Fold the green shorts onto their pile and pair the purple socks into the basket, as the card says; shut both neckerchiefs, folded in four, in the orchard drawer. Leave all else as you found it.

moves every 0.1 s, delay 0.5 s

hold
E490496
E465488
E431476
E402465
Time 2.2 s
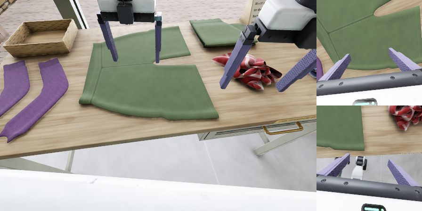C556 R558566309500600500600500493128e619511267 L482574346500600500600500493128e420518306 E504556

E387460
E390461
E412469
E447481
hold
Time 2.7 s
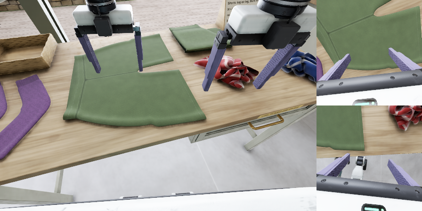C551 R538567319500600500599500517128e608512294 L456576338500600500599500517128e405520284 E490551

hold
hold
hold
hold
hold
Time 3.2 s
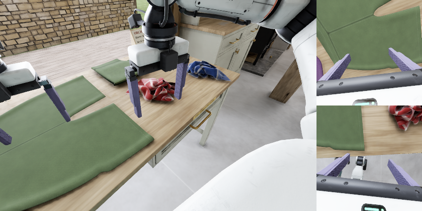C542 R499570326500600500583500556128e573515332 L416579308500600500582500557128e392523238 E466542

R507500503
R516501506
R525502510
R530502512
R532502513
R532502513
R532502513
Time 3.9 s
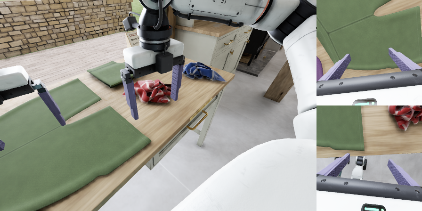C542 R500570327500600500582500557128e575516332 L415579308500600500582500557128e392523237 E465542

R531502513
R524501510
R517501507
hold
R502500501
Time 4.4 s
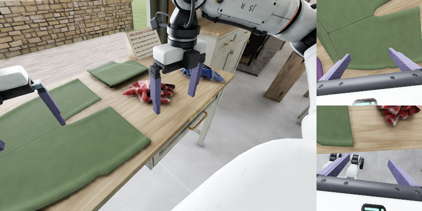C542 R516571333499600500582501557128e591523326 L415579308500600500582500557128e392523237 E465542

R500500500
hold
B500500501
B500500508
B500500521
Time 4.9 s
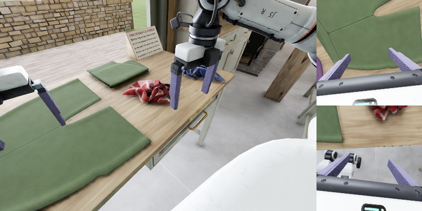C542 R526572337500600500582500557128e597527323 L415579308500600500582500557128e392523237 E465542

L499500499 B500500537
B500500550
R499500500 B500500560
R499500500 B500500567
R499500500 L499500499 B500500570
B500500569
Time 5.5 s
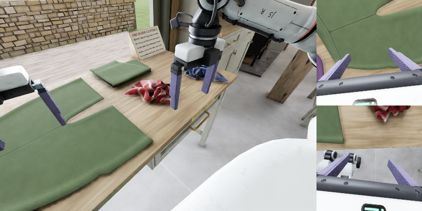C542 R526572337500600500582500557128e594526325 L415579308500600500582500557128e392523235 E465542

L500500500 B500500565
B500500558
B500500547
B500500534
R501500500 L501500501 B500500519
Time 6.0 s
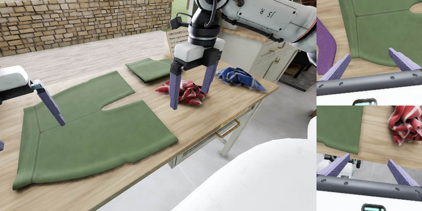C542 R526572337500600500582500557128e596526324 L415579307500600500582500557128e392523237 E465542

hold
R502500500 L501500501
hold
hold
hold
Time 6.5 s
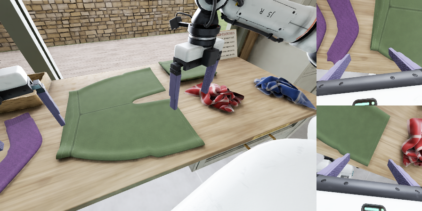C542 R526572337500600500582500557128e596526324 L415579307500600500582500557128e392523236 E465542

E507503
E528514
E555528
E573537
E570535
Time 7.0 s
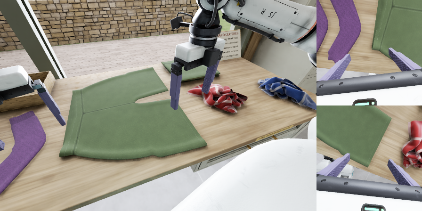C542 R526572337500600500582500557128e597527323 L415579308500600500582500557128e392523237 E465542

E547523
hold
hold
hold
hold
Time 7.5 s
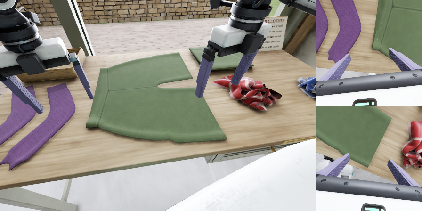C550 R553569328500600500594500534128e618524296 L438576329500600500594500534128e398520267 E480550

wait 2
R500502498500504500460 L501502500500497500460
R501504496500509500460 L502503500500494500460
R501506494500514500460 L503504499500490500460
R501508493500517500500 L503505499500488500500
R501509492500518500460 L503506499500487500460
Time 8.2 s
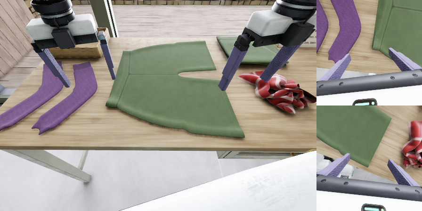C552 R561569324500600500597500526128e622523287 L447575334500600500597500526128e401520275 E485552

R501508492500519500460 L503506500500487500463
R501508492500519500477 L503506500500487500500
R501509492500518500500 L503506500500487500500
R501509492500518500500 L504506499500487500500
R501508492500518500500 L504506499500487500500
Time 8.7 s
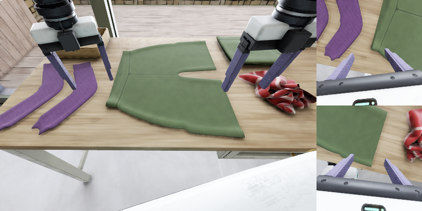C552 R561572321500600500600500503081e624525284 L448578333500600500591500541088e401521276 E485552

R501508493499518501500 L503506499500487500500
R501508492499519501500 L503506499500487500500
R501508492500519500500 L503506499500488500500e500500500
R501508492500518500500 L503506499500488500500e501497500
R501508492500518500500 L503506500500487500500
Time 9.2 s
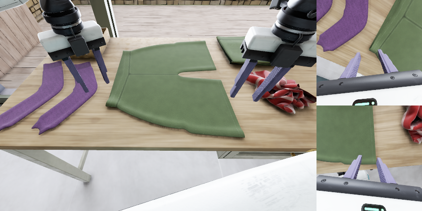C552 R562576316500600500595500468050e626527282 L450581333500600500578500563055e402522276 E485552

R501509492500518500500 L504506500500487500500
R501508493500518500500 L504506500500487499500
R501508492500518500500 L503506499500487499500
R500508492500519500500 L502506499500487500500
R501508492500519500500 L503506499501487500500
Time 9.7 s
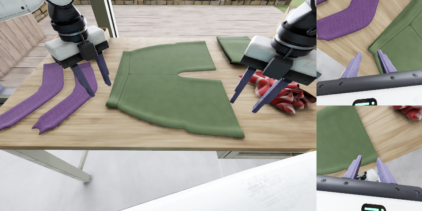C552 R562581312500600500575500434050e628530279 L452585333500600500558501581055e402522277 E485552

R501508493500518500500 L504506499501487500500
R501508492500518500500 L503506499500487500500
R501509492500518500500 L503506500499487500500
R501509492500518500500 L504506500500487500500
R501508492500518500500 L504506499500488500500
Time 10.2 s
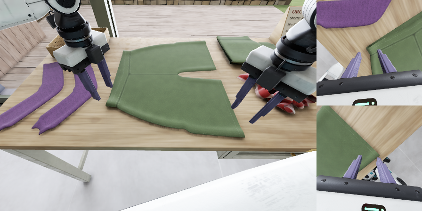C552 R563586308500600500550500414050e630532276 L453588332500600500539500592055e402523277 E485552

R501507492500518500500 L503506499500488500500
R500506494500514500500 L502504500500490500500
R500505496500510500500 L502503500500493500500
hold
hold
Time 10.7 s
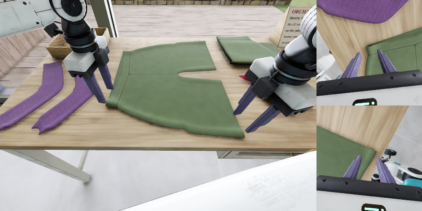C552 R563590304500600500518500402050e631533272 L455591332500600500515500599055e403525278 E485552

hold
R500505500 L500504500
R501511500499500501500 L500510500
R501517500 L500516501e500503500
R501519501 L501518501e501504501
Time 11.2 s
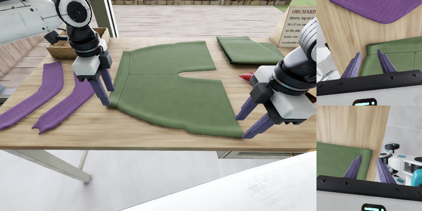C552 R564593301501600500498500400050e632534271 L456593332500600500501500600055e403525278 E485552

R501516501 L501515501
R501511501 L500511500
R500506500 L500506500
hold
hold
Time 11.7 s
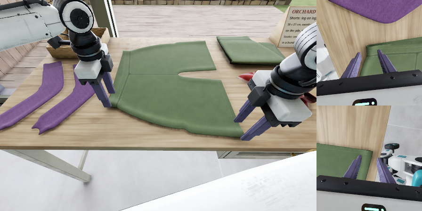C552 R564598301500600499499499400050e632535270 L456597332500600500502500600055e404527279 E485552

hold
R500500500 L500500500
R500501500 L500501500
R500502500 L500502500
R500503500
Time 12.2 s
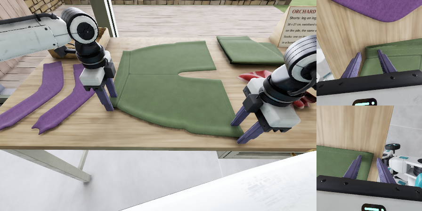C552 R564602301500600499499499400050e632536270 L456602332500600500502500600055e404528279 E485552

R500503500
R500502500 L500501500
R500502500 L500502500
R500502500 L500503500
L500503500
R500501500 L500502500
L500501500
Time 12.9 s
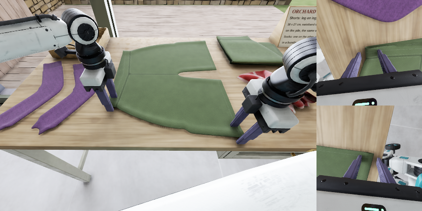C552 R564603301500600499499499400050e632536270 L456602332500600500502500600055e404529279 E485552

R500501500 L500501500
R500501500 L500501500
L500501500
hold
hold
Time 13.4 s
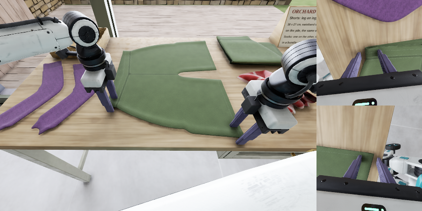C552 R564604302500600500499500400050e632536270 L456603332500600500502500600055e404529279 E485552

hold
R500501500
R500502500 L500501500
L500502500
R500502500 L500502500
L500502500
R500503500 L500502500
L500503500500500500500
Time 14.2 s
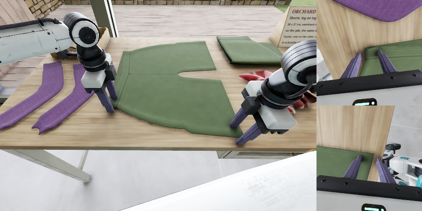C552 R564604302500600500499500400050e632536270 L456604332500600500502500600055e404530279 E485552

hold
R500502500 L500503500
hold
hold
hold
R500503500499500500460 L500503500499500500460
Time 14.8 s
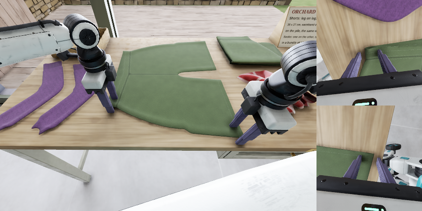C552 R564604302500600500499500400050e632536270 L456604333500600501502499600054e404530279 E485552

R500503500499500500460 L500503500499500500460
R500502500499500500460 L500503500499500500460
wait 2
L500503498499500500490
L499504498499500500492
R500502499499500500464 L499504498499500500492
L500504499499500501490
R501503500 L500504500499500501490
L499504499499500500495
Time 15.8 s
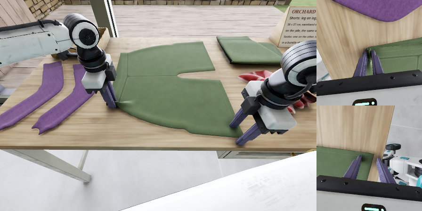C552 R564604302500600500499500400036e632536270 L456604333501600501501499600015e403530279 E485552

L499504499499500500494
L499504500499500500494
R501504500
L499504499499500501495
R501503500 L499504499499500501495
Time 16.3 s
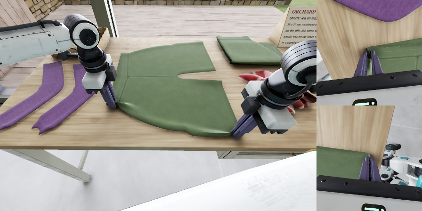C552 R564604302500600500499500400003e632536270 L456604333501600501501499600011e403530279 E485552

hold
hold
L499503500
hold
hold
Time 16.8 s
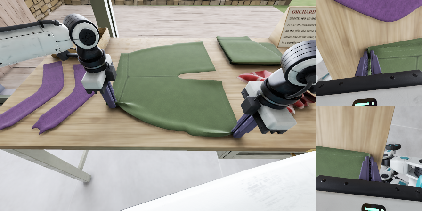C552 R564604302499600500499500400003e632536270 L456604333500600501502499600009e404530279 E485552

L499504499
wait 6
R501497500 L499499498
R500489500 L500494496
R500480501 L500487495
R500474501 L500481494
R500472501 L500480493
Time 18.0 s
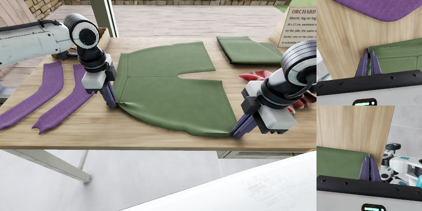C552 R564604302499600500499500400003e632536270 L456604333500600501502499600008e404530279 E485552

R500472501500500499500 L500480493
R500472501 L500481492
R500472500 L500482492499500500500
R499472500 L500482491
R499472500 L501483490
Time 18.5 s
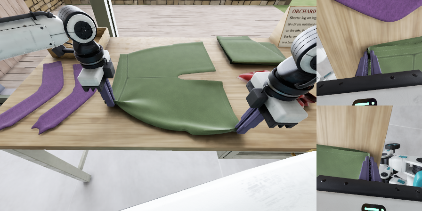C552 R564595302499600500499500400003e632535270 L456598330500600500501500600008e402527278 E485552

R499471500 L501483490e498488496
R500472500 L500483490
R500472500 L500483490
R500472500 L501484490
R500472501e494487508 L501484491
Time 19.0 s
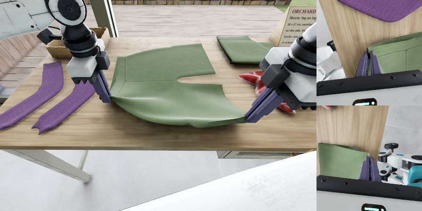C552 R564579302500600500499500400003e630531274 L457588326500600500501500600008e400522276 E485552

R500472501e494485507 L500486492
R499472501e495482504 L500486492
R499472501e495477499 L500486492
R500471501e496473494 L501487492
R500471502e496472492 L501487492
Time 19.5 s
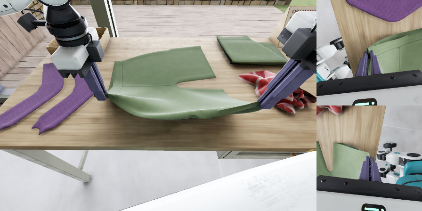C552 R564563302500600500499500400003e628526279 L457579320500600500502500600008e399517273 E485552

R500472502e495472491 L501487492
R500473501e495474490 L501488492
R500478501e495479491 L500490494
R500485501e496485493 L500493496
R500493500e498492496 L500497498
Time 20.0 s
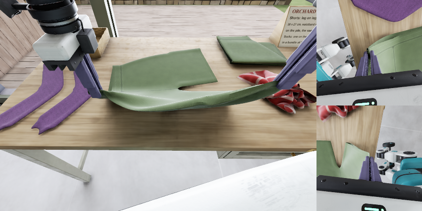C552 R563547303500600500498500400003e625513278 L457571316500600500502500600008e398513271 E485552

hold
R500500500
hold
hold
hold
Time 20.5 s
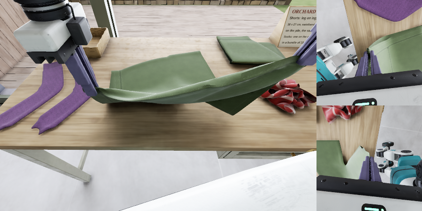C552 R563536304500600500498500400003e623503274 L458566313500600500502500600008e397511270 E485552

hold
hold
hold
hold
hold
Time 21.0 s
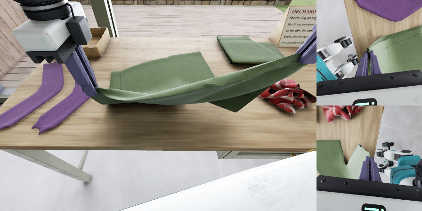C552 R563536304500600500499500400003e623503274 L458566313500600499502501600008e397511270 E485552

hold
hold
hold
hold
hold
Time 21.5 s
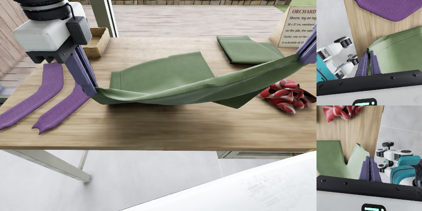C552 R563536304500600500499500400003e623503274 L458566313500600499502501600008e397511270 E485552

hold
hold
hold
hold
hold
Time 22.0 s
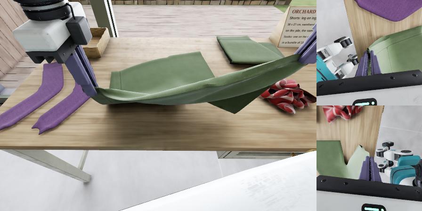C552 R563536304500600500499500400003e623503274 L458566313500600499502501600008e397511270 E485552

R500500507 L500500503
R499501514501500500500 L500501506
R499503522e496502511 L500502510
R499504527502499500500 L500502513
R499504529502499500500 L499502514501499500500
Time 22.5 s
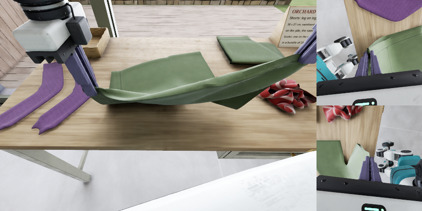C552 R563536304500600500499500400003e623503274 L458566313500600499502501600008e397511270 E485552

R498504529503499500500 L499503513
R498504529 L500502513500499500500
R499504529503499500500e492494506 L500502514500499501500
R499504529e492492505 L500502514
R499503529503500500500 L500502513501499500500
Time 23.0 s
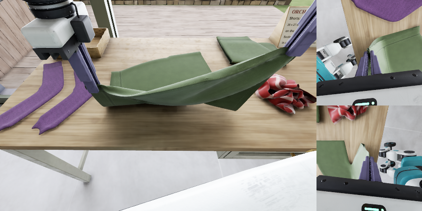C552 R563538316500600501499501400003e620503279 L457567318500600499501501600008e400512272 E485552

R499503529503500500500 L500502514
R498504529503499500500 L500503514
R498505528 L499503514
R498505528502499500500 L499503514501499500500
R498506529504499500500 L499503514
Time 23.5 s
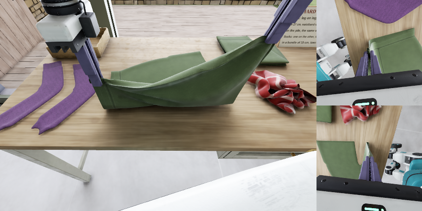C552 R562540330500600505501505400003e615501283 L458568325499600499500501600008e404513275 E485552

R498508528505499500500e492498507 L499504513500499500500
R498509528505499499500 L499505513500499500500
R497510528504499500500 L498505514
R497511527504499500500 L498505515501499500500
R497511527505499500500 L499506515
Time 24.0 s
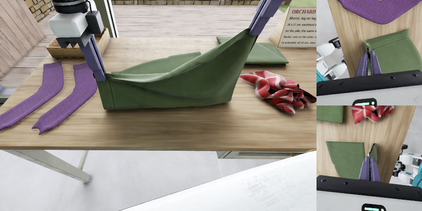C552 R561543346500600508502508400003e610500290 L457570333500600500498500600008e408514278 E485552

R497510527505499500500 L499506514500499500500
R496510527505499500500 L499506514500499500500
R496511528505499499500 L498506514
R497511528505499499500 L498505514501499500500
R497511527505499500500 L498505514501498500500
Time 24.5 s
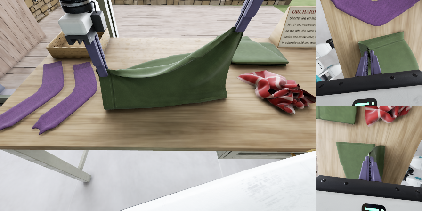C552 R560548361500599515504515401003e605500295 L457573340500600500496500600008e413517281 E485552

R497512526504499500500 L499506514
R498513525504499500500 L499508513
R498515525504499500500 L498508513501499501500
R497517523503499500500 L498508512
R497518521502499499500 L498509512502499500500
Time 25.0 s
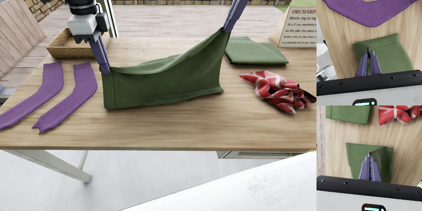C552 R558554376501597523506523403003e599503301 L456576348500600500494500600008e419519284 E485552

R498519520502499499500 L498510512503499500500
R498520520503499500500 L499510512
R498521520 L499510511502499500500
R498521520502499500500 L499511511502499500500
R498521520502499499500 L498511511502499500500
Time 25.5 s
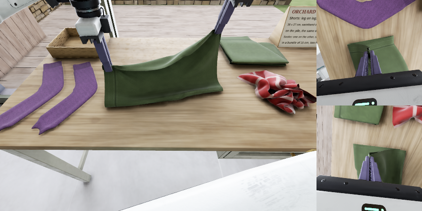C552 R556563389500596528508528404003e593507307 L455580355500600501493499600008e425522286 E485552

R498521519502499499500 L499510511502499500500
R498522517 L498511510502499500500
R498523515502499500500 L499512509502499500500
R498525514 L499512509
R499526512 L499512508501499500500
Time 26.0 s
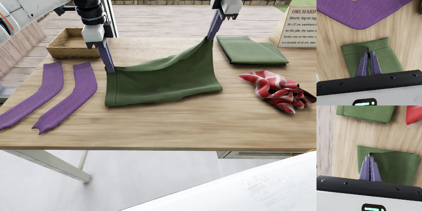C552 R555574400500595531510531405003e586513312 L454586361500600505491495599008e429526288 E485552

R499526511500499499500 L499513508501499500500
R499525510 L498512508
R499520508 L499509506501500500500
R499514506501500500500 L500506504
R500506503 L499503502
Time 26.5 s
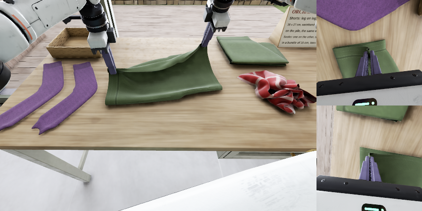C552 R554587409500595532511532406003e579522317 L454592366500600507489493599008e434530289 E485552

R500502501
hold
hold
R500500500500500500532 L500500500500499500527
hold
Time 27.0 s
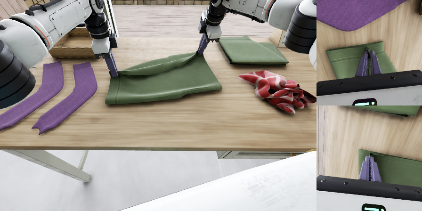C552 R553598413501595532512532406003e574528319 L453598369500600508488492599008e440533290 E485552

L500500500500500500500
hold
hold
hold
hold
hold
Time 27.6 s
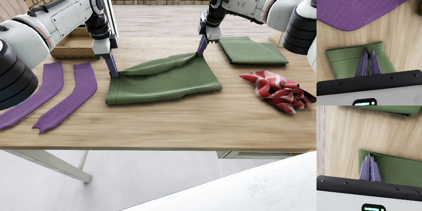C552 R554598413500595533512532406003e574528319 L453598369500600509487491599023e440533290 E485552

hold
hold
hold
hold
R500500503502500500500 L500500503502500500500
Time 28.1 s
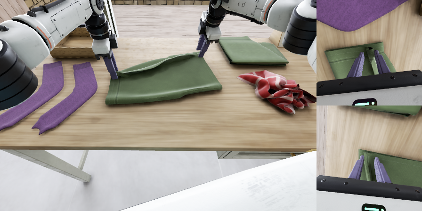C552 R554598413501595533512532406035e574528319 L453598370500600509488491599035e440533290 E485552

R499499509504500500500 L499500508505500500500
R498498515508500500500 L498499514508500500500e482496497
R497498520511500500500 L498499520512500500500e478494497
R498496521512499500500 L497497521513499499500e476496496
R498494519511499500500 L498495518512500499500
R499490514509500500500 L499490514510500499500
R499485508506500500500 L500485509507500500500
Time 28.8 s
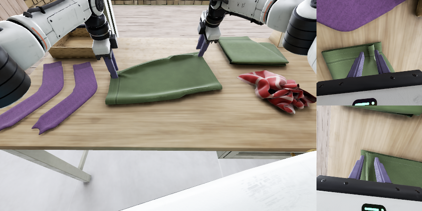C552 R553598417501592539512538408035e574528319 L453598373500599516488484598035e435532289 E485552

R499482504504500500500e502488499 L499481505504500500500
R500481503 L500480503503500500500
R500483502502500500500 L500482502503500500500
R500487501502500500500 L500487502
R501493501 L500492501501500500500
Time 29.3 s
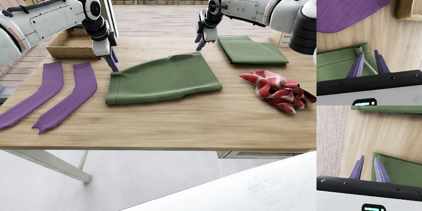C552 R552593425500584554513554417035e577527318 L452593381500594535487466593035e425529288 E485552

R500497501
hold
hold
hold
R496500497499497497535 L505500496500503502535
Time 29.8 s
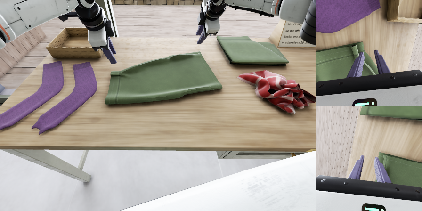C552 R552585426501582557513557419035e578523317 L452585383500592539487462591035e424525287 E485552

R491500493498493494500 L511500492499507505500
R486499490497489492500 L517499488498511508500
R483499489496486490500 L521499485497513509500
R482499488496486489500 L522499483497514510500
R482499487496486489500 L522499483496515510500
R482499487496485490500 L523499483496515510500
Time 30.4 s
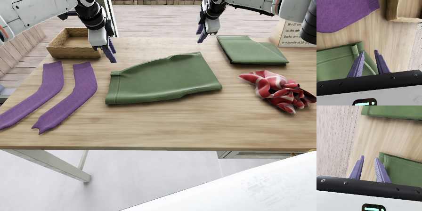C552 R551585425501583556517555419035e577522317 L453585381499592539491461592035e424525287 E485552

R482499487496485490500 L523499484497514510500e515490501
R482499487496486489500 L522499484497514511500
R482499488495486489500 L522498483497514510500
R483499488495486489500 L522499483497514510500
R483499487496486489500 L522499484497514510500
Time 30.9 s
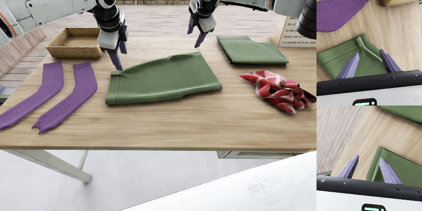C552 R542584419504586551548544424070e573519318 L465584373492593535521468592070e429522287 E485552

R483498487496485489500 L523498484496514510500
R482498488496485490500 L522498484497515510500
R482499488496486490500 L522499485497515510500
R483499488496486489500 L522499485497514510500
R483501489496485491500 L523501487498515509500
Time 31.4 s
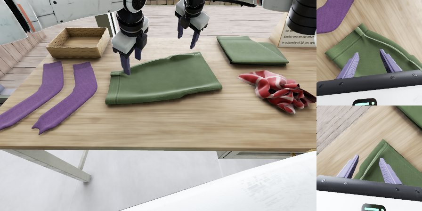C552 R532584412508589546574525438070e566517318 L477584364483593533551479584070e437518287 E485552

R484503490496485494500 L524504490499516507500
R485507491497485497500 L525507494501517504500e508498499
R485509491498484499500 L525509496502518501500e501497499
R486510492498484501500 L526509496502518500500
R486510492497484501500 L526509497502518500500
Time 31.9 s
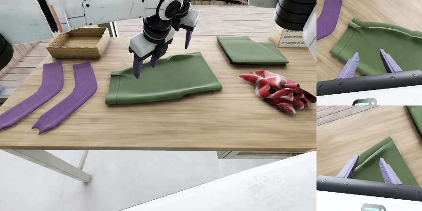C552 R522583405514590542592504460070e559516318 L489583356475591534575496566070e448516287 E485552

R486510491497484501500 L527510497502518501500
R485510491498484501500 L525510496502518501500
R489508493498487500500 L520508497502514500500
R493505496499492500500 L513505499501509500500
R496502498500496500500 L507503499500505500500
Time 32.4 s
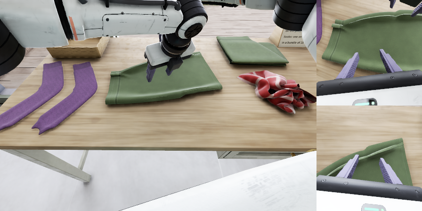C552 R514587401505591541599499489070e562517318 L503587352483588544592499538070e450516287 E485552

hold
R500500500
hold
hold
hold
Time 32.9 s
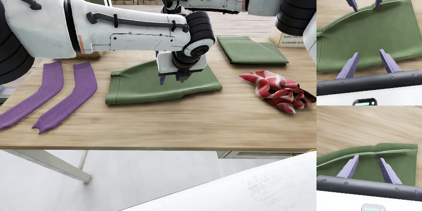C552 R508591397496592538599500512070e564519319 L514591351493587549599500513070e451519287 E485552

R500504501 L500503500
R500509501499500500500 L500508500
R500513501 L500512500
R499515502 L500514500
R500516502 L500515500
R500515502 L500515500
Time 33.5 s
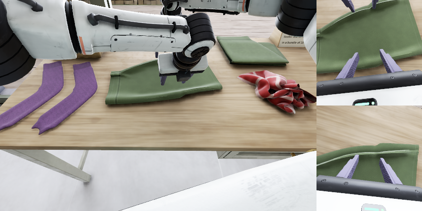C552 R508592397495592538599500513070e564519319 L514592351494587549599500513070e451519288 E485552

R500512501 L500512500e500511502
R499508501500500501500e497501500 L500508500e498511503
L500504500
R500501500
hold
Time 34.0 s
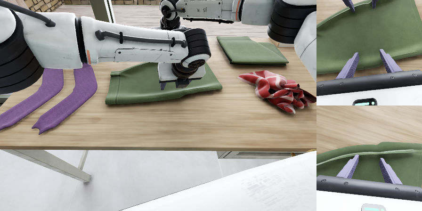C552 R508600398496593537599500513070e562523320 L514599351494587549599500513070e451523288 E485552

R500500500 L500500500
hold
R500501500 L500501500
R500503500 L500502500
R500504500 L500503501
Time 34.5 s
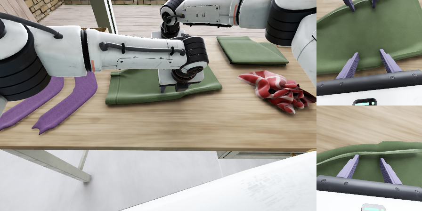C552 R508602398495593537599501513070e562524320 L514602351494587549599500513070e451526289 E485552

R500504500 L500503501
R500504499
R500505499 L500502500
hold
L500503500
hold
L500503501
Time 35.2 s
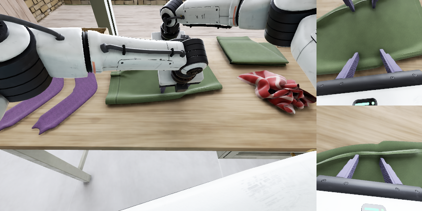C552 R508603398495593537599501513070e562524320 L514603351494587549599500513070e451527289 E485552

L500504501
R500506499
hold
L500504500500500500500
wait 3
R500505499499500500490 L500504501499500500490
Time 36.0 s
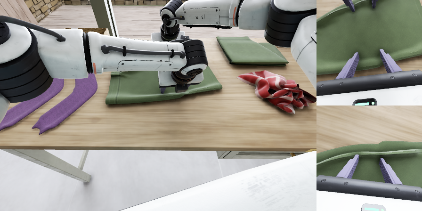C552 R508603399495592538599500513070e562524320 L514603351494587550599500513070e451527289 E485552

R500505499499500500490 L500504501499500500490
R500506500499500500490 L500503500499500500490
hold
R500505499499500500490 L500504501500500500500
R500505499499500500490 L500504501500500500490
R500506499499500500490 L500503500500500500490
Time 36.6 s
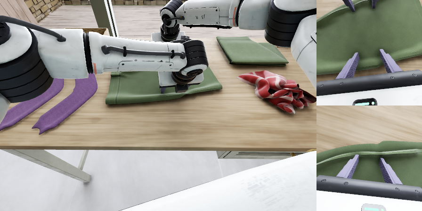C552 R508603399495592538599500513070e562524320 L514603351493586550599500513070e451527289 E485552

L500504500499500500490
L500504500499500500490
R500505499499500500490 L500504500499500500490
R500505500499500500490 L500504500499500500490
R500506500499500500490 L500504500499500500490
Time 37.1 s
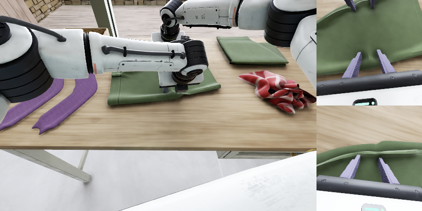C552 R508603399495593537599500513060e562524320 L514603351493586550599500513051e451527289 E485552

R500506500499500500490 L500504500500500500490
R501505500499500500490 L500504499499500500490
R501506499499500500490 L499504499499500500490
R500506499500500500490 L499505500499500500493
R500506500500500500490 L499505500499500500493
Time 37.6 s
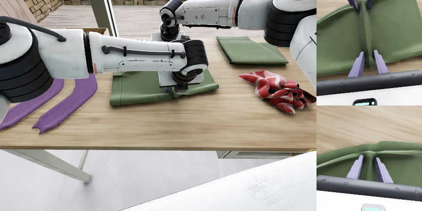C552 R508603399495593537599500513037e561525320 L514603352493586550599500513022e451527289 E485552

R501506500499500500491 L500505499499500500495
R502506500499500499493 L500504499499500500495
R502506500499500499494 L499505499
hold
hold
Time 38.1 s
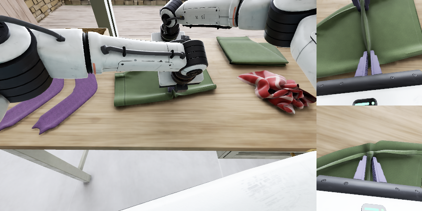C552 R507603398494593538599501513014e562524320 L514603352494586551599500513009e451527289 E485552

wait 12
R502507500
hold
hold
R502501500 L500499499
R502495498 L500492497498500501500
R502486497 L500484497
R501477497 L501478496
R501474497 L501476496
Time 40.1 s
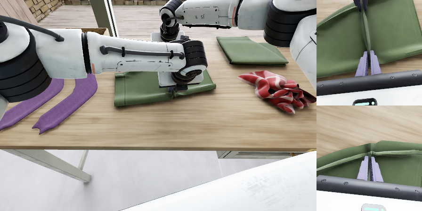C552 R507603398495593537599501513008e561524320 L514602352494586551599499513008e450527289 E485552

R501476496 L501475496
R501476496 L501475496
R500475496 L501475496e501485497
R500475497 L500476496499500500500e502485497
R500475497 L500476496
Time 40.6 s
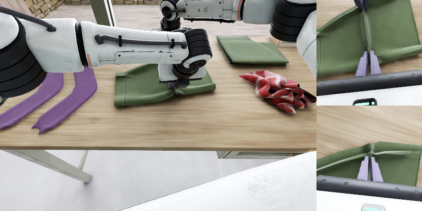C552 R508594396495593537599500513008e563520319 L514593350494587550599500513008e450522288 E485552

R500476496 L500475497
R501477496 L501476497
R501481497500501499500 L501481497
R500487499 L501488498
R499494499500500500500 L500494499
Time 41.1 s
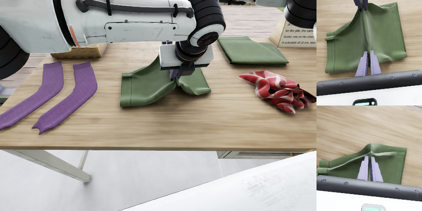C552 R508582395495593536599500513008e565513317 L514581348493587549599500513008e449515287 E485552

R500498500 L500498500
hold
hold
hold
hold
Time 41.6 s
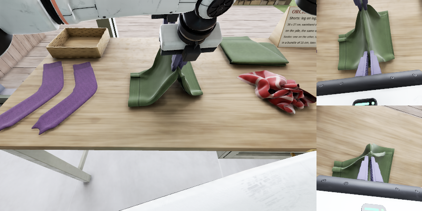C552 R509572393496593536599499512008e565509316 L515571346494587549599500513008e449511285 E485552

hold
R500492499 L500492499
R500484498501500500500 L500484498
R499474496 L499475496
R499470496 L499470495e502483493
R499467496 L500468496500499500500
R500467496 L499468496
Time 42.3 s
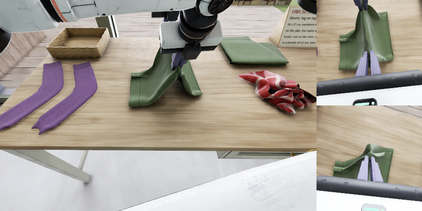C552 R509572393496593536599500512008e565509316 L515571346494587549599500512008e449511285 E485552

R501467496501500501500e497484494 L497468495501501501500
R501468495501502501500 L495468495501502501500
R503469494500506502500 L493469494500506502500
R504471494500509504500 L491470494500509504500
R505471495500511504500 L488471495500511504500
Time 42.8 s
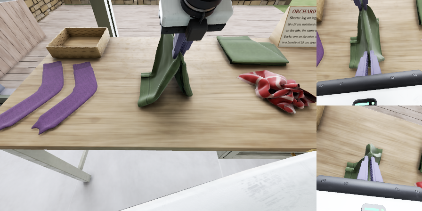C552 R508557391496593537599500512008e564503313 L514556345493587549599500513008e450503282 E485552

R505472494500511504500 L488473494500511504500
R503476494500511505500 L486477496500511505500
R504481494501512505500 L486480497501512505500
R504486494502512505500 L485485499501512505500e482493495
R502489494502512504500 L484489501502512505500e482495495
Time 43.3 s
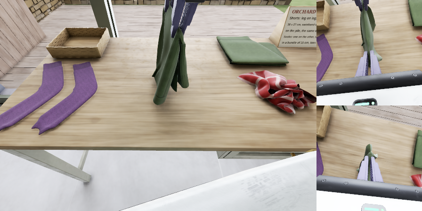C552 R510540388495592538600504502008e563496309 L511539342495586550600504502008e446496279 E485552

R502491495502512505500 L484492502502512505500e481498496
R502493494502512505500 L484493502502512505500
R503493494502512505500 L484492502502512505500
R502493494502512505500 L484492502502512505500
R502493495502512505500 L484493502502512505500
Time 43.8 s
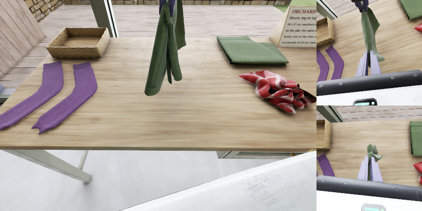C552 R512529385496591541597513481008e565491306 L503529340499585552597513481008e437493276 E485552

R502493494502512505500 L484493502502512505500
R502492494502512505500 L484493502502512505500
R502492494502512505500e501491493 L484493502502513505500
R502494494502512505500 L485493502502513505500
R500494493502512505500 L485494502502512505500
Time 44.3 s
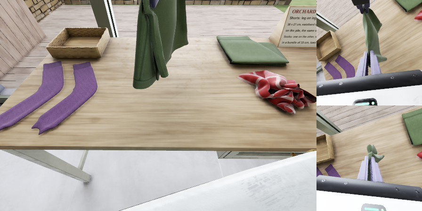C552 R513525382497589545588523460008e568488303 L494524342503583555589523460008e426493275 E485552

R501495492502512504500 L486495503503512505500
R500496490504512503500 L486496504504512504500
R499497489505513503500 L487497505504512503500
R498497489504513503500 L487497505505512503500
R498498488504512503500 L488498505505512503500
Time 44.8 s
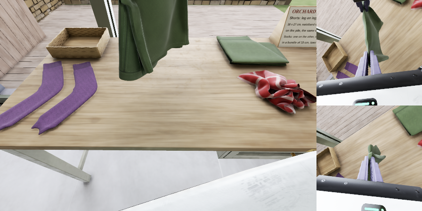C552 R514521379500587549574533442008e570484300 L485521343509582557574532441007e417495273 E485552

R498498488504512503500 L488498505505512503500e482507494
R498498488505512503500 L488497504504512503500
R498498488505512503500 L487498504504512503500
R498498488504512503500 L487499505505512502500
R498498488504512503500 L488498505505513502500
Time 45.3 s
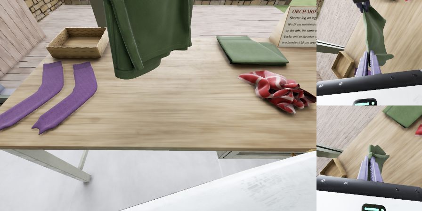C552 R513520373507583555556542429007e571480296 L478519345517578560557542429007e407500271 E485552

R498498487504512503500 L488498504505513503500
R499498488504512503500 L488497504505511503500
R499498491503509502500 L491498503504509503500
R499499494502506501500 L494499502502506502500
R500500497 L497499501501503501500
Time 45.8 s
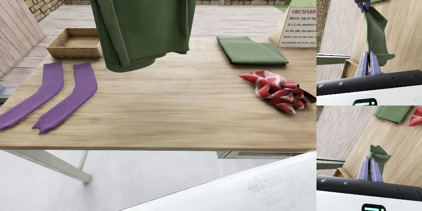C552 R512519367515579560537552423007e568477292 L471518348528574562537551422007e398506268 E485552

R500500499501501500500
R500499499
hold
hold
B500500499
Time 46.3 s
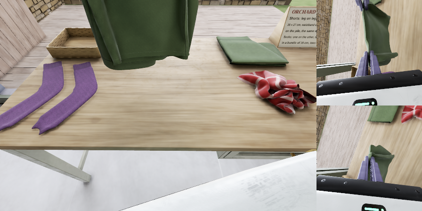C552 R512518362522576561522558421007e565475290 L466518350535571561522557421007e395509267 E485552

B500500495
B500500489
B500500483
B500500478
R501500500 B500500472
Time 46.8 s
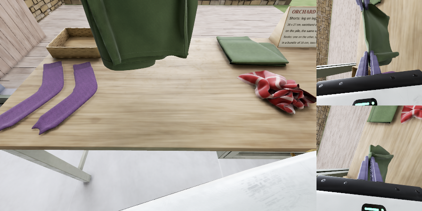C552 R511518362522575562521558421007e565474290 L466518350535571561521557421007e395509267 E485552

B500500466
B500500461
R501499500500501500500 L501500500 B500500456
B500500451
R501500500 B500500446
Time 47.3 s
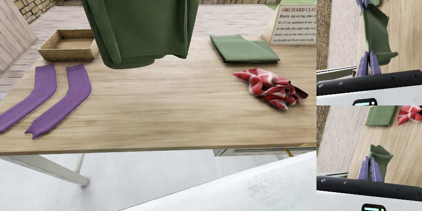C552 R511518362522575562522558421007e566475289 L466518350535571561522557421007e395509268 E485552

L500499500 B500500441
B500500437
L501499500500501500500 B500500434
R501499499 B500500430
B500500427
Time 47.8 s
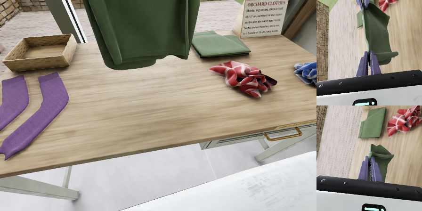C552 R512518362523575562521558421007e567475289 L467518350535571561522557421007e396509269 E485552

B500500424
B500500422
B500500419
B500500418
B500500417
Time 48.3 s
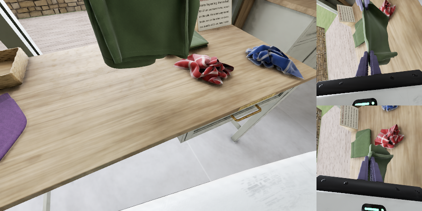C552 R512518362523575562521558421007e568475288 L467518350535571560521557421007e397509270 E485552

B500500416
B500500415
B500500415
B500500416
B500500417
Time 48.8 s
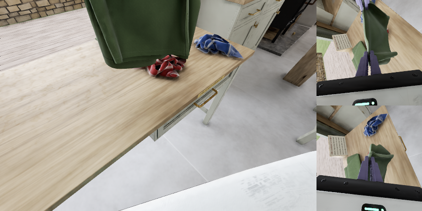C552 R512518362523575562521558421007e568475288 L467518350535571560521557421007e397509270 E485552

B500500418
B500500419
B500500421
B500500424
B500500427
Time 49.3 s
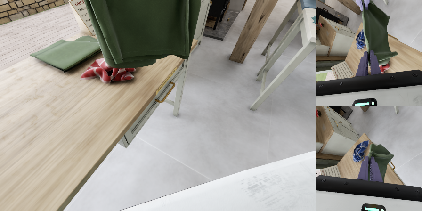C552 R512518362523576562521558421007e568475288 L467518350535571560521557421007e397509270 E485552

B500500430
B500500433
B500500437
B500500441
L499500499 B500500446
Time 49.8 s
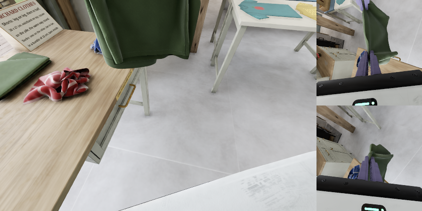C552 R512518362523576562521558421007e567475288 L467518350535571561521557421007e396509270 E485552

B500500450
R499500500 B500500455
B500500461
L499499499 B500500466
R500499500500500500500 B500500471
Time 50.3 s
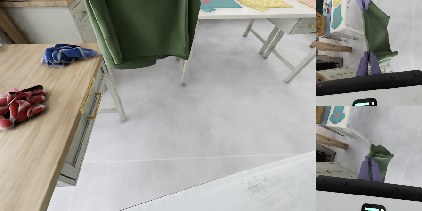C552 R512518362523576562521558421006e567475289 L467518350535571561521557421007e396509269 E485552

B500500477
B500500483
R498500499 L498500500 B500500489
B500500495
B504500499
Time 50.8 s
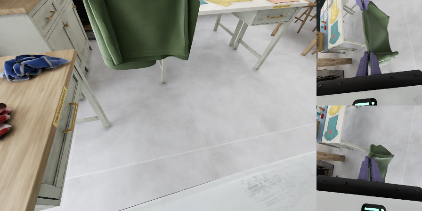C552 R512518362523575562521558421006e566475289 L467518350535571561521557421007e395509268 E485552

L500499499 B513500500
B526500500
B538500500
B547500499
B554500499
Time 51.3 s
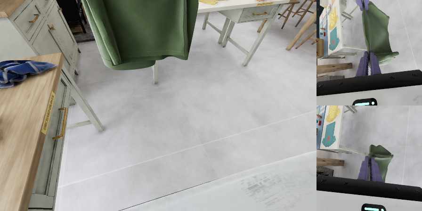C552 R511518362522576562521558421006e565475291 L466518350535571561521557421007e394509267 E485552

R501500501 B560500500
B563500500
B564500499
B562500499
B558500500
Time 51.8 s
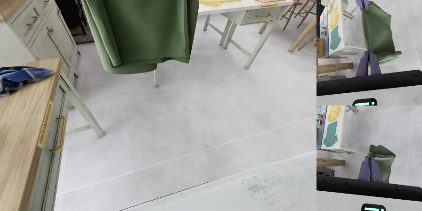C552 R511518362522575562521558421006e564475293 L466517350535571561521557421007e394509270 E485552

R500499499 B551500500
B543500500
B533500500
B522500500
B510500500
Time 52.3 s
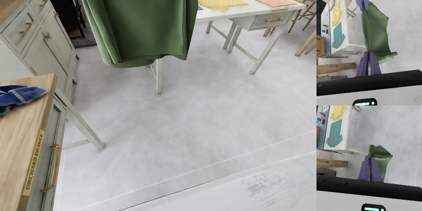C552 R512518362522576561521558421006e564475293 L466518350535571561521557421007e394509269 E485552

B502500502
B500500508
B501500515
B504500522
R499500500 L499500500 B505500528
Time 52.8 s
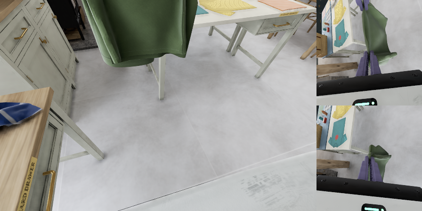C552 R512519362523576561521558421006e565475290 L466518350536571560521557420007e395509266 E485552

B506500534
B507500540
L499499499 B508500547
B509500552
R499500500 L499500499500499500500 B509501557
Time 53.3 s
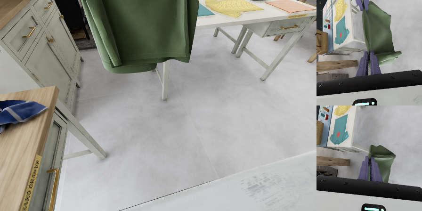C552 R511518362522576562521558421006e564475291 L466518350535571561521557421007e394509266 E485552

L499500500 B510501562
B510501566
L499499500 B511501570
R500499500 B512501574
R499499500500499500500 B512500577
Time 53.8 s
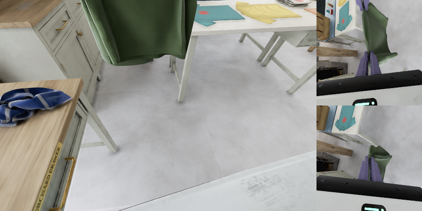C552 R511518362522576561521558421006e563475292 L466518350535571561521557421007e393509264 E485552

B512501579
B513501581
B513501582
L499500500 B513501583
B513501584
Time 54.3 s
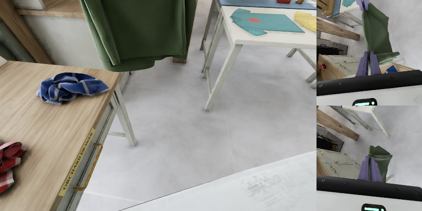C552 R511518362522576561521558421006e562475293 L466518350535571561522557421007e393509264 E485552

B513501584
B513501582
B513501581
B513501580
B512501577
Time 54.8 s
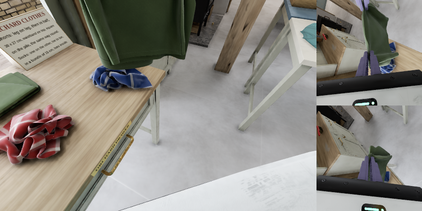C552 R511518362522576561521558421006e562475293 L466518350535571561522557421007e392509264 E485552

B512501574
B511500571
B510500567
B510501562
R501499499500500500490 B510501558
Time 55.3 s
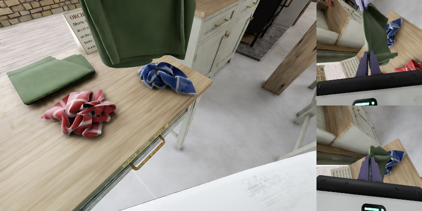C552 R511518362522576561521558421006e562475293 L466518350535571561521557421007e393509264 E485552

B509500553
L501499500 B507500547
B506500541
R501499500501500500500 B505500536
R501500500 L500500500 B505500530
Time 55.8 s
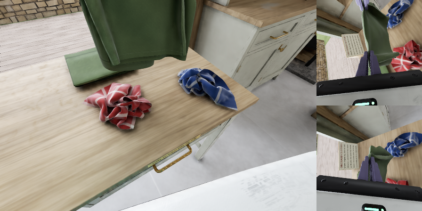C552 R511518362522576561521558421006e563475292 L466518350535571561521557421007e393509265 E485552

B504500523
B503500516
R501499500 L501499500 B501500509
hold
hold
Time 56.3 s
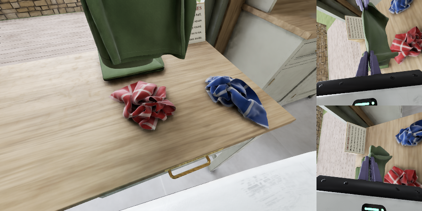C552 R511518362522576561521558421005e564475291 L466518350535571561521557421007e394509266 E485552

hold
hold
hold
E502498
E516484
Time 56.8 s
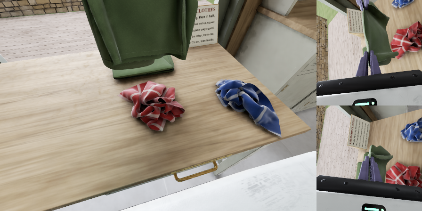C552 R511518362522576562521558421005e565475290 L466517350535571561521557421007e395509267 E485552

E534467
E543457
E534466
hold
hold
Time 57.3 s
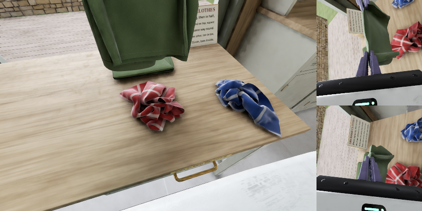C552 R512518362523576561521558421005e565475290 L467518350535571561521557421007e395509267 E485552

hold
hold
hold
hold
hold
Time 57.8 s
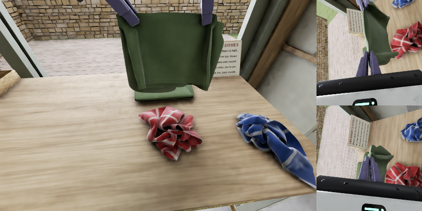C542 R533521356532576557507558419005e574478276 L487521352545571554508557418007e402512282 E495542

hold
hold
hold
hold
hold
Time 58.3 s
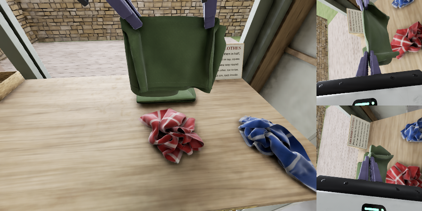C542 R534522356533576557507558419005e574478276 L487521352545571554507557418007e402512283 E495542

hold
hold
hold
B503500500
B512500500
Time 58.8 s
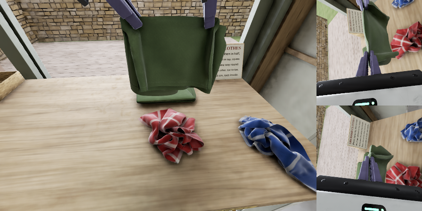C542 R534522356533576557507558419005e574478276 L487521352545571554507557418007e402512283 E495542

B521500500
B521500500
B511500500
hold
hold
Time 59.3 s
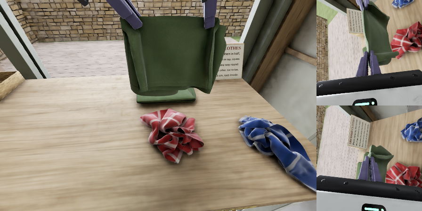C542 R534521356533575557507558419005e574478277 L487520352545571554507557418007e402512284 E495542

hold
hold
hold
hold
R499501508502500500500 L499501507502500500500
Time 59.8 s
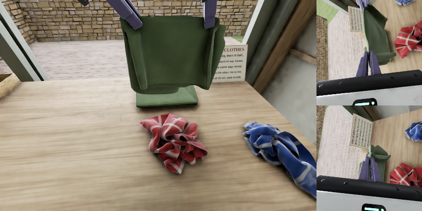C542 R534521356533575557507558419005e574478276 L487520352545571554507557418007e402512283 E495542

R499502517505500500500 L499502517505500500500
R498503525507500501500 L498503525507500500500
R498503530509500501500 L497503530509500501500
R498503533510500501500 L497503533510499501500
R498503533510499500500 L498503533510499500500
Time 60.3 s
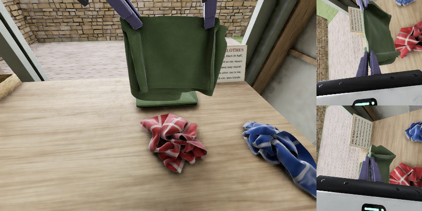C542 R534521356533575557507558419005e574478277 L487521352545571554507557418007e402513283 E495542

R498502533510499500500 L498503532510500500500
R497502533510500501500 L497503532510500501500e503507504
R497503533510500501500 L496503533510500501500e503508504
R498503532510499501500 L497503532510500500500e504509505
R498503532510499501500 L497503532510500500500
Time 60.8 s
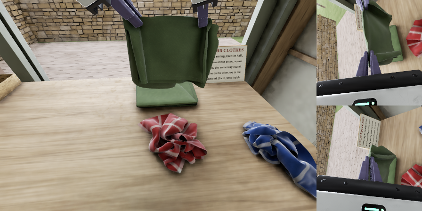C542 R533523371532567567506569428005e571482282 L486523368544563564507569428007e404517286 E495542

R498503532510500501500 L497503532511499501500
R498504532509500500500e492516514 L497505531510499501500
R497506531508500500500e492519516 L497507530508500500500
R498509530507500501500 L497508530507500500500
R498510529507500501500 L497510530506500500500
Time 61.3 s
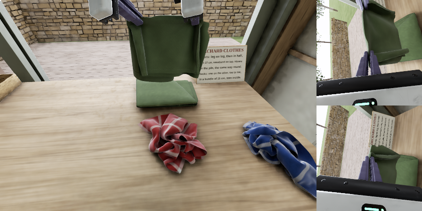C542 R531525389531555578505581441005e567487288 L485525385544552573505580440007e407522288 E495542

R498511529506499500500 L497511529506499500500
R497511529506499500500e489526515 L497511529506499500500
R497512529506500500500e487529514 L497511529506500500500
R498512529505500501500 L498512529505500500500
R497511529505500500500 L497511528505499500500
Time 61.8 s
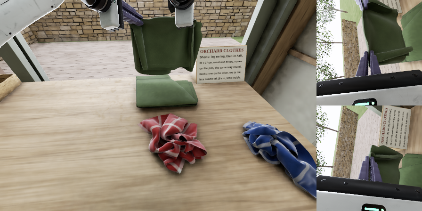C542 R530530407530544584504588453005e561497296 L483529402543541580504588453007e413528292 E495542

R498511527506500500500 L498510527505499501500
R498509522505500500500 L498508522505500501500
R499505515503500500500 L499506515
R499501507 L498502508502499500500
hold
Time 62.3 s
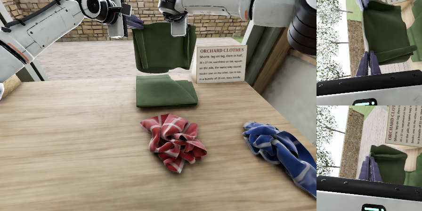C542 R529536423530537588503592461005e551512303 L482536418543534584504592461007e424533296 E495542

R500499500501500500500
hold
hold
hold
hold
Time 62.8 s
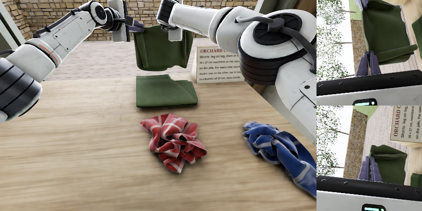C542 R528540431530532590503594465005e543521304 L481539427543530585503594466007e435534298 E495542

hold
R501499500 L500500500
hold
hold
R500499500
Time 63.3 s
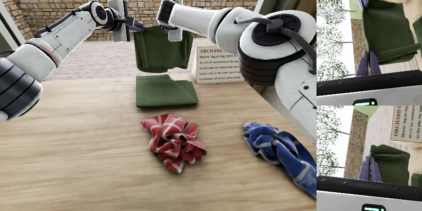C542 R528540431530532590503594466005e543521304 L481539427542530585503594466007e435534298 E495542

hold
hold
hold
hold
hold
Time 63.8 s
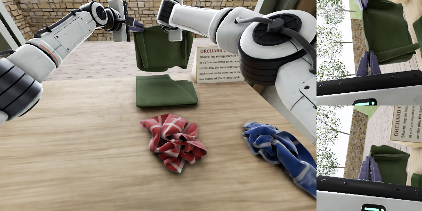C542 R528540431530532590503594466005e543521304 L481539427542530585503594466007e435534298 E495542

hold
hold
hold
hold
hold
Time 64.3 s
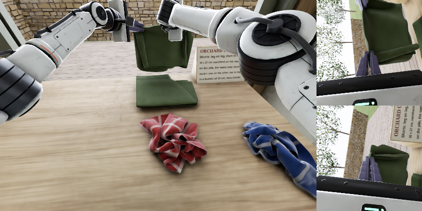C542 R528540431530532590503594466005e543521304 L481540427542530585503594466007e435534298 E495542

hold
hold
hold
hold
hold
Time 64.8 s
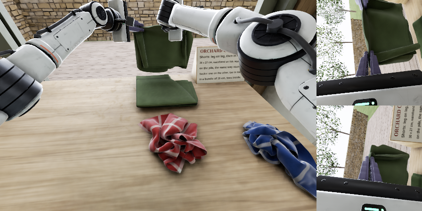C542 R528540431530532590503594466005e543521304 L481540427542530585503594466007e435534298 E495542

hold
hold
hold
hold
hold
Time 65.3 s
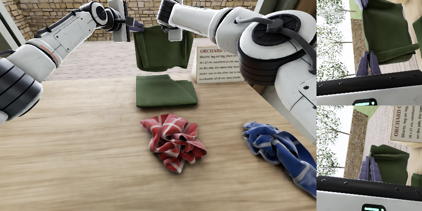C542 R528540431530532590503594466005e543521304 L481540427542530585503594466007e435534298 E495542

hold
hold
hold
hold
hold
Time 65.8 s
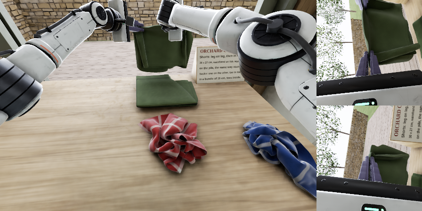C542 R528540431530532590503594466005e543521304 L481540427542530585503594466007e435534298 E495542

hold
hold
hold
hold
hold
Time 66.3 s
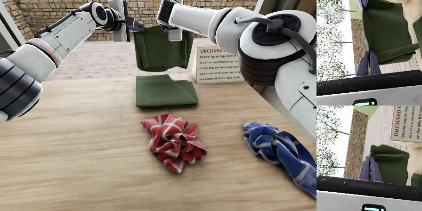C542 R528540431530532590503594466005e543521304 L481540427542530585503594466007e435534298 E495542

hold
hold
hold
hold
hold
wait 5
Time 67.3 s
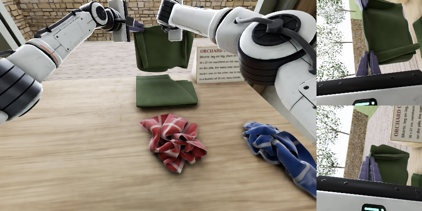C542 R528540431530532590503594466005e543521304 L481540427542530585503594466007e435534298 E495542

hold
R500504500 L499504500
R499510500 L499510500
R499517500 L499516501
R499520500 L499519500501500499500
R500521498 L499521497
R500521495e513504503 L499520495500500500500
R501518491499499500500 L500517492
R502516488 L501516488499501500500e479506497
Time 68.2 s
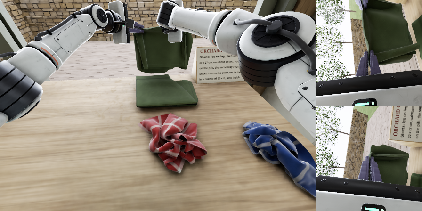C542 R528543431530532590503594466005e544522305 L481543427542530585503594466007e434537298 E495542

R501511484498500500500 L501512484498501500500e476504494
R501508481497501500500 L501508480497500500500e476502495
R503504479497501499500 L502505478497500499500e476502493
R503504478496500499500 L502504478497500499500e479500494
R503503478496500500500 L502503478497500500500
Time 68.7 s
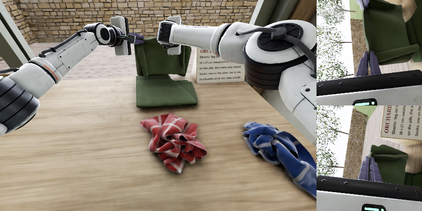C542 R528554428529532590503594465005e551523306 L481554424543530585503594465007e425543297 E495542

R502503477496501500500 L502502477496500500500
R502503478496501500500 L501503477496500500500
R502502478496500500500 L501503478496501500500
R502504478496500499500 L502504478496501499500
R503506479496501499500 L502505479496500499500
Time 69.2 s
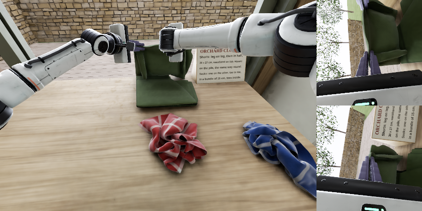C542 R528558418529537588504592460005e560515304 L482558413543534584504592460007e413544293 E495542

R502509480495501499500 L502509480495500500500
R502510480494500500500 L502510480495500500500
R502511480494500500500 L501511479495500500500
R503511480495500499500 L502511480494500500500
R502512480495501499500 L502512481494500499500
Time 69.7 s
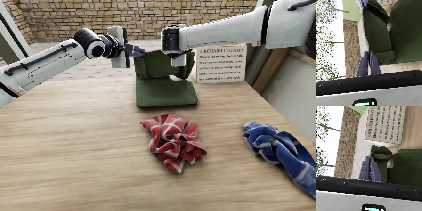C542 R529560405530543585505588454005e566510302 L483560401544540581505588454007e405545290 E495542

R502513481494501499500 L502513481494500499500
R502515483494500499500 L501515482494500500500
R502517484494500500500 L501516484494501500500
R502519485494500500500 L501518485494501500500
R501518486494500499500e500500500 L501519485494500499500
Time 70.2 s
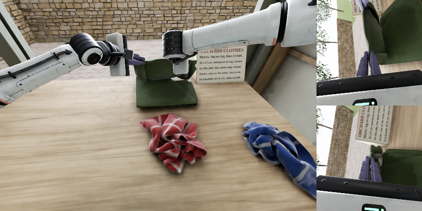C542 R531566394530551581505584445005e571508301 L484565390543548576505583445007e401547287 E495542

R502518486494501499500 L501519485494500499500
R501518486494501499500 L501519486494500500500
R501520486494500499500 L501519487494500500500e497501498
R502520487494500500500 L501520488494500499500
R502521489494500500500 L501520489494500499500
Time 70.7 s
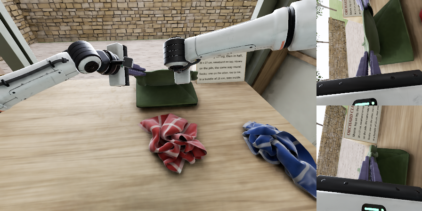C542 R531575385530559575506577437005e573509301 L484574381544555571505577436007e398549285 E495542

R501521491494500499500 L501521490494500500500
R501522492494500499500 L501521491494500500500
R501521492494500500500 L501520492495500500500
R501516493496500500500 L501517493496500500500
R501511495497500500500 L500512495497500499500
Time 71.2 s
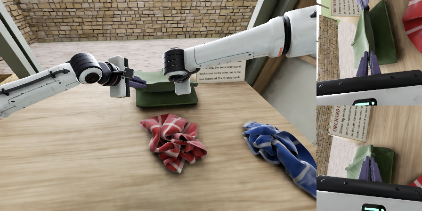C542 R532585378531567568506570429005e573511302 L485585374545562564507570429007e396551284 E495542

R500506497 L500506497
hold
L499502500499500501500
hold
hold
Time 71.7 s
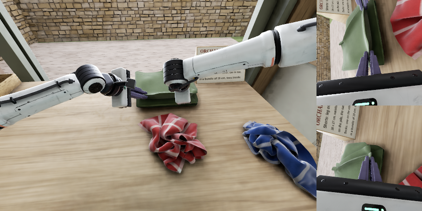C542 R532595374532572562507563423005e573515303 L486595370545567559507563423007e396555283 E495542

hold
R500500500500500500500 L500502500
hold
hold
hold
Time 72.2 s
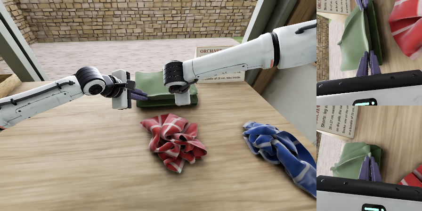C542 R532596374532572561507563422005e573515304 L486595370546567558507563422007e396555283 E495542

R500500500500500500500
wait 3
R500501500499500500525 L499502500498500500523
hold
L500502500
hold
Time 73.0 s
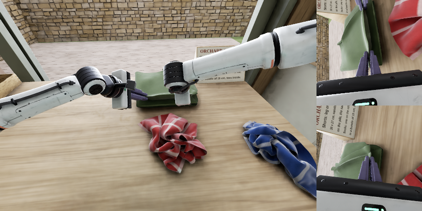C542 R532595374532571562507564423005e573515304 L486595370546567559507563423007e397555283 E495542

hold
hold
hold
hold
hold
hold
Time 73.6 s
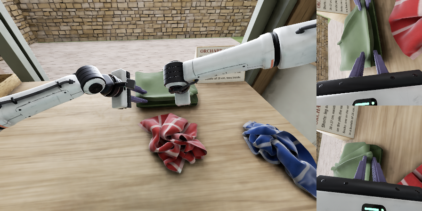C542 R532596374532572562507563423030e573515303 L485596370546568558507562422029e397554283 E495542

R500499499 L501501497
R501498491498501500500 L501498490
R502496483 L502494483
R502492480498500499500 L501490482499500500500
R501490481 L502489483
R501489483499501500500 L502488484499500501500
R502489484498501500500 L501487484498500501500
R502487485 L502486485497500500500
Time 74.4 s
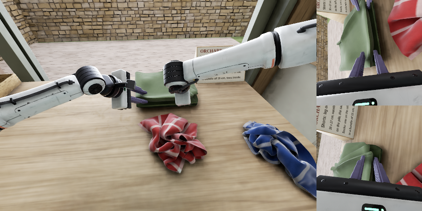C542 R533595371532573560507562422030e574514303 L486595367546568557507561421030e395554282 E495542

R501486485497500499500 L502486485497500500500
R501485486497500499500 L501485486497500500500
R501484487497500500500 L501484487497500499500
R501483487497500500500 L501483488497500499500
R501485487497500500500 L500485488497500500500
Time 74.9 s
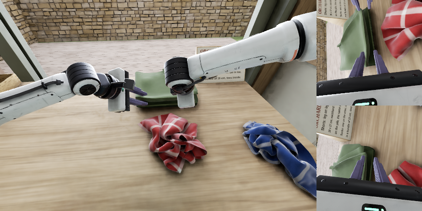C542 R534589362533574559507560420030e577509300 L486589358545570556507560420030e392551281 E495542

R503489490497498500500 L495489490497497500500
R506494492496495500500 L489493492496493500500
R509495492494492500500 L482495491493489500500
R511494489493490500500 L476495489492486501500
R512493488493489500500 L474494487492485501500e492486494
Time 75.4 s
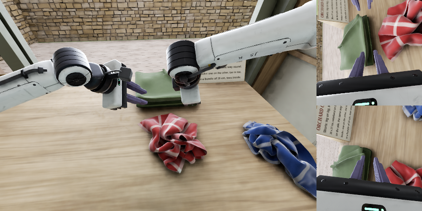C542 R534580354533577555508556417030e580503297 L487580350545572552507555417030e391546281 E495542

R512493488493489500500e525498485 L474493487491485500500
R512494488493489500500e523499486 L474493487491485500500
R512494488492489500500e523501486 L475494487491486501500
R512494488492489500500 L475494487491486501500
R512493488493489500500 L475493487491485500500
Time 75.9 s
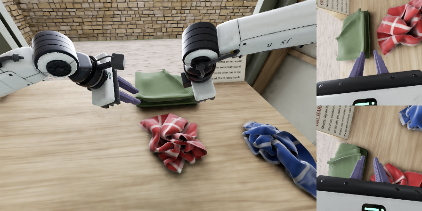C542 R538576349525582551519548414030e592502291 L478576344535578552523546414030e388541278 E495542

R512493487493489500500 L474493487491485500500
R512493488493489500500 L474494487491485501500
R513493488492489500500 L475494487491485501500
R513493487492489500500 L475493486491485501500
R513493487493489500500 L475493486491485501500
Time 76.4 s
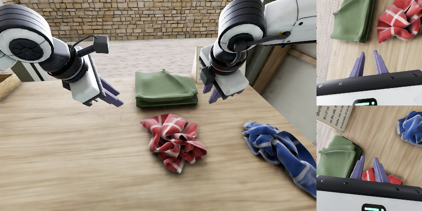C542 R545573342515589544538536415030e605503283 L464572337522586546547532418030e384536275 E495542

R513493488493489500500 L475493486492485500500
R513493488493489500500 L475493486492485500500
R512492487493489499500 L475493486491485501500
R513493487492489499500 L475493486491485501500e496487492
R513493488492489500500 L476493486491486501500e494484489
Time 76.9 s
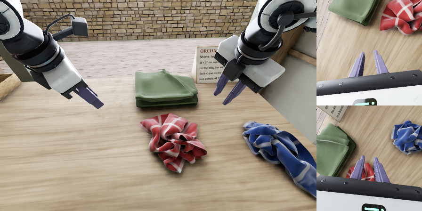C542 R552569335506594533555525421030e615507276 L450568330509593536569520430030e382532272 E495542

R510494490494492500500 L481494488493489500500e496487491
R506496493497495500500 L488496492495492500500e497492494
R503499496498497500500 L493499496e499496497
hold
hold
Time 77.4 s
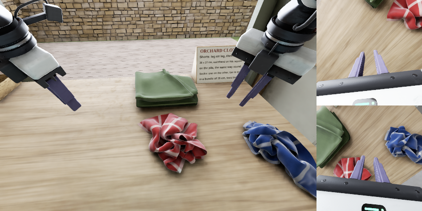C542 R559565328500598521572514432030e620510271 L436564322500598522586511450030e379527267 E495542

hold
hold
hold
hold
R500501501
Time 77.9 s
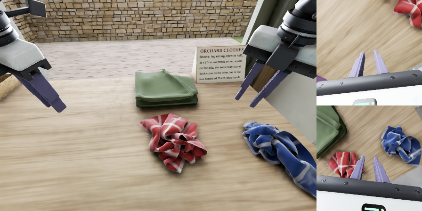C542 R561563325498599516576512437030e621511270 L431563319498599516590508458030e378525265 E495542

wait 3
B496500500
B483500500
B467500500
B455500501
B451500501
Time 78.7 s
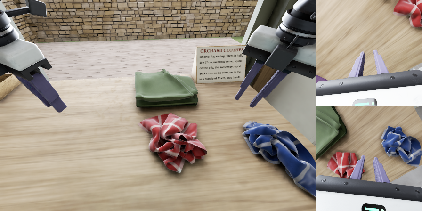C542 R561563325499599516576511436030e621511270 L432563319498599516590508458030e378525265 E495542

B456500500
R500500500 L500500501 B468500500
B485500500
B498500503
B503500508
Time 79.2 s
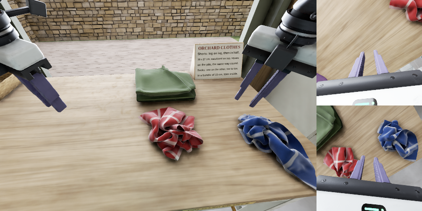C542 R561563325499599516576511436030e621511267 L432563319498599516590508458030e378525262 E495542

B502500515
B500500522
R499500500 B499500529
B499500535
L499500500 B500500541
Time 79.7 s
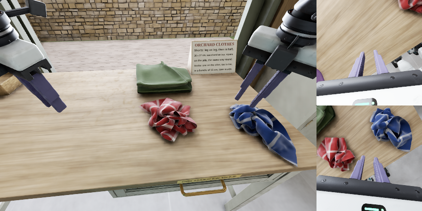C542 R561563325498599516576512436030e621511270 L432563319498599516590508458030e378524264 E495542

B500500547
L499500500500499500500 B500500552
L500500499 B499500557
B500500562
R499500500 B500500567
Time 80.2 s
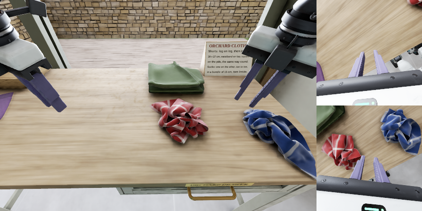C542 R561564325499599516576511436030e620511272 L432563319498599516590508458030e377525263 E495542

R499500501 B500500571
L499500500 B500500574
B500500577
B500500579
B500500581
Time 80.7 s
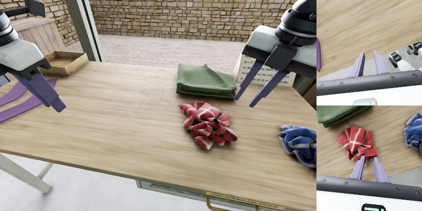C542 R561563325499599516576511436030e619511273 L431563319498599516591508459030e377525262 E495542

B500500582
B500500583
B500500584
B500500583
B500500582
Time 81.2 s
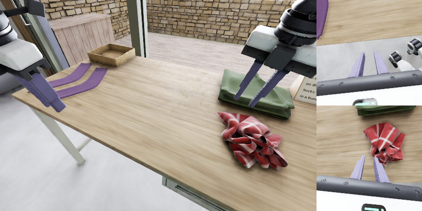C542 R561563326499599516576511436030e619511274 L431563319498599516591508459030e376525261 E495542

B500500581
B500500579
B500500576
B500500573
B500500569
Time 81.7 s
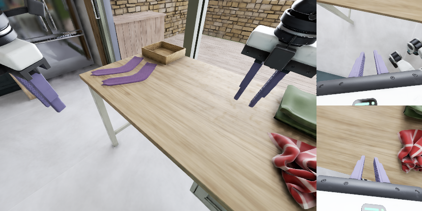C542 R561563326499599516576511436030e619511274 L431563319498599516591508459030e376525261 E495542

B500500565
B500500561
B500500556
B500500550
L501500500 B500500545
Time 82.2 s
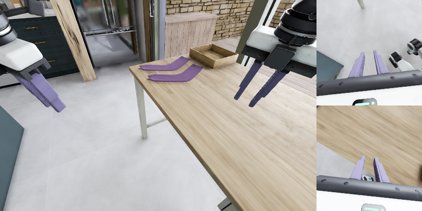C542 R561563326499599516576511436030e619511273 L431563319498599516591508459030e377525261 E495542

R501500499 B500500539
B500500533
B500500526
B500500520
L501500501 B500500513
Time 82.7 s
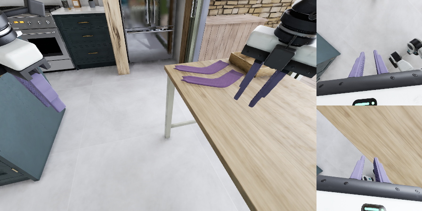C542 R561563326499599516576511436030e620511272 L431563319498599516591508459030e377525263 E495542

R501500500 B500500506
hold
hold
hold
hold
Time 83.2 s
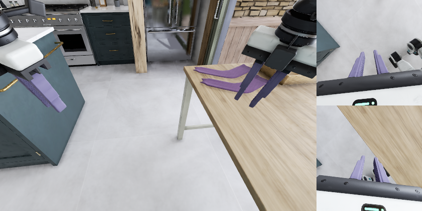C542 R561563325499599516576511436030e621511270 L431563319498599516591508459030e378525265 E495542

B502500500
B508500500
B516500500
B525500500
B532500500
B538500500
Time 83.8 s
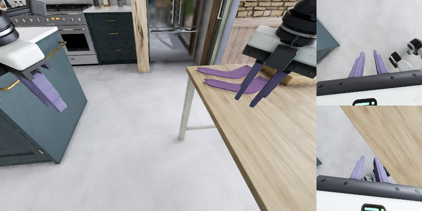C542 R561563325499599516576511436030e621511270 L432563319498599516591508459030e378524265 E495542

B544500500
B550500500
B556500500
B560500500
B563500500
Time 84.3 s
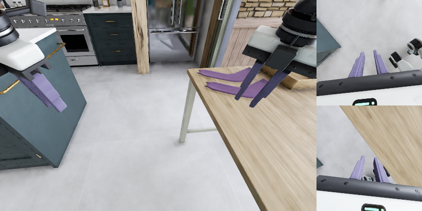C542 R561563325499599516576512436030e621511272 L432563319498599516591508459030e378525267 E495542

B566500500
B569500500
B570500499
B571500499
B570500500
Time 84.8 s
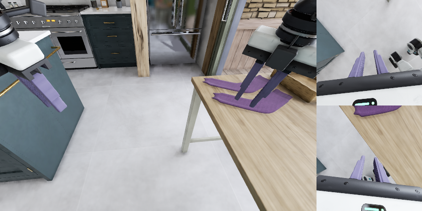C542 R561563325499599516576511436030e621511273 L432563319498599516591508459030e378524269 E495542

B569500500
B567500500
B564500500
B560500500
B556500500
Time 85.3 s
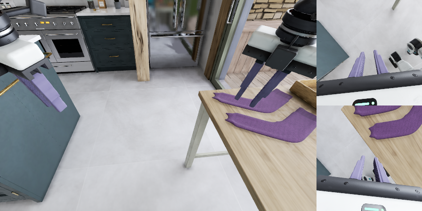C542 R561563325499599516576511436030e621511274 L432563319498599516591508459030e378524269 E495542

B551500500
B545500500
B539500500
B532500500
B525500500
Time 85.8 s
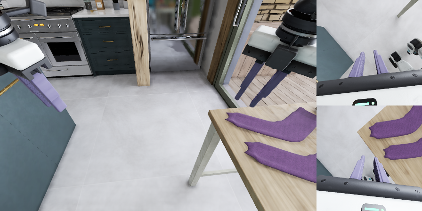C542 R561563325499599516576511436030e621511273 L432563319498599516591508459030e378524268 E495542

B517500500
B510500500
B504500498
B501500493
B502500486
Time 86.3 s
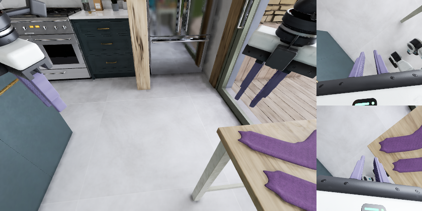C542 R561564325499599516576511436030e621511271 L432563319498599516591508459030e378524266 E495542

B505500477
L501500501 B507500468
R501500500 B508500460
L501500500 B509499453
B510499446
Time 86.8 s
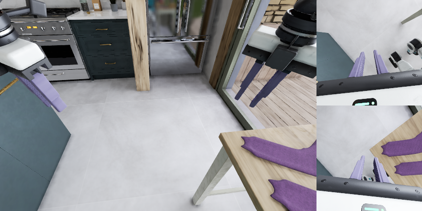C542 R561563325499599516576511436030e621511269 L432563319498599516591508459030e379525266 E495542

R501501500 B511499440
B513500434
B514499429
L500500501 B514499425
B514499423
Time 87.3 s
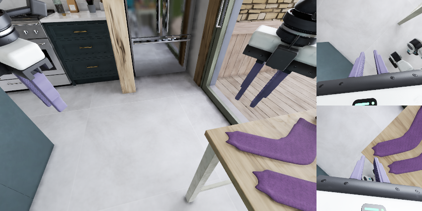C542 R561563325499599516576511436030e622511268 L432563319498599516591508459030e380524269 E495542

L501500500 B515499421
B515499419
R501500500 B515499419
B515499420
B515499421
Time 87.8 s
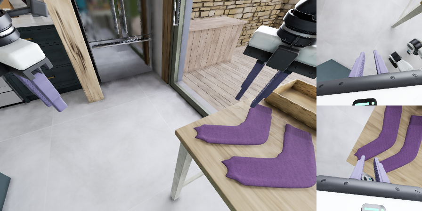C542 R562564325498599516576512436030e621511269 L432563319498599516591508459030e378524265 E495542

B515499423
B514499427
B513499432
R499500500 B512499437
B511499442
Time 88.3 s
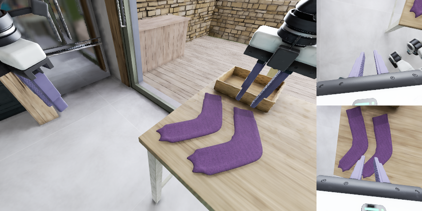C542 R562563325498599516576512437030e623511267 L432563320498599516591508459030e380524270 E495542

B509499449
L499499499 B508500456
B507500464
B505500472
B503500480
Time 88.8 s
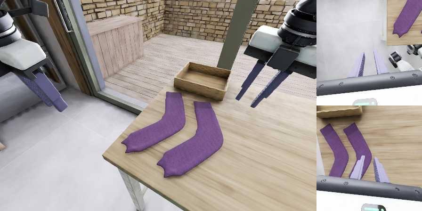C542 R562564325498599516576512437030e623511267 L432563319498599515591508459030e380524269 E495542

R499500500 B502500488
L499500499
R499500501 L499501500
hold
hold
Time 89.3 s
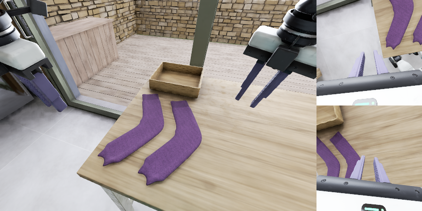C542 R562564325498599516576512436030e622511269 L432563319498599516591508459030e379524266 E495542

hold
E501504
E504518
E508532
E508534
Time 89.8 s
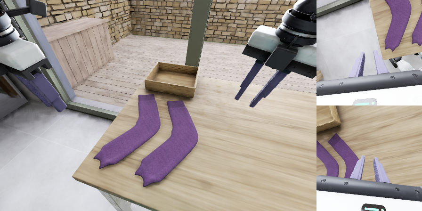C542 R561564325499599516576511436030e621511270 L432563319498599516591508459030e378525265 E495542

hold
hold
hold
hold
hold
hold
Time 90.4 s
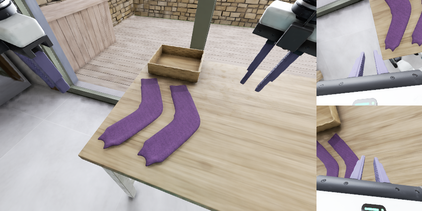C549 R564561325499599516574511434030e622509267 L434561323499599516589508456030e379522270 E497549

hold
R492502506501497499515 L503502499500496500515e500496499
R483504514502495499500 L506505497499492499500e502493500
R474507521502492498500 L509508496498488499500e503494502
R468508526503490497500 L511510495498484499500e505496505
R465508528503489497500 L513510495498483498500
R465508528504489498500 L513509494498483498500
R466509527504489498500 L513510494498483498500
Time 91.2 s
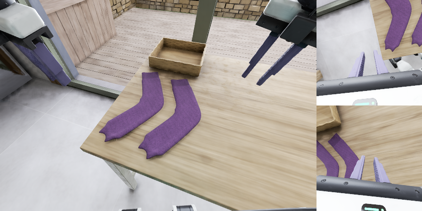C550 R562562327499599517576511436030e620507270 L435561323498599516591508459030e380520271 E497550

R466508528504489498500 L513510495498483498500
R465508528504489498500 L512510495498484498500
R465508528504489497500 L513510495498484499500
R465508528504489497500e466501518 L513510494498483499500
R466508528504489498500e466502516 L513510494498483498500
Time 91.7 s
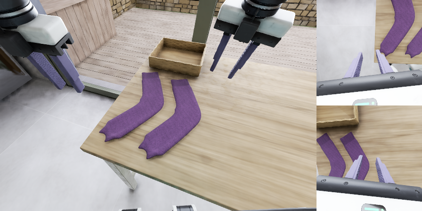C550 R544566341501598522587510452045e604504285 L442566320497599511599504488045e383520274 E497550

R466509527504489498500 L513510494499483498500
R465508528504489498500 L513510495499483498500
R465508528504489498500 L513509495498484498500
R465508528504489498500 L513509495498484498500
R466508528504489497500 L513510495498483498500e506499505
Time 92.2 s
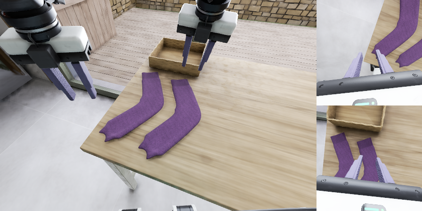C550 R525571356501596527596507472045e585505296 L449572317496600507598502520045e387520278 E497550

R467509528505489497500 L513511494498483498500
R469514525504490498500 L512514495498485498500
R474520522503492499500 L511519496499489499500
R481528519 L509526497500494499500
R487534515502499500500 L507529497
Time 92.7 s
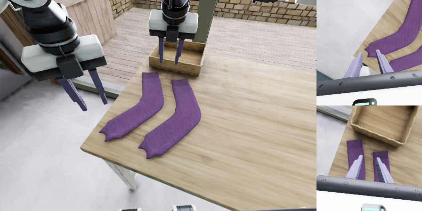C550 R506575371499595533600503493045e564511303 L456577314498600503587500550045e390521281 E497550

R491530510 L505525498
R495521506 L504518499500500500500
R498510504 L502509500
R499504501 L500503500
hold
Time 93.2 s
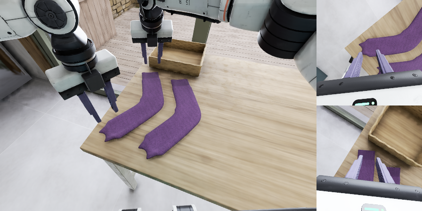C550 R492587383497593536600500507045e546523305 L462588311500600500574500567045e392525284 E497550

hold
hold
hold
R500504500 L500504500
R501509500 L500510500
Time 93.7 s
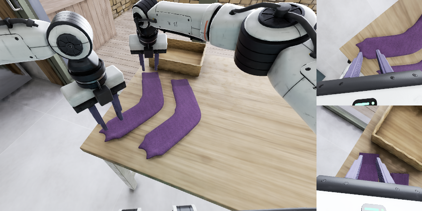C550 R490595385497593537600500507045e544527305 L463594311500600500574500567045e393528285 E497550

R501514500 L500516500
R501515500 L500518499
R501514500500499499500 L501515499500500499500
R501509500 L501511500e500502500
R500504500500500500500
L500501500500500500500
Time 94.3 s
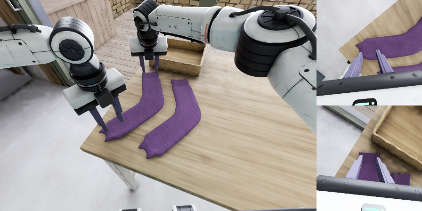C550 R490598385497593537600500507045e544528306 L463598311500600500574500567045e393530285 E497550

hold
R500500500
hold
R500502501 L500501500
R500503501 L500502500
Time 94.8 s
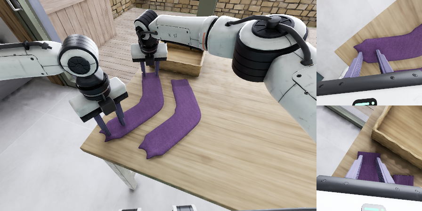C550 R491602385498593537600500507045e544531306 L463604311500600500574500567045e392531285 E497550

R500504501 L500503500
R500503502
R500503502 L500501500
R500503501 L500501500
R500504501 L500502500
R500504501 L500502501
R500504501 L500502501
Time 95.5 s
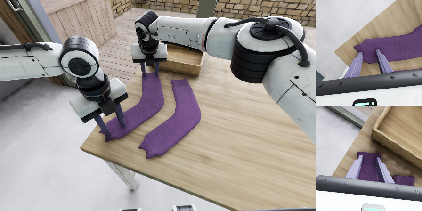C550 R491604385498593537600500507045e543532306 L463604311500600500574500567045e392532285 E497550

hold
L500502500
R500505501 L500503500
hold
R500504500 L500503500
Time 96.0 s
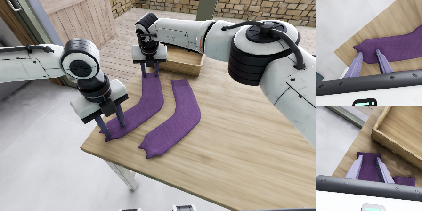C550 R491604386498593538600500507045e543532306 L463605311500600500574500567045e393532286 E497550

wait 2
R500505500500500500490 L501503501500500500490
R500505500500500500490 L502503502499500500490
R500505500499500500490 L503503503499500500490
R500505500499500500490 L503503503
R500505500500500500490 L502503503500500500490
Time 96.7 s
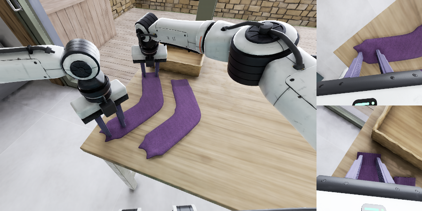C550 R491604386497593538600500507045e542533306 L463605311500600500574500567045e392532286 E497550

R500505500500500500490 L503503503500500500490
R501505500499500500490 L503503503500500500490
R501505500499500500491 L503503503
R501505500499500499492 L503503503500500500490
R500505500 L504503503500500500490
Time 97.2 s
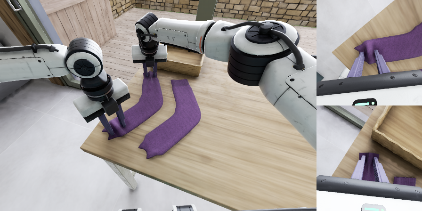C550 R490604386497592538600500507025e543532306 L465605312500600500574500567035e394532287 E497550

R500506500500500500495 L503503503499500500490
L503504504
L502504503500500500493
L501504502500500500493
L500504500500500500495
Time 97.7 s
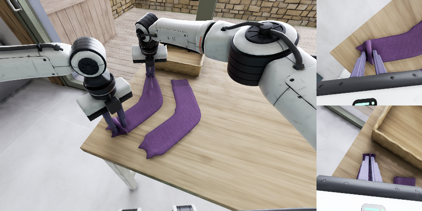C550 R491604387498593538600500507005e542533306 L466605314500600500574500567025e396532288 E497550

hold
hold
hold
R502499500 L501498500499500500500
R503492499 L503491499
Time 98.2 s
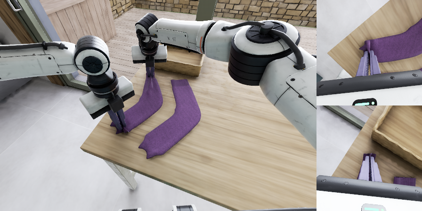C550 R490604387497592538600500507004e543533306 L467605315500600500574499567003e397533289 E497550

R505482499499500500500 L504481498
R505474498 L505474498
R506473498 L506473498
R507474498 L507474498499500500500
R509475497499500500500 L509475497
R511476495 L511476496
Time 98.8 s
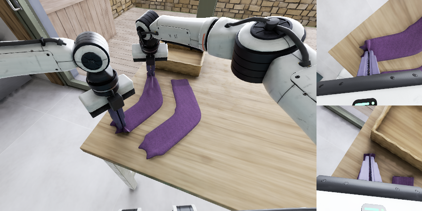C550 R492600386497593537600500507004e545530306 L468601314500600500574500567003e397531289 E497550

R513477495 L513478495
R515478495 L515478495
R516479494 L516479494e515484504
R516479494 L516479493
R517480494 L517481493
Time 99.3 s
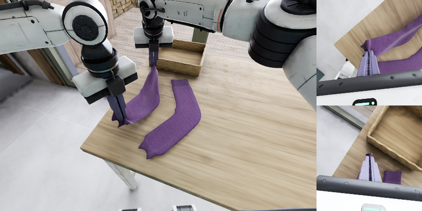C550 R496586384497593537600500507004e550521306 L473587312500600499574500567003e401524290 E497550

R518483493 L518483494
R520488492 L520487493
R522491492 L523491491
R524494491 L524495490
R526497490 L525497490
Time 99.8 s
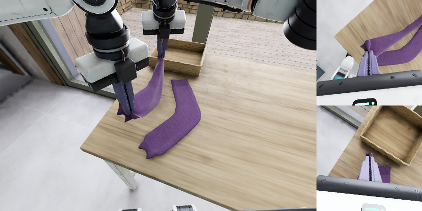C550 R505574381497593537600500507004e561514304 L481575309500600499574500567003e409517292 E497550

R526497490 L526497490
R526497490 L526497490
R525498490 L525498490
R525499490 L525499490
R526500490 L526499491
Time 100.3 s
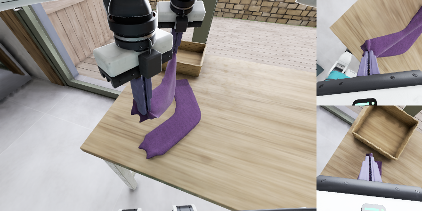C550 R517570376497593537600500507004e575510302 L494571304500600499574500567003e420513295 E497550

R526501491e523498489 L526500491
R526501491e522498488 L526501490
R525501490 L526502490
R526502490 L526502490
R525502491 L524502491e524496497
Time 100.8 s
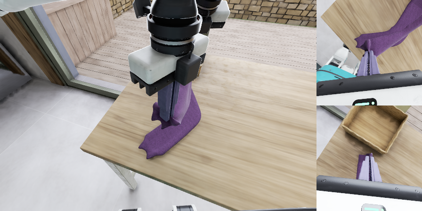C550 R531569371497593537600500507004e590509297 L508569299500600499574501567003e433511297 E497550

R520501493 L519501493
R513500495 L513500495
R506501497 L507500497
hold
R500500500
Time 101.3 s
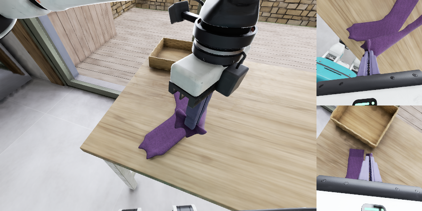C550 R545569366497593537600500507004e602510290 L522570293500600499574501567003e447509296 E497550

hold
hold
hold
hold
hold
R499504501 L499504501
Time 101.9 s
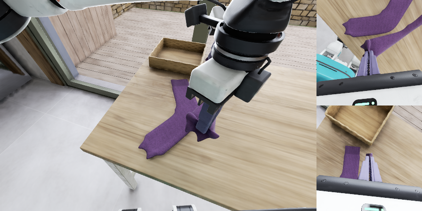C550 R549569364498593536600500507004e605510288 L526570292500600499574500567003e450509296 E497550

R498509501 L497509501
R496514502501501500500 L496514502500501501500
R494517502 L495517502
R493517502 L493518502500500500500
R491516503 L491517503
R489514504 L489515504
R487513504 L487513505
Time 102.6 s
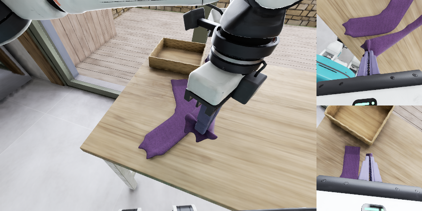C550 R548572364498593536600500507004e605511289 L525573292500600499574500567003e450510296 E497550

R485512505 L485512506
R485511506 L485511505
R485510506 L485510505
R484510506 L484510506
R484510506e487501507 L484510506
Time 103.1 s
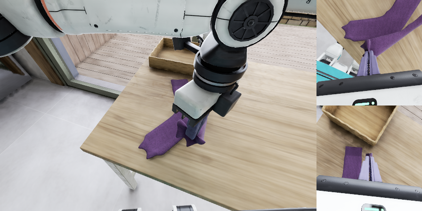C550 R543581366498593537600500507004e601514292 L520582294500600499575500567003e444515298 E497550

R485511505e487502507 L485510506
R486511505e487504507 L486511505
R486513505e487505507 L486513505
R487514505 L487514505
R489514504 L489515504
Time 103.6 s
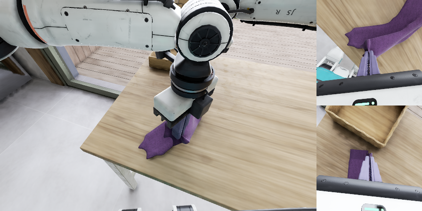C550 R535587369498593537600500507004e593516297 L511588297500600499575500567003e435518299 E497550

R491516503 L491516503e493505500
R493517503501500501500 L493517503
R495514502 L495513502
R497510501 L497509501
L498505500
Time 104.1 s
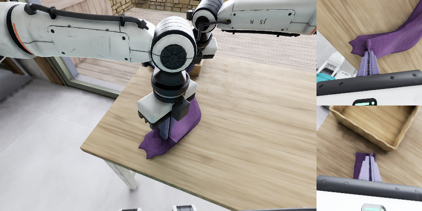C550 R527594372498593537600500506004e586519301 L504595300500600499575500566003e429522299 E497550

L499502500
L500500500
hold
hold
R500500500500500499540 L497499497501500500540
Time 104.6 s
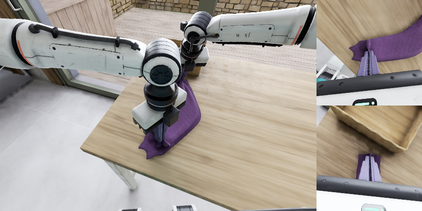C550 R524601373497593538600500507004e584522303 L501602301500600499575501567003e426525300 E497550

R500500500499500499540 L495499494501500500540
R500499500499500500540 L494499494500500500540
R500499500500500500540 L493499494500500500540
R500499500500500500537 L493498493500500500540
R500498500 L494498493500500500536
R501491498 L496495496
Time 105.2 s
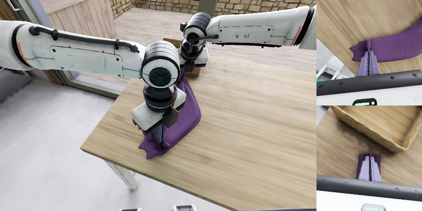C550 R524601373498593538600500507004e584522303 L500602300500600500575500567003e425525299 E497550

R502483496 L497490498
R503475494 L497486497
R506472493 L497485496
R510475492499505500500 L497487497
R513482491498510501500 L498490498
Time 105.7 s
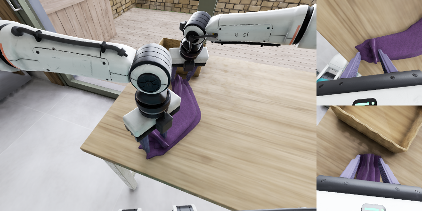C550 R524600373498593537600500507060e584521302 L497601297500600500575500566065e422524298 E497550

R516490492498514502500 L499494499
R519495492497516502500
R520497491497517502500 L500499500
R520497491497517502500
R520497491497517502500 L500499500
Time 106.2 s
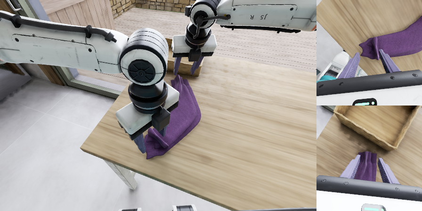C550 R528587369499593537600500501060e589515299 L495594295500600500575500566065e420520297 E497550

R520497491497516502500
R520497491497516502500 L499499500
R520498491497517502500e507495494
R520498491497517502500 L500499499
R520497491497516502500 L500499499
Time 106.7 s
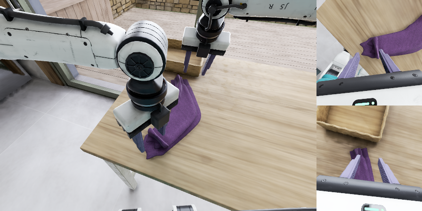C550 R538584365506595531596504471060e594513296 L495593295500600500575500566065e420520297 E497550

R520497491497516502500 L500499500
R519497491497517502500 L500499500
R519497491498517502500
R520497491498517502500 L500499500
R520497490497516502500 L500499500
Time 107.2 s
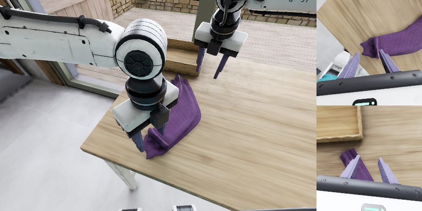C550 R549582360510597524582506442060e599512293 L495592295500600500575500567065e420520297 E497550

R519497491497516502500 L499499500
R519497491497517502500 L499499499
R519497491497517502500 L500499499
R519497491497517502500 L500499500
R519497491497516502500 L500499500
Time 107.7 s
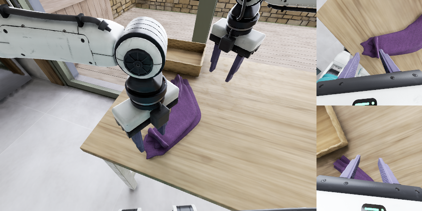C550 R560581354512598516559505419060e604512289 L495591295500600500575500566065e420519297 E497550

R519497491497516502500e509498491
R518497491498516502500 L500499500
R514498493498513502500
R510499495498509501500
hold
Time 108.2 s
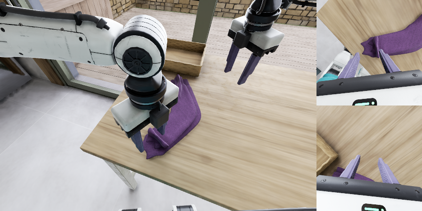C550 R571579349511599506530503405060e609512285 L495591294500600500575500566065e420519297 E497550

L500500499
R500500500
L500500500
L500500501500500500491
L501503502
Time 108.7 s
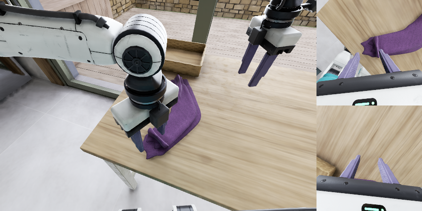C550 R578578346509600500507500400060e613512282 L495591294500600500575500567065e420519297 E497550

L503506504
L505509506500499500500
L505511507
L504513505e505504502
L503515504e505505502
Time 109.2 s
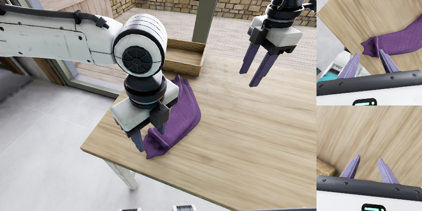C550 R578578346509600500507499400060e613512282 L495591295500600500575500567065e420519297 E497550

L502515502e502508502
L500515500e500506501
L500512500e500506501
L500508500e500505501
L500504500e499501500
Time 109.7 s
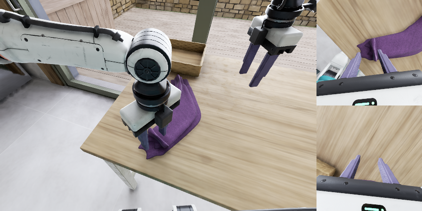C550 R578578346509600500507500400060e613512282 L497598298500600500574500567056e423522298 E497550

hold
hold
hold
L500500500
L500501500
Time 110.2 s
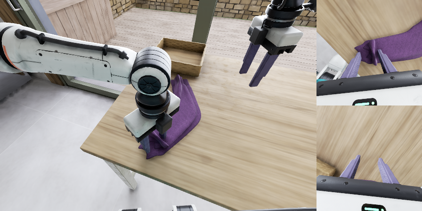C550 R578578346509600500507499400060e613512282 L497603298500600500574500567056e423525299 E497550

L500502500
L500502500
hold
L500502500
hold
L500502500
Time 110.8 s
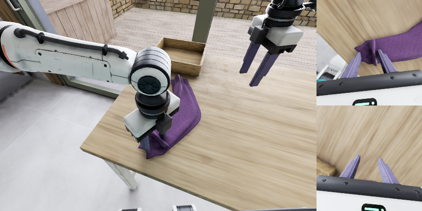C550 R578578346509600500508500400060e612512282 L497603298500600500574500567056e423524299 E497550

L500502500
L500502500
L500502500
hold
L500502500
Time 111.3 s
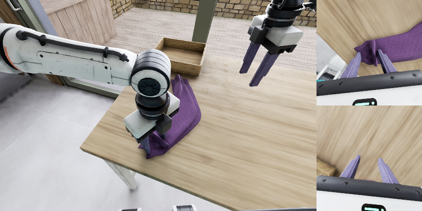C550 R578578346509600500508499400060e612512282 L497604298500600500574500567056e423525299 E497550

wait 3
L501502500499500500460
L502502502499500500460
L503502503500500501460
L503502503500500501500
L502502502499500501490
L502503502499500500492
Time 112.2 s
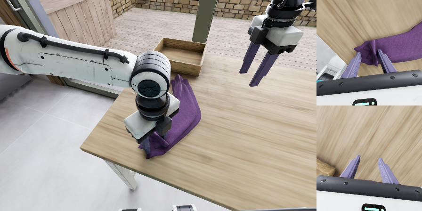C550 R578578346509600500508500400060e612512282 L497605298500600501574499567056e423525299 E497550

R500500500 L503502503500500500492
L504502504500500500492
L504502504
L504502503500500500490
L504503503500500500490
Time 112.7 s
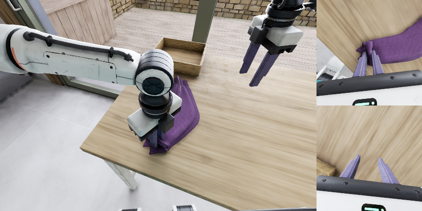C550 R578578346509600500507500400060e612512282 L499604299500600500574500567016e425526299 E497550

L503503503500500500491
L502503503500500500493
L502503502500500500493
L501502501500500500493
hold
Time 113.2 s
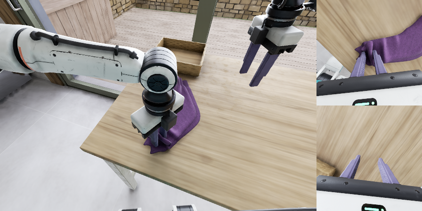C550 R578578346509600500508500400060e613512282 L501604301500600500574500567010e426526300 E497550

hold
hold
hold
hold
hold
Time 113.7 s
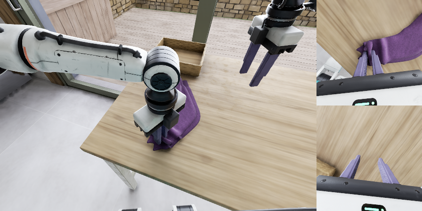C550 R578578346509600500507500400060e613512282 L502604302501600501574499567007e427526300 E497550

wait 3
L501499501499499501500
L503494503499498501500
L505489505500497500500
L506485506500497500500
L507484507500497500500
L507483508500496500500
L506483507500496501500
L507484507500497500500
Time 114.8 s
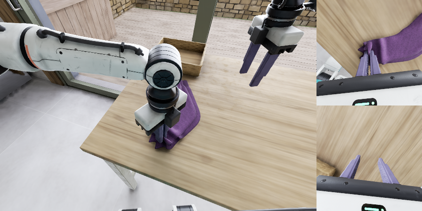C550 R578578346509600500507499400060e612512282 L503603303500600500573500568006e428525300 E497550

L509487509500496500500
L509489511500495500500
L510491512500494500500
L510492514500494500500
L511493514500494500500
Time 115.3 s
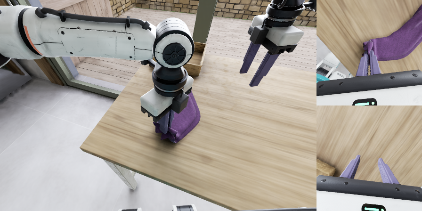C550 R578577346509600500507499400060e613512282 L506594306499600500568501573006e432521300 E497550

L511493514501494500500
L510495514501494500500
L510498515500494500500
L509502515500494500500e513498499
L508505516501494500500e513501500
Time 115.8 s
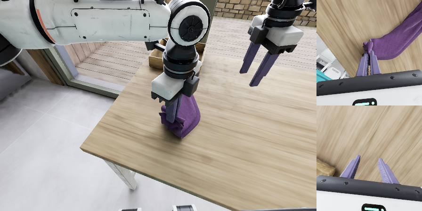C550 R578577346509600500508499400060e612512282 L511588313499600499561501580006e439519300 E497550

L508506516501494500500e512504500
L508508515500495499500
L508508516501495499500
L507509515501495500500
L506511512500496500500
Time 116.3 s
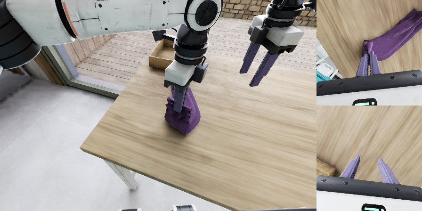C550 R578578346509600500508500400060e612512282 L517588322499600499550501587006e446520299 E497550

L505514511500496500500
L505515510501497500500
L504515509501498500500
L503512507501498500500
L502509505
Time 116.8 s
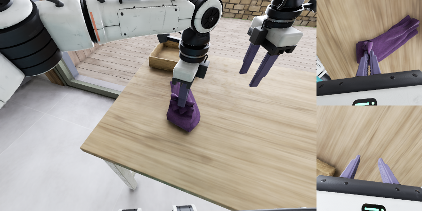C550 R578578346509600500507499400060e613512282 L521592329499600499542501591006e453524299 E497550

L502505503
hold
hold
hold
R500500500500501500495 L499499500500499500520
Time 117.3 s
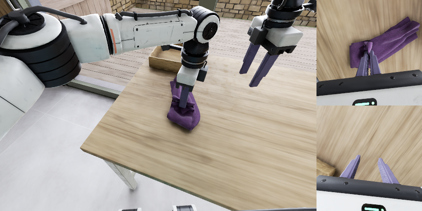C550 R578578346509600500508499400060e613512282 L523599334499600499538501593006e458528299 E497550

hold
R500500500500500500500 L500500500
hold
hold
hold
hold
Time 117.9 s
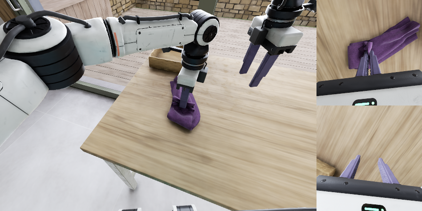C550 R578578346509600500507500400060e613512282 L523600334499600500537501593006e458529299 E497550

hold
R498500501 L500495500
R493500502 L500486500
R490500503 L500480500500500499500
R489501504 L500478500
R489501504 L500478500e500486497
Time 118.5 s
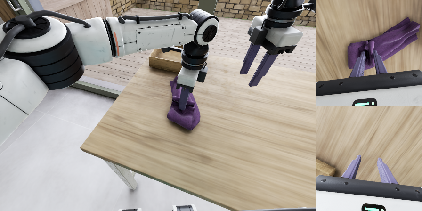C550 R578578346509600500507500400055e613512282 L523600334499600500537501593026e458529299 E497550

R490500504 L500478500
R489500505501501501500 L495482500500501500500
R487500506 L487489499500503500500
R483500508500500502500 L477492499500505500500
R478500511 L469491499500506500500
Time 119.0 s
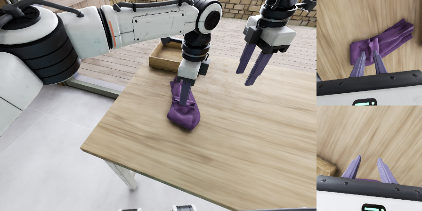C550 R574578347509600500507499400055e609512285 L523591334500600500537500593026e457523298 E497550

R476500512500500502500 L464490499499507500500
R475500513500500502500 L462489499499508500500
R475500513500500503500e480498512 L463489499500508500500e464492498
R474500513 L463489499500508500500e466492496
R475500513500500502500 L463490498499508500500e468495495
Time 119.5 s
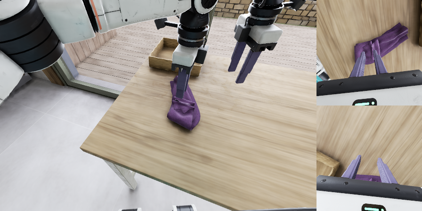C550 R566578351507600500506500400055e603511290 L516583334500600500542500591026e447519299 E497550

R474501513500500503500 L463490498499507501500
R475502513 L463490497500508501500
R476504512501499502500 L463491496500509500500
R476507512 L463493494499509500500
R477511512 L464495491499511501500
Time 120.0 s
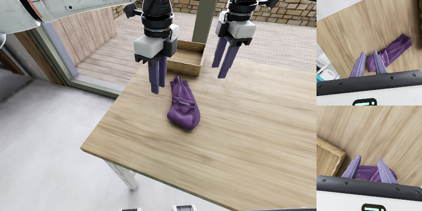C550 R552578358504600500506499400055e591512297 L496577334501600500555499583026e427516298 E497550

R477514512 L463497488499512501500e468500485
R477514512 L463497488500512500500
R477514512 L464497488500512500500
R478515512 L464497487499512501500
R481513511 L468498489499510501500
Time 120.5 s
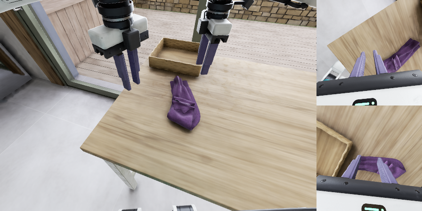C550 R539581364500600500507500400055e579515302 L476573331501600500568499573026e409516292 E497550

R486510508 L476498492500507500500
R491506505 L486499495500505500500
L495499498
L499500499499500501500
hold
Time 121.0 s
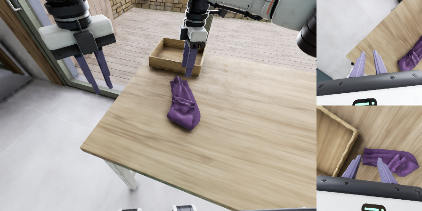C550 R527588371500600499507499400055e563522306 L456571324501600500583500555026e393518283 E497550

hold
R500505501
R501510501
R501515500
R501517500500501500500
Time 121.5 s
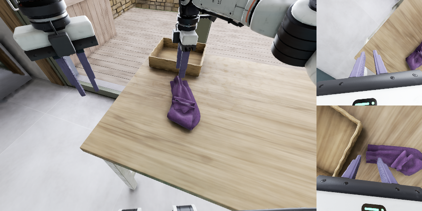C550 R523590373500600500507500400055e560523307 L450571322500600500586500550026e390518280 E497550

R501518501
R501518501
R501515500
R500510500
R500505500
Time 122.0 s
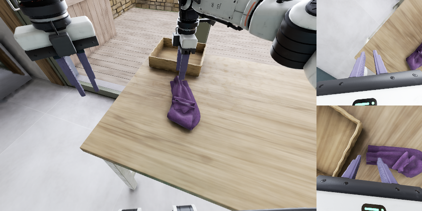C550 R524595373500600500507500400055e560526307 L450571322500600499586500550026e390518281 E497550

hold
hold
hold
hold
R500502501
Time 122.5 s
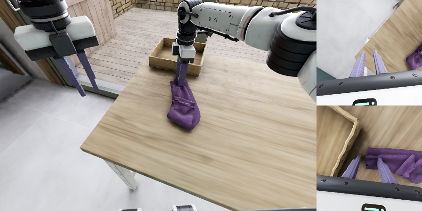C550 R524603373500600500506500400055e561529308 L450571322500600500586500550026e390518281 E497550

hold
R500502500
R500502500
R500502500
R500502500
R500502500
R500503500
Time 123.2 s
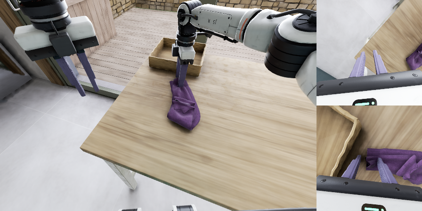C550 R524604373500600500506500400055e560530308 L450571322500600500586500550026e390518281 E497550

hold
R500503500
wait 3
R500504500
hold
hold
R500503500500500500460
R500503498500500500460
R500503496500500500460
R500503495
R501503496501500500462
R501503497 L500500501
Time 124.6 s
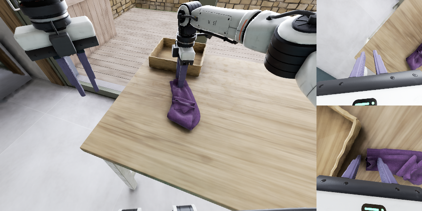C550 R524604373500600500506500400055e560530308 L450571322500600500586500550026e390518281 E497550

R501504496
R501504495
R501504495
R501505495
R501505494
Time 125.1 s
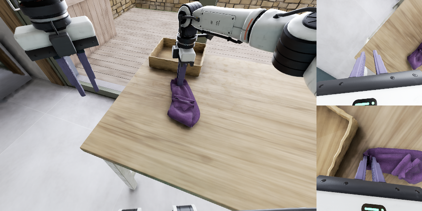C550 R524604371499600500506500400006e564529307 L450571323500600500586500550026e390518281 E497550

R501505494
R501505495
hold
hold
hold
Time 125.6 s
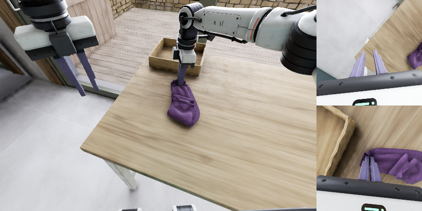C550 R524604369499600501506501400004e568528307 L450571323500600500586500550026e390518281 E497550

R501501496
R501496494501500499500
R501490494502501499500
R501485494503502499500
R500483493503502500500
R501484493503502500500
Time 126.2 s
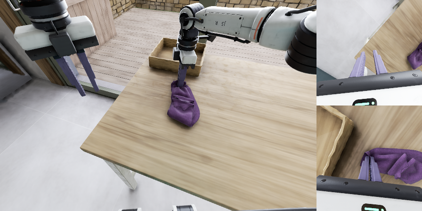C550 R525604367500600501506501400004e569527307 L450571323500600500586500550026e390518281 E497550

R500484492504502500500
R500485491505503500500
R500485491505503500500
R501485492504502500500
R500488494503502500500
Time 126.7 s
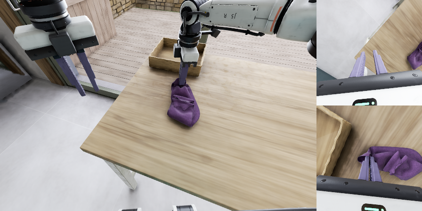C550 R525597364501600507504506400004e575520305 L450570323500600499586500550026e390518281 E497550

R500492495502502500500
hold
R500499499501500500500
hold
hold
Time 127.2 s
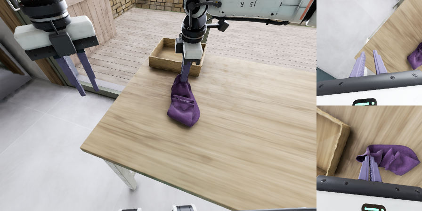C550 R525589359501599515499515401004e581514301 L450571323500600499586500550026e390518281 E497550

hold
R500499497503501500500
R500496493506503500500
R500493488508504500500
R500492485510504500500
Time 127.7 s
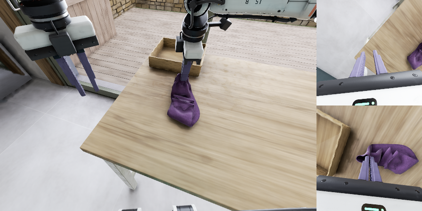C550 R525588359501599517499517401004e582513301 L450571323500600499586500550026e390518281 E497550

R500491484511504500500
R500491485511504500500e507484490
R500492485510505499500
R499493484510505499500
R499497484511505498500
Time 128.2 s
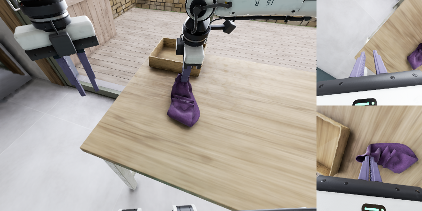C550 R525585354502596528494528404004e587509297 L450571322500600499586500550026e390518281 E497550

R499501485512505498500
R498503484512505497500
R498504484511504497500
R498505484511504498500
R498505484512505498500
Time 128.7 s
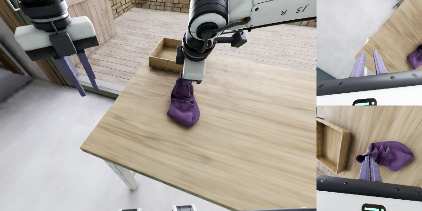C550 R525582345507588547487548413004e589502293 L450571323500600499586500550026e390518281 E497550

R498507484512505497500
R498508486511504497500
R498510487510503497500
R497512488509503497500
R497513488509503497500e462510508
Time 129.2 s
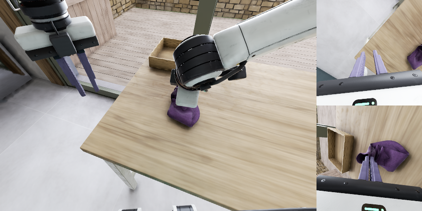C550 R524584337516575565483566427004e580499295 L450571323500600499586500550026e390518281 E497550

R498512489509502498500e463511505
R498509491507502498500e471512504
R498506494505501498500
R499503497503501499500
R500501499
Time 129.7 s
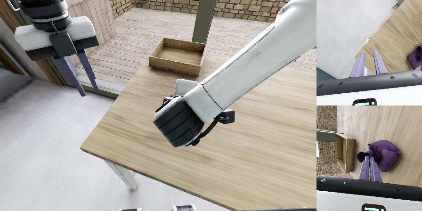C550 R522590329524560576483580442004e561502300 L450571322500600499586500550026e390518281 E497550

hold
hold
hold
hold
R500503497499500500500
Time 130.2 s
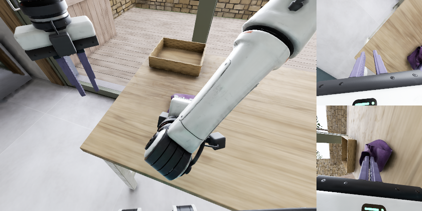C550 R521592326526553581483585450004e551506301 L450571323500600500586500550026e390518281 E497550

R499507495498499501500
R499508494498499501500
R499507495498500501500
R499505497
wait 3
R500500500500500500520
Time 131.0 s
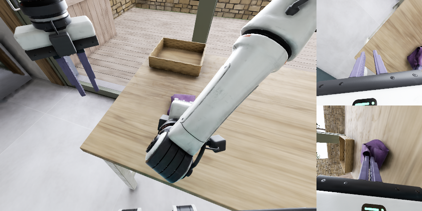C550 R521595324525555579483583447004e551508302 L450571323500600500586500550026e390518281 E497550

hold
hold
hold
hold
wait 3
R499498496498500500500
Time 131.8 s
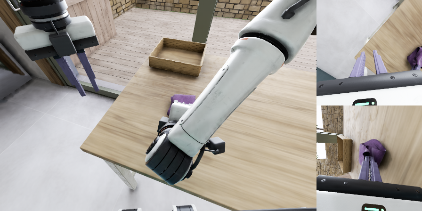C550 R521596324525556579482583446011e551508302 L450571323500600500586500550026e390518281 E497550

R497494489496500501500
R495492485494500502500
R494492484493500502500
R494492484492500502500
R495492484492500502500
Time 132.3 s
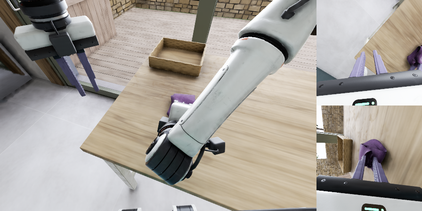C550 R521595323525558578482582445024e551508302 L450571322500600499586500550026e390518281 E497550

R496491488493499502500
R498490497493496502500
R501487503491493501500
R503483506489491502500
R502481506487490503500
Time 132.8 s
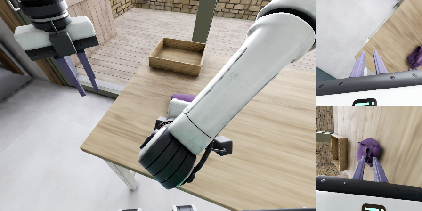C550 R518591315523568570479573435024e556504301 L450571323500600499586500550026e390518281 E497550

R502482506486489503500
R501485506488488501500
R501490507491486499500
R501494507493485497500
R502498506494484496500e516503494
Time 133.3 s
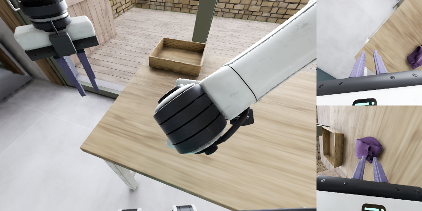C550 R518583315511581558486559420024e577500297 L450571323500600500586500550026e390518281 E497550

R502500506494484496500
R502500506494484496500
R502500507494484496500
R502500507494484496500
R502500506494484496500
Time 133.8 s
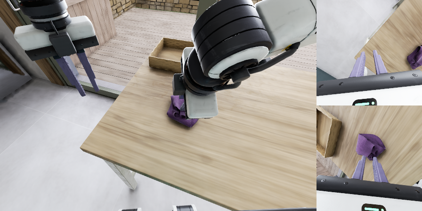C550 R519578319500590544510544411024e593502292 L450571322500600500586500550026e390518281 E497550

R502500506494483496500
R502500506495483496500
R502500506495484496500
R502501506494484496500
R502500506494484496500
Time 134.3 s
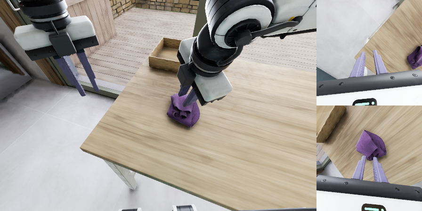C550 R520578322495595532540531414024e597506291 L450571323500600500586500550026e390518281 E497550

R503500506494484497500e497502503
R503500506494484496500
R503500506494484496500
R503500506494484496500
R503500506494484496500
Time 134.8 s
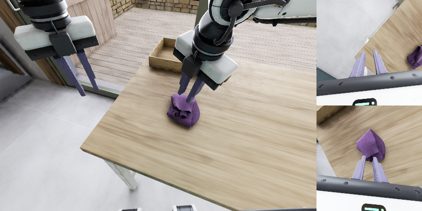C550 R521578326494598520567519428024e598509292 L450571322500600500586500550026e390518281 E497550

R503500506495484496500
R503499505495486497500
R503500504496490498500
R501500502498494498500
R500500501
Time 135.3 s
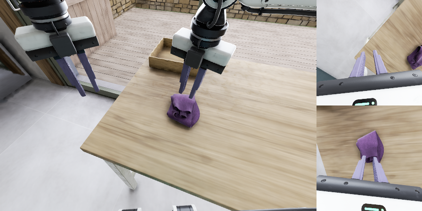C550 R523578329497600506587506451024e594512295 L450571323500600500586500550026e390518281 E497550

hold
hold
hold
R501501501503500500540
R501504501505500499540
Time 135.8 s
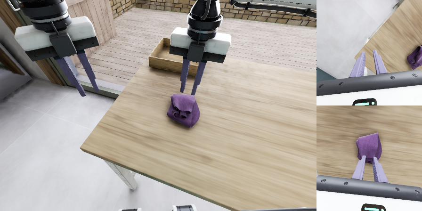C550 R524578331501600500594499466024e591513297 L450571323500600500586500550026e390518281 E497550

R501506502508500497540
R501507502510500496540
R501508502511500496540
R501508503511500496540
R500508503511500496540e497494499
R501507502510500496540e496493499
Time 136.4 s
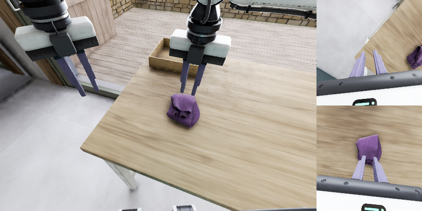C550 R524580331503600507594500466028e591512297 L450571323500600499586500550026e390518281 E497550

R501507502510500497540
R501507503511500497540
R501507503511500496500
R500506502510500496500
R500505501508500497500
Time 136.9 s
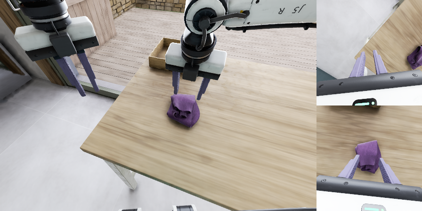C550 R525584333510596527594500466087e590509296 L450571322500600499586500550026e390518281 E497550

R501504501506500498500
R501506501
R500509500
R500513500
R500516500
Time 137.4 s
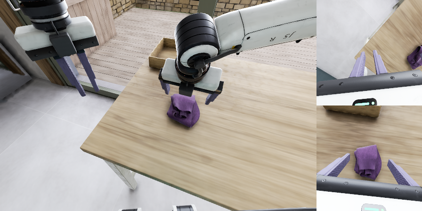C550 R525588334516588545594500466127e586508298 L450571323500600499586500550026e390518281 E497550

R500518500
R500517500
R500517500
R500516500
R500513500
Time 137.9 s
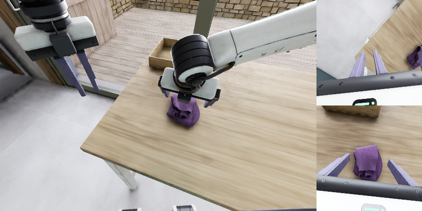C550 R525593334517587547594500465127e585511299 L450571323500600500586500550026e390518281 E497550

R500509500
hold
hold
R500500500
hold
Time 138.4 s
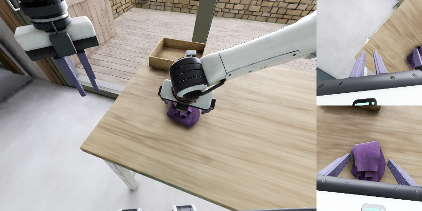C550 R525602334517587547594500465127e584516301 L450571322500600500586500550026e390518281 E497550

R500500500500500500497
R500500500500500500496
R499501500
R499501500500499499497
hold
R500500500500500500497
hold
R499501500500500500497
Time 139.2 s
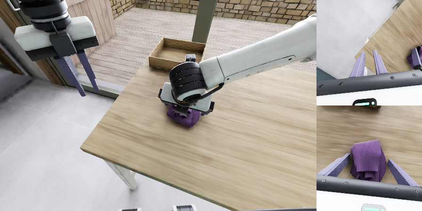C550 R525603334517587547594501465123e583517302 L450571323500600500586500550026e390518281 E497550

hold
R500501500500500500497
hold
R500500500500500500497
R499501500
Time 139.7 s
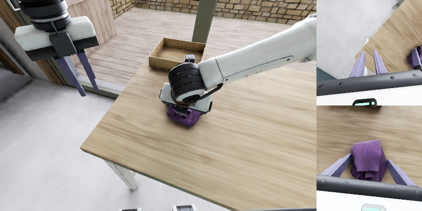C550 R525604334517587547594500466114e583517302 L450571323500600500586500550026e390518281 E497550

R499501500500500500497
hold
R500500500500500500497
hold
R500500501500500501497
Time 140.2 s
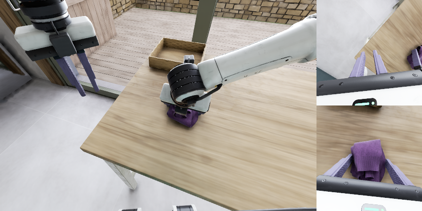C550 R525604334517586547594500466108e582517302 L450571323500600500586500550026e390518281 E497550

hold
R500501500500500500497
hold
R500501500500500500497
hold
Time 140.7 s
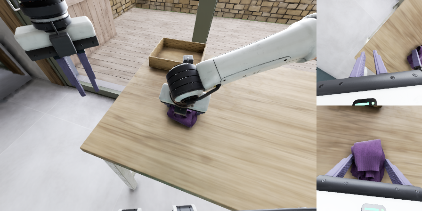C550 R525604334518586547594499466099e582517302 L450571323500600500586500550026e390518281 E497550

R500500500500500501497
hold
R500501500500500500497
hold
R500501500500500500497
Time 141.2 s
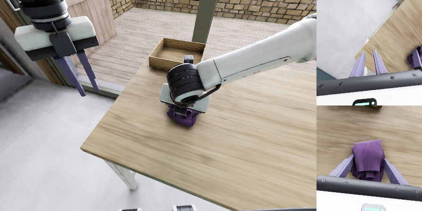C550 R525604334518586547594499466094e582517302 L450571323500600500586500550026e390518281 E497550

hold
R499500500500500501496
hold
R500501501500500500496
hold
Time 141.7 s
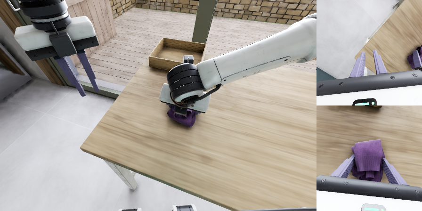C550 R525604334518586547594499466085e582517302 L450571323500600500586500550026e390518281 E497550

R500500500500500500496
hold
R500501500500500501496
hold
R500500500500500500496
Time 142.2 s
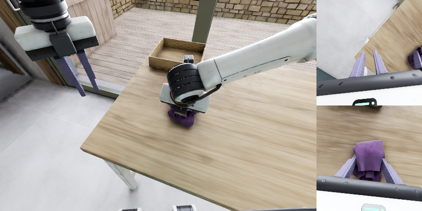C550 R524604334518586547594499466077e582517302 L450571323500600500586500550026e390518281 E497550

hold
R500501500500500500496
hold
R500501500500500500496
hold
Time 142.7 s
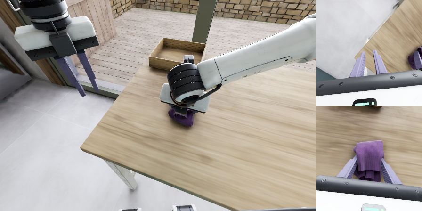C550 R525604334517587547594500466065e582517302 L450571323500600500586500550026e390518281 E497550

R500501500500500500496
hold
R500500501500500501496
hold
R500501500500500500496
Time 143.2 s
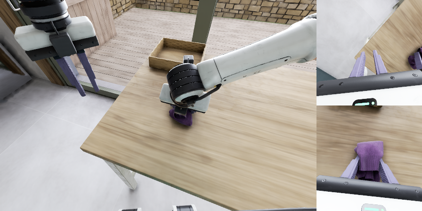C550 R525604334518586547594499466058e582517302 L450571323500600500586500550026e390518281 E497550

hold
R500501500500500500497
hold
hold
hold
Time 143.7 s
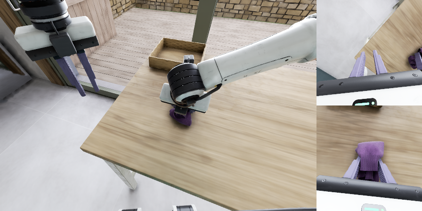C550 R525604334517587547594500466046e582517302 L450571323500600500586500550026e390518281 E497550

hold
R500498500
R500494500
R500489501
R500486501
R500486501
R500485501e502489496
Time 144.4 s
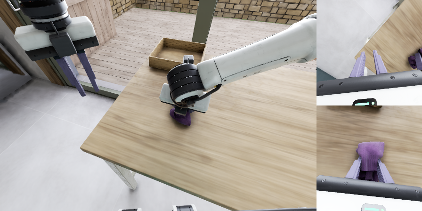C550 R525603334517586547594499466044e582517302 L450571322500600499586500550026e390518281 E497550

R500485501
R500485500500500501500
R501488500
R501491501
hold
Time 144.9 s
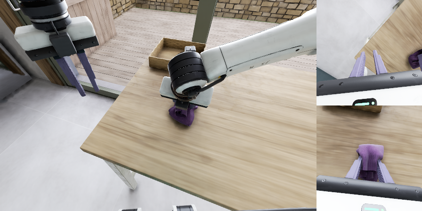C550 R525597334517587547594500466044e584513300 L450571322500600499586500550026e390518281 E497550

hold
R500500500
hold
hold
hold
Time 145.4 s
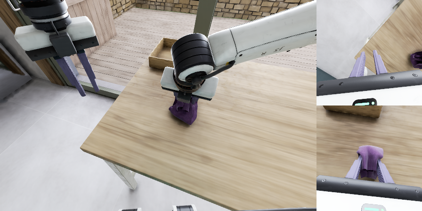C550 R525591335516587547594501466044e585510299 L450571323500600500586500550026e390518281 E497550

R500503500
R500506500
R500510501
R500512501500501499500
R500512501
R500512501
R500510501
R500506501
R500503500
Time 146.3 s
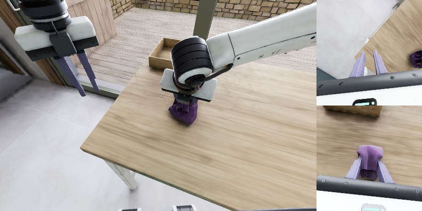C550 R525594335517587547594500466044e584512300 L450571323500600500586500550026e390518281 E497550

hold
hold
hold
R500500500500500500540
R500500500500500500540
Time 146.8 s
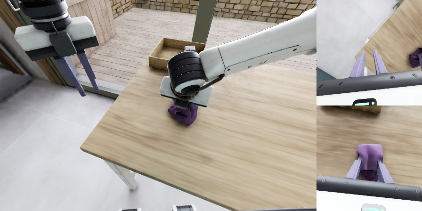C550 R525599335518587547594500465044e583514301 L450571323500600500586500550026e390518281 E497550

R500500500500500500540
R500500500500500500540
R500500500500500500540
R500500500500500500520
hold
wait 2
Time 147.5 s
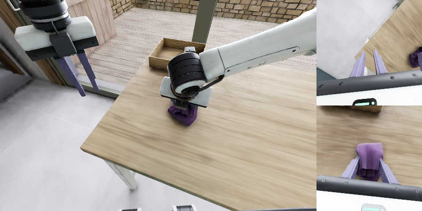C550 R525599335518587547594500465080e583514301 L450571323500600500586500550026e390518281 E497550

hold
R500500499
R499501498
R499502497
R499503497
R499504498
R499505499
R500506499
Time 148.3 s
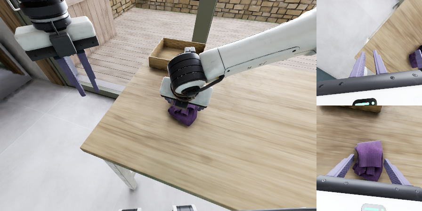C550 R525599335518587547594500465100e583514301 L450571323500600500586500550026e390518281 E497550

R500507500
R500506500
hold
hold
hold
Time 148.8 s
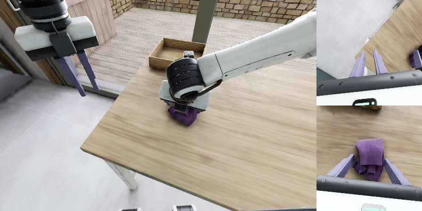C550 R524602334518586547594500465100e582515302 L450571323500600500586500550026e390518281 E497550

R500500500
R500502500
R500503500
R500503500
R500504500
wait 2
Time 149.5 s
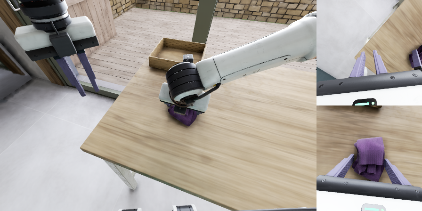C550 R524604334518587547594500465100e582517302 L450571323500600500586500550026e390518281 E497550

R500503500
hold
hold
hold
hold
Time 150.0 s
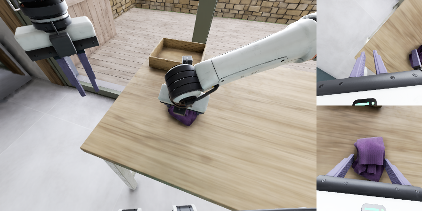C550 R524604334518586547594499465100e581517302 L450571323500600500586500550026e390518281 E497550

R500503500500499502496
hold
R500503500500500501500
hold
R500503500500500501496
hold
R499503500500500502496
hold
R499503500500500501496
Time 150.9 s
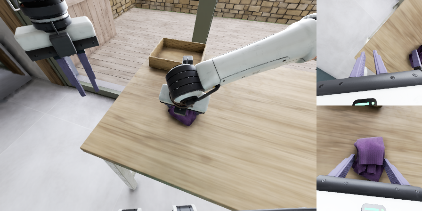C550 R524604334518586547594499466096e581517302 L450571323500600500586500550026e390518281 E497550

hold
R499503500499500501496
hold
R499503500500500502496
hold
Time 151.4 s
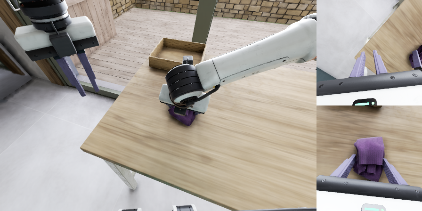C550 R524604334518586547594499466084e581517302 L450571323500600500586500550026e390518281 E497550

R500503500500500501496
hold
R499504500500500501496
hold
R499503500500500501496
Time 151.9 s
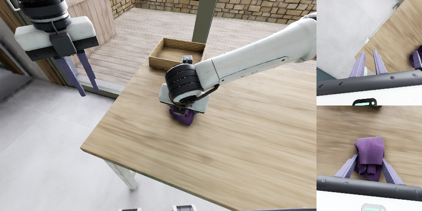C550 R524604334518586547594499466077e582517302 L450571323500600500586500550026e390518281 E497550

hold
R500503500499500502496
hold
R499503500500499501496
hold
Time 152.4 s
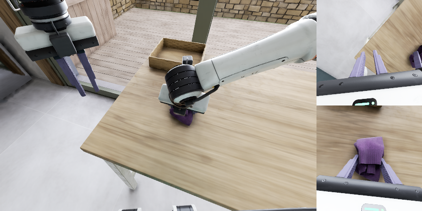C550 R524604334518586547594499465066e581517302 L450571323500600500586500550026e390518281 E497550

R499504500500500501496
hold
R500503500499500501496
hold
R500504500500500501496
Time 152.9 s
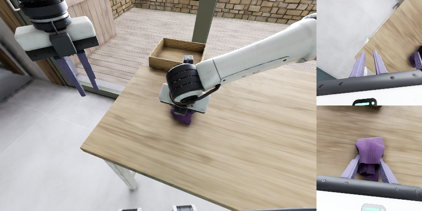C550 R524604334518586547594499466058e582517302 L450571323500600500586500550026e390518281 E497550

hold
R499503500500500501496
hold
R499504500499500501496
hold
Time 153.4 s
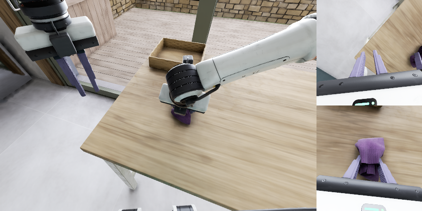C550 R524604334518586547594499466047e582517302 L450571323500600500586500550026e390518281 E497550

R500504500500500501496
hold
R500503500499500501496
hold
R500504500500500500496
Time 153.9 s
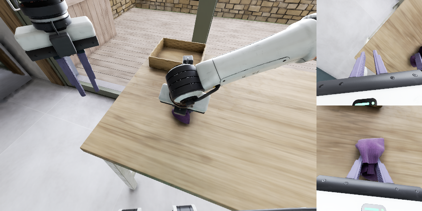C550 R524604334518586547594500466040e582517302 L450571323500600500586500550026e390518281 E497550

hold
R500503500500500501496
hold
R499504500499500501496
hold
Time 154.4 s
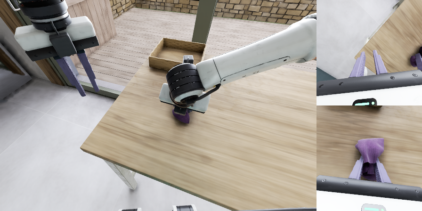C550 R524604334517587547594500466030e582517302 L450571323500600500586500550026e390518281 E497550

R500504499499500500496
hold
R500504499500500501496
hold
R500504499499499500496
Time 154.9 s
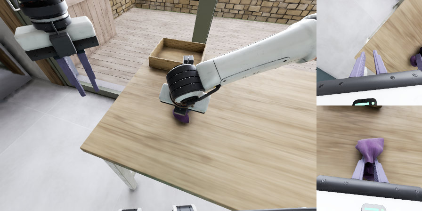C550 R524604334517586547594500465025e582517302 L450571323500600500586500550026e390518281 E497550

hold
hold
hold
R500503500499500501496
hold
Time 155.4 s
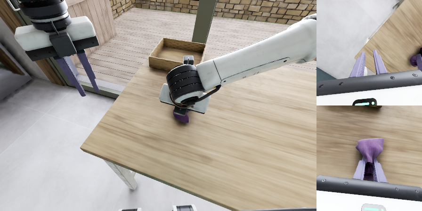C550 R524604334517586548594500466020e582517302 L450571323500600500586500550026e390518281 E497550

R500504499
hold
hold
hold
hold
hold
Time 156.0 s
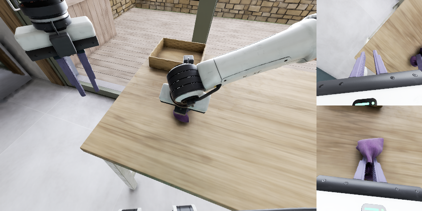C550 R524604334517586547594500466019e582517302 L450571323500600500586500550026e390518281 E497550

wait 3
R500503499
hold
hold
R500495500
R500486501
R500474503500499500496
R500468503
R500466504500499500500
R501468507500498500500
R501472513500497499500
R501478519500497499500
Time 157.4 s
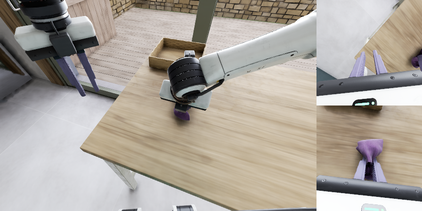C550 R524598334516587547594500467019e584514300 L450571322500600499586500550026e390518281 E497550

R502484526501496500500
R502489532501495500500
R502492535502495500500
R501493535502495500500
R502493535502494500500
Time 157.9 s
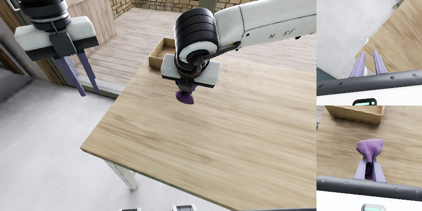C550 R525582340515587547596499471018e587507297 L450571323500600500586500550026e390518281 E497550

R502492535502494500500
R502493535502495500500e496501502
R502495535502496500506
R502497536502496500500
R503498536502497500500
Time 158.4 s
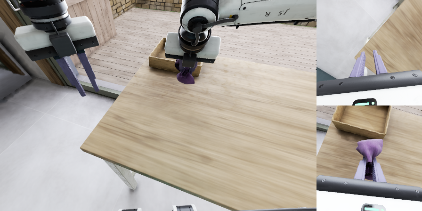C550 R526577359510586550598500480018e588509297 L450571323500600500586500550026e390518281 E497550

R503499536503497500500
R503500536503497500500
R503500536503497500500
R503500536503498500500
R503500536503498500500
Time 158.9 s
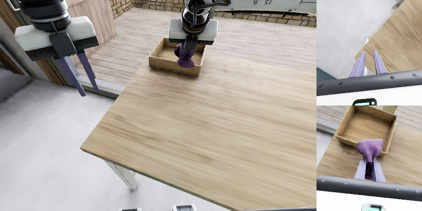C550 R527574378507585553599500487017e584512300 L450571322500600500586500550026e390518281 E497550

R504500536503497500500
R503500536503497500500
R503499535503498500500
R502499528503498500500
R501500519
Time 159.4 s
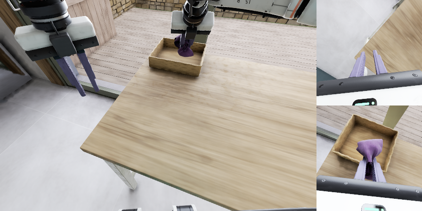C550 R529575398505583556600500492017e576517304 L450571323500600500586500550026e390518281 E497550

R501500510
hold
R499499500
hold
hold
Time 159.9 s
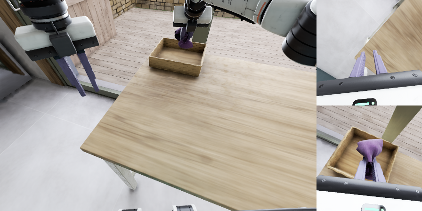C550 R531575414502581559600500496017e563524307 L450571323500600500586500550026e390518281 E497550

hold
R500500500500499500500
hold
hold
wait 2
R500505501
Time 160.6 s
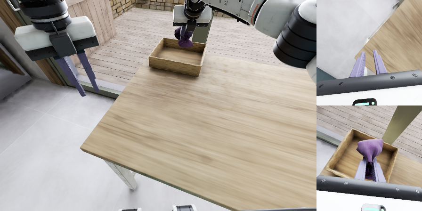C550 R531575415502580560600500496017e562524307 L450571323500600500586500550026e390518281 E497550

R500510503
R500515505499500500500
R499518506
R499519506499499500500
R499519505499499500500
R499520504499500500500
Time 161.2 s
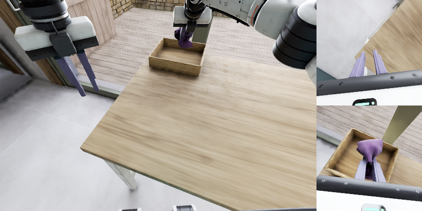C550 R531577415502580560600500496017e561526307 L450571323500600500586500550026e390518281 E497550

R500521502499500500500e465517495
R500520499499500500500
R500512499
hold
hold
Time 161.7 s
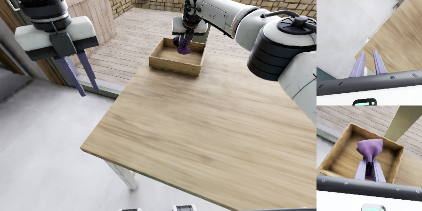C550 R531587418502582557600500497017e550533307 L450571323500600500586500550026e390518281 E497550

hold
hold
R500500500500499500500
hold
R500500500e509498502
R501503499e523497505
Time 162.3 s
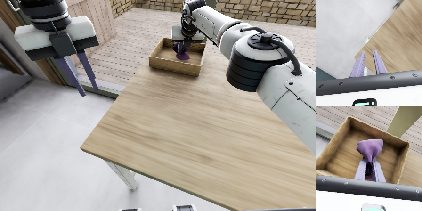C550 R531593418502583556600500497017e544537306 L450571323500600500586500550026e390518281 E497550

R502507498501499500500e533499505
R501511498502498500500
R501512497502498500500
R501513496502498500500
R502512496
R501510497501499501500
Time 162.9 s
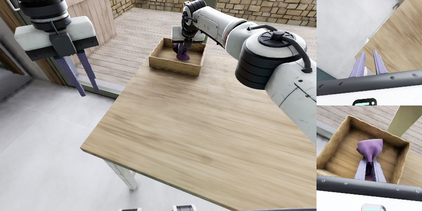C550 R531594417502582557600500498017e553536308 L450571323500600500586500550026e390518281 E497550

R500506498
R500503499500499500500
hold
hold
hold
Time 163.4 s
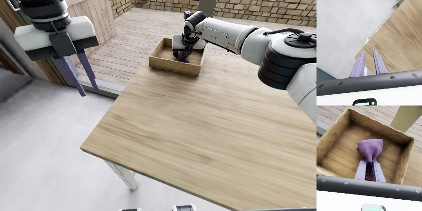C550 R531600416500580560600500500017e563538308 L450571323500600500586500550026e390518281 E497550

R500501500500500500540
R500501500500500500540
R500501500500500500540
R500501500500500500540
R500501500500500500540
R500500500500500500540
R500499500500500500540
R500499500500500500540
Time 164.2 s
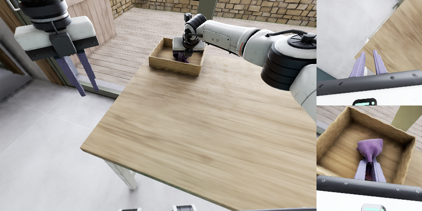C550 R532601416500580560600500500017e564538308 L450571323500600500586500550026e390518281 E497550

R500500500500500500526
hold
hold
hold
hold
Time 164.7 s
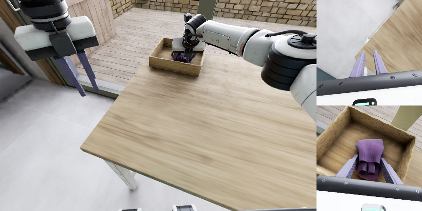C550 R532601416500580560600500500095e564538308 L450571323500600500586500550026e390518281 E497550

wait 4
R500496499
R500492498
R501488496
R500485495
R500482495
R500482494
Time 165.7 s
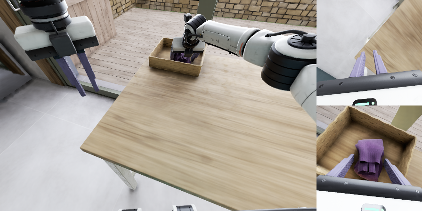C550 R531601415500580560600500500100e564537308 L450571323500600500586500550026e390518281 E497550

R500483494
R499484494
R500486495
R500490496
R500495498
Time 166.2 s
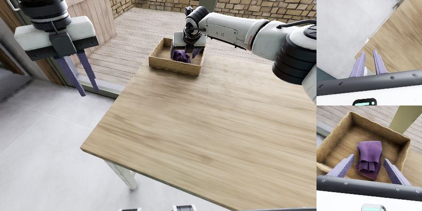C550 R532593413500580560600500500100e569532307 L450571323500600499586500550026e390518281 E497550

R500499500500501500500
hold
R500500500
hold
R500494497
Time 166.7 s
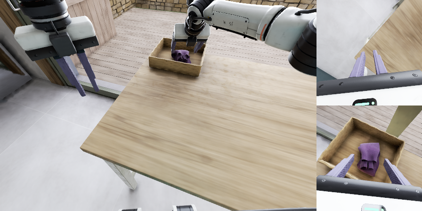C550 R531586410500580560600500500100e572528307 L450571323500600499586500550026e390518281 E497550

R501487494499500500500
R503478491498499500500
R503471488498499500500
R503469487498500500500
R503469487497500500500
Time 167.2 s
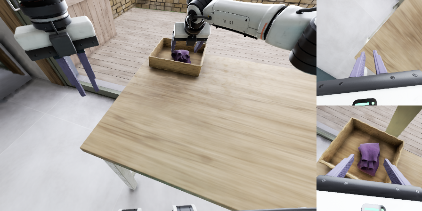C550 R531586410500580560600500499100e572527306 L450571322500600499586500550026e390518281 E497550

R502469487497500500500
R503469487498500500500
R503474489498500500500
R502482492498500500500
R500491496
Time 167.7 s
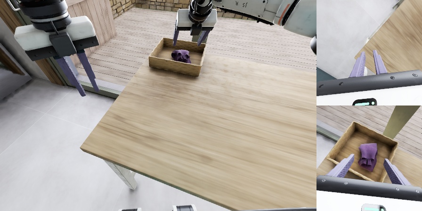C550 R533572405500582558600500500100e576519304 L450571323500600499586500550026e390518281 E497550

R500497499
hold
hold
R505501490498501500460
R510501478495501500460
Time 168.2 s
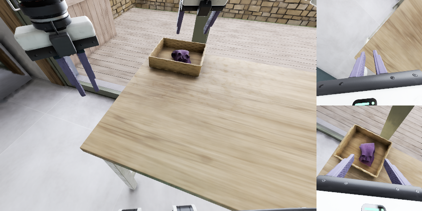C550 R534558399500584555600500500100e578513302 L450571323500600499586500550026e390518281 E497550

R516501466493502501460e525491489
R519502459492503501500
R521503455490503501469
R520503454489503501500
R520502454490504501500
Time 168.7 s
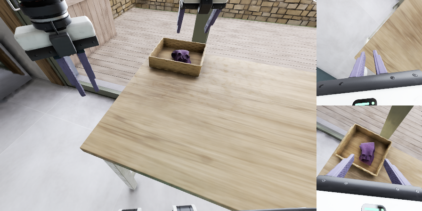C550 R535558396500585553600500499100e582512301 L450571322500600499586500550026e390518281 E497550

R520501455490504500500
R520502455489503500500
R520502454489503501500
R520502454490503501500
R520502454490504501500e522500481
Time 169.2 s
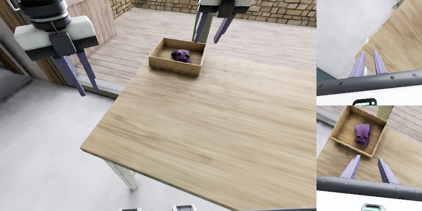C550 R546559373501592539600501494059e598509292 L450571322500600499586500550026e390518281 E497550

R520501454489504501500e520499480
R519501456490503501500
R515501465492502500500
R511501476494502500500
R505500488496501500500
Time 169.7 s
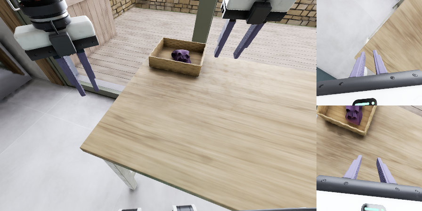C550 R556560348502597523599501488050e611510282 L450571323500600499586500550026e390518281 E497550

R501500496
hold
hold
B499500502
B496500508
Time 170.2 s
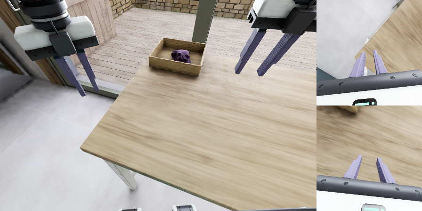C550 R565561330501600510598500483050e618512275 L450571323500600499586500550026e390518281 E497550

B492500517
B487500527
B483499536
B480499543
R500500500 B476499550
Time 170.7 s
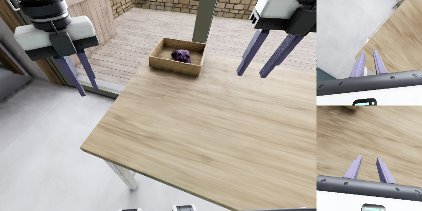C550 R565561329502600509599500483050e618511275 L450571322500600499586500550026e390518280 E497550

R499500500 L499500499 B473499558
B470498564
B467498569
R500500500 B465498573
B464497577
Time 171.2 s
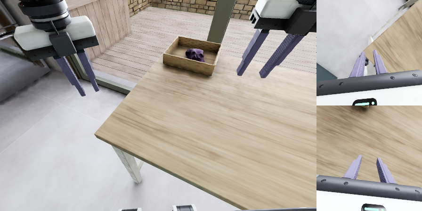C550 R565561329502600508599500483050e617511276 L450571322500600499586500550026e388518277 E497550

B463497579
L500500500 B463497580
B463497580
B463497580
B463498578
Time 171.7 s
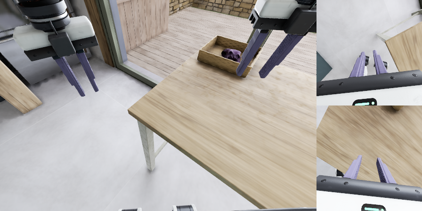C550 R564561330502600508599500483050e618511276 L450571322500600500586500550026e390518280 E497550

B464498575
B467498571
B469498566
B472498560
B475498554
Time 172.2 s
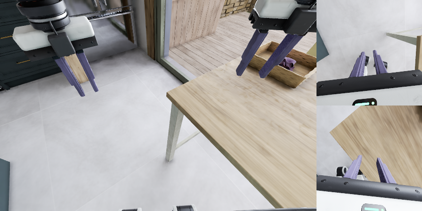C550 R564561330502600508599500483050e616511277 L450571322500600500586500550026e388518275 E497550

B478499547
L501500501 B481500539
R501500500 B485500531
B490500522
L501500501 B495500513
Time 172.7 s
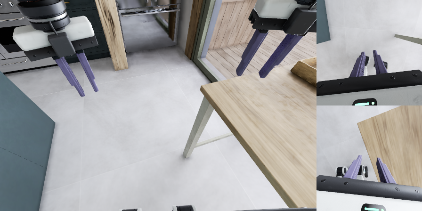C550 R564561330502600509599500483050e617511277 L450571322501600500586500550026e388519277 E497550

R501500500 B498500504
B500500496
L501500500 B500500488
B500500481
B500500475
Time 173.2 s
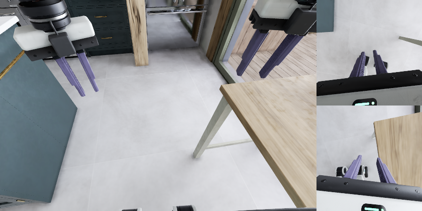C550 R564561330502600509599500483050e618512276 L450571322500600500586500550026e390518280 E497550

B500500468
R501501500 B500500461
L501500500 B500500455
B500500450
B500500444
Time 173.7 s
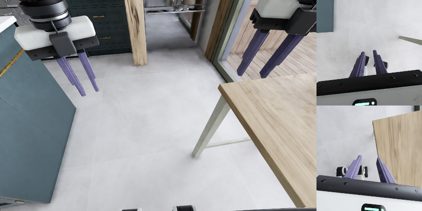C550 R565560329502600509599500483050e619512274 L450571323500600500586500550026e391518282 E497550

R500500500500501500500 B500500439
R501500499 B500500434
B500500430
L501500500 B500500426
B500500424
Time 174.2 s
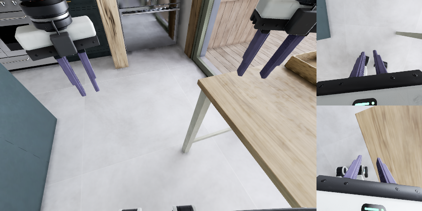C550 R565561329502600509599500483050e620512272 L451571323500600499586500550026e392518283 E497550

B500500421
B500500419
B500500418
B500500417
B500500417
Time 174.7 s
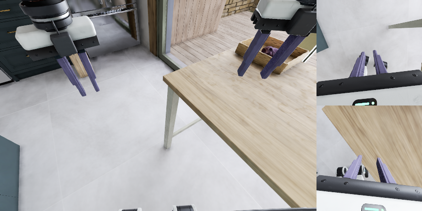C550 R565561329502600509598500482050e620512271 L451571323500600499586500550026e392518284 E497550

B500500417
B500500418
B500500420
B500500423
B500500425
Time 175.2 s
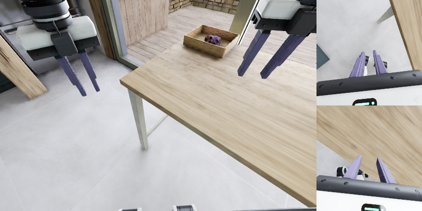C550 R565561329501600509598500482050e621512271 L451571323500600499586500550026e393518284 E497550

B500500429
B500500433
B500500437
B500500442
B500500447
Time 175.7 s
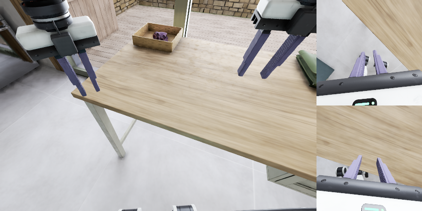C550 R565561329501600509598500482050e620512271 L451571323500600499586500550026e392518284 E497550

L499500500 B500500453
R499499501 B500500459
B500499465
B500500472
B500500479
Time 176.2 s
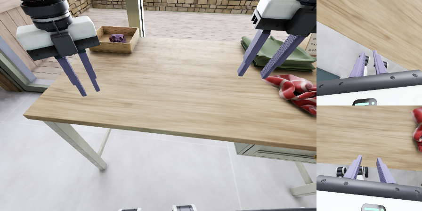C550 R565561329501600509598500482050e620512272 L451571323500600499586500550026e392518283 E497550

L499500500 B500500486
R499500500 L499500500 B500500493
B505500498
R499500500500499500500 B518500501
B534500501
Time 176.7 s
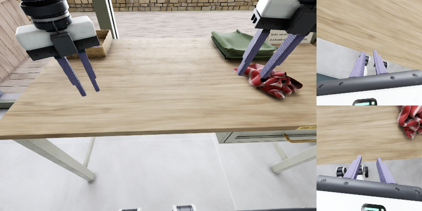C550 R565561329501600509598500482050e619512274 L451571323500600499586500550026e390518282 E497550

B545500500
B546500500
B537500500
B522500500
hold
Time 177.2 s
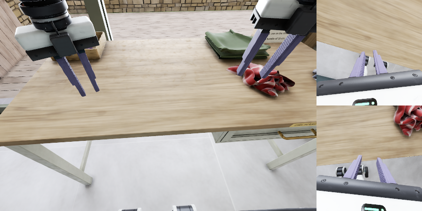C550 R565560330501600509599500483050e618512278 L450570323500600500586500550026e390519284 E497550

hold
hold
hold
hold
hold
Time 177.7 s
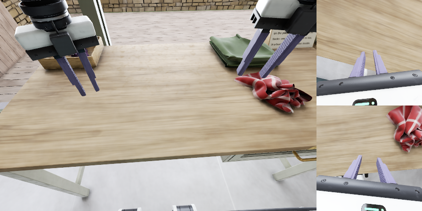C550 R565561329501600508599500483050e618512275 L451571322500600499586500550026e390518280 E497550

E499500
E485498
E457493
E423487
E394482
E377479
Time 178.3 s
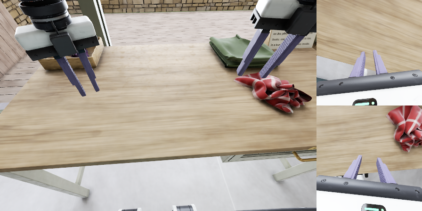C550 R565560329501600509599500483050e618512275 L451571323500600500586500550026e390518281 E497550

E377479
E392481
E423487
hold
hold
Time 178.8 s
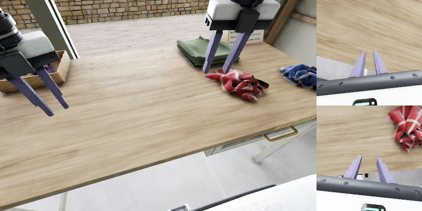C547 R529562345498600509599500517050e597513312 L423572300500600500565500576026e380519241 E478547

hold
hold
hold
hold
hold
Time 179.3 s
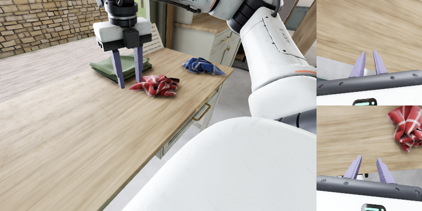C542 R474563345495600507580500559050e551514346 L400573258500600500523500597026e389521185 E451542

R498503508500499500507
R495506518499498499500
R492510527499497499500
R490512532499496499500
R490513535499496499500
R490513536499497498500
R490512536499496498500
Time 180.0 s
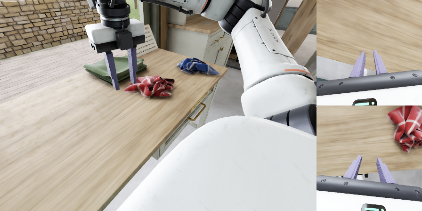C542 R472564347495600507579500561050e548515347 L400573257500600500522500598026e389521184 E450542

R490512536499496499500
R490512536499496500500
R490513535499496499500
R491515534500496499500
R492518532500497499500
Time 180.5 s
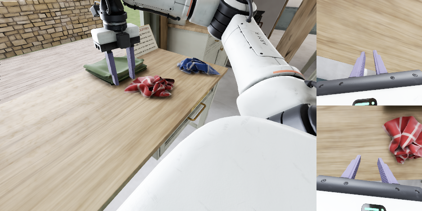C542 R467570365498600503575500566057e540518348 L400573257500600500522500598026e389521184 E450542

R494522528
R496526524501499500500
R498523518
R499517512
R500509506
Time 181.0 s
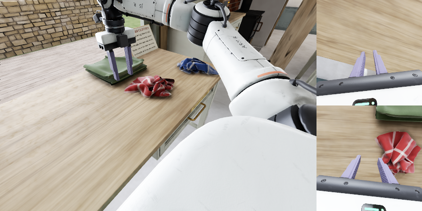C542 R463578384500600500570500572057e526522347 L400573257500600500522500598026e389521184 E450542

hold
R500500500
hold
hold
hold
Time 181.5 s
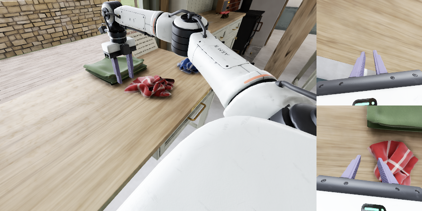C542 R461589394500600500569500573057e519528347 L400573257500600500522500598026e389521184 E450542

R498504501500502500500
R497509502500503500500
R495514504500504500500
R495517505500505500500
R495519504500504500500
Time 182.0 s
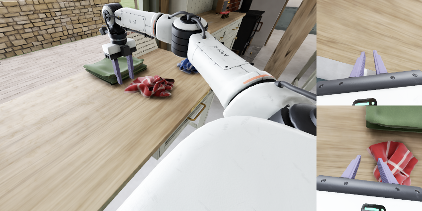C542 R461589394500600500569500573057e519528347 L400573257501600500522500598026e389521184 E450542

R496519503500503500500
R497519501500502500500
R499519501
R500515500
R500510500
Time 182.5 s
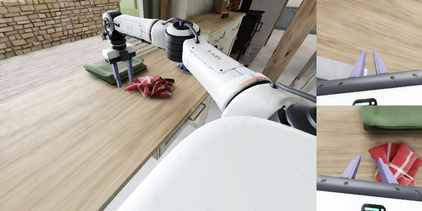C542 R459597396500600500574500567057e514532346 L400573257500600500522500598026e389521184 E450542

R500505500
hold
hold
hold
hold
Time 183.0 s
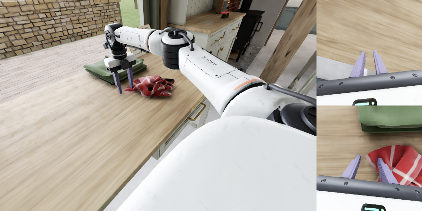C542 R458606396500600500575500566057e513536345 L400573257500600500522500598026e389521184 E450542

hold
hold
R501500500
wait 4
R500502500
R500503500
R500503500
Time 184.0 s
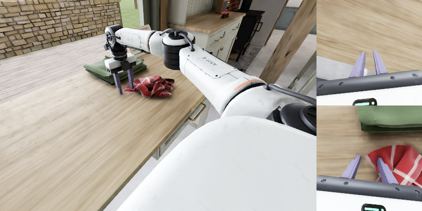C542 R458606396500600500575500566057e514536346 L400573257501600500522500598026e389521184 E450542

R500503500
R500503500
R500503500
R500503500
R500504500
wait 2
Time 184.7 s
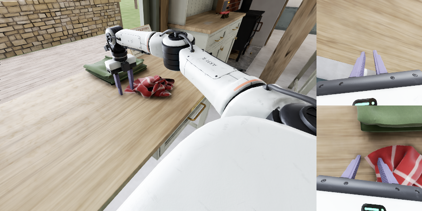C542 R458608396500600500575500566057e514537346 L400573257500600500522500598026e389521184 E450542

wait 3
R500504500500500501460
R501504501500500501460
R502504502499500501460
R502504503499500500500
R502504503
R501504501500500500490
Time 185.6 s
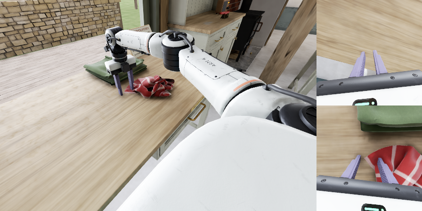C542 R458608396500600501575499566057e514537346 L400573257500600500522500598026e389521184 E450542

R501504501500500501491
R503505503500500500490
R503505503500500500490
R502505503500500500490
R500505501499500500495
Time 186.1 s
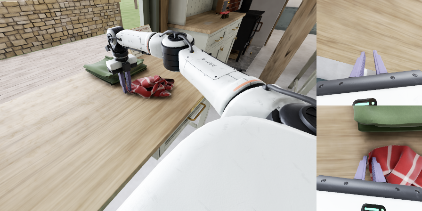C542 R459608397500600500575500566028e514537346 L400573257500600500522500598026e389521184 E450542

R501505501499500500491
R501505500500499500494
R501505500500499500495
R501505500500500500500
hold
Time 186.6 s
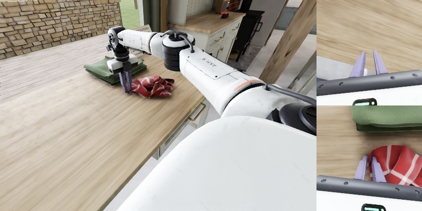C542 R460608399500600500575500566012e513537346 L400573257500600500522500598026e389521184 E450542

hold
hold
hold
R501496499499501501500 L499500500500501501540
R503486498498502502500 L499499499500502502540
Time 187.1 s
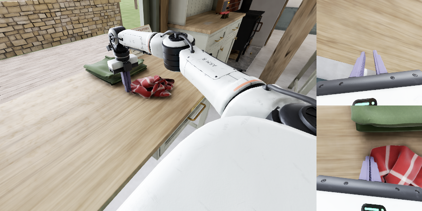C542 R460608399500600500575500566002e514537346 L400573257500600500522500598026e389521184 E450542

R503471497497503503500 L499498498501503502540
R504462496496503504500 L498498498501504503540
R504460495496503504500 L497499498501505503522
R505461495496504504500 L498499498501505504500
R504461494496504504500 L498498497501505504500
R504461492496504505500 L497497496501505504500
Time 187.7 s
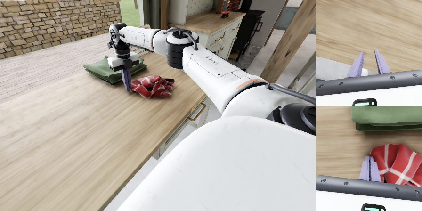C542 R461601398497600498577504564002e517534347 L400573256498600500525500597058e389521183 E450542

R502462489495505507500 L497498496502505504500
R500462487494506509500 L497498496503506505500
R499462486494507510500 L496497495503506506500
R498462485494507510500 L495497495502506506500
R498462484494506510500 L496497495502506506500
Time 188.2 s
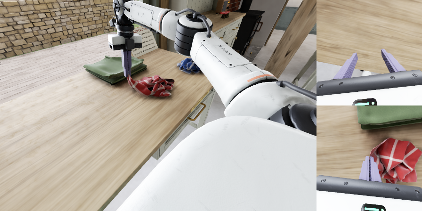C542 R463580395488599492580515558002e524525348 L398572255491600503534500594080e389520181 E450542

R498462484494506510500 L496497495503506506500
R499461485494506511500 L496496495503507505500
R499461485494506511500 L496496495503507505500
R497462484494506510500e517493498 L496497495503506506500
R496462484494506510500e516493497 L496497495503506506500
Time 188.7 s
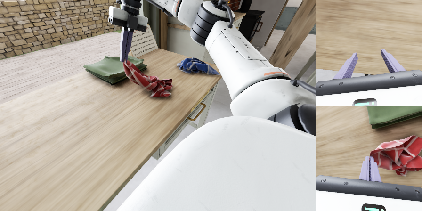C542 R463559387469594484582535545002e535520348 L396570252481598509544500590080e390521175 E450542

R494463483495506510500 L496496496504507505500
R492464481496504510500 L496495497505507505500
R491465480497504510500 L496494496505507506500
R489465479497504510500 L496494496505508506500
R488465479498503509500 L496494497506508505500
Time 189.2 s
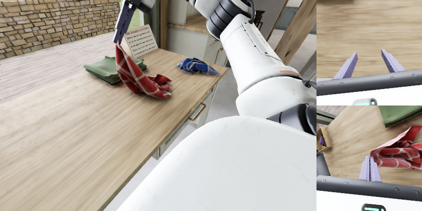C542 R462537378449584480578554531002e545517348 L394568249473594518555500583080e390522167 E450542

R488466479498503509500 L496495497506508505500
R488466478497503510500 L496494497506508505500
R489465479497504510500 L496493497506507505500
R489465479497504509500e505493497 L496494497506507506500
R488465479498503509500e505493496 L497494497505508506500
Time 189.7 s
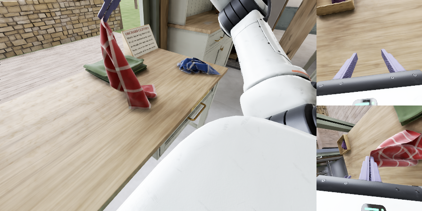C542 R456518367434572480569569522002e550515347 L392565247467589532567498574080e393525156 E450542

R488465479498503510500e503494497 L497494496505508505500
R489466479497504510500e503493497 L497494497506508505500
R489466479497504510500e500494498 L497494497506507505500
R488466479498503510500e498494498 L497493497506507505500
R486468478498503509500e496491497 L497493497507508505500
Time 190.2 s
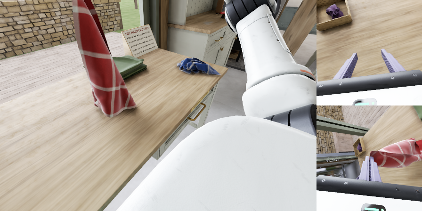C542 R450499356421559483557581514002e552512346 L390562246464581547577498563080e397529144 E450542

R485469477498502507500e495489495 L498493498508508505500
R484471476499502507500e492487495 L498493498508507504500
R482473475499502506500 L498493499508507503500
R481474474499501506500 L499493499509508503500
R481473474499501506500 L499493498509508503500
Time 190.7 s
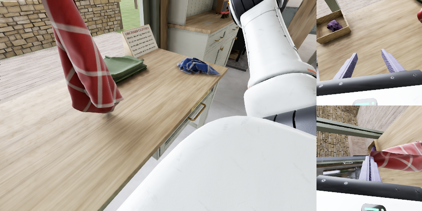C542 R443480344411543486543590506002e552508344 L388558244464571561586500551080e405534132 E450542

R482473475499501506500 L499493498509507503500
R482474475500501506500 L498493499509507503500
R481474475500501507500 L498492499509507503500
R481473475499501507500 L499492498509507503500
R482473474499501506500 L500493498509508503500
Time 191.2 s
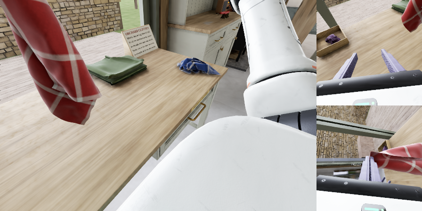C542 R433465330407533488533594503002e545500340 L387554243470557576593498538080e416539121 E450542

R483475475499501506500 L499493498508507503500
R486480481500501505500 L499494498507505503500
R490486487500501504500 L500495499505504502500
R495493494
hold
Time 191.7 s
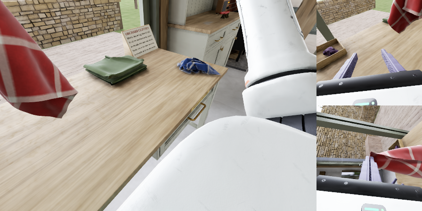C542 R423451316403523489523597502002e537492335 L387550243479542588597498524080e425542115 E450542

hold
hold
hold
E501499
E515492
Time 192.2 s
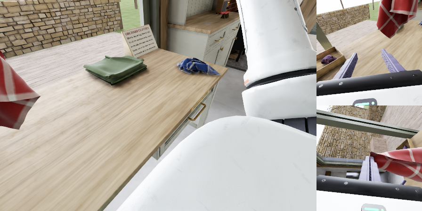C542 R419444310402517490517598501002e533488331 L386548242483535592598500518080e428543113 E450542

E543478
E577461
E606446
E624438
E625437
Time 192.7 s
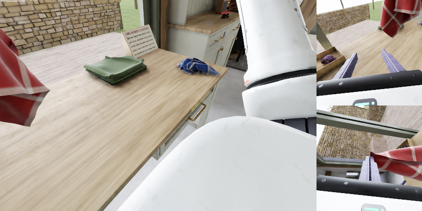C542 R420444311402517492517598501002e534488331 L387548244484535592599500517080e426543114 E451542

E611445
L500500500501500500500 E581460
hold
hold
hold
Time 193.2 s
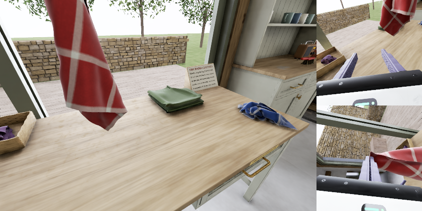C526 R472450339412518543516598492002e581494297 L409554298534535587593500464080e377549167 E482526

hold
hold
hold
hold
hold
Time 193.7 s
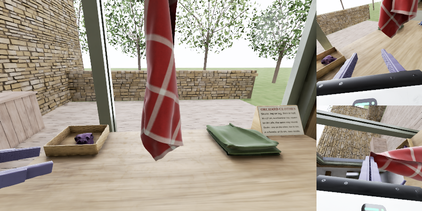C518 R504453342427518566513598488002e596497272 L432557320557534575580500440080e364552203 E498518

hold
hold
hold
hold
hold
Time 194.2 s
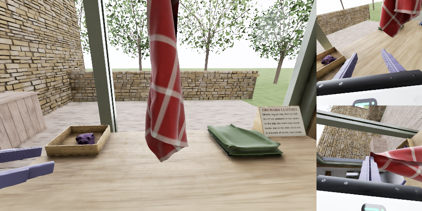C518 R504453342427518566513598488002e597497272 L432557320557534575580500440080e364552203 E498518

hold
hold
hold
hold
hold
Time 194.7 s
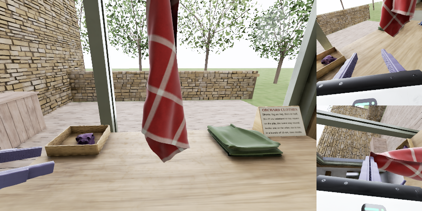C518 R504453342427518566513598488002e597497272 L432557320557534575580500440080e364552203 E498518

hold
hold
hold
hold
hold
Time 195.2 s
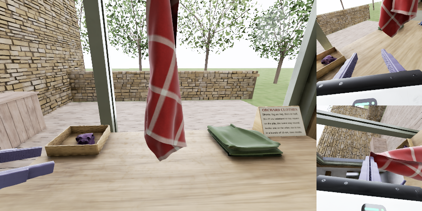C518 R504453342427518566513598488002e597497272 L432557320557534575580500440080e364552203 E498518

hold
hold
hold
hold
hold
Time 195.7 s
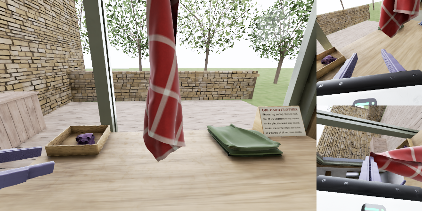C518 R504453342427518566513598488002e597497272 L432557320557534575580500440080e364552203 E498518

hold
hold
hold
hold
hold
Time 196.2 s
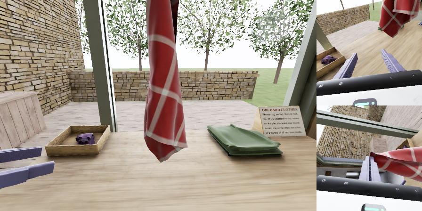C518 R504453342427518566513598488002e597497272 L432557320557534575580500440080e364552203 E498518

hold
hold
hold
hold
hold
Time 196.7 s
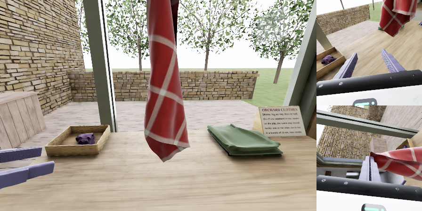C518 R504453342427518566513598488002e597497272 L432557320557534575580500440080e364552203 E498518

hold
hold
hold
hold
hold
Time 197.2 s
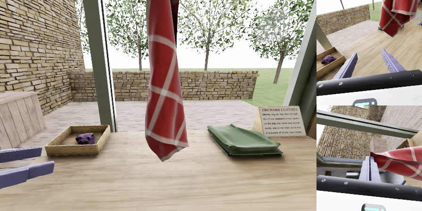C518 R504453342427518566513598488002e597497272 L432557320557534575580500440080e364552203 E498518

hold
hold
L503499504500503499540
L506498507501507498540
L508498511502510498540
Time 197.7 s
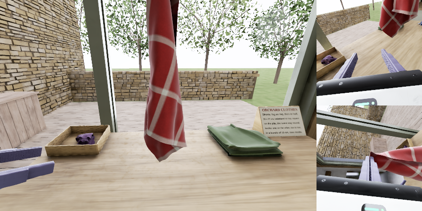C518 R504453342427518566513598488002e597497272 L432557320557534575580500440080e364552203 E498518

L510497513503512497540
L511496514503513496533
L511496514502513496500
L511496514503513497500
L511497513503513497500
L510497513503513496500
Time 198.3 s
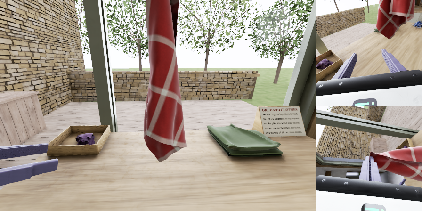C518 R504453342427518566513598488002e597497272 L435556325568530567570499429116e363551211 E498518

L510496513503513496500
Re500500500 L509496512503511497500e504503531
Re500500500 L508496510502510497500e505511528
L506499509501509497500e507511526
Re500501500 L505498508502507498500e506509521
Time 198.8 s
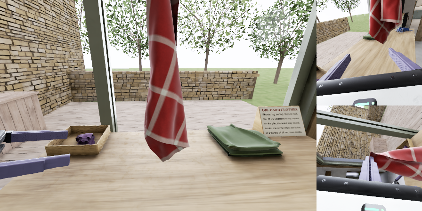C518 R504453342427518566513598488002e597497271 L441554331583523550552498415128e362546228 E498518

L505497506502505498500e505507516
Le503504509
hold
L500500500500500500500
hold
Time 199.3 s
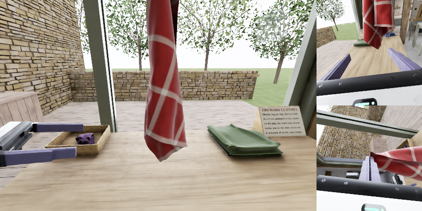C518 R504453342427518566513598488002e596497271 L445552337593516533534499406128e365549243 E498518

hold
hold
R500501498500497500500
R501503496500494500500
R502505495500492501500
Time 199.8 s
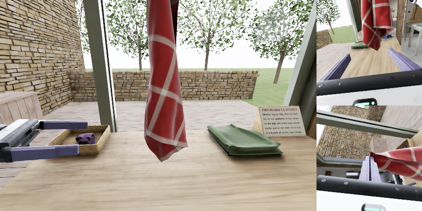C518 R504453342427517566513598488002e597497272 L446552338594514530530500405128e366551245 E498518

R501506493500489501500
R500507492500488500500
R501507492500488500500e505510506
R502507492500489501500e505510506
R502506492500489501500
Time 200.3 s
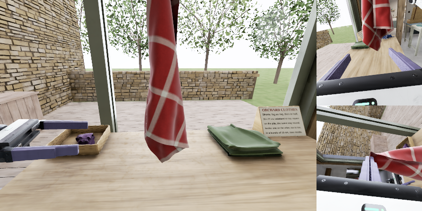C518 R504454341422517561513598489002e598499273 L446552338594514530530500405128e366551245 E498518

R501507492500488500500 L500501500
R501507492500488500500
R501507491500488501500
R502507491500489501500
R502507492500489500500
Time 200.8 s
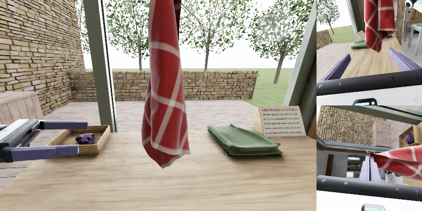C518 R505458336411516542514599492002e600506277 L446552338594514530530500405128e366551245 E498518

R502506492500488500500
R502507492501488500500
R503508492501489500500
R503507491500489501500
R502506491500488501500
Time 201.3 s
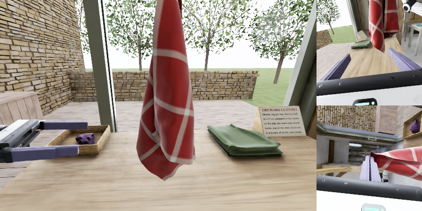C518 R506462331404516522515599495002e599512282 L446552338594514530530500405128e366551245 E498518

R502507492500488500500
R503507492500488500500
R504507492500489500500
R504507492500489500500
R503507491500489500500
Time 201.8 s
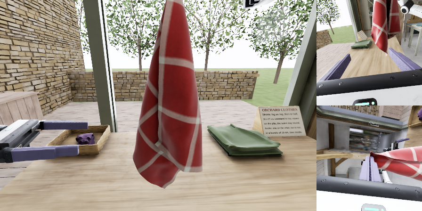C518 R507466327401515501515599499002e596516287 L446552338594514530530500405128e366551245 E498518

R503507491500488500500
R504507492500488501500
R504507492500488501500
R504507492500489500500
R503506491500489500500
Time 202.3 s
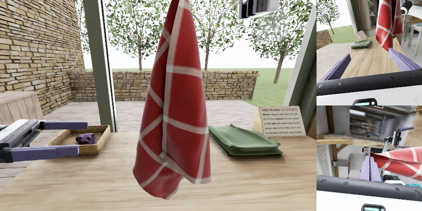C518 R509470322403515479514599503002e591517290 L446552338594514530530500405128e366551245 E498518

R503505493500491500500
R502504496500494500500
R501502498
hold
hold
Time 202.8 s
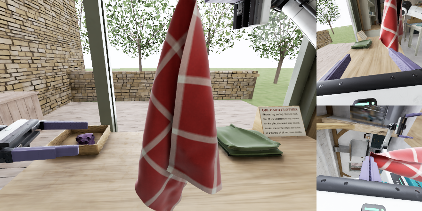C518 R512473318410514459512599505002e583517293 L446552338594514530530500405128e366551245 E498518

R500500500
hold
hold
hold
hold
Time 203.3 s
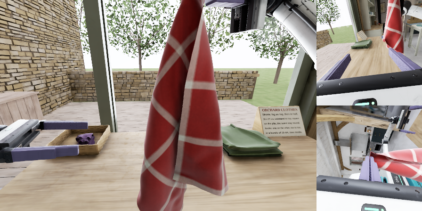C518 R512474317412513454512599506002e581517294 L446552338594514530530500405128e366551245 E498518

hold
hold
hold
hold
hold
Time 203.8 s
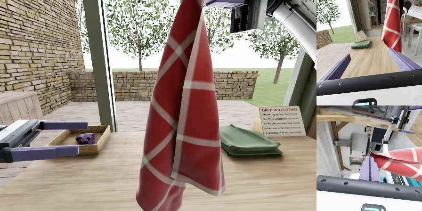C518 R512474317412514454512599506002e581517294 L446552338594514530530500405128e366551245 E498518

hold
hold
hold
hold
hold
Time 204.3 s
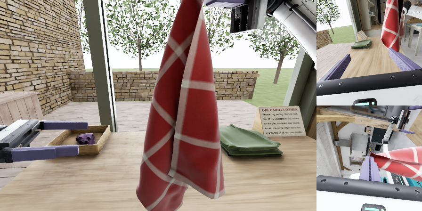C518 R512474317412514454512599506002e581517294 L446552338594514530530500405128e366551245 E498518

hold
hold
hold
hold
hold
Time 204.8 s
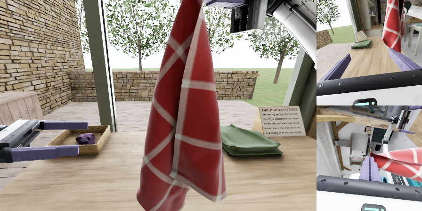C518 R512474317412514454512599506002e581517294 L446552338594514530530500405128e366551245 E498518

hold
hold
hold
hold
R500496500e499493499 L500496500e500497500
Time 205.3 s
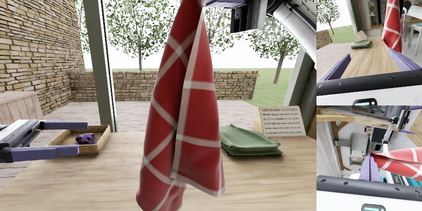C518 R512474317412514454512599506002e581517294 L446552338594514530530500405128e366551245 E498518

R500489500e499486499 L500489500e500490500
R500481499e498480499 L500481500e500484500
R500476500e494474499 L500476500e500481501
R500478500e495476499 L500478500e500481501
R499484500e500483501 L500484500e500484500
R500485500e502485501 L500485500e500484500
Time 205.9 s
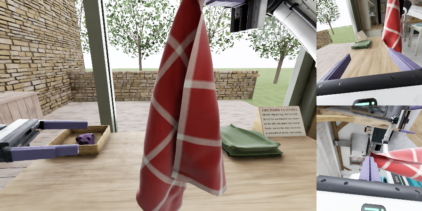C518 R512473317412513454512599506002e581516293 L446551338594514530530500405128e366550245 E498518

R501484501e501484501 L500484500e500484500
R501483500e500483501 L500483500e500483500
R500483500e500483501 L500484500e500483500
R500482500e499481500 L500482500e500482500
R500483500e500482500 L500483500e500483500
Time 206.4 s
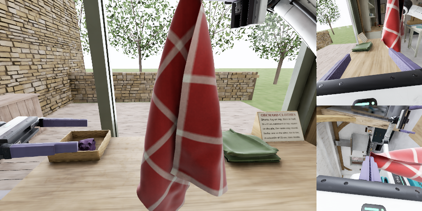C518 R512472316412514454512599506002e579514293 L446550338594514530530500405128e366550246 E498518

R500485499e502485501 L500485500e500484500
R500491500e507492503 L500491500e500485499
Re505498503
hold
hold
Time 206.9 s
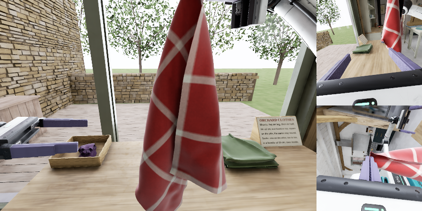C518 R512472317412514454512599506002e579514293 L446550339594514530530500405128e366550246 E498518

hold
hold
L504502493501499497460
L507505486502499495460
L508506484502499494460
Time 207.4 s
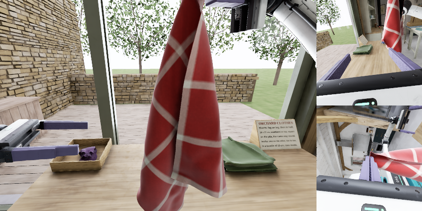C518 R512474317412514454512599506002e581516294 L446552338594514530530500405128e366550245 E498518

L508506485502499493500
L508506485502499493500
L508506484502499494460
L509506483503499493466
L509506482503499493500
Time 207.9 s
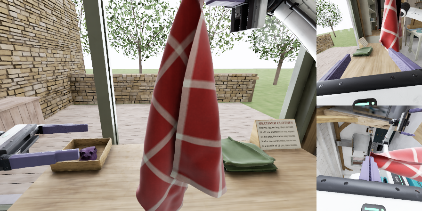C518 R512474317412514454512599506002e581516294 L449553334595508532532500405128e365555240 E498518

L509507482503498492500
L512508478503498491500e510536477
L514510473504498489500e517546472
L517510473504498489500e525551472
L520510476504498489500e531551475
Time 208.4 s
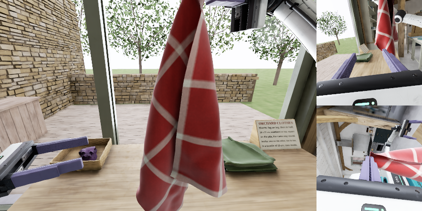C518 R512474317412514454512599506002e581516294 L453556325594494534534501406069e365568231 E498518

L524509480503499491500e535547481
L528508483503499492500e537543486
L531507484503500493500e540539488
L531507485503500493500e540533489
L532507486503500493500
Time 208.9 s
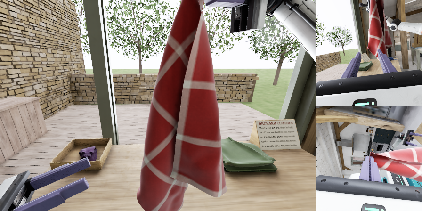C518 R512474317412514454512599506002e581517294 L462562312589474538539500408055e376592217 E498518

L532507485503500493500
L531507485503499494500
L531508485503499494500
L531508486503500493500e534512488
L531508486503500493500e532509489
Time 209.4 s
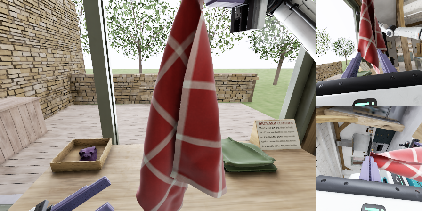C518 R512474317412514454512599506002e581517294 L478566303583459537540500408055e397612210 E498518

L525506488503500495500e527506491
L517505492501500497500
L508502496
L503501499500500500500
hold
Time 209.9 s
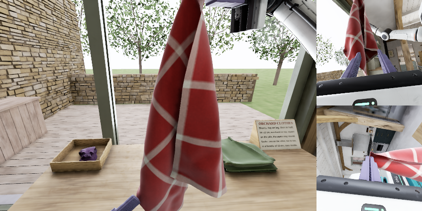C518 R512474317412514454512599506002e581517294 L495570295576445535542500409055e417620203 E498518

hold
L503500502500501500500
L507499504
L512498506501502499500
L515498507
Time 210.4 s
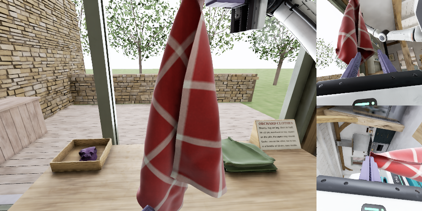C518 R512474317412514454512599506002e581517294 L500571293574443535542500409055e423621200 E498518

L516498508500502499500
L516498508500502499500
L516498509501502499500
L516498508501502499500
L515497508500502499500e508503516
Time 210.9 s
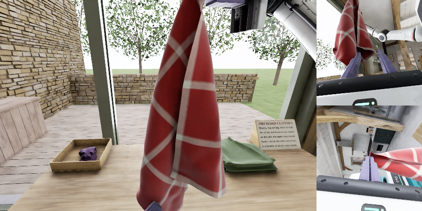C518 R512474317412514454512599506002e581517294 L505570295574442532540500408055e426623205 E498518

L514496507500502499500e507503516
L511492506e505502514
L507487505e502501511
L503484503500500500500e498500510
L502482502e496500511
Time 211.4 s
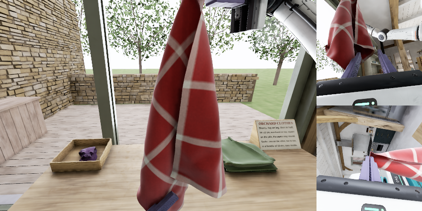C518 R512474317412514454512599506002e581517294 L514569300574439529536500407055e432625214 E498518

L502483502
L502483502
L501486502
L500490502
L500495501
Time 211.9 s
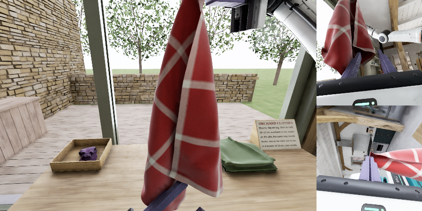C518 R512474317412514454512599506002e581517294 L518562302574439528535500406055e433625221 E498518

hold
hold
hold
hold
hold
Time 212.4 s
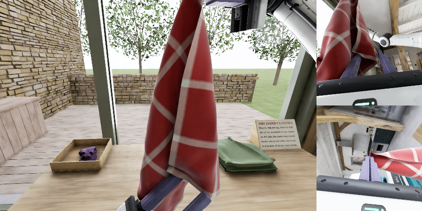C518 R512474317412514454512599506002e581517294 L518555303574439528535500406055e432625225 E498518

hold
hold
hold
hold
hold
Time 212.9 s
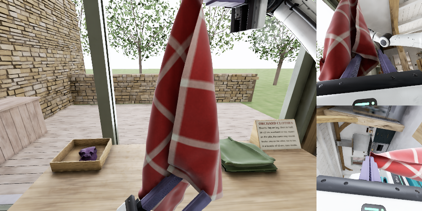C518 R512474317412514454512599506002e581516294 L518555303574439528535500406055e432625225 E498518

hold
hold
hold
hold
hold
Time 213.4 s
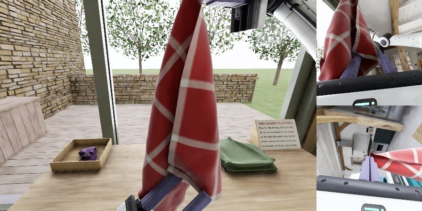C518 R512474317412514454512599506002e581516294 L518555303574439528535500406055e432625225 E498518

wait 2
L500500500500500500460
L499500501500500500460
L498500502500500500460
hold
L499499502
L499499502500500500490
L498500502500500500490
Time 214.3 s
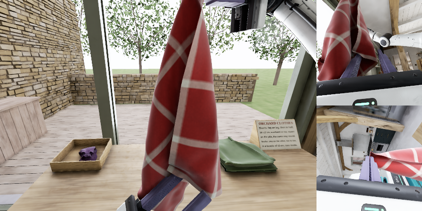C518 R512474317412514454512599506002e581516294 L518555303574439528535500406055e432625225 E498518

L498500501500500499490
L498499501500500499490
L499499501500500500490
L499500501500500500490
L500500501500500500479
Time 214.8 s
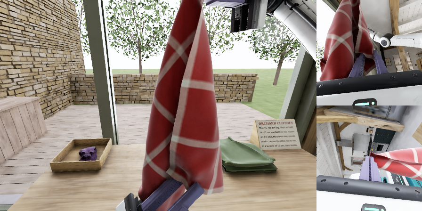C518 R512474317412514454512599506002e581516294 L517555304574439528535500406031e431625226 E498518

L500500500
hold
hold
hold
hold
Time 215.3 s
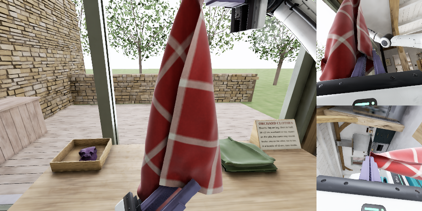C518 R512474317412514454512599506002e581517294 L517555305574438528535500406015e432625226 E498518

hold
hold
hold
hold
hold
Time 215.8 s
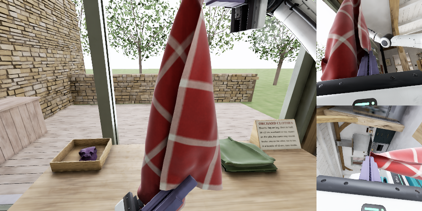C518 R512474317412514454512599506002e581516294 L517555305574438528535500406002e432625226 E498518

hold
hold
L500500500500500500514
hold
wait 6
L495498499
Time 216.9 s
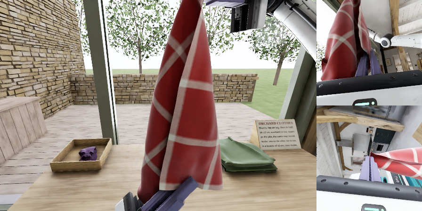C518 R512474317412514454512599506002e581516294 L517555305574438528535500406016e432625226 E498518

L487496496
L482495494
L480494493e482497492
L484496494
hold
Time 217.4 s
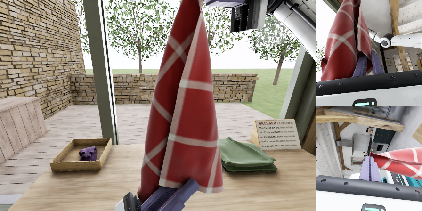C518 R512474317412513454512599506002e581516294 L516554305574438528535500406016e431625226 E498518

L499499500
hold
hold
hold
hold
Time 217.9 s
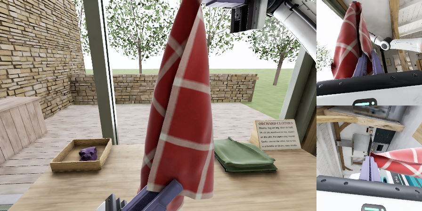C518 R512474317412514454512599506002e582517294 L508553302574438528535500406016e424624223 E498518

hold
hold
hold
hold
hold
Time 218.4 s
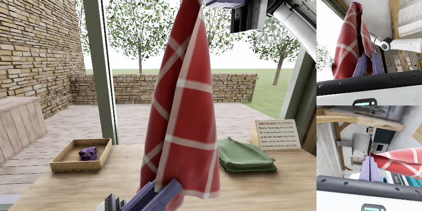C518 R512474317412514454512599506002e581517294 L508552302574438528535500406016e424624223 E498518

hold
hold
hold
hold
hold
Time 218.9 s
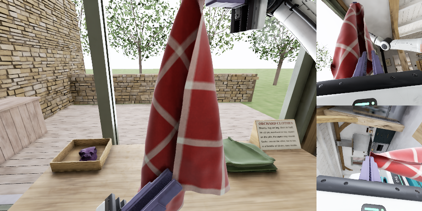C518 R512474317412514454512599506002e581517294 L508553302574438528535500406016e424624223 E498518

hold
hold
hold
hold
hold
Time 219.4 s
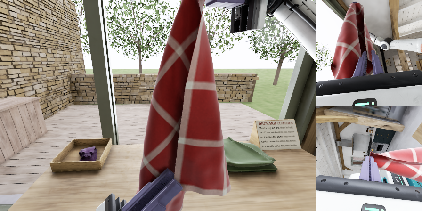C518 R512474317412514454512599506002e581517294 L508552302574438528535500406016e424624223 E498518

hold
hold
hold
hold
hold
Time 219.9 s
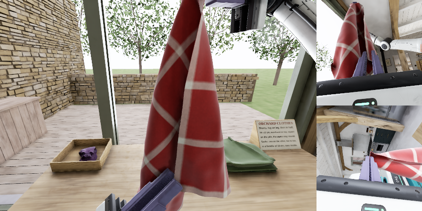C518 R512474317412514454512599506002e581517294 L508552302574438528535500406016e424624223 E498518

hold
L490498496499499500500
L482496494
L486497495
hold
L500499500
hold
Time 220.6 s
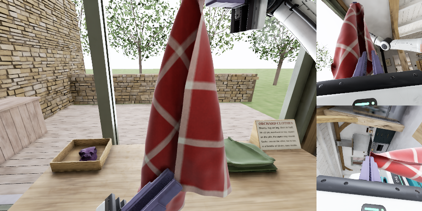C518 R512474317412513454512599506002e581517294 L506552301573438528536500407016e423624222 E498518

hold
L500500500500500500484
hold
hold
hold
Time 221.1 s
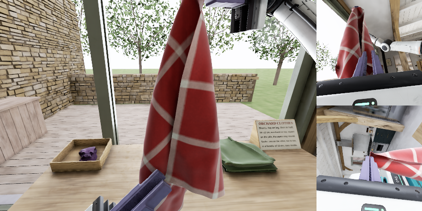C518 R512474317412514454512599506002e581517294 L503551300573439529536499407016e421623220 E498518

hold
hold
hold
hold
hold
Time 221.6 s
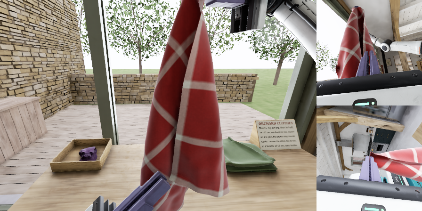C518 R512474317412514454512599506002e581517294 L503551300573439529536499407000e421623220 E498518

hold
hold
hold
L501504500500500500540
L502509499501500500540
L503514497501500500540
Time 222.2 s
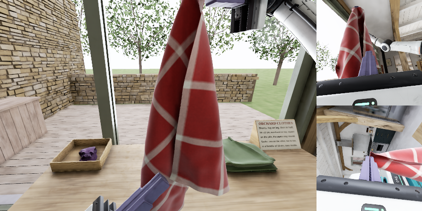C518 R512474317412514454512599506002e581517294 L503551300573439529536499407000e421623220 E498518

L504518497500500500540
L505519497500500500540e505501490
L505519497500501500536
L504518496
L505518497
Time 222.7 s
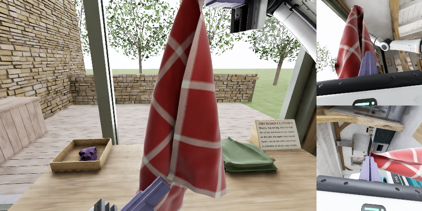C518 R512474317412514454512599506002e581517294 L503555300573438528536500407000e423624218 E498518

L507516499
L510512501
L514508504
L516504507
L517501508
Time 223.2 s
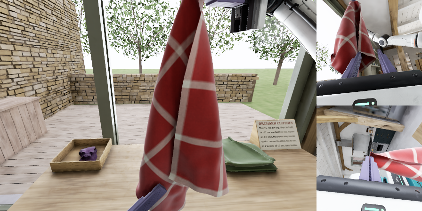C518 R512474317412514454512599506002e581517294 L506565298573438528535500406055e427624212 E498518

L516500507
L512494505
L507488505
L503484503e494500512
L501482503
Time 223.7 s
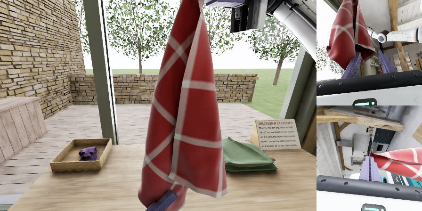C518 R512474317412514454512599506002e581517294 L513569300573438528535500406055e433625215 E498518

L501481502
L501481502
L501485502
L500490502
L500495500
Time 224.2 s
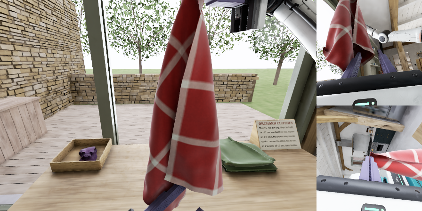C518 R512474317412514454512599506002e581517294 L517562303574438528535500406055e434625221 E498518

hold
hold
hold
hold
L499500502500500500460
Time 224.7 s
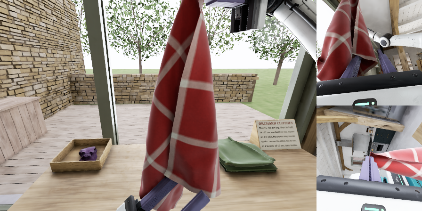C518 R512474317412514454512599506002e581517294 L518555303574438528535500406055e432625225 E498518

L498499503500500500460
L497499503500500500460
L497499502500499500466
L497499502
L498499502
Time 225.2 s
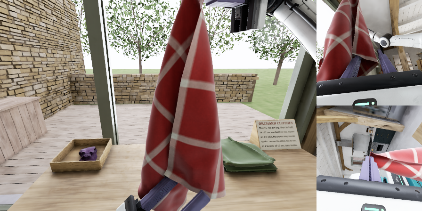C518 R512474317412514454512599506002e581517294 L518555304574438528535500406055e432625225 E498518

hold
hold
L500500500
hold
hold
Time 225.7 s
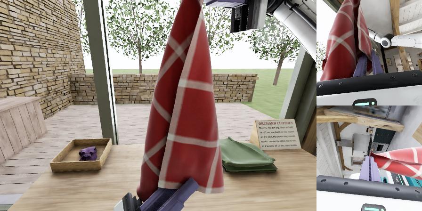C518 R512474317412514454512599506002e581517294 L516555305573438528536500407013e432625226 E498518

hold
hold
hold
hold
hold
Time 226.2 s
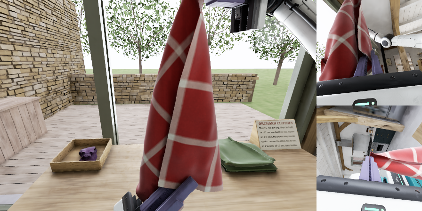C518 R512474317412514454512599506002e581517294 L516555305573438528536500407013e432625226 E498518

hold
hold
hold
hold
hold
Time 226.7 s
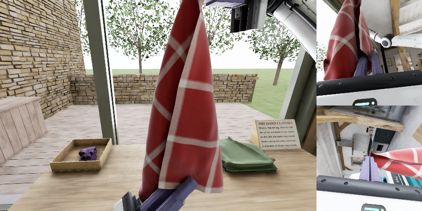C518 R512474317412514454512599506002e581517294 L516555305573438528536500407013e432625226 E498518

hold
hold
hold
hold
hold
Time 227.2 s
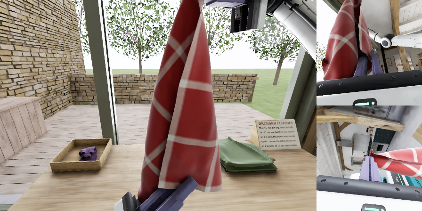C518 R512474317412514454512599506002e581517294 L516555305573438528536500407013e432625226 E498518

hold
hold
hold
hold
hold
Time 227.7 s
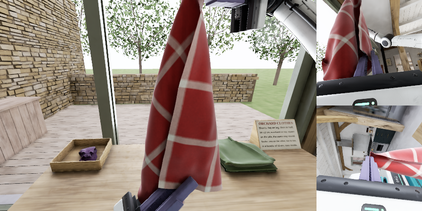C518 R512474317412514454512599506002e581517294 L516555305573438528536500407013e432625226 E498518

L492497498500500501503
L484493496
L481492494500501500500
L482493495
L489496497
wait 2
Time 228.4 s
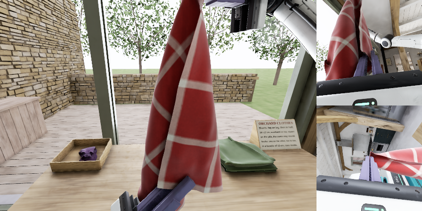C518 R512474317412513454512599506002e581517294 L513553304574439528536500407013e428625226 E498518

hold
hold
hold
hold
hold
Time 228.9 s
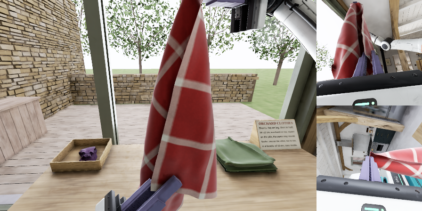C518 R512474317412514454512599506002e581517294 L508551303574439528535500406016e425624224 E498518

hold
hold
hold
hold
hold
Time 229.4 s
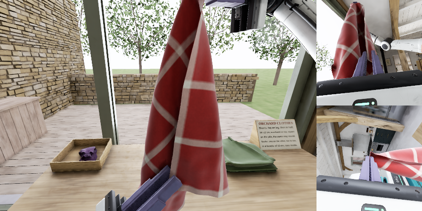C518 R512474317412514454512599506002e581517294 L508551303574439528535500406016e425624224 E498518

hold
hold
hold
hold
hold
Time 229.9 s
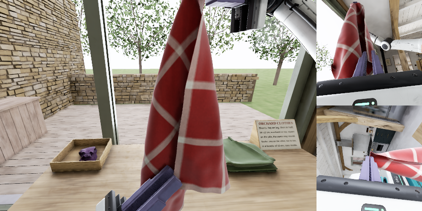C518 R512474317412514454512599506002e581517294 L508551303574439528535500406016e425624224 E498518

hold
hold
hold
hold
hold
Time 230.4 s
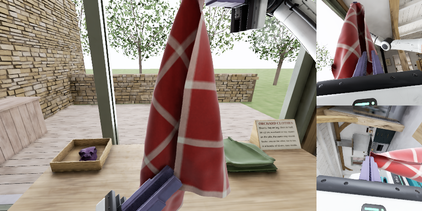C518 R512474317412514454512599506002e581517294 L508551303574439528535500406016e425624224 E498518

hold
hold
hold
L501499500500500500484e496499504
L502498501e497499505
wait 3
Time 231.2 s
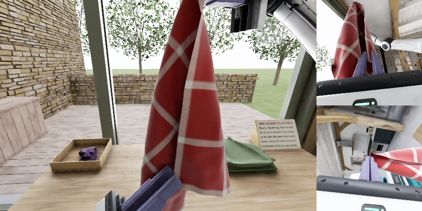C518 R512474317412514454512599506002e581517294 L508551303574439528535500406016e425624224 E498518

hold
hold
hold
hold
hold
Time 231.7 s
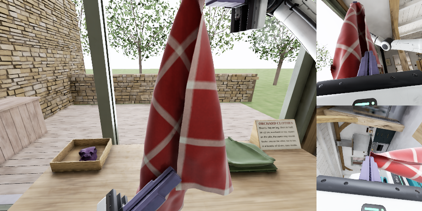C518 R512474317412514454512599506002e581517294 L508551303574439528535500406001e424624226 E498518

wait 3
R503501501500502500500 L497499500501499503500
R507502502500504499500 L493498501503497506500
R510504502500507499500 L489497502504496509500
R512505503500509498500 L487496502505495511500
R514505504500510498500 L486497503505495513500
R514505504500510499500 L485496503505495512500
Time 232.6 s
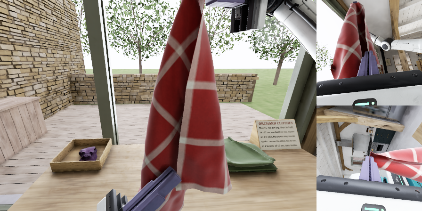C518 R513474317411514456513599506002e582517294 L507551303575441528536502407001e423624226 E498518

R514505504500510499500 L485496503506494512500
R515505504500510498500 L486496503506494512500
R514505504500510498500 L485496503505495512500
R514506504500510498500 L485496504505495512500e463468507
R513507504499509498500 L486496504506494512500e466466505
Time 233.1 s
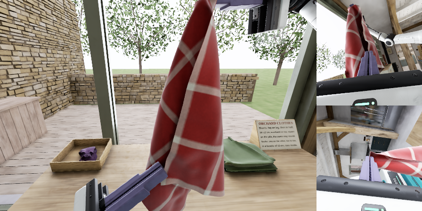C518 R519477318406516470516599503002e595522290 L501549304584454530542518411001e404616232 E498518

R512508504499509499500 L486496505506494512500e469466503
R511510504500510499500 L486496506505495512500e472464503
R510511504500510498500 L487495507505495512500
R509512504500510498500 L489495507506495512500
R508513504500510498500 L489495507506494512500
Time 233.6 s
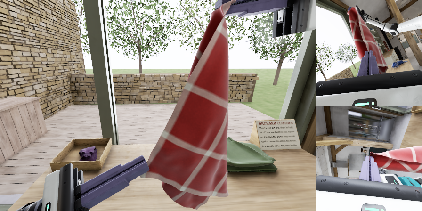C518 R528480321402519490520598499002e607526284 L492547307589473536545539419001e384600236 E498518

R508514504500509498500 L488494508505494512500
R509514504499509498500e516505482 L488494508505495512500
R509514504499510498500 L487495509506495512500
R509513503500510498500 L487495509506494512500
R508513504500510498500 L488494508505494512500
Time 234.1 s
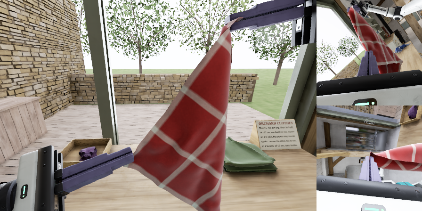C518 R532486323403522507522597495002e617531276 L486544310590488543542555428001e370579237 E498518

R508514504500510498500 L488494508505494512500
R508514504499510498500 L487494509505494512500
R508514504499510499500 L488494508505495512500
R507515504500509499500 L490493508506495513500
R505517505500509498500 L491493508506495513500
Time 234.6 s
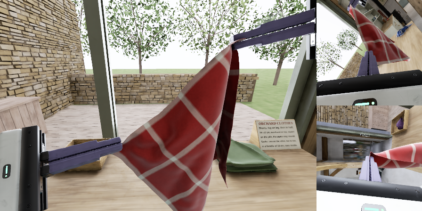C518 R537494325407525525524597490002e625534266 L479541315586504551534571438001e365564236 E498518

R504519505499510498500 L491492509505494512500
R503520505499510498500 L492492509505494512500
R503520504500510498500 L493491508505494512500
R503520505500510498500 L494491508505494512500
R502519505500510498500 L494491508506495512500
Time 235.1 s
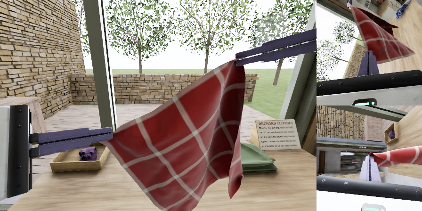C518 R540502328413528542524596485002e630537258 L473538319577518561521583449001e365560240 E498518

R502519505499510498500 L493491508506495512500
R503520504499510498500 L493491508505494512500
R503521504499510498500 L493491508505494512500
R503520505500510499500 L493491508505494513500
R503519505500509499500 L493491507505495512500
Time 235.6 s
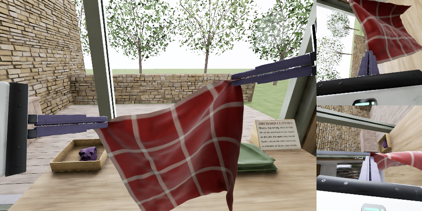C518 R542513330424531557524595480002e634540250 L469533324565528571506591459001e368557251 E498518

R502515503499507499500 L495493506504496509500
R501510502499505499500 L497495504503497507500
R501505501500503499500 L498497502
hold
hold
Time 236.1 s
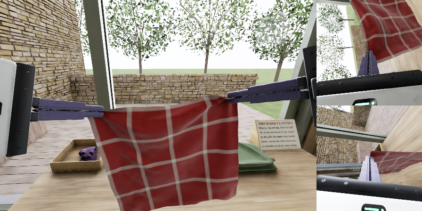C518 R543524333437533570522594475002e635542245 L465528328550534580488594468001e373551261 E498518

hold
hold
hold
E500501
E500516
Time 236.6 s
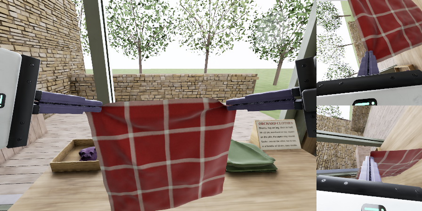C518 R544527333441534573522594474002e635542245 L464527329546535582483594470001e374549264 E498518

E500543
E500571
E500585
E500577
E500550
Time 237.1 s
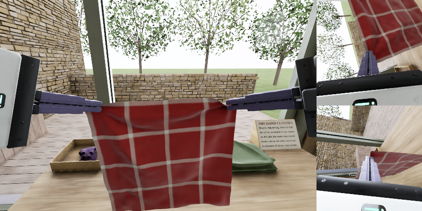C519 R544526333441534573522594474002e635542245 L464526329546535582483594470001e374549264 E498519

hold
hold
hold
hold
hold
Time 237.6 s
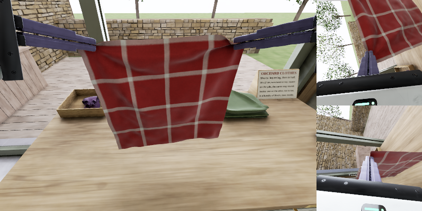C541 R544519335441534573522594474002e635534246 L464519331546535582483594470001e374541265 E498540

hold
hold
hold
hold
hold
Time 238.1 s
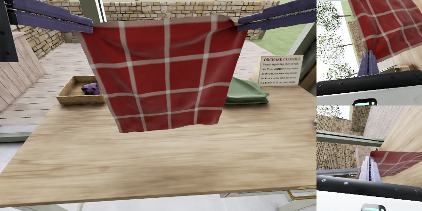C542 R544518335441534573522594474002e635533247 L464518331546535582483594470001e374541266 E498542

R500501499 L500500499
R500503497499500499500 L500502497499500501500
R500506493498500498500 L500504493498500502500
R500508489496500497500 L501506489497500502500
R501510486495500497500 L501507487496500502500
R501511486495500496500 L501507486495500503500
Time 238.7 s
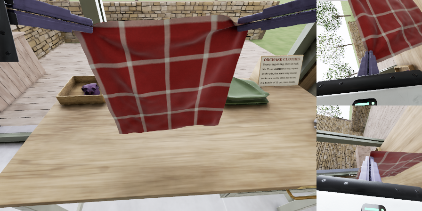C542 R544518335441534573522594474002e635533246 L464518331546535582483594470001e374541266 E498542

R501512486495500496500 L501507485494500503500
R500512485495500496500 L501508486494500503500
R501511485496500496500 L501508486495500503500
R501511485495500496500 L501508485495500503500
R501512486495500496500 L501508485495500503500
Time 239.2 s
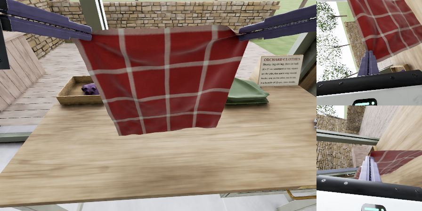C542 R544523329443542571526591467002e636533245 L464521325545541579480591464001e375538266 E498542

R500512486495500496500 L501507486495500503500
R500511485495500496500 L501507486495500503500
R501511485495500496500 L500507486494500503500
R501511486495500497500 L500508486494500503500
R500509489496500497500 L500506489496500503500
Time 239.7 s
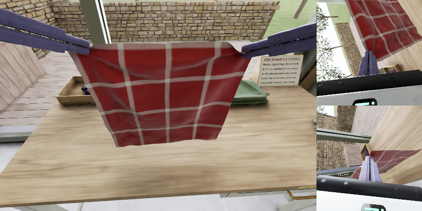C542 R545529321447552567533586460002e636533243 L465525317542551575475586455001e376535267 E498542

R500506493 L501505493497500502500
R500506501499500499500 L500505501
R500509509 L500508509
R499512516 L499512517
R499514520 L498514521
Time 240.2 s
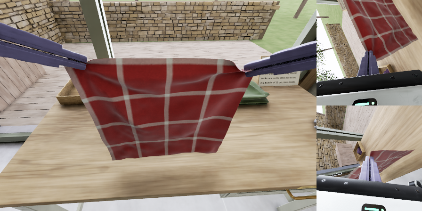C542 R545535313451561562538579453002e636533243 L465529310538560570470580447001e377531269 E498542

R499516521 L498515522
R500516521 L499515521
R500515521e499501505 L499516521
R499516521e498500507 L499516521
R499516520e498500507 L499516521
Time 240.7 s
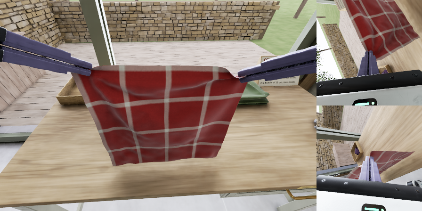C542 R545540319451562561539579452002e636534245 L465534316538561569470579446001e377535269 E498542

R499517520e499502507 L498516521
R500517520 L498517520
R499517519 L499518520
R499517519 L499518520
R499517519 L499518520
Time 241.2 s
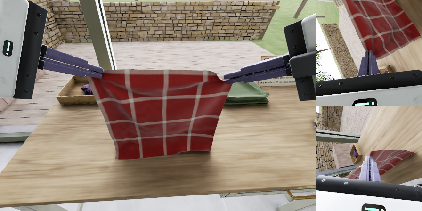C542 R544549331451562561539579452002e635534249 L464543327538561569470579446001e377542269 E498542

R500518519 L499517520
R500518520 L499517519
R499518520 L499517519
R499518519 L499518520
R500518519 L499518520
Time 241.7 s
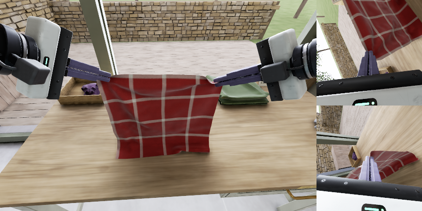C542 R544559341451562561539579452002e633536254 L464553339538561569470579446001e377548268 E498542

R500518518 L499518519
R500518518 L499519519
R499518518 L499519519
R499519518 L499519518
R499520518 L498519518
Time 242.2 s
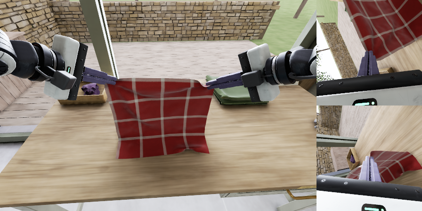C542 R543569352451562561539579452002e631539260 L463563350538561569470579446001e379554269 E498542

R500519518 L499519518
R500519518 L499519518
R499519518 L499519518
R499519518 L499519519
R500519518 L499519518
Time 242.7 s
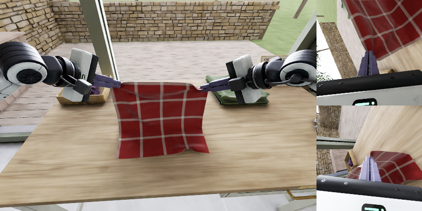C542 R543580363451562561539579452002e628542266 L463574361539561569470579446001e381559271 E498542

R500519517 L499519518e506503505
R500519517 L499519518
R499519518 L498519518
R499519518 L499520518
R500520517e489505512 L499519518
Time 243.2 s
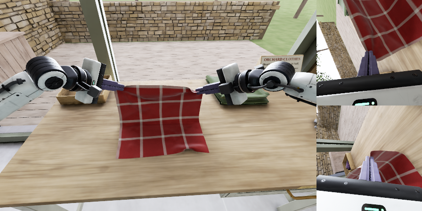C542 R542590372451562561539579452002e623546273 L462584370538561569470579446001e385563273 E498542

R500519517 L499519518
R499518517 L498519517
R499515513 L499515513
R500510508 L499510509
R501504504 L500504505
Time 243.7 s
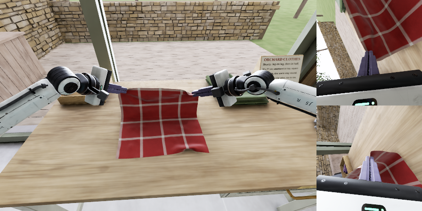C542 R542601382451562561539579452002e618551279 L462595380539561569470579446001e389566276 E498542

hold
L499500500
hold
hold
L500500500
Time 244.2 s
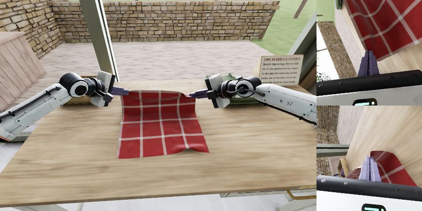C542 R542608388451562562539579452002e613554283 L462602387539561569470579446001e393568279 E498542

hold
hold
hold
R500499496 L501499495500501501500
R500497492499500499500 L501498489499501501500
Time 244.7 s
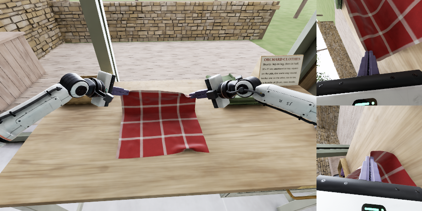C542 R542608388451562562539579452002e613554283 L461602387538561569470579446001e393568278 E498542

R501495487498500499500 L501497483498500501500
R502495484498500499500 L501496480498500501500
R501495483498500499500 L502497478498500501500
R501495483498500498500 L502497478498500501500
R501496482498499498500 L502497478498500501500
R501496482498499499500 L501498478497500502500
R501497482498500499500 L501500479
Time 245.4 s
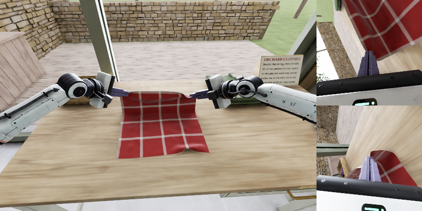C542 R542606384452563561539578451002e616552280 L462601381538563568469578445001e390568276 E498542

R501499483 L502501479498501501500
R501501483 L502502479
R501503482 L502503479
R501504482 L501506479
R501505481 L501506479
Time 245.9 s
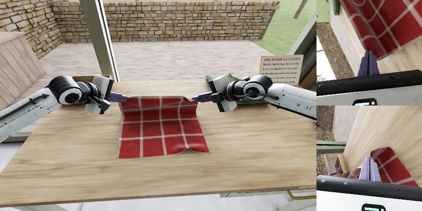C542 R543604374453566559541575448002e621549275 L462599369536566566467575443001e385567272 E498542

R501506481499500500500 L502507479
R502506482 L502507479
R501506482 L501508479
R501506482 L501508480
R501507482 L502509480
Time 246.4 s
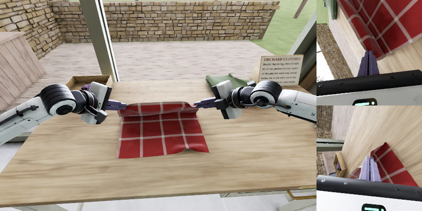C542 R543605364454567558542575448002e625549269 L463601357536567565467574442001e381567266 E498542

R501509483 L502510481
R502510483 L501511482
R501510484 L501512482
R501512484 L502513482
R501513484 L501514483
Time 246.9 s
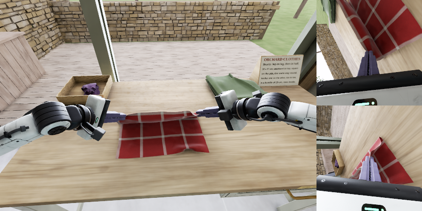C542 R544608354454567558541574448002e629550263 L464605346536567565467574442001e378569260 E498542

R501513484 L501515484
R502512484 L501515484
R501512484 L501515484
R501513485 L501514483
R501513485 L501515484
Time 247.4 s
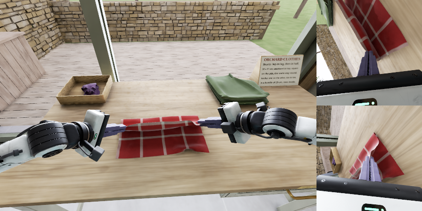C542 R545614344454567558542574448002e631551257 L465612335536567565467574442001e375571254 E498542

R501513485 L501515484
R501513484 L501515484
R501512485 L501515485
R500510489 L500512488
R500507492 L500508491
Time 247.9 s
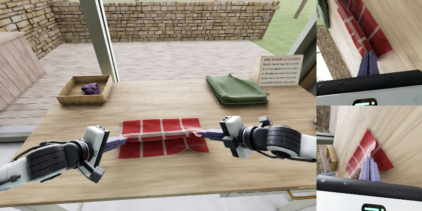C542 R545621336453567558542574448002e633552252 L465620326536567565467574442001e374573248 E498542

L500504495
hold
hold
R500501500
hold
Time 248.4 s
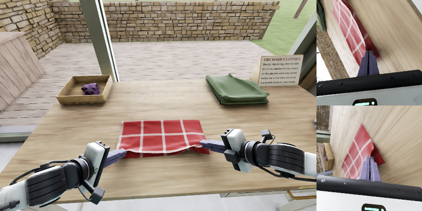C542 R546627329453567558542574448002e633554249 L466627319536567565467574442001e374575243 E498542

hold
hold
R500500500500500500516 L500500500500500500517
hold
hold
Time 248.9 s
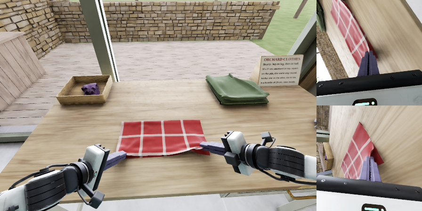C542 R546627329454567558542574448002e634554249 L466627319536567565467574442001e374575243 E498542

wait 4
R503499497 L498499497
R506498493 L496498493
R508496489 L494497488
R510494487 L492495485
R511493486 L491493484
R511493486 L491493484
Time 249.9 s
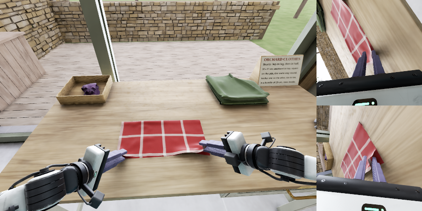C542 R546627329453567558542574448018e634553248 L466627318536567565467574442018e373575242 E498542

R512492487 L492493489
R512491489 L494495495
R508494494
hold
R501500500
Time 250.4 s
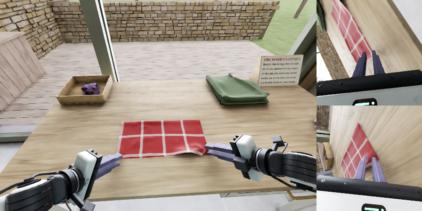C542 R551624322454567558542574448018e636547240 L462625311536567565467574442018e369568236 E498542

R500500500
hold
E487502
E461506
E428511
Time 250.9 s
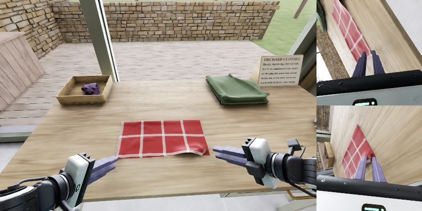C542 R555621318453567558542574448018e637543235 L460623309536567565467574442018e367566235 E498542

E397515
E375518
E368520
E375519
E397516
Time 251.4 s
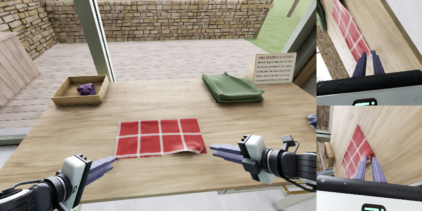C543 R547621323448567554546574452018e636543248 L453623305530567568472574439018e368565223 E493543

E431510
hold
hold
hold
hold
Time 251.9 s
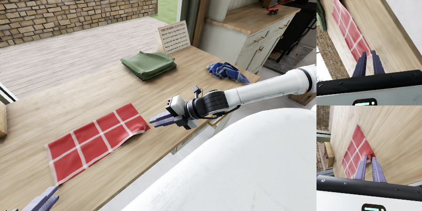C549 R481619334427567511566574490018e598541328 L417621262483567572515574434018e400564145 E455548

hold
hold
hold
hold
hold
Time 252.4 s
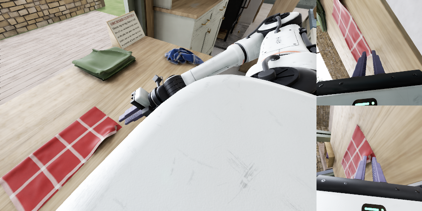C550 R463619329426567498567574502018e579540345 L413620247470567568526574438018e417563129 E445550

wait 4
R501500501500500500512
R507498508501501500500
R515496515501503501500e518494489 Le500499500
R523494522501505502500
R530491532502507502500
R534491534502507502500
R532492532502506502500
R530493532502506502500
R530492532502506502500
R531493531502507502500
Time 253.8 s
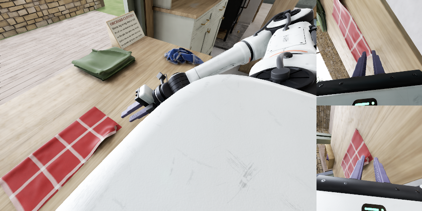C550 R470617336425566503566575500030e589536337 L413620247470567568526574438018e417563129 E445550

R532494530502507501500
R534496527502507502500
R536500523503508502500
R538502521503509502500
R540503519503509502500
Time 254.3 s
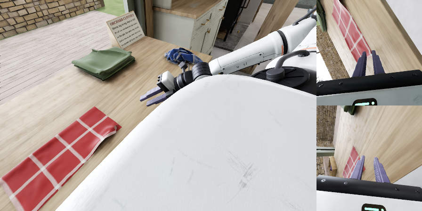C550 R488612354424563514563578495030e596521329 L413620247470567568526574438018e416563129 E445550

R541505519503509502500
R540505518503509502500
R540507516503510502500
R539509513503510503500
R538514508503511503500
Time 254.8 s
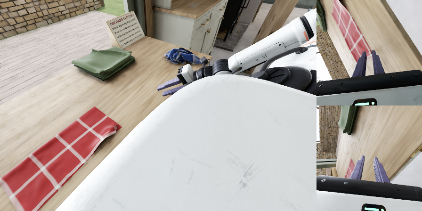C550 R507612367425559529559580489030e598513322 L413620247470567568526574438018e416563129 E445550

R536519503503512503500
R534523498504513503500
R533526495504513503500e503521505
R532527495503513503500e494521517
R529528496503513503500e484524530
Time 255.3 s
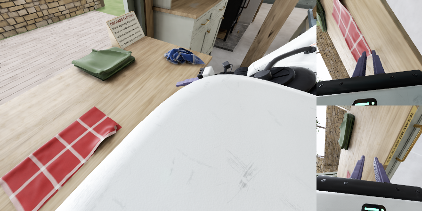C550 R529616376429553545552584484030e602515317 L413620247470567568526574438018e417563129 E445550

R521530501503511502500e469531545
R512532505503509501500e455537554
R502537508502507501500
R495538511501506501500e456547531
R493533510501505501500e471538515
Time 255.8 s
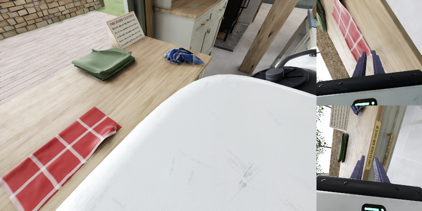C550 R548629374439545565542588478030e600526324 L413620247470567568526574438018e416563129 E445550

R495524506500504501500e486527504
R498513502e494513501
R499504501500502500500
R499500500500501500500
hold
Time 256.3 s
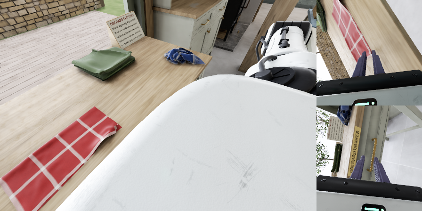C550 R551647378447540575536590478030e579549344 L413620247470567568526574438018e417563129 E445550

hold
R497501503
R495502505
R493503508
R491503510499500500500e504498498
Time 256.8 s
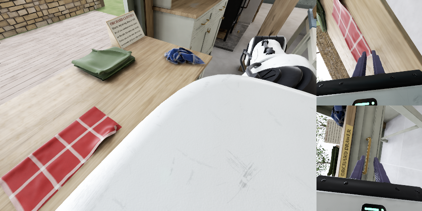C550 R550651379449539577535591477030e577552344 L413620247470567568526574438018e417563129 E445550

R491504511e505499497
R492505511e503500498
R491506511
R492506511
R493504509
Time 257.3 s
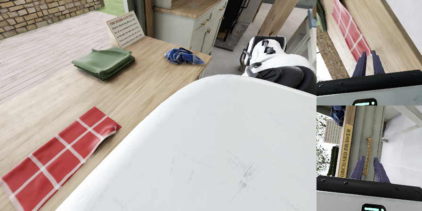C550 R548653382449539576535591477030e577552344 L413620247470567568526574438018e417563129 E445550

R496503506
R498501504
hold
hold
hold
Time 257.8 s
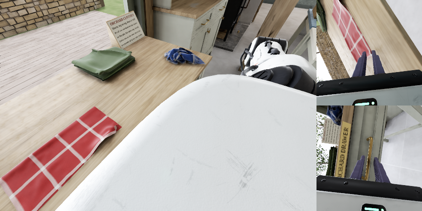C550 R543655388449540576535591476030e577554344 L413620247470567568526574438018e417563129 E445550

R501500499500500499470
hold
hold
hold
hold
R500501499
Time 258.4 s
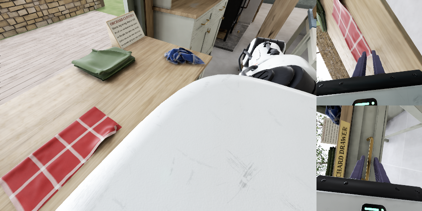C550 R542656389449540576535590476030e577554344 L413620247470567568526574438018e417563129 E445550

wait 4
R501501499
R503501497
R505501496
R507501495
R509501493
R511501492
R512501491
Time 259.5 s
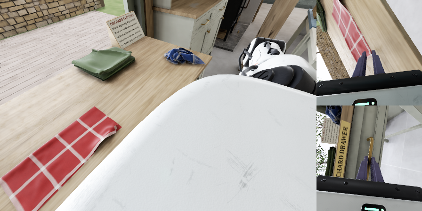C550 R542656389449540576535590476011e577554344 L413620247470567568526574438018e417563129 E445550

R512501491
R513501491
R513501491
R513501491
R512501491
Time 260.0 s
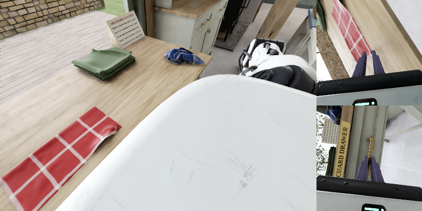C550 R544656388449539576535591477011e577554344 L413620247470567568526574438018e417563129 E445550

R512501491
R512501491
R512501491
R512501491
R512501491
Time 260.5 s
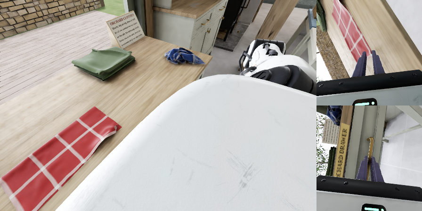C550 R546656387449539576535591477011e577555343 L413620247470567568526574438018e417563129 E445550

R512501491
R512501491
R512501491
R512501491
R512501491
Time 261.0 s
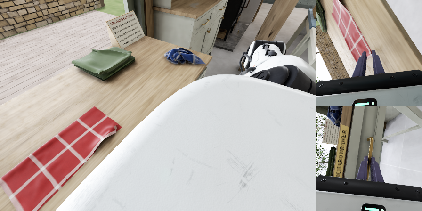C550 R549656385448539576535591477011e577555343 L413620247470567568526574438018e417563129 E445550

R512501491
R512501491
R512501491
R512501491
R512501491
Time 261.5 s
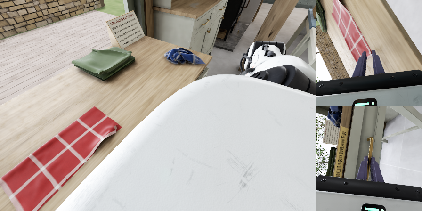C550 R551656383448539576535591477011e578556343 L413620247470567568526574438018e417563129 E445550

R512501491
R512501491
R512501491
R512501491
R512501490
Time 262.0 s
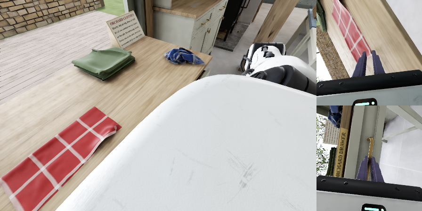C550 R554656381448539576534591477011e578556342 L413620247470567568526574438018e417563129 E445550

R512501490
R512501490
R512501491
R511501491
R512501491
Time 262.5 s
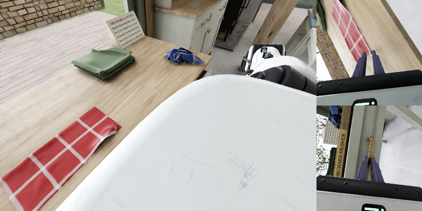C550 R557656380448539576534591477011e578557342 L413620247470567568526574438018e417563129 E445550

R512501490
R512501490
R511501491
R511501491
R511501491
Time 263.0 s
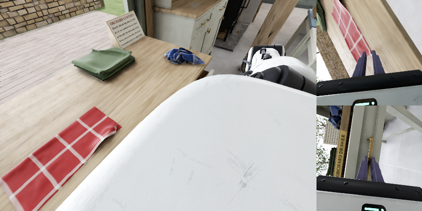C550 R559656378448539576534591477011e579558342 L413620247470567568526574438018e417563129 E445550

R512501490
R512501490
R512501490
R511501491
R511501491
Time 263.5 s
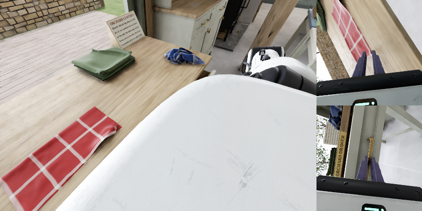C550 R562656376448539576534591477011e579559341 L413620247470567568526574438018e417563129 E445550

R511501490
R512501490
R512501490
R511501490
R511501490
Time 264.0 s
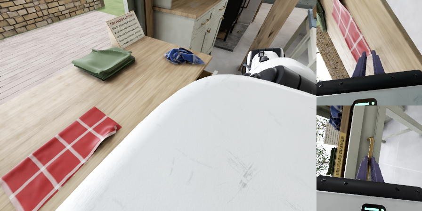C550 R564656374448539576534591477011e579560341 L413620247470567568526574438018e417563129 E445550

R511501490
R511501490
R511501490
R511501490
R511501490
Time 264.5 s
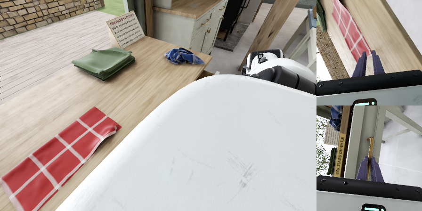C550 R567656372448539576534591477011e579561340 L413620247470567568526574438018e417563129 E445550

R511501490
R511501490
R511501490
R511501490
R511501490
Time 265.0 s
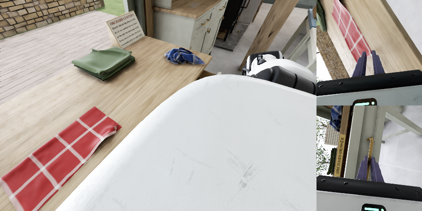C550 R570656371448538576534591477011e580562339 L413620247470567568526574438018e417563129 E445550

R511501490
R511501490
R511501490
R511501490
R511501490
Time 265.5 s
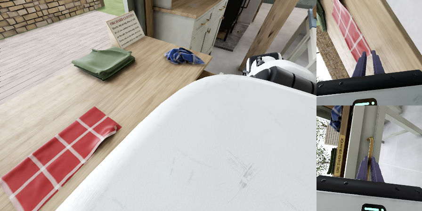C550 R572656369448538576534591477011e580563339 L413620247470567568526574438018e417563129 E445550

R511501490
R511501490
R511501490
R511501490
R511501490
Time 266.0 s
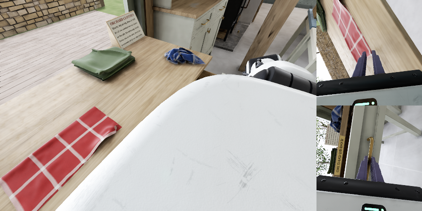C550 R575656367448538576534591477011e580564338 L413620247470567568526574438018e417563129 E445550

R511501490
R510501490
R510501490
R510501490
R511501490
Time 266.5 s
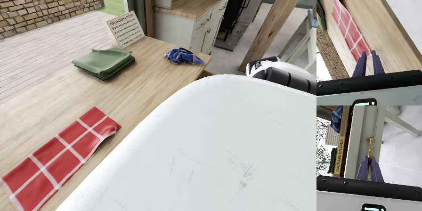C550 R578656365448538576534591477011e581566337 L413620247470567568526574438018e417563129 E445550

R511501490
R511501490
R510501490
R510501490
R510501490
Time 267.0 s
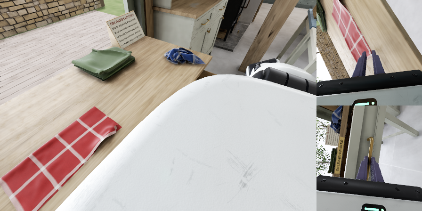C550 R580656364448538576534591477011e581567336 L413620247470567568526574438018e417563129 E445550

R511501490
R511501490
R510501490
R510501490
R510501490
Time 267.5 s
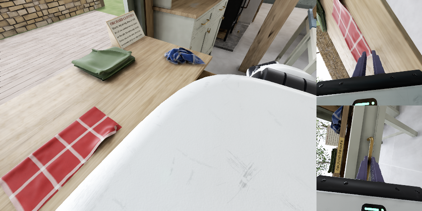C550 R583656362448538576534591477011e582568335 L413620247470567568526574438018e417563129 E445550

R511501490
R511501490
R510501490
R510501490
R510501490
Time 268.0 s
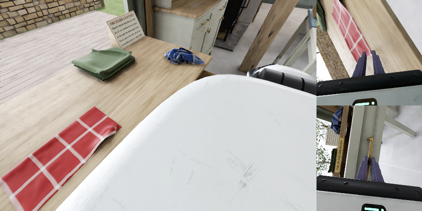C550 R585656360448539576534591477011e583570333 L413620247470567568526574438018e417563129 E445550

R510501490
R510501490499501499500
R510501489
R510501489
R510501490
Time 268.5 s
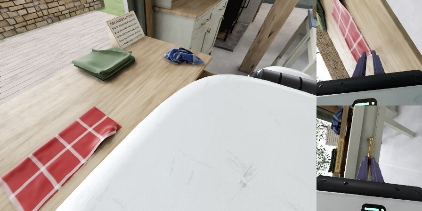C550 R588656358448539576534591477011e583571332 L413620247470567568526574438018e417563129 E445550

R510501490
R510501489
R510501489
R510501489
R510501489
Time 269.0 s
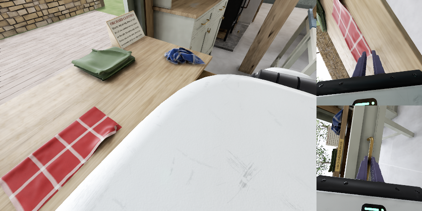C550 R591656357448538577534591477011e584573330 L413620247470567568526574438018e417563129 E445550

R510501489
R510501489
R510501489
R510501489
R510501489
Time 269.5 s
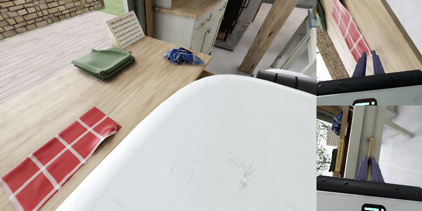C550 R593656355448538577534591478011e585574328 L413620247470567568526574438018e417563129 E445550

R510501489
R510501489
R510501489
R509501490
R509501490
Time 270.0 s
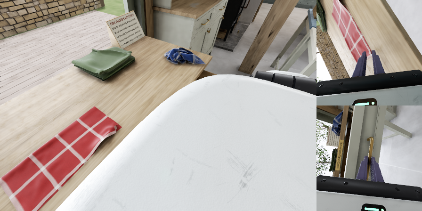C550 R596656353448538577534591478011e586575326 L413620247470567568526574438018e417563129 E445550

R510501489
R510501489
R510500489
R510500489
R510500489
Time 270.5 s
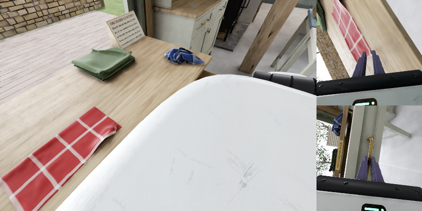C550 R598656351448538577534591478011e587577324 L413620247470567568526574438018e417563129 E445550

R510500489
R509500489
R509500489
R509500489
R510500489
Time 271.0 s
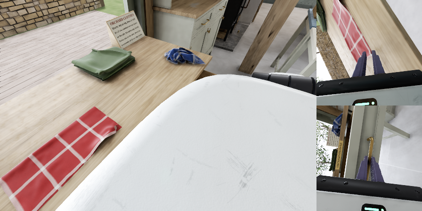C550 R601656349448538577534591477011e588578322 L413620247470567568526574438018e417563129 E445550

R510500489
R510500489
R509500489
R509500489
R509500489
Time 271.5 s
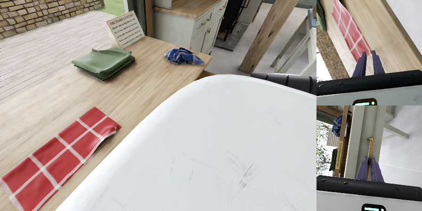C550 R604656348448538577534591477011e589579320 L413620247470567568526574438018e417563129 E445550

R510500489
R510500489
R509500489
R509500489
R509500489
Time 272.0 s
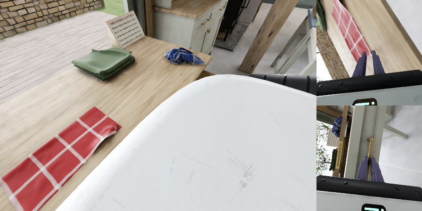C550 R606656346448538577534591477011e590580317 L413620247470567568526574438018e417563129 E445550

R510500489
R510500489
R509500489
R509500489
hold
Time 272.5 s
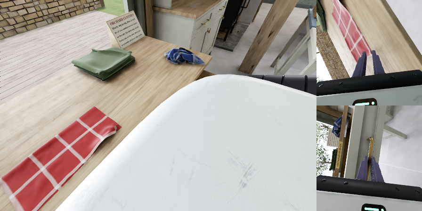C550 R609656344448538577534591477011e591581314 L413620247470567568526574438018e417563129 E445550

hold
hold
R500500500500500500500
hold
hold
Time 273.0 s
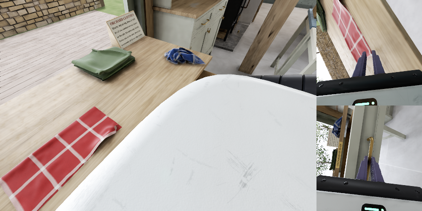C550 R611656343448538577534591477011e593581312 L413620247470567568526574438018e417563129 E445550

hold
R500500500
hold
hold
hold
R500500500500500500519 L500499500500500500517
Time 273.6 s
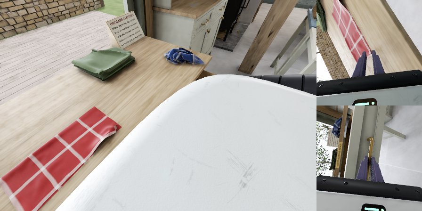C550 R611656343448539577534591477011e592581312 L413620247470567568526574438018e416563129 E445550

L496495501497502500500
L491491501494504500500
L486485502491507499500
R501500499 L483482502489508499500
R505497492498500499500 L483481503488509499500
R509495485497501497500 L484483503488509499500
R509493485497501496500e506492503 L483486504488509498500
R507493488498500497500e506490502 L482490505487509498500
R507493490498500497500e506491502 L482493506487509499500
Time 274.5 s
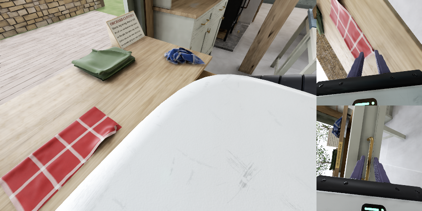C550 R611656343448538577534591477030e593581312 L408615248476574563522567429035e411558133 E445550

R507495490498500497500e504493501 L483496507488509499500
R504497494 L482497507488509499500
L482497507488509499500
R500500500 L482497507488509500500
L481496506488509500500
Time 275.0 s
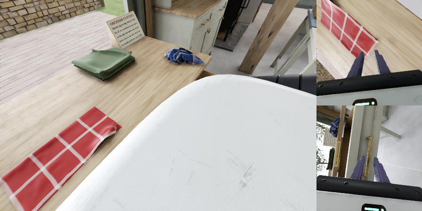C550 R615653336451545575539588473030e595577313 L399608250487588547509548413035e402557146 E445550

L481496506488509499500
L481496506488509499500
L481496507488509500500
L482496506488508500500
L485497505490506500500
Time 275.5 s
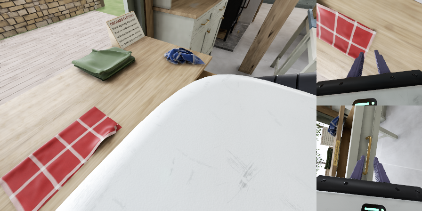C550 R617652334452547575541587472030e596576313 L389606254495596527493526404035e396556164 E445550

L489498503494505500500
L494499501497503501500
hold
hold
hold
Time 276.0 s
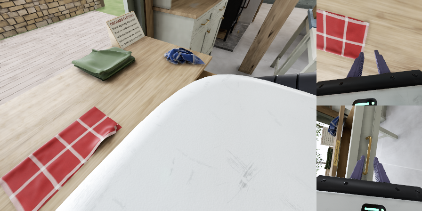C550 R617652334452547575541587472030e596576313 L379604257501600504477504403035e393551183 E445550

R499500500 L500500501 B500500498
R498500501 L501500502 B500500496
R498500503500499500500 L501500504 B500500494
R497500503 L501499504500501500500 B500500492
R496500504500499500500 L501499504 B500500490
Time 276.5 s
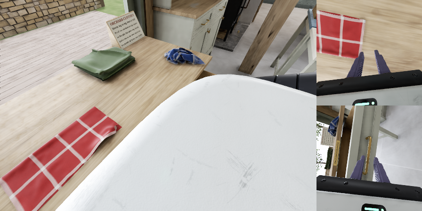C550 R617652334452546575541587472030e596576313 L377603258500600500474500403035e393550186 E445550

R494500505500498500500 L501500505500501500500 B500500488
R492500507 L502501505500501500500 B500500485
R491500508500498500500 L502500505500501500500 B500500483
R490500509499497500500 L501500504500501500500 B500500482
R487500510499496500500 L501500503 B500500481
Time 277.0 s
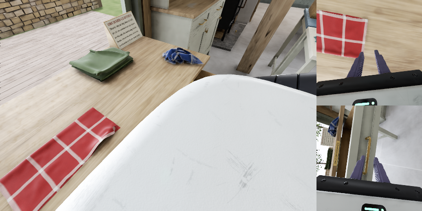C550 R615652335452546574541587472030e595576314 L377603259500600500473500404035e393550188 E445550

R485500512500496500500 L501500503500501500500 B500500480
R485500512500496500500 L501500503 B500500478
R484500512500496500500 L501500503 B500500477
R483500512500496500500 B500500477
R482500513500496500500 L500500501 B500500477
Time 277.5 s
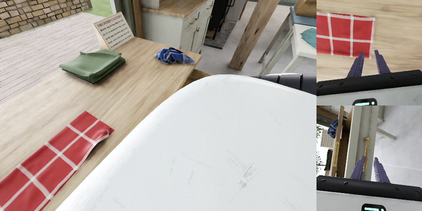C550 R611652339448547572542587473030e594574319 L378603262500600500472500404035e393550190 E445550

R481500514500495500500 L500500501 B500500477
R480500513500495500500 B500500477
R480500512500495501500 B500500478
R481500512500496501500 B500500478
R481499512500496500500 L500500499 B500500479
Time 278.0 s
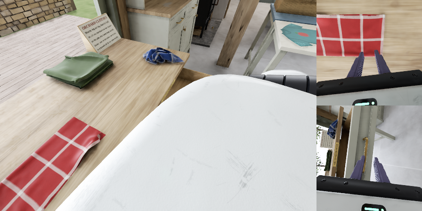C550 R602652346444547568544587477030e591569326 L378603263500600500471500404035e393550192 E445550

R481500511500495500500 L499500498 B500500480
R481500510500495500500 L499500497 B500500482
R482500509500496500500 L499500497 B500500483
R483499509500497500500 L499500497 B500500485
R485500508500497500500 L499500497500499500500 B500500487
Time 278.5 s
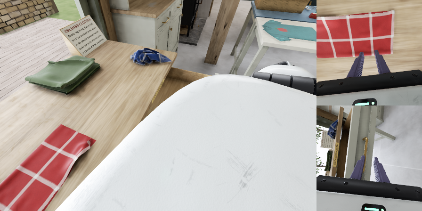C550 R591652353438546563545587481030e588564332 L378603263500600500471500404035e393550192 E445550

R486500507500497500500 L499500496 B500500489
R488500505499497500500 L499500496500499500500 B500500491
R490499504500497500500 L499500496 B500500494
R491500504500498500500 L499500495500499500500 B500500496
R493500503 L499500494
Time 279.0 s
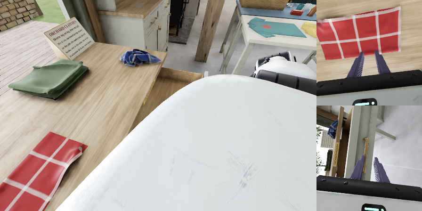C550 R581652359433546559547587484030e586559336 L378603262500600500471500404035e393550190 E445550

R495500502500499500500 L499500495500499500500
R496500502 L499500497
R497500502500499500500 L499500498500499500500
hold
hold
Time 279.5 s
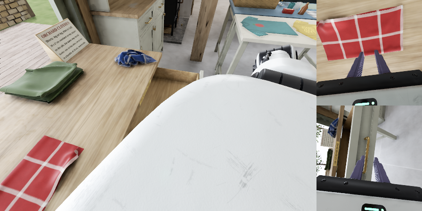C550 R575652361431547555547587486030e584556338 L377603259500600500473500404035e393550187 E445550

hold
R500491501500500499500
R499481502499500497500
R499471503499500495500
R499465503499499495500
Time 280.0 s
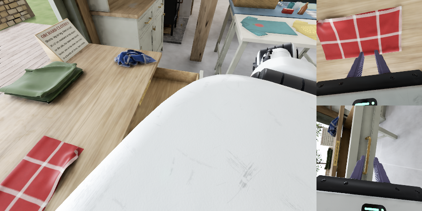C550 R574652362430547554548587487030e584556338 L377603258500600500474500403035e393550186 E445550

R496463504498499495500
R491465505498498495500
R485469508498497497500
R479473510497496499500
R473478511497496499500
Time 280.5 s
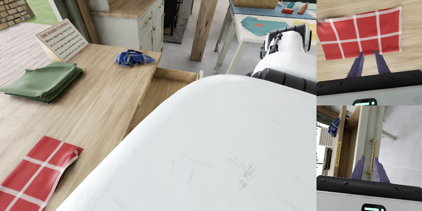C550 R573640363433552554553583486030e585539341 L377603258500600500474500403035e393550186 E445550

R469482511497496499500
R465487509496495500500
R463492507496495501500
R462495506497496501500
R461496506497496501500
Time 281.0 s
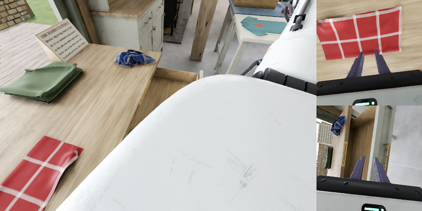C550 R562623368434559547559579484030e583514338 L377603258500600500474500403035e393550186 E445550

R460497505497495501500
R460497505497495501500
R461497505496496501500
R462498505497496501500
R470498504498496501500
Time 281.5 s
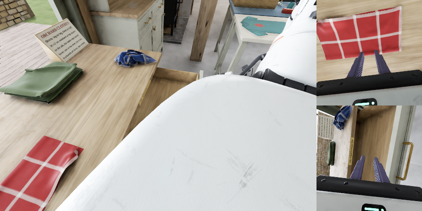C550 R543620372431561539560579484030e580505336 L377603258500600500474500403035e393550186 E445550

R480499502498498501500
R490499501
hold
hold
hold
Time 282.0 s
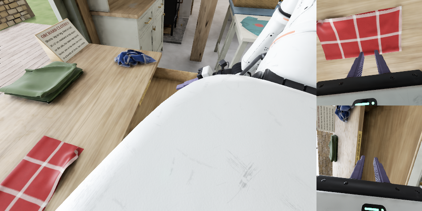C550 R523618374427562529560579485030e578504337 L377603258500600500474500403035e393550186 E445550

E507500
E529500
E560500
E594500
E620500
E636500
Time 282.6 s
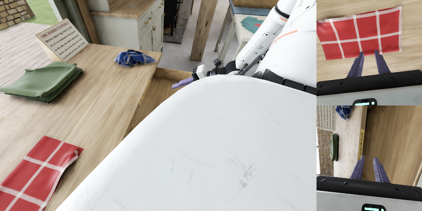C550 R521618375427561529560579484030e579504336 L377603259500600500474500404035e393550186 E445550

E639500
E628500
E605500
E571500
hold
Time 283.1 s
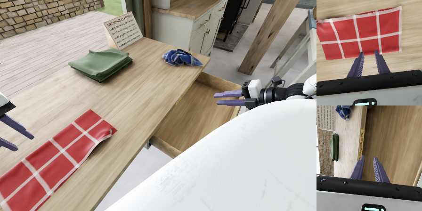C550 R586618347449561560545579458030e619504287 L404603314500600500431500428035e384550243 E474550

hold
hold
hold
hold
hold
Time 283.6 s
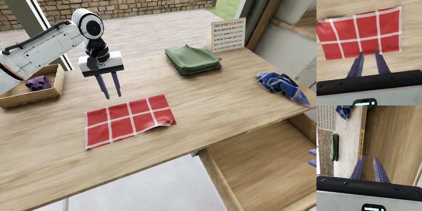C550 R633618288487561578517579441030e630504219 L459603351500600500404500472035e405550300 E504550

hold
R493499508500498500510 L500500501500500500504
R485498517500496501500 L501501502
R477497525500496501500 L501502503
R472496529499495501500 L501502503
R469495532499494501500 L502502503
R469496532500494501500 L502502503
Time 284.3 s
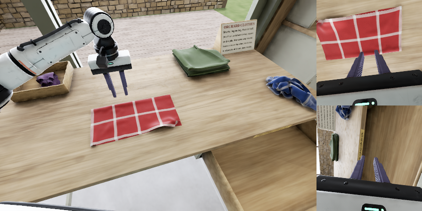C550 R633618287487561578517579441030e630504217 L461603352500600500403500474035e406550302 E505550

R469496532500494502500 L502501503
R470495532500494502500 L502501503
R470495532499494501500 L501502504
R469496532499494501500 L501502504
R468496529500494501500 L502502503
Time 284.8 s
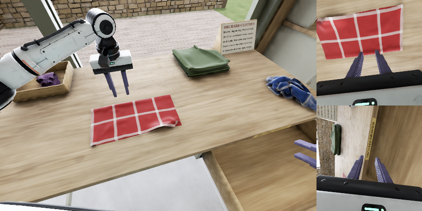C550 R618616303478562576521579442040e631507218 L461604353500600500403500474039e408550302 E505550

R467496526500495501500 L502502503
R463497521497497500500 L502502503
R461498517496499498500 L501502503
R469497511496500498500 L501501502
R480497506497500499500 L501501501
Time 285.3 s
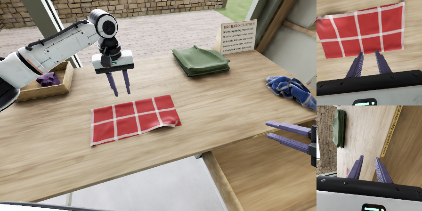C550 R600614320468562572526578444040e634517222 L462605355500600500403500474039e410551303 E505550

R482498503497500499500 L501501501
R478498505498500499500
R472499507496500498500 L500502502
R463499509495500497500 L501503502
R458498510495500497500 L502503502
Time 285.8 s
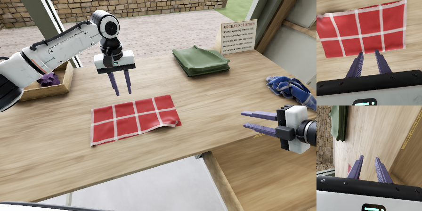C550 R584613328468567567528574439040e636548217 L463606356500600500403500474039e411551303 E505550

R458498510494500497500 L501503502500499500500
R458498509494500497500 L501502502
R459498509494500497500 L502502502
R461498508494500498500 L502503502
R463498507494501498500 L502503502
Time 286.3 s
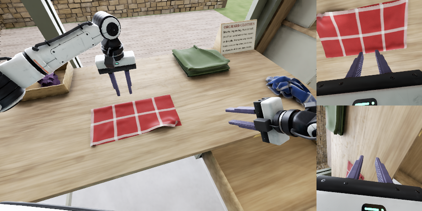C550 R566612332471573561531568434040e627574229 L464607357500600500403500474039e412551304 E505550

R468499504495505500500 L501503502
R473500501495511503500e471513521 L501502502
R477500498495515505500e472514515 L502502502
R479500497496515506500 L502503501
R480501497496515505500e479506513 L501504501
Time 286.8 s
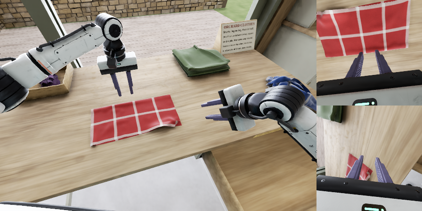C550 R544611337475581553534558426040e611586253 L464608358500600500404500473039e413551304 E505550

R480501497495515505500e483500516 L501503501
R480500496495515505500e485497517 L502503501
R481500496495515505500e485496517 L502503501
R480501496495515505500e485495516 L501503501
R480501496495515505500e484494516 L501503501
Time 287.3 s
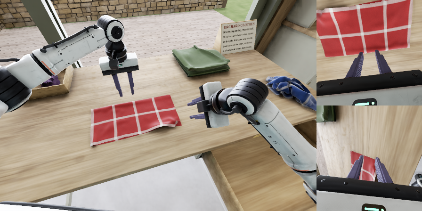C550 R531611336481584551509553416040e597591263 L465610359500600500404500473039e414552304 E505550

R480500496495515505500e484494515 L502503501
R480500496495515506500e483494515 L502503501
R480501496495514506500e483494514 L501503501
R480501496495514505500e483493513 L501503501
R480500496496515505500e482492513 L501503501
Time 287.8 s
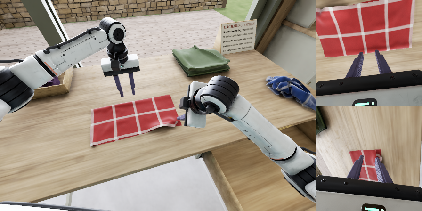C550 R520611334487587547480544413040e588589272 L466612360500600500404500473039e415553305 E505550

R480500496496515505500e482492512 L502504501
R480501496495515505500e482492511 L502504500
R480501496495515505500e482491511 L501503500
R479501495495515505500e483492510 L501503500
R479500495495515506500e483492509 L502504500
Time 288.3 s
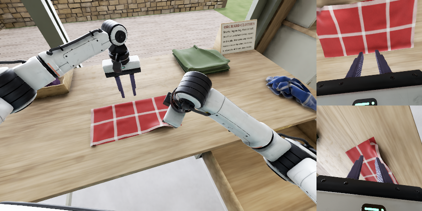C550 R509611332491590543451533419040e578585280 L467613360500600500404500473039e416553305 E505550

R480500496495514506500e484491508 L502504500
R480501496495514505500e484491507 L501504500
R479500496496515505500e483490507 L501504500
R479500496496515505500e484491506 L501504499
R479500496495515506500e484491506 L502504499
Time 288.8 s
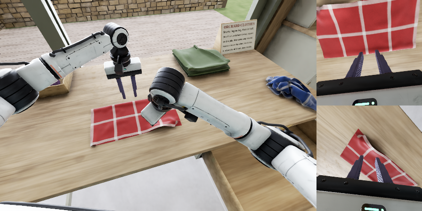C550 R498612329494593536427521435040e568580286 L468615360500600500404500473039e417554305 E505550

R479501496495515506500e485490505 L501504500
R480504496496513505500e487491504 L501504500
R482508496496512504500e489493503 L501503499
R487513497498508503500e494495503 L501503499
R492515498e499499500 L501502500
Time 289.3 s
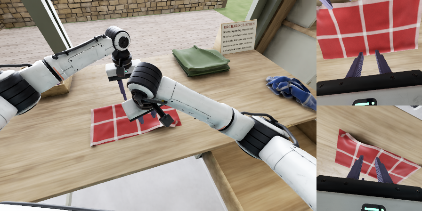C550 R487612327494596529410507457040e558575290 L468617360500600500404500473039e418555305 E505550

R497511499
hold
hold
hold
hold
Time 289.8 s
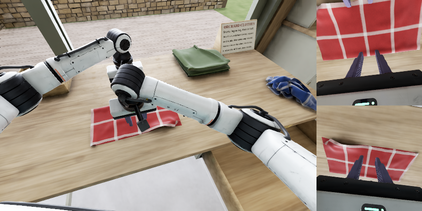C550 R478618325493597525404500473040e554572291 L469620360500600500404500473039e418556305 E505550

R500503500 L500503500
R500507501 L500506500
R500511501 L500510500
R499513501499500500500 L499512501
R499513501 L499513500
R499513500 L499513500
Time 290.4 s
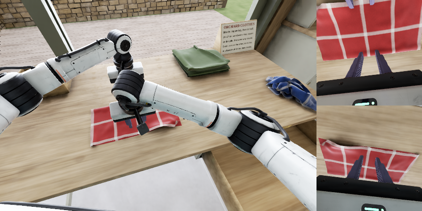C550 R478619325493596525404500473040e554572291 L469620360500600500404500473039e418556305 E505550

R500511500 L500510500
R500507501 L500506500
R500503501 L500503500
hold
hold
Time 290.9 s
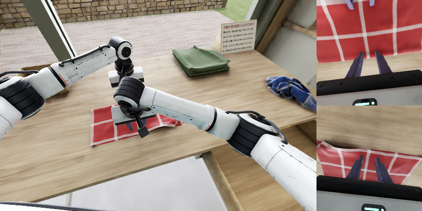C550 R478626326493597524404500473040e554575289 L469626360500600500404500473039e419559304 E505550

hold
R500500500 L500501500
R500502500 L500502500
R500504500 L500502499
R500504500 L500502499
R500503501 L500503500
R500503501 L500504500
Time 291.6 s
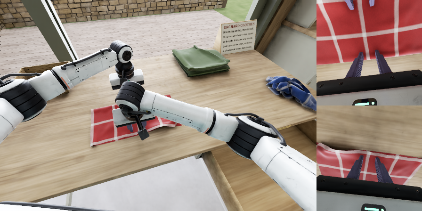C550 R478628326493597524404500473040e554575289 L469628360500600500404500473039e419560304 E505550

R499504500
R499504500 L500501500
R500504500 L500501500
L500503500
L500503500
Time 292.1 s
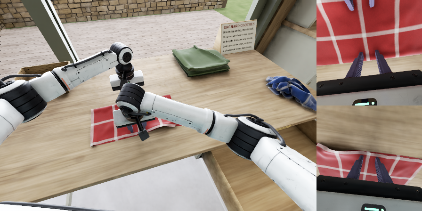C550 R478630326493597524404500473040e554576289 L469630360500600500404500473039e419561303 E505550

L500503500
L500503500
hold
L500504500499500500500
hold
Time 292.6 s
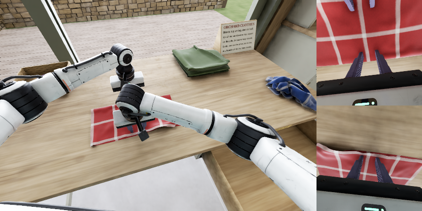C550 R478630327493597525404500473040e554576289 L469631360500600500404500473039e419561304 E505550

hold
R500504500499501500490 L500504500500500500490
R500504500500501500490 L500504500500500500490
R500504500500500500490 L500504500500500500490
R500504500499500500490
R500504500499500500490 L499504500499500500490
R500504500500500500490 L499504500499500500490
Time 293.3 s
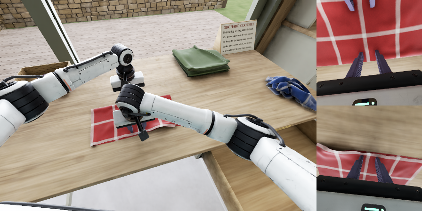C550 R478630327493597525404500473040e554576289 L469631360500600500404500473039e419561304 E505550

L500504500500500500490
R501504500499500500490 L500504499500500500490
R501504500499500500490 L499504499500500500490
R501505500499500500490 L499504499500500500490
R500505499500500500495
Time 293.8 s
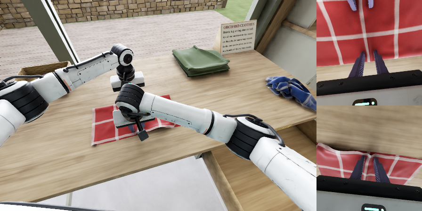C550 R477630327493597525404500473024e553576289 L469631360500600500404500473022e419561304 E505550

R500504499500500499495 L500504500499500500491
R501505500499500499495 L500504500499500500495
L500504500499500500495
L500504500500500500495
hold
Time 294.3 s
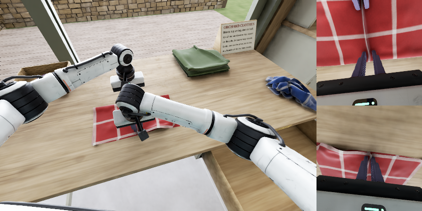C550 R477630327492597525404499473003e554576289 L469631360500600501404500473010e419561304 E505550

hold
hold
hold
hold
hold
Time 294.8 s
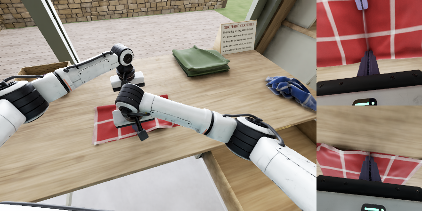C550 R477630327493597525404500473002e553576289 L469631360500600500404500473002e419561304 E505550

hold
hold
hold
hold
hold
hold
hold
hold
R501506500
hold
R501505500
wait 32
R501504500 L499502500
R501502500 L499500500
R501499500 L500497500
R501496500 L500494500
R501493500 L500492500
R500492500 L500492500
R500492500 L500492500
R500493499 L500492500
R500494499 L500494500
R500496500 L500497500
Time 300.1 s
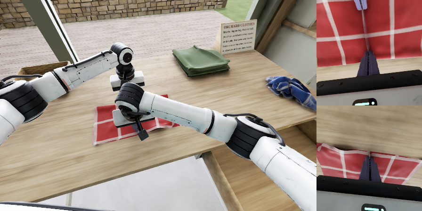C550 R478629326493597524404500473002e554575289 L469629360500600500404500473002e419560304 E505550

hold
hold
L500500500
hold
hold
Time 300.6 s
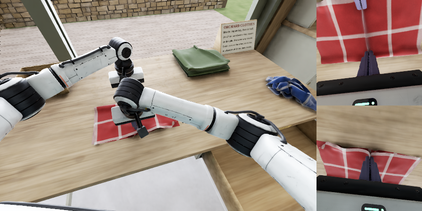C550 R478625326493597524404500473002e553574290 L469625360500600500404500473002e418559304 E505550

hold
R500500500500500500540
R500500500500500500540
R500500500500500500540
R500500500500500500540
R500500500500500500523
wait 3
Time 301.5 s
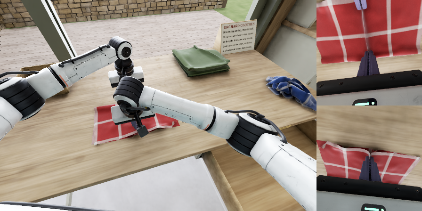C550 R478624326493597524404500473023e553574290 L469625360500600500404500473002e418559304 E505550

R499501500
R499503501
R499505501
R498506501501500500500
R498506501
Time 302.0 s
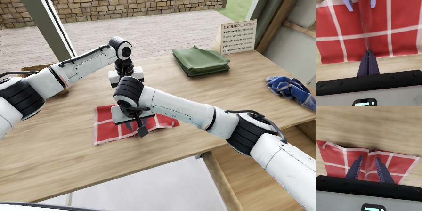C550 R478624326493597524404500473046e553574290 L469625360500600500404500473002e418559304 E505550

R499505501
R500503501
hold
hold
R500501500
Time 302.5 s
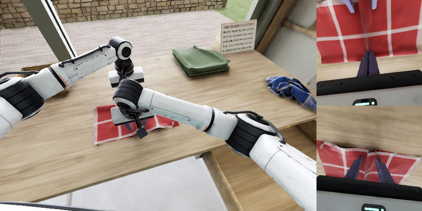C550 R477627327493597525404500473046e553574289 L469625360500600500404500473002e418559304 E505550

R500502500
R500504500
R500505500
R500505500
R500504500
R500504500
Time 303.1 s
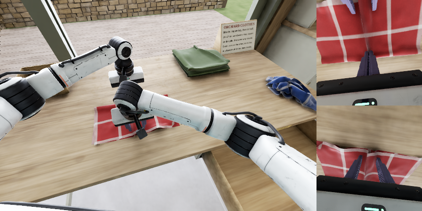C550 R477628327493597525404500473046e553575289 L469625360500600500404500473002e418559304 E505550

R500505500
hold
R500504500
hold
hold
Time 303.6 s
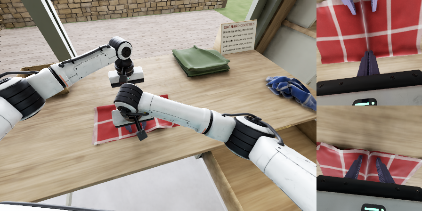C550 R477630327493596525404500473046e553576289 L469625360500600500404500473002e418559304 E505550

R500504500500501500500
hold
R500503500
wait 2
R500503500500500500490
R500504500500500500490
R500504500500500500490
R500503500499500500490
R500504500499500500490
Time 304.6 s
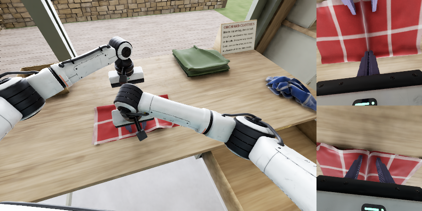C550 R477630327493596526403500474046e553576289 L469625360500600500404500473002e418559304 E505550

R500504500500500500490
hold
hold
R501503500499500500490
R501503500499500500490
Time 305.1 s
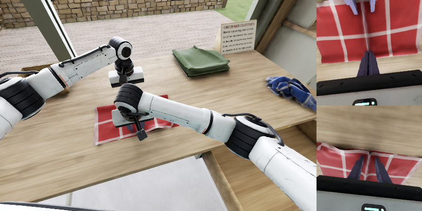C550 R477630327493597525403500474037e553576289 L469625360500600500404500473002e418559304 E505550

R501504500500500500491
R501504499500500499491
R501504499500500499491
hold
R501504500499500500494
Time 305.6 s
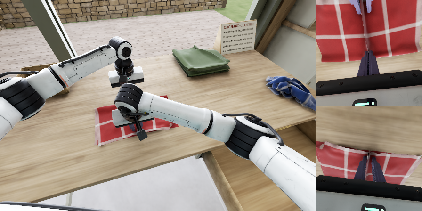C550 R477630327493597525404500474017e553576289 L469625360500600500404500473002e418559304 E505550

hold
hold
hold
hold
hold
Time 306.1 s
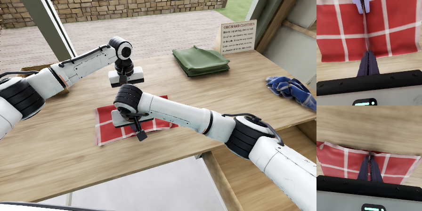C550 R477630327493596526404500473007e553576289 L469625360500600500404500473002e418559304 E505550

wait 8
R500505500
hold
R501504500
hold
hold
hold
hold
hold
hold
hold
R500505500
hold
hold
R501504500
hold
hold
hold
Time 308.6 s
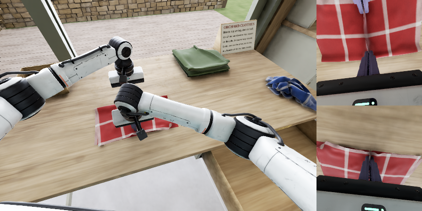C550 R477630327493597525404500473003e553575289 L469625360500600500404500473002e418559304 E505550

hold
hold
hold
hold
hold
R500505500
hold
hold
R501504500
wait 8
R500505500
hold
hold
R501504500
hold
hold
R501501500 L500499501
R501498500 L499497501
R500492500 L500496500
R500487499 L500494500500501500500
R500486499 L499493500
R501488500 L499492500
R500487500 L500490501
R500487500 L500489501
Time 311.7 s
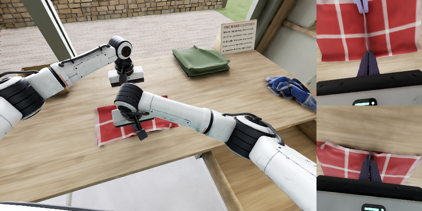C550 R477629327493597525404500474003e553575289 L469624360500600500404500473002e418558304 E505550

R500487500 L500488500
R501487500 L500487500
R500487500 L500487500
R500487500e500490505 L499487499
R500487500e501487506 L499487500
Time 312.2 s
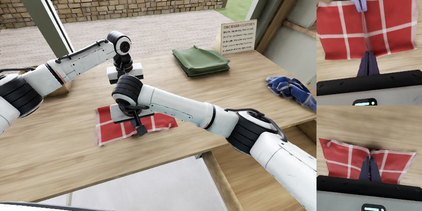C550 R477622327493597525404500474003e553572291 L468619360500600500403500474002e418556305 E505550

R501488500e501487506 L500488500
R501491500 L500490500
R501494500 L500493500
R500496500
hold
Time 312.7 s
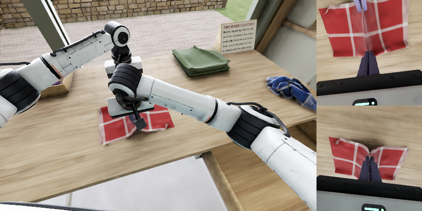C550 R477614327493597525404500474003e553567293 L468612360500600500403500474002e417553305 E505550

hold
hold
hold
R500494500 L500494500
R500488500 L500488500
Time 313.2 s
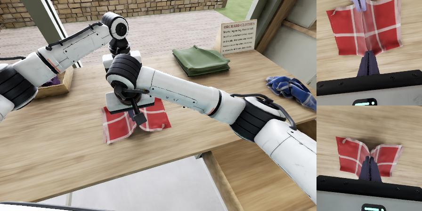C550 R478610327493597525404500474003e553564294 L468608360500600500403500474002e418552306 E505550

R500481499e499485505 L500482500
R500478499e500478507 L500478500
R500476500e501473508 L500476500
R500475500e501472507 L500476500
R500475500e500471506 L500476500
R500475500e501472504 L501476500500499500500e500482502
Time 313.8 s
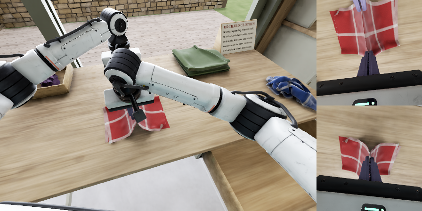C550 R477605327493597525404500474003e553561295 L468604360500600500403500474002e418550306 E505550

R501476501e503473503 L500477499e499477502
R502476501e503474502 L499476499e499478502
R503476501499497500500e502479501 L499477499500497500500e500477499
R503477501500494500500e504484501 L499478499500494500500e499477499
R506481503500493500500 L499481500500493500500e502481500
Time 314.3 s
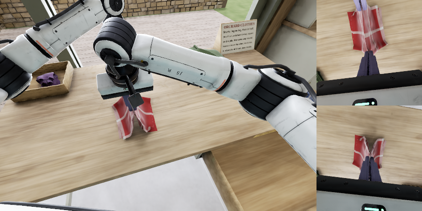C550 R477592327493597525404500474003e554546299 L468590360500600500404500474002e418542307 E505550

R509485504500492500500 L501484499500492500500e501487499
R511488506500490499500 L503489499500490500500
R512491506501489498500 L504492499501489499500
R513495507501489498500 L505495499502489499500
R514497508501489499500 L506497499502489499500
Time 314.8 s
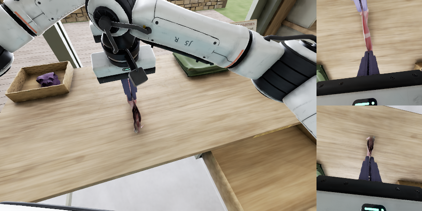C550 R479579328492597524406500467003e556536299 L468578360500600500406500466002e418530307 E505550

R515498508501489499500 L507498499502489499500
R516499508501489499500 L507499499502489500500
R515499509501489499500 L507500499502489500500
R515499509501489498500 L507499499501489499500
R516499508501489498500 L507499499501489499500
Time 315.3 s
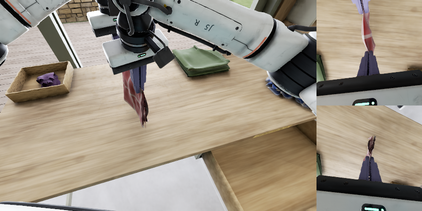C550 R486576331489596524414503449003e563534299 L470574359501600503415502448002e418528307 E505550

R516499508502489499500 L507499499502489499500
R515499508501489499500 L507499499502489499500
R515499508501489498500 L507499499502489499500
R515499509501489498500 L507499499502489499500
R516499509501489499500 L507499499502489499500
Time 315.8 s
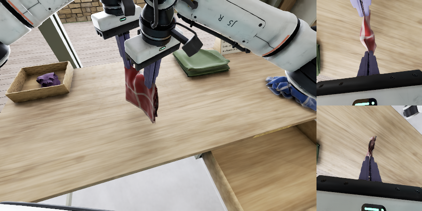C550 R495575336487596523427506432003e572534298 L474574358501600506428505431002e419529307 E505550

R516499508501489499500 L506499499501489500500
R515499508501489499500 L506499499501489500500e504495500
R515499508501489499500 L506498499502489499500
R515499508501489498500 L507498499502489499500
R516498509502490498500 L507498499502489499500
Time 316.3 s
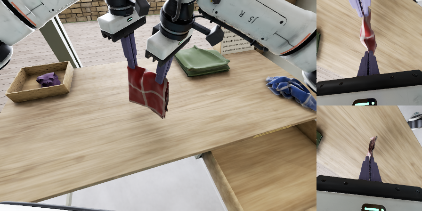C550 R503574341484596522444509418003e579535297 L478573358501599510444509418002e420529307 E505550

R515499508502490499500 L507499499502489499500
R512499506501492499500 L505499500501492499500
R508500504500494499500 L503500500500495500500
R504500503 L501500500500497500500
hold
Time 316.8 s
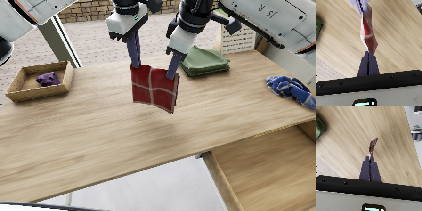C550 R512573345482596521462513408003e584535295 L481572357500599513463512408002e422527308 E505550

hold
hold
hold
hold
hold
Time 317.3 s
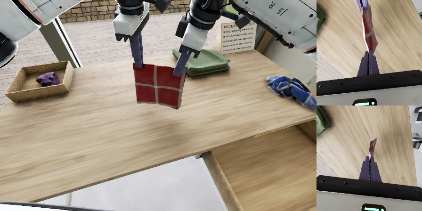C550 R515573347481596520471514405003e587535294 L483572357499599514472513405002e424527308 E505550

hold
hold
hold
hold
hold
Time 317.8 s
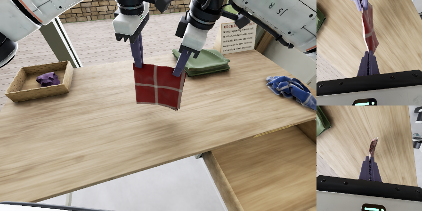C550 R515573347481596520471514405003e587535295 L483572357499599514472513405002e424527308 E505550

hold
hold
hold
B500500496
B500500488
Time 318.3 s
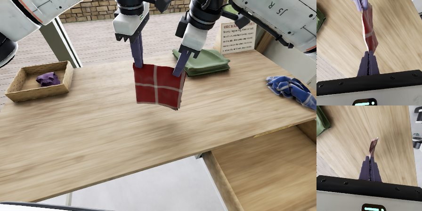C550 R515573347481596520471514405003e587535295 L483572357499599514471513405002e424527308 E505550

B500500478
R501500500 L501500500 B500500469
B500500461
R501500499 L501500500 B500500453
B500500445
R501500500 B500500439
R501500500 L501500500 B500500433
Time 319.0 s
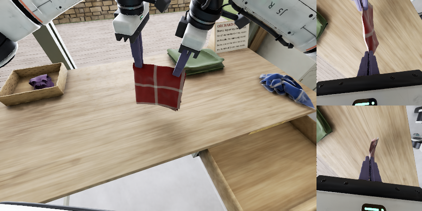C550 R515573347481596520471514405003e587535295 L483572357499599514472513405002e424527308 E505550

B500500428
B500500425
B500500422
B500500420
R501499500 L501499500 B500500420
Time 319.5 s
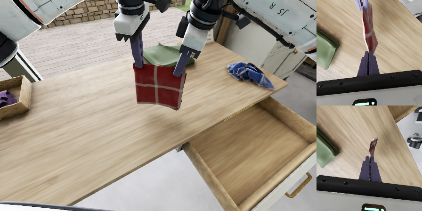C550 R516573347481596520471514405003e587535294 L483572357499599514472513405002e424527308 E505550

L501499500501500500500 B500500421
B500500422
B500500424
B500500428
B500500433
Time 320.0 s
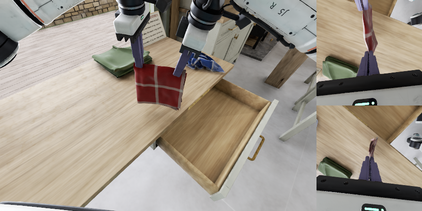C550 R516573347481596520471514405003e587535294 L484572357499599514472513405002e424527308 E505550

R499500500 L499500499 B500500439
B500500446
B500500453
R499500500 B500500461
L499500500 B500500470
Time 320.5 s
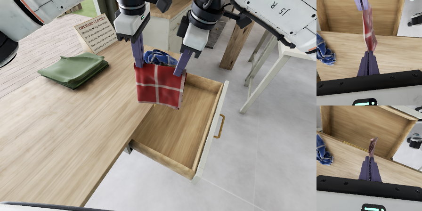C550 R516573347481596520471514405003e587535294 L484572357499599515472514405002e424527308 E505550

B500500479
R499500500 B500500488
L499500500
R499500500
hold
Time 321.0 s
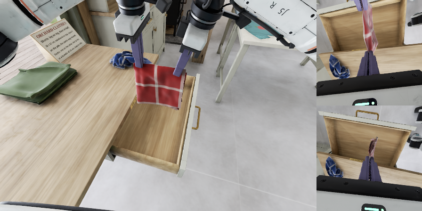C550 R516573347481596520471514405003e587535294 L483572357499599515471514405002e424527308 E505550

hold
hold
hold
hold
hold
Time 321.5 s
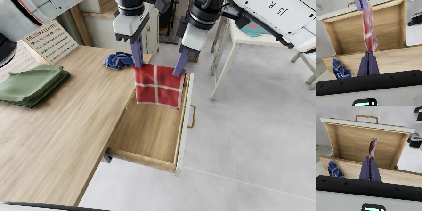C550 R515573347481596520471514405003e587535295 L483572357499599515472514405002e424527308 E505550

hold
hold
R500504505501500499500 L499504504501500500500
R499509510503499499500 L499509509503499499500
R499515515504499498500 L499514514504499498500
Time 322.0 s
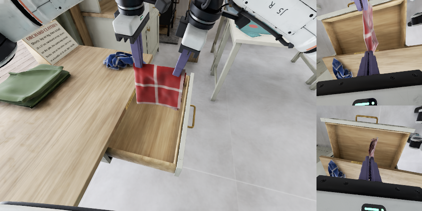C550 R515573347481596520471514405003e587535295 L483572357499599515472514405002e423527308 E505550

R499517518505499498500 L498517517505499498500
R499518519505499498500 L498519518505499498500
R499518520505499498500 L498518518505499498500
R499518520506499497500 L498518518506499498500
R500518519506498497500 L499518518506499498500
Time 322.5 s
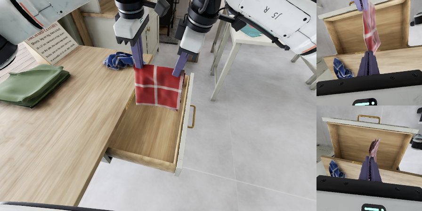C550 R515577351483596523472518406003e586536295 L483575360500598518473518405002e422529308 E505550

R500519518506499498500 L500519517506499498500
R501520518506500498500 L501520517506499498500
R502520517506500498500 L502521516505500498500
R503520516506499499500 L503521515506500498500
R504521515506500499500 L504521515506500499500
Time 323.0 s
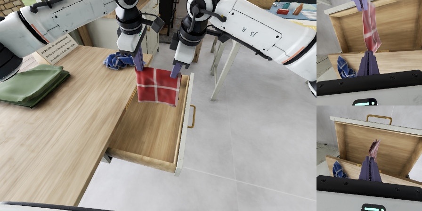C550 R515587362487594532476528407003e582540296 L482585370503596528475528407002e420535308 E505550

R505521515506500499500 L504521515506500499500
R504521515506500499500 L504520515506500498500
R504522515506500499500 L503521515506500498500e500509499
R503522514506500499500 L503522514506500499500
R503522512505500499500 L504522512506500499500
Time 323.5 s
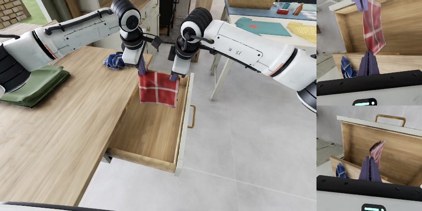C550 R516598371490590542477539411003e581545296 L483597379506592538477538410002e420542308 E505550

R502522509504500499500 L503522509504500499500
R501522506 L501523506502500499500
R500519502 L501519502
R500513499 L500514499
R499508495 L498508495
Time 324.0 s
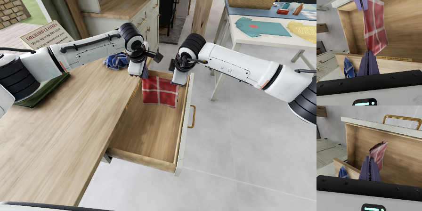C550 R518610378491586551478548415003e581552295 L485609387508588547478548415002e422548307 E505550

R498506491 L497506492
R497506487 L497505488
R496508484499500500500 L496507484499500500500
R496509483 L495508483
R496508483499500500500 L495509483
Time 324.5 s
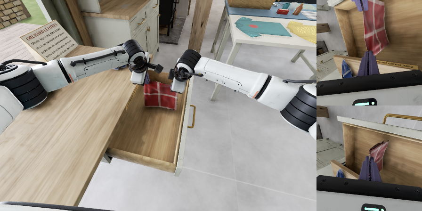C550 R518619379492585552479550416003e580556294 L485618387509587549478550416002e422553306 E505550

R496508483499500500500 L496509482499500500500
R495508483 L496508482
R496509483499500500500 L496509483498500501500
R496509483498500500500 L495509483
R496509483 L496509483e492500497
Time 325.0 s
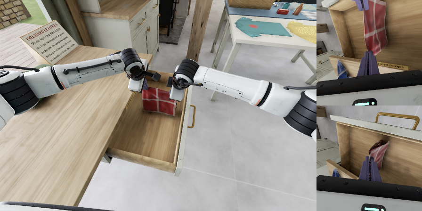C550 R516623371492585551479549415003e583559293 L483622379509587548479549416002e416555304 E505550

R495509483499500501500 L496510483499500500500
R496510483499500501500 L496510484
R496511484 L496511484498500500500
R496511485499500500500 L495511484498500501500
R496512484498500500500 L496511484498500501500
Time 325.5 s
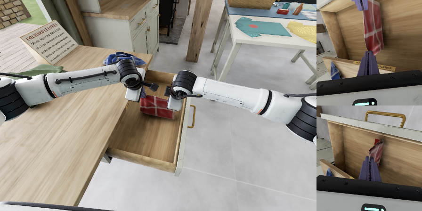C550 R514628361492586550478547414003e584562291 L481627370508588547478547415002e410557302 E505550

R496512484498500500500 L496511484
R496511484 L496512485499500500500
R496511484499500500500 L496512485498500500500
R496512485498500501500 L497511484
R496512485 L496512484499500501500
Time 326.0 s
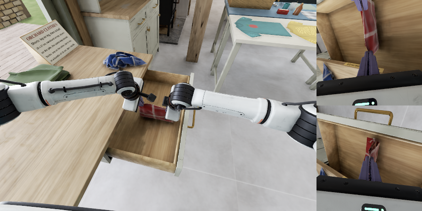C550 R511634352491587548478545414003e586565289 L479632361508589544478545413002e407559299 E505550

R496512484499500500500 L496512485499500501500
R496512485499500500500 L496512485
R496512485499500500500 L496513485498500500500
R496513485498500500500 L496513486
R496512486 L496512486
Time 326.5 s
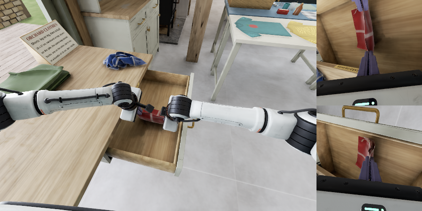C550 R509640344490588546478543412003e586569287 L476639352507590542478543412002e403562296 E505550

R496513486 L497513485499500500500
R496513485499500501500 L497513485
R497513485 L496513485499500501500
R497513485499500500500 L496513486499500501500
R496513486499500500500 L496513486
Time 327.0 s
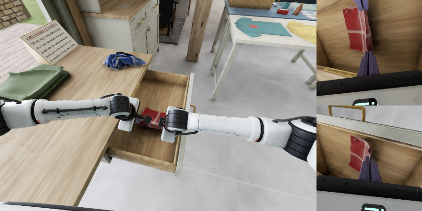C550 R507647336490589544478541412003e585573285 L474646344507591541478541412002e401565293 E505550

R496513486 L496513486499500500500
R496513486499500500500 L496513486
R496513486 L497513486499500500500e498503497
R497513486499500500500 L497513486
R497512486 L497513487499500500500
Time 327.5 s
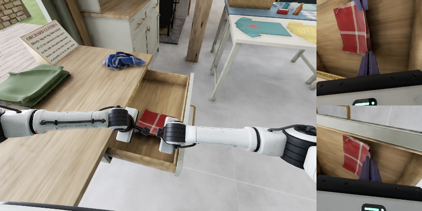C550 R505654328489590542477539411003e584578283 L472653336506592539477539411002e399569291 E505550

R497510489 L497511488
R498507493 L498506493
R499504496499500501500 L499503496
hold
R500500500500500500500
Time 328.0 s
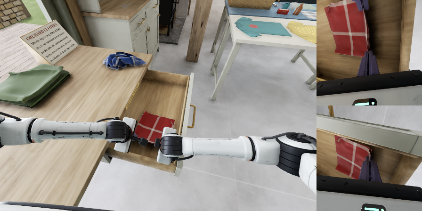C550 R503661320489591541477538410003e582583280 L470660328506593537477538410002e397571288 E505550

hold
hold
R500500500500500500519 L500500501500500500520
hold
L500500500
hold
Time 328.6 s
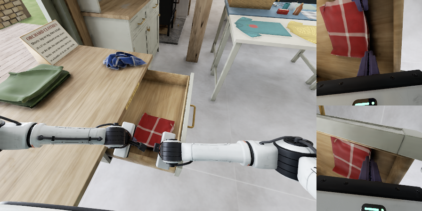C550 R503663318489591541477537410003e582584279 L470662326506593537477538410002e397572287 E505550

hold
hold
hold
hold
hold
R500498498 L499498498
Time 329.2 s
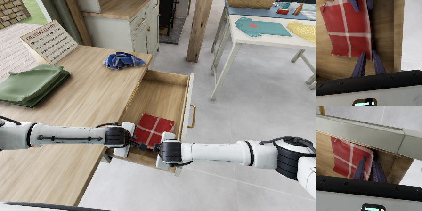C550 R503663318489591541477537410022e582584279 L470662327506593537477538410022e397572287 E505550

R500495494 L499495494
R500493492 L499493493
R501492493 L499491493
R501491494 L499490494
R501490495 L499490495
R500490494 L499490495
R501490494 L499490495
R501490495 L499490495
R501490495 L499490495
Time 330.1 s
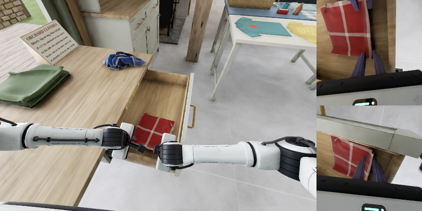C550 R503659315489591541477538410022e584583279 L469658323506593537477538410022e395571286 E505550

R502489495 L499489495
R502486496 L500486496
R503481495 L500480496
R503475493 L500474494
R503471492 L499471493
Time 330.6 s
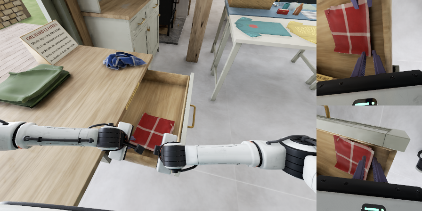C550 R503654312489591541477537410022e585582280 L468653321506593537477538410022e393569286 E505550

R504471492 L499471493
R504476494 L499475495e498487504
R503482496 L499482496
R501490497 L500490497
R500496499 L500496499
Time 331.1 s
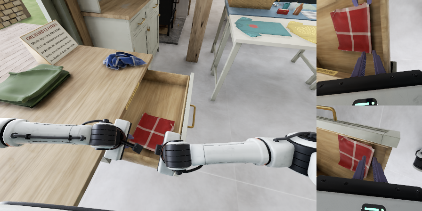C550 R504643309489591541477538410022e587578281 L468642318506593537477538410022e390565286 E505550

R500499500 L500499500
hold
hold
hold
hold
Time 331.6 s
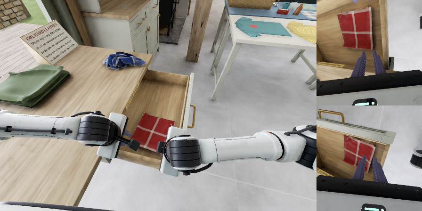C550 R506633306489591541477537410022e589576283 L468632315506593537477538410022e389560287 E505550

R499501501
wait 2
R500499501500500500518 L500499500500501500523
R501496508500503502500 L500494502499502501500
R502493516501507504500 L500489504497503501500
R503489524501510506500 L500483507496504502500
R503486530501512507500 L499478508495505502500
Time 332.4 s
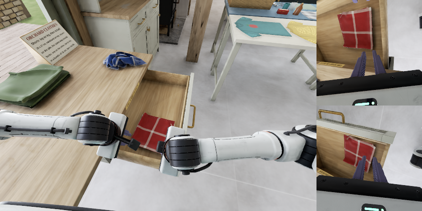C550 R506634306489591541477537410022e588576283 L468631315506593537477538410022e389560287 E505550

R503485533501514508500 L499476508494506502500
R503485533501514508500 L498476508494506502500
R504485533501514508500 L499476508495506502500
R504486533502514508500 L499477508495506502500
R504487534502513508500e500495503 L498480508496506502500
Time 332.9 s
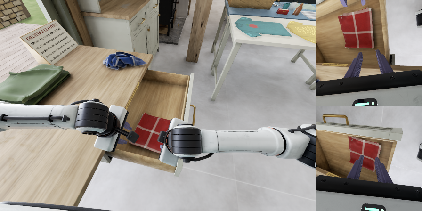C550 R507629316488589543462536415040e590574283 L468624318506595532471532410045e389555289 E505550

R504489536502513508500 L498482508498506502500
R504491537502514508500 L497485508500506502500
R504493537501514508500 L496487507501507502500
R504494537501513508500 L495489507501508501500
R504494537502513508500 L495489507502507501500
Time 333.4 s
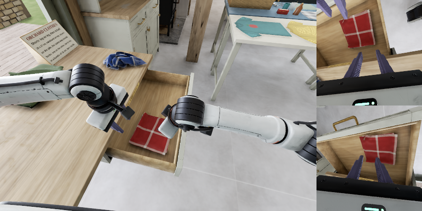C550 R509621334486586548436529429040e590572284 L467612322505598521459522411045e390548291 E505550

R505494538502514508500 L496489507502507502500
R505494538502514508500 L497488507501508502500
R505494538502514508500 L496488507501507501500
R505494537502514508500 L495489507502507501500
R505494537502513508500 L495489507502507502500
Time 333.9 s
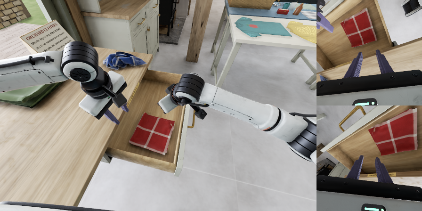C550 R511617355487584553416519449040e587572286 L465604326506597522447522418045e389544291 E505550

R505494536502513507500 L496489507502507502500
R504495529502511506500 L498491506501506501500
R502496520502507504500 L498495503500504500500
R501498510501503502500 L499498501
L500499501
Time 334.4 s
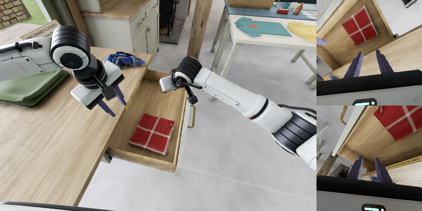C550 R514614376489580558404506473040e579570289 L462598330506597524435522427045e388541290 E505550

hold
hold
hold
R501500500
B500500501
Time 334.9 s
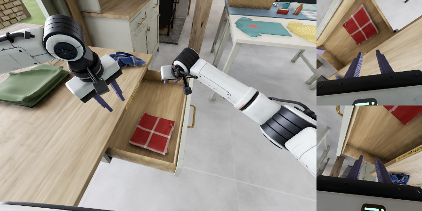C550 R515612385490579561401500485040e574569291 L462595332507597524431522431045e387540290 E505550

L499500500 B500500502
R501500500500501500500 L498500499 B500500503
R502500500 B500500503
R503500499 L499500500 B500500504
R504501499 L499500500 B500500504
R504500500500501500500 L498500500500499500500 B500500505
R505500500 B500500506
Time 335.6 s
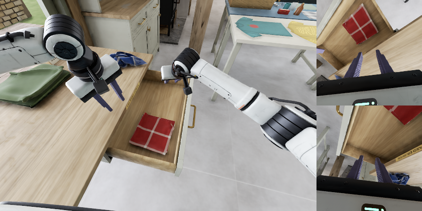C550 R516612385491579561401500485040e574569291 L461595332507597525431522431045e387540290 E505550

R505500499500501500500 L499500499 B500500507
R506500499500501500500 L499500499 B500500507
R508500499500501500500 B500500508
R509500499500502500500 L499500500 B500500508
R508500499 L498500500 B500500509
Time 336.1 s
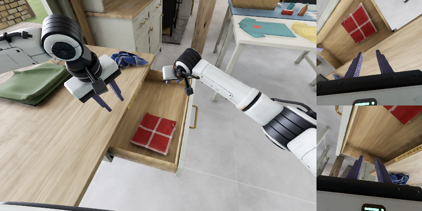C550 R518613385492579561401500487040e576569290 L461595332506597525431522431045e386540289 E505550

R509500499500501500500 L498500499500499500500 B500500510
R511500498500502500500 B500500511
R512500498500502500500 L499500500 B500500511
R511500498500502500500 Le500495500 B500500511
R512500498500502500500 L499500500 B500500512
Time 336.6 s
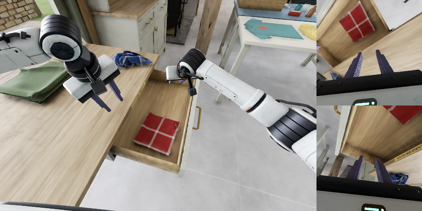C550 R522612384493579561401500489040e579570290 L460595331506597525431522431045e386540289 E505550

R514500498500502500500 L499500499 B500500513
R514500498500503500500 L499500499 B500500514
R514501497 L499500499 B500500514
R514500497500502500500 L498500500500499500500 B500500514
R517500497500503500500 B500500515
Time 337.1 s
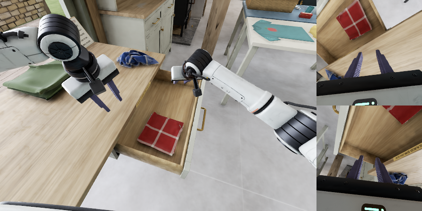C550 R528612383495579562400500493040e583570288 L459594331506597525432522430045e385538288 E505550

R517500496500503500500 L499500500 B500500516
R516500496499503500500 L499500499 B500500517
R517500496499503500500 L499500499 B500500517
R519500495500503499500 B500500517
R519500494500504499500 L499500500 B500500517
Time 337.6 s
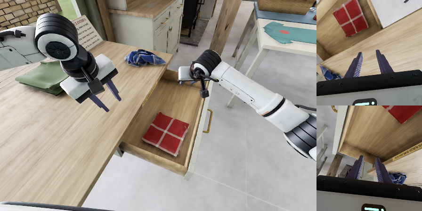C550 R536612382498578562400500497040e588570286 L459594331506597525432522430045e385538288 E505550

R519500495500504500500 B500500518
R519501494500503500500 L499500499 B500500519
R520501493500503500500 L499500499500499501500 B500500520
R521500493500504500500 L499500500 B500500520
R521499493500504500500 L499500500 B500500520
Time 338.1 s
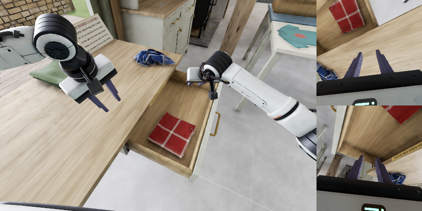C550 R546612379502579562400500504040e594571282 L458594331506597525433522430045e384538287 E505550

R522500493500504500500 B500500520
R522501492500504500500 B500500521
R522500491500504500500 L500500500 B500500521
R522499491500504500500 L499500500 B500500522
R523500490499504500500 B500500522
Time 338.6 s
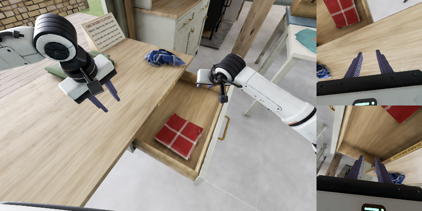C550 R557612375507579561401500510040e601571277 L458595331505597525433522429045e384538287 E505550

R523501489499504500500 L499500499 B500500522
R523500489500504500500 B500500523
R523500488500505500500 B500500523
R523501488500505500500 L499500500 B500500523
R524501488500505500500 B500500523
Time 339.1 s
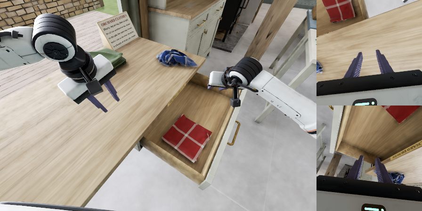C550 R571612370511579560402500519040e609571271 L457594330505597525433522429045e385538288 E505550

R523500487500504500500e513493485 B500500524
R523500486500504500500 L500500500500499500500 B500500524
R523500486500505500500 B500500524
R523501485499505500500 L499501500 B500500525
R524500485499505500500 L499500500 B500500525
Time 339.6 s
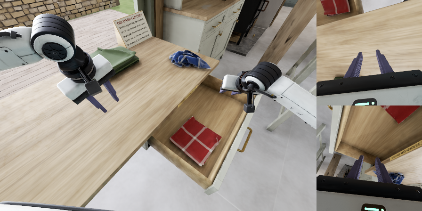C550 R582612364516579560404500526040e616570264 L457594330505597525433522429045e384538287 E505550

R524500484500505500500 B500500525
R524500483500505500500 B500500525
R523500482500505500500 B500500525
R523500482500505500500 B500500525
R523500482500505500500 B500500525
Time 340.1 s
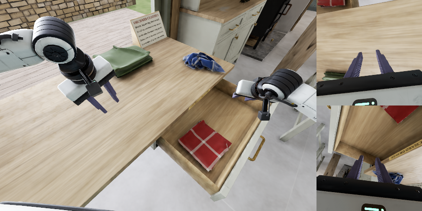C550 R595613356521579558406500535040e623567255 L457595330505597525434522428045e384538287 E505550

R523500481500505500500 B500500525
R522500481499505500500 B500500525
R521500481499505500500 B500500525
R521501480500505500500 B500500525
R521500479500505499500 B500500525
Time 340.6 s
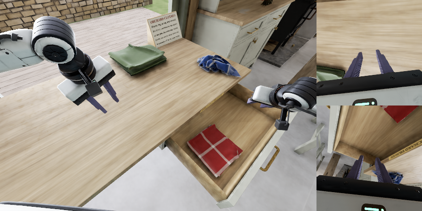C550 R608613346526579556410500543040e629562244 L457595330505597525434522428045e384538287 E505550

R520499479500505500500 B500500525
R520500479500505500500 L499500500 B500500525
R520500479500505500500 B500500525
R519500478499504500500 B500500525
R519500478499504500500 B500500525
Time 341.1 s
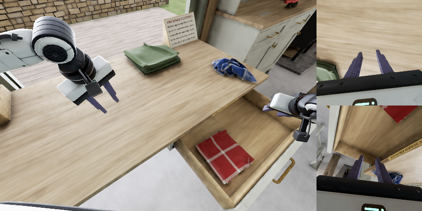C550 R620613335532579553414500552040e634555233 L457595330505597525434522428045e384538287 E505550

R518500478500505500500 B500500525
R518501478500505500500 B500500525
R518500477500505500500 L501500500 B500500525
R517500476500505500500 B500500524
R516500476500505500500 B500500524
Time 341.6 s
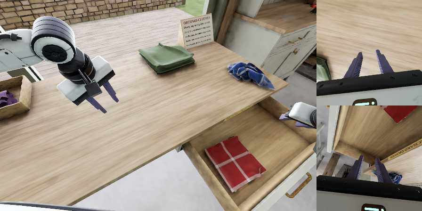C550 R631613323537579550419500559040e637543223 L456595330505597525434522428045e383538286 E505550

R516500476499505500500 B500500524
R515500477499505500500 B500500524
R515500477500505500500 L501500500 B500500523
R514500476500504500500 B500500523
R514500476500504500500 B500500523
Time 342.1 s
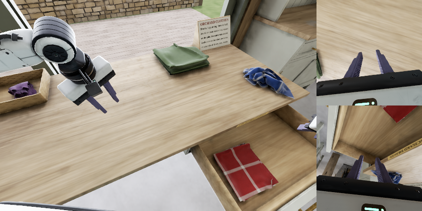C550 R640613310541578546425500566040e636530215 L457595330505597525434522428045e384538287 E505550

R513500476500505500500 B500500522
R512500476500505500500 L501500501500501500500 B500500522
R512500477499504500500 B500500522
R512500477499504500500 B500500521
R511500477500505500500 B500500521
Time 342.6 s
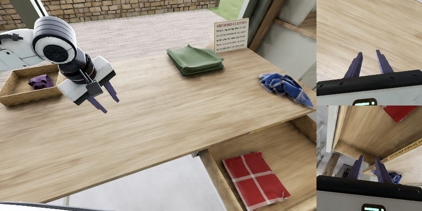C550 R648613298545578543431500573040e633518208 L457595330505597525434522428045e384538287 E505550

R510500477500505500500 L501500500 B500500521
R509500478500504500500 B500500520
R509500478500504500500 B500500519
R509500477500504500500e492488493 L501500500 B500500519
R508500478500504500500 B500500519
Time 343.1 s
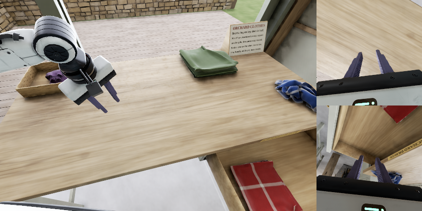C550 R655613285549579538438500578040e630510203 L457595330505597525433522429045e384538287 E505550

R508500479499504500500 B500500519
R507500480500504500500 B500500518
R507500479500504500500 L501500501 B500500517
R506500480500503500500 L502500501500501500500 B500500517
R506500481500503500500 B500500517
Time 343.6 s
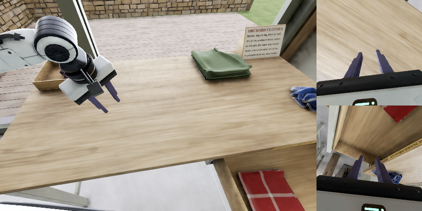C550 R659613272551579535444500583040e626504198 L458595330505597525433522429045e384538287 E505550

R505500481500503500500e494493495 B500500516
R505500481499503500500 L501500500 B500500515
R505500481499503500500 B500500514
R505501482500504500500 B500500514
R504500483 L501500500 B500500514
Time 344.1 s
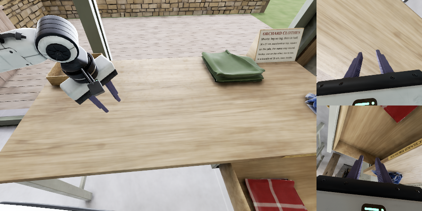C550 R663612261554578531450500586040e622501193 L458595331505597525432522430045e385538288 E505550

R503500484500503500500 B500500513
R503500485500503500500 L501500501 B500500512
R503500485500503500500 L501500501 B500500512
R503500486500503500500 L501500500500501500500 B500500511
R502500487 L501500500 B500500511
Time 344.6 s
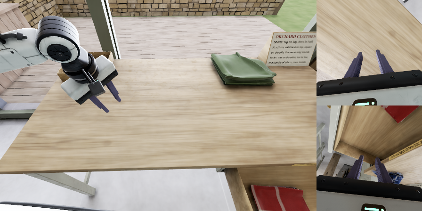C550 R665613251555579528455500589040e619499189 L459595331505597525432522430045e385539288 E505550

R502500487500502500500 L502500500 B500500510
R502500488500502500500 B500500509
R502500488500502500500 L501500501 B500500508
R502500489500502500500 L501500501 B500500508
R501500490499502500500 B500500508
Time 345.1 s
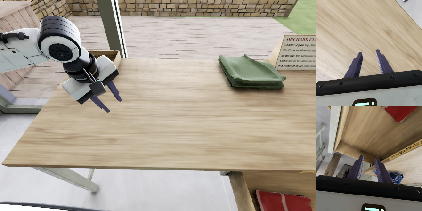C550 R667613243557579525459500591040e616498185 L459595331506597525432522430045e385539288 E505550

R501500491 L501500500 B500500507
R501500491500501500500 L502500500500501500500 B500500506
R502500492500502500500 L502500501 B500500505
R501500493 B500500504
R501500493500501500500 L501500501 B500500504
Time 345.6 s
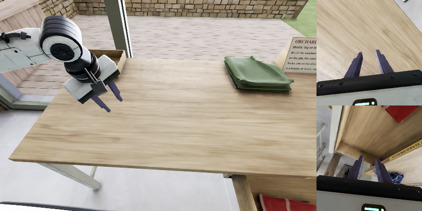C550 R668613237558579523463500593040e613498182 L460595331506597525432522430045e386539289 E505550

R500500494 L501500500 B500500503
R500500496500501500500 L501500500 B500500503
R500500497 L501500500
R501500497 L501500501500501500500
R501500497500501500500 L502500501
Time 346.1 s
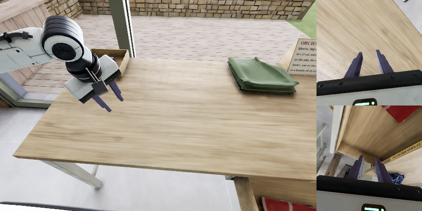C550 R668613233558579521465500594040e612497180 L461595332506597525431522431045e387539289 E505550

R500500498
R500500498 L501500500
R500500499
hold
hold
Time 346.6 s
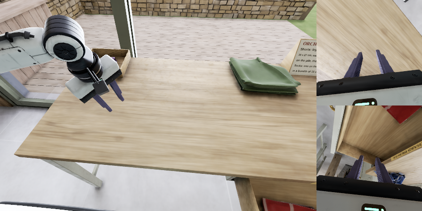C550 R669613231558579521466500594040e611497179 L461595332506597525431522431045e387539290 E505550

R507500505e504503502
R515499511e508506504
R524498518500501500500e512509508
R529498522e516507515
R531498523500501500500
R531497523
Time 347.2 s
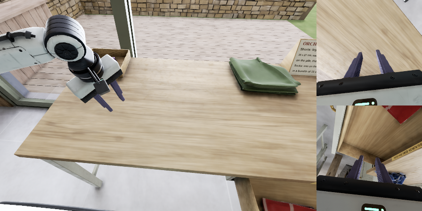C550 R669613231558579520467500594040e611498179 L462595332506597525431522431045e387539290 E505550

R531497523500501500500
R531497524
R530498524
R530499524501501500500
R530500524e513509527
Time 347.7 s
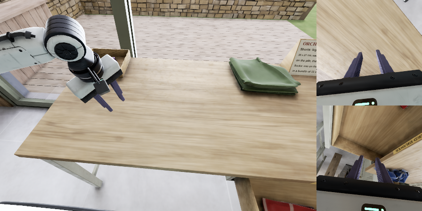C550 R683612241558579519468500595040e620501189 L462595332506597525431522431045e387539290 E505550

R530501525500500499500e512512526
R530502525
R530503526
R530502526
R528503524
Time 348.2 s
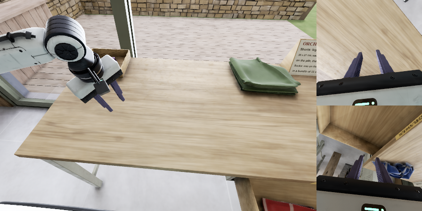C550 R700611254558579519470499595040e627504204 L462596332506597525431522431045e387539290 E505550

R522502519
R516501513
R508500507
R502500502
R501499500
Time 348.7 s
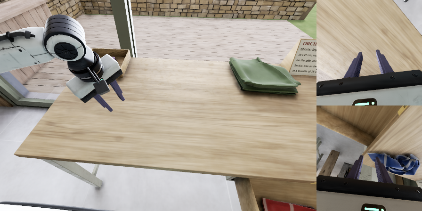C550 R716612268558579519470500595040e634517214 L462595332506597525431522431045e387539290 E505550

hold
R501501500500500500496
R502503501
R505506502
R507511503
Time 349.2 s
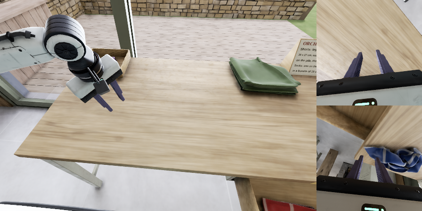C550 R722613273559579519469500595040e635523215 L462595332506597525431522431045e387539290 E505550

R510513504
R510514504
R509514504
R507515503
R505516502
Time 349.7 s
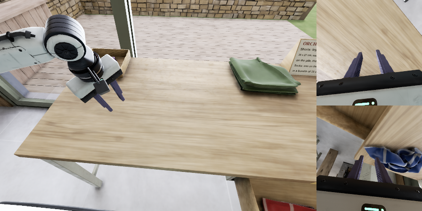C550 R724615274559579519470500595036e636527216 L462595332506597525431522431045e387539290 E505550

R504513502
R502509501
R501504500
hold
hold
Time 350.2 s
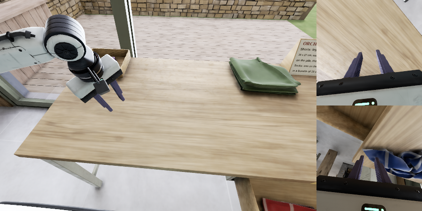C550 R728623276558579519469500595036e637539219 L462595332506597525431522431045e387539290 E505550

hold
R500501500
R500502500
R500503500
R500502500
R500502500
hold
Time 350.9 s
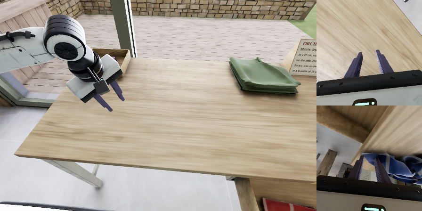C550 R729626276559579519469500595036e637542220 L462595332506597525431522431045e387539290 E505550

R500501500
R500502500
hold
R500502500
hold
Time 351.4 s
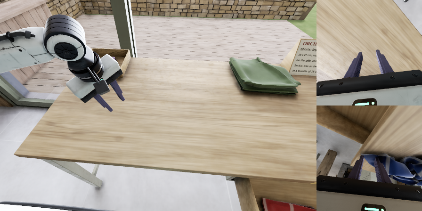C550 R729628276559579519469500595036e637543220 L462595332506597525431522431045e387539290 E505550

R500503500
R500504500
hold
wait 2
R500504500500500501490
R500504500500500501490
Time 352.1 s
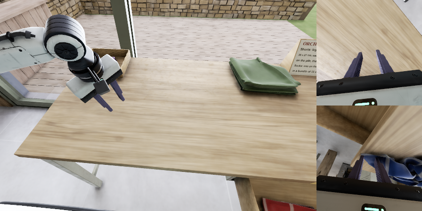C550 R729628276559579519470500595036e637543220 L462595332506597525431522431045e387539290 E505550

R500504500500500500490
hold
R499505500
R499505500500500501490
R499505500500500501490
R499505500500500501492
R499505500500500501492
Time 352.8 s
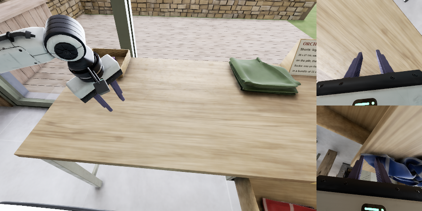C550 R729628276559578519470500595026e637543220 L462595332506597525431522431045e387539290 E505550

R499505500500500501492
hold
R499505500499500501495
hold
R499505501
hold
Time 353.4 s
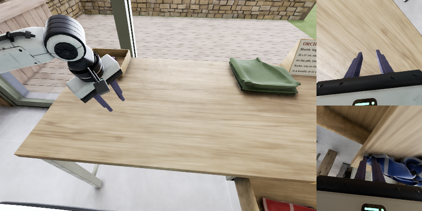C550 R729628276559578519470500595015e637543220 L462595332506597525431522431045e387539290 E505550

hold
hold
hold
hold
R499506501
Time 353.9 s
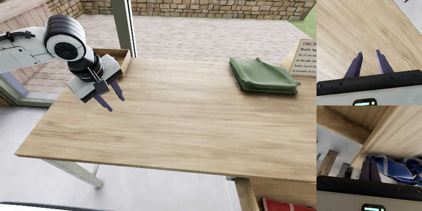C550 R729628276559579518470500595002e637544221 L462595332506597525431522431045e388539290 E505550

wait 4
R499505501
hold
hold
hold
E497492
E490468
E480435
E471407
E468397
E471408
E481438
hold
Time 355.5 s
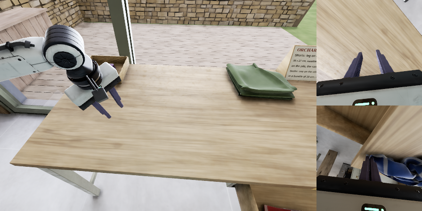C544 R728630283558579520467500594002e637546224 L458597329505597525433522429045e385541285 E503543

hold
hold
hold
hold
hold
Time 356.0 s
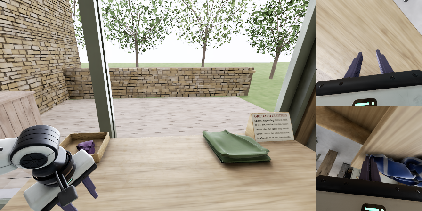C519 R719639311555579528454500589002e637555241 L445606321502597525443522421045e379550267 E495519

R498495501
R496484502500499500500
R494470503501498499500
R490462505500497499500
R487460507499495498500
R484461510500493496500
R483462510500492495500
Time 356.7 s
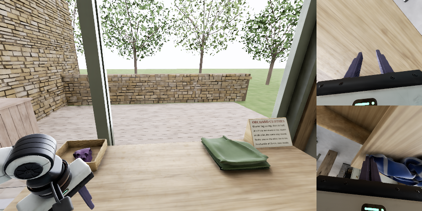C518 R717636312555579528453500589002e637552240 L445606320502597525443522420045e379550266 E495518

R483461511499491495500
R484461512497490494500
R485461513496489492500
R486461514497488491500
R486461514497487491500
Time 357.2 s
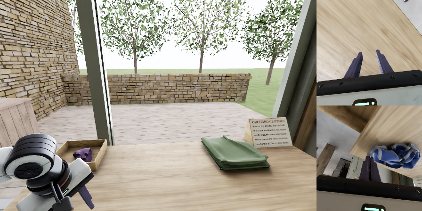C518 R711617316556576533446503584002e636533235 L445606320502597525444522420045e379550266 E495518

R486461514497488492500
R486461514496488492500
R486461514496488491500
R486461514497488491500
R486460514497488491500
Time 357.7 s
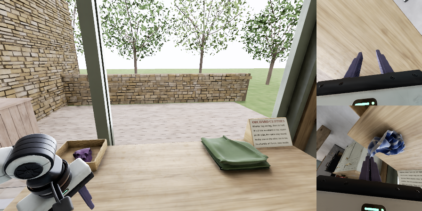C518 R703596322559569541432516571002e632520231 L445606320502597525444522420045e379550266 E495518

R485460514496488492500
R484462513496488492500
R483465513497488491500
R482467513498487491500
R479470514498487491500
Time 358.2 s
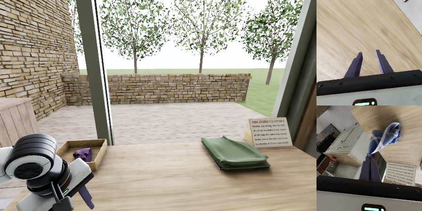C518 R695574330560562550422533552002e628510228 L445606320502597525444522420045e379550266 E495518

R477474513499487490500
R475475513500487490500
R474476513499487491500
R474477513499487491500
R475477513499488491500e494492496
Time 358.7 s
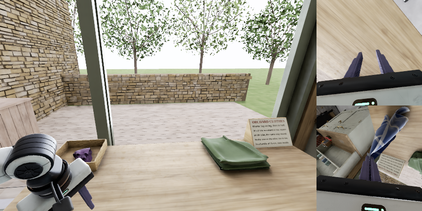C518 R685554337557556560419549531002e624504225 L445606320502597525444522420045e379550266 E495518

R475477513499488490500e494492497
R474476513500487490500e495494497
R473477513500487491500
R474476513499487491500
R474477512499487490500
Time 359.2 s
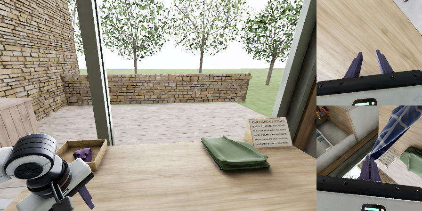C518 R671541344550547572424564511002e621500222 L445606320502597525444522420045e379550266 E495518

R474477512499487490500
R473477512499487491500
R473477512499487491500
R473477512500487491500
R474478512500487490500
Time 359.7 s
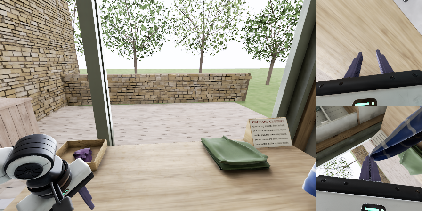C518 R656527352539539583439579491002e619498221 L445607320502597525444522420045e379550266 E495518

R473478512499487490500
R469480509500487492500
R466481507501486493500
R462483504503485494500
R459485501504485495500
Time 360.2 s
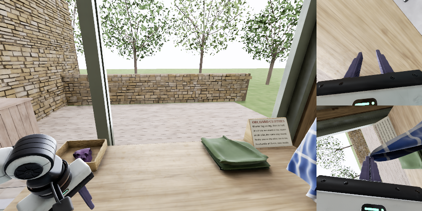C518 R642515358526535590455587479002e622501223 L445607320502597525444522420045e379550266 E495518

R456486500504485496500
R456486500503485496500
R456487500503484496500
R456487499504484496500
R456487499504485497500
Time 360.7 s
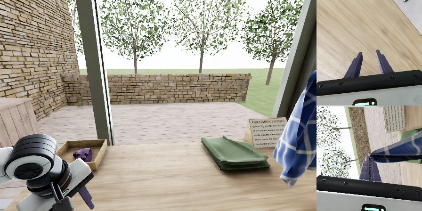C518 R624505362506531595475592471002e625506226 L445607320502597525444522420045e379550266 E495518

R456487498504485497500
R457487498503484496500
R457487498503484496500
R456487498504485496500
R456487498504485496500
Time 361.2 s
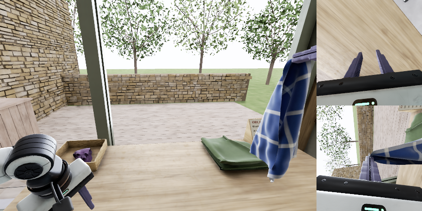C518 R600498362481525595490596473002e628510231 L445607320502597525444522420045e379550266 E495518

R457487496504484496500
R459489493504484497500
R462490489503484499500
R464491485501484500500
R466493483501484501500
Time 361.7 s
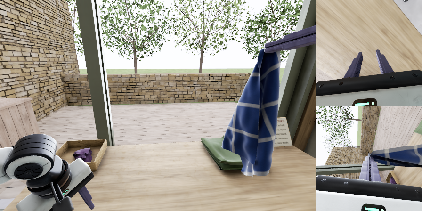C518 R576490361457522588505597478002e627509239 L445607320502597525444522420045e379550266 E495518

R466494481501484501500
R467494480501484501500
R467494480500484501500
R467494480500484501500
R467493480501484501500
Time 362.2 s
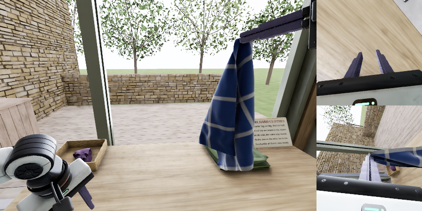C518 R554485355434520572514598485002e625509247 L445607320502597525444522420045e379550266 E495518

R468493480501484501500
R468493480501484501500
R468494479501483501500
R470494480501484502500
R476496484500488501500
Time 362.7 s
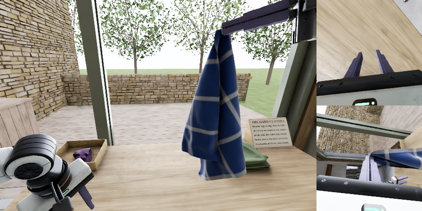C518 R536481344415518550515598490002e622508254 L445607320502597525444522420045e379550266 E495518

R484497489500492501500
R492498494500496501500
hold
hold
hold
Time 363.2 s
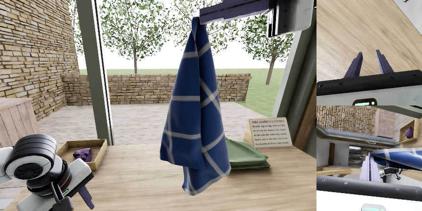C518 R519478333404516523515599497002e616506263 L445607320502597525444522420045e379550266 E495518

hold
hold
hold
hold
hold
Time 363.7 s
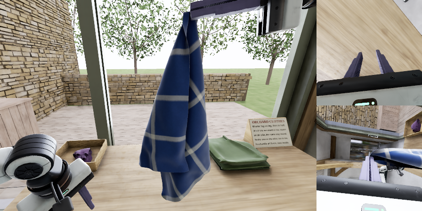C518 R516477331403515518515599497002e615506264 L445607320502597525444522420045e379550266 E495518

hold
hold
hold
hold
hold
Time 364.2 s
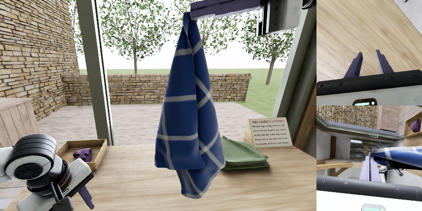C518 R516477331403515518515599497002e615506264 L445607320502597525444522420045e379550266 E495518

hold
hold
hold
hold
hold
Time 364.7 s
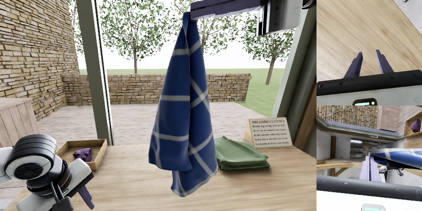C518 R516477331403515518515599497002e615506264 L445607320502597525444522420045e379550266 E495518

hold
hold
hold
hold
hold
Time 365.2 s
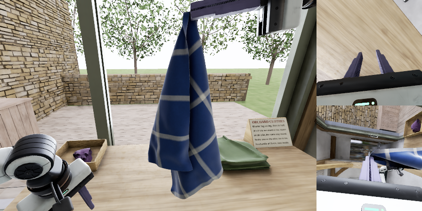C518 R516477331403515518515599497002e615506264 L445607320502597525444522420045e379550266 E495518

hold
hold
hold
hold
hold
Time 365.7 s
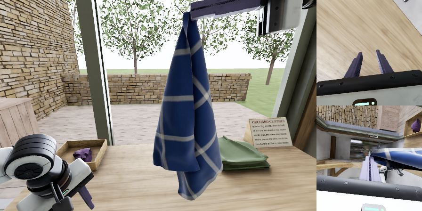C518 R516477331403515518515599497002e615506264 L445607320502597525444522420045e379550266 E495518

hold
hold
hold
hold
hold
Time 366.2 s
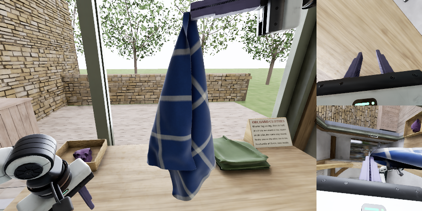C518 R516477331403515518515599497002e615506264 L445607320502597525444522420045e379550266 E495518

hold
hold
hold
hold
hold
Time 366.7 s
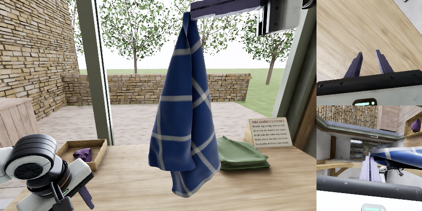C518 R516477331403515518515599497002e615506264 L445607320502597525444522420045e379550266 E495518

hold
hold
hold
hold
hold
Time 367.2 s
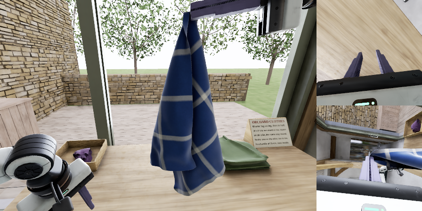C518 R516477331403515518515599497002e615506264 L445607320502597525444522420045e379550266 E495518

hold
hold
hold
hold
hold
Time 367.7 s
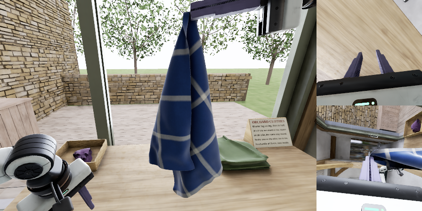C518 R516477331403515518515599497002e615506264 L445607320502597525444522420045e379550266 E495518

hold
hold
hold
hold
hold
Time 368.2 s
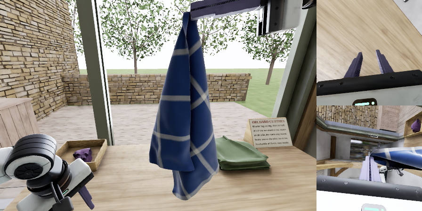C518 R516477331403515518515599497002e615506264 L445607320502597525444522420045e379550266 E495518

hold
hold
hold
hold
hold
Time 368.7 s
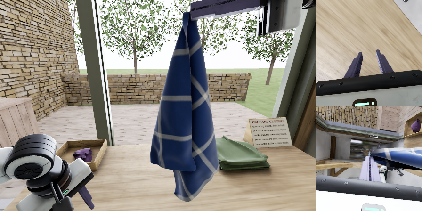C518 R516477331403515518515599497002e615506264 L445607320502597525444522420045e379550266 E495518

hold
hold
hold
hold
hold
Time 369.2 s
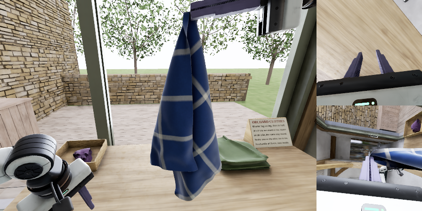C518 R516477331403515518515599497002e615506264 L445607320502597525444522420045e379550266 E495518

hold
hold
hold
hold
L502499500499500496500
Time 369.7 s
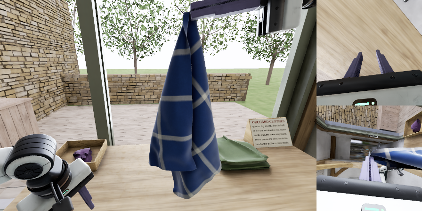C518 R516477331403515518515599497002e615506264 L445607320502597525444522420045e379550266 E495518

L504498501498499492500
L506497501497499488500
L508495501497499485500
L508494501496498484500
L508494501496498483500
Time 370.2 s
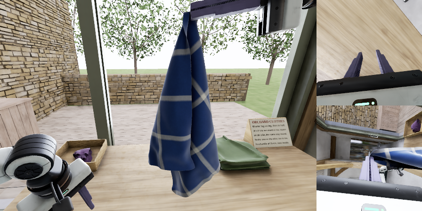C518 R516477331403515518515599497002e615506264 L445607320502597525444522420045e378550266 E495518

L508493501496499483500
L508494501496499484500
L509494501497499484500
L508493502497498483500
L508492502496498483500
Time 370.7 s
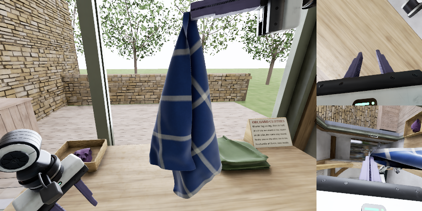C518 R516477331403515518515599497002e615506264 L449604321526595520453530417045e374553259 E495518

L508492502496499484500
L508493501496499484500
L507492501496498484500
L507492501497498483500
L507492501497499483500e498506493
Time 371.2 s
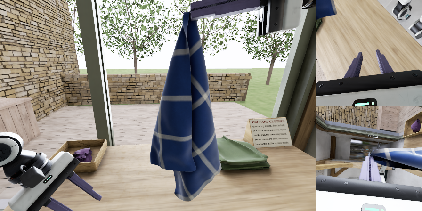C518 R516477331403515518515599497002e615506264 L453600322554583515466537414045e371557253 E495518

L507491501496499484500
L507490499496499484500
L508491497496498483500
L507491496496498484500
L506490496497499484500
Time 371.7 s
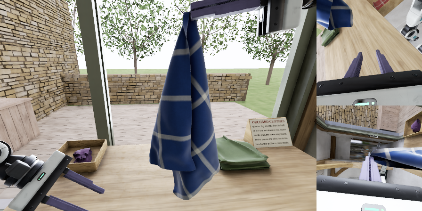C518 R516477331403515518515599497002e615506264 L457596322577563511480539410045e370561249 E495518

L507489496497499483500
L507489495496499483500
L506490495496499484500e503518493
L506490496496498484500e504521492
L506490496496498483500e506523492
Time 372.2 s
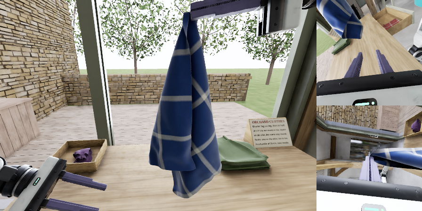C518 R516477331403515518515599497002e615506264 L461591321592538510494537407045e370566245 E495518

L506489496497499483500e508525492
L505489496497499484500e509525492
L505490496496499484500e510525491
L505490495496499484500e512526491
L504489496496499483500e515530489
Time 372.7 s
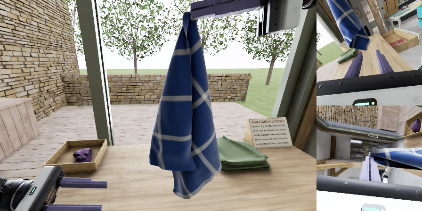C518 R516477331403515518515599497002e615506264 L465585319599509511508529405045e371576241 E495518

L504489496496499483500e519533488
L504490496496498484500e523534487
L504490496496498484500e525532487
L503490496497499483500e527531487
L503490496497499484500e528528488
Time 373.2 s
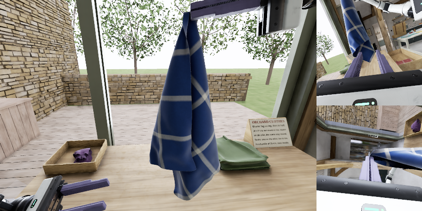C518 R516477331403515518515599497002e615506264 L468578316596476514518517403045e378590236 E495518

L502493497497499487500e524522490
L501495498498499491500e517514493
Le509507496
hold
hold
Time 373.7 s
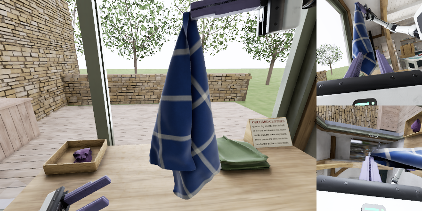C518 R516477331403515518515599497002e615506264 L469574314585451519524505403045e391607229 E495518

hold
hold
hold
L512502502500501499487e513508504
L524505505500502499500e527516508
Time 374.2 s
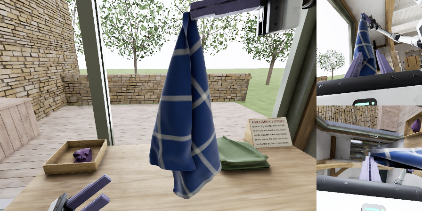C518 R516477331403515518515599497002e615506264 L470572314579443521525500403045e396611227 E495518

L529507506500503500500e533518510
L528507506500503500500e528513510
L527507506500502500500
L527506506500502500500
L527505506500502500500
L528504505500502500500
L528502505500502499500
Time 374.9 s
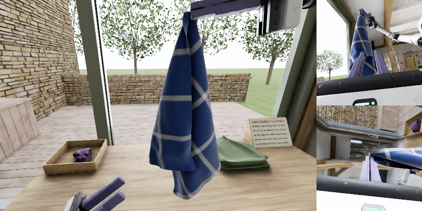C518 R516477331403515518515599497002e615506264 L481574316580442518522500402032e408618232 E495518

L528499505500502497500
L528498505500501497500e520501511
L527498504500501497500e519500511
L527498504500501497500e521501511
L526497504500501497500
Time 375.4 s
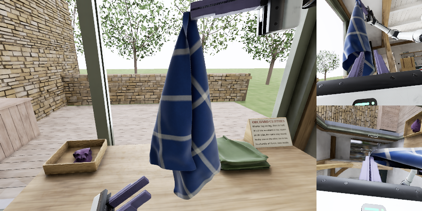C518 R516477331403515518515599497002e615506264 L496577319579441514518500402032e419620238 E495518

L518496503501501497500
L509494502501500497500
L506491501500500495500
L506489501500500494500
L507488501501500494500
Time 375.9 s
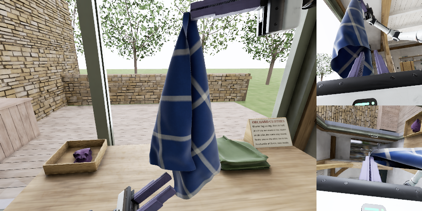C518 R516477331403515518515599497002e615506264 L511575321576436512515500401032e431621244 E495518

L507487501501500493500
L507487500501500492500
L506487500501499492500
L506487500501499492500
L505488500501500492500
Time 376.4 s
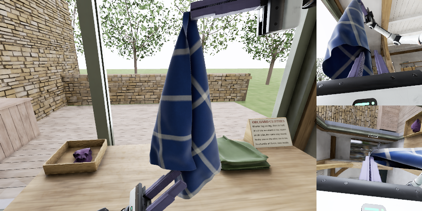C518 R516477331403515518515599497002e615506264 L515570322569428510514500401032e439620246 E495518

L503490501501500493500e512496505
L502493500501500495500
L501497500
L501499500
hold
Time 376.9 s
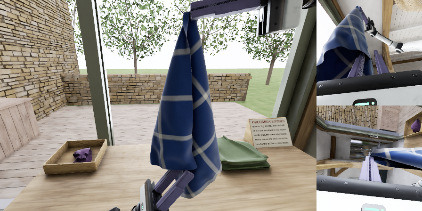C518 R516477331403515518515599497002e615506264 L519563322557419509515500401032e450619248 E495518

hold
hold
hold
hold
hold
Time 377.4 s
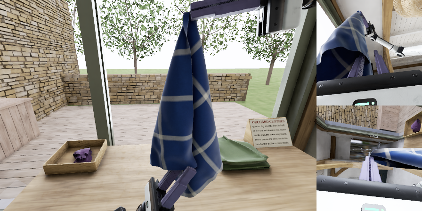C518 R516477331403515518515599497002e615506264 L519561322554416508515500401032e452619249 E495518

L501500502500500500468
L502501504e507498501
L503501504e509498501
L503501503e507498501
Le504499500
L500500501
hold
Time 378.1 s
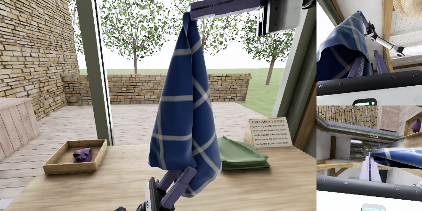C518 R516477331403515518515599497002e615506264 L520562323554416508515500401032e453618249 E495518

hold
hold
hold
hold
hold
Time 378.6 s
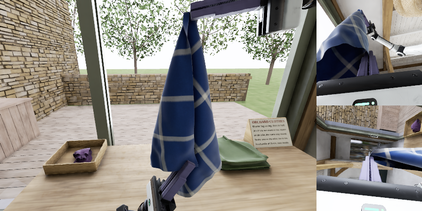C518 R516477331403515518515599497002e615506264 L521562324554416508515500401002e455618249 E495518

hold
hold
hold
hold
hold
hold
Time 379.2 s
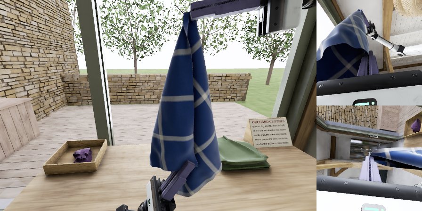C518 R516477331403515518515599497002e615506264 L521562324554416508515500401002e455618249 E495518

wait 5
Le493500503
Le488500505
L499499500499500501500e487501503
R502501500500501499500 L495499497497501502500e488505493
R505502499 L490498493495501502500e488509483
R508503498500503499500 L484497490492502503500e486511475
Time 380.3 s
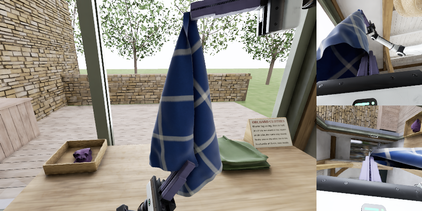C518 R516477331403515518515599497002e615506264 L521562324554416508515500401002e454618250 E495518

R509504498500504499500 L482496489490503504500e484511471
R509504498499504498500 L481496488490503505500e483510471
R509505498499504498500 L481496488490503505500e483508473
R509505498499504499500 L480495489490503504500e482505475
R509504498500503499500 L481495489489503504500e481503477
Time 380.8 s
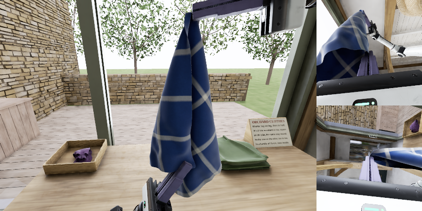C518 R518478331403516520516599497002e616506262 L517561321557419514513492401002e447621244 E495518

R509505498500503498500 L482495490489503504500e478501480
R509506498499504498500 L482495492490503504500e471499486
R508506497499504498500 L483494493490503505500e464496492
R508506497499504498500 L484493494489504505500
R508506497499504498500 L484492496488504504500
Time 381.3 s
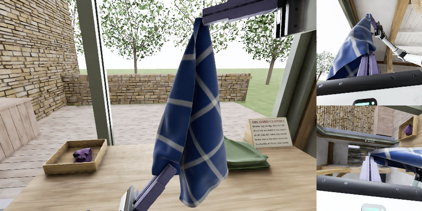C518 R523481330405518527517598494002e620508257 L506558315566429526509474404002e436625230 E495518

R509506497499505499500 L485492497488503505500
R508507497500505499500 L485492497489503505500
R508507497500504498500 L485492496489503505500
R508507497499504498500 L485492497488503505500
R508507497499504498500 L485492497488503505500
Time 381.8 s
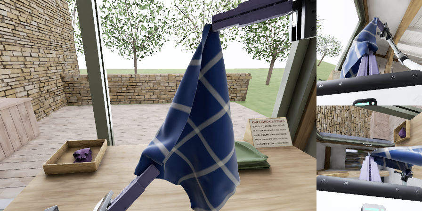C518 R528484328408522534520598491002e624510252 L497555312574442535507455411002e416621225 E495518

R508507497499504498500 L485492497489503504500e461465502
R507507497499504498500 L486492497489503504500e465463501
R507508496499504499500 L486492497488504505500e467461501
R507510497499504499500 L486492498489504505500e471460500
R506511497499504498500 L487491499489503505500e476461499
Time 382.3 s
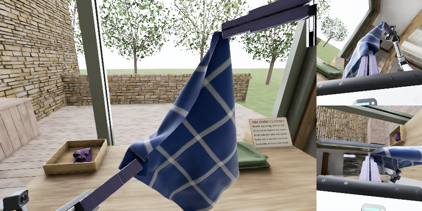C518 R532488327412524541522597488002e627513247 L489551310581459542508437423002e389606228 E495518

R505511496499504498500 L488491500488503505500e480463499
R504511496499504498500 L489492500488504505500e483463499
R504512497499505498500 L489491500489504505500e487467499
R504513497499505498500 L488491500489503505500e491471499
R504513496499504499500 L488492500488503505500e492473499
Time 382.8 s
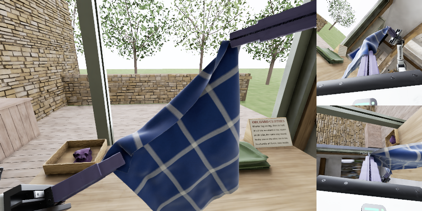C518 R536493325416527547523596485002e630516243 L481546309587476544510422438002e372584228 E495518

R505512496499504498500 L489492500488503505500e494476500
R505513497499504498500 L489491500488503505500e496479502
R504514497499504498500 L488491500488504506500
R504515497500504498500 L488491501488504506500
R503516497499504498500 L489491502488503505500
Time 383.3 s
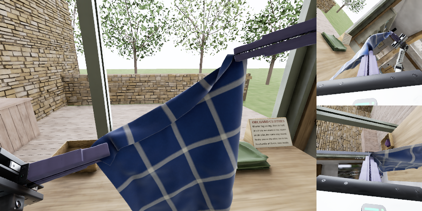C518 R538499323421530554524595482002e632521240 L474541309591495541515412456002e365566227 E495518

R503518497499504499500 L491491503489503505500
R503521498499505499500 L492491503489503505500
R503522498499505498500 L492491504488503505500
R502523498499504498500 L492490504488503506500
R501525498499504498500 L492489504488503506500
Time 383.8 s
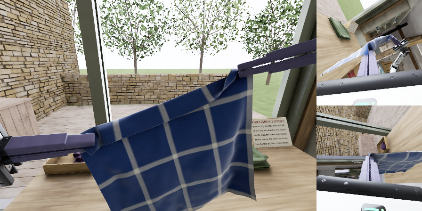C518 R540507321427533560525594478002e634527238 L468537309593513534522406476002e364559231 E495518

R502525499499504498500 L492489505489503505500
R502523499499504499500 L493491505490503505500
R501518499499503499500 L494493503492502504500
R501512499499502499500 L496495502494501502500
R501505499 L498497501497500501500
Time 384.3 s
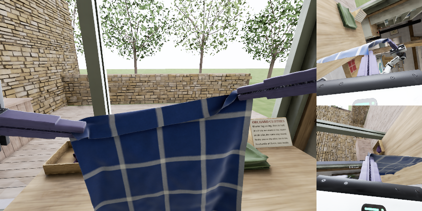C518 R541519320433536565526593475002e637536238 L463531311593530524532405495002e368557245 E495518

L499499500
L499500500
hold
hold
E501510
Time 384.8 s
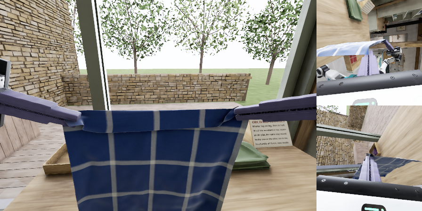C518 R542528320437538568526593473002e637543239 L461528312591538515537407507002e371553254 E495518

E503534
E505564
E506583
E506582
E505558
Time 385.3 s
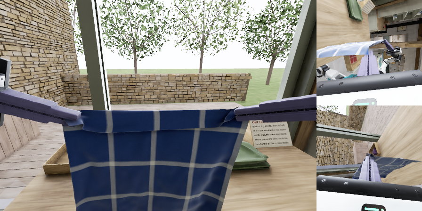C519 R542527320437538568526593473002e637543239 L461528313591538516537407506002e371553254 E495519

hold
hold
hold
hold
hold
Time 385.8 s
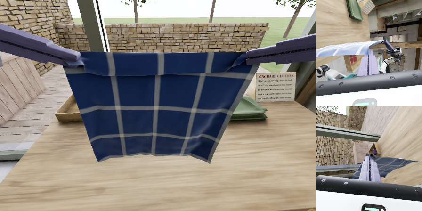C540 R545520320439538569525593472002e637535236 L463520315592538513537407505002e372545260 E497540

hold
hold
hold
hold
hold
hold
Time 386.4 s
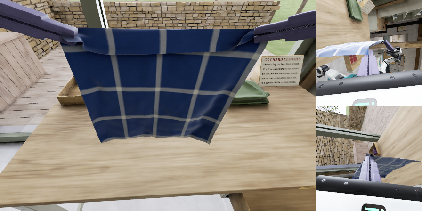C542 R545519320439538570525593472002e637534236 L464519316592538512537407505002e372544261 E497542

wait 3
R501501499501498500500 L500500499500503499500
R500502498501495501500 L500501499500506498500
R500502498501493503500 L500502499499509497500
R500502498502491503500 L500503498499512497500
R500503498502490503500 L500503497499513496500
R501503497502490503500 L500502497499513496500
R500502496502490504500 L500502496499513496500
R500502497502490504500 L501503496499513497500
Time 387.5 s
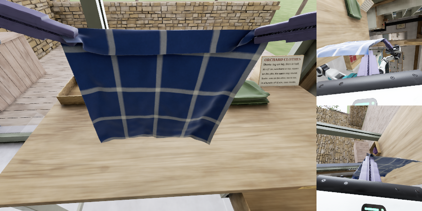C542 R545519320435536567525593474002e637539237 L464519315593536507536407503002e374546263 E497542

R500503497502490503500e499513500 L500503497499513496500
R500503497503490503500 L499502497499513496500
R500502496502490503500 L499502497499513496500
R501502496502489503500 L500502497499513496500e515499515
R501503496502489503500 L499503497499513496500
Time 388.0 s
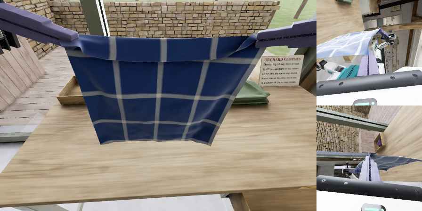C542 R545521318420528553522596483002e636550238 L464521314594528480528404496002e381550272 E497542

R501503497502490503500e499503503 L499503497500513497500
R500502498502493503500 L499502498500510497500
R500501498501495502500 L499501498499507498500
hold
L500500500500501500500
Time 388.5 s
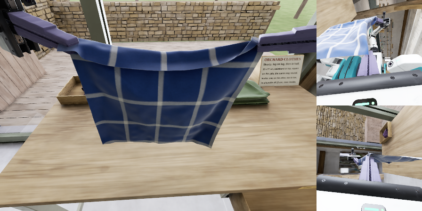C542 R546522316410521539519598491002e635555239 L463522312589521459520402493002e389551280 E497542

R500500500501500500500
hold
hold
hold
hold
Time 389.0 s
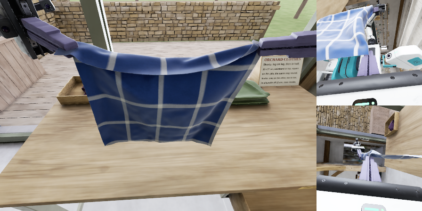C542 R546523315406517530517598495002e635556240 L463523311583517447515401491002e394551284 E497542

hold
hold
hold
hold
hold
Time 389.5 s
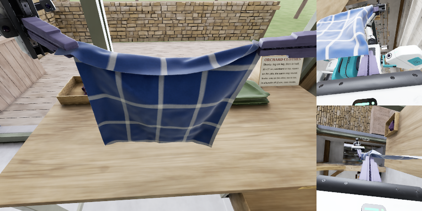C542 R546523315406517530516599496002e635556240 L463523311583517447515402491002e394550284 E497542

hold
R501503499499500499500 L500502498501500500500
R501505497 L499504497501499500500
R501506495500501499500 L499506496501499501500
R501507495500501498500 L499508495501499502500
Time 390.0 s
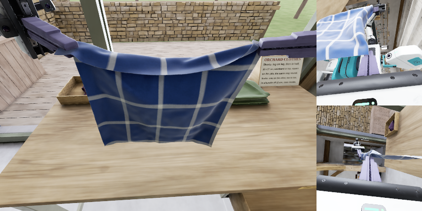C542 R546523315406517530517599496002e635556240 L463523311583517447515402491002e394551284 E497542

R502509495499501497500 L499509494501498502500
R502509494499501497500 L499509494501498502500
R501508494499501498500 L498509494502498502500
R502508495499501498500 L498508494
R501506496499500498500 L499506496501499501500
R500505497 L500504497
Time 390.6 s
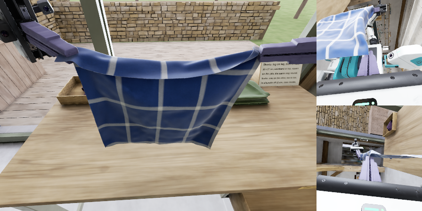C542 R546526313407520531519598494002e634560239 L463526309584520449517402490002e391553281 E497542

L500502499
hold
hold
hold
hold
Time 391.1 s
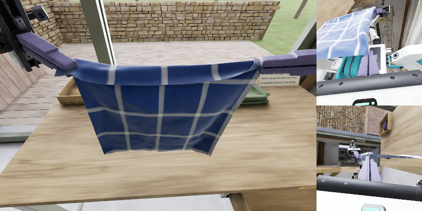C542 R547530310408524532523597492002e633564238 L462530306585524452520403488002e387555278 E497542

hold
hold
hold
hold
hold
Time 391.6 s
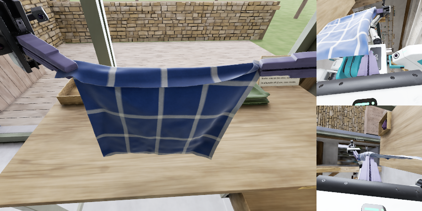C542 R547531310408524532523597492002e633564238 L462530306585524452520403488002e387555278 E497542

R501502498500500499500 L500502497501500501500
R501504495 L500504495
R500505493499501499500 L500505493501499501500
R501506492499501498500 L500506492500500501500
R501507490 L500506491501500502500
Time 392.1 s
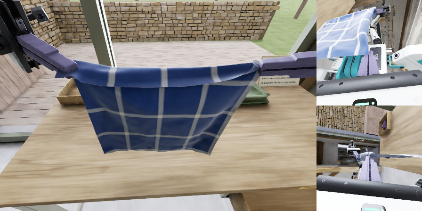C542 R547531310408524532523597492002e633564238 L462530306585524452520403488002e387555278 E497542

R501506491499499498500 L500507491501500502500
R500507491499499498500 L500507491501500502500
R500507491499500498500 L500507491
R501507491500500498500e498506493 L501506491501500502500
R501506491500500498500 L501506491
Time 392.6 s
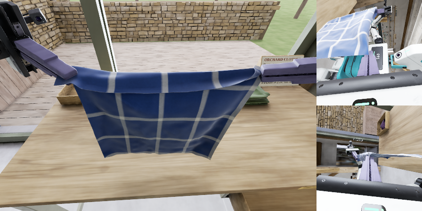C542 R548533307409527533525596491002e632569236 L462533303584526453523403487002e385556275 E497542

R501505492499500498500 L500505493501500502500
R500504496 L500504496
R500505503 L500505503
R500507509500500499500 L499507510501501501500
R500509516499500498500 L499510516501501502500
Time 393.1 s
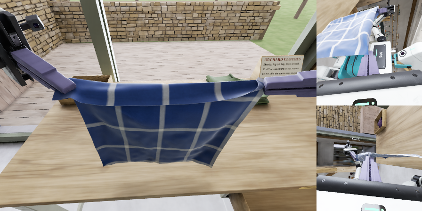C542 R548537302410530532528595490002e630572234 L463537298583530454526405485002e382558271 E497542

R499511520499500498500 L499512520501500502500
R499513522500500498500 L499513521501499502500
R499513522500501498500 L499513521501499502500e508497510
R499513521500501497500 L499513521502500503500e508494510
R500513521499500497500 L499513521
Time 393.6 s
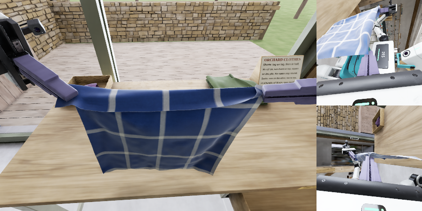C542 R548540303411532532530595489002e631571234 L462540299582533453528405484002e383558272 E497542

R500514520499500498500 L499515520502499502500
R499515520499501498500 L500516520502497503500
R499516519500501498500e504479505 L499515520501496503500
R500516519500500498500e503479508 L499516519501496502500
R500517519499501497500 L499517518501496502500
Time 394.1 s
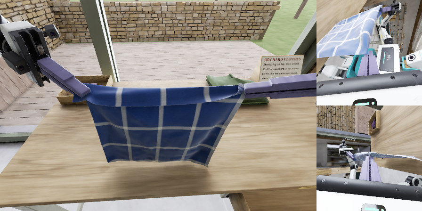C542 R547547315412537531535593488002e634562238 L462547311581536454532407482002e388557278 E497542

R500517519499501497500 L500518519501496503500
R500517518 L500517519502496503500
R500517519499500498500 L500517518502495503500
R499518518499500497500 L499517518501495502500
R499518518499501497500 L499518519501496502500
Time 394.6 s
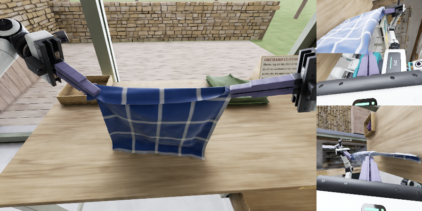C542 R547556325414540530538591486002e636553242 L461556322582540459536409482002e392557281 E497542

R499518518499501497500 L499518519502496503500
R499517518 L500517518502495503500
R499517517500501498500 L499517517501495502500
R500518518500501497500 L499518518500494502500
R500518518 L500518518501494502500
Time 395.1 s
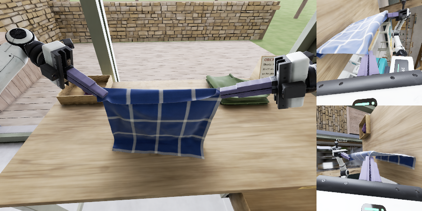C542 R547565336416545529542589485002e631561252 L461565332583544466541410484002e395557284 E497542

R499519517499501498500 L500518518501494502500
R499518517499502498500 L499519517500494502500
R500518517500502498500 L499518517501494502500
R500518518500502498500 L499518518501494503500
R500518518499501498500 L499518518501494502500
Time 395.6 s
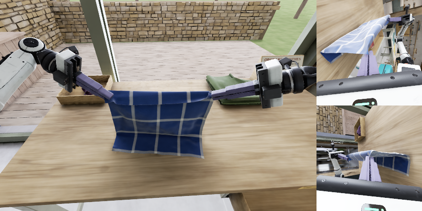C542 R546575345418549529546587484002e626567260 L461575342584548475546413486002e398558286 E497542

R500519517499501498500 L499519518501494502500
R499518517500502498500 L499519517500494502500
R500518517500502498500 L499518517500493503500
R500518518499501498500 L499517518500493503500
R500518518499501498500 L499518518500493502500
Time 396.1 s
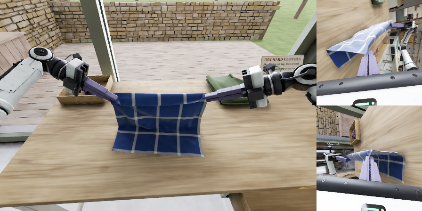C542 R546585355420551530548586481002e620571266 L461585351584552484551414490002e402559288 E497542

R500517517500502498500 L499517518501492502500
R500514514500502498500 L499514514501494502500
R500509509 L498509510500496501500
R501504505 L499504506
R501501501500500499500
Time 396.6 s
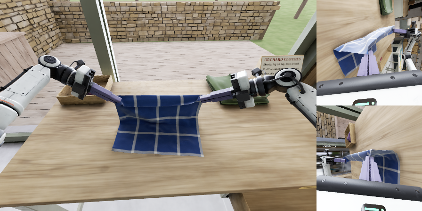C542 R545595364422554530550584479002e614574273 L460595361584555494555416496002e407560290 E497542

R501500500 L499500500
hold
hold
hold
hold
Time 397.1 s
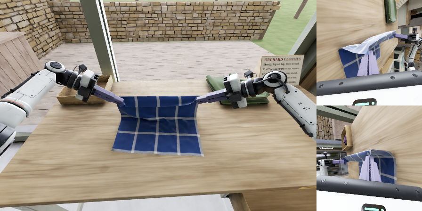C542 R545601370423556532551583479002e611575276 L460600366583556501556417500002e409560291 E497542

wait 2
R501501495500501500500 L499500496
R500501490499502501500 L499501492499502500500
R500502485498503501500 L498502487498503499500e493501497
R500502482498503502500 L498503484497504499500
R500502480498502502500 L497503482497505500500
R500503480498502502500 L498503482497505500500
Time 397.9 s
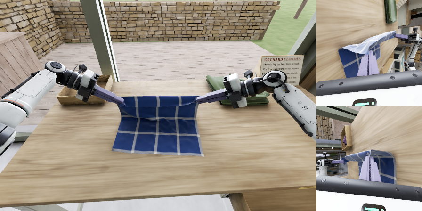C542 R545601370423556531552583479002e611575275 L460600366583556501556417500002e408561290 E497542

R500503480498503502500 L498504482497505499500
R500503480498503502500 L498504482497505499500
R500504480498503502500 L498504482497505499500
R499506480498503502500 L498505483497505500500
R499507481497502502500 L498507484496505501500
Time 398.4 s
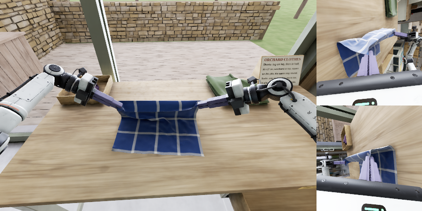C542 R544602361423555533548583474002e618576266 L460602358583555493555417499002e405563288 E497542

R500507481496502502500 L498508484496505502500
R500508482496503501500 L498509484496505502500
R500509482496503501500 L498509484496505502500
R500510482496502501500 L498510485496505502500
R500511482496502501500 L499511486497505502500
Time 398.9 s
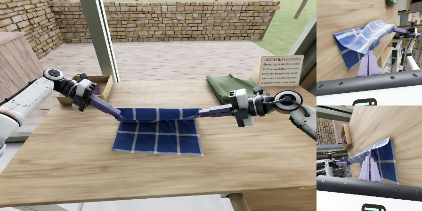C542 R544605350423553536544584468002e624575256 L459604349583553482554416499002e403566286 E497542

R499511482496503501500 L498511486497505502500
R499511482496503501500 L498511485497505502500
R500511483496502500500 L498511485497506503500
R500511484497501500500 L498511486498507503500
R500509487498501500500 L499509489498506502500
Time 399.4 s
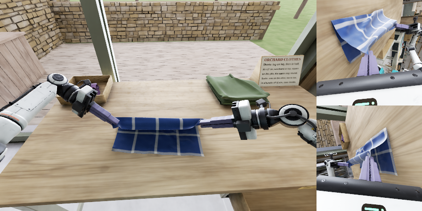C542 R543610340423554535540583460002e628573248 L458610340579554471557418500002e404568285 E497542

R500506491498501500500 L499506493499504501500
R500503495 L499503497500502501500
hold
hold
hold
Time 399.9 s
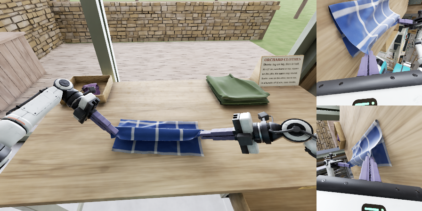C542 R543616331424555535538580454002e631569242 L457616333573556459560420497002e405569285 E497542

hold
R501499501
R501495503501500499500 L500495503500499500500
R501490506 L500490506501498500500
R501485509502499499500 L501484510502497500500
R501481512502498499500 L501481513502496499500
R501479513502498499500 L501479514502496499500e497488503
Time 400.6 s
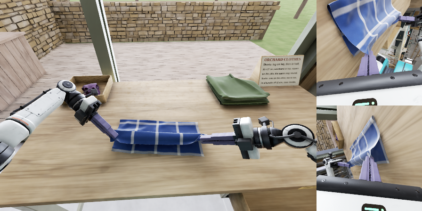C542 R543617329424556534537580452002e631569242 L457617331571556457560420496002e406570286 E497542

R501479514502499499500 L501480514502495499500
R502481515503499498500 L501481515502494499500
R501482516503499498500 L502482517503494499500
R501483517503499498500 L502483519503493500500
R501484519503498498500 L502484521503492500500
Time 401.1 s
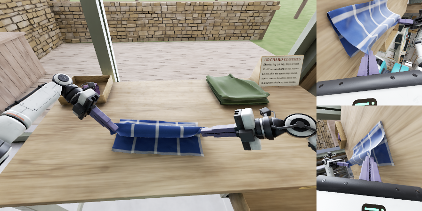C542 R543608334425556534540580456002e630569245 L458608337574556463559420497002e405566287 E497542

R501485519503498498500 L501485521503491500500
R501486520502499498500 L501486521504491500500
R501488520502499498500 L501487522504492500500
R501490521503499498500 L502490523503491500500
R501495522503500497500 L502495524503490501500
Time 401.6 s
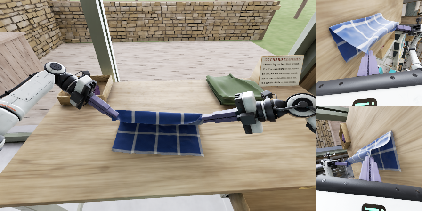C542 R544598344425557535544581462002e627570253 L459598346578557475559419500002e404561288 E497542

R501498523502500497500 L502498525503488502500
R501501523501500496500 L502501526503487503500
R501504523501500496500 L502505526503488503500
R502507523502500497500 L502507525503488502500
R501510521501501497500 L502510523502489502500e499501499
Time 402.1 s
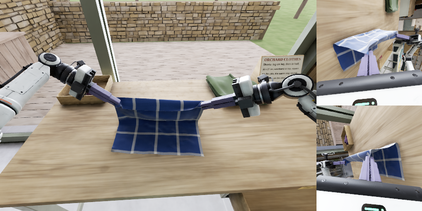C542 R544593355427558535548581466002e622572264 L460593359581558492559419505002e404559289 E497542

R501513519501501497500 L501514520502490503500
R501516517501501497500 L500517518501490503500
R502518516501501497500 L501519517501491502500
R501519514 L501519516501492502500
R501516511500501498500 L500516513501493502500
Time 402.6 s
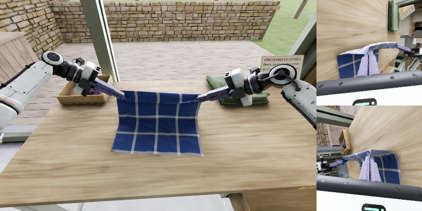C542 R544595367430562536553579468002e614572274 L461595372578562512560421514002e404559289 E497542

R501510508 L500510509501495501500
R501504504501501499500 L500505504
hold
hold
hold
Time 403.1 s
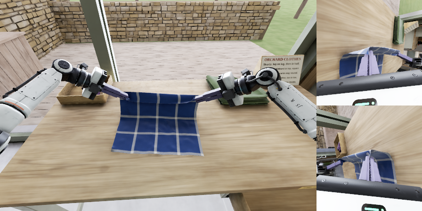C542 R544605375433564537556577468002e609574278 L462605381572564525561424522002e407562289 E497542

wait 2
R500505499 L499504499
R500510498 L499509497
R500512494499500500500 L499511492499501500500
R500510489499500501500 L498509488499503500500
R500506485499500502500 L498506483499506499500
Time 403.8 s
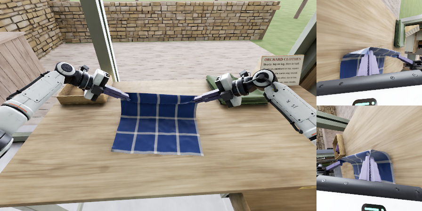C542 R545606376433564538556577469002e608574279 L462606382572564527560423522002e407563289 E497542

R499503481499500502500 L498503479499509498500
R500500479499500502500 L497501477499511498500
R500500479499500502500 L497500476498511498500
R500500479499500502500 L497499476498510498500
R500499479499500503500 L497500476498510498500
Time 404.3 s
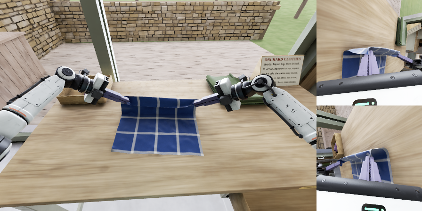C542 R544611373433564537555577468002e610577275 L462610378573564524561424521002e405566287 E497542

R500499479499500504500 L498500476497511498500
R500500480498499504500 L498500476496511498500
R500500480498499504500 L498499476496511498500
R500500479498500504500 L497499477497511497500
R499500479498500504500 L498500477497510497500
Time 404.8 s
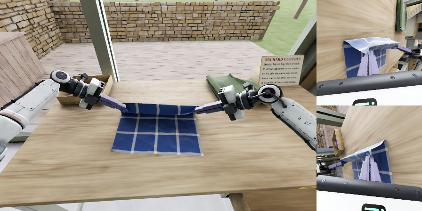C542 R544611361430562537552579467002e617577265 L460611365578562508561421511002e403567285 E497542

R500501480498501503500 L498502477496510499500e501497501
R500503480497502502500 L497503479496509500500
R499504480497502502500 L497504480496508501500
R499505480497502502500 L498505480496508501500
R500506480496502502500 L498506481496508501500
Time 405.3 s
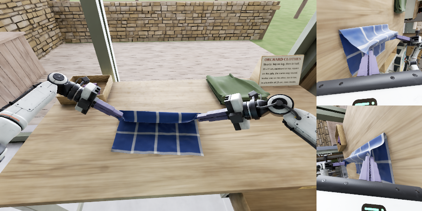C542 R544611350426557535546581464002e623577256 L459611352581557488558419504002e404568285 E497542

R500507480496502501500 L498507482497508502500
R499508481497502501500 L498508482497507502500
R499510481497502500500 L499510483498507502500
R500511482497502500500 L498511484498507502500
R500509487498501500500 L499509487499506502500
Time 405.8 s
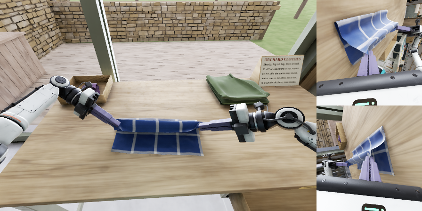C542 R543613339425556534541581459002e628573248 L458613341578556471559419500002e404568286 E497542

R500506491 L499506491500504501500
R500503495 L499503496500502501500
hold
hold
hold
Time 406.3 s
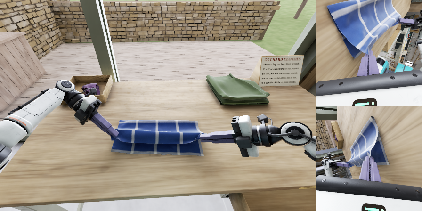C542 R543618329425557534539579452002e631569241 L457618332571557459561421496002e405570285 E497542

hold
R501500500
hold
hold
hold
R501495504 L500495503
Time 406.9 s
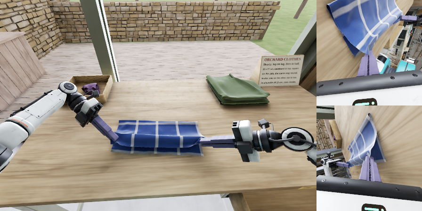C542 R543619327425557534539579452002e631568241 L457619330569558457562422495002e405570285 E497542

R501490507500500499500 L500490507501498499500
R501485511501499499500 L501485511502497499500
R501481513502499499500 L500481513502496499500
R501479514502499499500 L501479514502496499500
R501480514502498499500 L501480514502495499500
R501481515502498499500 L501481516502495499500
R501481517502499499500 L501481517503495499500
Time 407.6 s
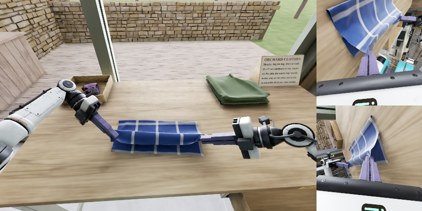C542 R543615330425558534540579453002e631568243 L458615333571558459561421495002e405569286 E497542

R501483518503499498500 L502482518503493499500
R501484519503499498500 L501484520503492499500e497491501
R500485520503499498500 L501485522504492500500e497489502
R501486520503498498500 L502486523504491500500
R502488521503498498500 L502487522504491500500
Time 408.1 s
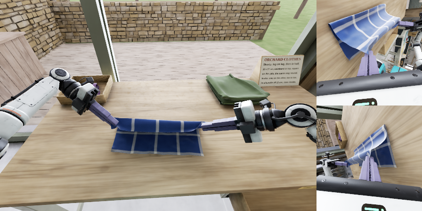C542 R543604338425558533543580457002e629570249 L458604341575558468560420497002e405564287 E497542

R501489521503499498500 L502489523504491500500
R500493522502500497500 L502493524503490500500
R501497524502500497500 L502497525503489501500
R501500524502500497500 L502500527503488502500
R501503524502500497500 L503503527503487502500
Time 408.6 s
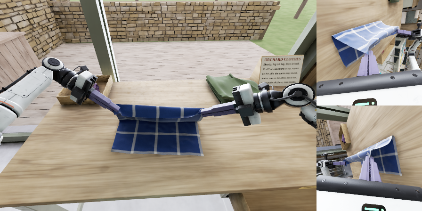C542 R544596349426559534547580463002e624572259 L459596353579559484560420501002e404560288 E497542

R501506524502500497500 L503506526503487502500
R501509522502501497500 L502509524503488502500
R501513519501501497500 L502513521502490502500
R502516517501501498500 L501516519501491502500
R501518517501501498500 L501519518501491502500
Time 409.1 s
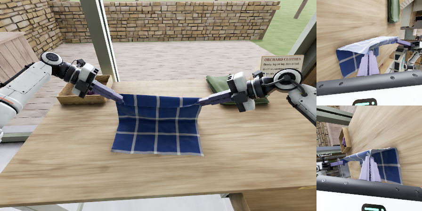C542 R544595362429561535551579467002e617573270 L461595366579561504560421510002e405559289 E497542

R501519515501501497500 L501519516501491502500
R501516511 L501516512501493502500
R501511508500501499500 L500512508501495501500
R500509503 L499510503
R500510497499501500500 L499509497499500500500
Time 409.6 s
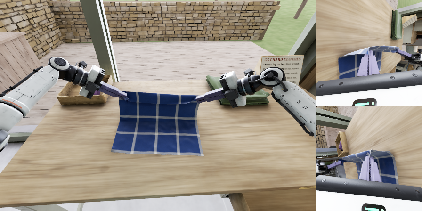C542 R544604373432563537555577468002e610574277 L462603379574564522561423519002e407562289 E497542

R501511491 L499510491498503500500
R501509487499501500500 L499509487498506500500
R500505483499501501500 L498506483499508500500
R499503480498500501500 L497503481499509500500e495497499
R500501479 L497501479498509500500
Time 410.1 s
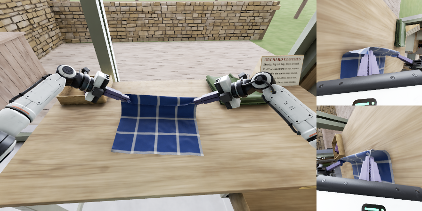C542 R544609375433564537555576467002e608576278 L462609381572564526560423522002e408565289 E497542

R500501480498500501500 L497500479498510500500
R500501479498500501500 L497502479498510500500
R499501479498500501500 L497502480497510500500
R500502479498500501500 L498502481497509500500
R500503479497500501500 L498502482497508500500
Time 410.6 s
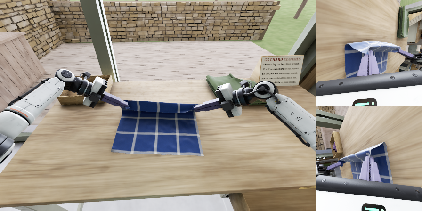C542 R544612366433565537554576465002e613577271 L462612372575564513563424515002e406565288 E497542

R500503480497500501500 L498503481497508500500
R500502480497500501500 L498503482497508501500
R500503479497500501500 L498503482497507501500
R500504479497501501500 L498503482497507501500
R499504480497501501500 L497504482497508500500
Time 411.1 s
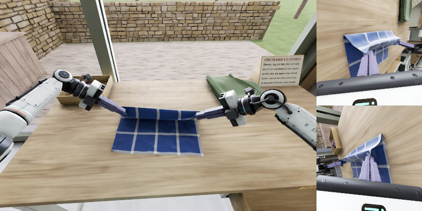C542 R544613355432565534553576462002e619577263 L460613361576564497564424507002e406565288 E497542

R499505480497500501500 L497505483497508500500
R500507481498500501500 L498507483497507501500
R500509481498500501500 L498509483497507502500
R500510481497501501500 L498510483497507502500
R500510482497501501500 L498510483497507501500
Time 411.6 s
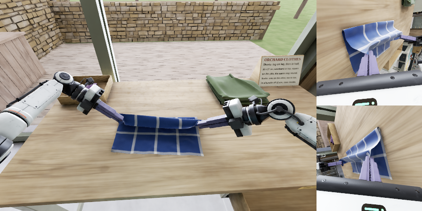C542 R544615344431565532551575457002e624574255 L459615351575564483565424502002e407566288 E497542

R500510482497501501500 L498511484498507501500
R500511483498501501500 L498511485498507501500
R500510487498501501500 L498509488499505501500
R500506492 L499506492499503501500
R500502496499501500500 L499503496499502501500
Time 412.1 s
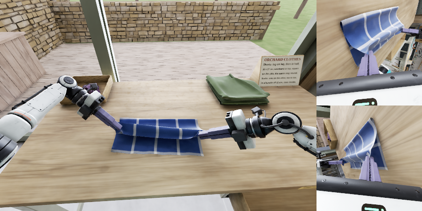C542 R543620333430565530548574453002e628572248 L458620342570564469567426498002e408567288 E497542

hold
hold
hold
hold
hold
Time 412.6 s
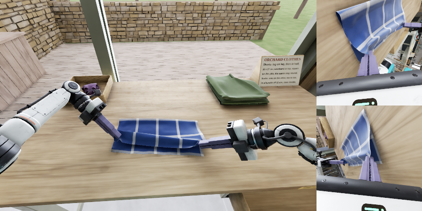C542 R543624327429564529546574451002e630570244 L458624336567564462567426494002e409569287 E497542

R501502499501500500500 L499501499501501499500
R501503498502499500500 L499503497501502499500
R500504496502499500500 L499504495500503498500
R501505495502499501500 L499505494500504498500
R501505495503499501500 L499505493501504498500
R501505495503499501500 L498505493501504498500
R500505495502498501500 L498505494501504497500
R501505496502498501500 L499505495500504497500
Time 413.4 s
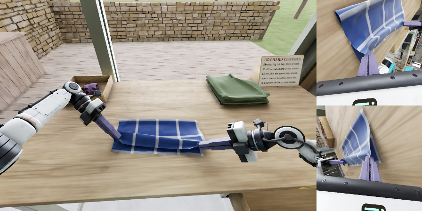C542 R543625326429563530547575452002e630570243 L458625335567563460566425491002e410570288 E497542

R501504497502499501500 L499504496500503498500
R501503497502500501500 L499503497500502499500
hold
L499500500500501500500
L499500500
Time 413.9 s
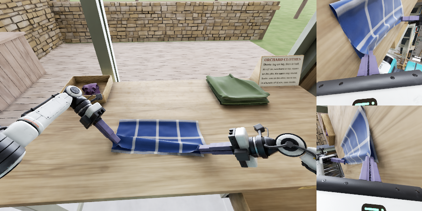C542 R543628324426561530546578457002e631570240 L457628332567560457561422486002e411571288 E497542

hold
R500500500500500500514 L499500500500500500514
R500499500 L499499500
R501498500 L500497500
R501497500 L500497500
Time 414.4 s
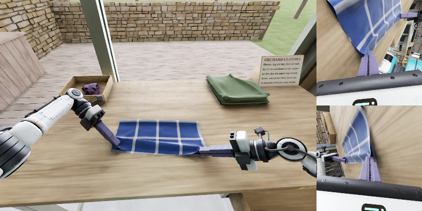C542 R543629323426559531545579459002e631570239 L457629330567559454559421485002e413571288 E497542

R500497500 L499497500
hold
R500499500
R503500499 L497499500
R506499497 L493499501
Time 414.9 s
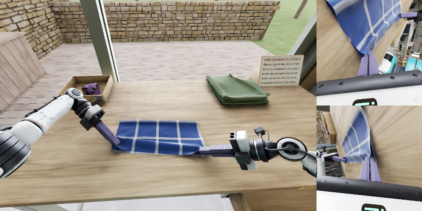C542 R543628323425559531545579459006e631570239 L457628330567559454559421485010e412571288 E497542

R510498496 L488499501
R512498496 L486498500501500500500
R513498496501499499500 L485497500502500500500
R514497496502498498500 L485497500503500500500
R514496496503497496500 L485496500505499499500e479498490
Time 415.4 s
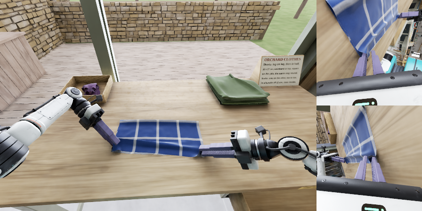C542 R544627323426559531545579459016e632568239 L455627330567559454559421485016e412570288 E497542

R514495496504497495500 L486496499507499499500
R513494497505496494500 L486495499508499499500
R514496497506496494500 L487495500508498499500
R511497498504497496500 L489496500506499499500
R507497498503498497500 L492497499504499499500
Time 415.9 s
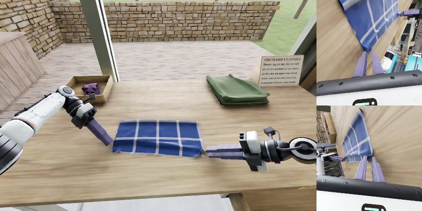C542 R551626320426560531548579461016e634561236 L448626331567560457559421482016e406569286 E497542

hold
hold
hold
hold
R499500501498502500530 L499499501503503500524
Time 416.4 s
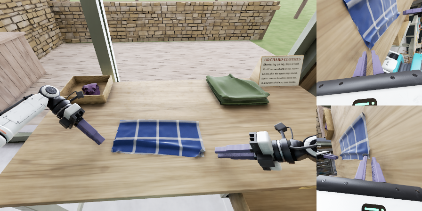C542 R558624319430564532557577471016e637551235 L441624330569564466558423473016e395570278 E497542

R498499502497503500500 L498498501506506500500
R496498503496505500500 L498497501508509501500
R495497503495506500500 L498496501510511501500
R494497504495507501500 L498495502512512501500
R494497504495507501500 L497496502512512501500
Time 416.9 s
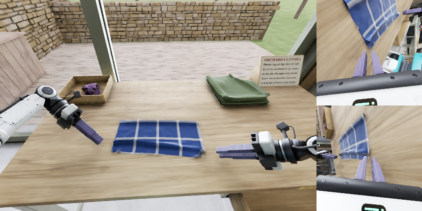C542 R558623319431565533558576471016e637551235 L440623330569565468558424470016e394570278 E497542

R494497504495507500500 L497496502511512501500
R494497504495506500500 L497496502511512501500
R494497505495506501500 L497495502511512501500
R494497504494507501500 L498495503511512500500
R494498504494507500500 L498495503511512500500
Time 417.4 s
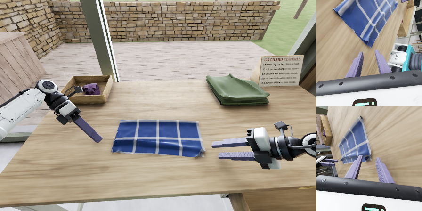C542 R555622321434567535553574458046e636553237 L439621331561572468550433445040e393567278 E497542

R494497504495507500500 L497496502511511501500
R495497504495507501500 L497496502511511501500
R494497504495507501500 L497496502511512501500
R494498504495506500500 L498495503511512501500
R494497505495506500500 L498495503511512501500
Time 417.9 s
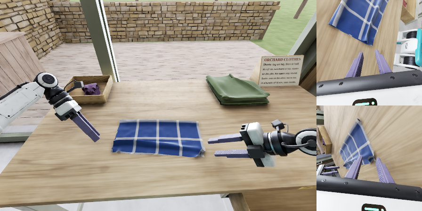C542 R552621323438570535547569444046e635557239 L438619333553579471535448422040e392565278 E497542

R494497504495507501500 L498495503511512500500e493494496
R494497504495507501500 L498496503512512500500
R495498504495507500500 L498495503512512501500
R495497504495507500500 L498495503511511501500
R494497504495506500500 L498495503511511500500
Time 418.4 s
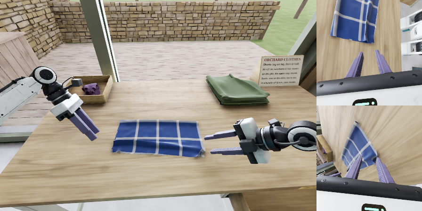C542 R549619326442573536538563432046e633563242 L436616334546586477517467407040e389564276 E497542

R494498504495506501500 L497496503511512501500
R494498504495507501500 L498495503511512501500
R495497504495507500500 L499494504511512500500
R493497503495507500500 L500496505511512501500
R491497504494507500500 L502497505510512501500
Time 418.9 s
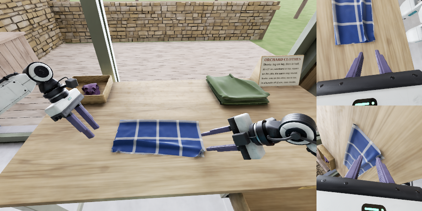C542 R546617328446576536528556422046e630568246 L435613336541590487495488401040e385562273 E497542

R490498504493510500500 L505499506507513502500
R489498504493513500500 L506501507505514504500
R487499504493515500500 L509502507503515505500
R485499504493515500500 L510502508503515506500
R485499504493515500500 L511503509503514506500
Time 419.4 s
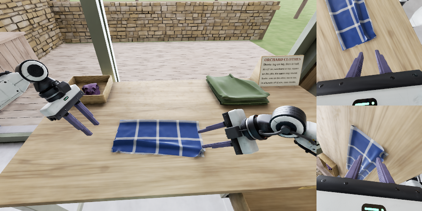C542 R542616330450580535517548414046e626573252 L435611338537593497472508404040e383561271 E497542

R485499504493515500500 L511503509504514506500
R485498504493514500500 L510503509504515505500
R485498503493514500500 L511502509503515505500
R485499503493515500500 L511502509503514506500
R486499503493515500500 L511502510503515506500
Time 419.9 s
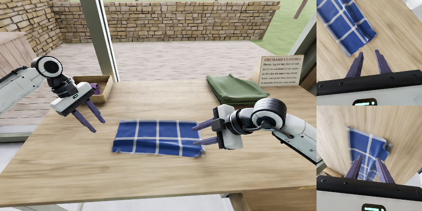C542 R535615332460584535492535407046e617580262 L440612342527596495446511416040e390560278 E497542

R485499503492514500500 L510503510503515505500
R485499503492514500500 L510503510504515505500
R485499503493515500500 L511503509504515505500
R485498503493515500500 L511502510503514505500
R485498502493514500500e477496517 L511502510503514506500
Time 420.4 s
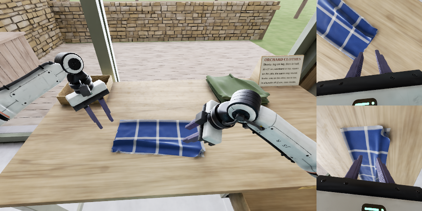C542 R526614334469589533466523409046e605585274 L446613347516599494424508436040e399558286 E497542

R486499502493514500500e482490518 L511502509504514505500
R489499502495511500500e487490515 L508502508503511504500
R492499501497507500500e491493510 L505501506502508503500
R496499501498504500500e496496505 L503500503
hold
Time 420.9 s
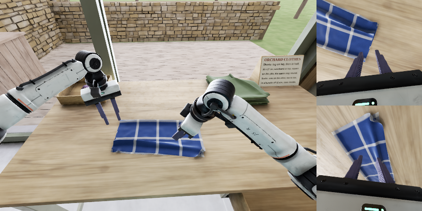C542 R518614335478594527442510419046e591585283 L452615352504600497408503460040e408556291 E497542

hold
hold
B500500496
B500500483
B500500465
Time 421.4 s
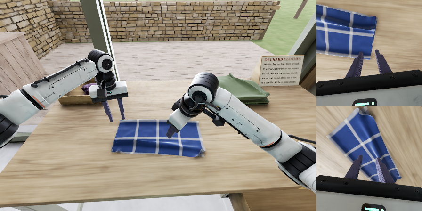C542 R515613336482595524432505427046e587582288 L454615355500600500404500472040e412555293 E497542

L502500500500501500500 B500500450
R502500500 B500500440
L501500500 B500500437
B500500439
B500500448
B500500461
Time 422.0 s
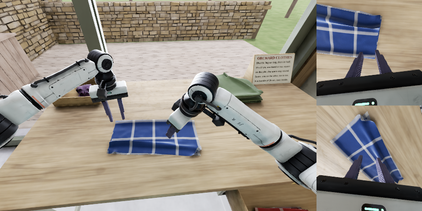C542 R515613336482595524432505427046e589582286 L454615355500600500404500472040e414555295 E497542

R499500500 B500500479
L499500500
R498500500 L498500500
hold
hold
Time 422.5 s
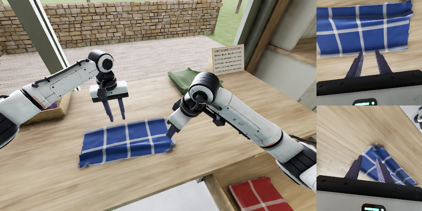C542 R515613336481595524432505427046e588582287 L455615355500600500404500473040e413555294 E497542

hold
R492501498500502500500e497496504 L500501500
R483502496499505500500e492493508 L500502500
R475503493499508500500e485494510 L500503500
R470504492499509501500e480493512 L500504500
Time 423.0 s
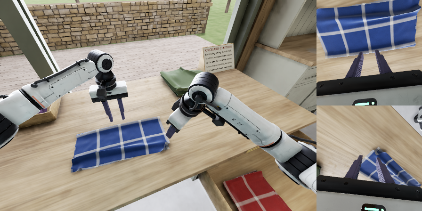C542 R515613336481595524432505427046e587582288 L454615355500600500404500473040e412555293 E497542

R468505491499510501500e475496510 L500504500
R468504491499510501500e473495510 L500503500
R467504491499510501500e472493510 L501503500
R467504492499510501500e470495508 L501504500
R467504491499510500500e470492507 L500504500
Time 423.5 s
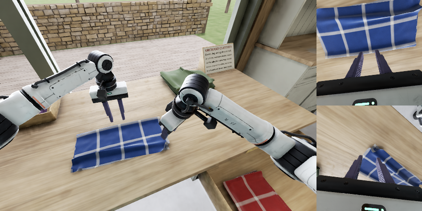C542 R506614334483596525426504433046e581579293 L454616355500600500404500473040e412556293 E497542

R468505491499510500500e470492506 L500503500
R468504491499510501500 L500503500
R467505491498510501500e468495501 L501504500
R467504491499510501500e469489502 L501504500
R469504491499509501500 L500504500
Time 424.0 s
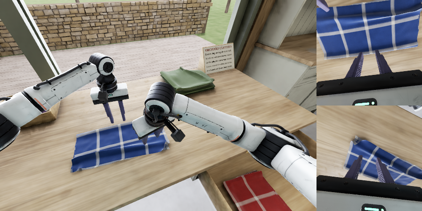C542 R488617329487596525414502449046e565575297 L455618355500600500404500473040e412557293 E497542

R475503493499507501500 L500503500
R483502495500505501500
R491501498500503501500 L500501500
hold
hold
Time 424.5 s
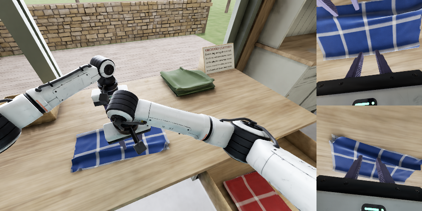C542 R470619324492596525406501466046e547571298 L455620355500600500404500473040e412558293 E497542

hold
R500501500 L500503499
R500503500 L500507499
R501505500 L501511499
R501505500 L501513499499499500500
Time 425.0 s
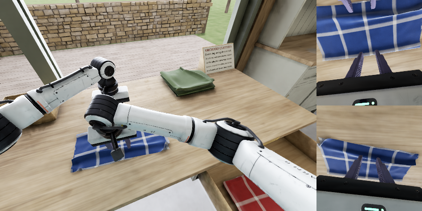C542 R464620323493597525404500473046e542571297 L455621355500600500404500473040e412558293 E497542

R500505500500499500500 L501513499
R500506500 L500513499
R500505500 L500511499
R500503499 L500507500
L500503500
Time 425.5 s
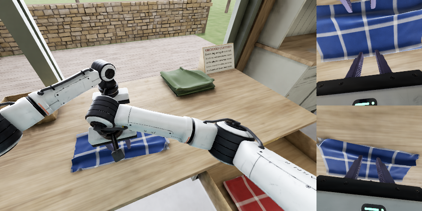C542 R464621323493597525404500473046e542572297 L455624355500600500404500473040e413560293 E497542

R500500500 L500501500
hold
hold
hold
hold
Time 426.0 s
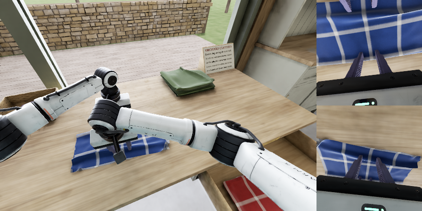C542 R464624322492597525404500472046e543573297 L455630354500600499404500472040e413562292 E497542

R499500500
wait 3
L500501500
L500502500
L500504500
L500504500
L500504500
L500503500
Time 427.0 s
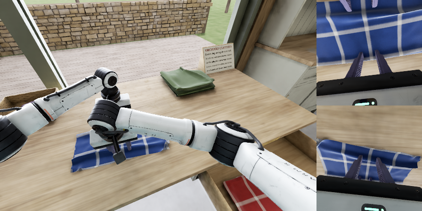C542 R464624323492597525404500472046e542573297 L455630354500600499404500472040e413562292 E497542

hold
L500501500
L500502500
L500502500
L500502500
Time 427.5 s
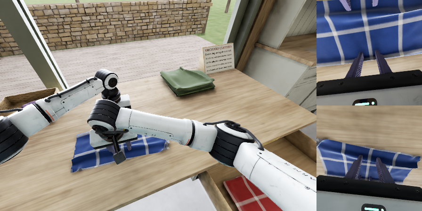C542 R464624322492597525404500472046e542573297 L455632354500600499404500472040e414563292 E497542

L500502500
L500503500
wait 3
L500503500500500500490
R500500500 L500503500500500500490
L500503500500500500490
L500503500500500500490
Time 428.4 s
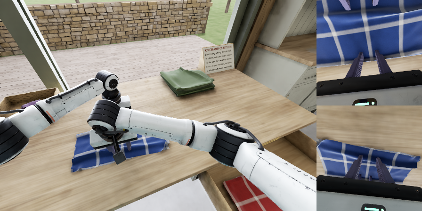C542 R464624323492597525404500472046e542573297 L455632354500600500404500472040e414563292 E497542

L500503500500500500490
L499503500499500500490
L499503500499500500490
L500503500500500500494
L500503500500500500495
L499503500500500500495
hold
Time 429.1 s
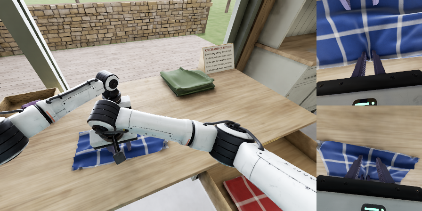C542 R464624322492597525404500472046e542573297 L455633354500600500404500472012e414563292 E497542

hold
hold
hold
hold
hold
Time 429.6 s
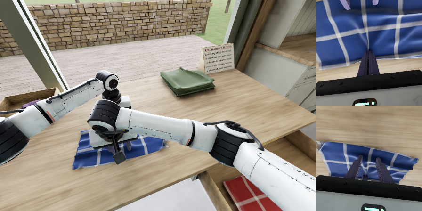C542 R464624322492597525404500472046e542573297 L455633355500600500404500472002e414563292 E497542

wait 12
R500503500 L500499500
R500505500 L499495500
R500507501 L500489500
R500508501501501499500 L500486500
R500508500 L500488500
R500505500500500500500 L499492500
L500496500
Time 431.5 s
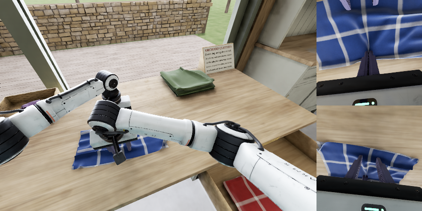C542 R464625322492597525404500472046e542573296 L455632354500600500404500472002e414563292 E497542

R500501500
L500500500
hold
hold
hold
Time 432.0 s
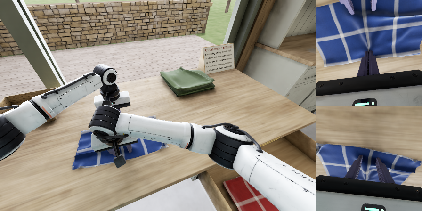C542 R464628323493597525404500472046e542574296 L455626354500600500404500472002e413561292 E497542

hold
hold
R500503500
R500505500
R500504500
R500502500
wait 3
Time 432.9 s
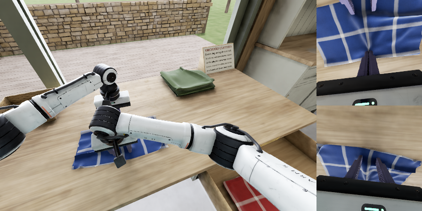C542 R464629322493597525404500472046e542575296 L455626354500600500404500472002e413561292 E497542

hold
R500502500
R500503500
R501504500
hold
R500502500
hold
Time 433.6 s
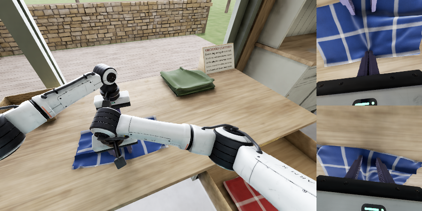C542 R464630322493597525404500472046e542575295 L455626354500600500404500472002e413561292 E497542

R500502500
R500503500
hold
R500502500
R500503500
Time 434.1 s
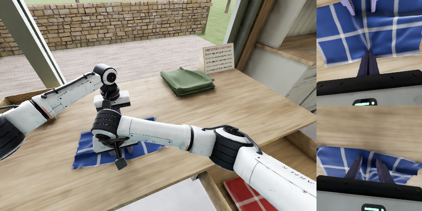C542 R464631322493597525404500472046e543576295 L455626354500600500404500472002e413561292 E497542

R500504500
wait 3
R500504500500500500490
R500504500500500500490
R500503500500500500490
hold
R501504500499500500490
R501504500499500500490
R501504501500501499490
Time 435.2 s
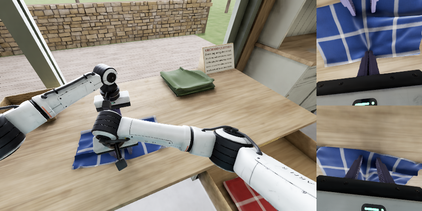C542 R464632323493596525404500472046e543576295 L455626354500600500404500472002e413561292 E497542

R501504500500501499490
R501504500500500500500
R501504501500500500490
R501504501500500500490
R501504500500500499490
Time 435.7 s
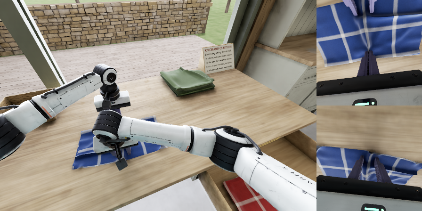C542 R464632323493597525404500472036e542576295 L455626354500600500404500472002e413561292 E497542

R501503500500500499492
R501504500499500500493
hold
hold
hold
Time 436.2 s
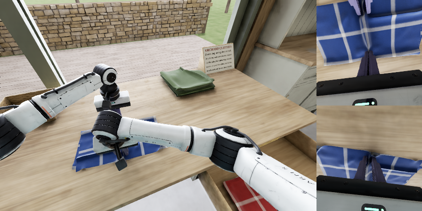C542 R464632323493596526404500472009e543576295 L455626354500600500404500472002e413561292 E497542

hold
hold
hold
hold
hold
hold
hold
hold
hold
hold
hold
hold
hold
R501505500
hold
R501504500
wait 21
R501505500
hold
R501504500
hold
hold
hold
hold
hold
hold
hold
hold
hold
hold
hold
R501502500500500499500 L500498500
R502499500 L500495500
R501495501500501499490 L500493501
R501491501 L500492501
R500490499 L500491500
R500490499 L500491500501501500500
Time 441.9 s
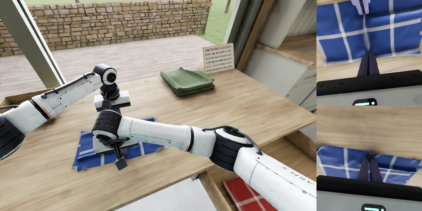C542 R464632323492597525404499472006e543576295 L455626354500600500404500472002e413561292 E497542

R500491500 L501493500
R500494501 L500495500500500500500
hold
R500499500
hold
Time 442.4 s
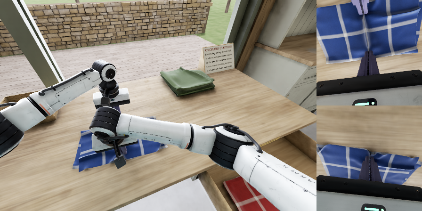C542 R464627322494597525404501473002e542574296 L455622354500600500404500473002e412559293 E497542

hold
R499499500500500500540
R499497500500499500540
R499498500500499500540
R500500500500500500540
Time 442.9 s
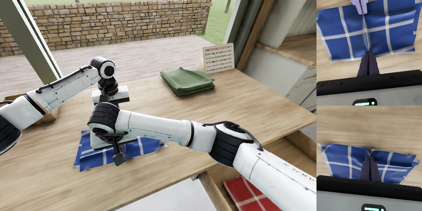C542 R464626322494597525404501473002e542573296 L455620354500600500404500473002e412558293 E497542

R500502499500500500540
R500503499500500500525
R500504500
R500506501
R500508500
R500508500
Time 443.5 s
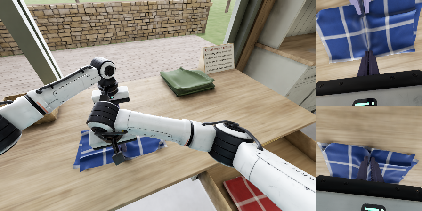C542 R464625322493597525404501472032e542573296 L455620354500600500404500473002e412558293 E497542

R500506500
R500504500
R500503500
hold
hold
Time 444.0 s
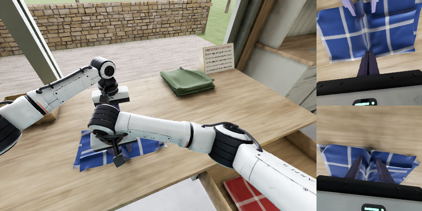C542 R464628322493597525404501472046e542574296 L455620354500600500404500473002e412558293 E497542

hold
hold
R500502500
R500503500
R500504500
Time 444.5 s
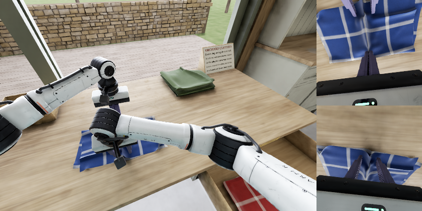C542 R464630322493597525404501472046e542575296 L455620354500600500404500473002e412558293 E497542

R500503500
R500503500
R500503500
R500504500
R500504500
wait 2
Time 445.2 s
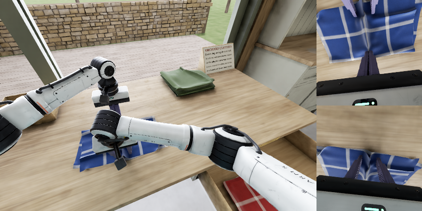C542 R464631322493597525404501472046e542575295 L455620354500600500404500473002e412558293 E497542

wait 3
L500500501
hold
hold
L500500500
hold
R500504500500500500490
R500504500500500500490
R501504500500500500490
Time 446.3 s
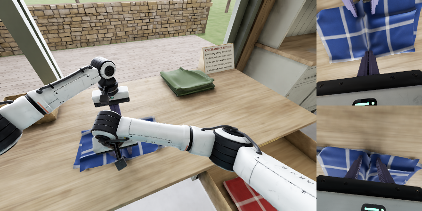C542 R464632323493596525404500472046e542575295 L455620354500600500404500473002e412558293 E497542

hold
R501504500500500499490
R501504500499500499490
R501504500499500500490
R501504500500500500490
R501504500500500499490
R501504500500500499490
R501504500500501500491
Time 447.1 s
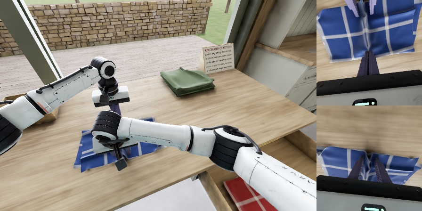C542 R464632323493597525404500472036e542575295 L455620354500600500404500473002e412558293 E497542

R501504500500501500492
R501504500499500499495
hold
hold
R501504500500500500500
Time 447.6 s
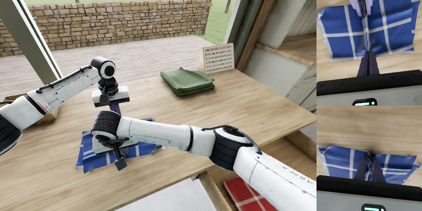C542 R464632323493596525404500472008e543576295 L455620354500600500404500473002e412558293 E497542

hold
hold
R500505499
hold
hold
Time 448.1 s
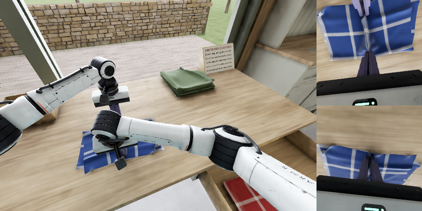C542 R464632323493597525404500472008e542575295 L455620354500600500404500473002e412558293 E497542

hold
R500504499
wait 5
R500505499
hold
hold
R500504499
hold
hold
hold
hold
R500505499
hold
hold
R500502499 L500500501
R500498499 L500499501
R501493500 L500497500
R501488500 L499496500
R500486500 L499496500
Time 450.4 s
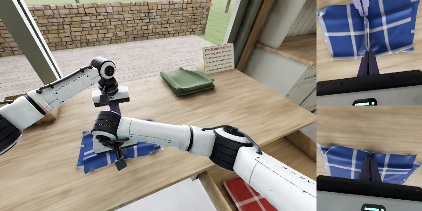C542 R464632323493596525404500472003e542575295 L455620354500600500404500473002e412558293 E497542

R500486500 L500497500
R500486500 L500496500
R500487500 L500494500
R500487500 L500492500
R500487500 L499491500
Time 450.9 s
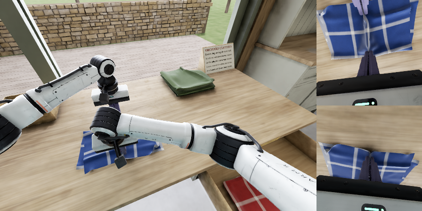C542 R464627322493597525404500472003e543574296 L455619355500600500404500473002e412558293 E497542

R500487500 L500490500
R500487500e500488505 L500489500
R500486500e500486506 L500489500
R500487500e500487505 L500490500
R500490500499501500500 L500493500
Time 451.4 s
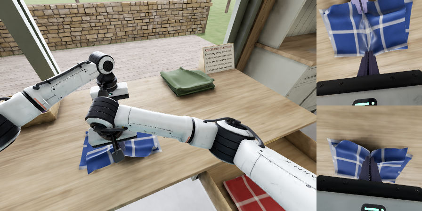C542 R464619322493597525404500472003e542570298 L455615355500600500404500473002e412556293 E497542

R500493500 L501495500
R500497501500500500500
L500499500
hold
hold
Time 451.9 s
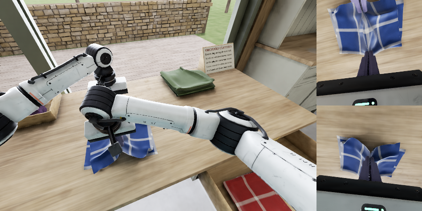C542 R464613322493597525404500473003e542564300 L455610355500600500404500473002e412554294 E497542

hold
hold
hold
hold
R500493499 L500494500
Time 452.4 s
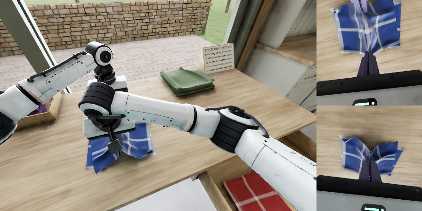C542 R464612322493597525404500473003e542564300 L455609355500600500404500473002e412553294 E497542

R500486499e500488504 L500487500
R500479499e501477507 L500480500
R501475500e501474507 L500476500
R500472499e501472506 L500474501499500500500
R500472499e501472505 L500474501
R501473500e501471504 L500474501
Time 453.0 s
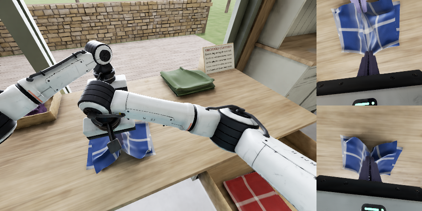C542 R464609322493597525404500473003e542562301 L455606355500600500404500473002e412552294 E497542

R502473500500499500500e503470503 L499474501e501481502
R502473501500498500500e503471502 L499475501500498500500e499478501
R503473502500496499500e502476501 L499475502500496499500e500477499
R505476505500495499500 L500476503500495498500e500477499
R508480508500494499500 L500480504501493498500
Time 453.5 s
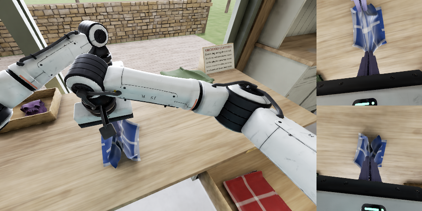C542 R464595322493597525404500473003e542547304 L455593355500600500404500472002e414545296 E497542

R510485510501491498500 L501486505502491498500
R512491512501488497500 L501491506502488498500
R514494514501487497500 L501493507502487498500
R514495515501487497500 L501495508502487498500
R514496515502487497500 L501497507502487498500
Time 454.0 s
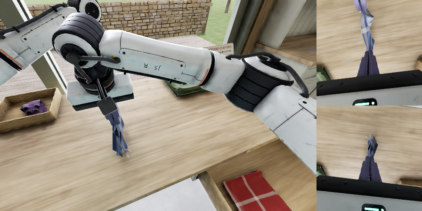C542 R467582324492597524406501465003e545535305 L454580356502600500406502465002e414534296 E497542

R514497515502488497500 L501497507502487498500
R514497515501488497500 L502497507502487498500
R514497516501487497500 L503497506502487498500
R513498516502487497500 L502498505503488498500
R513499517503488497500 L502499505503488498500
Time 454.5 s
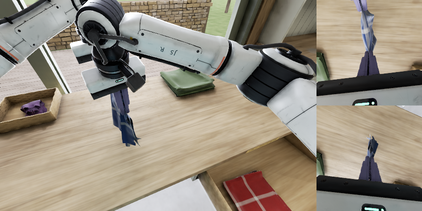C542 R474578332492597525417507444003e551533306 L455576360506600505417507444002e414533296 E497542

R512499517503488498500 L502500505503487498500
R512499517503487498500 L503499505503487498500
R512499517502487497500 L503499505503487498500
R512499517502488497500 L503499505503487498500
R511499517503488498500 L503500505503487498500
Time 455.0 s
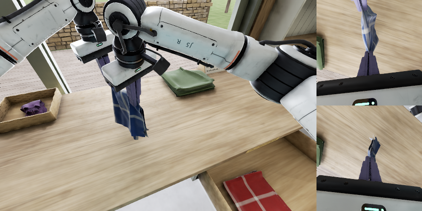C542 R481577340491596526434514426003e558532306 L456575363507599511433513426002e414533296 E497542

R511500517504487498500 L503500504503487499500
R511500518503487498500 L504500504503488499500e499499499
R510500518503488498500 L505500504504488499500e499496500
R509499518504488499500 L505499504504487499500e501498501
R509500518504487499500 L505499503504487500500
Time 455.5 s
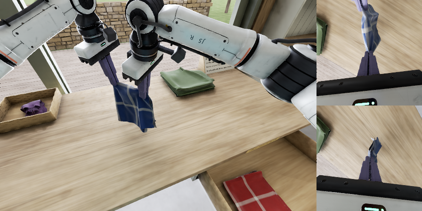C542 R488576350489595528454520414003e564532306 L458575366508598518454520413002e413534295 E497542

R510501518503487498500 L505501503503487500500
R509500517503488498500 L505500504503488499500
R507500514503491499500 L504500503503491499500
R505500510502494500500 L503500502502494500500
R503500505501497500500 L502500501501496500500
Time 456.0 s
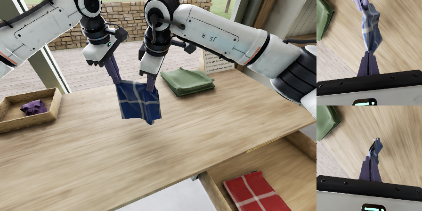C542 R493576360485594531477527407003e568533306 L460574368503596527477527406002e413534295 E497542

hold
L499500500500500500500
L499500500
hold
hold
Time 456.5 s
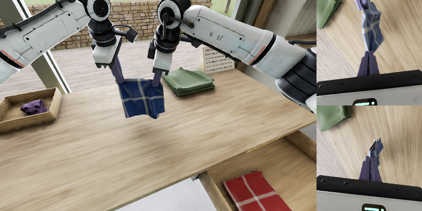C542 R497576366482593532491531405003e570533305 L462574369499595531492531405002e415534296 E497542

B500500499
B500500494
B500500485
B500500475
L502500500 B500500466
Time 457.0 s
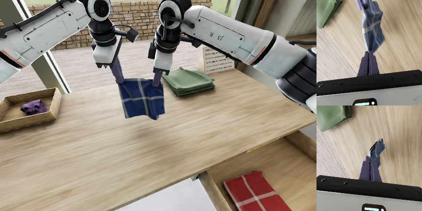C542 R497576366482593532491531405003e570533305 L462574369499595531492531405002e415534296 E497542

R501499500 B500500458
B500500451
R501500500 B500500444
R501500500 L501499500 B500500437
B500500431
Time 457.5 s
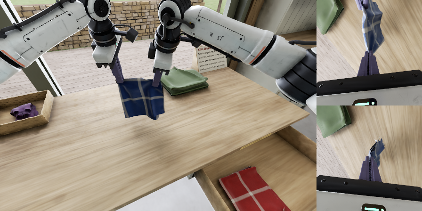C542 R497576366482593532491531405003e570533305 L463574369500595531492531405002e415534296 E497542

B500500427
B500500424
L500500500 B500500422
R501500500 B500500420
B500500419
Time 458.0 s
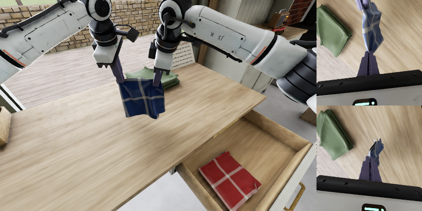C542 R497576366482593532491531405003e571533305 L463574369499595530492530405002e415534296 E497542

B500500420
B500500422
R500500499500500499500 B500500425
B500500429
R499500500 B500500433
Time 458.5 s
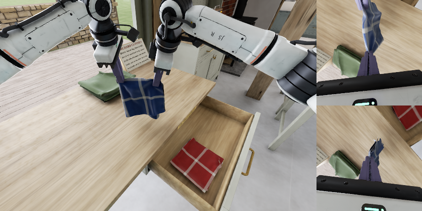C542 R497576366482593532491531405003e571533305 L463574369499595531492530405002e415534296 E497542

B500500438
B500500445
L499500500 B500500453
B500500460
R499499500 B500500468
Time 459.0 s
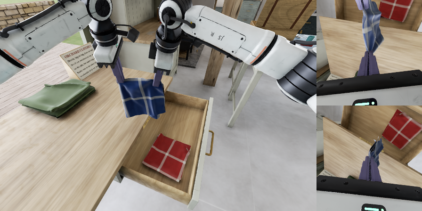C542 R497576366482593532492531405003e571533305 L463574369499595531492530405002e415534296 E497542

B500500477
R499500500 L499500499 B500500487
R498500500 L498500499 B502500495
B511500499
B526500500
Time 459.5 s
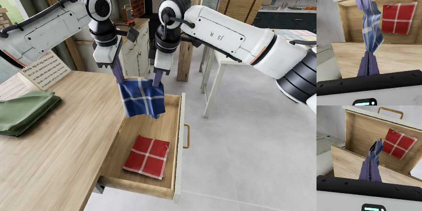C542 R497576366482593532492531405003e570533305 L463574369499595531492531405002e415534296 E497542

R501502502 B540500500
B545500500
B540500499
B527500499
hold
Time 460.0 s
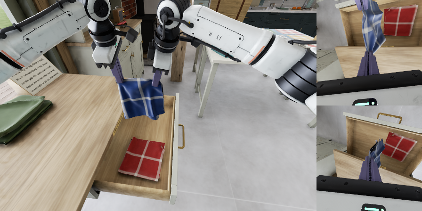C542 R497575366482593533492532405003e570533307 L462574369499595531492531405002e414534297 E497542

hold
hold
hold
hold
hold
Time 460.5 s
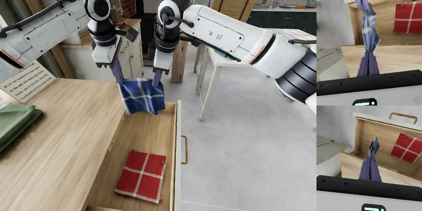C542 R497576366482593531492530405003e570533305 L462575369499595530492530405002e415534295 E497542

hold
hold
hold
hold
hold
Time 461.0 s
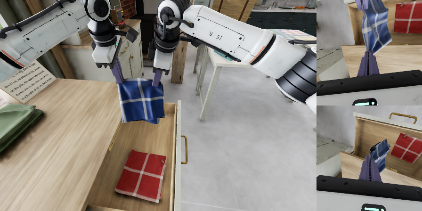C542 R497576366482593532492531405003e570533305 L462574369499595531492531405002e415534296 E497542

hold
hold
hold
hold
hold
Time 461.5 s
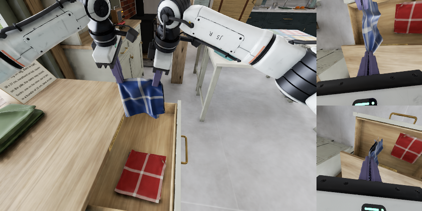C542 R497576366482593532492531405003e570533305 L462574369499595531492531405002e415534296 E497542

hold
hold
hold
hold
hold
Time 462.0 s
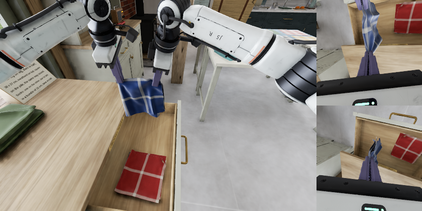C542 R497576366482593532492531405003e570533305 L462574369499595531492531405002e415534296 E497542

hold
hold
hold
hold
hold
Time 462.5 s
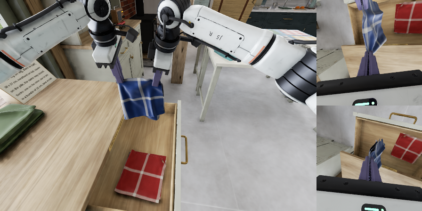C542 R497576366482593532492531405003e570533305 L462574369499595531492531405002e415534296 E497542

hold
hold
hold
hold
hold
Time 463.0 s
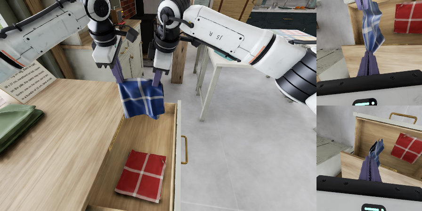C542 R497576366482593532492531405003e570533305 L462574369499595531492531405002e415534296 E497542

hold
hold
hold
hold
hold
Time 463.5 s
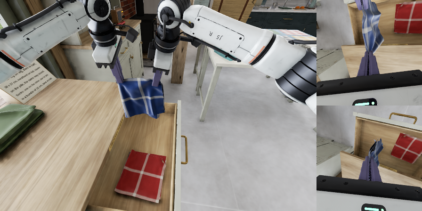C542 R497576366482593532492531405003e570533305 L462574369499595531492531405002e415534296 E497542

hold
hold
hold
hold
hold
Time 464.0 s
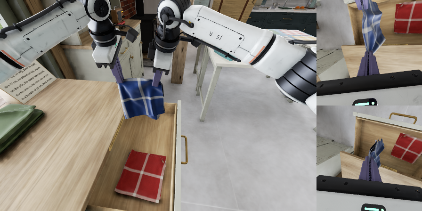C542 R497576366482593532492531405003e570533305 L462574369499595531492531405002e415534296 E497542

hold
hold
hold
hold
hold
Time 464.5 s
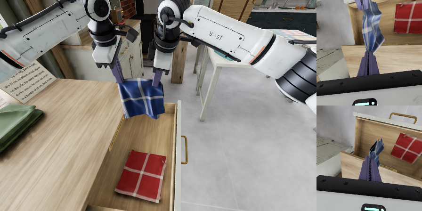C542 R497576366482593532492531405003e570533305 L462574369499595531492531405002e415534296 E497542

hold
hold
R503503506501500500500 L502503506501500500500
R505506512503501500500 L505506512503501500500
R508509518505501500500 L508509519505501500500
R509510521506501499500 L509510523506501500500
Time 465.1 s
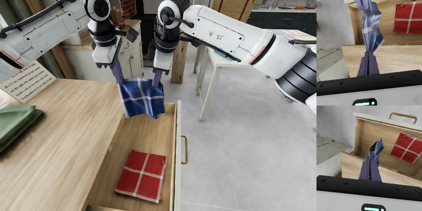C542 R497576366482593532492531405003e570533305 L462574369499595531492531405002e415534296 E497542

R510510523506502499500 L511511524507502499500
R510511523506502500500 L510511525507502499500
R510511523506501500500 L510510525507501499500
R510511523507501500500 L510511524507501499500
R509512522507501499500 L509513523507501500500
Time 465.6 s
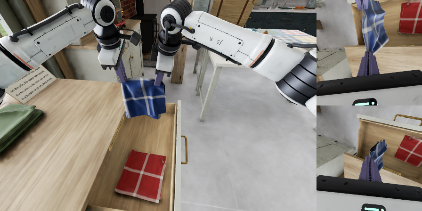C542 R500579373483591538491537407003e571535305 L465578377500593536491536407002e419536297 E497542

R508514521506501499500 L508514523507501500500
R506516520506501500500 L507516521506501499500
R505518519506501500500 L505518519506501499500
R504520518506500499500 L504519518506500499500
R502521517506500499500 L503521517506500499500
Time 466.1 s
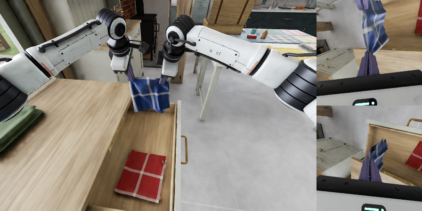C542 R505586386485586548489547413003e572539305 L471584390502588547489547412002e425540299 E497542

R502522516506500500500 L502521517506500499500
R502522516506500500500 L502522516506500499500
R501522515506500499500 L502522515506500500500
R501522513506500499500 L501523514506500500500
R502524511505500500500 L501524511505500499500
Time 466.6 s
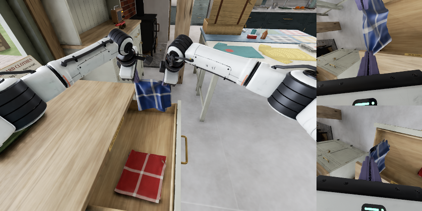C542 R508596396487581557489556418003e571545305 L473594400504583556489556418002e431546299 E497542

R502525509503500500500 L501524509504500499500
R501526507502500500500 L501526507503500500500
R500525505502500500500 L501525506502500500500
R501520504502500500500 L501520504502500500500
R500514503 L501514502
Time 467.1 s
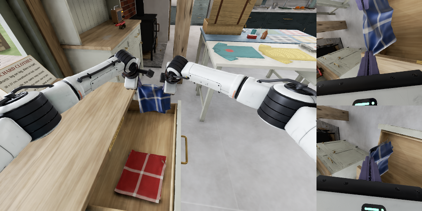C542 R509609404487575565490564424003e568552305 L474607408505577564490564424002e435553299 E497542

R500506501501500500500 L500507501
hold
hold
hold
hold
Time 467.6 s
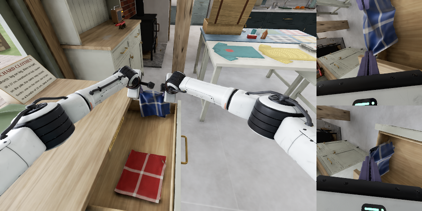C542 R509620406487573567490566426003e565558304 L475619411505574567490567426002e441559298 E497542

hold
hold
hold
hold
hold
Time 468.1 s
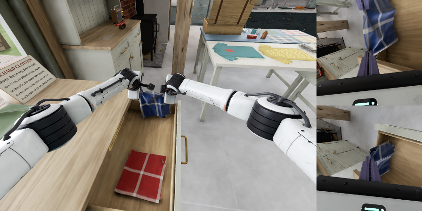C542 R509621406487573568490567426003e565558304 L475619411505574567490567426002e441559298 E497542

hold
hold
hold
hold
hold
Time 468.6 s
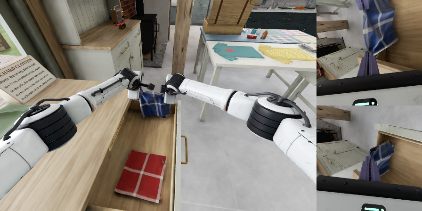C542 R509621406488573568490567426003e565558304 L475619411505574567490567426002e441559298 E497542

hold
hold
hold
R499502496499500500500 L499502496499500500500
R499505492498500500500 L499505491498500500500
R499508487497500500500 L498508487497500500500e484501499
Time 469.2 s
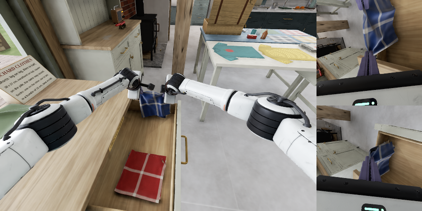C542 R509621406488573568490567426003e565558304 L475619411505574567490567426002e441559298 E497542

R498509483496500500500 L498510484496500500500
R497510482496500500500 L498510482496500500500
R497510482496500500500 L498511481496500501500
R498510482496501501500 L497511481495500501500
R498510482496500501500 L497510482495500500500
R498510482496500500500 L498510483496500500500
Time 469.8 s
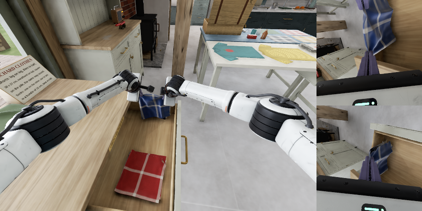C542 R508624401488576564490564423003e567559303 L474622406505577564490564424002e435560297 E497542

R498511483495500500500 L498511483496500501500
R498512483495500500500 L497512483496500501500
R497512483496500501500 L498512483496500500500
R498512484496500501500 L498512483495500500500
R498513484496500501500 L498513484495500501500
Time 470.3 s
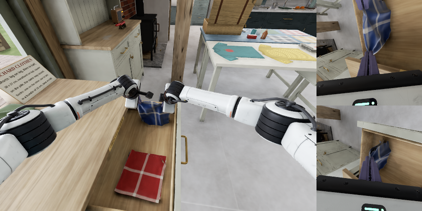C542 R507629391487580559489558419003e571561302 L473628396504582558490558419002e427562296 E497542

R498513484496500500500 L498513484496500501500
R498513484496500500500 L498513484496500500500
R498513484496500501500 L497513484496500500500
R497513484496500501500 L498514484496500501500
R498513484496500500500 L499514484496500501500
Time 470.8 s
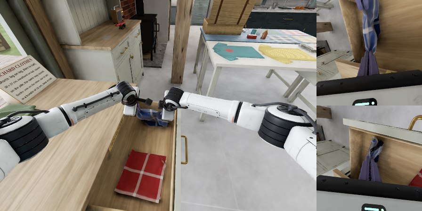C542 R506636382486584552488551415003e573564301 L472635386503586551489551415002e423565294 E497542

R498514485497500500500 L498513485496500500500
R498514485497500500500 L497514485
R498514485 L498514486498500500500
R499514486498500501500 L499514486e495503497
R499515486 L498515486498500501500
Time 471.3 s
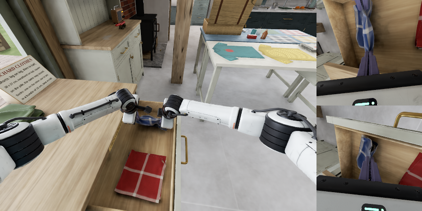C542 R505644372486588546488544411003e574567300 L471643377502590544489544411002e420568292 E497542

R498514486498500500500 L498514486
R497514486 L498514486498500500500
R497514486498500500500 L498514486498500500500
R498514486 L498515486498500500500
R498513486 L498514486
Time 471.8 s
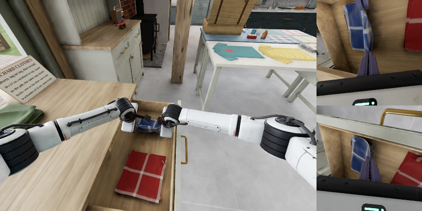C542 R504652365485589543488541410003e575571298 L469650370502591541488541410002e417571290 E497542

R499514486499500500500 L499514486499500500500
R498514486 L498514485
R498513486499500501500 L498513487499500500500
R498510489 L498511489
R500507493 L500507493
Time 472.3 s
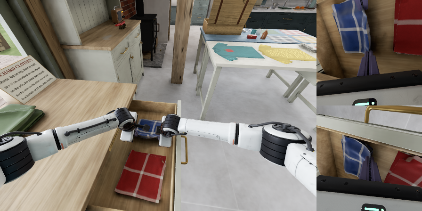C542 R503659358485590541488539409003e575575296 L468658362502592539488539409002e414575287 E497542

R500504496 L500504497
hold
hold
R500500500
R500500500500500500519 L500500499500500500520
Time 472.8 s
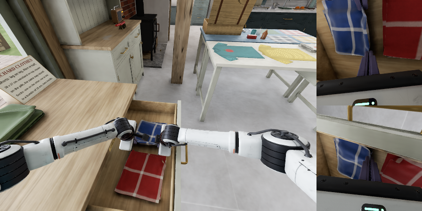C542 R502665351484591540488538408003e576578294 L468664356502593538488538408002e412578284 E497542

hold
hold
hold
hold
hold
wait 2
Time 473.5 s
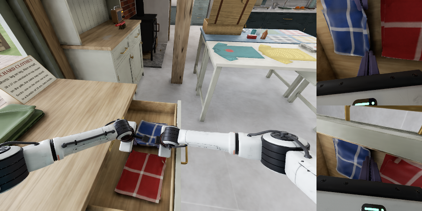C542 R502665351484590540488538408013e576578294 L468664355502593538488538408002e412578284 E497542

L500499500
R500497497 L500497497
R500495493 L499495494
R500494493 L499493493
R501493494 L499493494
R502492495 L500493495
R501492495 L500492495
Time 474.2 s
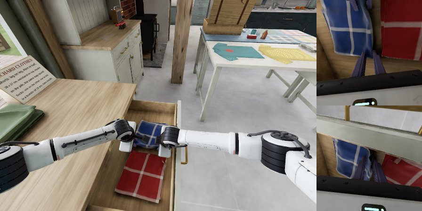C542 R502665351484591539488538408022e576578294 L468664355502593538488538408022e411578284 E497542

R501492495 L500491496
R502492495 L500491496
R501492495 L500491495
R501492495 L499492495
R501492495 L499492495
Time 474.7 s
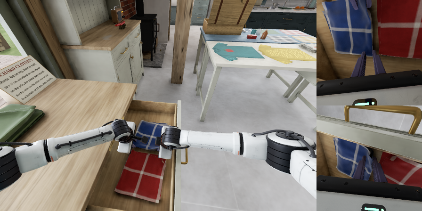C542 R502661347484590540488538408022e579577294 L467660352502593538488538408022e408577283 E497542

R501491496 L500491496
R502488496 L500488496
R503484496 L500485496
R503478495 L500478495e494488504
R504474494 L501472495
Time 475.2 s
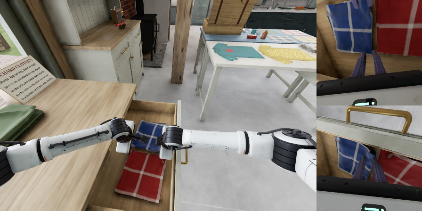C542 R503657345484590540488538408022e582576294 L467655349502593538488538408022e405575282 E497542

R505471493 L500470494
R505472494 L500472494
R504478495 L500478495
R503485497 L500485497
R501492499 L500492499
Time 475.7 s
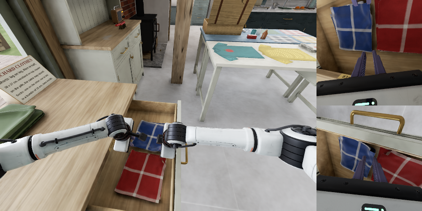C542 R504647342484590540488538408022e586571295 L467646347502592538488538408022e402570283 E497542

hold
hold
hold
R506499499499500502478 L499495498500501500540
R513498499499500506500 L497489496500500500540
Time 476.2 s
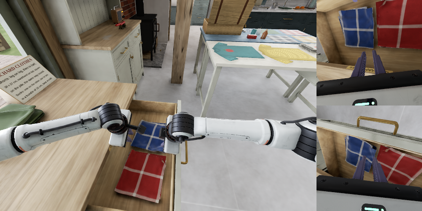C542 R506635339484590540487538408022e590566295 L467634344502593538488538408022e400566284 E497542

R520497499498501510500 L495483495500500501540
R523497498498501512500e539494478 L494480494500500501540
R525496499498500513500 L494478493500500500540
R526496499498500512500 L494478492499500500522
R526496499498500512500 L494478493
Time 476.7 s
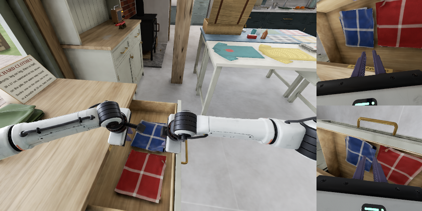C542 R509635339481590539486537408022e594566293 L467631343502593538488538408022e399565283 E497542

R525496498498500513500 L494479493500500500500
R524499498497500513500 L492479493
R523502499497500513500 L490479493
R521506500498500513500 L487480493
R520511500498500513500 L485481493
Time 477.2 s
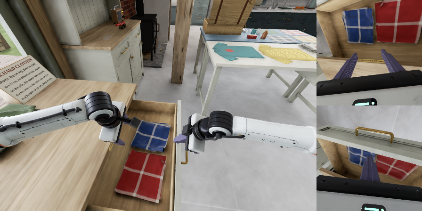C542 R523633338461585536478529407000e614563279 L463619340502593537488537408080e394560282 E497542

R520514501498500514500 L484481493
R520514501498501514500 L484482493
R519515501498501513500 L483482493
R517515501498500513500 L482481493
R511517501498500512500 L481482492
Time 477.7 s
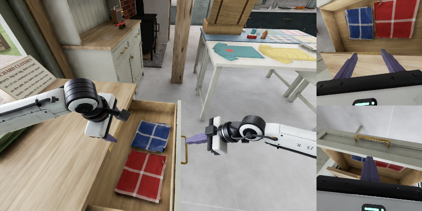C542 R535635338441574532472518406000e625561266 L457608336502593538488538408080e388555279 E497542

R505519501499500511500 L480483493
R498522501499500510500 L479484493
R495523502499500509500 L479485493e486488483
R495519501499501506500 L482488494
R496513500500501504500 L488491495
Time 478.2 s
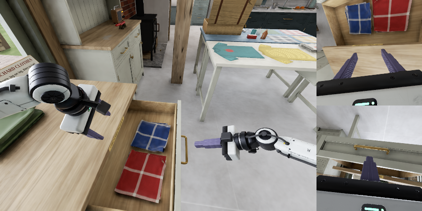C542 R545644339425559530467506406000e625569259 L448598332502593538488538408080e381550272 E497542

R498507500 L494496497
L498499500
hold
hold
R496502502
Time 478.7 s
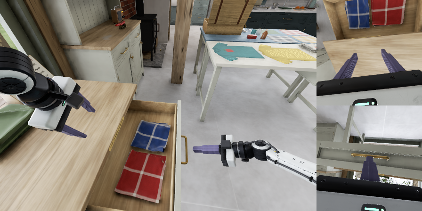C542 R543654339417548530466500406000e618582259 L438591328502593538488538408080e374545264 E497542

R492504504
R491505503
R492505502
R492503501500500501500
R492501501
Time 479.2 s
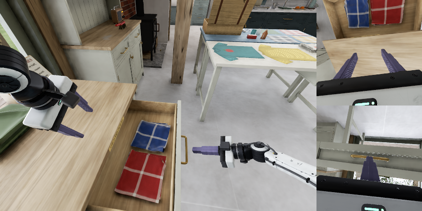C542 R542655340417547530466500406000e617583259 L437590328502593538488537408080e374545264 E497542

R494500501
R494500501
R494500500
R491500501
R487500501
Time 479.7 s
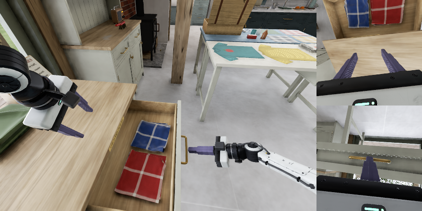C542 R538657341417547530466500406000e614585260 L437590328502593538488537408080e374545264 E497542

R483500502
R478500502
R475500503
R473500503
R472500503
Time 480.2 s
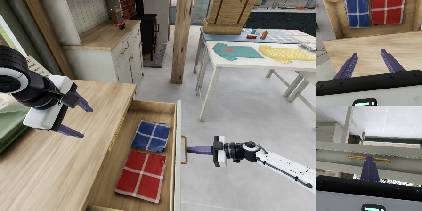C542 R536657341417547530466500406000e614585261 L437590328501593538488538408080e374545264 E497542

R470500504
R469500504e489503512
R469500504e488503512
R470500504e487505510
R470500504e486506509
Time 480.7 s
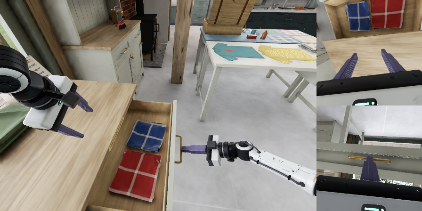C542 R528657342417548530466500406000e611586264 L437590328501593538488538408080e374545264 E497542

R470500504e486506509
R470500504e485506509
R470500504e485506509
R470500504e484506509
R470500504e484506509
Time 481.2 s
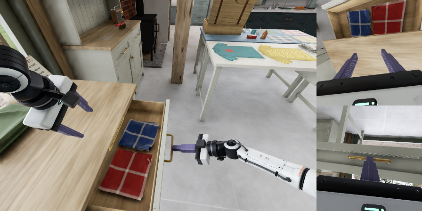C542 R516657344417548529466500406000e607587269 L437590328501593538488538408080e374545264 E497542

R471500504e483505509
R471500504e482505509
R471500504e482505509
R470500504e482505510
R470500504e481505509
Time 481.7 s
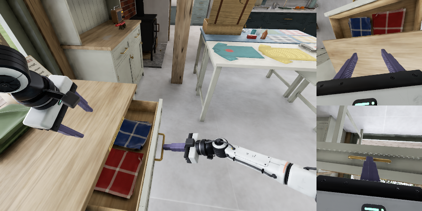C542 R505657345417548529466500406000e601588273 L437590328501593538488538408080e374545264 E497542

R471500504e480505509
R471500504e480504508
R471500504e479504508
R471500504e479504508
R471500504e478504508
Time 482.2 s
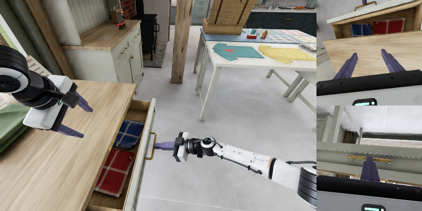C542 R493657347417547529467500406000e594589278 L437590328501593538488538408080e374545264 E497542

R471500504e477504507
R471500504e477504506
R471500504e477504506
R471500504e476503506
R473500504e477503504
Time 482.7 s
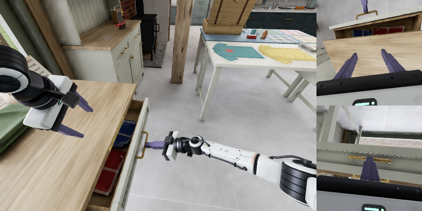C542 R482657348417547529467500406000e586590282 L437590328501593538488538408080e374545264 E497542

R476500504e479503503
R479500504e481503502
R481500503e483503502
R482500503e484503501
R484500503e486502500
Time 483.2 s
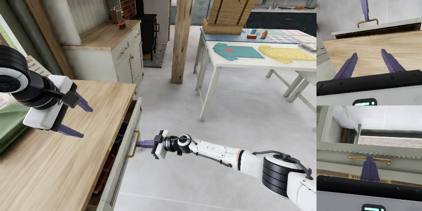C542 R470657349417547529467500406000e576590286 L437590328501593538488538408080e374545264 E497542

Re489502500
hold
hold
R493500502
R491500502
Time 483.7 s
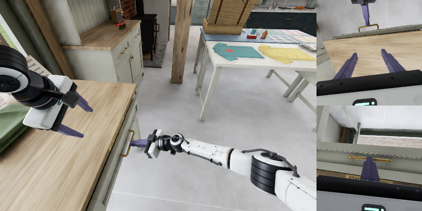C542 R464657350417547529467500406000e570590287 L437590328501593538488538408080e374545264 E497542

R489500502
R488500503
R487500503
R488500503
R488500503
R488500503
R488500503
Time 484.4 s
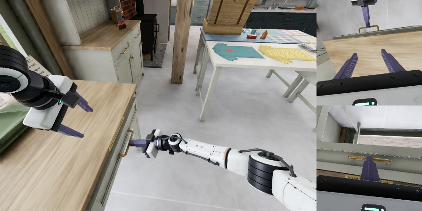C542 R462657350417547529467500406000e568590287 L437590328501593538488538408080e374545264 E497542

R488500503
R488500503
R488500503
R488500503
R488500503
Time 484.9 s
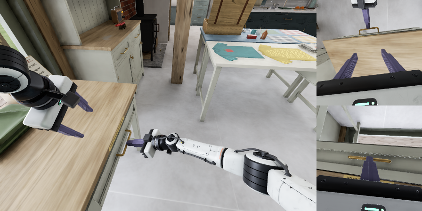C542 R460657351417547529467499406000e565590287 L437590328501593538488538408080e374545264 E497542

R489500503
R490500503
R490500503
R491500503
R491500502
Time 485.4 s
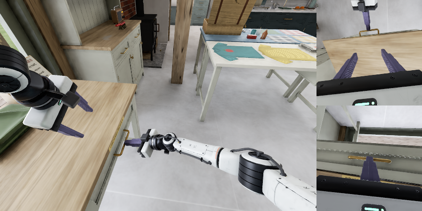C542 R457657351417547529467499406000e562591287 L437590328501593538488538408080e374545264 E497542

R492500502
R491500503
R491500503
R490500503
R489500503
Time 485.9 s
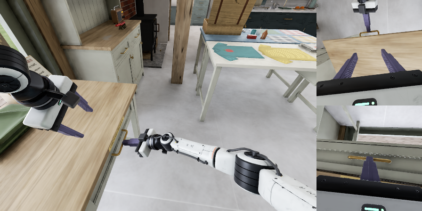C542 R455657351417547529467499406000e560591287 L437590328501593538488538408080e374545264 E497542

R488500503
R499500501500500500500
hold
hold
R498501500
hold
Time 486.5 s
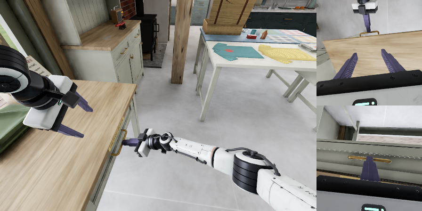C542 R454657352417547529467499406000e559590288 L437590328501593538488538408080e374545264 E497542

hold
R506498498501501500540 L502500500500500500540
R514494495501501500540 L505499499500500500540
R523491493500501500540 L508498498500500500540
R528487491500501501540 L510497497500500500540
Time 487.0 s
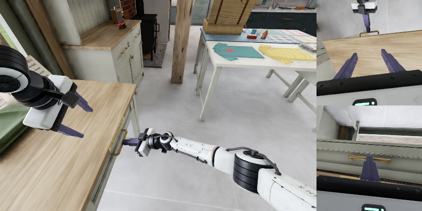C542 R454657352417547528467499405000e560590288 L437590328501593538488538408080e374545264 E497542

R529485490500501501540 L512497497500500500540
R528485488500500500540 L514498496500500500523
R527483488500500500540 L514498496
R527483488500500500540 L514497497
R527483488500499501535 L515497497
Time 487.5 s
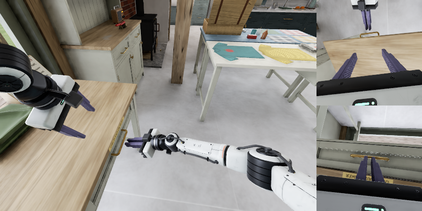C542 R463653349417547530466500406034e573587289 L440589327502593538488538408105e376545266 E497542

R526483488 L515498496
R526483488 L515497496
R526483487 L515497497
R527483487 L515498497
R527483488 L514498497
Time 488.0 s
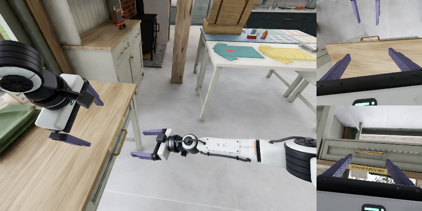C542 R480643341417546531465500406128e592577288 L449588325501593538488538408128e380545272 E497542

R526483488 L514497496
R525484488 L514497497
R520487491 L512498498
R513491494 L508499498
R506496497
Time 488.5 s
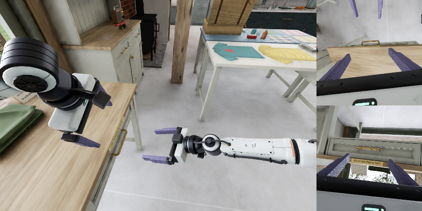C542 R493634335417546531465501406128e608568283 L456587323501593538488538408128e386544278 E497542

R502499499
L500500500
hold
hold
hold
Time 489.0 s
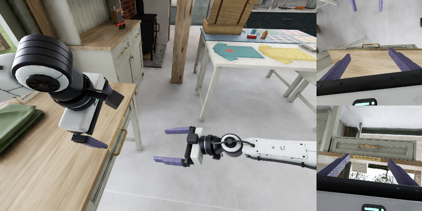C542 R503628331417546531466500406128e617563276 L461585322501593538488538408128e390543282 E497542

hold
hold
hold
hold
hold
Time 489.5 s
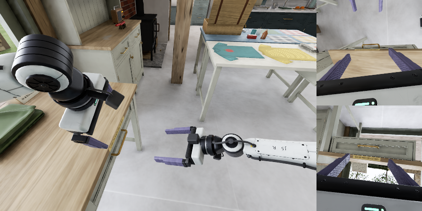C542 R503628331417546531466500406128e617563276 L462585322501593538488538408128e390543282 E497542

hold
hold
hold
hold
hold
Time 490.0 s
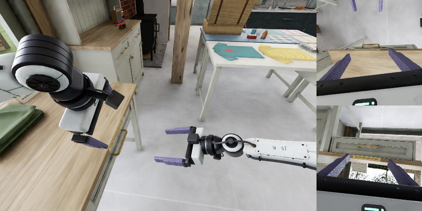C542 R503628331417546531466500406128e617563276 L462585322501593538488538408128e390543282 E497542

done
